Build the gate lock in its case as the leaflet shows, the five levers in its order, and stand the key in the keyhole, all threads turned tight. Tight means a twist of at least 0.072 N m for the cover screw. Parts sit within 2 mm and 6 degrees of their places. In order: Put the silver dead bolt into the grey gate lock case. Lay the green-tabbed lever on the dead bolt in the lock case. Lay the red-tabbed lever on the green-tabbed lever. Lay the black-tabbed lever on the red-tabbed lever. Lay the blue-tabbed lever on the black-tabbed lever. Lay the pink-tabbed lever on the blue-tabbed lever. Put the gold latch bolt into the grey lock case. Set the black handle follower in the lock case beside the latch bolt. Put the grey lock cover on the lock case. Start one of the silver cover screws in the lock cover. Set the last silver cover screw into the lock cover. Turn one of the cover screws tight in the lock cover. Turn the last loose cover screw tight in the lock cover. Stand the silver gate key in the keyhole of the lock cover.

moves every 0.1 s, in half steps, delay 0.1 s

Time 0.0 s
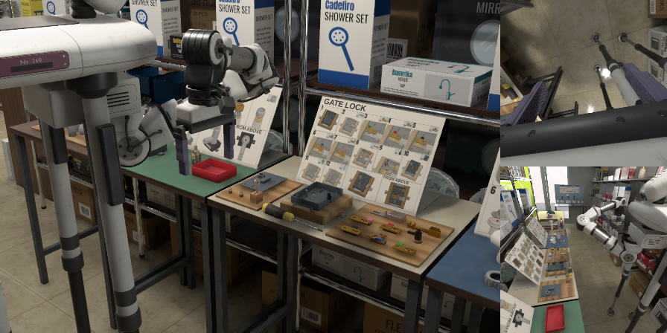C521 R472599507500600500430500428110e499571588

hold
B501498500
B503492500
B507484500
B510475500
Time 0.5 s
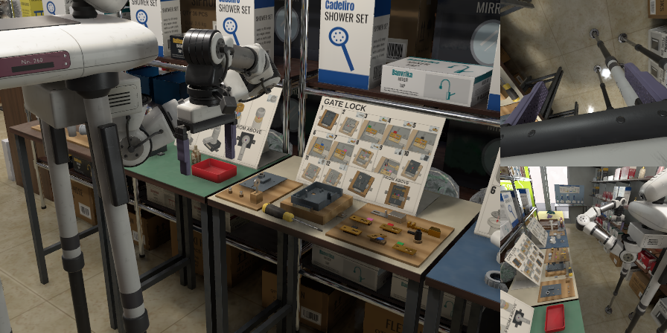C521 R473599506500600500430500428110e500571587

B513468500
B515463500
B516461500
B516460500
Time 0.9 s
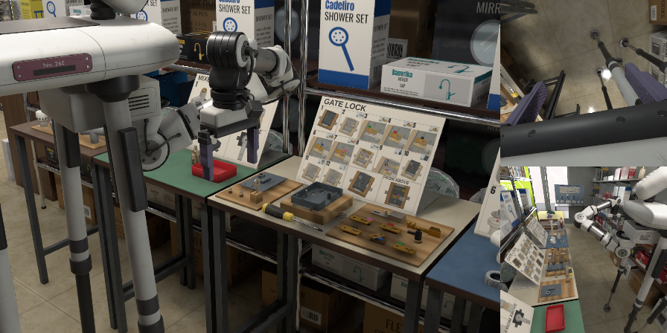C521 R486599499500600500430500428110e511571581

B516460500
B515463500
B513468500
B511474500
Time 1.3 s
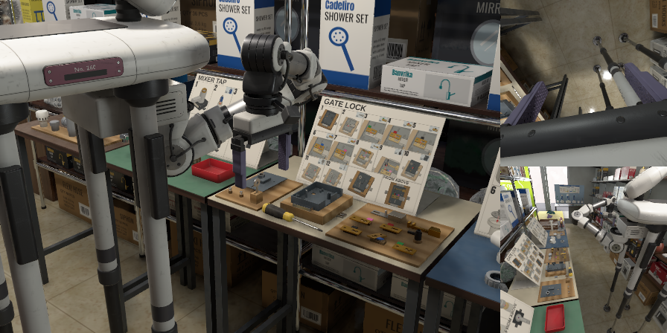C521 R501599490500600500430500428110e526571572

B508481500
B504490500
hold
hold
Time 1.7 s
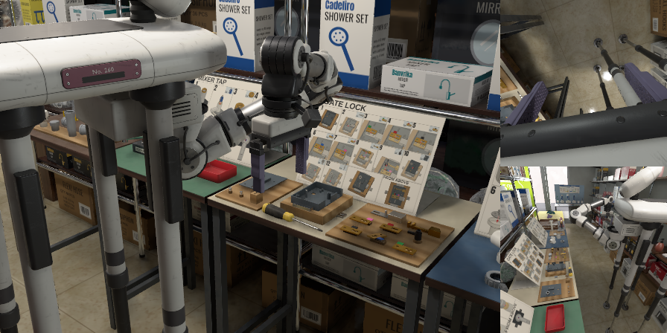C521 R507599486499600500430500428110e534571567

hold
hold
hold
hold
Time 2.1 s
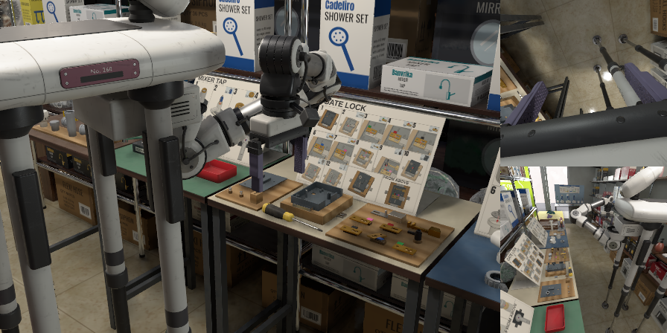C521 R507599486500600500430500428110e533571567

hold
R514510514500500500460
R528520531500500500460
R546530552500500500460e484516574
R556536564e477520586
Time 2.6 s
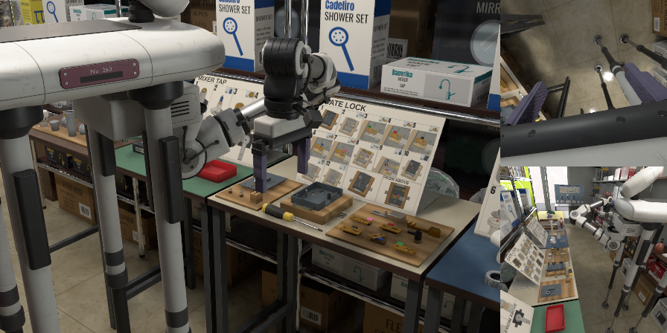C521 R509601489500600500430500428110e534573571

R562540574500500500460e466520596
R566544575500500500460e460520596
R569546579500498500468e447506597
R569546579e452516584
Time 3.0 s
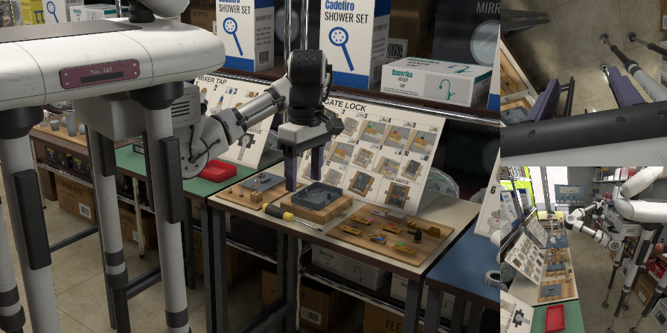C521 R522609503499600500430499428061e527577590

R569546579e451516575
R569548579e451516566
R571546579
R569546579
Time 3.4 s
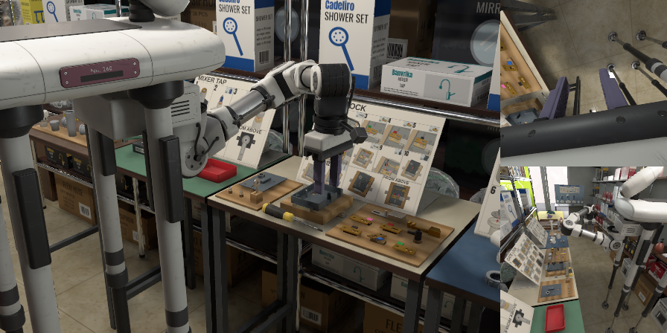C521 R536618520499600499431499428043e517580606

R569546579e459512541
R571546579e459502537
R571544579e470516531
R570546577
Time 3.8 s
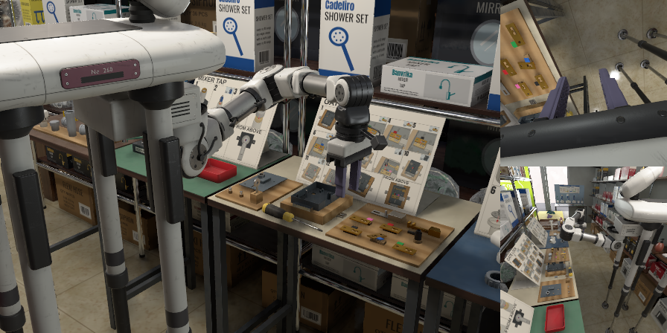C521 R550628536499600499431499428043e509584615

R570548577
R569548579
R569546579501498498500
R570546577
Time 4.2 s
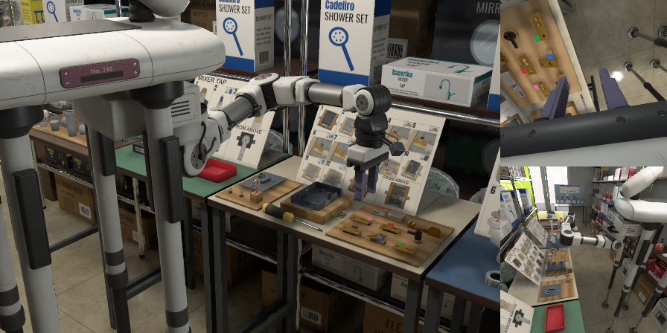C521 R564638552499600499431499427043e506591620

R570546577
R572546578
R572546578
R572546578503500499500
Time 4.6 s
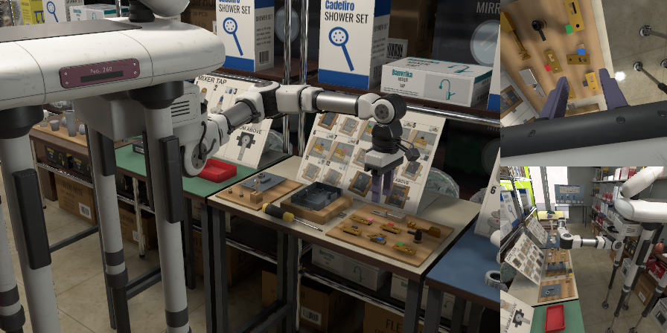C521 R579647568499600499432499427043e506597621

R570548577
R571546575
R565544568
R554542557
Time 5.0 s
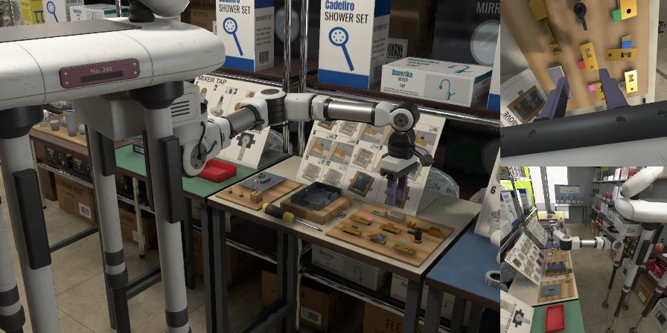C521 R593657585499600500432499427043e509602618

R537542537
R521538517
R507526503
hold
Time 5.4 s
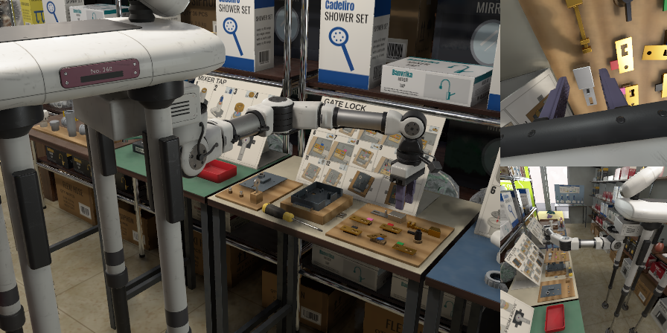C521 R601665594499600500432499427043e513606615

hold
hold
R499514502500498500500
R500530504
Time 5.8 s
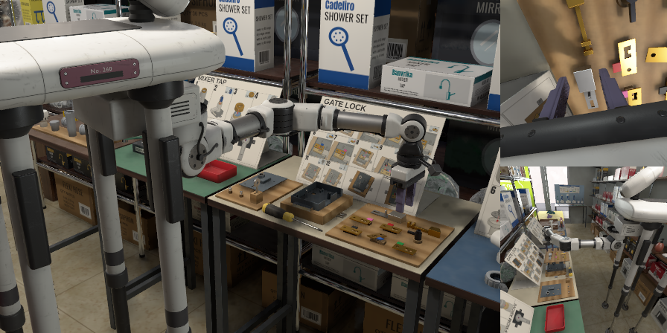C521 R601667594500600500432500427043e513607615

R498536504500498500500
R499534502
R499530502e497520501
R500526500e498524499
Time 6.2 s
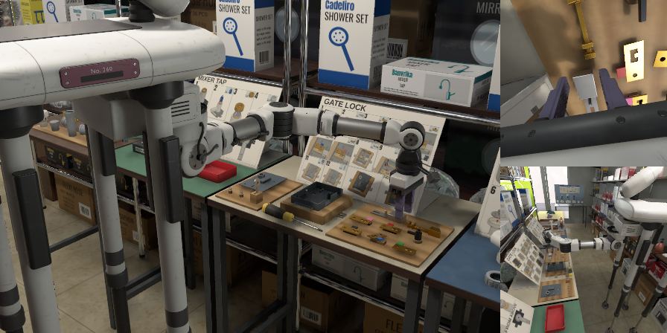C521 R601673594500600500433500426043e513610615

R500516500e498516499
Re500500500
hold
hold
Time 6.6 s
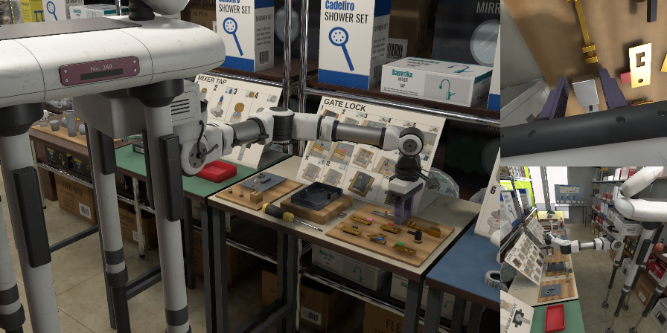C521 R601677594500600500433500426043e513613615

R500498500500500500460
R500500500500500500460
R500500500500500500460
R500500500500500500460
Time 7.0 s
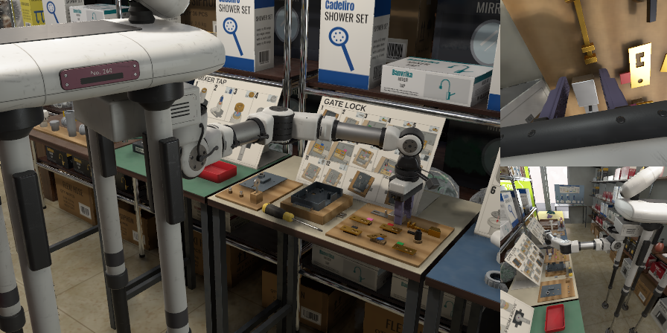C521 R601677594500600500433500426041e513612615

hold
hold
R500496500
R500478500
R499452502
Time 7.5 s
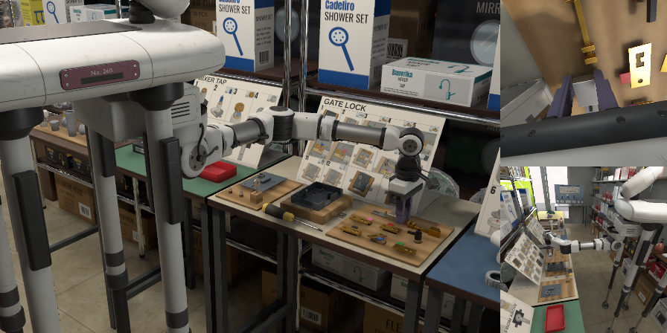C521 R601676594500600500433500426029e513612615

R492426503
R478418506
R446440516500498500500
R412472528
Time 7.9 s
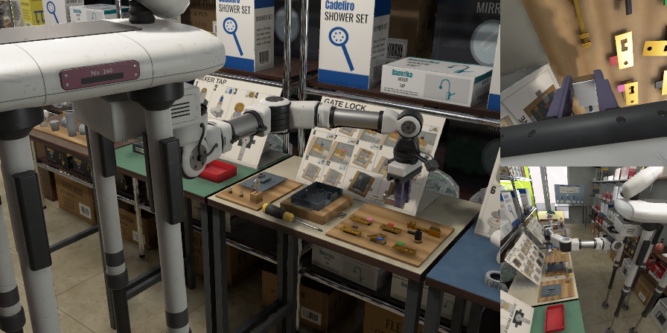C521 R598662595500600500433500426029e511606617

R394494536499496502500
R390498534
R391500533499496502500e399510549
R394500532e398508542
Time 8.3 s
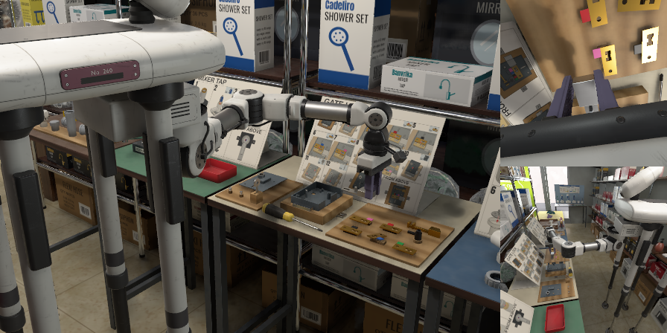C521 R577660602500600500435500424029e493604629

R403502531
R413502527499498502500
R433500520
R453500515500498500500
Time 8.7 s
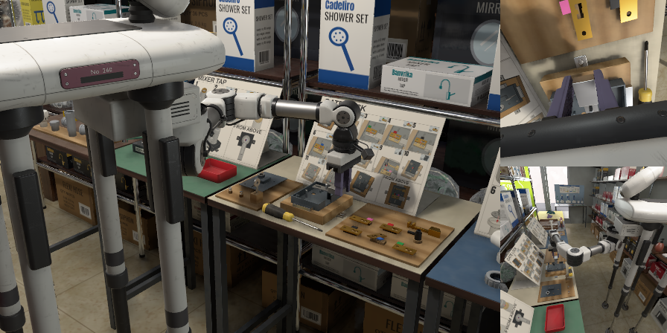C521 R558661608500600500436500423029e474605636

R475500507
hold
R500500500
hold
hold
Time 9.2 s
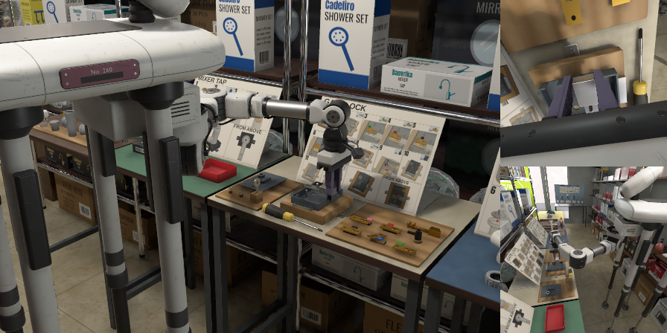C521 R553661609500600500436500423029e467605637

hold
R499508502
R499518502
R499520502
R498514499
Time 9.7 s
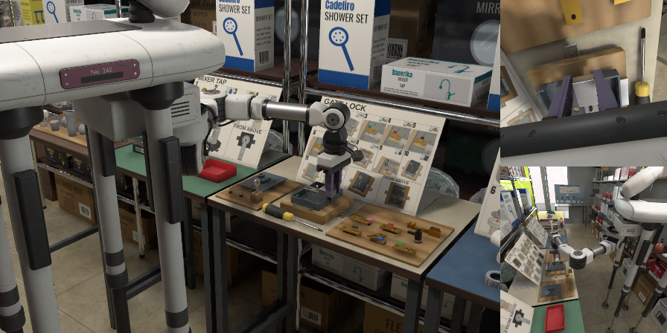C521 R553663610500600500436500423029e467606637

R498510499
R500510500
hold
hold
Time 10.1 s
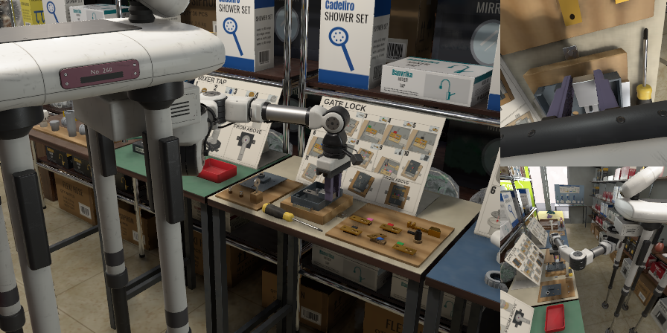C521 R553665609500600500436500423029e467607637

hold
R500502500500500500500
R501502503
hold
R503502503
hold
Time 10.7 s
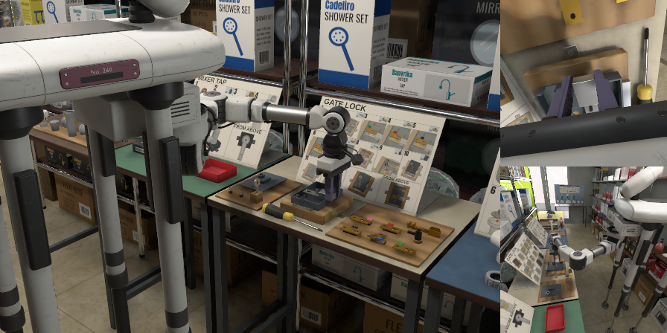C521 R553666610500600500436500423029e467607637

R500498500500500500500
R499500497
hold
hold
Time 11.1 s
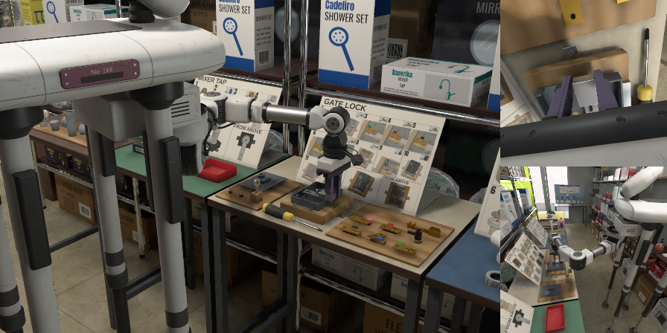C521 R553666610500600500437500423029e467607637

hold
R500506500
R498516499
R498520499
R500518500
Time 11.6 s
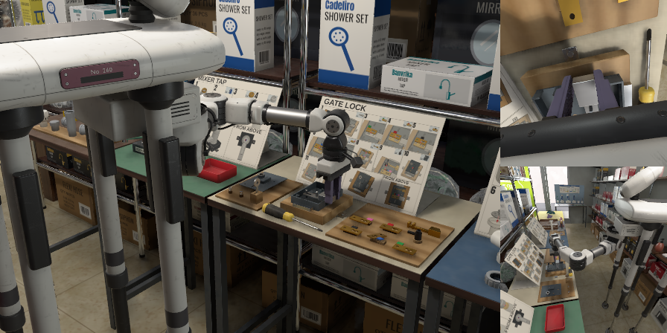C521 R553668610500600500437500423029e467608637

hold
hold
R498498499
hold
R498500499500500500515
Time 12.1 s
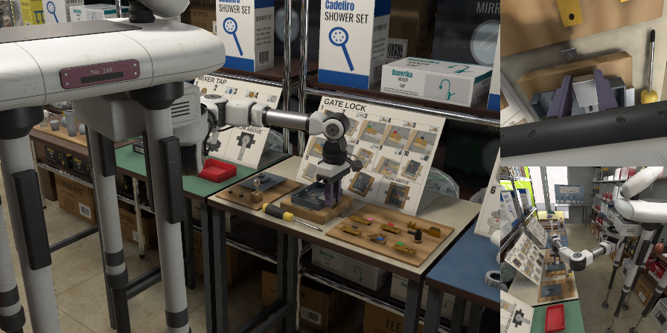C521 R553670610500600500437500423029e467609637

hold
hold
hold
hold
hold
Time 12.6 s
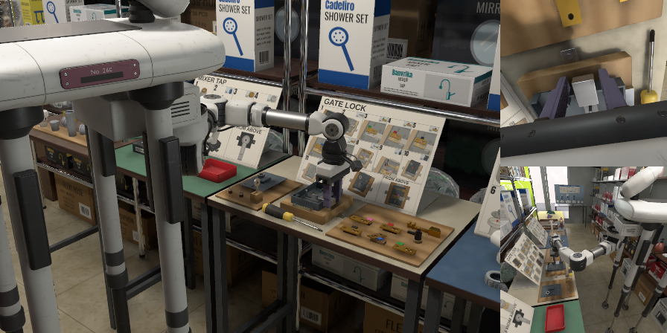C521 R553670609500600500437500423044e467609637

R502496501
R502478501
R505460493
R519460469
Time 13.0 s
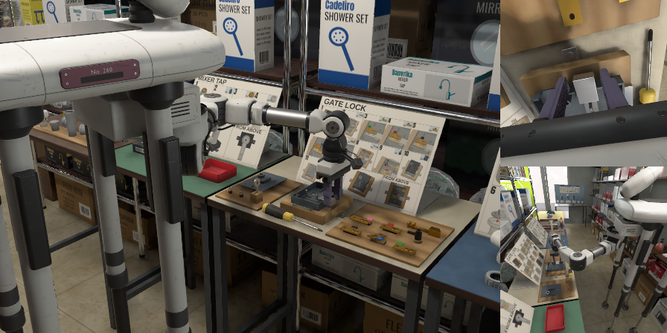C521 R553667610500600500437500423044e467608637

R540472441
R555488419
R561496411
R561500406e591506469
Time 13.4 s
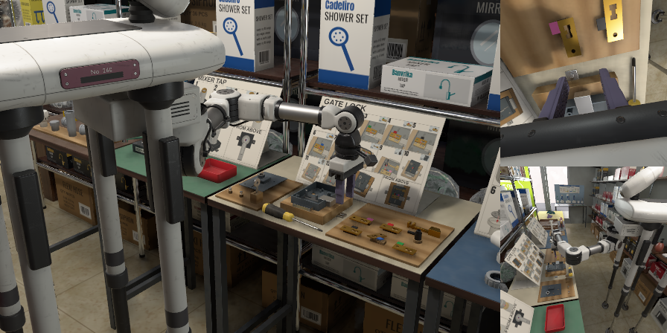C521 R562662597500600500437500423044e477605635

R561500406
R563502407
R564500408
R563500407500502500500
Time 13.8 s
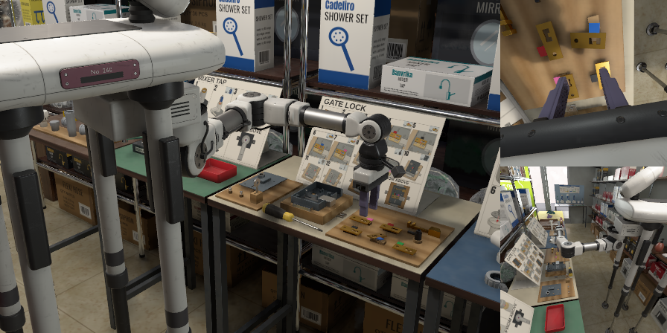C521 R574663578500600500437500423044e496605628

R559502410
R552514422
R541528437
R524538462
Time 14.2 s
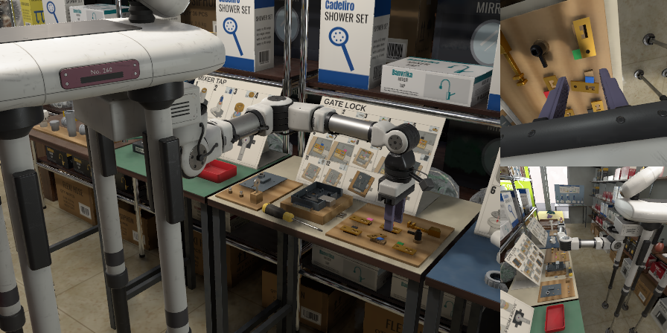C521 R586664561499600500436499423044e513605616

R511540483
R503526497
hold
R500500500
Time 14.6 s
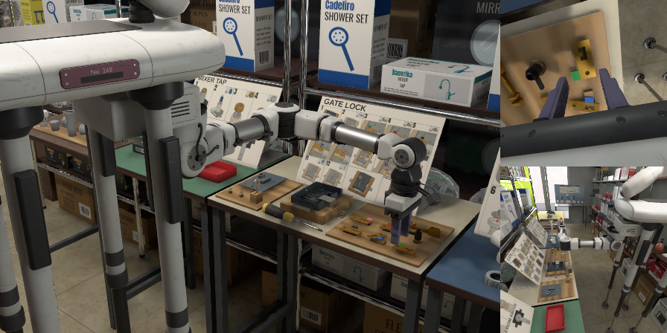C521 R588671557499600500436500423044e517609612

hold
R500500500
R500510500
R503522499
R503526499
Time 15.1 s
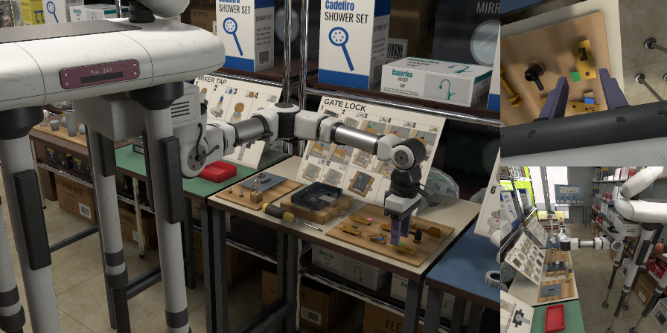C521 R588672557500600500436500423044e517609612

R503522499
R500512500501500498500
hold
hold
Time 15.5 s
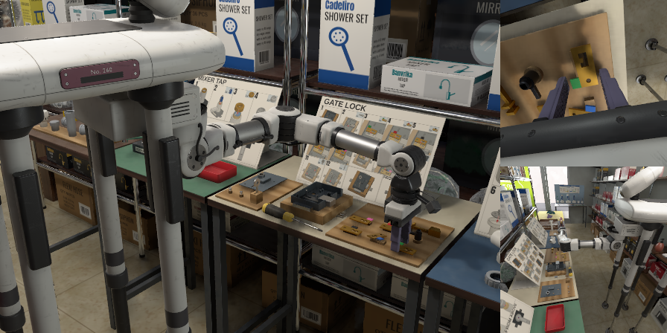C521 R589676557500600500436500423044e517611612

hold
R500502500500500500460
R500502500500500500460
R500500500500500500460
hold
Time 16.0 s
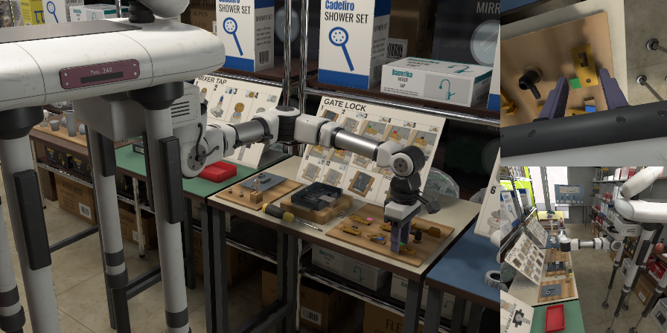C521 R589676557500600500436500423044e517611612

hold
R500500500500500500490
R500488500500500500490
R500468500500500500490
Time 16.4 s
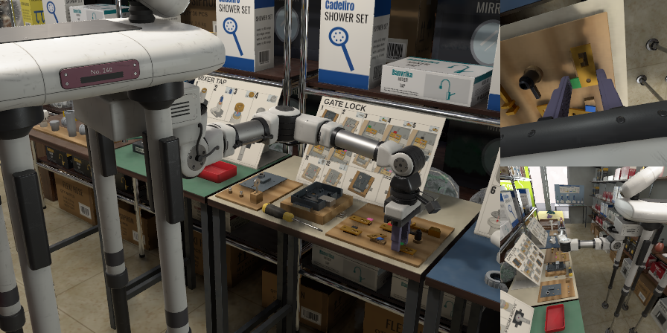C521 R589676557500600500436500423036e517611612

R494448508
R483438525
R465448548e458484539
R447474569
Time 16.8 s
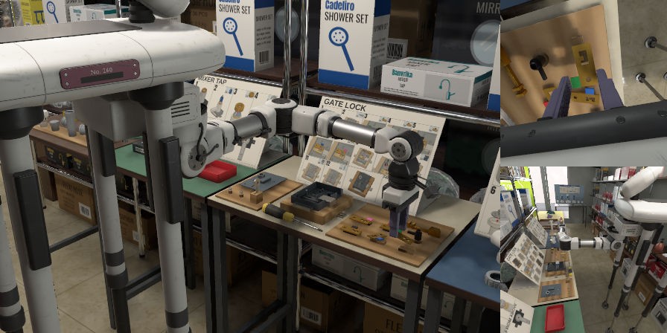C521 R587665560501600500436501423037e515606614

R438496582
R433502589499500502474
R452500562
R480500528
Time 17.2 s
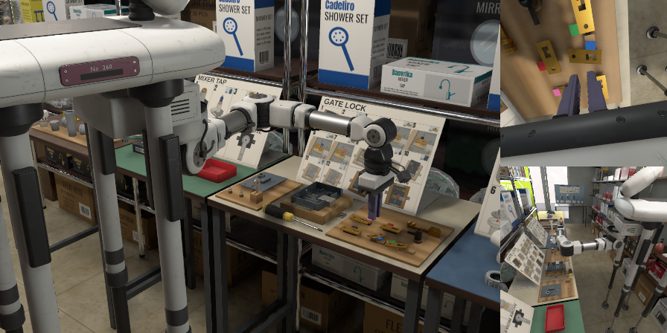C521 R574664577501600500436500423004e500606625

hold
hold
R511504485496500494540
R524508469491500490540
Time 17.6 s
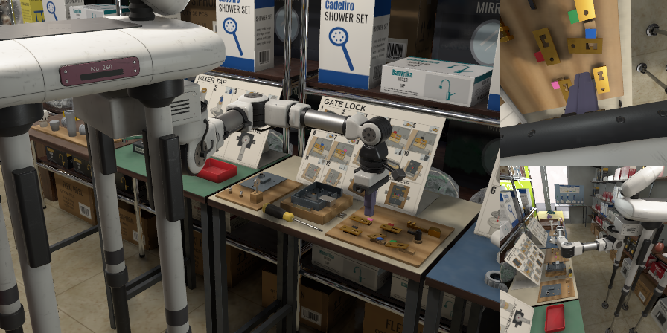C521 R573664578500600500436500423000e497606627

R538512451487500484540
R545514443486500481540
R542520446484500480540
R534524456485500483538
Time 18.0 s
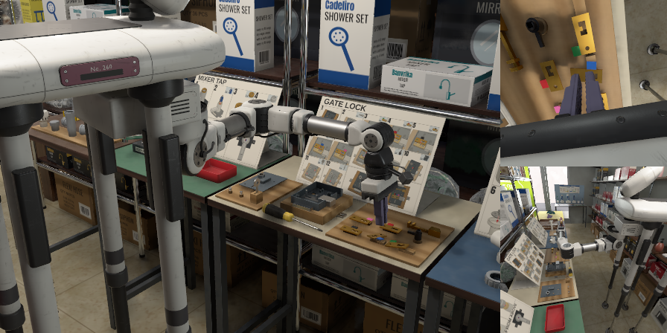C521 R581666568512599491436501423015e499610626

R520530472
R511530485
R504520495
hold
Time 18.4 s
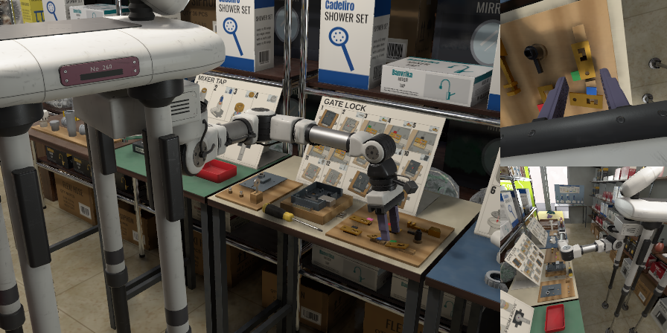C521 R585672563517598486436500423046e501616624

hold
hold
R502510501497500501500
R504520502497500503500
R504526500
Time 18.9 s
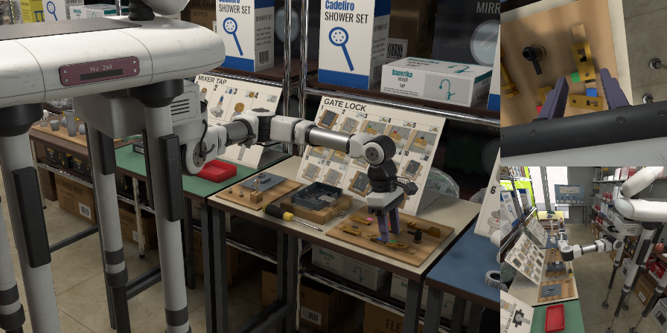C521 R585673563517597486436500423046e501617624

R503520497499500502500
R501512498
hold
R500502500
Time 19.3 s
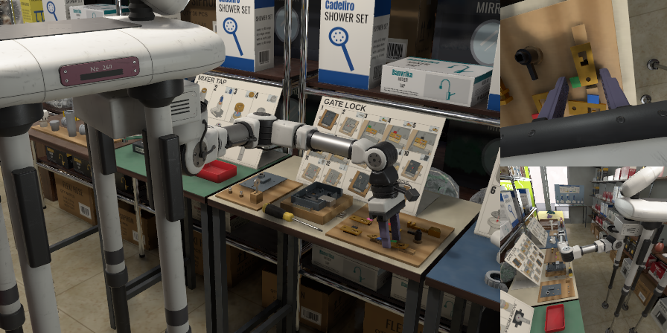C521 R585677563516598485436498423046e502619623

hold
R500500500500500500460
R500500500500500500460
R500500500500500500460
hold
R500500500500500500463
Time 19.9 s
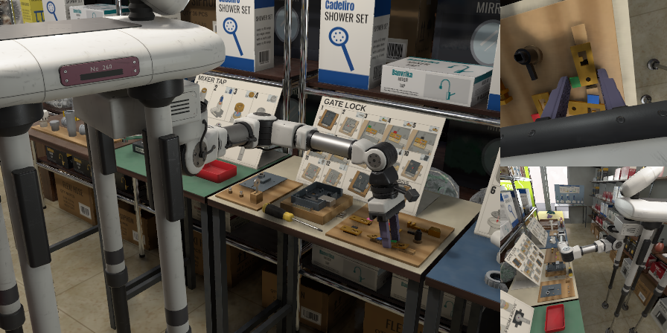C521 R585677563516598485436498423037e502619623

hold
R500496500
R502478501
R499454502
R489434515501500503500
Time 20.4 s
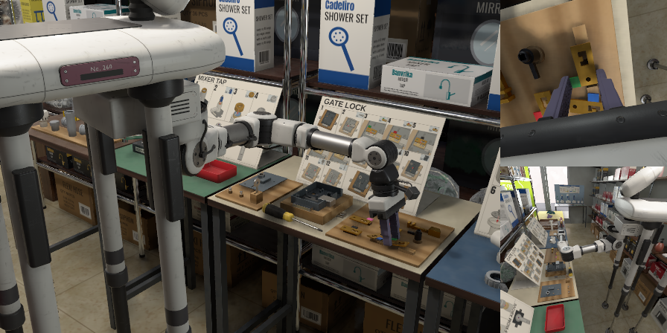C521 R586674563516598485436498423036e502618623

R475430533
R456454560505500504500
R438484580506500507500e430490538
R429500592506500507500e419502538
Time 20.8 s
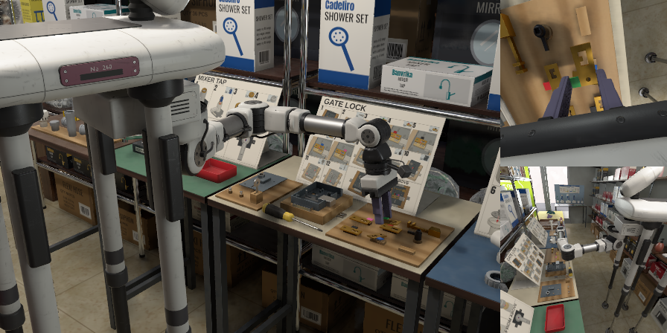C521 R579663572514598487436499423036e497611627

R428502594506500507500
R429500592508500508500
R427500591507500509500
R428500594507500509500
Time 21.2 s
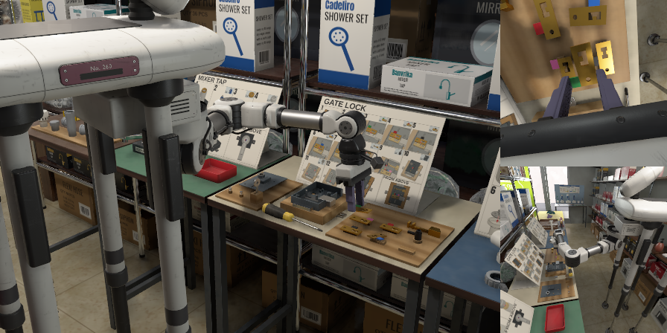C521 R564663590509599491436499423036e480610634

R428502594508500508500
R428502594508500508500
R430502590508500508500e421496508
R437500584506500507500
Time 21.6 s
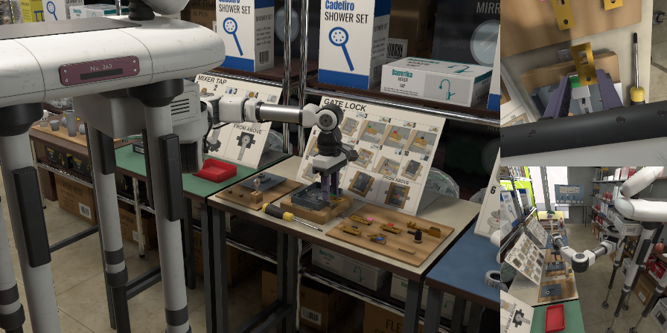C521 R549664610504600496436500423036e462608638

R446500573506500507500
R457500556
R469500539503500503500
R483500521
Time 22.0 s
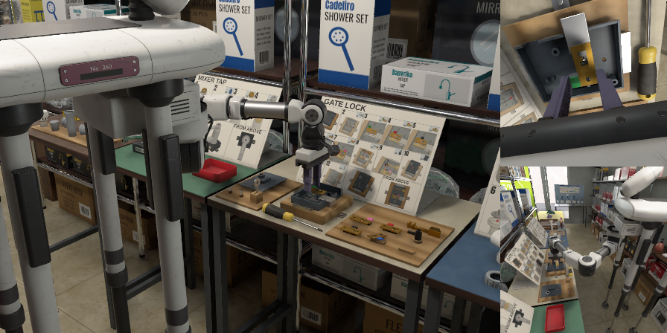C521 R539664623501600499436500423036e450607638

R494500508
hold
hold
R500504500
R499510502
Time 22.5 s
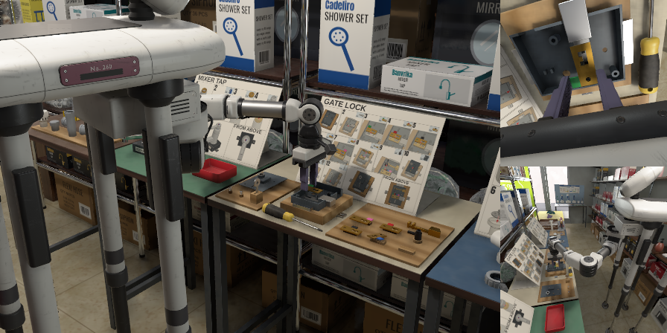C521 R537664625500600500436500423036e448606638

R499512502502500501500
R500512500
R501514498
R500520500
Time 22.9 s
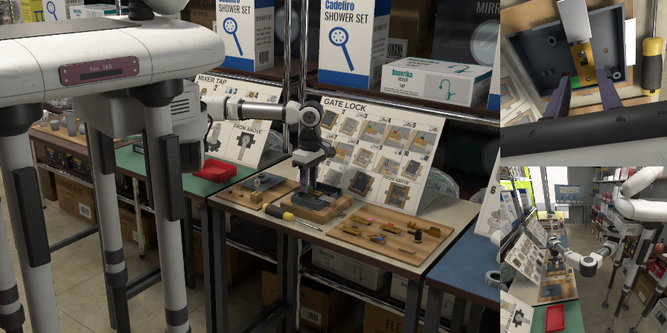C521 R537666625500600500436500423036e448607638

R500520500
R500520500
hold
hold
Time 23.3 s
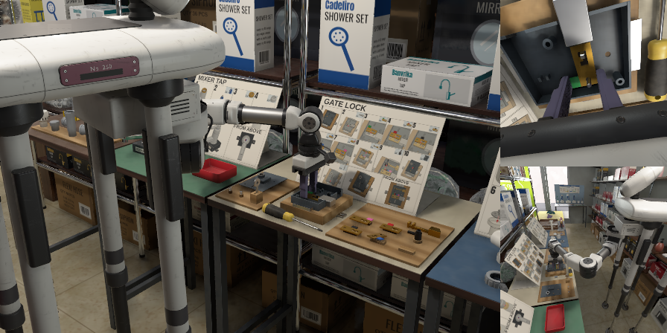C521 R537670625500600500436500423036e448609638

R500500500
hold
R500500500500500500510
R500500500500500500508
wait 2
R500496500
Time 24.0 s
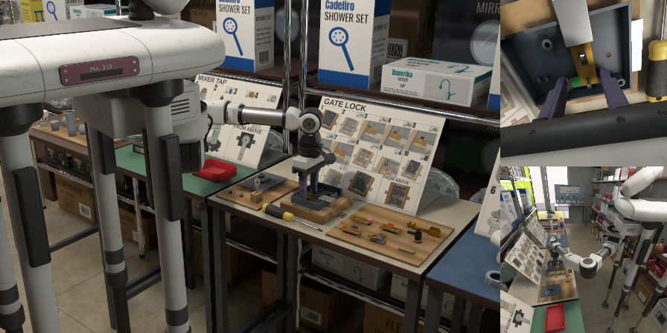C521 R537670625500600500436500423046e448609638

R501476498
R507458494
R530460476
R556474454
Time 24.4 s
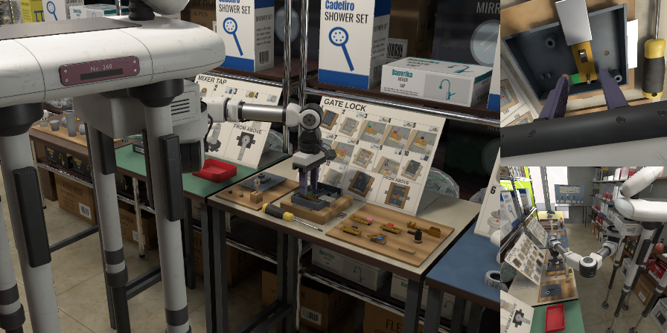C521 R538666625500600501436500423044e449607638

R578490437
R586496430
R589500427
R589500427e607506477
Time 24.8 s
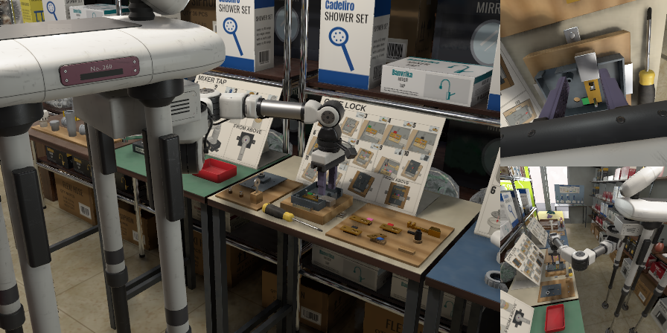C521 R552663613499600500436500423044e465605637

R589500427
R589500427
R589500427
R586502428
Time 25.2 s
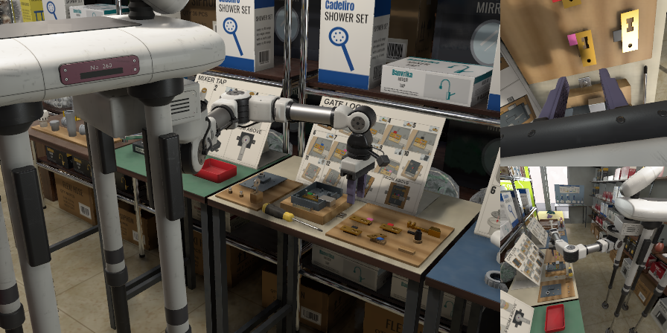C521 R570663598499600500436500423044e487605632

R576514436
R562528450
R536540470
R516540487
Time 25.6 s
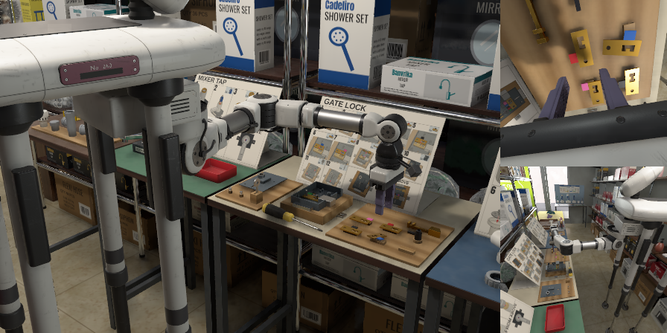C521 R586665585499600500436500423044e504606622

R503526497
hold
R500502500
hold
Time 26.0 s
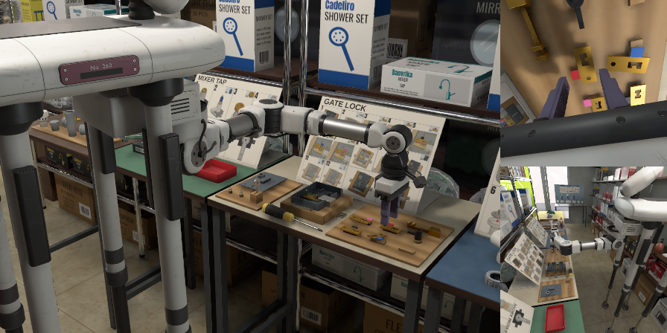C521 R588671583499600500436500423044e506609621

R500502500
R500510500
R499520502
R501524503
R500522500
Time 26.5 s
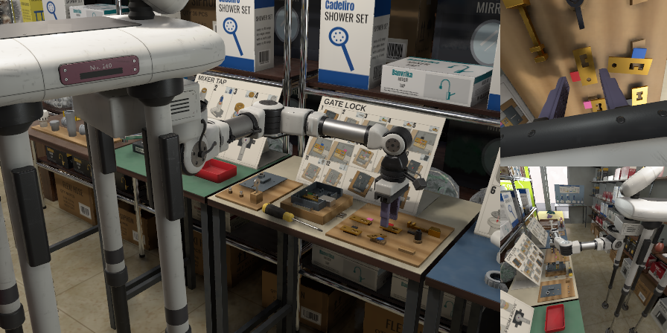C521 R588673583500600500436500423044e506610621

R501514498
hold
hold
hold
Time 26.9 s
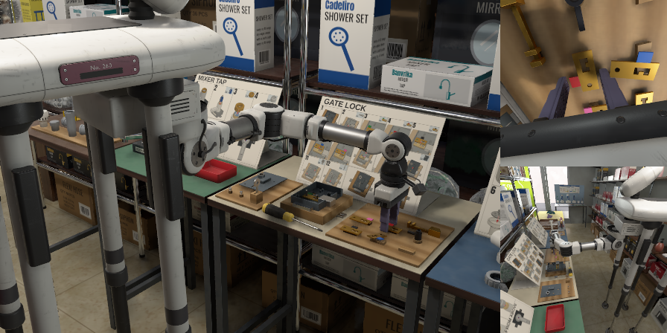C521 R588676583500600500436500423044e506611621

R500500500501500498460
R500500500501500498460
R499500502500500500460
hold
R500500500500500500460
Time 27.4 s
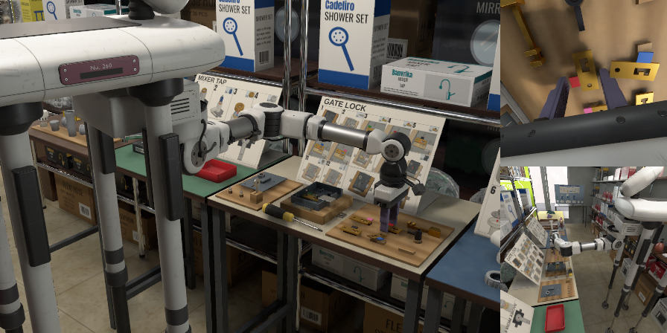C521 R588676583500600500436501423041e506611621

hold
R500488500
R500466500
R492446508
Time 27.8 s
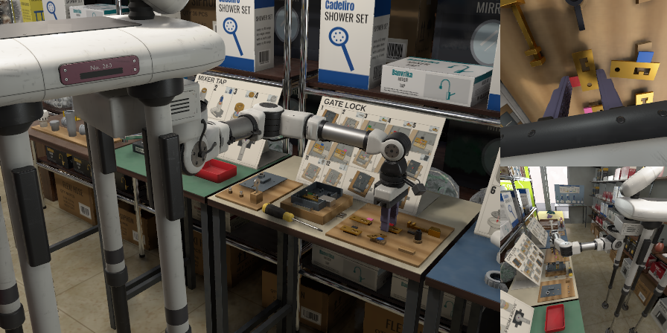C521 R588675583500600500436500423036e506611621

R476436520
R453448539e449482533
R431474556
R418496568
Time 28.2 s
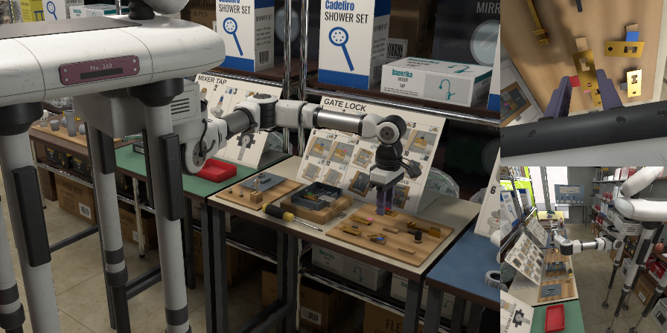C521 R583664587501600501436501423036e501606625

R414500570
R412500570499500502500
R414502570
R414502572
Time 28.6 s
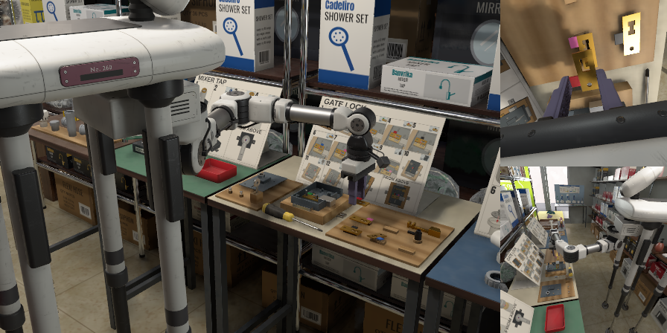C521 R566664601501600500436501423036e482606634

R414502570
R418500566
R428500559e414508508
R441500549
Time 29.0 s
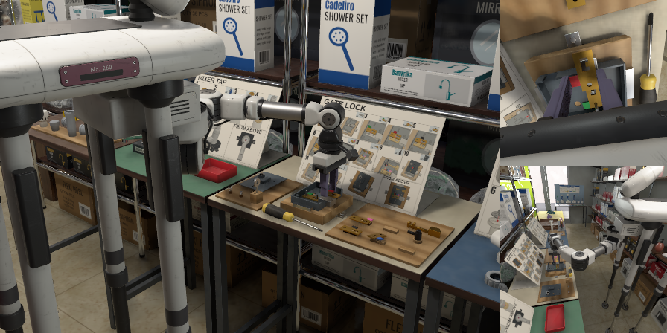C521 R549664616501600500436501423036e461605638

R457502536
R473502523
hold
R497500503
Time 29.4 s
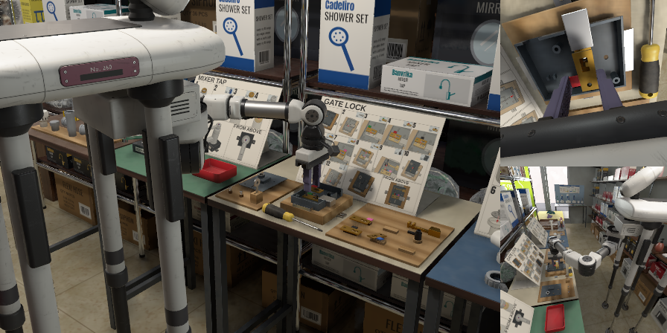C521 R539664624500600500436500423036e450606638

hold
hold
R500504500
R500508500
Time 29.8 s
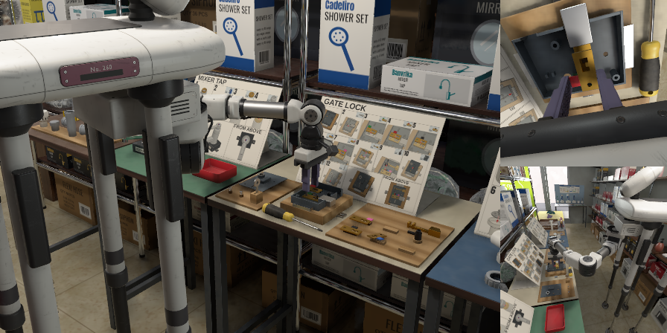C521 R539664624500600500436500423036e449606638

R501512498
R501512498
R501512498
R500514500
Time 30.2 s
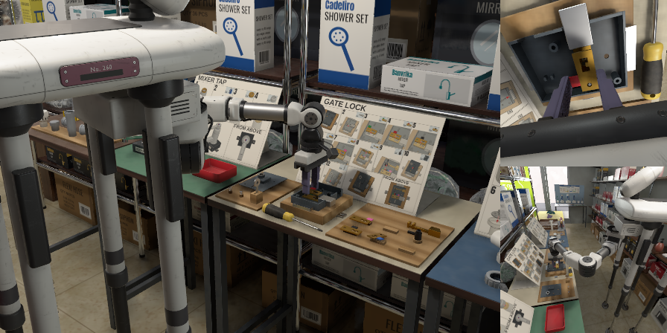C521 R539667624500600500436500423036e450607638

R500518500
R500518500
R500512500
hold
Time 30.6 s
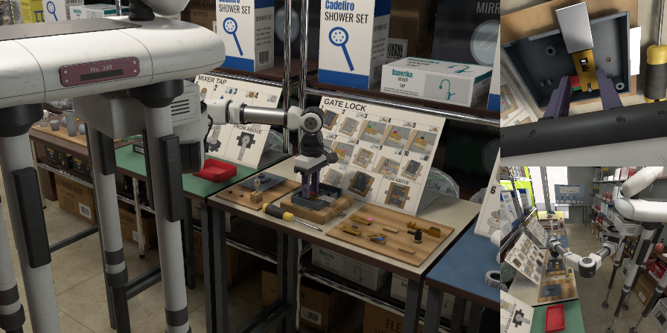C521 R539670624500600500436500423036e450609638

hold
R500500500498500499510
R500500500498500499508
hold
hold
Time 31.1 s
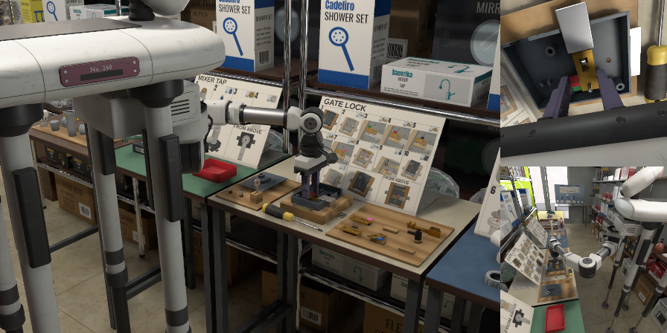C521 R539670624500600499436500423044e449609638

hold
hold
R500490500
R500468500
R509458484
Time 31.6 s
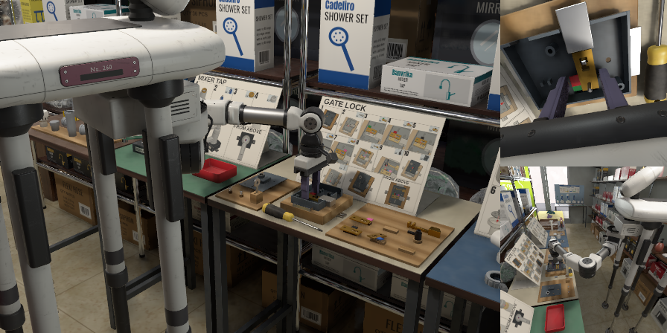C521 R539670624500600499436500423044e449609638

R524466454
R539482427
R550492412
R552498407
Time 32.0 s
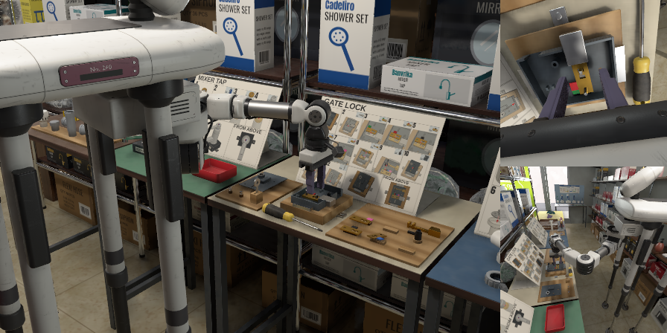C521 R543663616500600500436500423044e455605638

R552500402
R552500402
R553500405e591506479
R547508413
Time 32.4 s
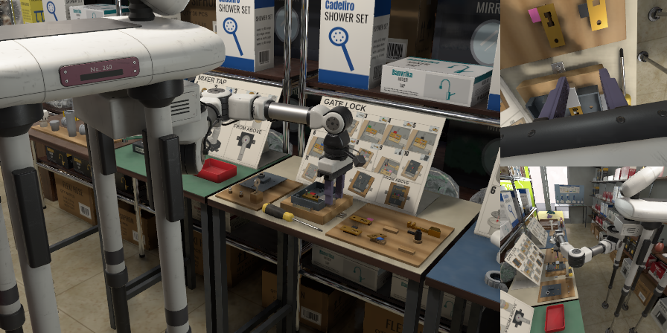C521 R554662596500600500436500423044e473604636

R539522427
R527536451
R515540474
R504532491
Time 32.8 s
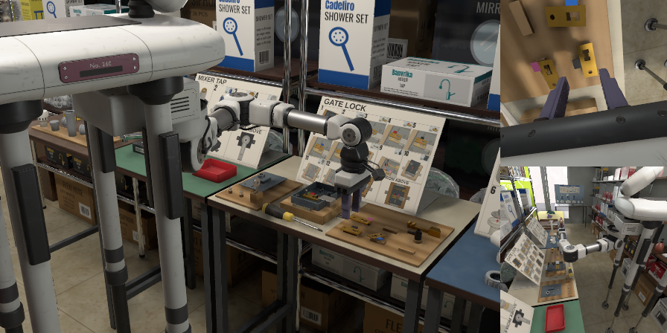C521 R562666581500600500436500423044e487607632

R501516498
R500504500
hold
hold
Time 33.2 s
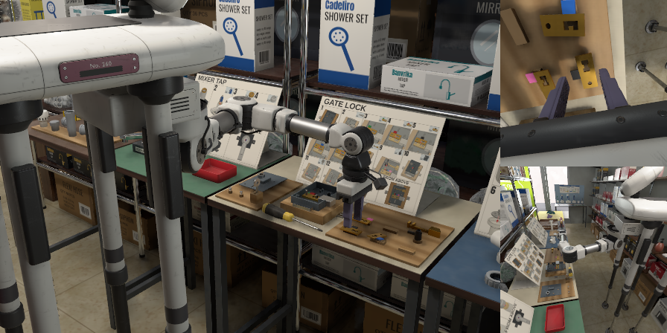C521 R563671580500600500436500423044e488609631

R499510502e500510500
R499522502e497518501
R499528502e501522498
R500520500e503510497
R500514500
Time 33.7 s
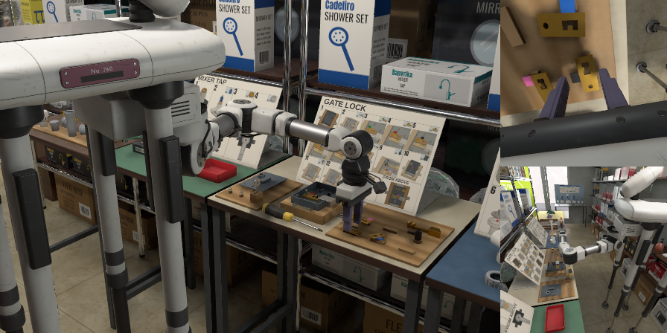C521 R563674581500600500436500423044e488612631

R500506500
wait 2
R500500500500500500460
R500500500500500500460
R500500500500500500460
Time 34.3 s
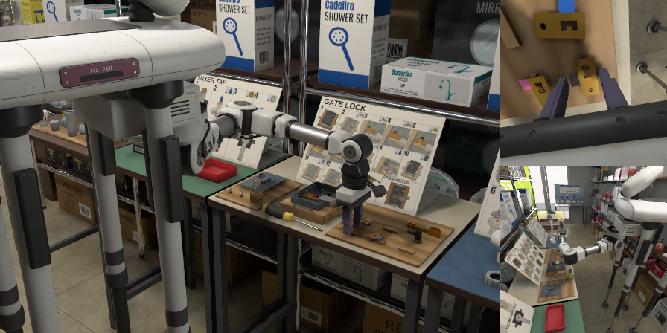C521 R563676580500600500436500423044e488613631

hold
R500500500500500500490
R500500500500500500490
R500496500500500500490
R500478500
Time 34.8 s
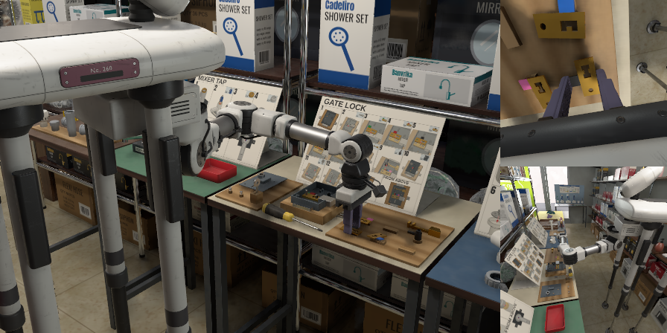C521 R563676580500600500436500423036e488613631

R499458502
R494442515
R485440531
R472458558
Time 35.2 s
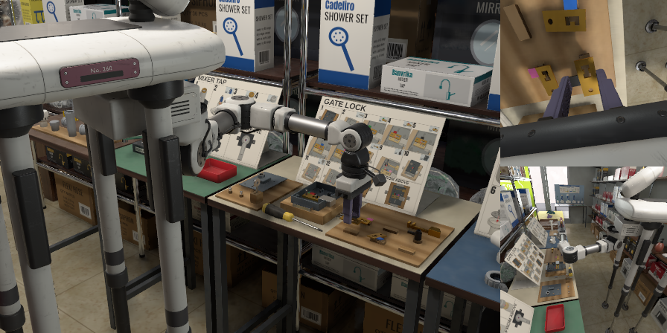C521 R562667582501600500436500423036e487609632

R459484578
R452498590
R451502592e419508518
R453502593502500501500
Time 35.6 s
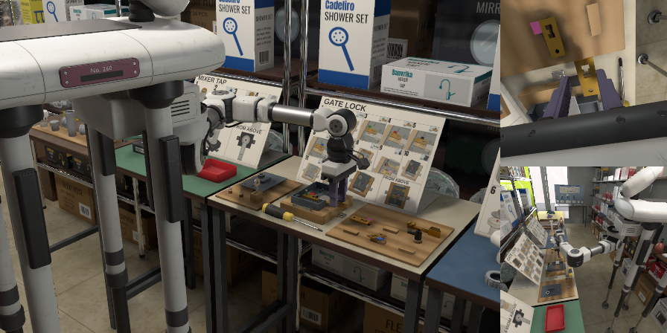C521 R553663598501600499436500423036e473606636

R454502589
R458502580
R464500570
R473500554
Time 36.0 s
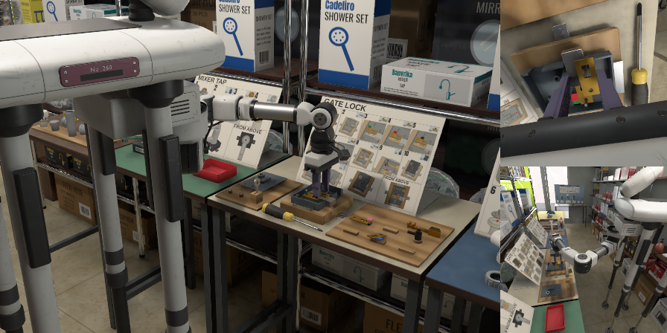C521 R544664615501600500436500423036e458607638

R479500539
R489500521
hold
R500500500
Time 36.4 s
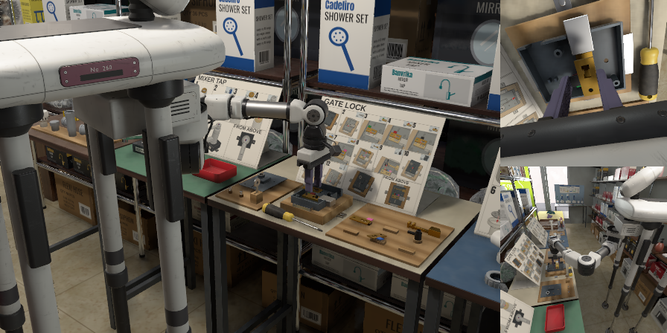C521 R541664622501600500436500423036e451606638

hold
hold
R500506500
R498512499499500502500
R498516499
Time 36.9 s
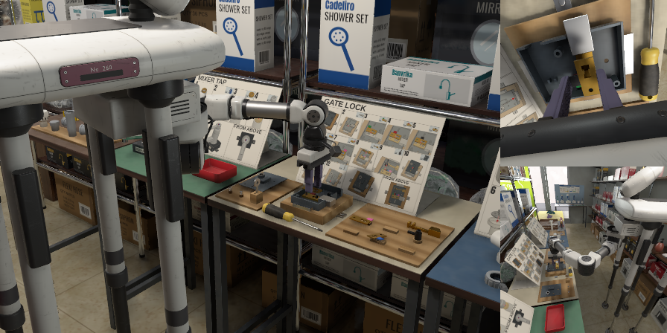C521 R540665622500600500436500423036e451606638

R500514500
R500518500
R501520498
R501514498
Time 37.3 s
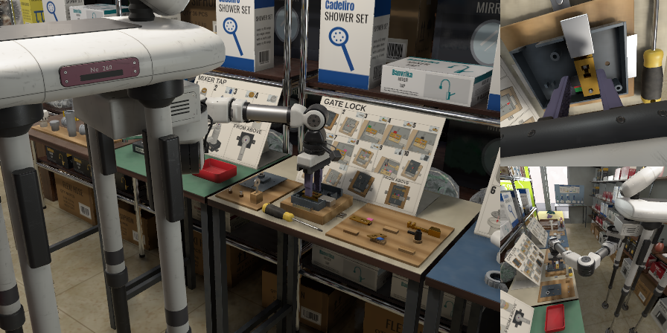C521 R540668622499600500436500423036e452608638

hold
hold
R500500500500500500510
R500500500500500500508
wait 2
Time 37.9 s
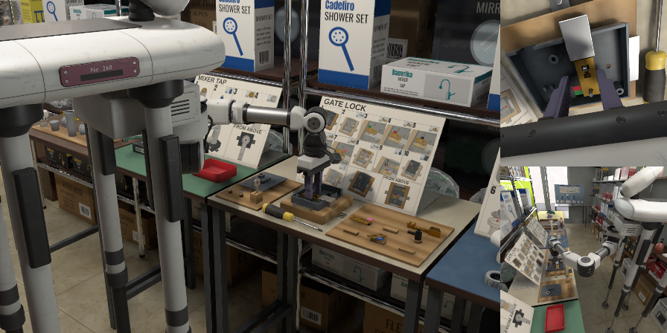C521 R540669622500600500436500423042e452609638

R500498500
R500480500
R504462495500504500500
R517462475496524498500
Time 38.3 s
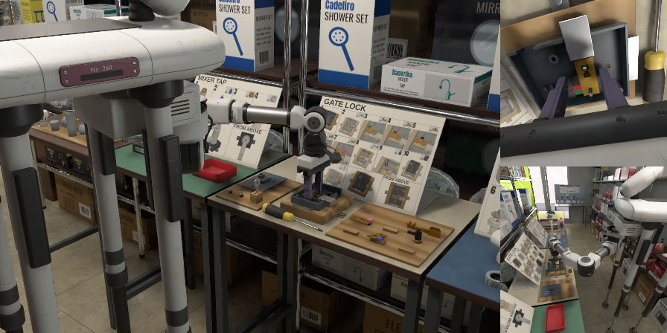C521 R540668622500600500436500423044e452608638

R534478449494548500500e541504500
R547492429490566498500
R554500418490574498500
R555500415488578497500
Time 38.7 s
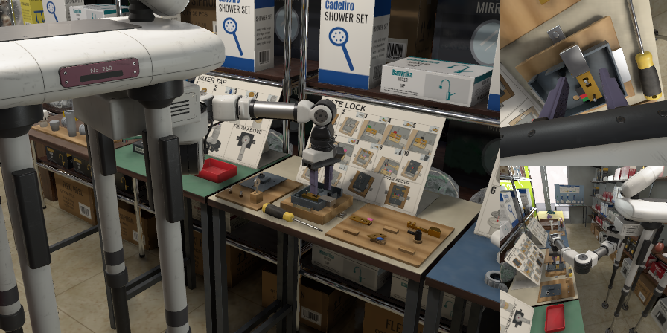C521 R546663613500600496417498444044e459608638

R557500415488580497500
R556500417488580497500
R555500415490580498500
R555500415490578498500
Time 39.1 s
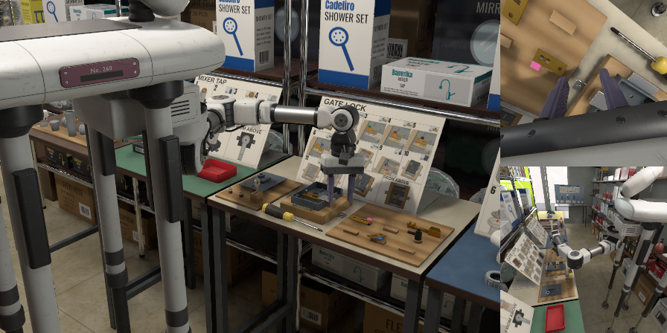C521 R558663596497599488400497497044e476610635

R554502416487578499500
R554502418487578499500
R550504421490576498500
R541516437493564497500
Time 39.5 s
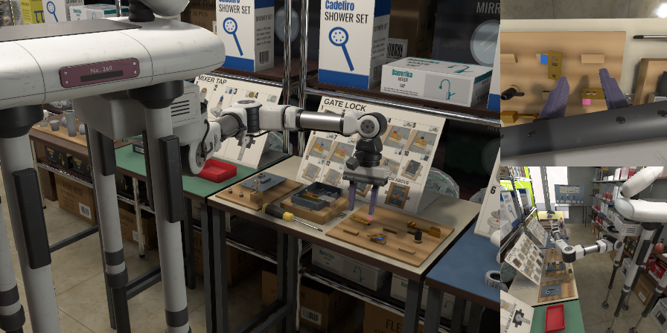C521 R569663579490598483414500551044e494612628

R529530456493546497500e545526469
R516538476496524498500e523532481
R507536488498508499500e508522492
R502522496e501510498
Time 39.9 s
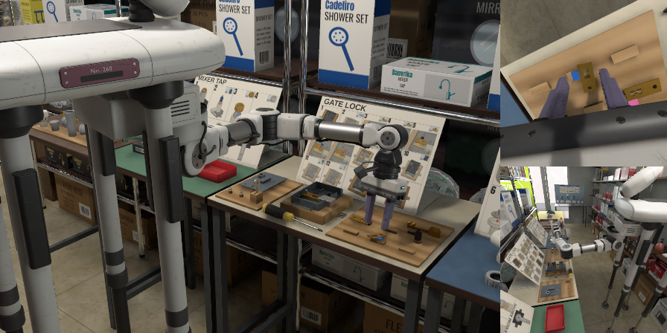C521 R576668569485597483436504577044e505616621

hold
hold
R500500500
R500502500
R499510497
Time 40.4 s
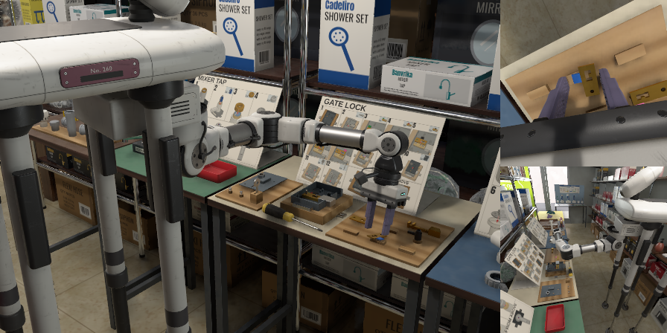C521 R576671568486597483437504577044e505617621

R497518497501500503500
R495522496
R497522497
hold
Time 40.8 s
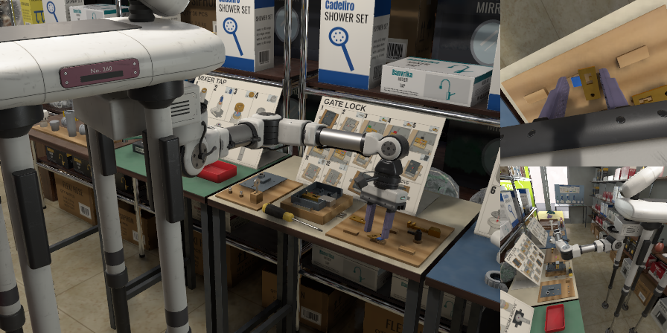C521 R576674568484597483437503577044e506618621

hold
R500500500
hold
R500500500500500500460
R500500500500500500460
R500500500500500500460
hold
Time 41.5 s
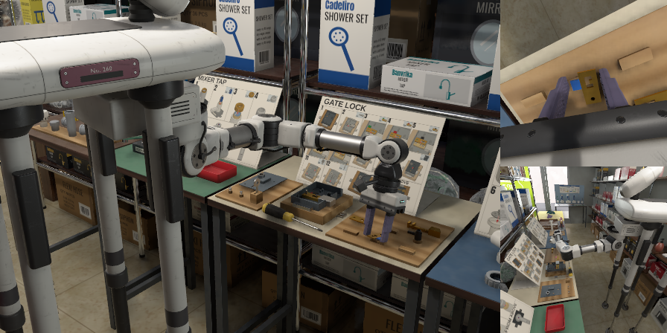C521 R575675567484597483437503577044e505619621

hold
R500500500500500500490
R500496500500500500490
R500476500500500500490
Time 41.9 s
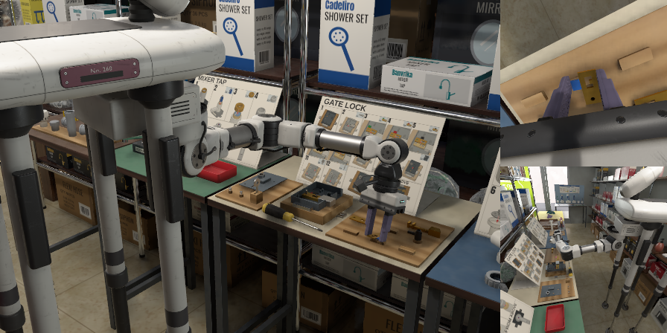C521 R575675567484597483437503577036e505619621

R499454502500498500500
R490442518503484499500
R478446538506464500500
R463466563508440501500
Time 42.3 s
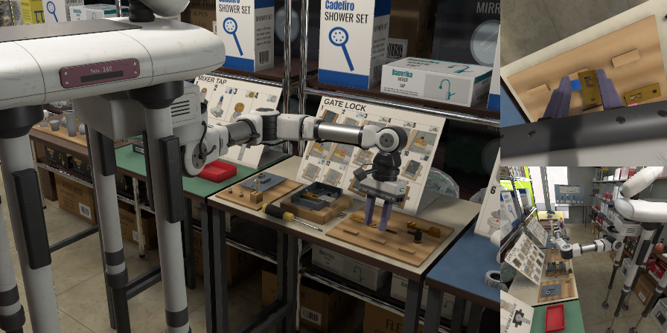C521 R574666570486598484431502572036e504615622

R452488578510422502500
R446500588510414502500
R445502590512412503500
R447500591512412503500
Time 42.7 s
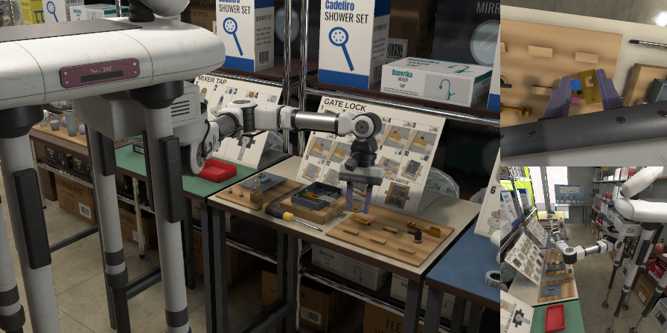C521 R564664586494599485404498526036e489612631

R447500591514412504500e409490527
R446500592513412501500
R446502588513414501500
R448502582512422503500
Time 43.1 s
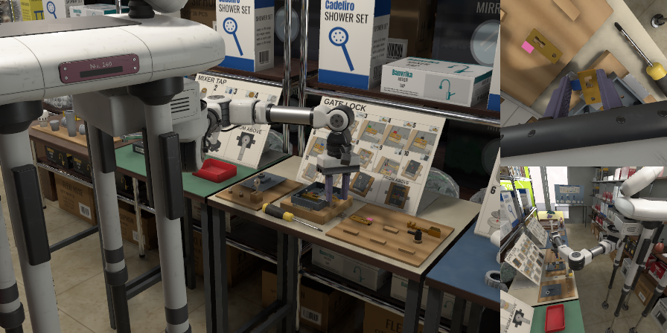C521 R553664604500600492407497464036e470609637

R457500573512430503500
R465500557508446501500
R475500539506462500500
R486500522504480502500
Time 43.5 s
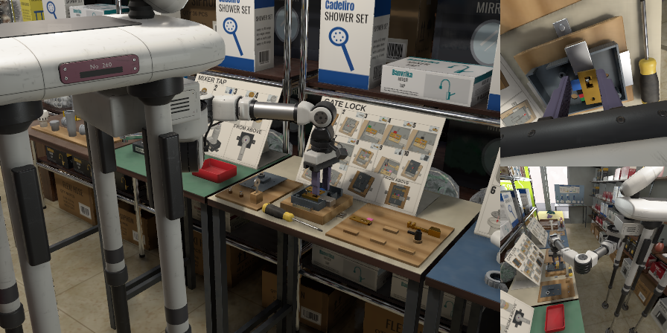C521 R545664618501600499432500427036e457607638

hold
R500500500500498500500
hold
hold
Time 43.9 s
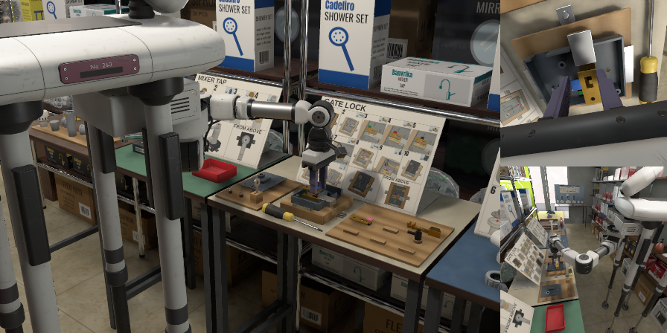C521 R544664620500600500436500423036e455606638

R500504500
R500510500500498500500
R500514500
R500514500
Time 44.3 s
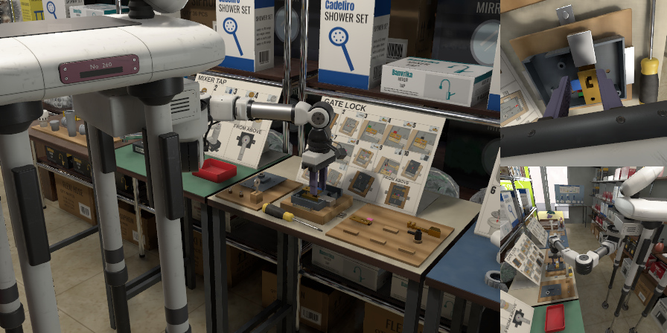C521 R544665620500600500437500422036e455607638

R500514500
R500516500e500516500
hold
R500504500
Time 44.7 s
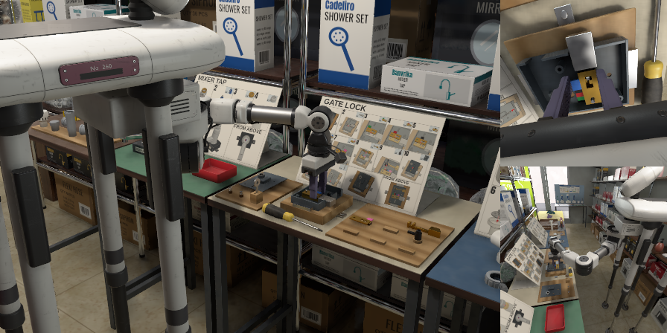C521 R544669620500600500437500422036e455609638

hold
hold
R500500500498500499510
R500500500498500499508
hold
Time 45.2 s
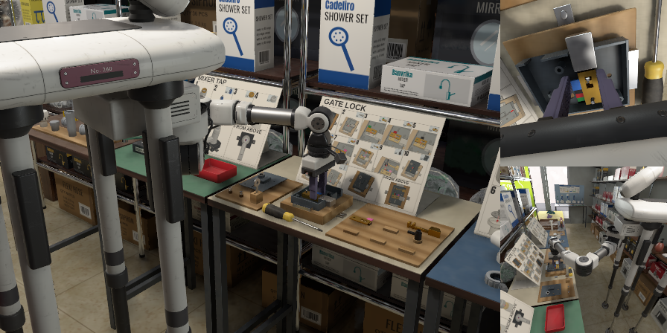C521 R544669619500600500437500422036e455610638

hold
hold
hold
R500496500
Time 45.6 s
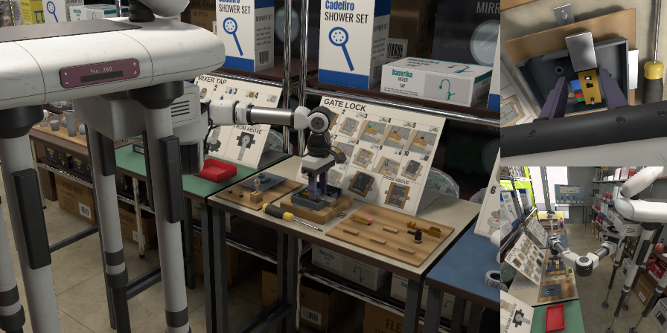C521 R544668620501600499437500422044e455610638

R503478499
R510462491
R534468471
R558484448502502501500
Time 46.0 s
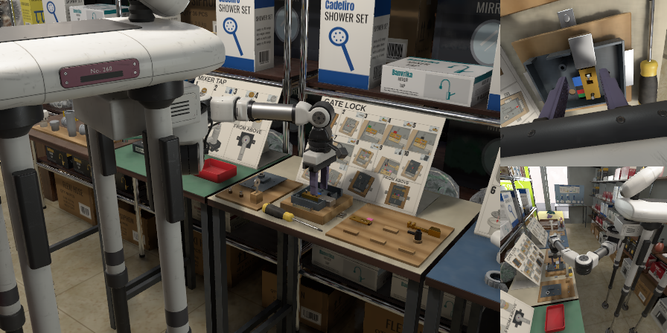C521 R545663618501600500437500422044e456608638

R577498435
R582500428500502500500
R585500427
R582502428500502500500
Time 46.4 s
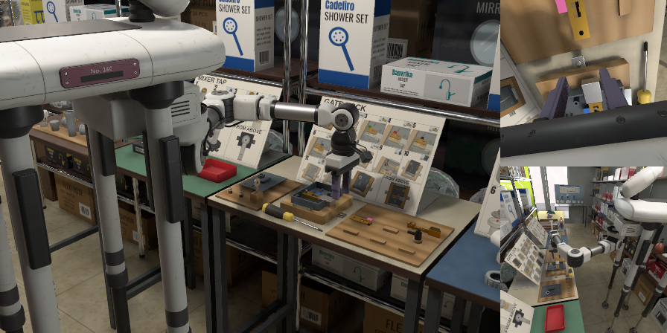C521 R561663605500600500436500423044e473606636

R572516437
R556528450
R534538471
R514538486
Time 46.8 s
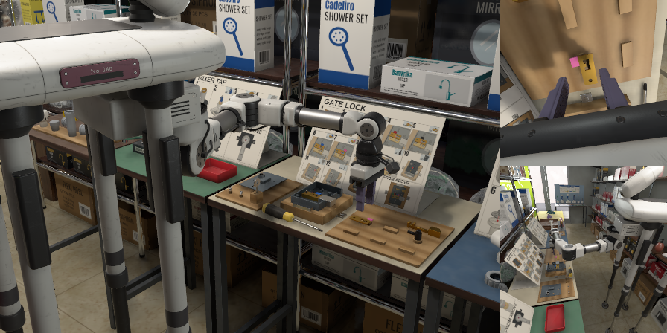C521 R574666593500600500436500423044e491607630

R503526497
R500510500
hold
hold
R500510500500502500500
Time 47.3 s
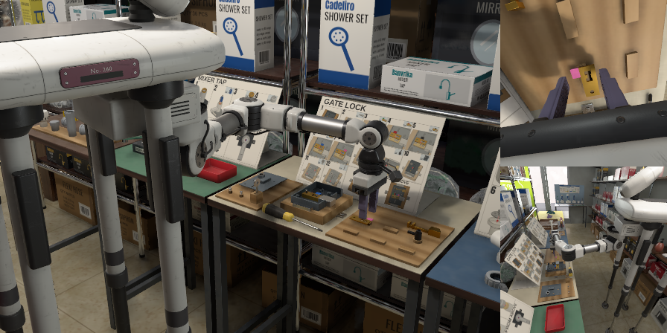C521 R575671592500600500436500423044e493609629

R499522502
R499526502
R500522500
R501514498
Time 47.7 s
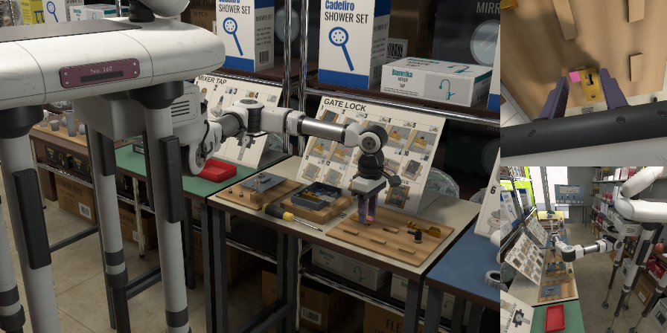C521 R575675593500600500435500424044e493611629

hold
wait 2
R497498501500500500460
R500500500500500500460
R500500500500500500460
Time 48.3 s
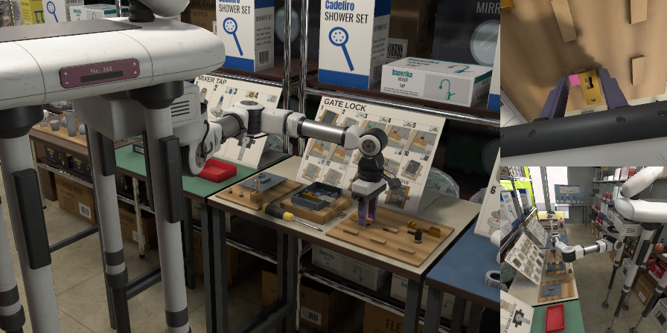C521 R575676592500600500435500424044e493612629

hold
hold
R500500500500500500490
R500488500500500500490e497502501
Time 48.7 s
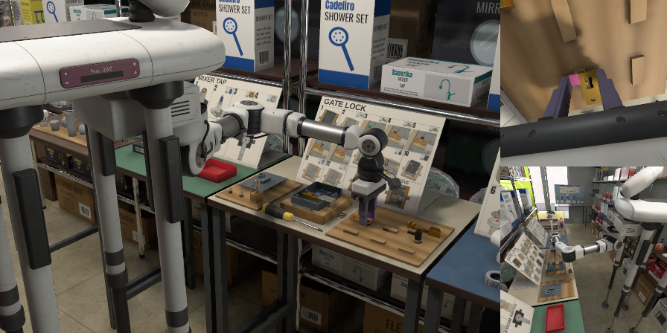C521 R575676592500600500435500424036e493612629

R500466500500500500490
R492446510
R476436522
R455450540
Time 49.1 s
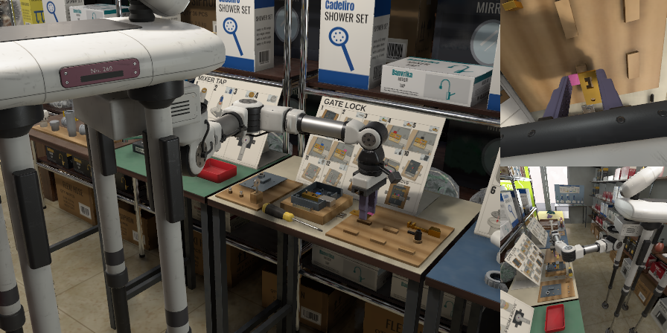C521 R575670593500600500435500424036e492610630

R435474557500498500500
R421496571
R415502573
R420502568499498502500
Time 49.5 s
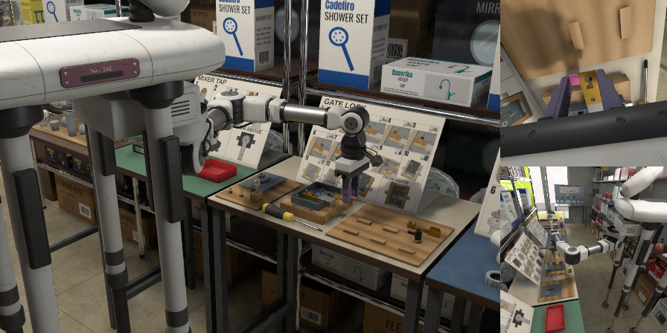C521 R562663604501600500436501423036e477606635

R429500561e417504513
R442500552e434508507
R456502538
R472502525
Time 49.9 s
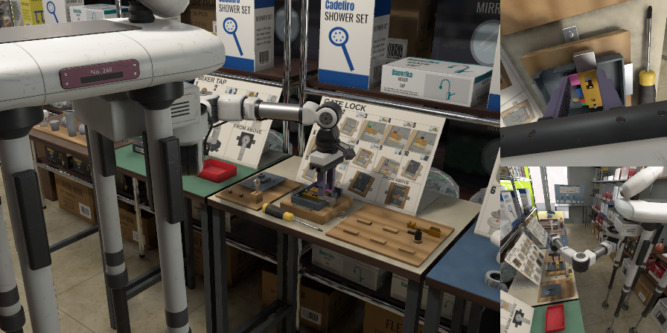C521 R547664616500600500436500423036e460607638

hold
hold
R500500500
hold
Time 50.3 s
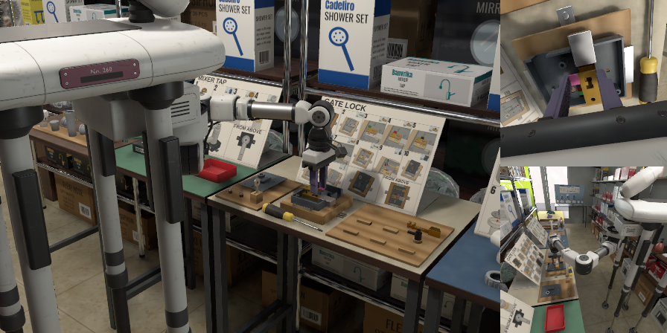C521 R544664619500600500436500423036e456607638

R500502500
R501506498
R501510498
R501510498
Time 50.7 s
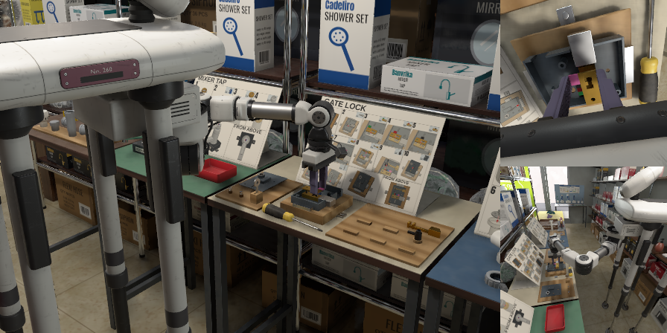C521 R544665619500600500436500423036e456607638

R500510500
R500512500
R500512500
hold
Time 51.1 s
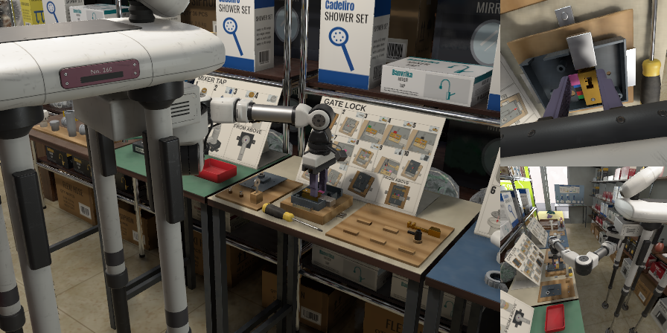C521 R544667619500600500436500423036e456609638

hold
hold
R500500500500500500510
R500500500500500500508
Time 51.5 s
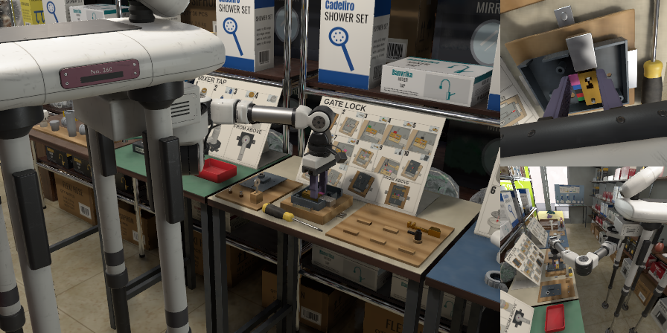C521 R544668619500600500436500423036e456609638

hold
hold
hold
hold
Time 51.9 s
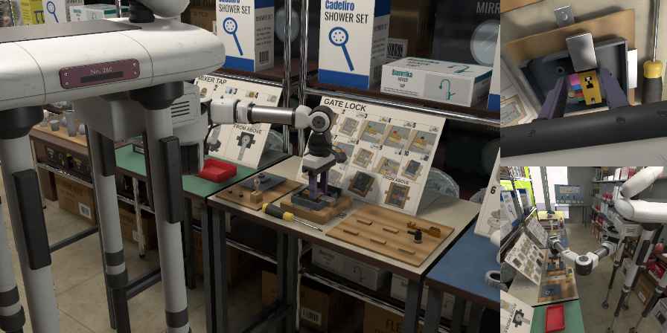C521 R544668619500600500436500423044e456609638

R503488499
R506470496
R527466483
R557480467
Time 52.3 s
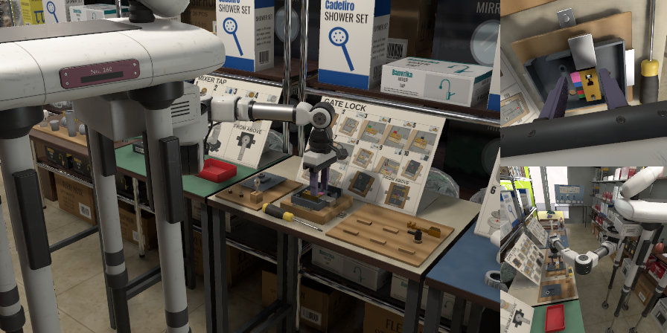C521 R545664619500600500436500423044e456607638

R583494452
R594500446
R596500442
R597500443501502498500
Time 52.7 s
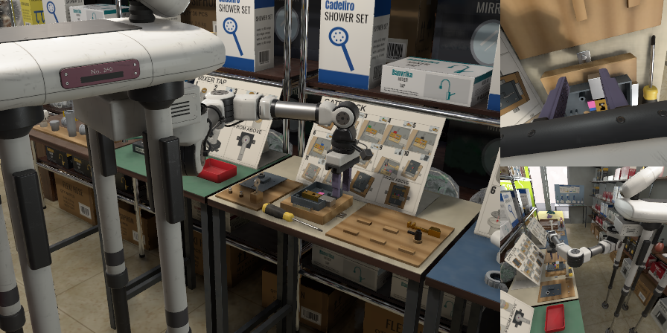C521 R562662609500600500436499423044e473606636

R597502443
R597502443
R597500443
R597498443
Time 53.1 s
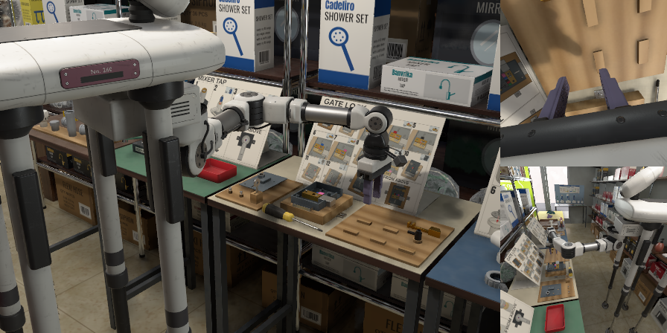C521 R582663597500600500436500423044e494605629

R597500443
R599500444503502499500
R593506448
R580512453
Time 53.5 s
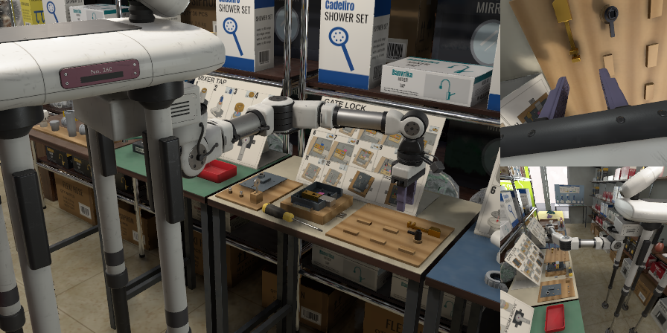C521 R602662585500600500435500424044e513605615

R558524466
R534534482
R513532495
R504518500
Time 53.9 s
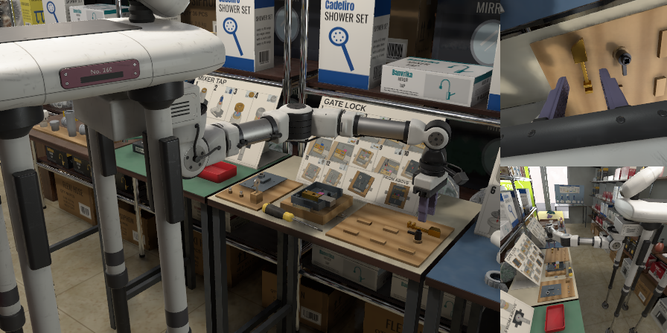C521 R612668579500600500435500424044e525607603

hold
hold
hold
R500512500500500500475
R498524499
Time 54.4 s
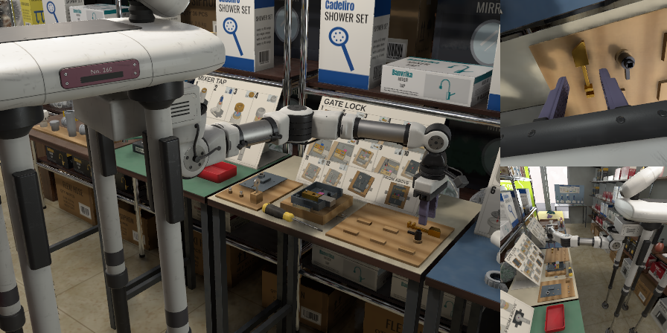C521 R612669579500600500435500424044e525608603

R498530499
R500526500
R500524500
R500524500
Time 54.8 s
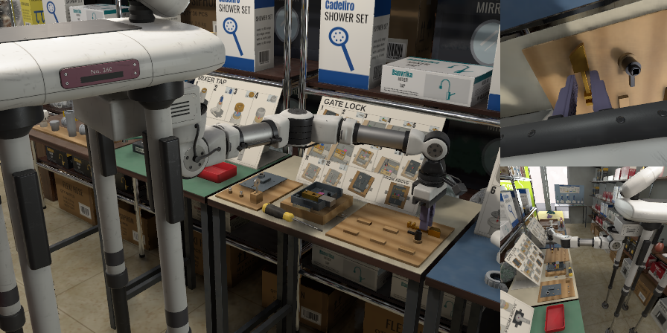C521 R612675579500600500435500424019e525611603

R500516500
hold
hold
hold
R500500500500500500481
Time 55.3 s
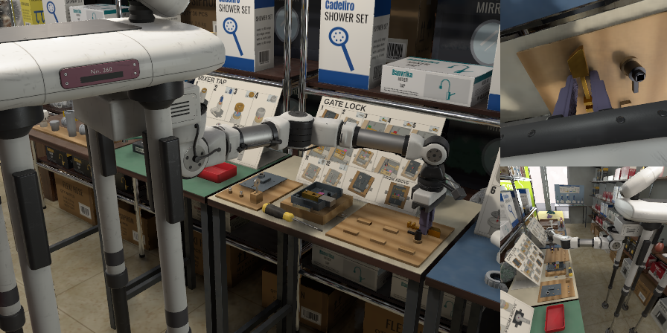C521 R612677579500600500435500424019e525612602

hold
hold
hold
hold
hold
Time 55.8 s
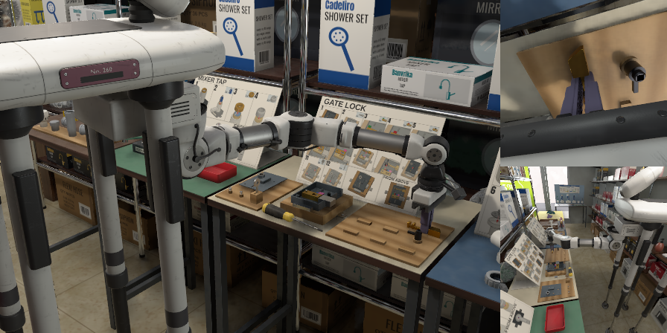C521 R612677579500600500435500424005e525612602

R500486500
R500464500
R492442508
R476430520e477474529
R453442541
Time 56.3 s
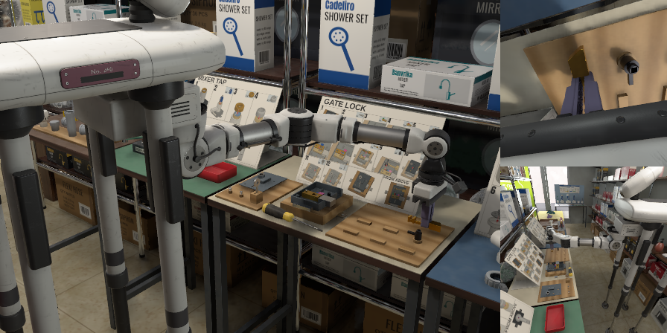C521 R612671579500600500435500424005e525609603

R432470560
R416494571497498501500
R412502576
R409502577
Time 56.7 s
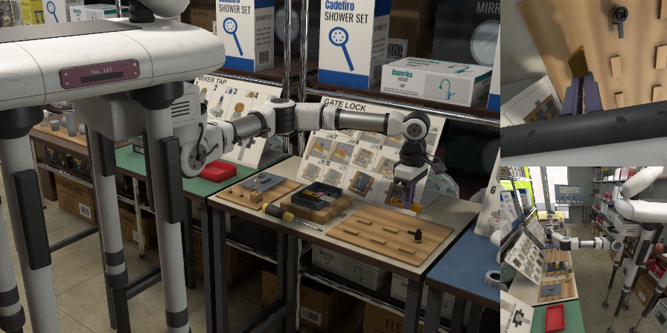C521 R599664590501600500435501424005e512606616

R410502575
R410500575
R412500576
R412500576
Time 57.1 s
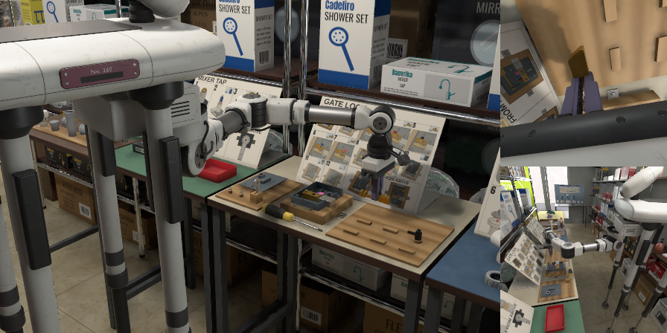C521 R581664606501600500436500424005e493606629

R412502576
R416502571500498500500
R426500564e421508519
R439500553
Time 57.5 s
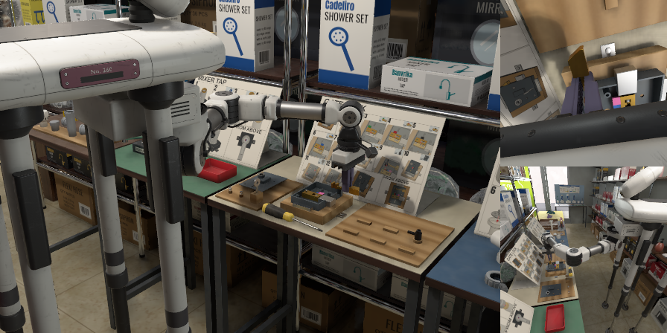C521 R563664621501600500436500423005e473606636

R455500540
R472500525
R487500510
R497500503
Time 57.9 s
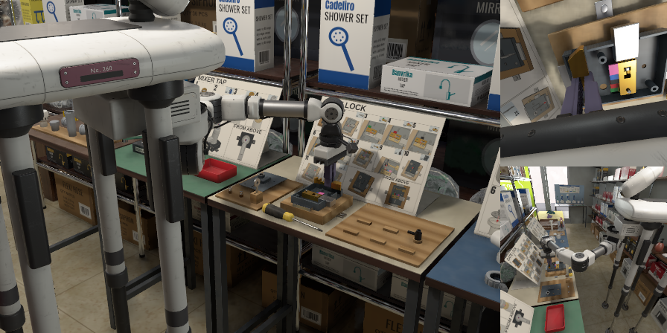C521 R553664630501600500436500423005e463607638

hold
hold
R501508498
R502518496499498502500
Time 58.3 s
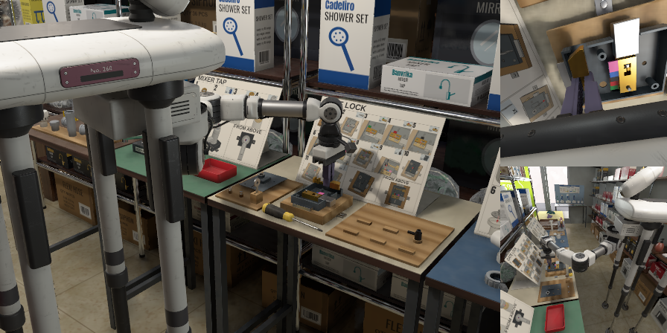C521 R553665630501600500436500423005e462607638

R503522493
R506516492
R505512493
R503512497
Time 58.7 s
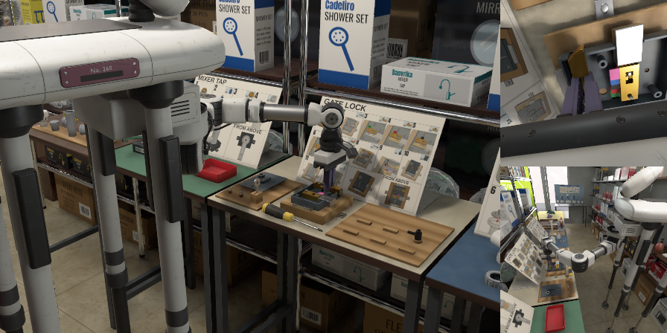C521 R553668629500600500437499422005e463609638

hold
hold
hold
R500504500
R500508500
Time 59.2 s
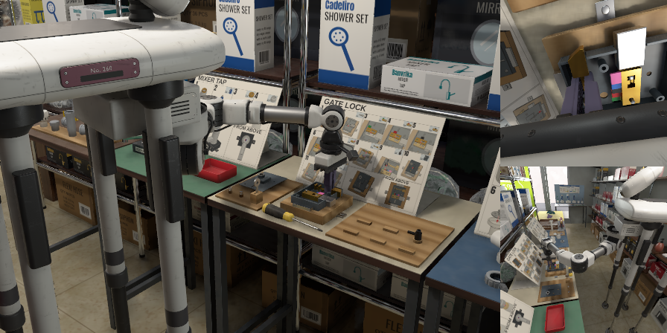C521 R554670629500600500437500422005e464610638

hold
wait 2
R498500499500500500510
hold
hold
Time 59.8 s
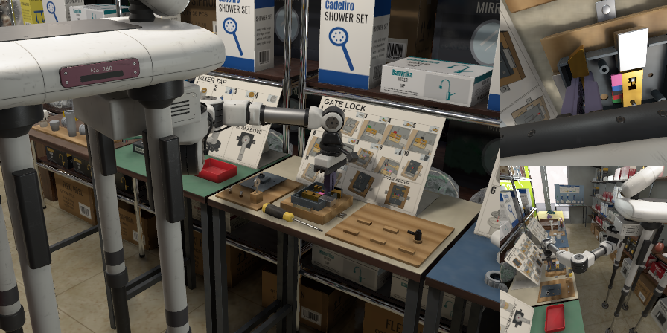C521 R553671629500600500437500422005e464610638

hold
hold
hold
R500488500
R502466501
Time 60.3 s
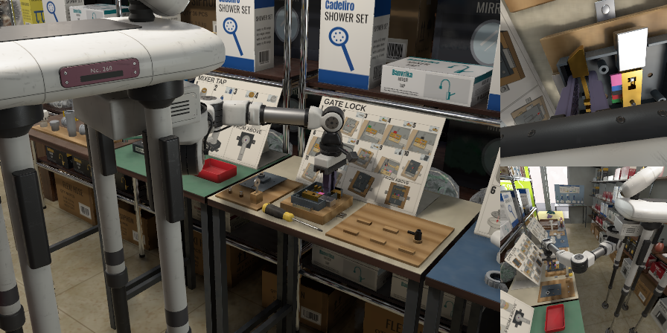C521 R553671629500600500437500422015e464610638

R512454486500490500500
R532460459500470500500
R551478435500452500500
R566490419500442500500
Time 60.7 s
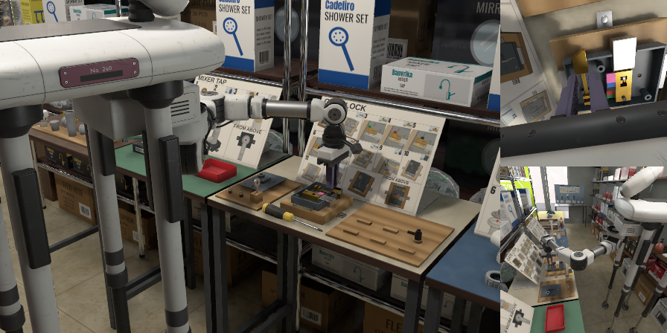C521 R556664625500600500444500417015e467606637

R571496413500436500500
R570500410500434500500
R570500410501434498500
R570500410501436498500
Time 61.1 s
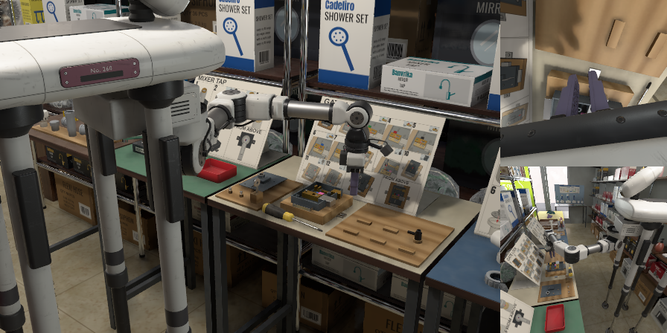C521 R570662608500600500484500401015e484605633

R572500411500436500500
R572502411500434500500
R572500411501434498500e583508446
R570500410501434498500e578506442
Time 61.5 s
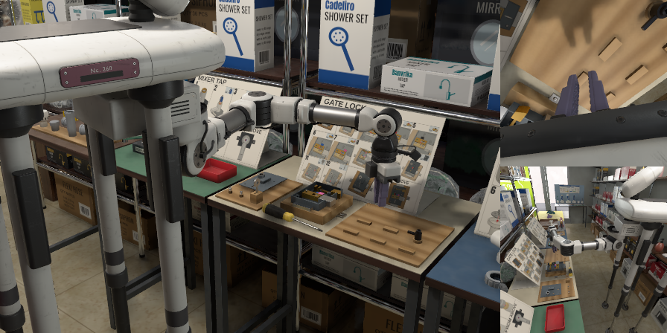C521 R585662590499600500530500405015e502604624

R566500415500438500500
R560500423500444500500
R549506440501454498500
R534514460499468497500
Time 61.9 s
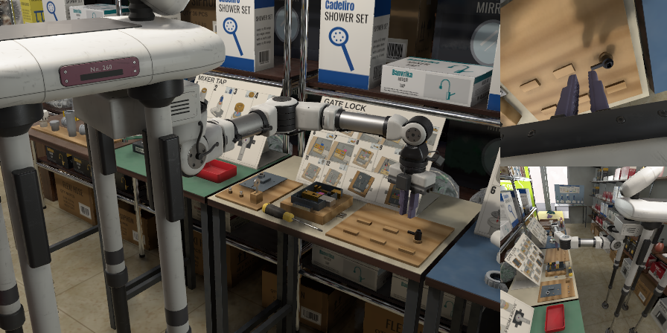C521 R598662572499600500567501426015e518605611

R518516477499484497500
hold
R503502499
R499500502500500500500
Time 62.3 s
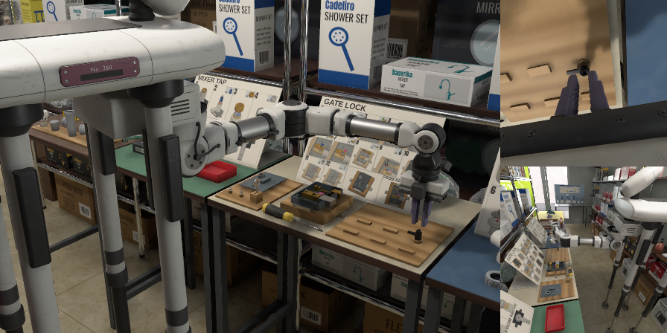C521 R603665566500600500578500437015e522606606

R500500500
R500506500500500500508
R501518498
R500528500
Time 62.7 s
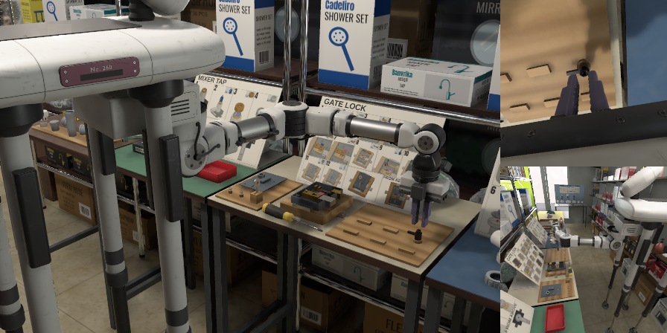C521 R603666566500600500578500437016e522606606

R500530500
R500522500
hold
hold
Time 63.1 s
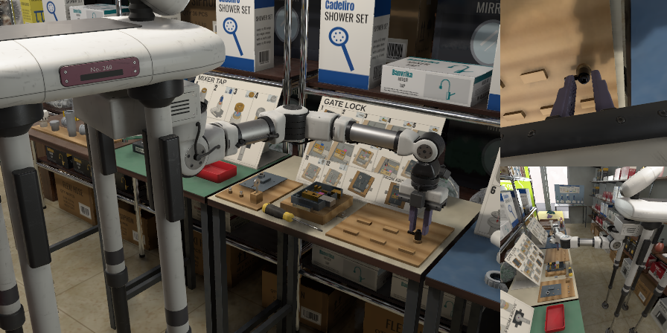C521 R603671566500600500578500437023e522609606

hold
R500500500500498500477
hold
R500500500500500500500
hold
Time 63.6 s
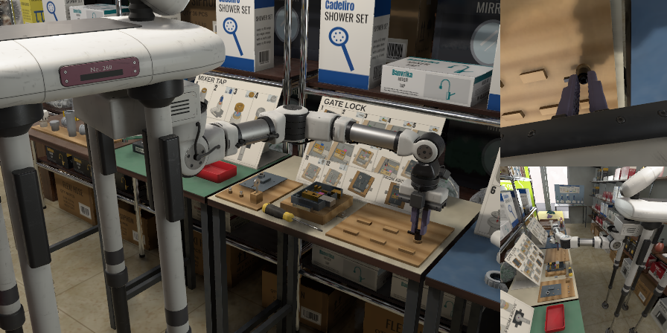C521 R603671566500600500578500438011e522609606

hold
hold
R500488500
R500466500
R492446510500506500500
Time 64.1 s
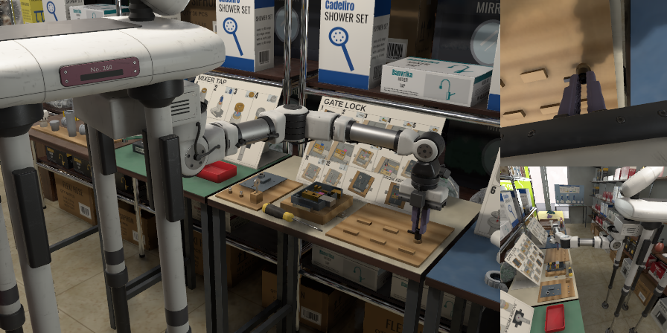C521 R603669566500600500578500437010e522609606

R477438525500518500500
R457452547500532500500
R436476566499546502500
R424494579499556502500
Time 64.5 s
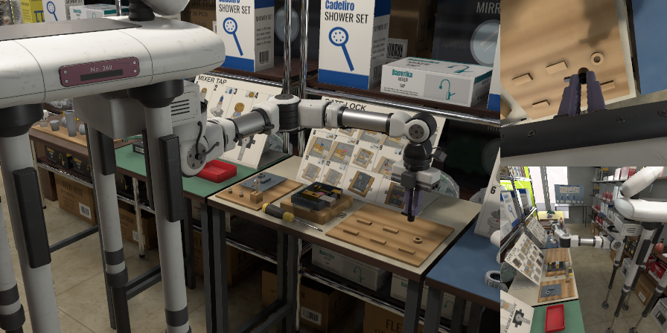C521 R597659573500600500567500426010e518603611

R420500582499560502500
R420500582502558501500e412508561
R422500582502558501500
R422500582499558502500
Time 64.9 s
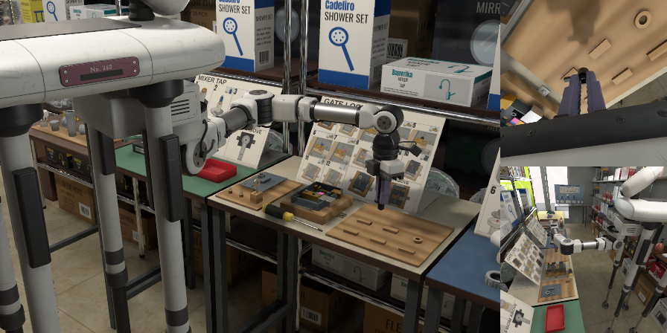C521 R581659589501600500532500405010e501603625

R422502582499560502500
R422502582499560502500
R422500582500560500500
R423500581500558500500
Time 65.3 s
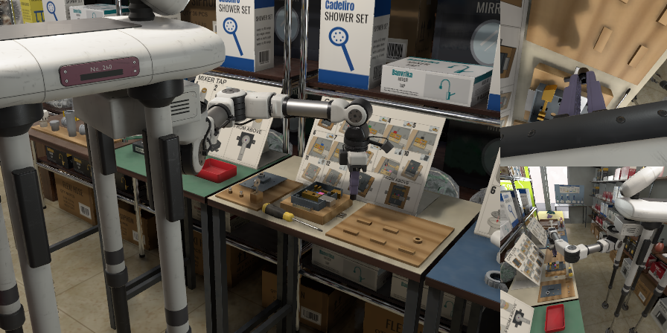C521 R565659606500600500490500401010e481604634

R423500581502558501500e408506518
R427500576501556503500e419510512
R434500570501550503500
R446500556499540502500
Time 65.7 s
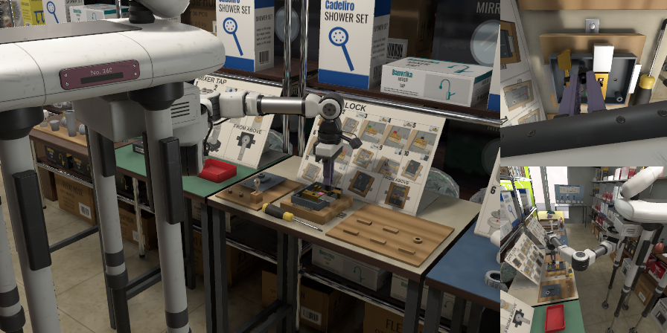C521 R549659622500600500452500412010e462605638

R459500541500530500500
R476500527500520500500
R490500513
hold
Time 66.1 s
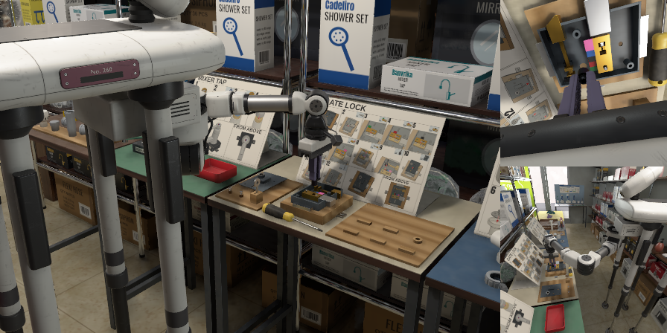C521 R542659630500600500436500423010e452606638

R500500500
hold
R500506500
R500520500500498500500
R500528500
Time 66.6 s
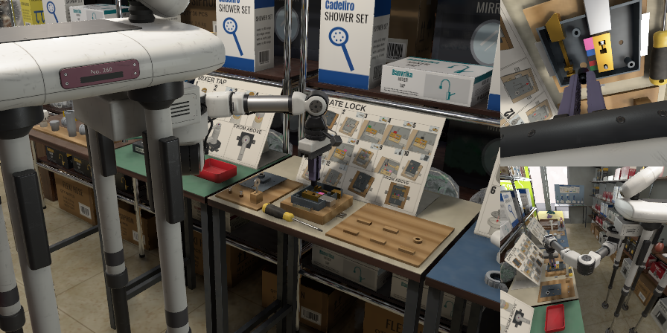C521 R542660630500600500436500423010e452606638

R500524500500498500500
R500516500
R498512499
R500510500
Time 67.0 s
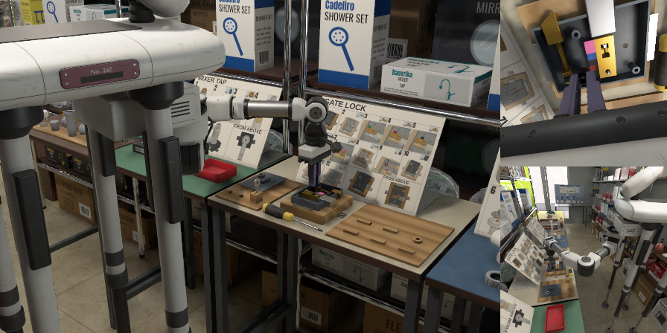C521 R542664630500600500437500423010e452608638

R500510500
R500508500
hold
hold
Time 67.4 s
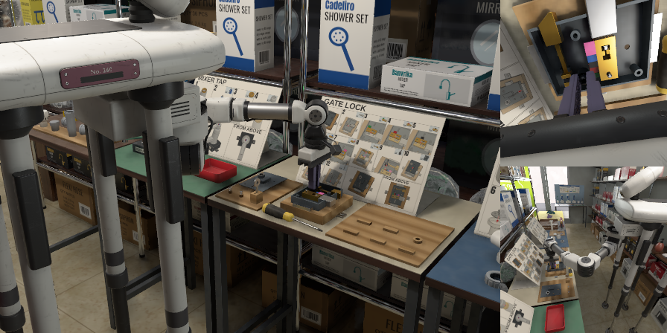C521 R542666630500600500437500423010e452609638

hold
R500500500500500500512
hold
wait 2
R497492501500496500500
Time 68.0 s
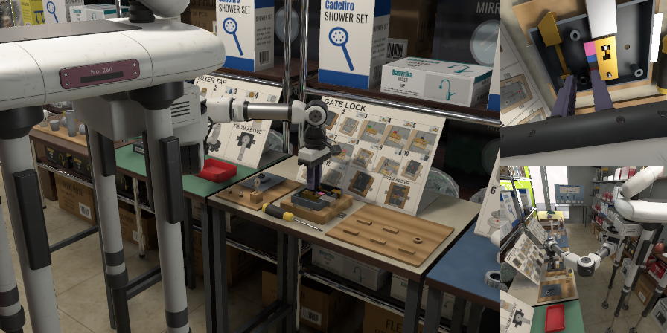C521 R542666630500600500437500423022e452609638

R494476504501492498500
R485472515501478492500
R471484529501458483500
R456498542500440478500
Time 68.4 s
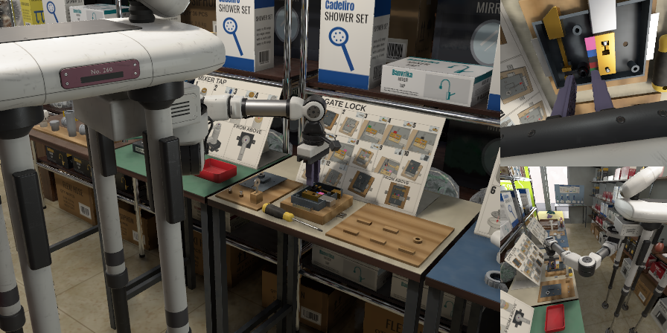C521 R540663632502600501442502418022e449608638

R447500549502432475500e403528483
R444500552503428473500
R444500552503426473500
R443500554503426473500
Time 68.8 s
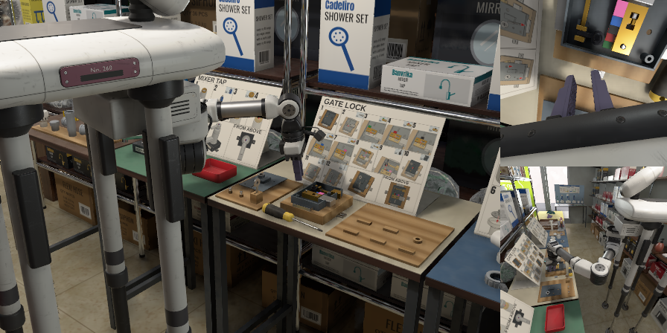C521 R530662641518598507486510402022e430612635

R445498555503426473500
R442498556503426473500
R442498556503426473500
R446502551502430475500
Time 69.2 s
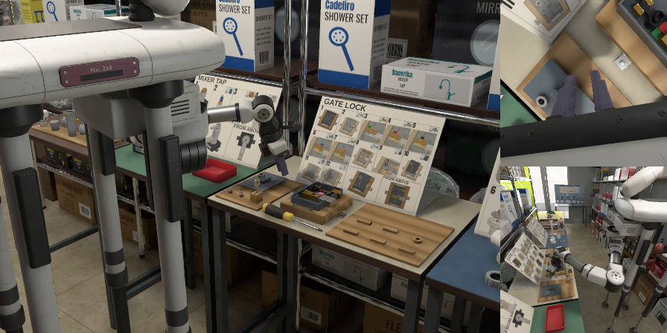C521 R518662652529593521539509408022e413618628

R454504542501438477500
R465512531501454483500
R479524519501476492500
R490524509
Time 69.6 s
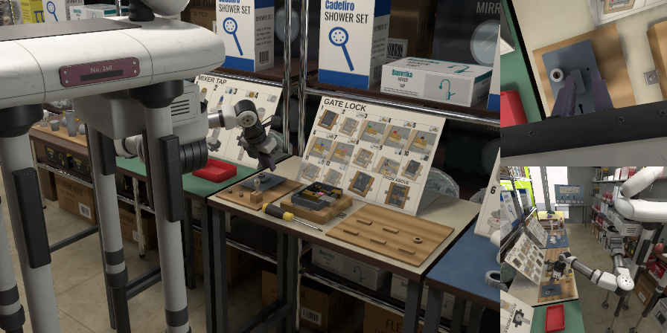C521 R508663661531588536575500434022e403625621

R497514503
R498504499500500500500
R500500500
hold
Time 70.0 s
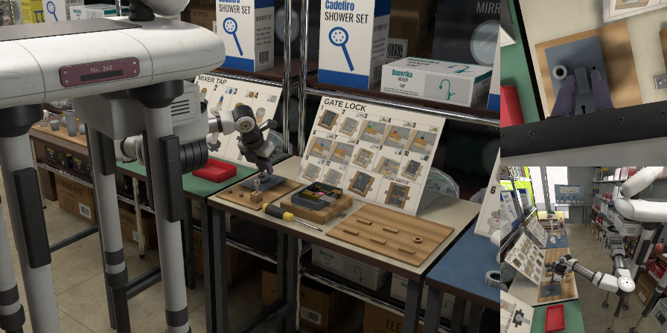C521 R507667663530588537577500436022e402627620

R499508502500500500504
R494522504
R491534505
R494534504
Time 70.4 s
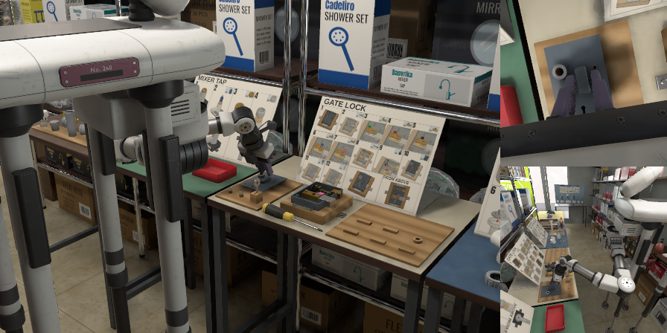C521 R507669663530588537577500437022e402628619

R497528501
hold
hold
R500500500
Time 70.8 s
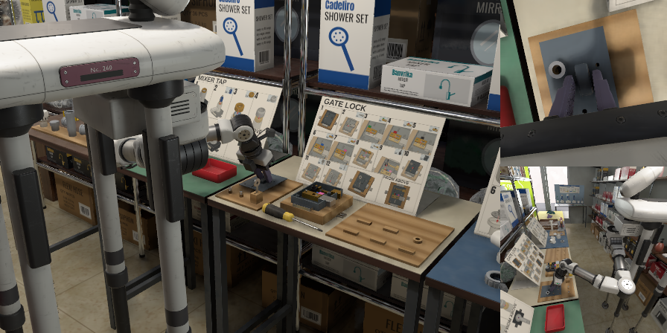C521 R506674663530588537577500437026e401631618

hold
hold
hold
R500500500500500500474
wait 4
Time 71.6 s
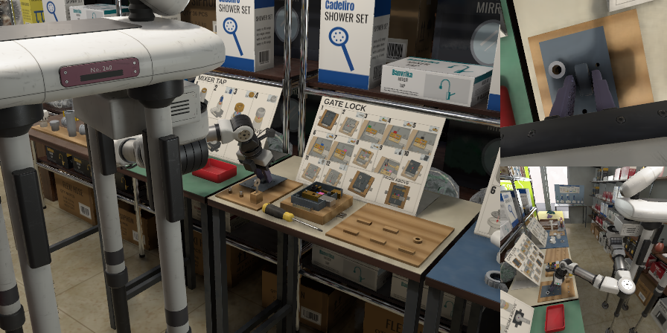C521 R506674663530588537577500437018e401631618

hold
R500488500
R500466500
R503440497
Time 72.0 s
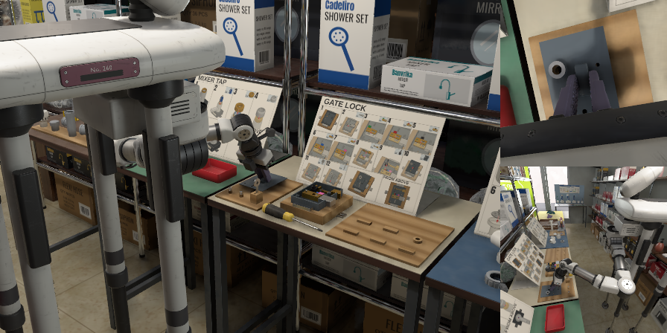C521 R506673663530588537577500437017e401631618

R506418492
R524424473
R549452445
R568482424
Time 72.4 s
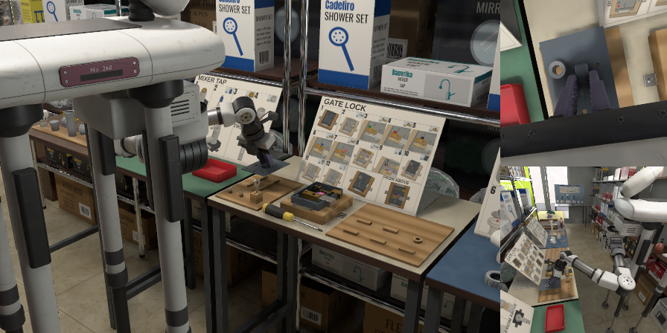C521 R509658660531588537577500437017e403624621

R575496414
R575498414
R573500413
R570500421
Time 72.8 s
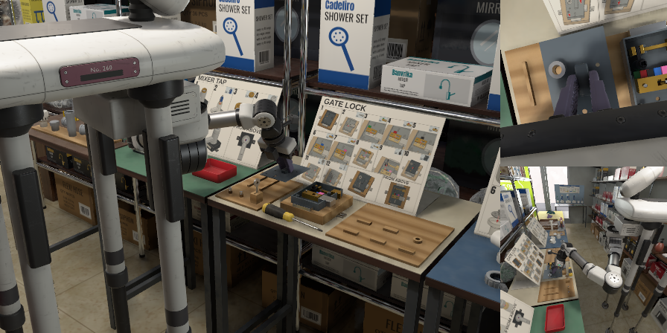C521 R524657643530588537577500437017e416622629

R562500428
R549504445
R531516461
R517518481
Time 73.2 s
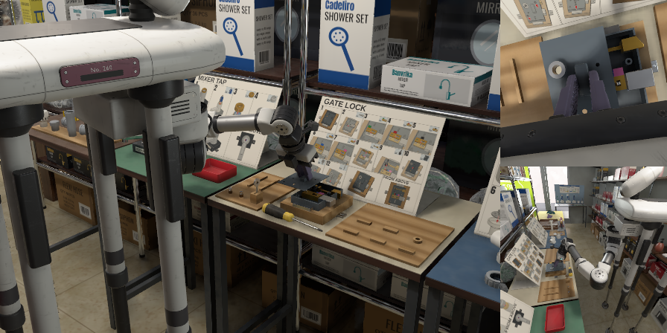C521 R536659629530588537577500437017e432621635

R506510492
hold
hold
hold
R515500489
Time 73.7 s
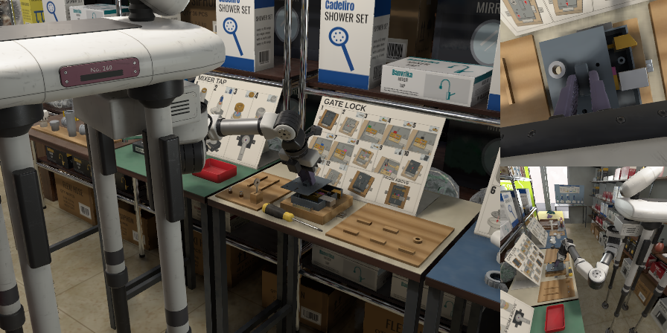C521 R538661628530588537577500437017e435623635

R529500477
R534502471
R530502476
R520504484
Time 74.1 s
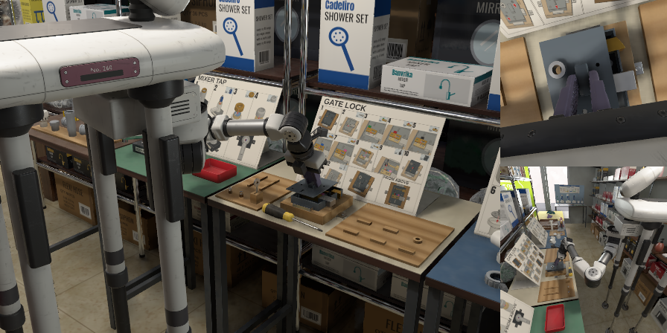C521 R542661624530588537577500437017e442623636

R509506493
R502508496
R499510497
R499510497
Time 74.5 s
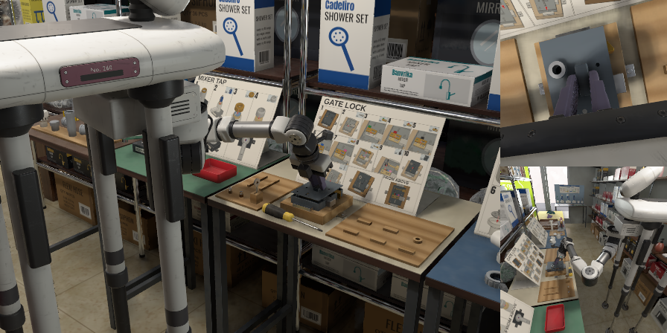C521 R545663622530588537577500437017e445624636

R500510500
hold
hold
hold
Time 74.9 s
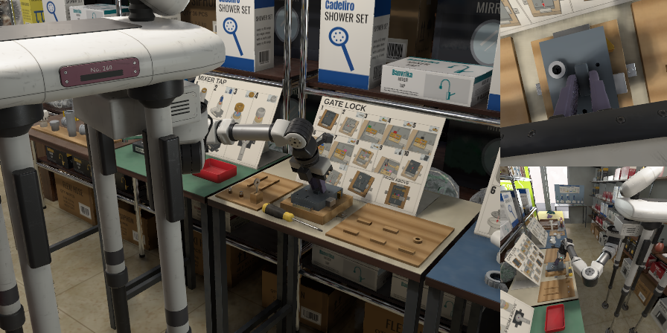C521 R545665622531588537577500437017e445625636

R500502500500500500510
R500502500500500500508
hold
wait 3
R500488500
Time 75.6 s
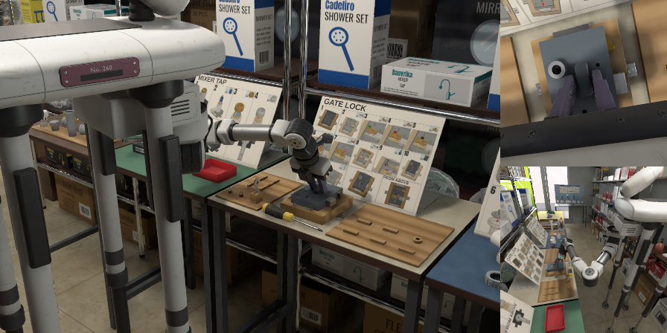C521 R545665622530588537577500437025e445625636

R497466501
R480456507495494502500
R447464517487486505500
R417480528481480509500
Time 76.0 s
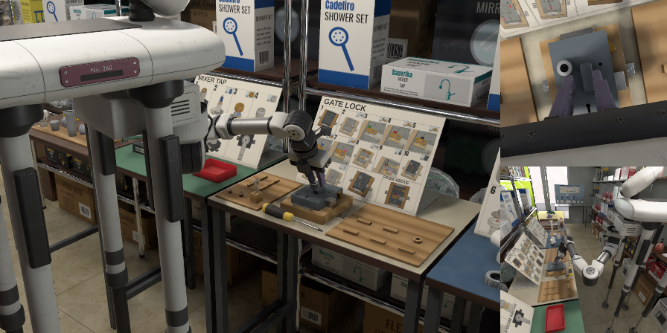C521 R542659623529589536579499439025e444622637

R399494534478476512500e418510483
R392500535475474513500e409492479
R390502536475472513500e404476475
R389500538475472513500e406478470
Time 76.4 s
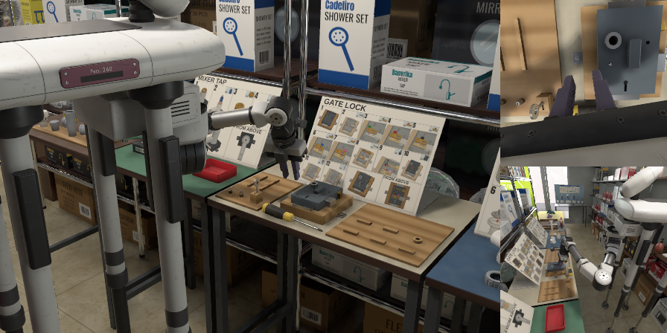C521 R522657629517595525588497453025e428622634

R390502536475472513500e412472466
R390502534473472513500e412462461
R390500534475472513500e419462460
R408514529478478510500e437462463
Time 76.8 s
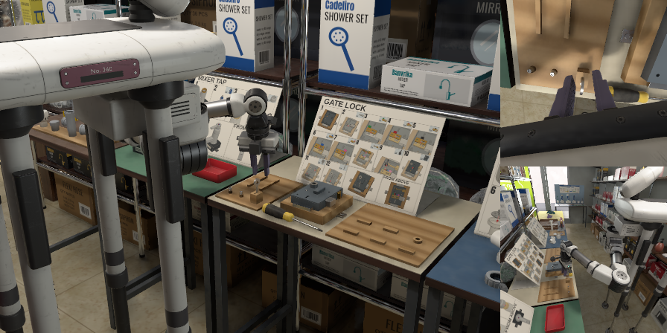C521 R499657636505599509596498472025e409616627

R438542520485484509500e459480474
R468556510491492505500
R488554504
R497536501
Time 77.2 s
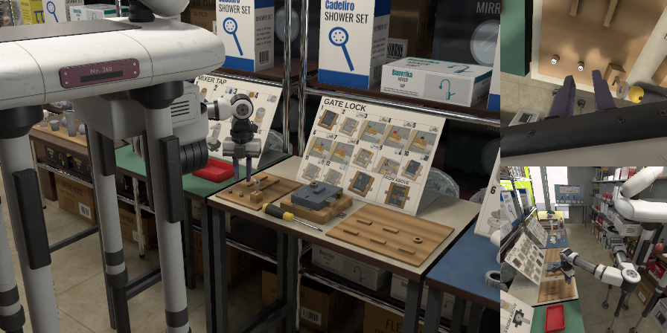C521 R487665640500600500598500481025e400612621

hold
hold
hold
R500500500
R500502500500500500494
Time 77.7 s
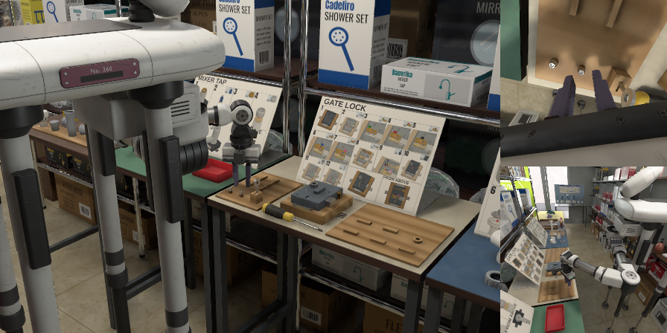C521 R487669640500600500598500481025e399615620

R497514501
R495526502
R496530500
R498524499
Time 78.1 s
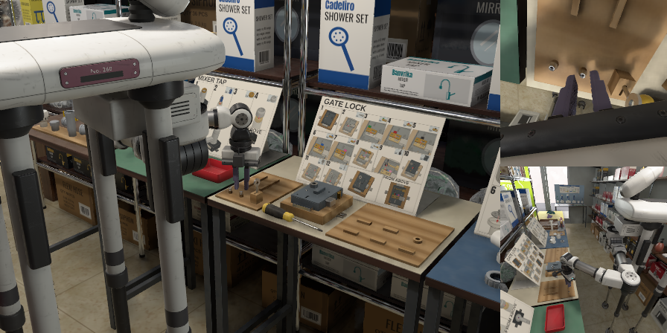C521 R487672640500600500598500481019e399616620

R500514500
hold
hold
R500500500
R500500500500500500481
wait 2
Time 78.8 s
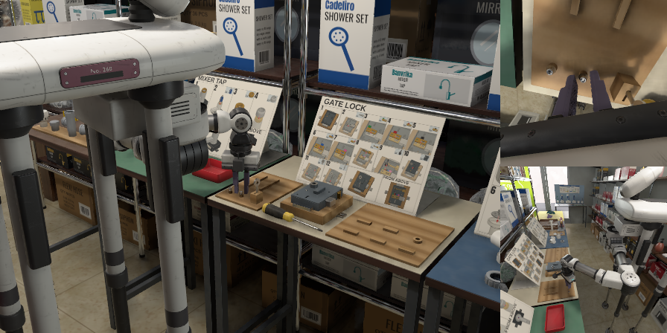C521 R487675640500600500598500481019e399617620

hold
hold
hold
R500496500
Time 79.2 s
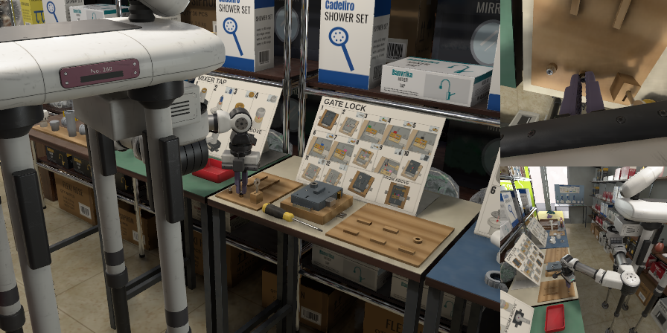C521 R487675640500600500598500481008e399617620

R500480500
R500458500
R498434499
R503420499500496500500
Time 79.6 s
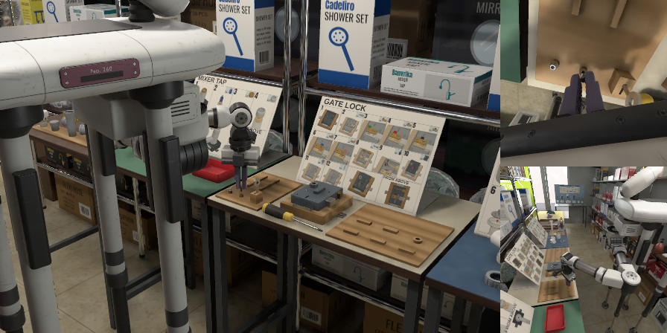C521 R487669640500600500598500481008e399615620

R522422488500484500500
R547438476500468500500
R570464462500452500500
R585488453500442500500
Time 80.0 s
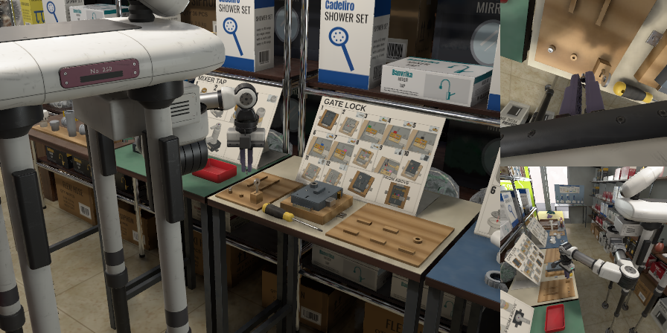C521 R493654637500600500600500497008e402607623

R593500448498436499500
R593502448498436499500e595494542
R593500448500436500500
R591502449501436498500
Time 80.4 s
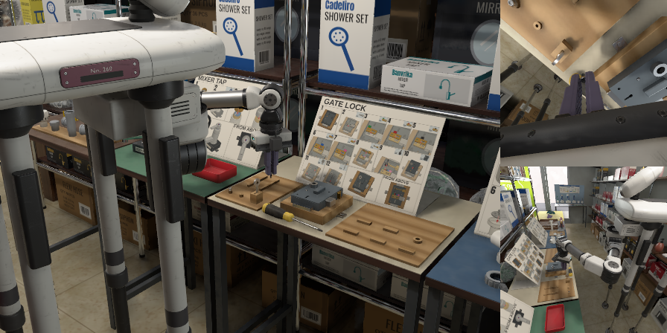C521 R512654626499600500592501540008e420603632

R581508456501440498500
R567516465499450497500
R542524478498470499500
R520530489
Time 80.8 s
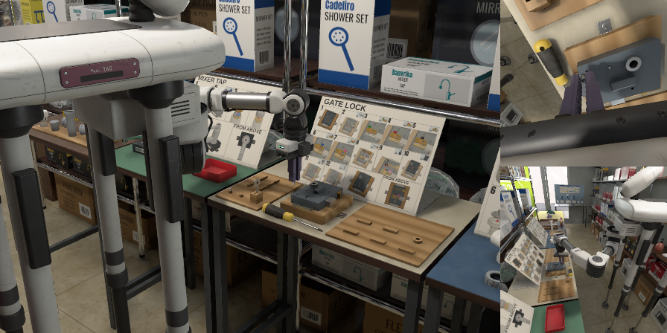C521 R527656618500600500570500571008e438602637

R506522496
hold
hold
hold
R500508500
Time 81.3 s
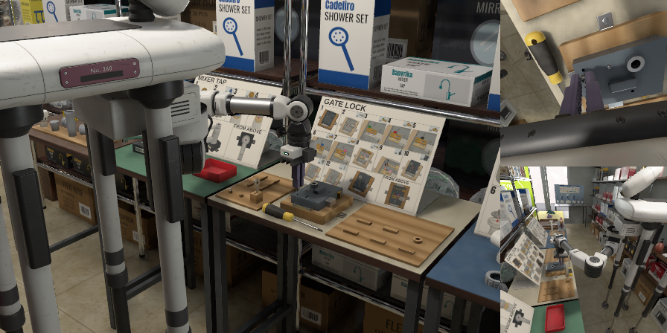C521 R529660617500600500569500573008e441604637

R498514499
R498516499
R499512502
R499510502
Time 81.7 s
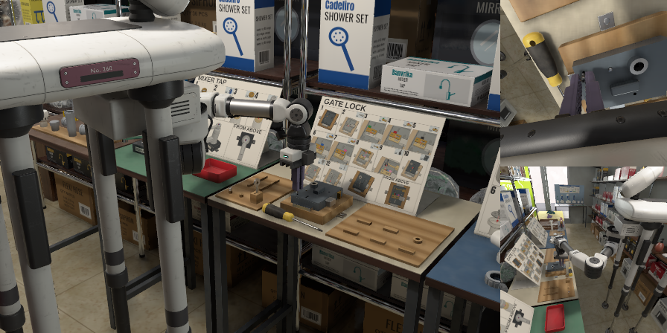C521 R528662617500600500569500573008e440605637

R500508500
R500508500
R500508500
hold
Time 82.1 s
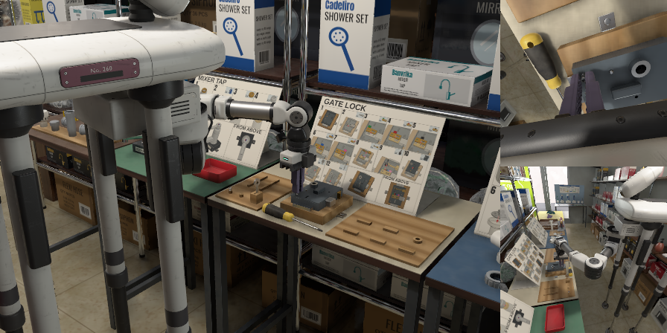C521 R528664617500600500569500573008e440606637

hold
hold
R500504500
R500508500
R500510500
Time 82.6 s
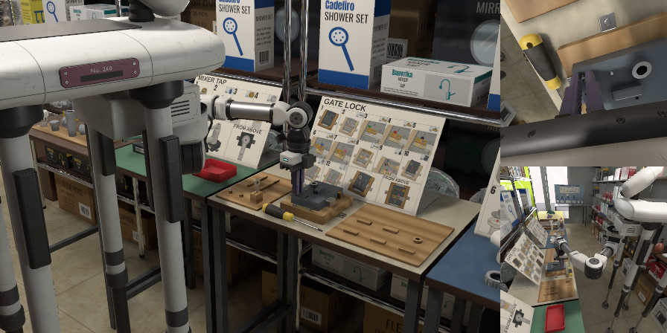C521 R528664617500600500569500573008e440606637

R500506500502506501500
R500506500502544501500
R500506500500586500500
R500506500500608500500e496508500
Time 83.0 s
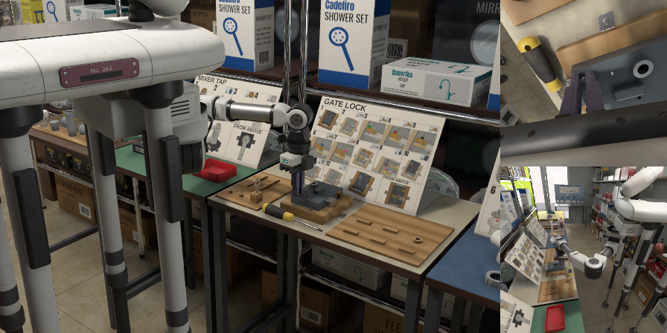C521 R529665617500600500576500565008e441606637

R500506500500612500500
R500506500500614500500
R500506500500614500500
R500506500500614500500
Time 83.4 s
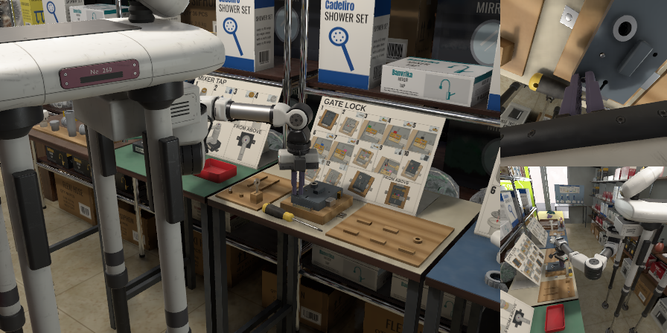C521 R528665617500600500600500493008e440606637

R500506500500614500500e500508500
R500506500500616500500
R500506500502614501500
R500506500502614501500
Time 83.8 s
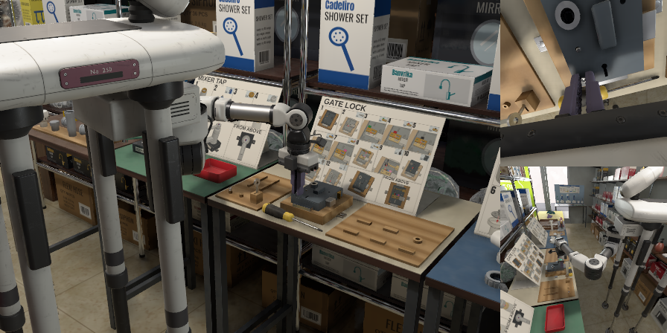C521 R528665617500600500565500424008e440607637

R500506500500614500500
R500506500500614500500e500510500
R500506500500614500500
R501506498500616500500
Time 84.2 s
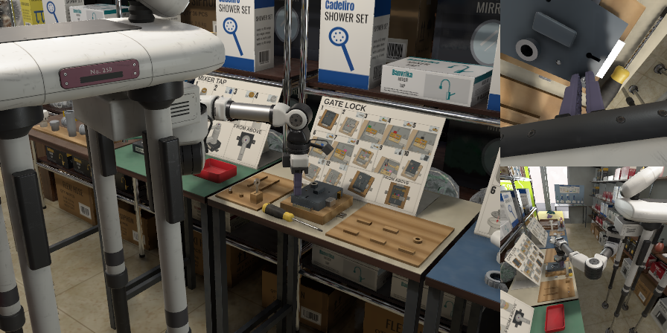C521 R528665617500600500491500400008e440607637

R501506498500614500500
R501506498502614501500
R501506498502614501500e502506501
R501506498499616502500
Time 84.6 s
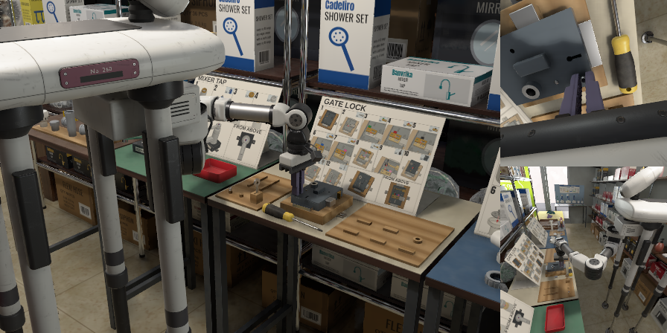C521 R528665618501600500423501437008e440606637

R501506498499614502500
R501506498500614500500
R501506498500614500500
R501506498500616500500e500508500
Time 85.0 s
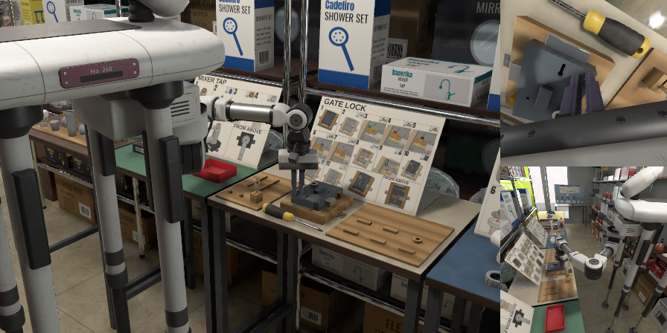C521 R528665618500600501401500511008e440606637

R501506498500614500500
R501506498502614501500
R498506499502614501500
R498506499501616503500e502506501
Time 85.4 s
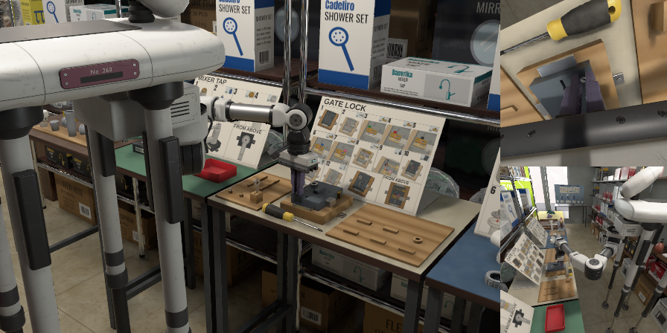C521 R529665617501600500439500579008e440607637

R498506499499608502500
R501506498499570502500
hold
R500506500500506500500
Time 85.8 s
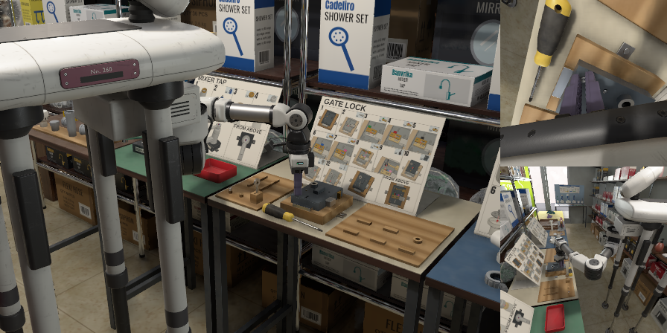C521 R529665617500600500503500600008e440607637

hold
hold
R500506500500500500511
hold
hold
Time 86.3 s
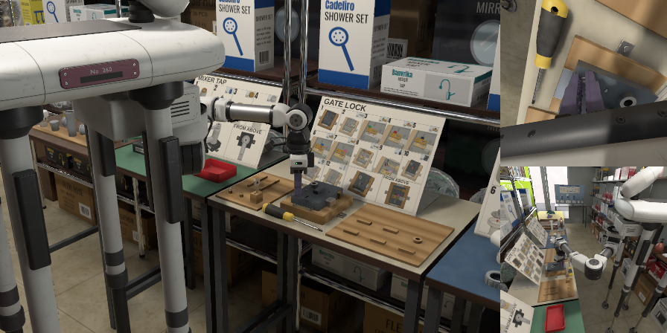C521 R529665617500600500505500600008e440607637

hold
R500500500
R500482500
R497460501500496500500
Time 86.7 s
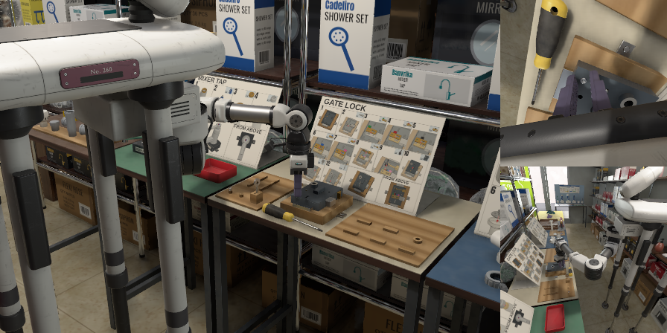C521 R529666617500600500505500600019e440607637

R481452509500480500500
R463462521500460500500
R445480533500438500500
R436492540500424500500
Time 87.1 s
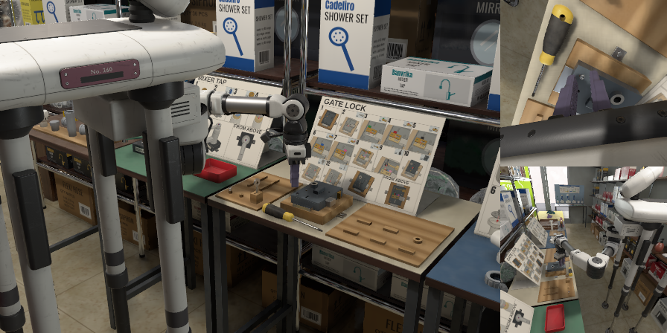C521 R525658619501600500492500600019e436603637

R428498542500420500500
R428500544498418499500
R428502544497418501500
R428502544499418502500
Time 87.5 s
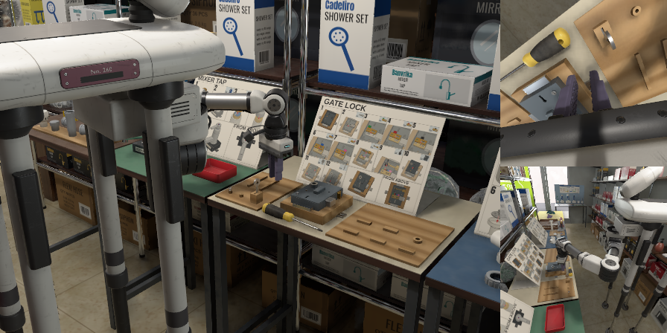C521 R511657628501600501441500580019e420602632

R428500544500418500500
R428500544500418500500
R428500544500418500500e442500463
R428500544500418500500e444502462
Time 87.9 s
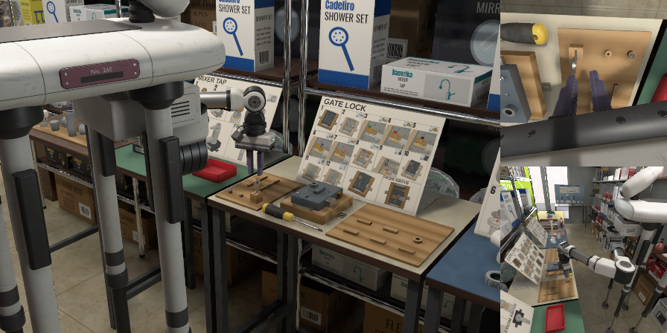C521 R496657637501600500406501534019e406601625

R430504542500418500500
R436510538500422500500
R454532528499446502500
R473550517500472500500
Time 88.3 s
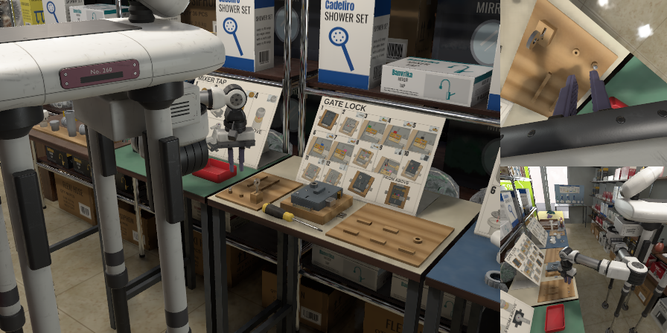C521 R482658645501600500403501477019e395601617

R489556506
R497544501
R501524498
hold
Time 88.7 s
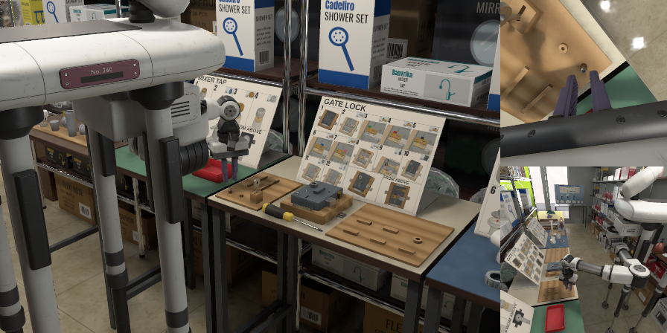C521 R478668647500600500406501465019e393605615

R500502500
hold
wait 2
R500512500
R500524500
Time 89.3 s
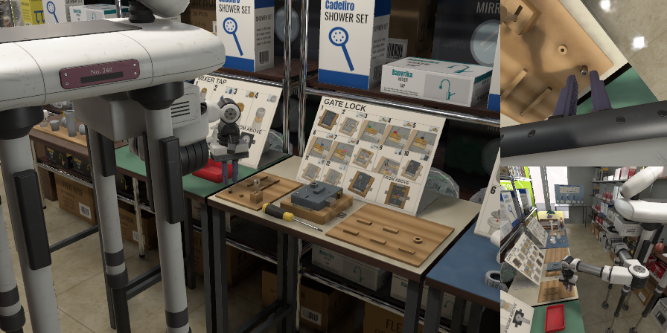C521 R478669647500600500406501466019e393606616

R500528500
R500524500
R500514500
R500506500
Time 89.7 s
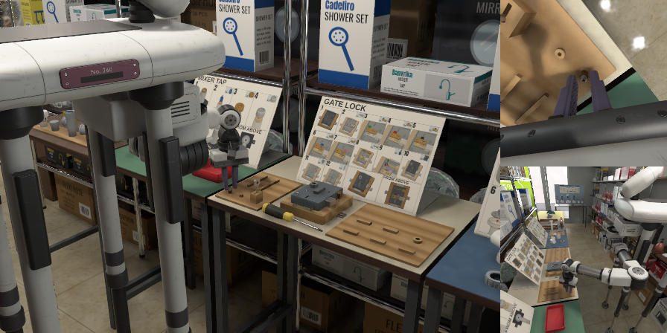C521 R478674647500600500406500465019e393608616

hold
hold
R500500500499500502481
hold
hold
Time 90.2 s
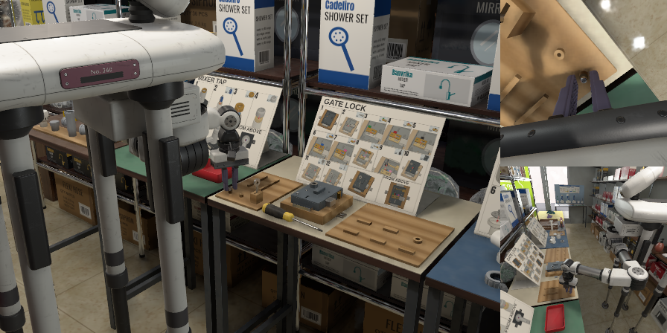C521 R478675647500600500406500465019e393608616

hold
hold
hold
R500496500
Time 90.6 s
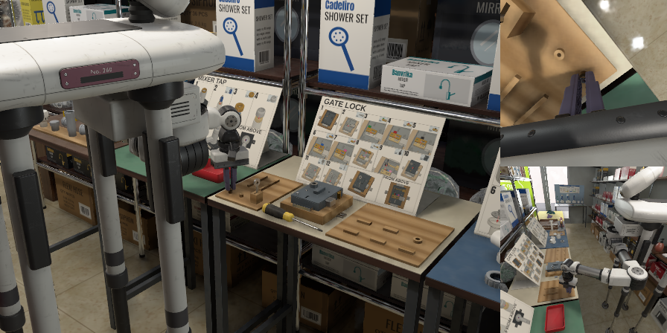C521 R478675647500600500406500465008e394608616

R500476500
R500452500
R500426500
R505412498500498500500
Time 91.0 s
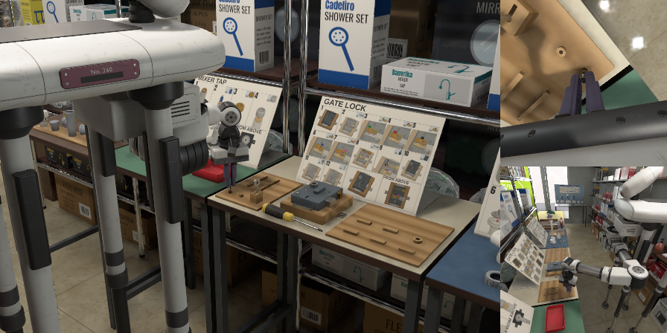C521 R478670647500600500406500465008e394606616

R533424488500486500500
R568446476500474500500
R594474468498464499500
R604492463498460499500e584490554
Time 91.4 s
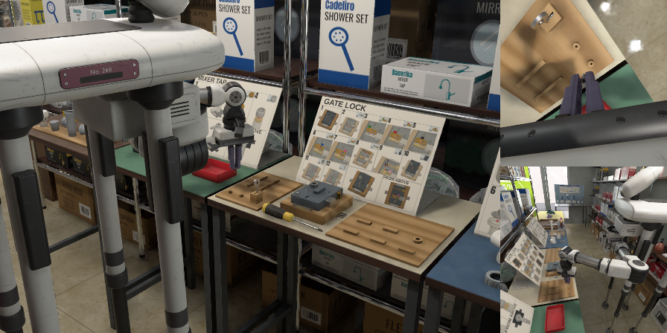C521 R484655645500600501410500457008e398597619

R608500460500458500500e592494554
R609500461500458500500
R609500461501456498500
R609502461501456498500
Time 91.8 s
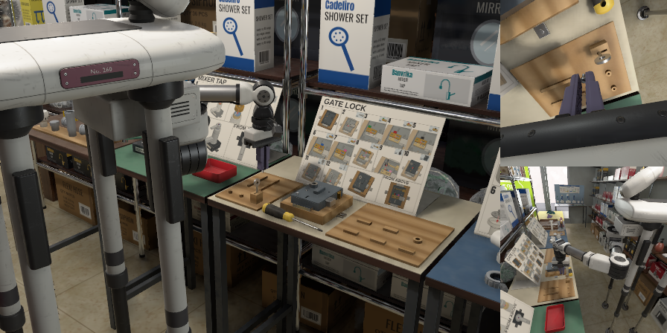C521 R506654637499600500426499433008e417595630

R608502460500458500500
R608500460500458500500
R609500463501458498500
R606502464501458498500
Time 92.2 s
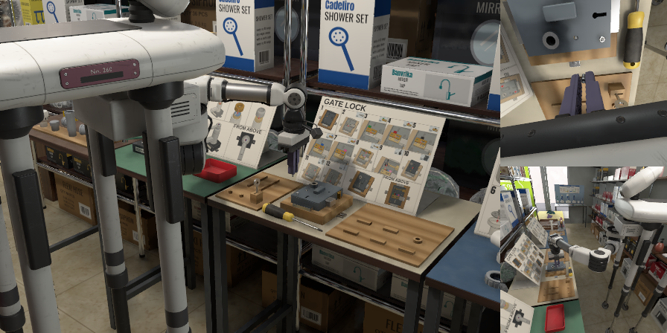C521 R529654629499600500449499414008e439593636

R596506466501460498500
R582514469501466498500
R553526481501480498500
R525534491
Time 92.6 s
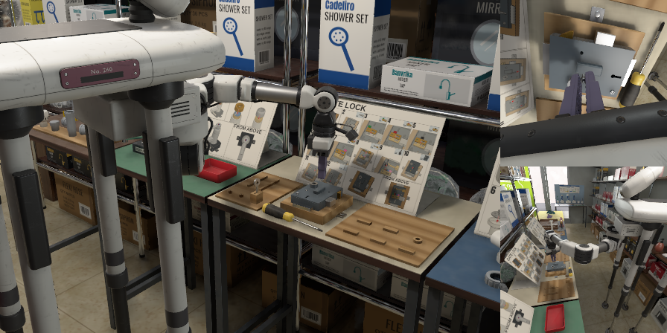C521 R549655622499600500475500403008e460592637

R507524499
R500510500
R498500499500500500500
R498500499
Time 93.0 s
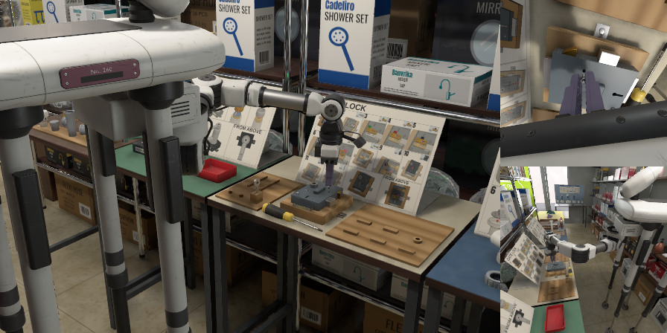C521 R552660621500600500478500402008e463594637

R500500500
R503506499
R503512499
R501514498
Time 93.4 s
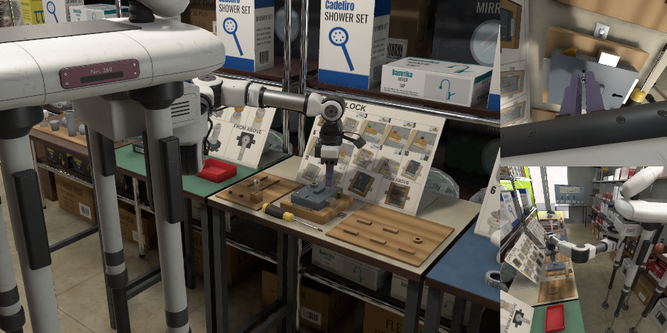C521 R552661621500600500478500402008e464595637

R500510500
R500508500
R500508500
R500508500
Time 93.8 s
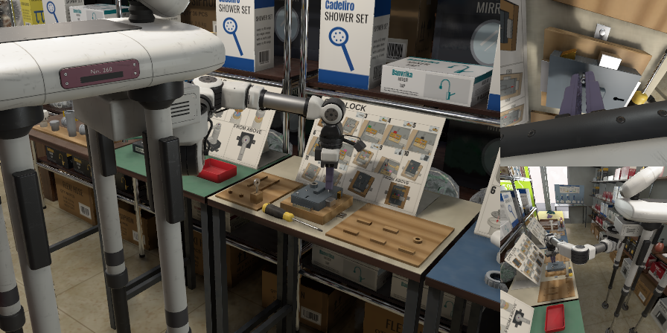C521 R552663621500600500478500402008e464596637

R500508500
hold
hold
hold
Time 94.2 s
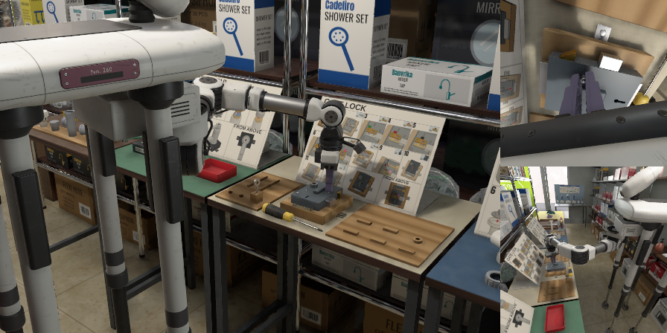C521 R552664621500600500478500402008e464596637

R500504500
R500508500
R501510498
R500508500500506500500
R500504500500536500500
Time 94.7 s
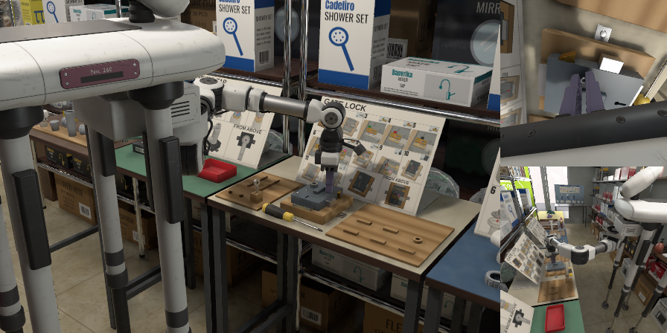C521 R552665621500600500478500402008e464597637

R500504500500570500500
R500504500499592502500
R500504500499590502500
R500504500500558500500
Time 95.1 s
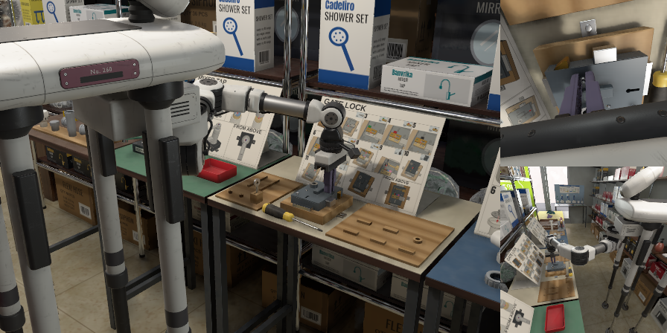C521 R552665621500600500435500424008e464598637

R500504500500524500500
hold
hold
R500504500500500500510
R500504500500500500506
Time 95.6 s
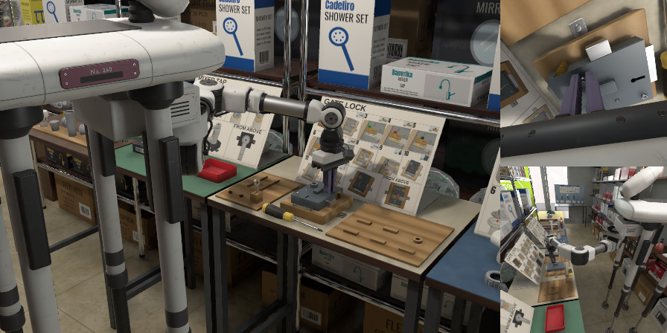C521 R552665621500600500423500437008e464598637

hold
hold
R500498500
R500486500
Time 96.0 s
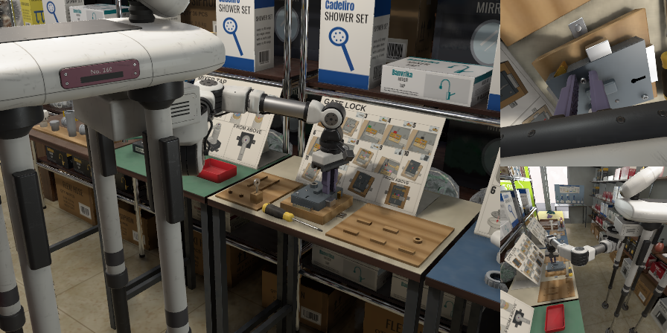C521 R552666621500600500423500437014e464598637

R500474500
R500478500
hold
hold
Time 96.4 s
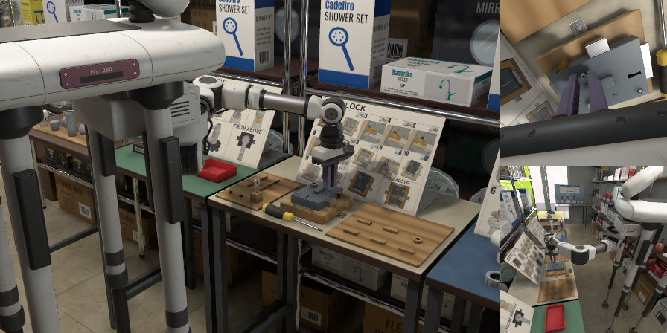C521 R552662621500600500423500437014e464596637

hold
R500500500500456500486
R500500500500412500500
R500500500500390500500
R500500500500388500500e500498500
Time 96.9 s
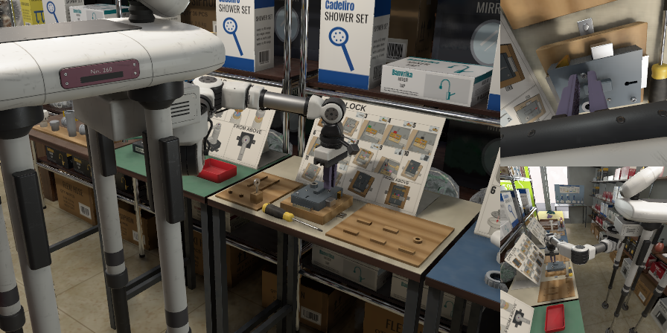C521 R552662621500600500444500417007e464596637

R500500500500386500500
R500500500500386500500
R499500502500386500500
R500500500501388498500
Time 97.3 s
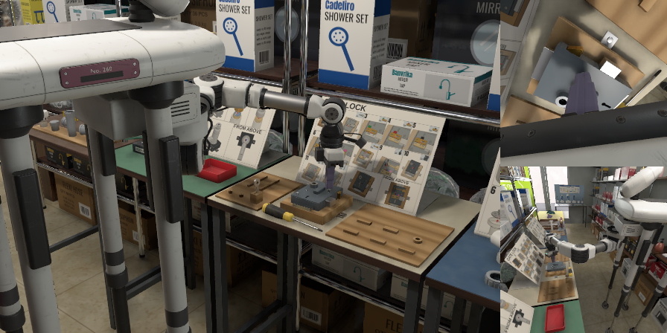C521 R552662621499600500520500402000e464594637

R500500500500388500500
R500500500500388500500
R500500500500386500500
R500500500500386500500
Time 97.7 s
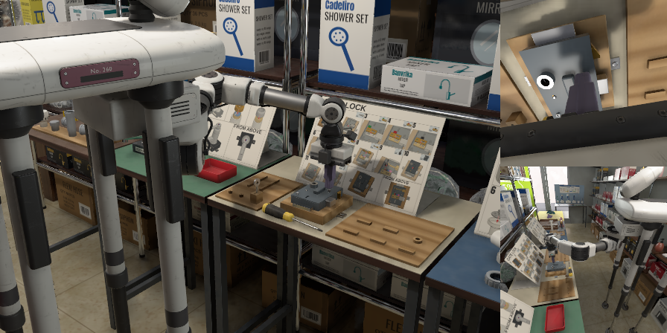C521 R552662621500600500584500446000e464591636

R500500500500386500500
R500500500500388500500
R500500500500388500500
R500502500500394500500
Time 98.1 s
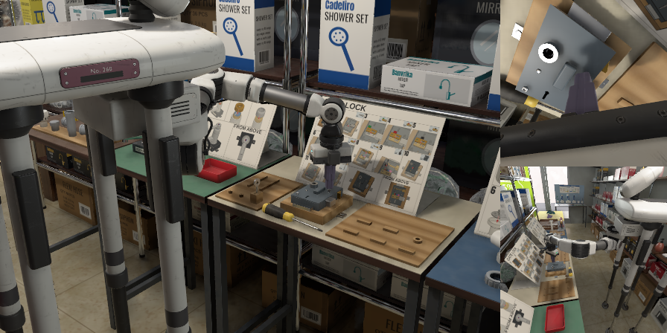C521 R552662621500600500597500522000e465587635

R498514499499430502500
R500522500
R500518500500496500500
R499512502
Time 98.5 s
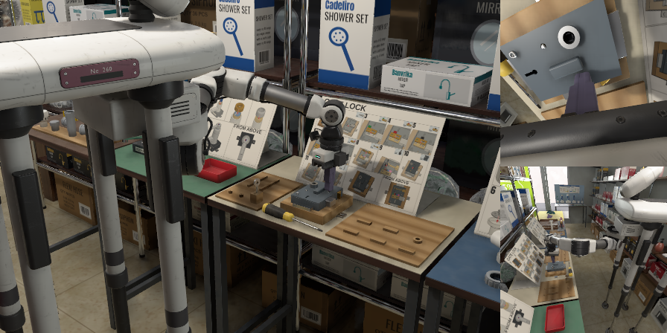C521 R552664621500600499574501567000e466585635

hold
hold
R499512502500544500500
R499512502500588500500
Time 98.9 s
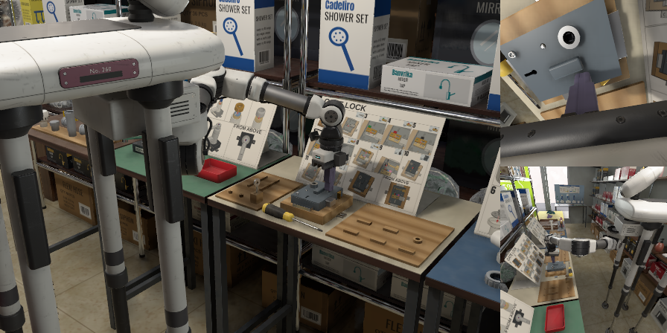C521 R552664621500600500574500567000e465585635

R500512500500610500500
R500512500500612500500
R500512500500612500500
R500512500499612502500
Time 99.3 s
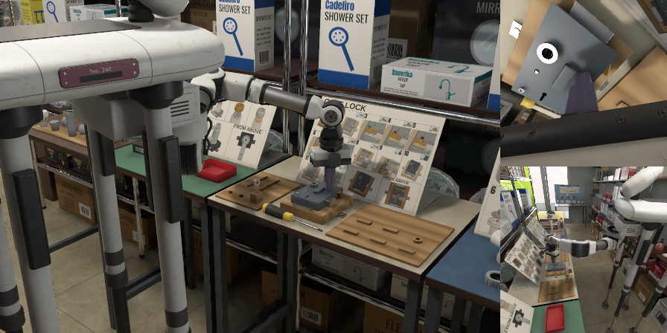C521 R552664621500600500600500507000e465588635

R500512500499614502500
R500512500500614500500e498528506
R500512500500612500500
R500512500500612500500
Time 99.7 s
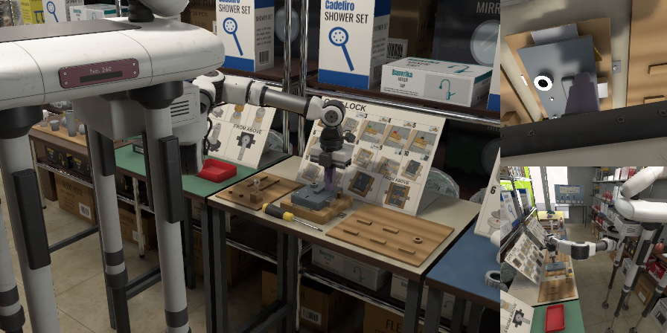C521 R552664621500600500576500435000e465591636

R500512500497614501500
R500512500497614501500
R498510499499612502500
R498510499500612500500
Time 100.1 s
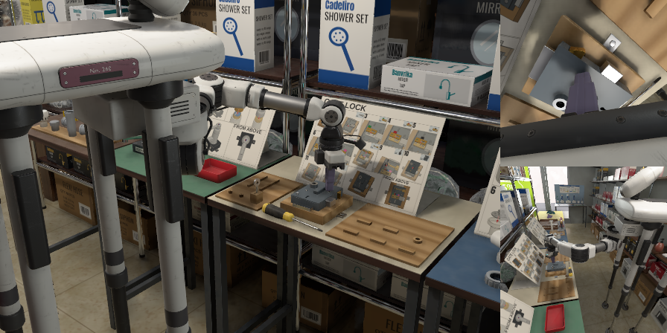C521 R552664621500600500508500400000e464594637

R498510499500614500500
R498510499500614500500
R498510499499612502500
R498510499499612502500e504522502
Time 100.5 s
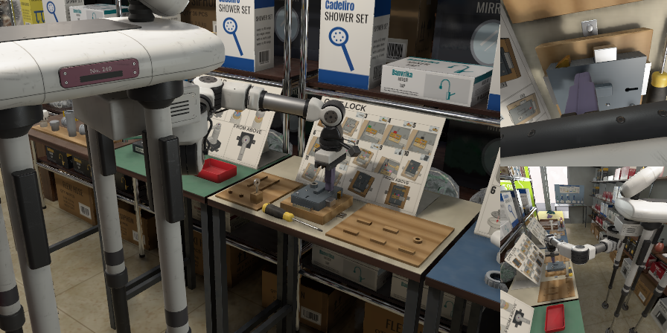C521 R552664621501600500435501424000e464596637

R498510499499612502500
R498510499499614502500
R498510499499614502500
R497510501499612502500
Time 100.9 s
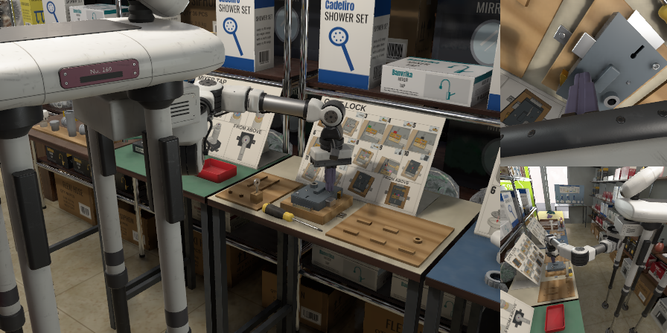C521 R552664621500600500400500491000e464599637

R499510502500612500500
R499510502500612500500
R499510502500612500500
R499510502499612502500
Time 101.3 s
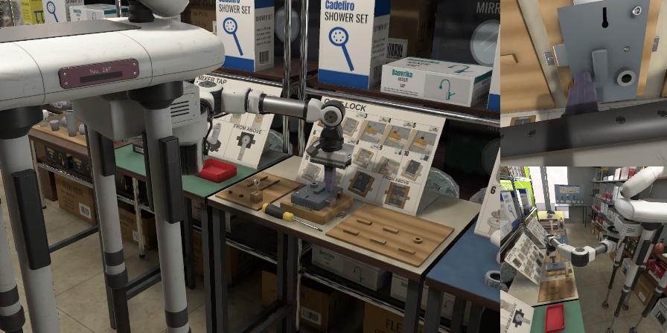C521 R552664621500600500423500564000e464600637

R499510502500614500500
R499508502500606500500
R499502502502570501500
R499494502502522501500
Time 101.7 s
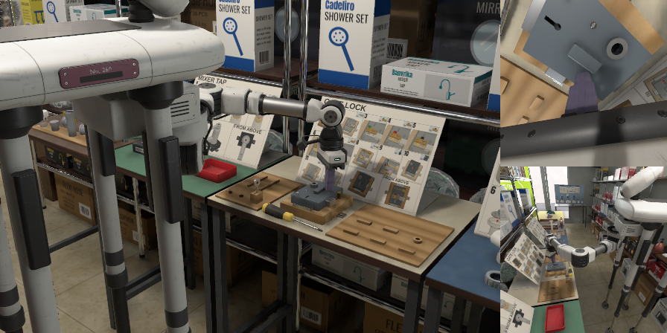C521 R552664621500600499489501599000e463601637

R501492503500462500500
R500494500500414500500e500500500
R500500500500388500500
R500502500500384500500
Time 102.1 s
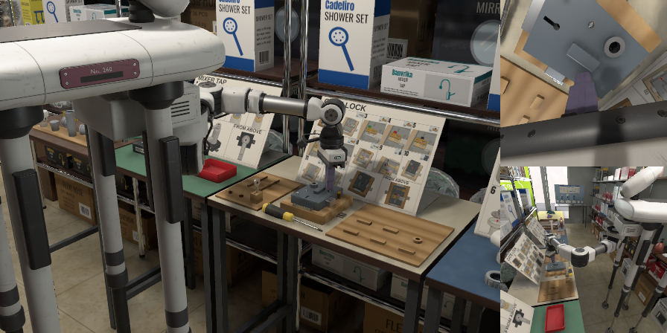C521 R552663621500600500472500596000e464600637

R500500500500384500500
R500500500500384500500
R500500500500382500500
R500500500500382500500
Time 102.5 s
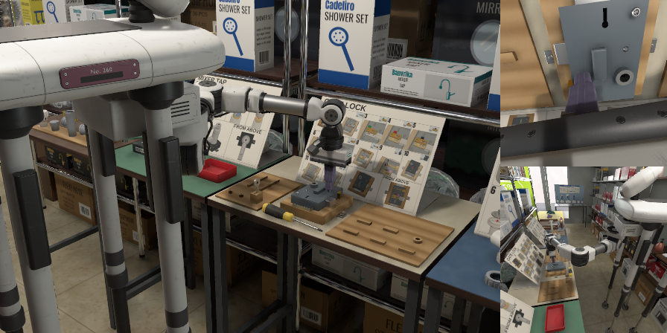C521 R552663621500600500411500545000e464599637

R500500500500384500500
R500500500500384500500
R500500500500384500500
R500500500500384500500
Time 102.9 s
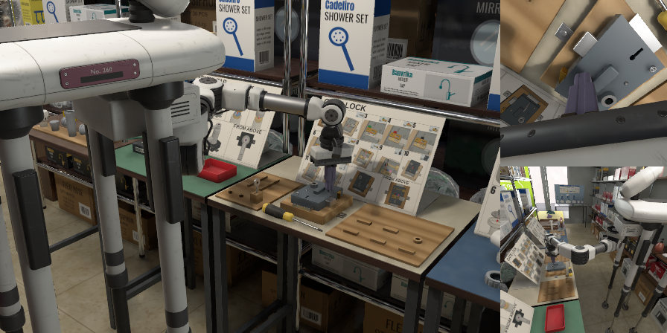C521 R552663621500600500406500465000e464596637

R500500500500384500500
R500500500500382500500
R500500500500382500500
R500500500500384500500
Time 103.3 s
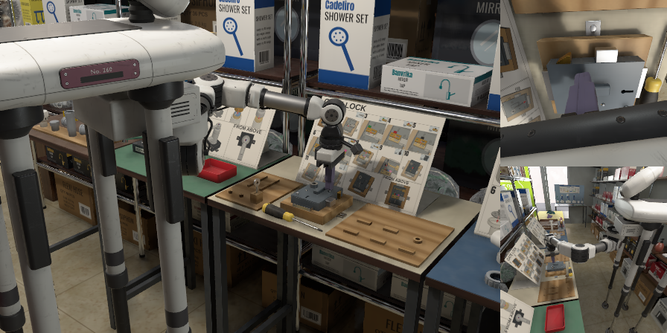C521 R552663621499600500462500407000e464594637

R500500500500384500500
R500500500500384500500
R500500500500384500500
R500500500502384501500e501488498
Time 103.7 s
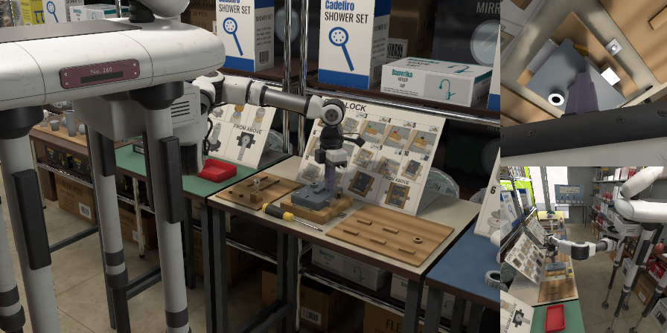C521 R552663621500600499542500409000e465590636

R498500499502384501500
R500502500500384500500
R500500500500382500500
R499500502500382500500
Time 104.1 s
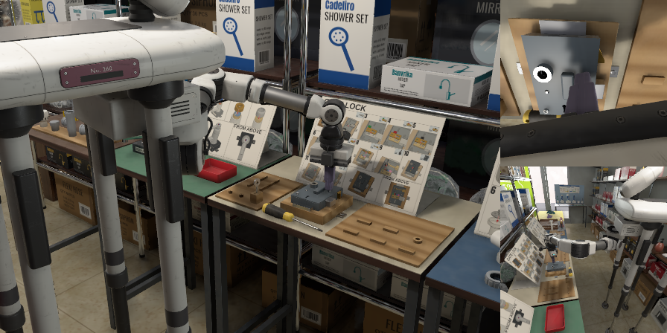C521 R552663621500600500595500469000e465588635

R500500500500384500500
R500500500500384500500
R500500500502384501500
R500502500500390500500
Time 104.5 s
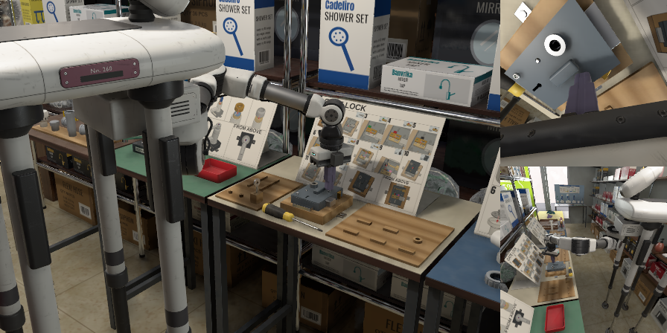C521 R552663621500600500587500549000e466583634

R498508499500428500500
R498516499
R500514500
R500512500
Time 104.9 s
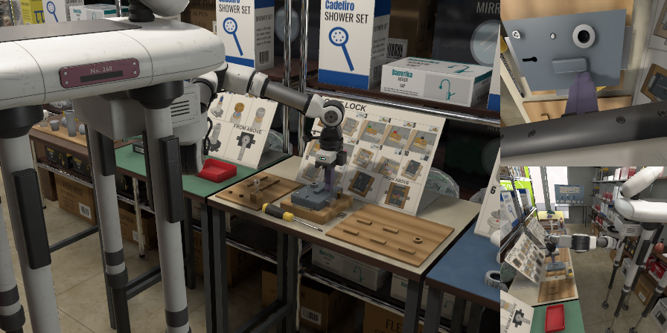C521 R552664621500600500551500586000e466580633

hold
hold
R500512500499546502500
R500512500499592502500
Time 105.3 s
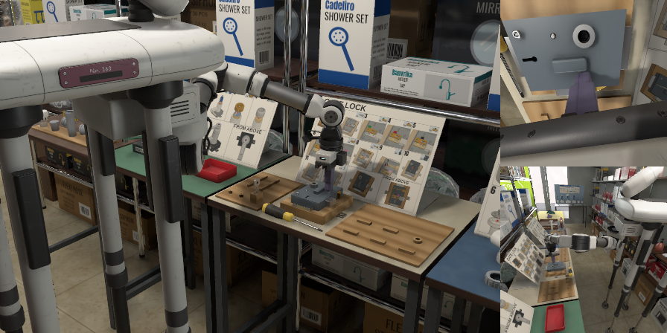C521 R552664621500600500553500585000e467580633

R500512500500616500500
R500512500498618499500
R501512498500620500500
R499512497499620502500
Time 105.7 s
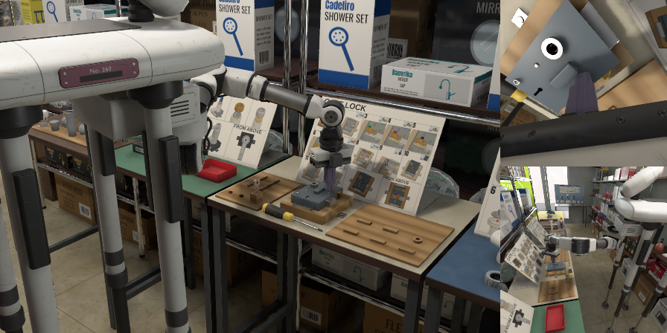C521 R552664621500600500597500523000e466584634

R499512497499620502500e494532508
R499512497497618501500
R498512499497618501500
R498512499499620502500
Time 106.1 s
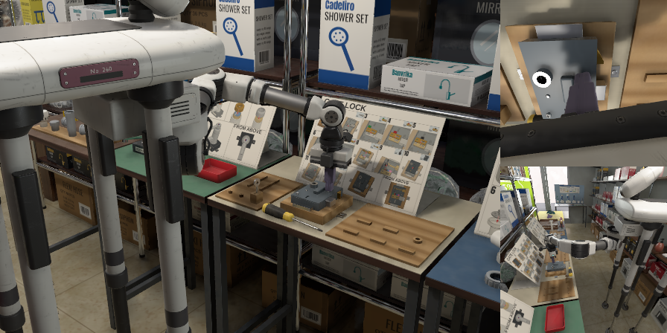C521 R553664621500600500583500444000e465588635

R498512499500620500500
R498512499498620499500
R496512498499618502500
R496512498499618502500
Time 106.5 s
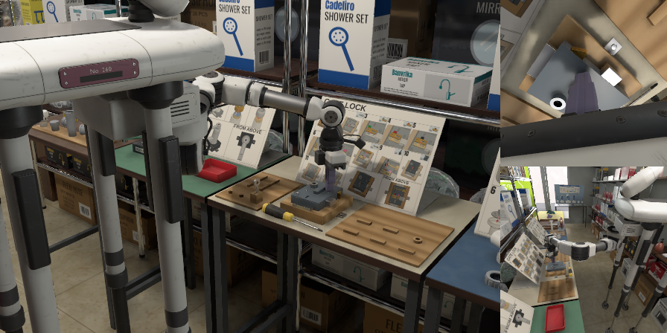C521 R553664621501600500515500401000e465591636

R496512498499620502500
R497510501499620502500
R497510501499620502500
R497510501499618502500
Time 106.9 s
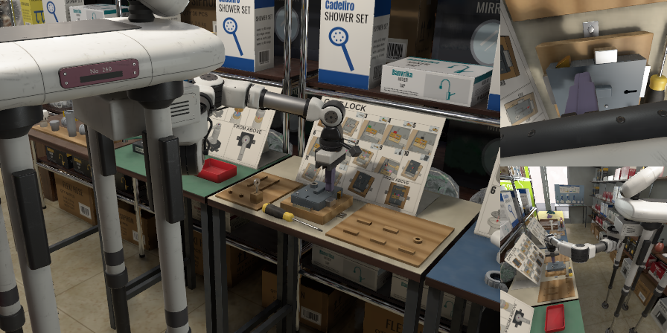C521 R553664621500600500438500422000e464594637

R497510501499618502500
R497510501500618500500e497522503
R499510502500620500500e497522503
R499510502502620501500e499516502
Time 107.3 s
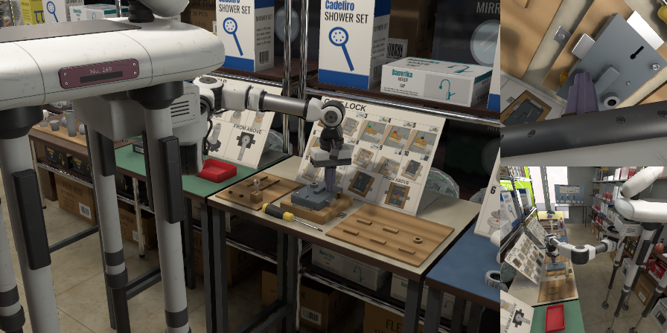C521 R552664620501600500400501492000e464597637

R499510502502618501500e499514502
R499510502500618500500
R501510503499620502500
R501510503499620502500
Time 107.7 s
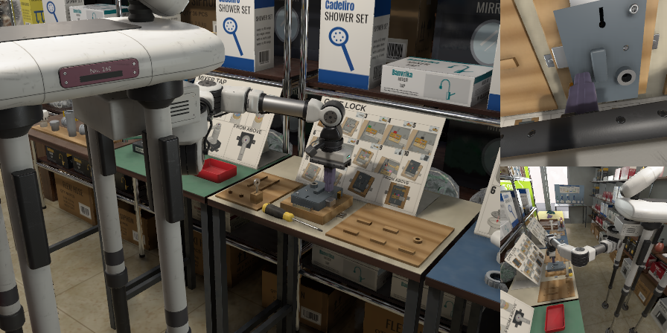C521 R552664620500600500426501568000e464599637

R501510503500618500500
R502508501500610500500
R502502501500574500500
R502494501500524500500
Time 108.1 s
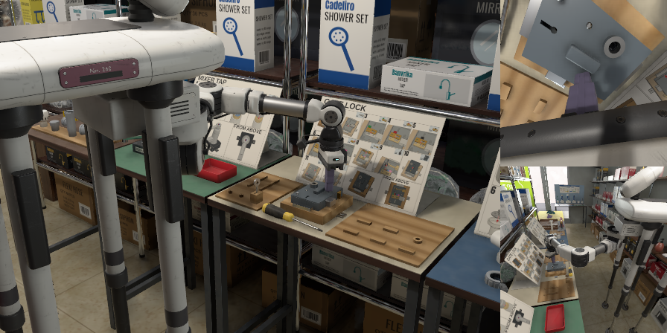C521 R552664621499600500495500600000e464600637

R502492501501462498500
R500494500501414498500
R500500500500390500500
R500502500500384500500
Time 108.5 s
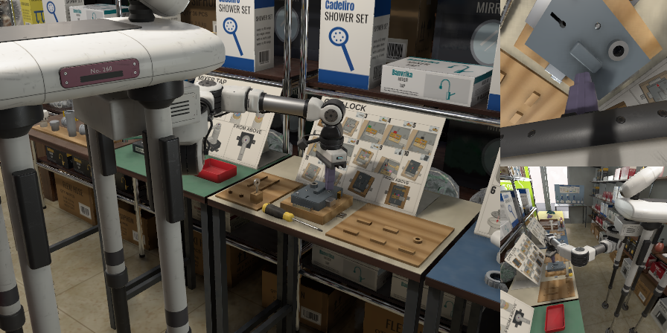C521 R552663621500600500462500593000e464599637

R500500500500384500500
R499500502500382500500
R499500502500382500500
R500500500500384500500
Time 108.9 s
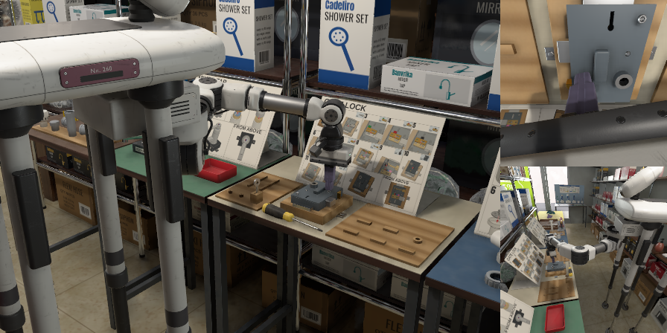C521 R552663621500600500406500535000e464597637

R501500498500384500500
R500500500500384500500
R500500500500384500500
R500500500500384500500e498494499
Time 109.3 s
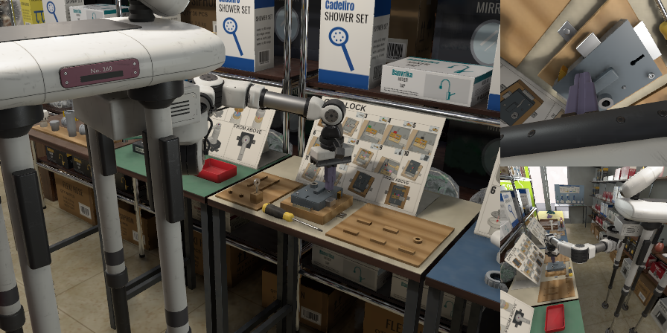C521 R552663621500600500410500456000e464594637

R500500500500382500500
R500500500500382500500
R500500500500384500500
R500500500500384500500
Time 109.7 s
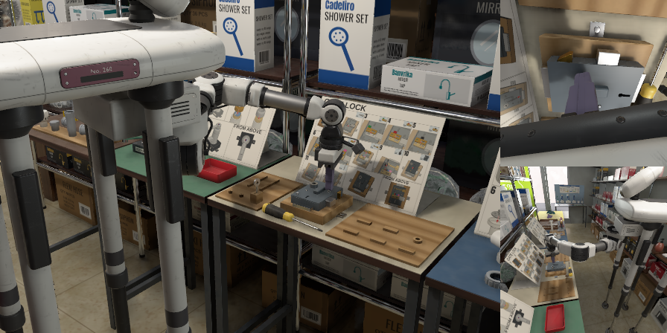C521 R552663621500600500472500404000e464592636

R500500500500384500500
R500500500500384500500
R500500500500384500500
R500500500500384500500
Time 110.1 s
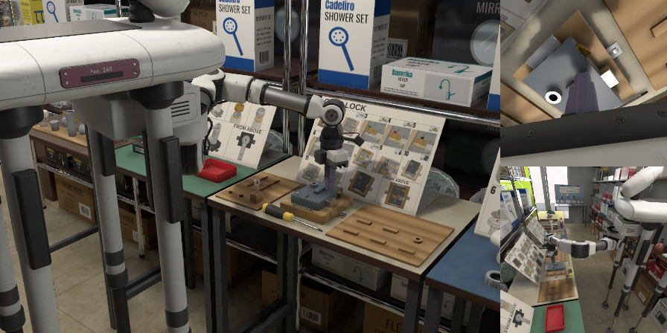C521 R552663621500600499551500414000e465589636

R499500502502382501500
R497502501502382501500
R500500500500384500500
R500500500500384500500
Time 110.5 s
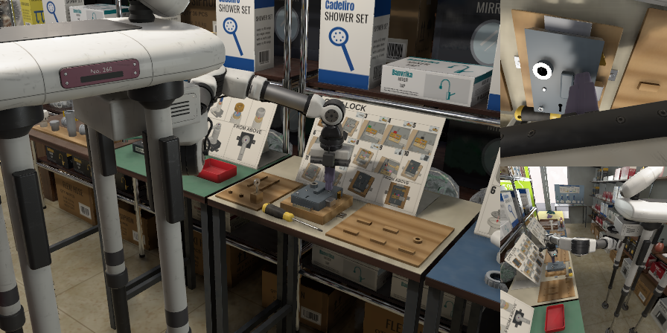C521 R552663621500600500598500479000e466584634

R500500500500384500500
R498500499500384500500
R500500500500384500500
R500500500500390500500
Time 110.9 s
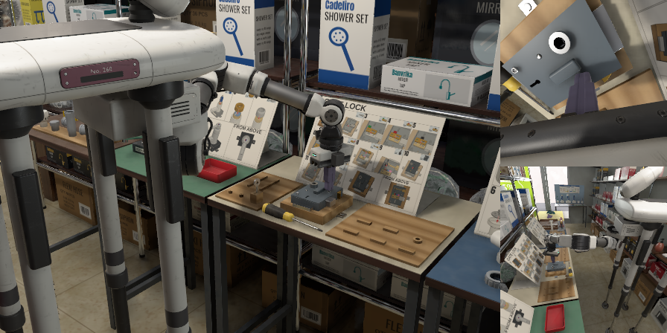C521 R552663621500600500582500557000e466579633

R500510500500428500500
R498516499
R500514500
R500512500499500502500
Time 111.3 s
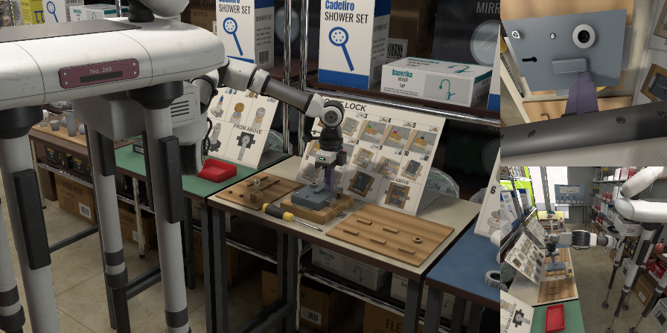C521 R552664621501600500551500586000e468576631

hold
hold
R500512500500548500500
R500512500500592500500e493532512
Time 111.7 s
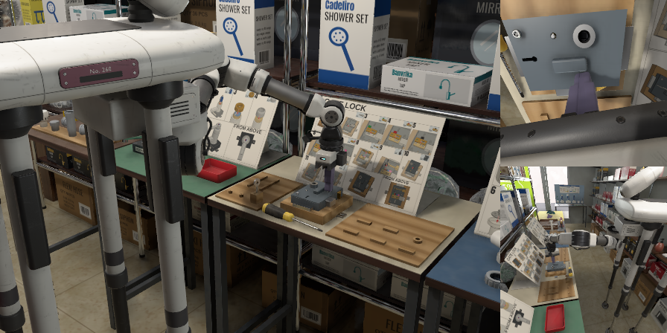C521 R552664621500600500553500585000e468576631

R500512500500616500500
R500512500500618500500
R500512500499620502500
R498512499499620502500
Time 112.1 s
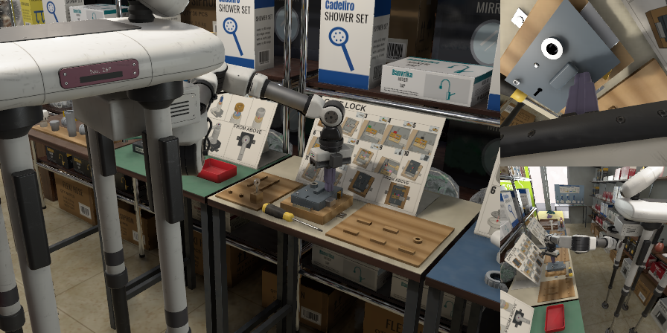C521 R552664621500600501597500523000e466581633

R499512497497620501500
R499512497498620499500
R498512499498618499500
R498512499499618502500
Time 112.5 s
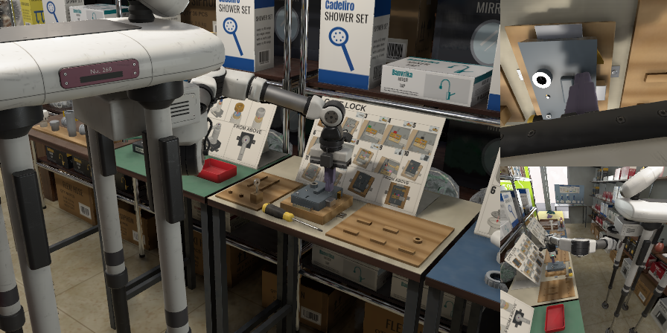C521 R553664621501600500583500444000e466585635

R496512498499620502500
R496512498499620502500
R496512498499618502500
R496512498499618502500
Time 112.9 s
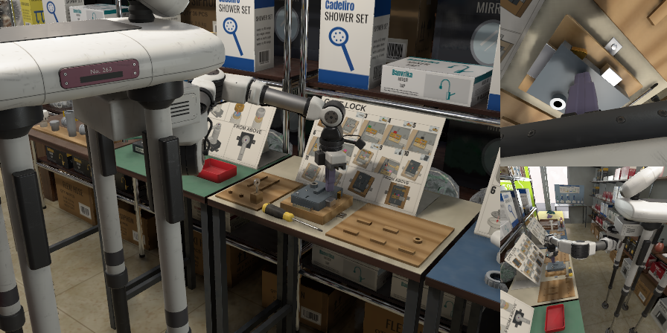C521 R553664621500600500515500401000e465589636

R496512498499620502500
R497510501499620502500e498530506
R497510501499618502500e493528506
R497510501499618502500
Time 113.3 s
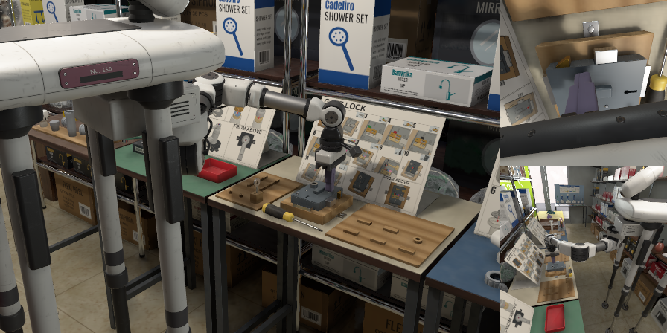C521 R553664621500600500438500422000e465593636

R497510501499620502500
R497510501499620502500
R499510502500618500500
R499510502500618500500
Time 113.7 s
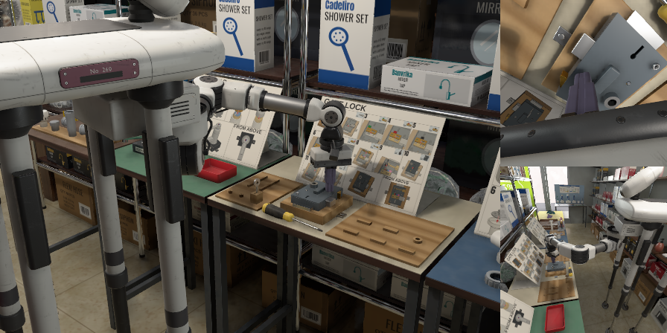C521 R552664620500600500400500492000e464596637

R499510502500618500500
R499510502500620500500
R501510503500620500500
R501510503502620501500
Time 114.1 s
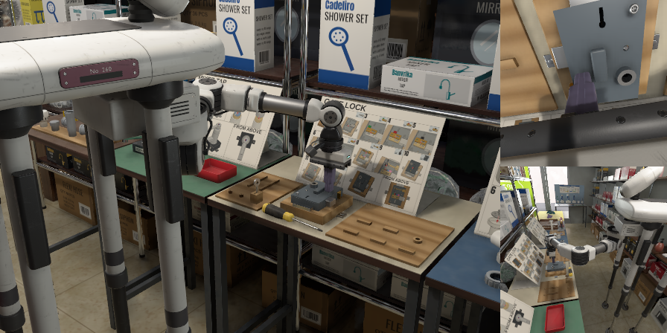C521 R552664620500600499427501568000e464597637

R501510503502618501500
R501508503500610500500
R502502501500574500500
R502494501500524500500
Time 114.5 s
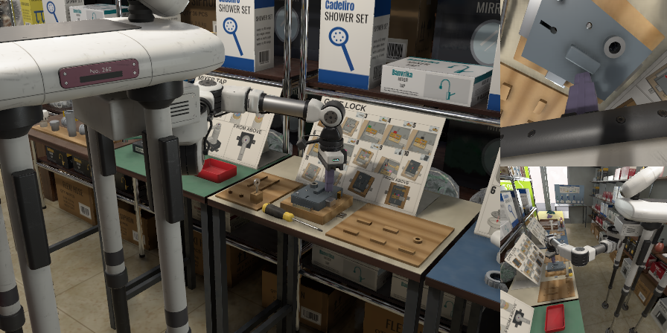C521 R552665621500600500495500600000e464599637

R502492501500462500500
R499494502500414500500
R499500502500390500500
R500500500500384500500e503496499
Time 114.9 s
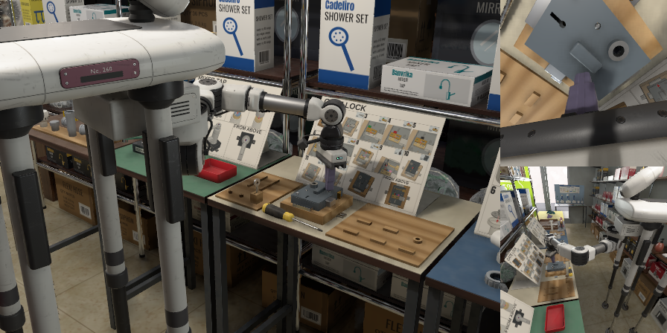C521 R552663621500600500462500593000e464598637

R500500500500382500500
R500500500500382500500
R500500500500384500500
R500500500500384500500
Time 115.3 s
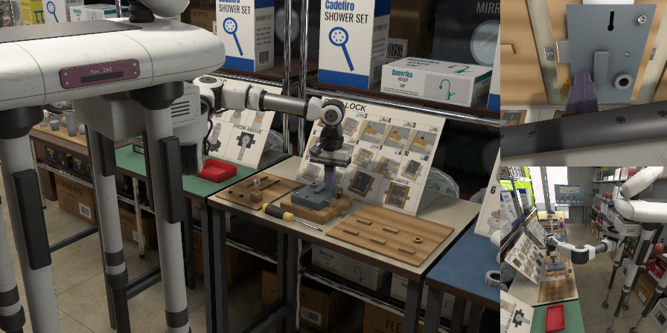C521 R552664621500600500406500535000e464596637

R500500500500384500500
R500500500500384500500
R500502500500384500500
R500500500500382500500
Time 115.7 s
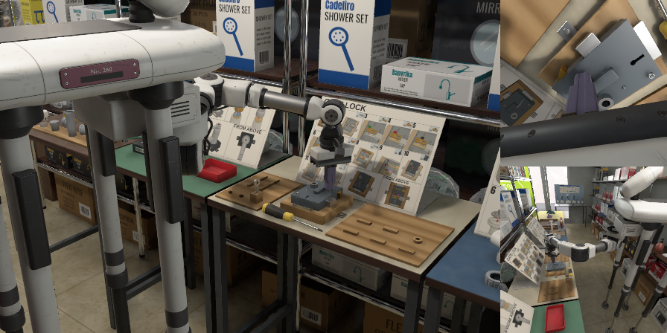C521 R552663621500600500410500456000e464593637

R500500500500382500500
R500500500500384500500
R500502500500384500500
R500500500500384500500
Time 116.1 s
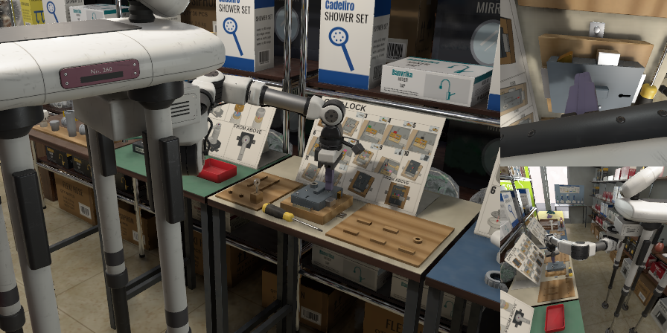C521 R552664621500600500472500404000e465590636

R500500500500384500500
R500500500500384500500
R497500501500382500500
R500500500500382500500
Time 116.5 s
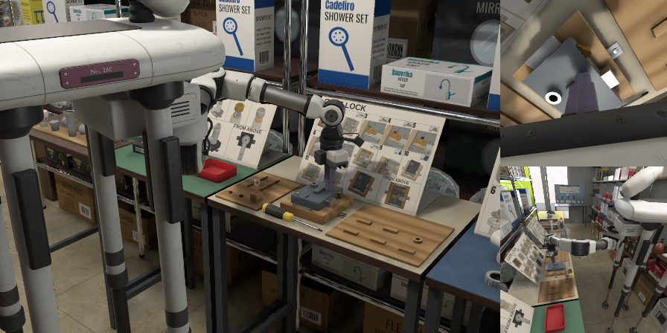C521 R552664621500600500551500414000e465587635

R500500500502384501500
R500500500502384501500
R500500500500384500500
R497500501500384500500
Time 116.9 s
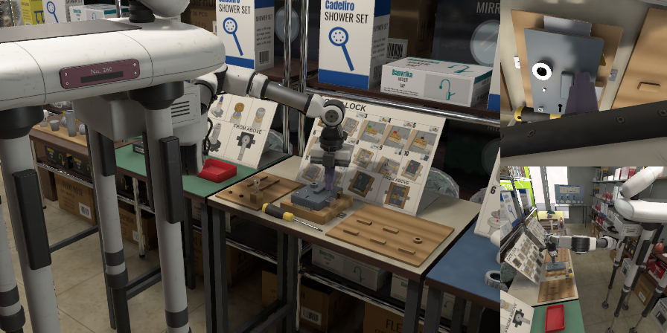C521 R552664621500600500598500479000e466582634

R500500500500384500500e499504502
R500500500500384500500e496512505
R500500500500382500500
R500500500500390500500
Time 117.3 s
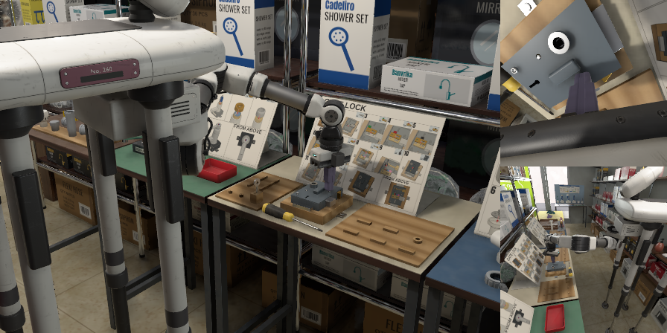C521 R552664621500600500582500557000e466581633

R501508498500430500500
R500518500500472500500
R500514500
hold
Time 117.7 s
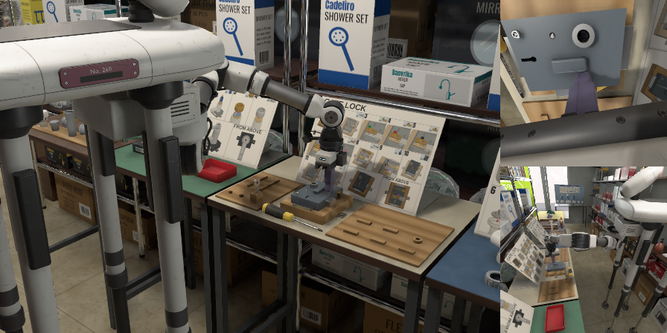C521 R552664621500600500551500586000e467578632

hold
R500512500499546502500
R500512500499592502500
R500512500500616500500
R500512500498618499500
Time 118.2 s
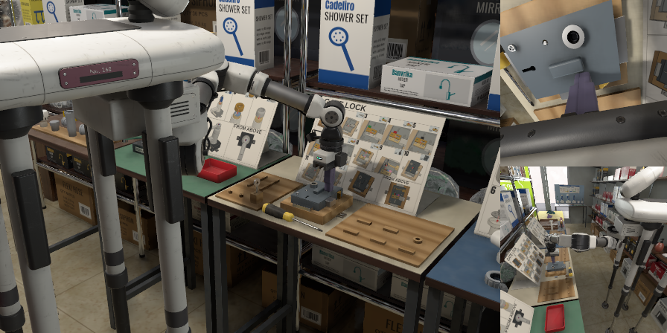C521 R552664621500600500574500567000e467580633

R500512500500620500500
R498512499500620500500
R498512499499620502500e496534509
R498512499499620502500
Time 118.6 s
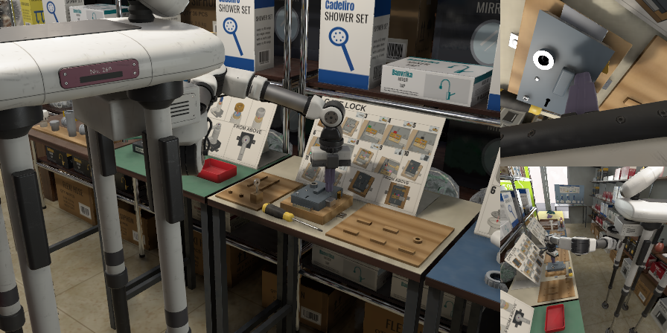C521 R552664621500600501600500492000e466584634

R498512499497618501500
R498512499497618501500
R498512499499618502500
R498512499500620500500
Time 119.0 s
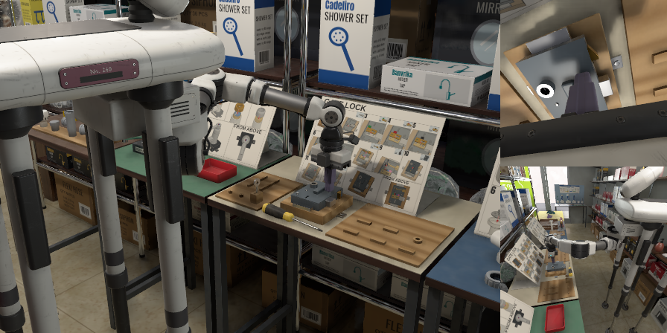C521 R553665621500600500562500422000e465589636

R498512499500620500500
R498512499499620502500
R498510499499618502500
R497510501499618502500
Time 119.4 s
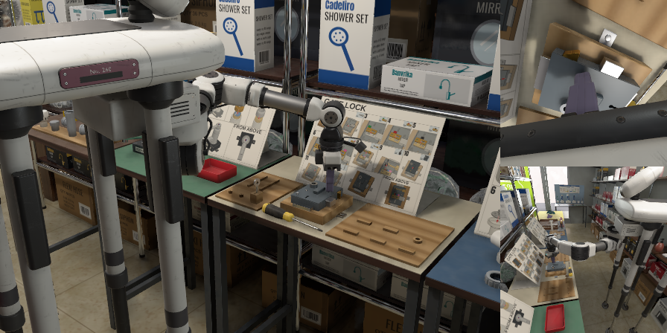C521 R553665621500600501484501401000e465592636

R497510501499618502500
R497510501499620502500
R497510501499620502500
R497510501499620502500
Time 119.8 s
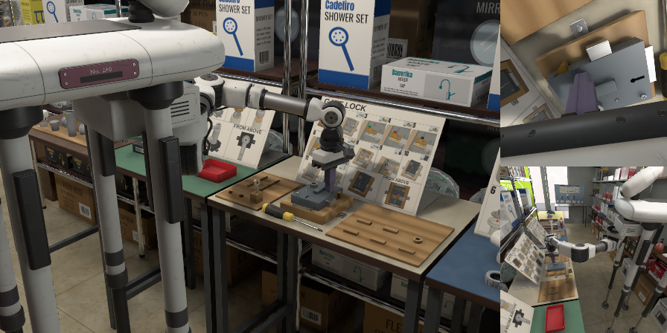C521 R553665621500600500417500444000e464594637

R499510502500618500500
R499510502500618500500
R499510502500618500500e497522503
R499510502499620502500
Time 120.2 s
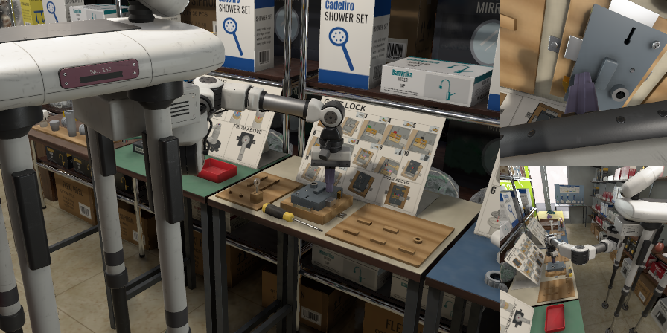C521 R552665620501600500403501523000e464597637

R499510502499620502500
R499510502502618501500
R501510503500618500500
R501508503500612500500
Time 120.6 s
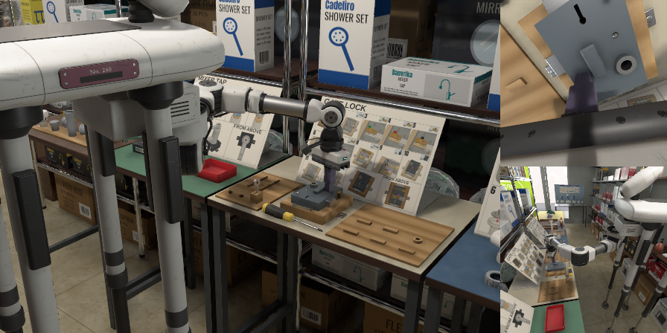C521 R552665621500600500451500587000e464599637

R502502501500574500500
R502494501500524500500
R502492501500462500500
R500494500500414500500
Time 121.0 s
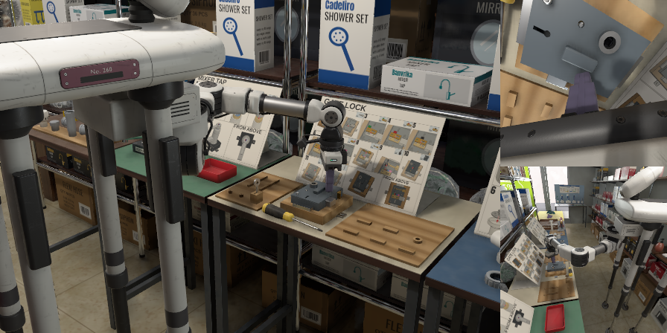C521 R552664621499600500499500600000e464600637

R500500500500388500500
R499500502500384500500
R499500502502384501500
R498500499500384500500
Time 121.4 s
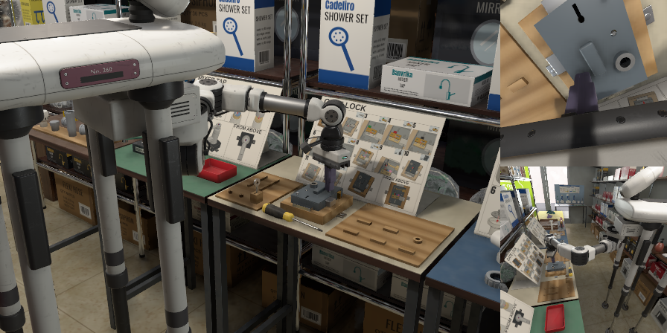C521 R552664621500600499436500577000e464597637

R501500498500382500500
R500500500500382500500
R500500500500384500500
R500502500500384500500e496496500
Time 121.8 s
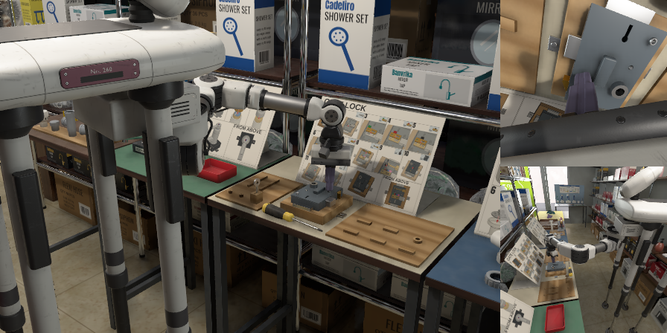C521 R552664621500600500400500505000e464595637

R499500502500384500500
R500500500500384500500
R500500500500382500500
R500500500500382500500
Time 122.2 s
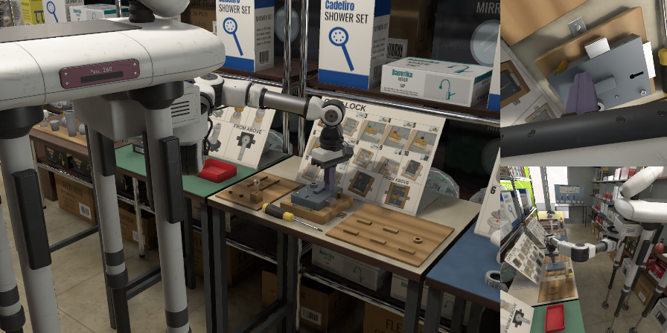C521 R552664621500600500428500431000e464593636

R500500500500384500500
R500500500500384500500
R500500500500384500500
R500500500500384500500
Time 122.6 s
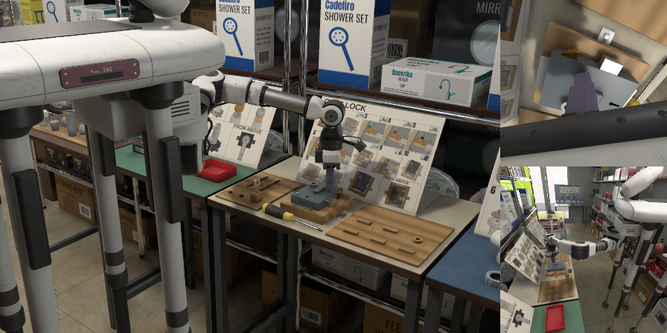C521 R552664621500600500502500400000e465590636

R500500500500384500500
R499500502502384501500
R500500500500382500500
R500500500500382500500
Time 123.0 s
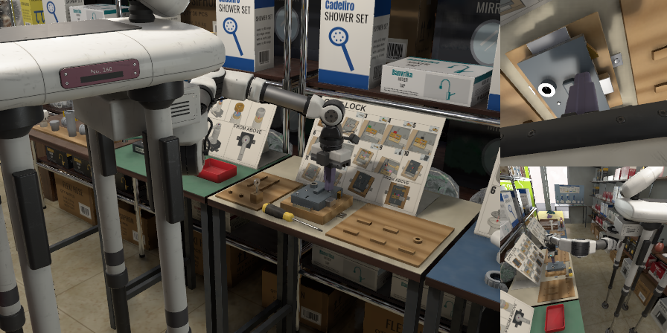C521 R552664621500600500575500433000e465586635

R498502499500384500500
R500500500500384500500
R500500500500384500500
R500500500500384500500
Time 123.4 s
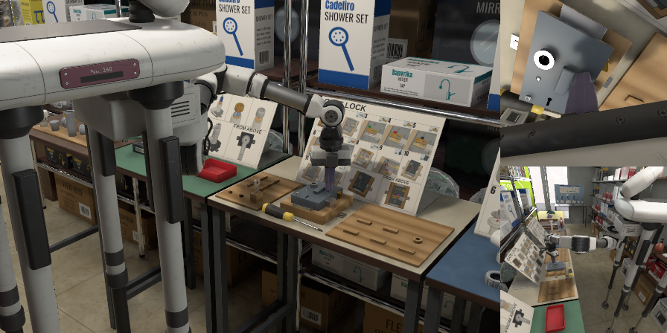C521 R552664621500600500600500510000e466581633

R498500499499384502500
R499502502499390502500
R500510500500428500500
R500518500
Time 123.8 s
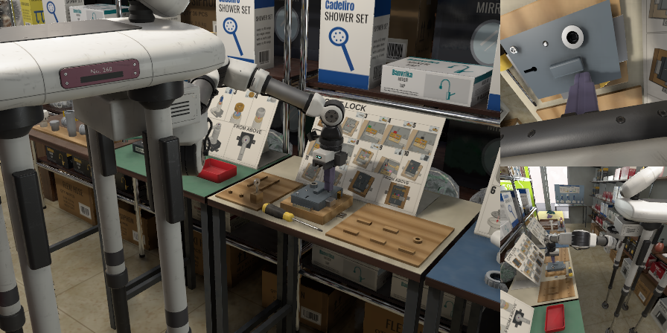C521 R552664621500600500562501579000e468575631

R498514499500496500500
hold
hold
R500514500499546502500
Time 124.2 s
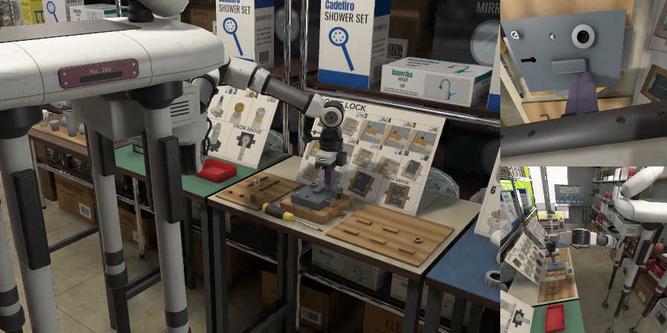C521 R552665621500600500551500586000e468575631

R500514500499590502500
R500514500500614500500
R498514499500616500500
R499514497499618502500e492538514
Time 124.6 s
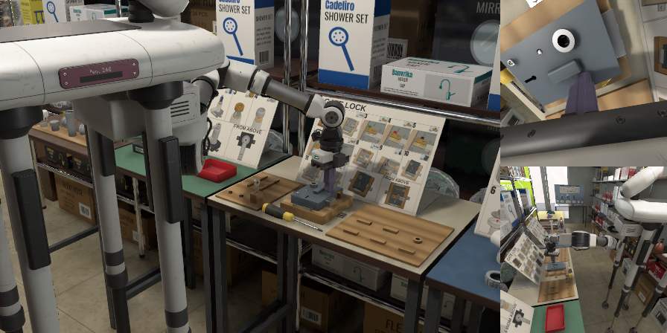C521 R552665621500600500585500552000e468578632

R499514497499618502500
R499514497497616501500
R498514499497616501500
R496514498499616502500
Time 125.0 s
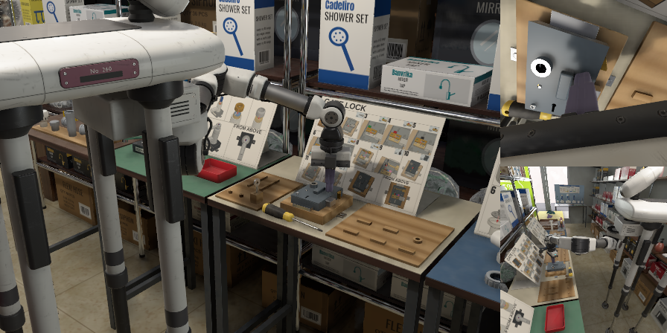C521 R553665621500600500597500474000e466583634

R496514498499618502500
R496514498499618502500
R496514498499616502500
R496514498499616502500
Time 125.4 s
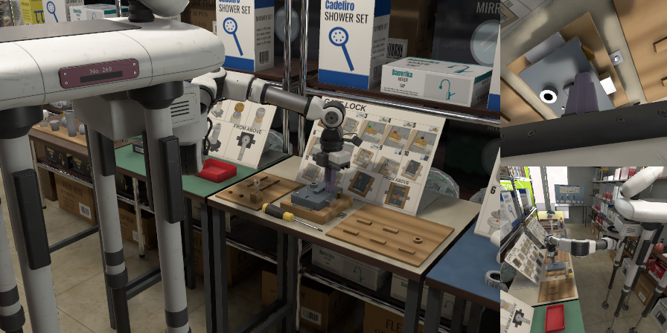C521 R553665621500600500548500412000e466587635

R496514500499610502500
R495514502499572502500
R495514502499530502500
R496514505
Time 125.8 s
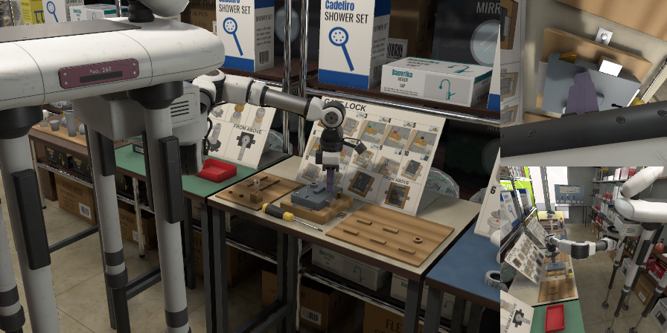C521 R553665620501600500481500402000e465590636

R496514505499502502500
hold
R496512505499502502514
R496504505
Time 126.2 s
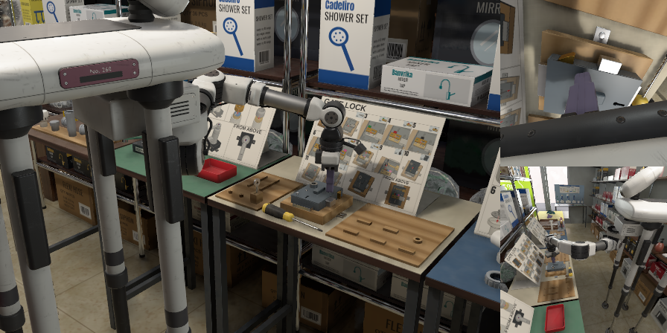C521 R553665620501600499479500402000e465590636

R496496505
R496494505502500501500
hold
R500504500
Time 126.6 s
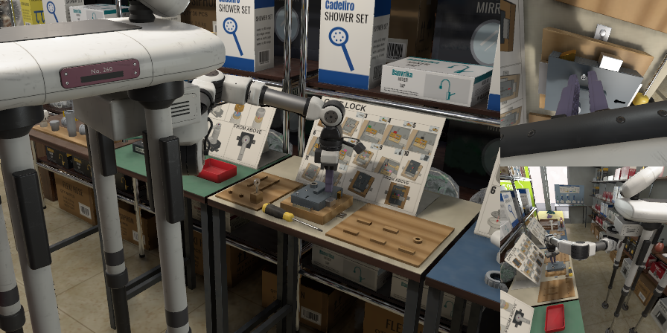C521 R552664621500600500479500402014e465590636

R500510500
R500510500
hold
hold
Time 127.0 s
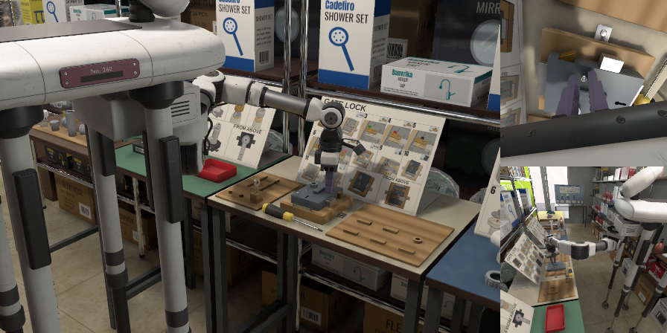C521 R552665621500600500478500402014e465590636

hold
R500500500500500500486
hold
hold
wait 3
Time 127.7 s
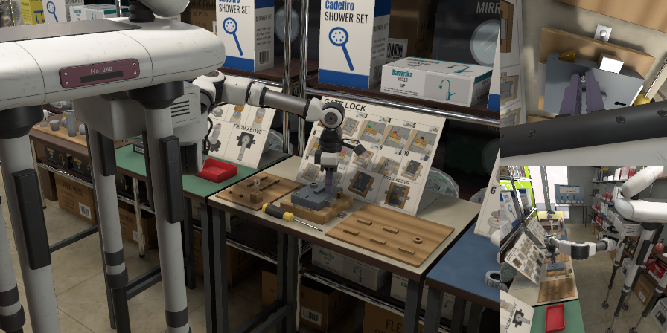C521 R552665621500600500478500402007e465590636

R500500500500514500500
R500500500500538500500
R500500500500556500500
R500500500500562500500
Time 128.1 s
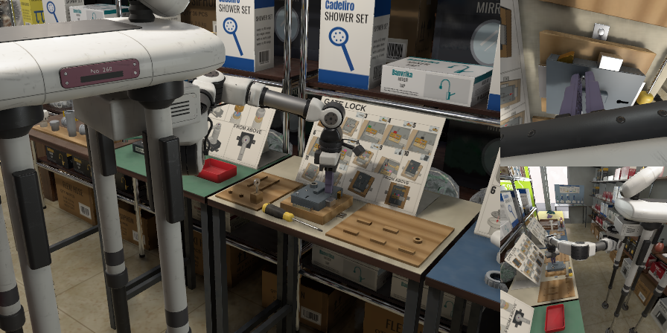C521 R552665621500600500468500405007e465591636

R500500500500564500500
R500500500500564500500
R500500500500550500500
R500500500500526500500
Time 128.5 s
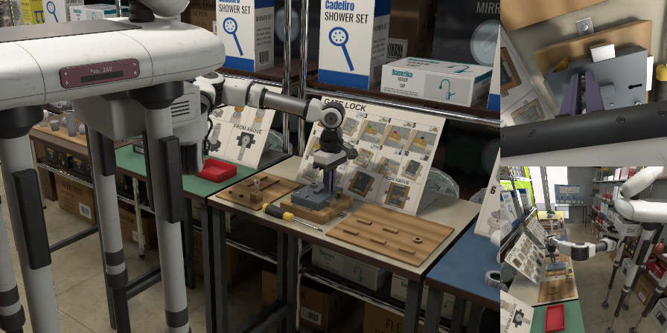C521 R552665621500600500430500428007e464592636

hold
R500500500500502500500
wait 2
R500500500500500500510
R500500500500500500508
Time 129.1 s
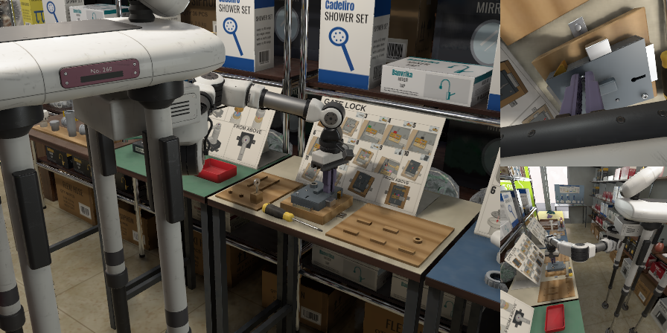C521 R552665621500600500422500437007e464593636

hold
hold
R498490499500498500500
R498470499500494500500
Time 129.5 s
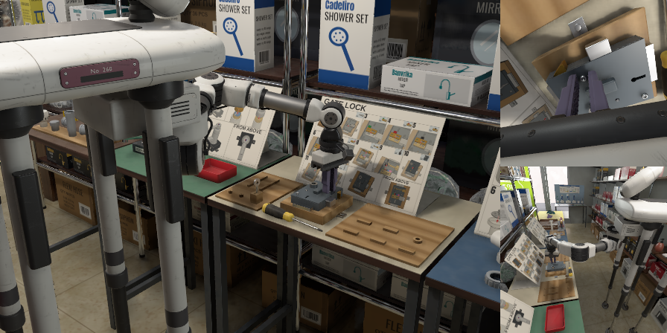C521 R552665621500600500423500437015e464593636

R492464499500472500500
R486478498500438500500
R479494498500408500500
R476500496500392500500
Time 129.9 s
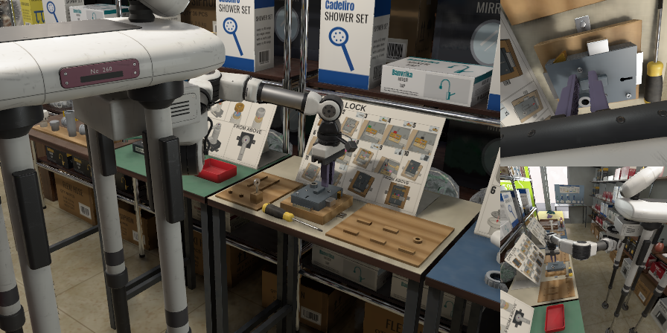C521 R550660621500600500444500417015e463589636

R474498496500388500500
R471498497500386500500
R471500497500386500500
R473500497500386500500
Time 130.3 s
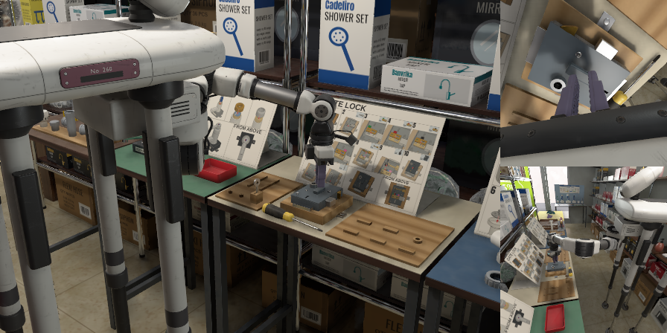C521 R545660620500600500520500402015e458584635

R474500496500386500500e481480494
R474500496500386500500e475492498
R474500496498386499500e471506501
R473500497498386499500e475498498
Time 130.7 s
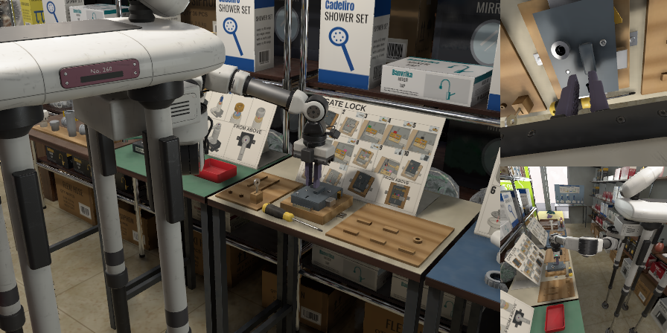C521 R539660619500600500584500446015e454580634

R473500497499386502500e477498499
R474498496499386502500e476506501
R474500496500388500500e475500498
R473500497500392500500e477482493
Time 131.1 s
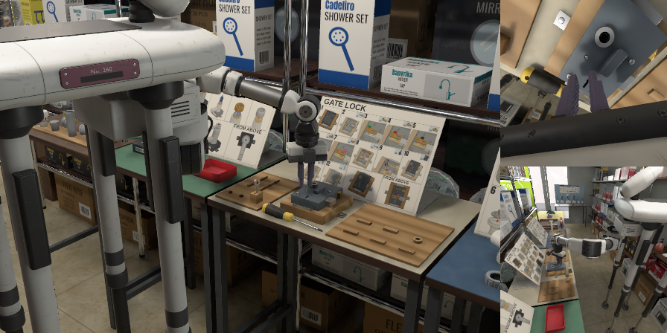C521 R534660618500600500597500523015e448580634

R476500496499402502500e485474489
R482500497499418502500e489478491
R488506497500440500500
R491512501500464500500
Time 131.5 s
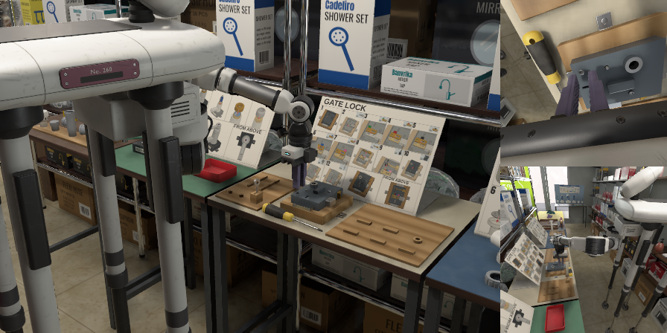C521 R529660618500600500564500577015e444576632

R494520500500484500500
R498526499
R501522498
hold
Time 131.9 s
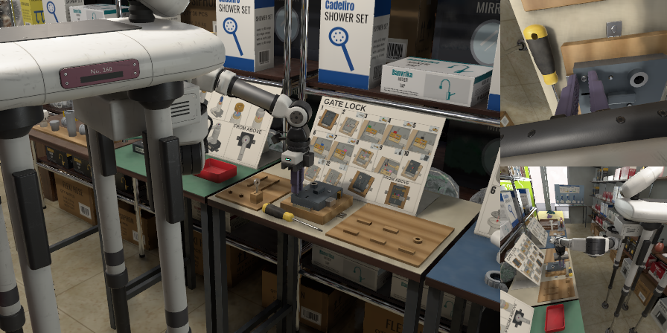C521 R529664617500600500554500584015e444577632

hold
hold
R500500500500500500485
hold
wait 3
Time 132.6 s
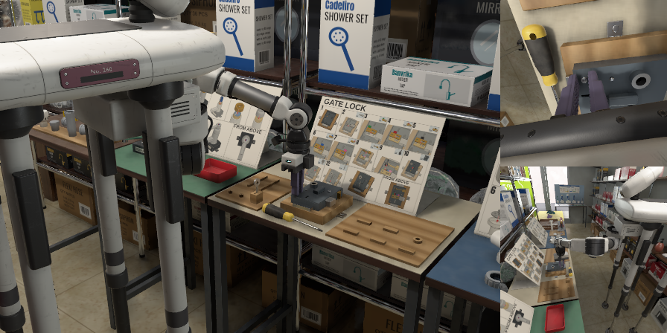C521 R529665617500600500555500584014e444577633

hold
R500500500500526500500
R500500500500574500500
R500500500500610500500
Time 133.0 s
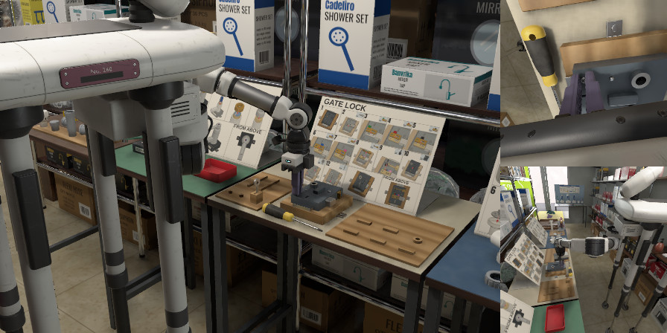C521 R529665618500600500559500580008e444578633

R500500500500624500500
R498500499500626500500
R498500499500626500500e492530508
R498500499500624500500
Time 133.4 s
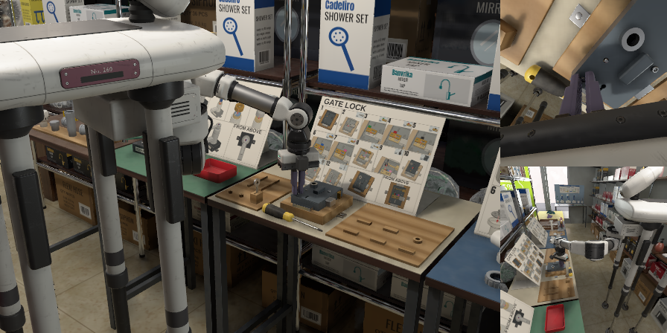C521 R529665618500600500599500511008e443582634

R498500499500624500500
R498500499500626500500
R496500498500626500500
R496500498500626500500
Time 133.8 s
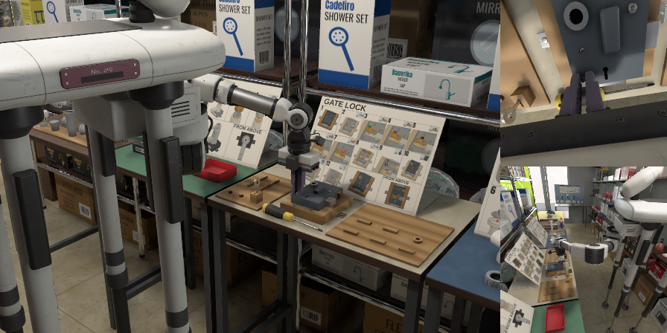C521 R529665618500600500572500431008e442587635

R496500498499626502500
R496500500499626502500
R496500500499626502500e496526505
R497500501500626500500
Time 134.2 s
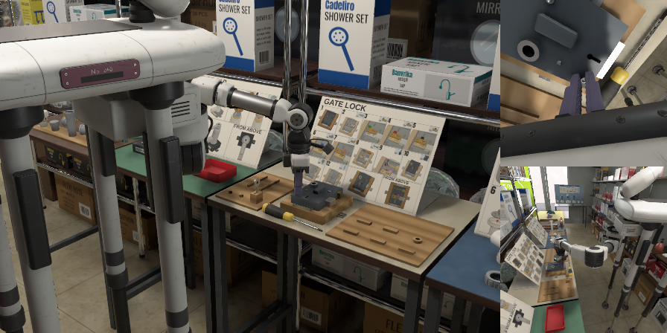C521 R529665617500600500491500400008e442590636

R497500501500626500500
R497500501502626501500
R497500503502624501500
R497500503502624501500
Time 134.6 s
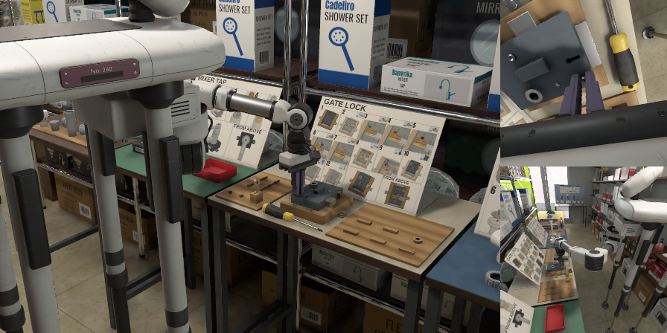C521 R529665617500600499417500444008e441594637

R498500504500626500500
R498500504502626501500
R498500504502626501500
R499500502503626499500e497514501
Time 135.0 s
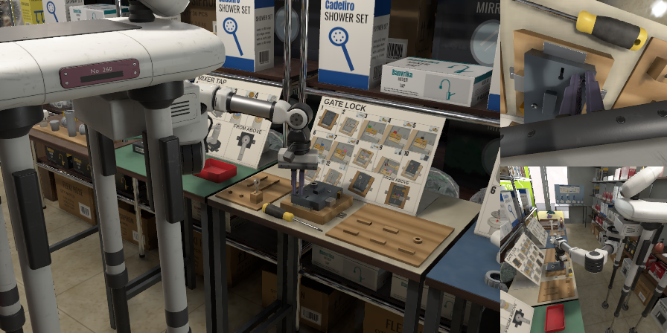C521 R529665617500600499404500528008e441596637

R501500503500626500500
R501500503500624500500
R501500503500624500500
R501500503501600498500
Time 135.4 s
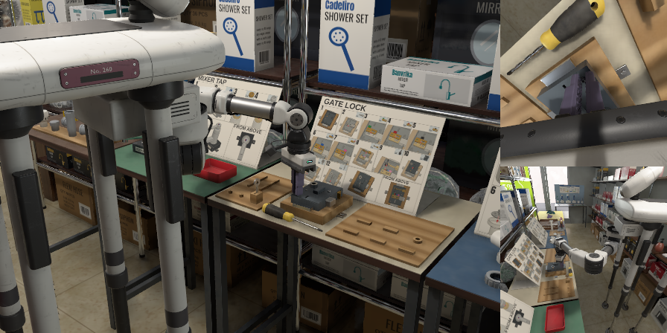C521 R528665617499600499461500592008e441599637

R502500501501552498500
R502500501501516498500
hold
hold
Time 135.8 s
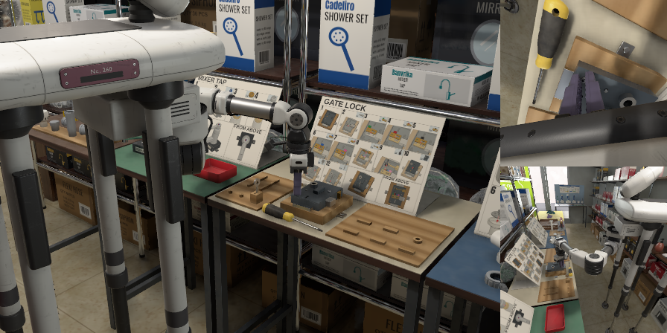C521 R528665617499600500506500600008e441599637

hold
R502500501500498500510
R502500501500498500506
hold
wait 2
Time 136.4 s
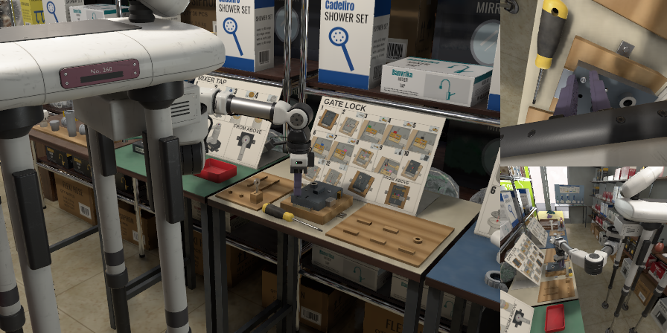C521 R529665618499600500506500600014e441599637

hold
R500500500500474500500
R500500500500426500500
R500500500500390500500
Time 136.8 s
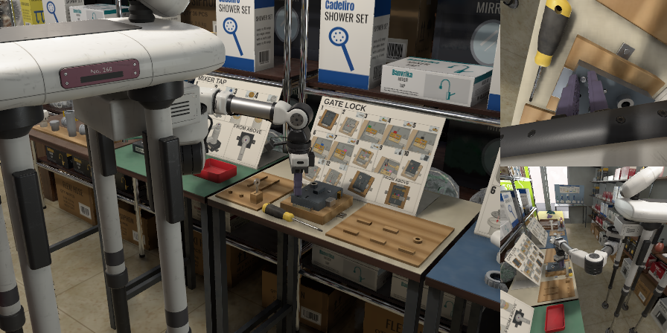C521 R529665618500600500493500600014e441599637

R500500500500376500500e498494499
R500500500500374500500
R500500500500374500500
R500500500500374500500
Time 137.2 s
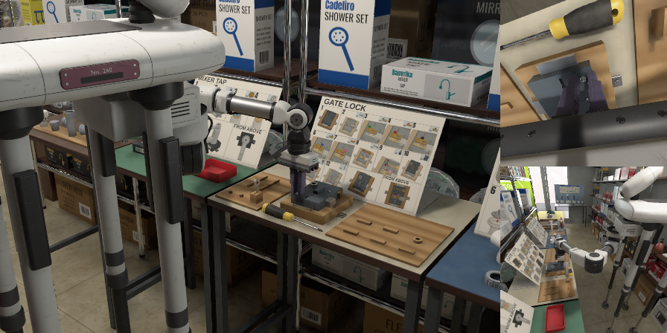C521 R529665618500600500420500559014e441598637

R498500499500374500500
R498500499500374500500
R500500500500374500500
R500500500500374500500e500496500
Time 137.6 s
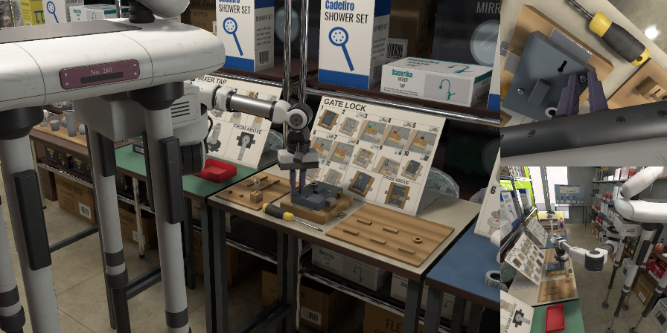C521 R528665618500600500403500475014e441595637

R500500500500376500500
R500500500500376500500
R500500500500374500500
R500500500500374500500
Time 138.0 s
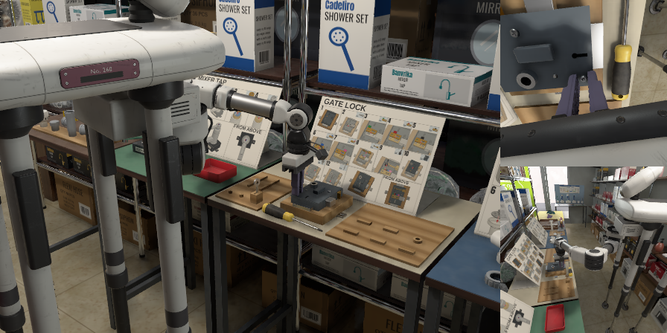C521 R528665618500600500458500409014e441593636

R500500500500374500500
R500500500500374500500
R500500500500374500500
R500500500500374500500
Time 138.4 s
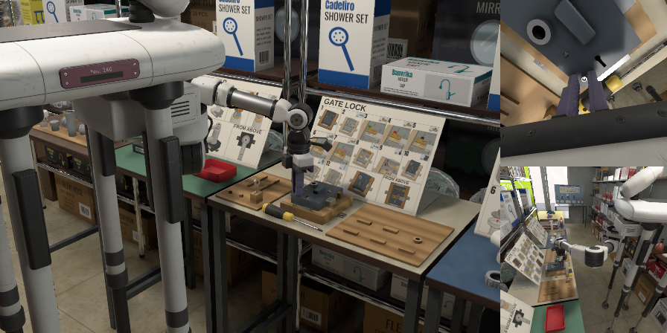C521 R528665618499600500544500410014e442590636

R500500500500374500500
R500500500500374500500
R500500500500376500500
R500500500500376500500
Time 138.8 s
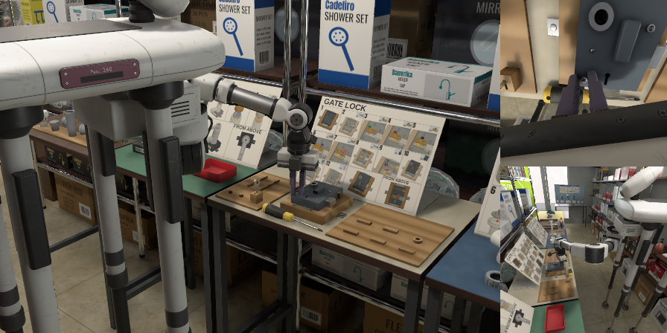C521 R529665618500600500597500477014e443586635

R500500500500374500500
R498500499499374502500
R498500499499374502500
R500500500500400500500
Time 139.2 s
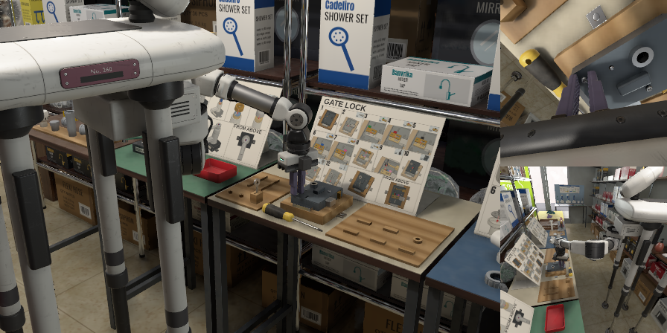C521 R528665617500600500580501561014e444581634

R500500500500448500500
hold
hold
R500500500500500500486
hold
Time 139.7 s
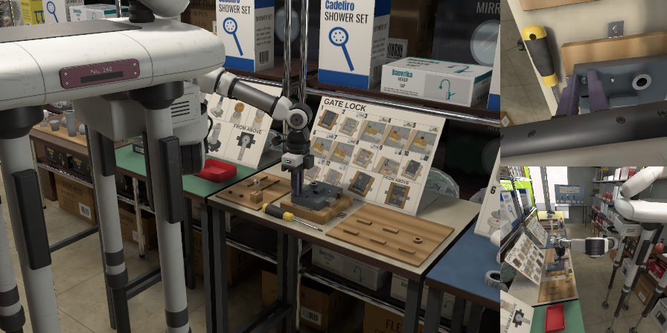C521 R528665617500600499554501584014e444578633

hold
hold
hold
R500500500
R500500500500508500500
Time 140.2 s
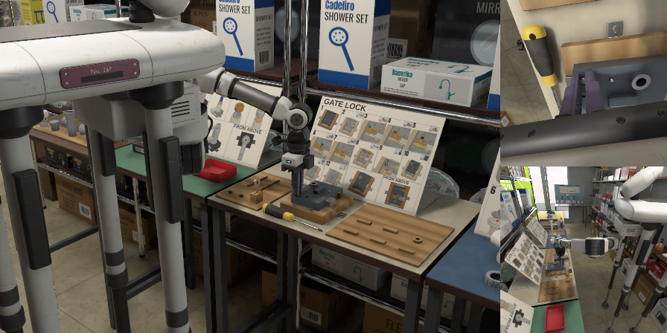C521 R529665618500600500554500584007e444578633

R500500500500550500500e496516505
R500500500500594500500
R500500500500620500500
R501500498500624500500
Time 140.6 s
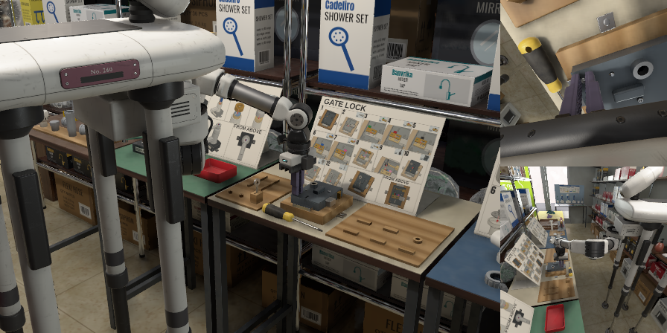C521 R529665618500600500579500562007e444580634

R499500497500626500500
R499500497498626499500
R499500497498626499500e491528507
R498500499498626499500
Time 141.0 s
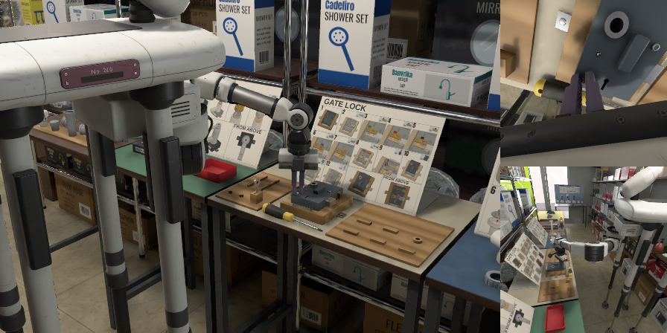C521 R529665618500600500598500479007e443584635

R496500498500626500500
R496500498500626500500
R496500498500626500500
R496500498499626502500
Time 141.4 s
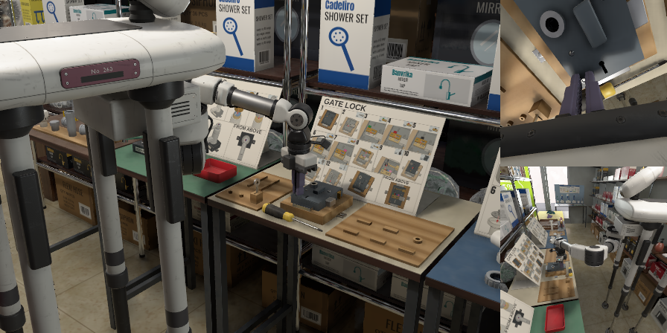C521 R529665618500600500545500411007e442589636

R496500500499626502500
R496500500500626500500e499520502
R496500500500624500500
R497500501502624501500
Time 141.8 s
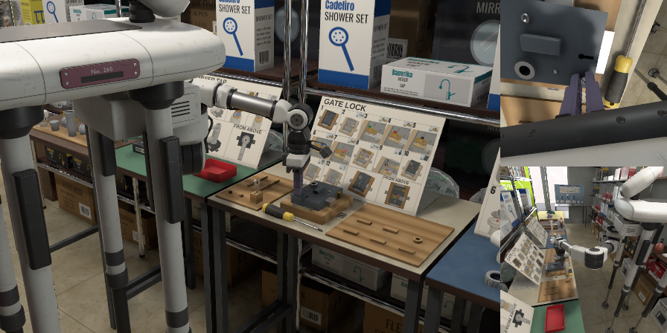C521 R529665617500600500459500409007e441592636

R497500503502626501500
R497500503502626501500
R498500504500626500500
R498500504500626500500e499516502
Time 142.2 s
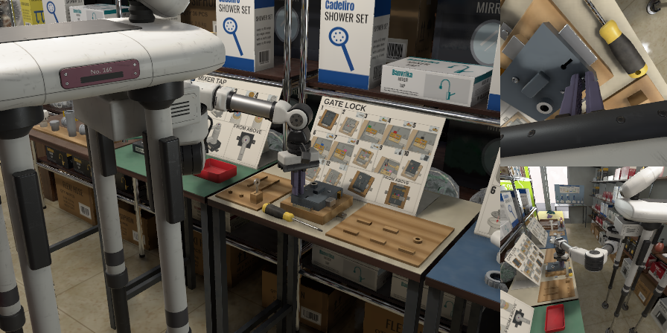C521 R529665617500600500404500474007e441595637

R498500504502626501500
R498500504503624499500
R501500503501624498500
R501500503500626500500
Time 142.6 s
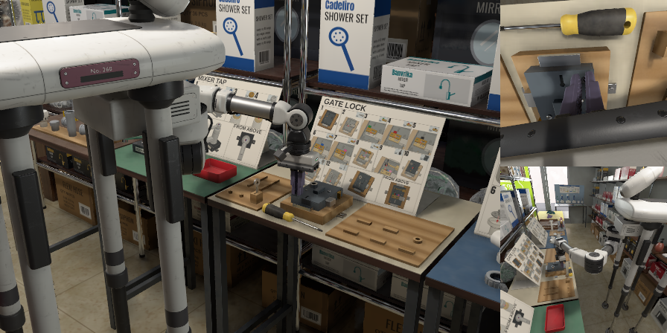C521 R528665617500600499419500558007e441598637

R501500503501626498500
R501500503501618498500e497516501
R502500501501576498500
R502500501
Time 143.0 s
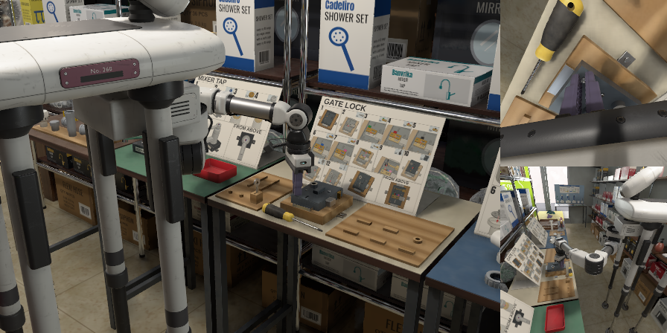C521 R528665617500600499492501600007e440600637

R502500501500506500500
hold
hold
R502500501501498498510
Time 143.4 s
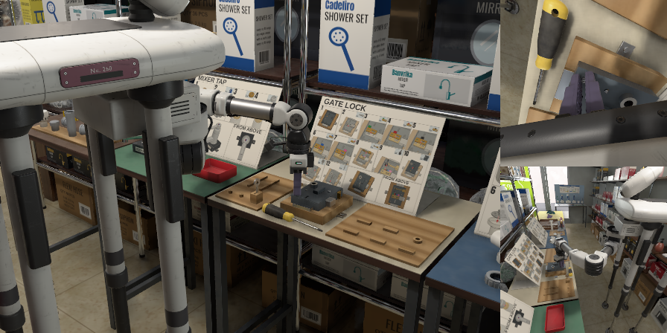C521 R528665617499600499506501600007e441600637

R502500501501498498507
hold
hold
R500502500500492500500
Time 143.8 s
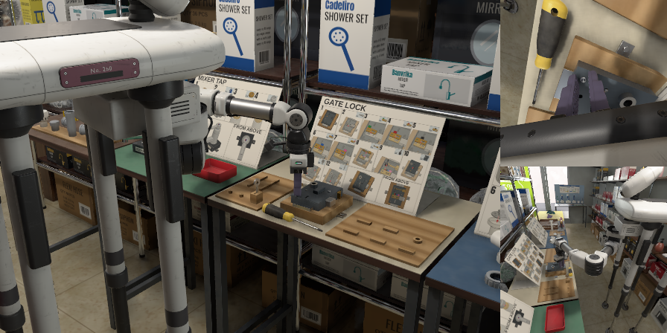C521 R528665618500600500506500600014e440600637

R500500500500450500500
R500498500500404500500
R500498500499380502500
R500500500499376502500
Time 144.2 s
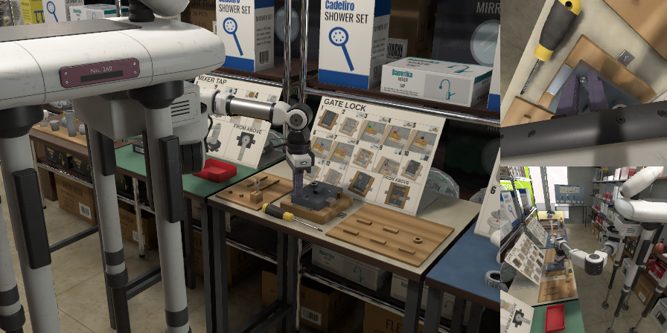C521 R529665618500600500473500596014e441599637

R500500500500374500500
R500500500500374500500
R500500500500374500500
R500500500500374500500
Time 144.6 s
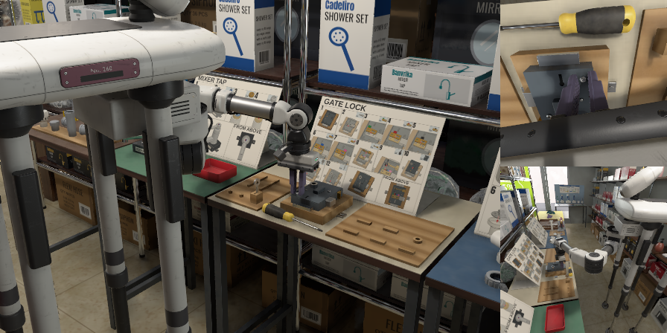C521 R528665618500600500408500540014e441597637

R500500500500374500500
R498500499500374500500
R500500500500374500500
R500500500500376500500
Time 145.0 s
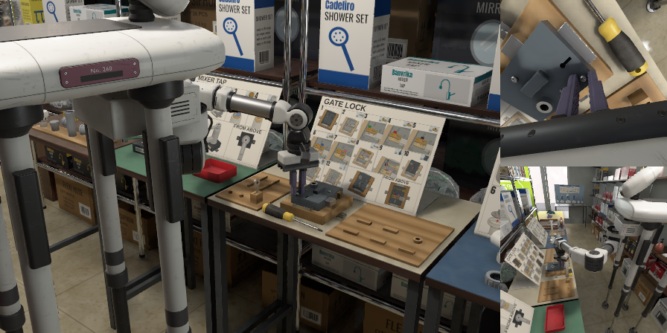C521 R528665618500600500411500454014e441595637

R500500500500376500500
R500500500500374500500
R500500500500374500500
R500500500500374500500
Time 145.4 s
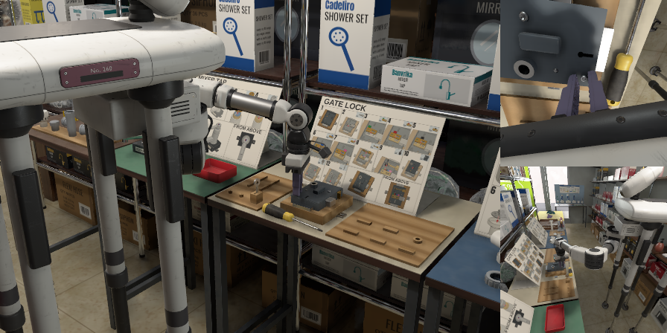C521 R528665618500600500479500402014e442592636

R500500500500374500500
R500500500500374500500
R500500500500374500500
R500500500500374500500
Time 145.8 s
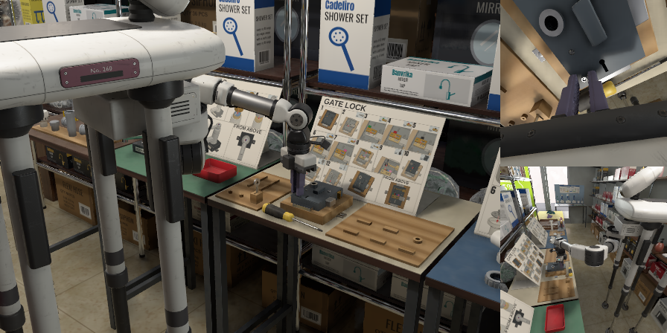C521 R529665618500600500562500422014e442588636

R500500500500374500500
R498500499500376500500
R500500500500376500500e504484495
R500500500499374502500
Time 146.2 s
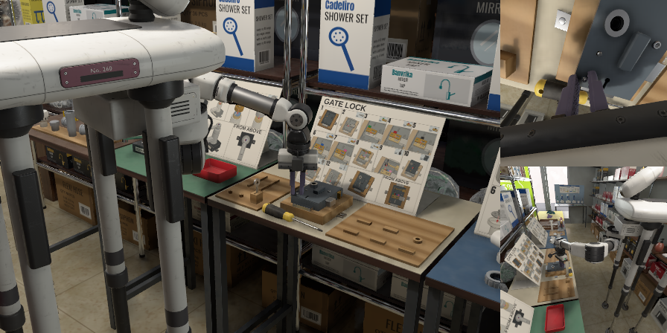C521 R529665618500600500600500499014e443584635

R500500500499374502500
R500500500500382500500
R500500500500424500500
R500500500500468500500
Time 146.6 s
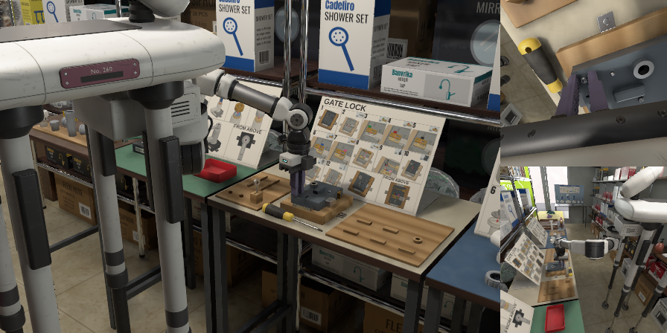C521 R529665618500600500566500575014e444579633

hold
hold
R498500499500502500486
hold
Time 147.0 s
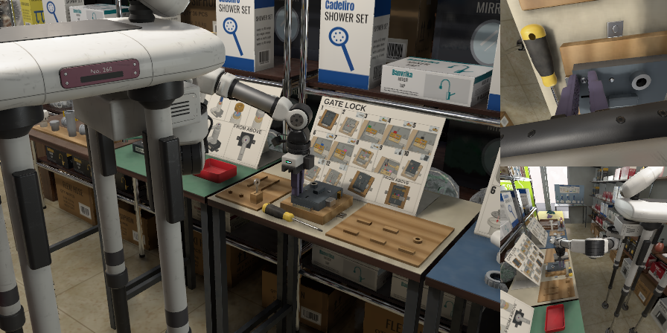C521 R529665618500600500554500584014e444578633

R500498500500500500500
hold
hold
hold
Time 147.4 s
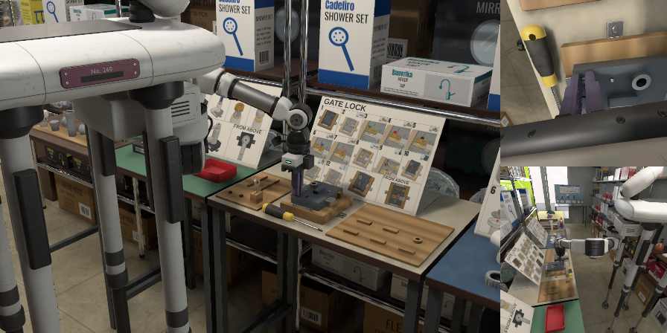C521 R529665618500600500554500584007e444578633

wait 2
R500498500500508500500
R500498500500550500500
R500498500500594500500
R501498498500620500500e494530508
R501498498500624500500
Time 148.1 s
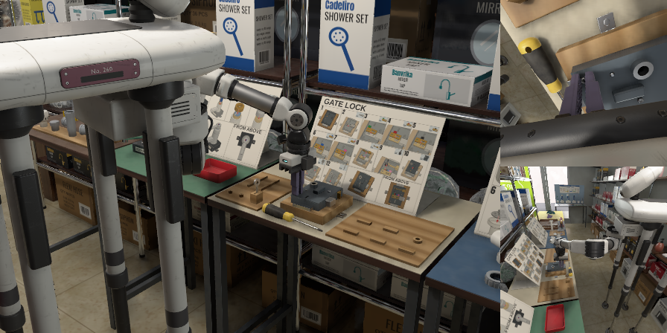C521 R529665618500600500579500562007e444580634

R499498497498626499500
R499498497498626499500
R499498497498626499500
R499498497500626500500
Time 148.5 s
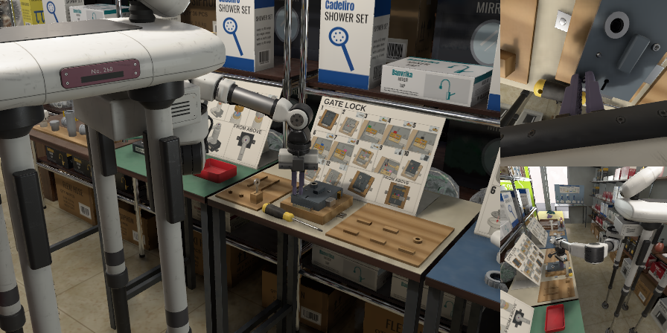C521 R529665618500600500598500479007e443585635

R496498498500626500500
R496498498500626500500
R496498498500626500500
R496498498499626502500e496522505
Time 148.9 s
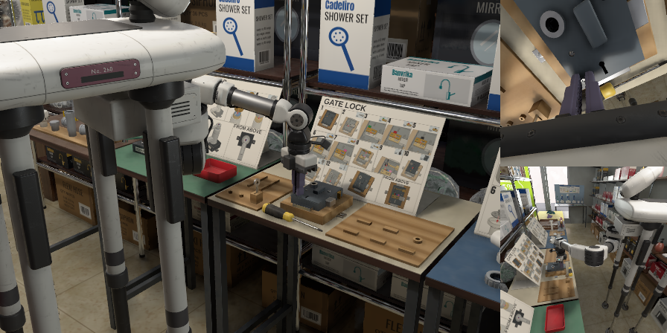C521 R529665618500600500545500411007e442589636

R496498500499626502500
R496498500499626502500
R496498500500626500500
R497498503500626500500
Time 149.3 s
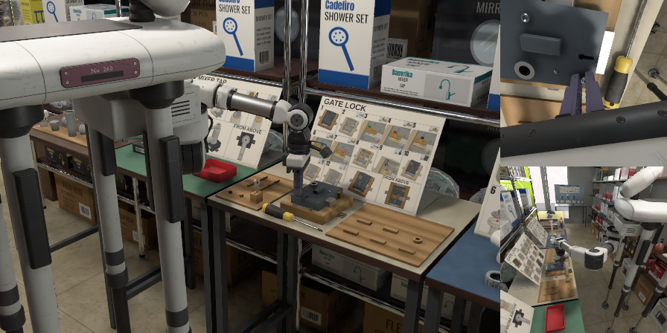C521 R529666617500600500459500409007e442593636

R497498503502626501500
R497498503502626501500
R498500504502626501500
R498500504502624501500e499516502
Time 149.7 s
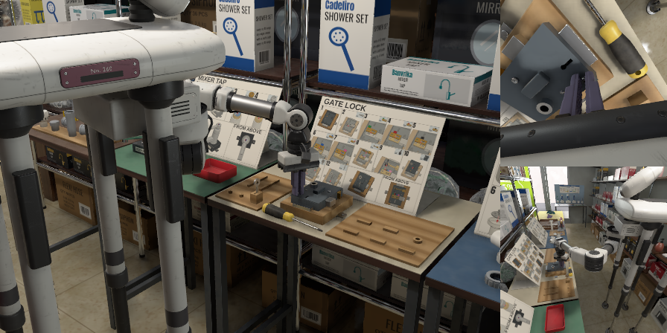C521 R529666617500600499403500474007e441595637

R498500504501624498500
R500500504501626498500
R500500504501626498500
R501500503503626499500
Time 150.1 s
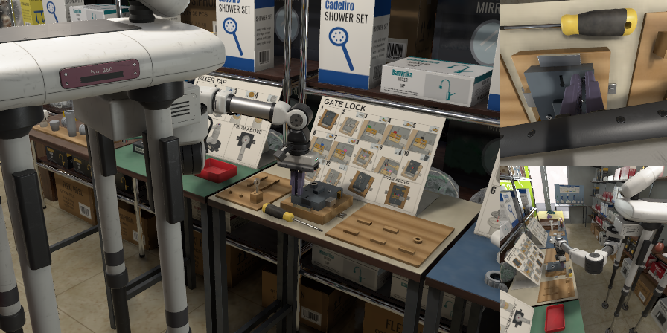C521 R528666617500600499419500558007e441598637

R501500503503626499500
R501500503501618498500
R502500501500576500500
R502500501500530500500
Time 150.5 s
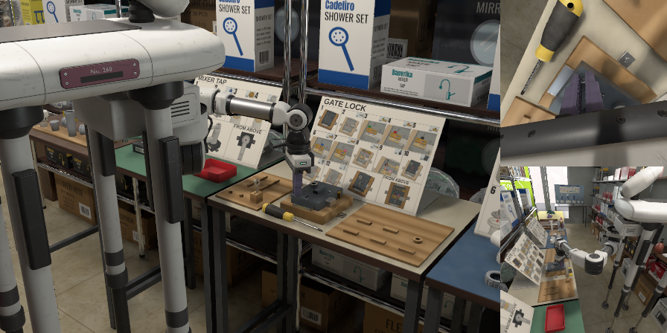C521 R528666617500600500492500600007e441599637

hold
R502500501501500498500
hold
hold
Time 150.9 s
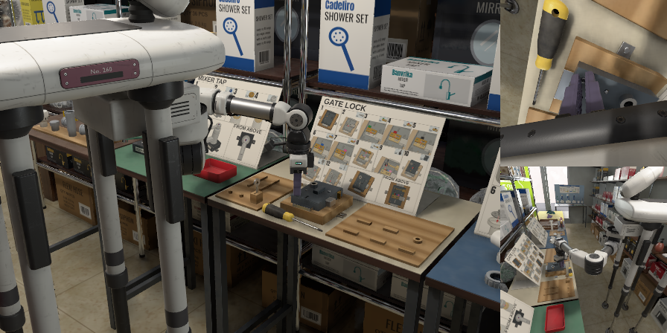C521 R528666617499600500506500600007e441599637

R502500501500500500510
R502500501500500500507
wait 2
R502500501
hold
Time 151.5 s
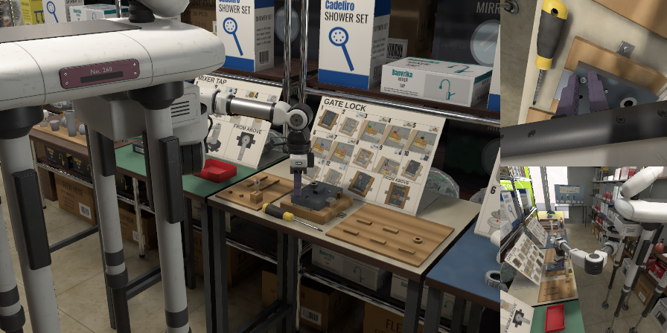C521 R528666618499600500506500600014e441599637

R500500500500490500500
R500500500500450500500e500502500
R500500500500406500500
R500498500500380500500
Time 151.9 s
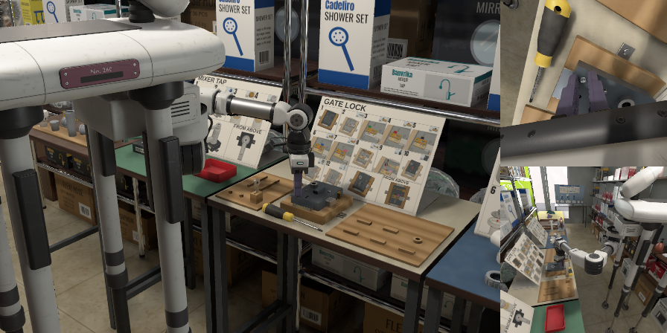C521 R529666618500600500493500600014e441599637

R500500500500374500500
R500500500500374500500
R500500500500374500500
R500500500500374500500
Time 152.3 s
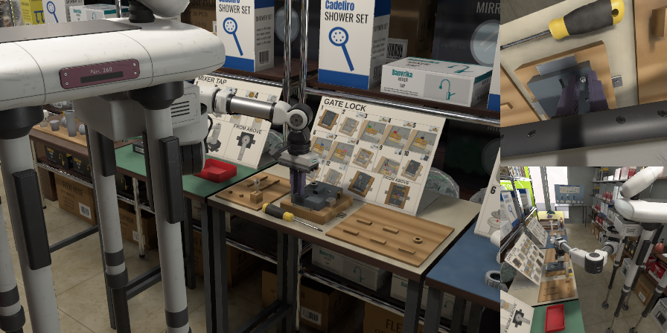C521 R529666618500600500420500559014e441598637

R498500499500374500500
R498500499500374500500e503496499
R500500500500374500500
R500500500498374499500
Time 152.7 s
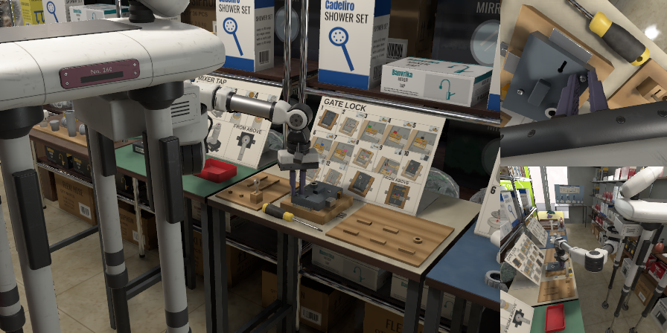C521 R528665618500600500403500475014e441595637

R500500500500376500500
R500500500500376500500
R500500500500374500500
R500500500500374500500
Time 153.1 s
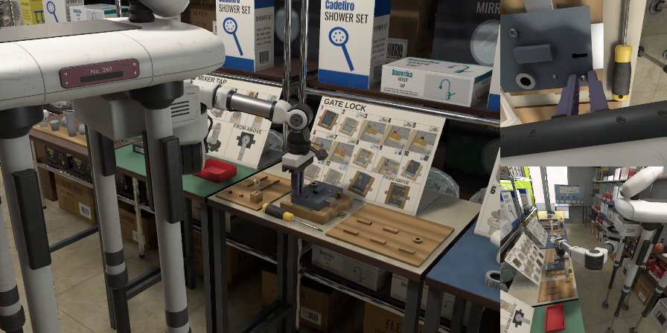C521 R528665617500600500457500409014e441593636

R500500500500374500500
R500500500500374500500
R500500500500374500500
R500500500500374500500
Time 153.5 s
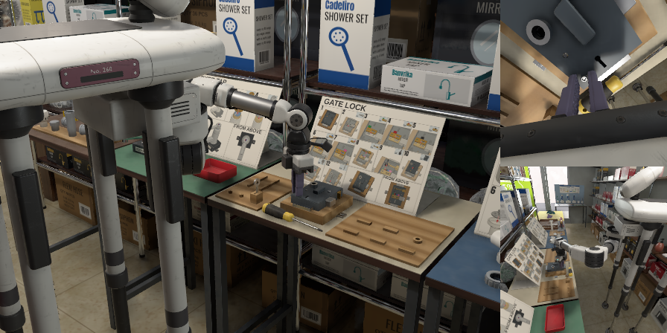C521 R528666618500600500544500410014e442590636

R500500500500374500500
R500500500500374500500
R500500500500376500500
R500500500500376500500
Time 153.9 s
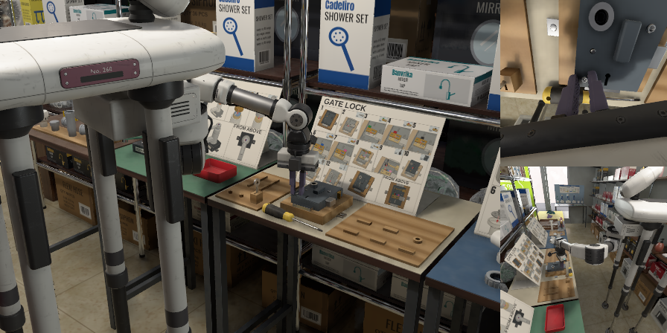C521 R529665618500600500597500477014e442586635

R500500500500374500500
R498500499499374502500
R500500500499382502500
R500498500500424500500
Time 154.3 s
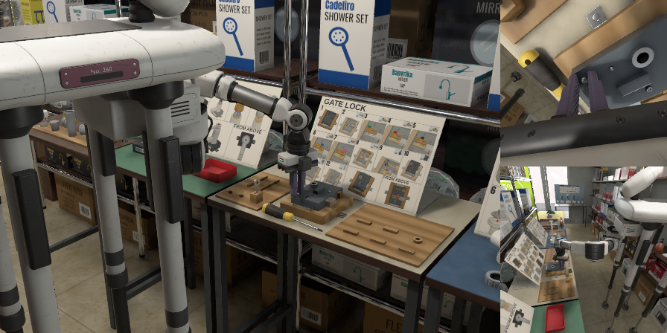C521 R528666617500600500579500561014e444581634

R500500500500468500500
hold
hold
R500500500500502500486
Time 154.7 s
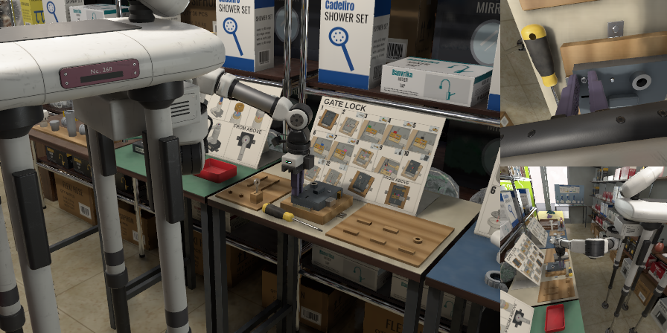C521 R529666617500600500554500584014e444579633

hold
hold
hold
hold
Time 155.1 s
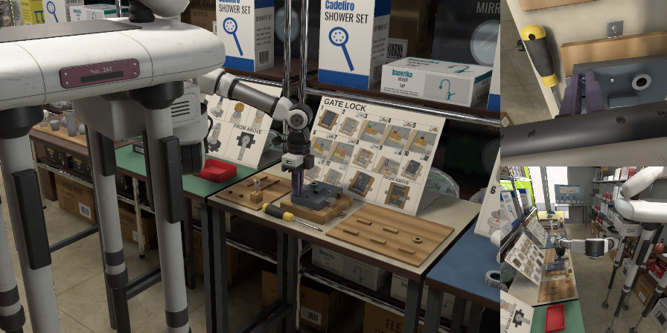C521 R529665618500600500555500584008e444579633

hold
R500500500500506500500
R500500500500542500500e496516505
R500500500500582500500
R500500500500602500500
R500500500500606500500
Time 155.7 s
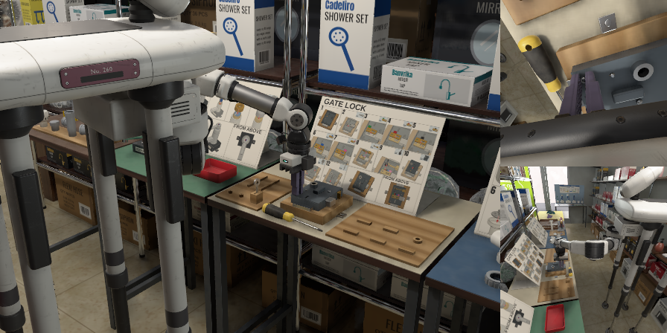C521 R529665618500600500576500565008e444581634

R498500499498608499500
R498500499498608499500
R498500499500608500500
R498500499500608500500
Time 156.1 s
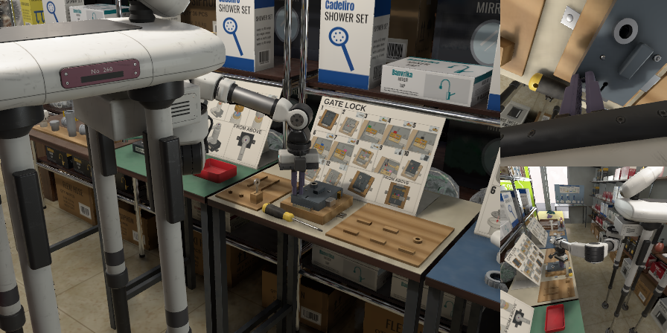C521 R529666618500600500600500495008e443585635

R498500499500608500500e496524505
R498500499500608500500
R496500498500608500500
R496500498500608500500
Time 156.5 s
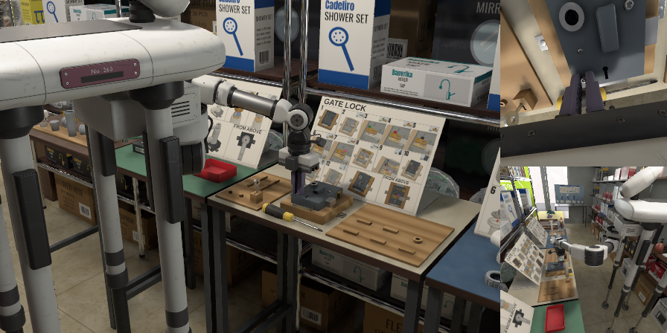C521 R529666618500600500569500428008e442589636

R496500498500608500500
R496500500499602502500
R496500500499566502500
R496500500499528502500
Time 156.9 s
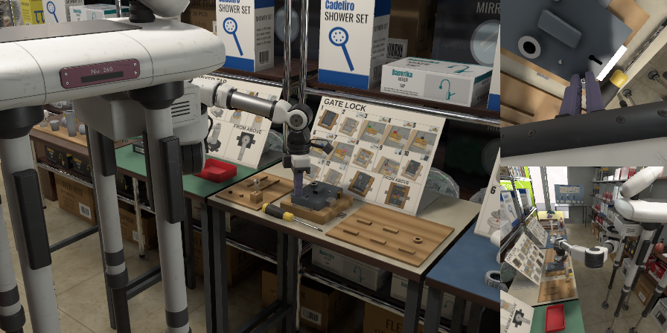C521 R529666617501600500502500400008e442591636

R497500501
hold
R497500501502504501500
R497500501502524501500
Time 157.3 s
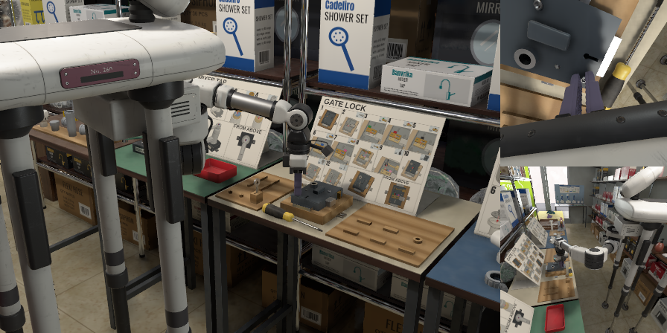C521 R529666617500600499489500401007e442592636

R497500501500548500500
R497500501499562502500
R497500501500566500500
R499500502500566500500
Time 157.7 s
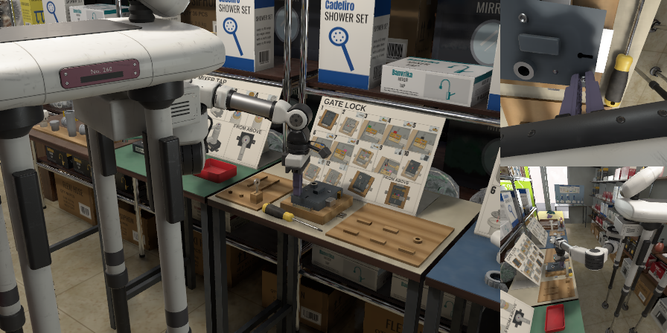C521 R529666617500600500462500408007e441593636

R500500500500562500500e499512502
R500500500502542501500
hold
hold
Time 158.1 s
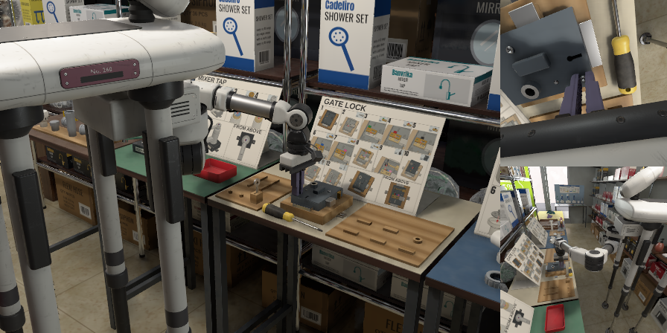C521 R528666618500600500429500430007e441594637

hold
R500500500500500500512
hold
hold
hold
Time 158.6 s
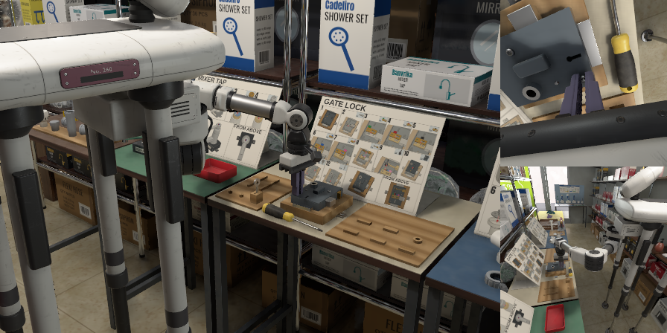C521 R529666618500600500428500431014e441594637

hold
hold
R500488500
R498468499
R490458502499488497500
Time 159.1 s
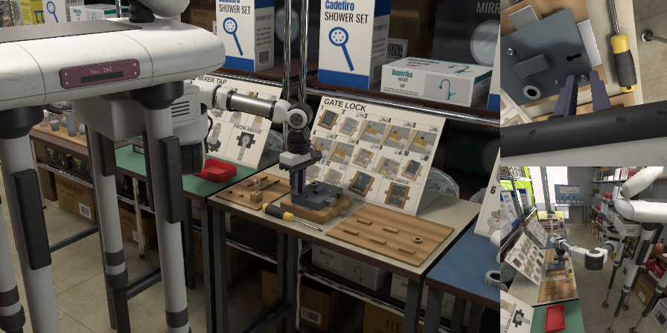C521 R529664618500600500428500431019e441594636

R477464508499466493500
R466476514501442487500
R456486516501428483500
R450492516501422483500
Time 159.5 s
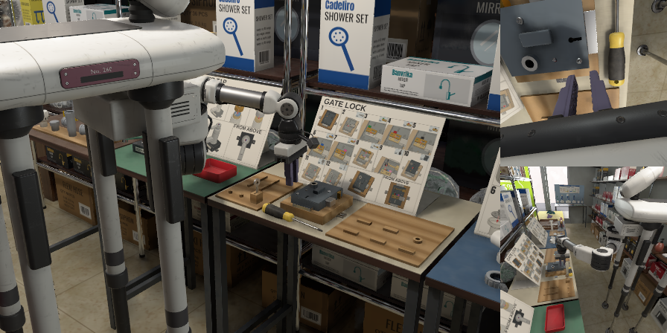C521 R523657619506600501450504413019e433590634

R447494517499420482500
R449494518499418482500
R448494520501418483500
R448494520501420483500e427502461
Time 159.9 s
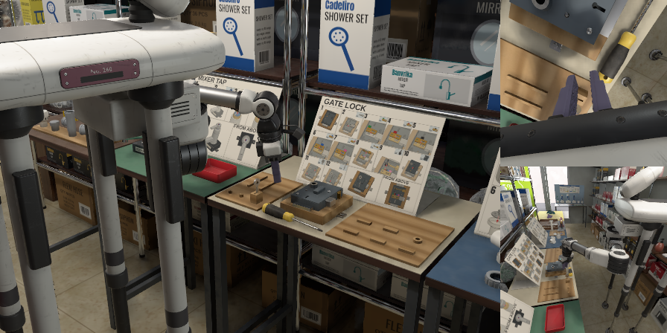C521 R513656623516598508506507400019e416589628

R447496519501420483500
R451496519501424483500
R456496518500432485500
R463496515501446487500
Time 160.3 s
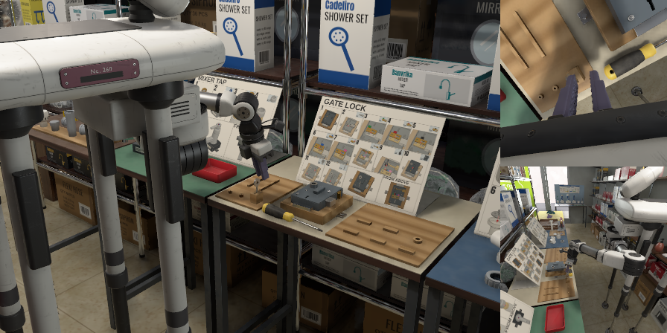C521 R502655627521596519558504418019e402589620

R472496510499458491500
R482498506500474496500
R492500503501488498500
hold
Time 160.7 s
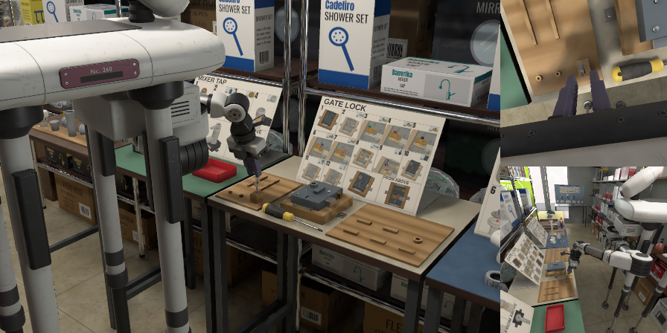C521 R497655629521595525577500436019e395589615

hold
R502514505
R504528510
R506534511
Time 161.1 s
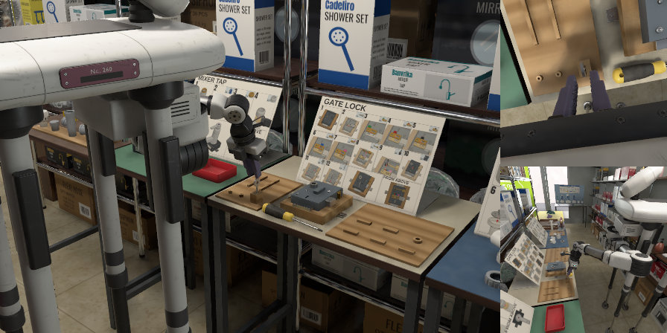C521 R497656630521595525577500436019e395590615

R506530507
R507526505
R507522505
R505514504
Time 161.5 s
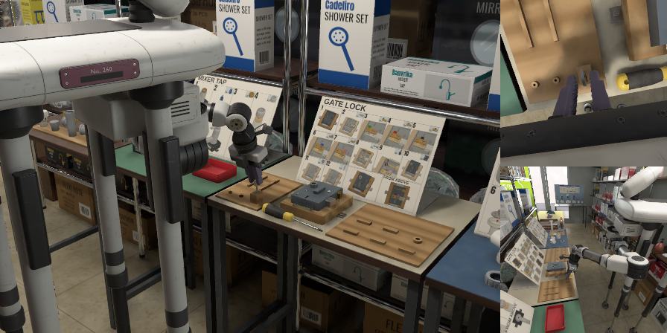C521 R498663631520595525577500436019e397593617

R501506503
hold
hold
R500500500500500500481
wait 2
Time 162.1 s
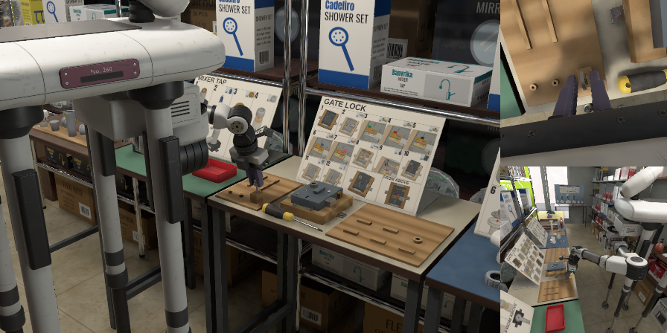C521 R499664632520595525577500436019e398594618

hold
hold
hold
R500496500
R500480500
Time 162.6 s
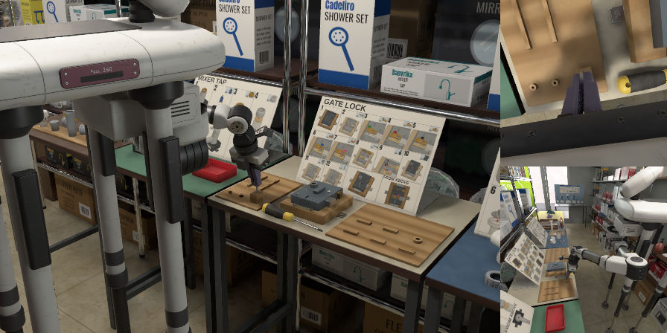C521 R499664632520595525577500436004e398594618

R499464502
R499452502
R503448499
R519450491
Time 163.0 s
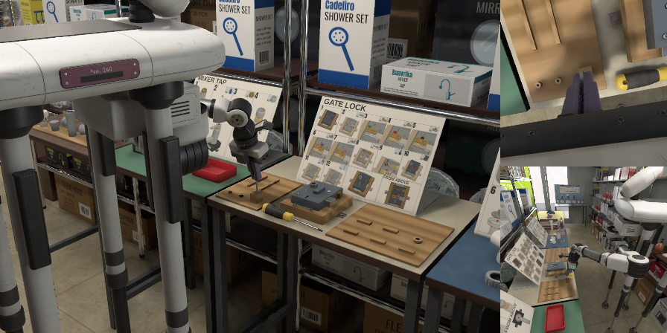C521 R499658632521595525577500436004e397591617

R540456482499498502500
R569476470
R589494459497500501500
R600504453497500501500
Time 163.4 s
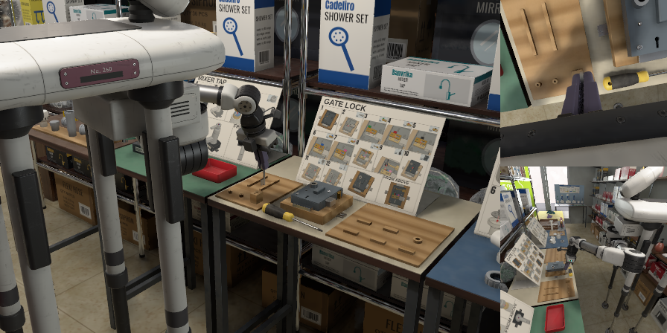C521 R506649628520595525578500437004e405585621

R597504454497500501500
R589502459
R576502462
R560502471497500501500
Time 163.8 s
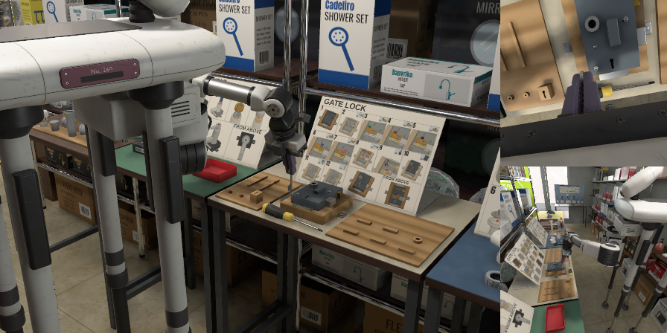C521 R526650619519595524578500437004e429582631

R543502481
R524500490
hold
hold
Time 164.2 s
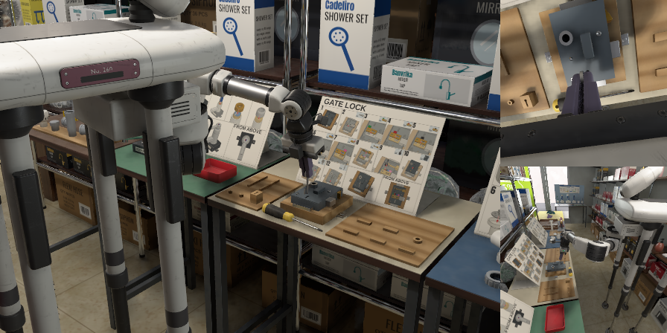C521 R536650615518596523578500437004e442582634

hold
R501504498
R502510496
R499512497
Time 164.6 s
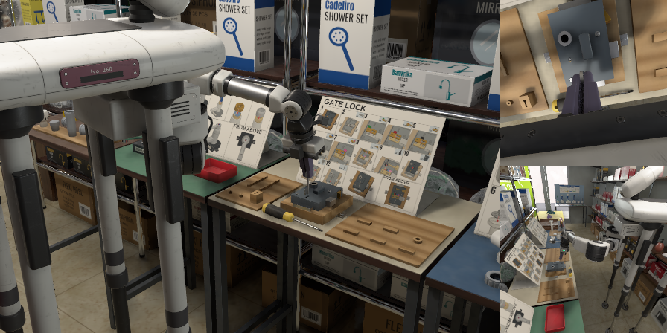C521 R536650614518596523578500437004e442582634

R498510499
R500510500
R501510498
hold
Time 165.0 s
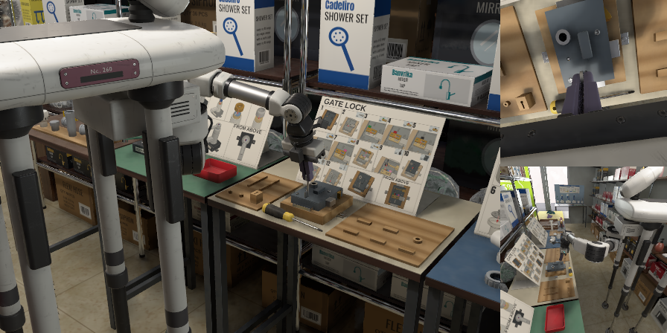C521 R536653614518596523578500437004e442583634

hold
hold
R500506500
R500512500500502500500
R500516500
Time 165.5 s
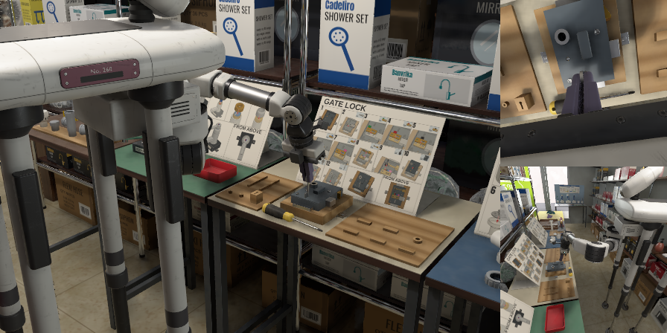C521 R536653614518596523578500437004e442584634

R500516500
R500516500
R500514500
hold
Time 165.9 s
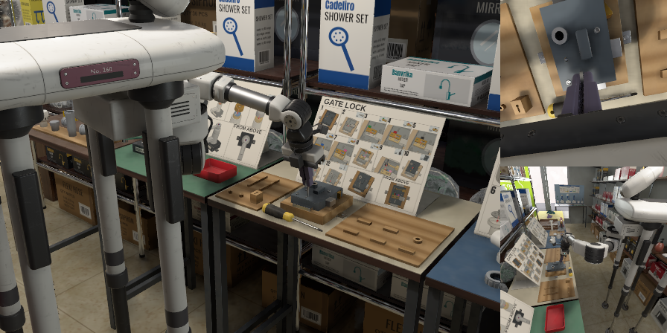C521 R536657614519596523577500436004e443585635

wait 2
R500500500500500500540
R500500500500500500540
R500500500500500500540
R500500500500500500540
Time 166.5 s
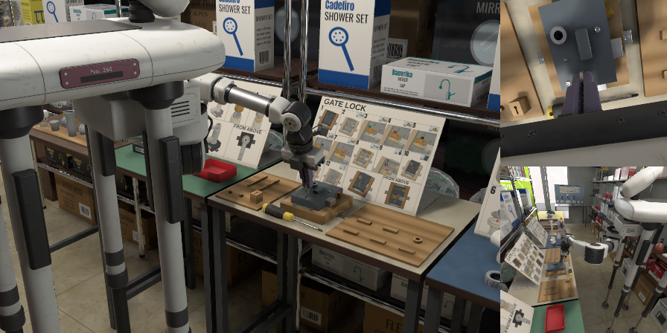C521 R536658614519596523577500436004e443586635

R500500500500500500530
hold
hold
hold
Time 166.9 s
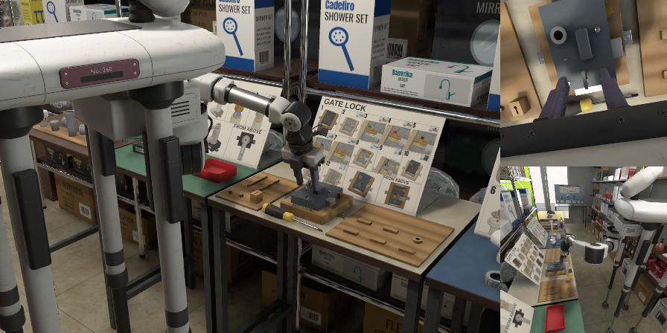C521 R536658614519596523577500436044e443586635

R498496499
R495478496
R491456490
R488430486
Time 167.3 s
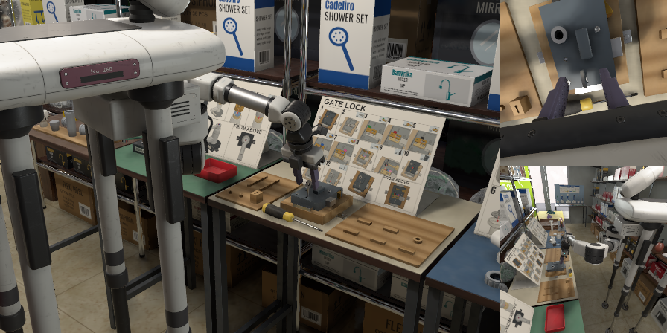C521 R536656614519596523577500436045e442585635

R488414486
R490408487e486470488
R491414490e493498497
R494432493500498500500e497504501
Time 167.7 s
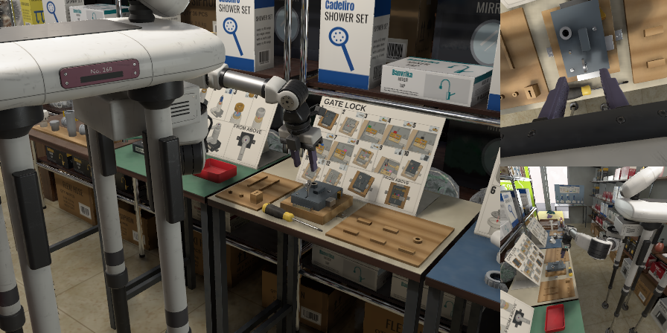C521 R533640611519595523577500436045e439578632

R495452496e501496498
R499474497
R498490499
hold
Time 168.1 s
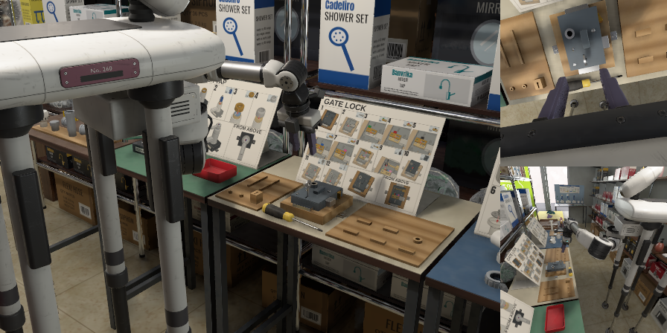C521 R532629609519595523578500437045e438577632

hold
hold
hold
hold
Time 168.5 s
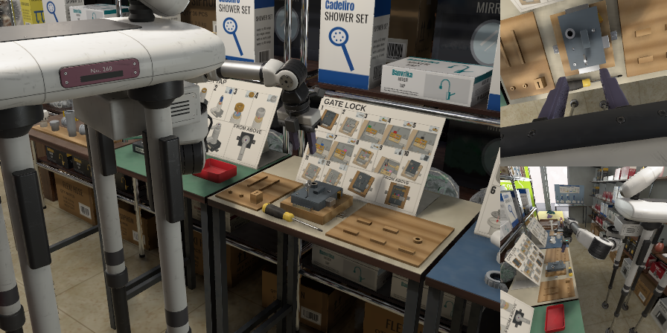C521 R532629610519595523578500437045e438577632

hold
hold
hold
hold
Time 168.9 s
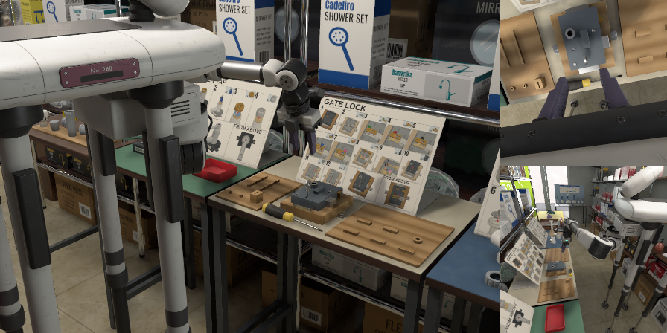C521 R532629610519595523578500437045e438577632

done
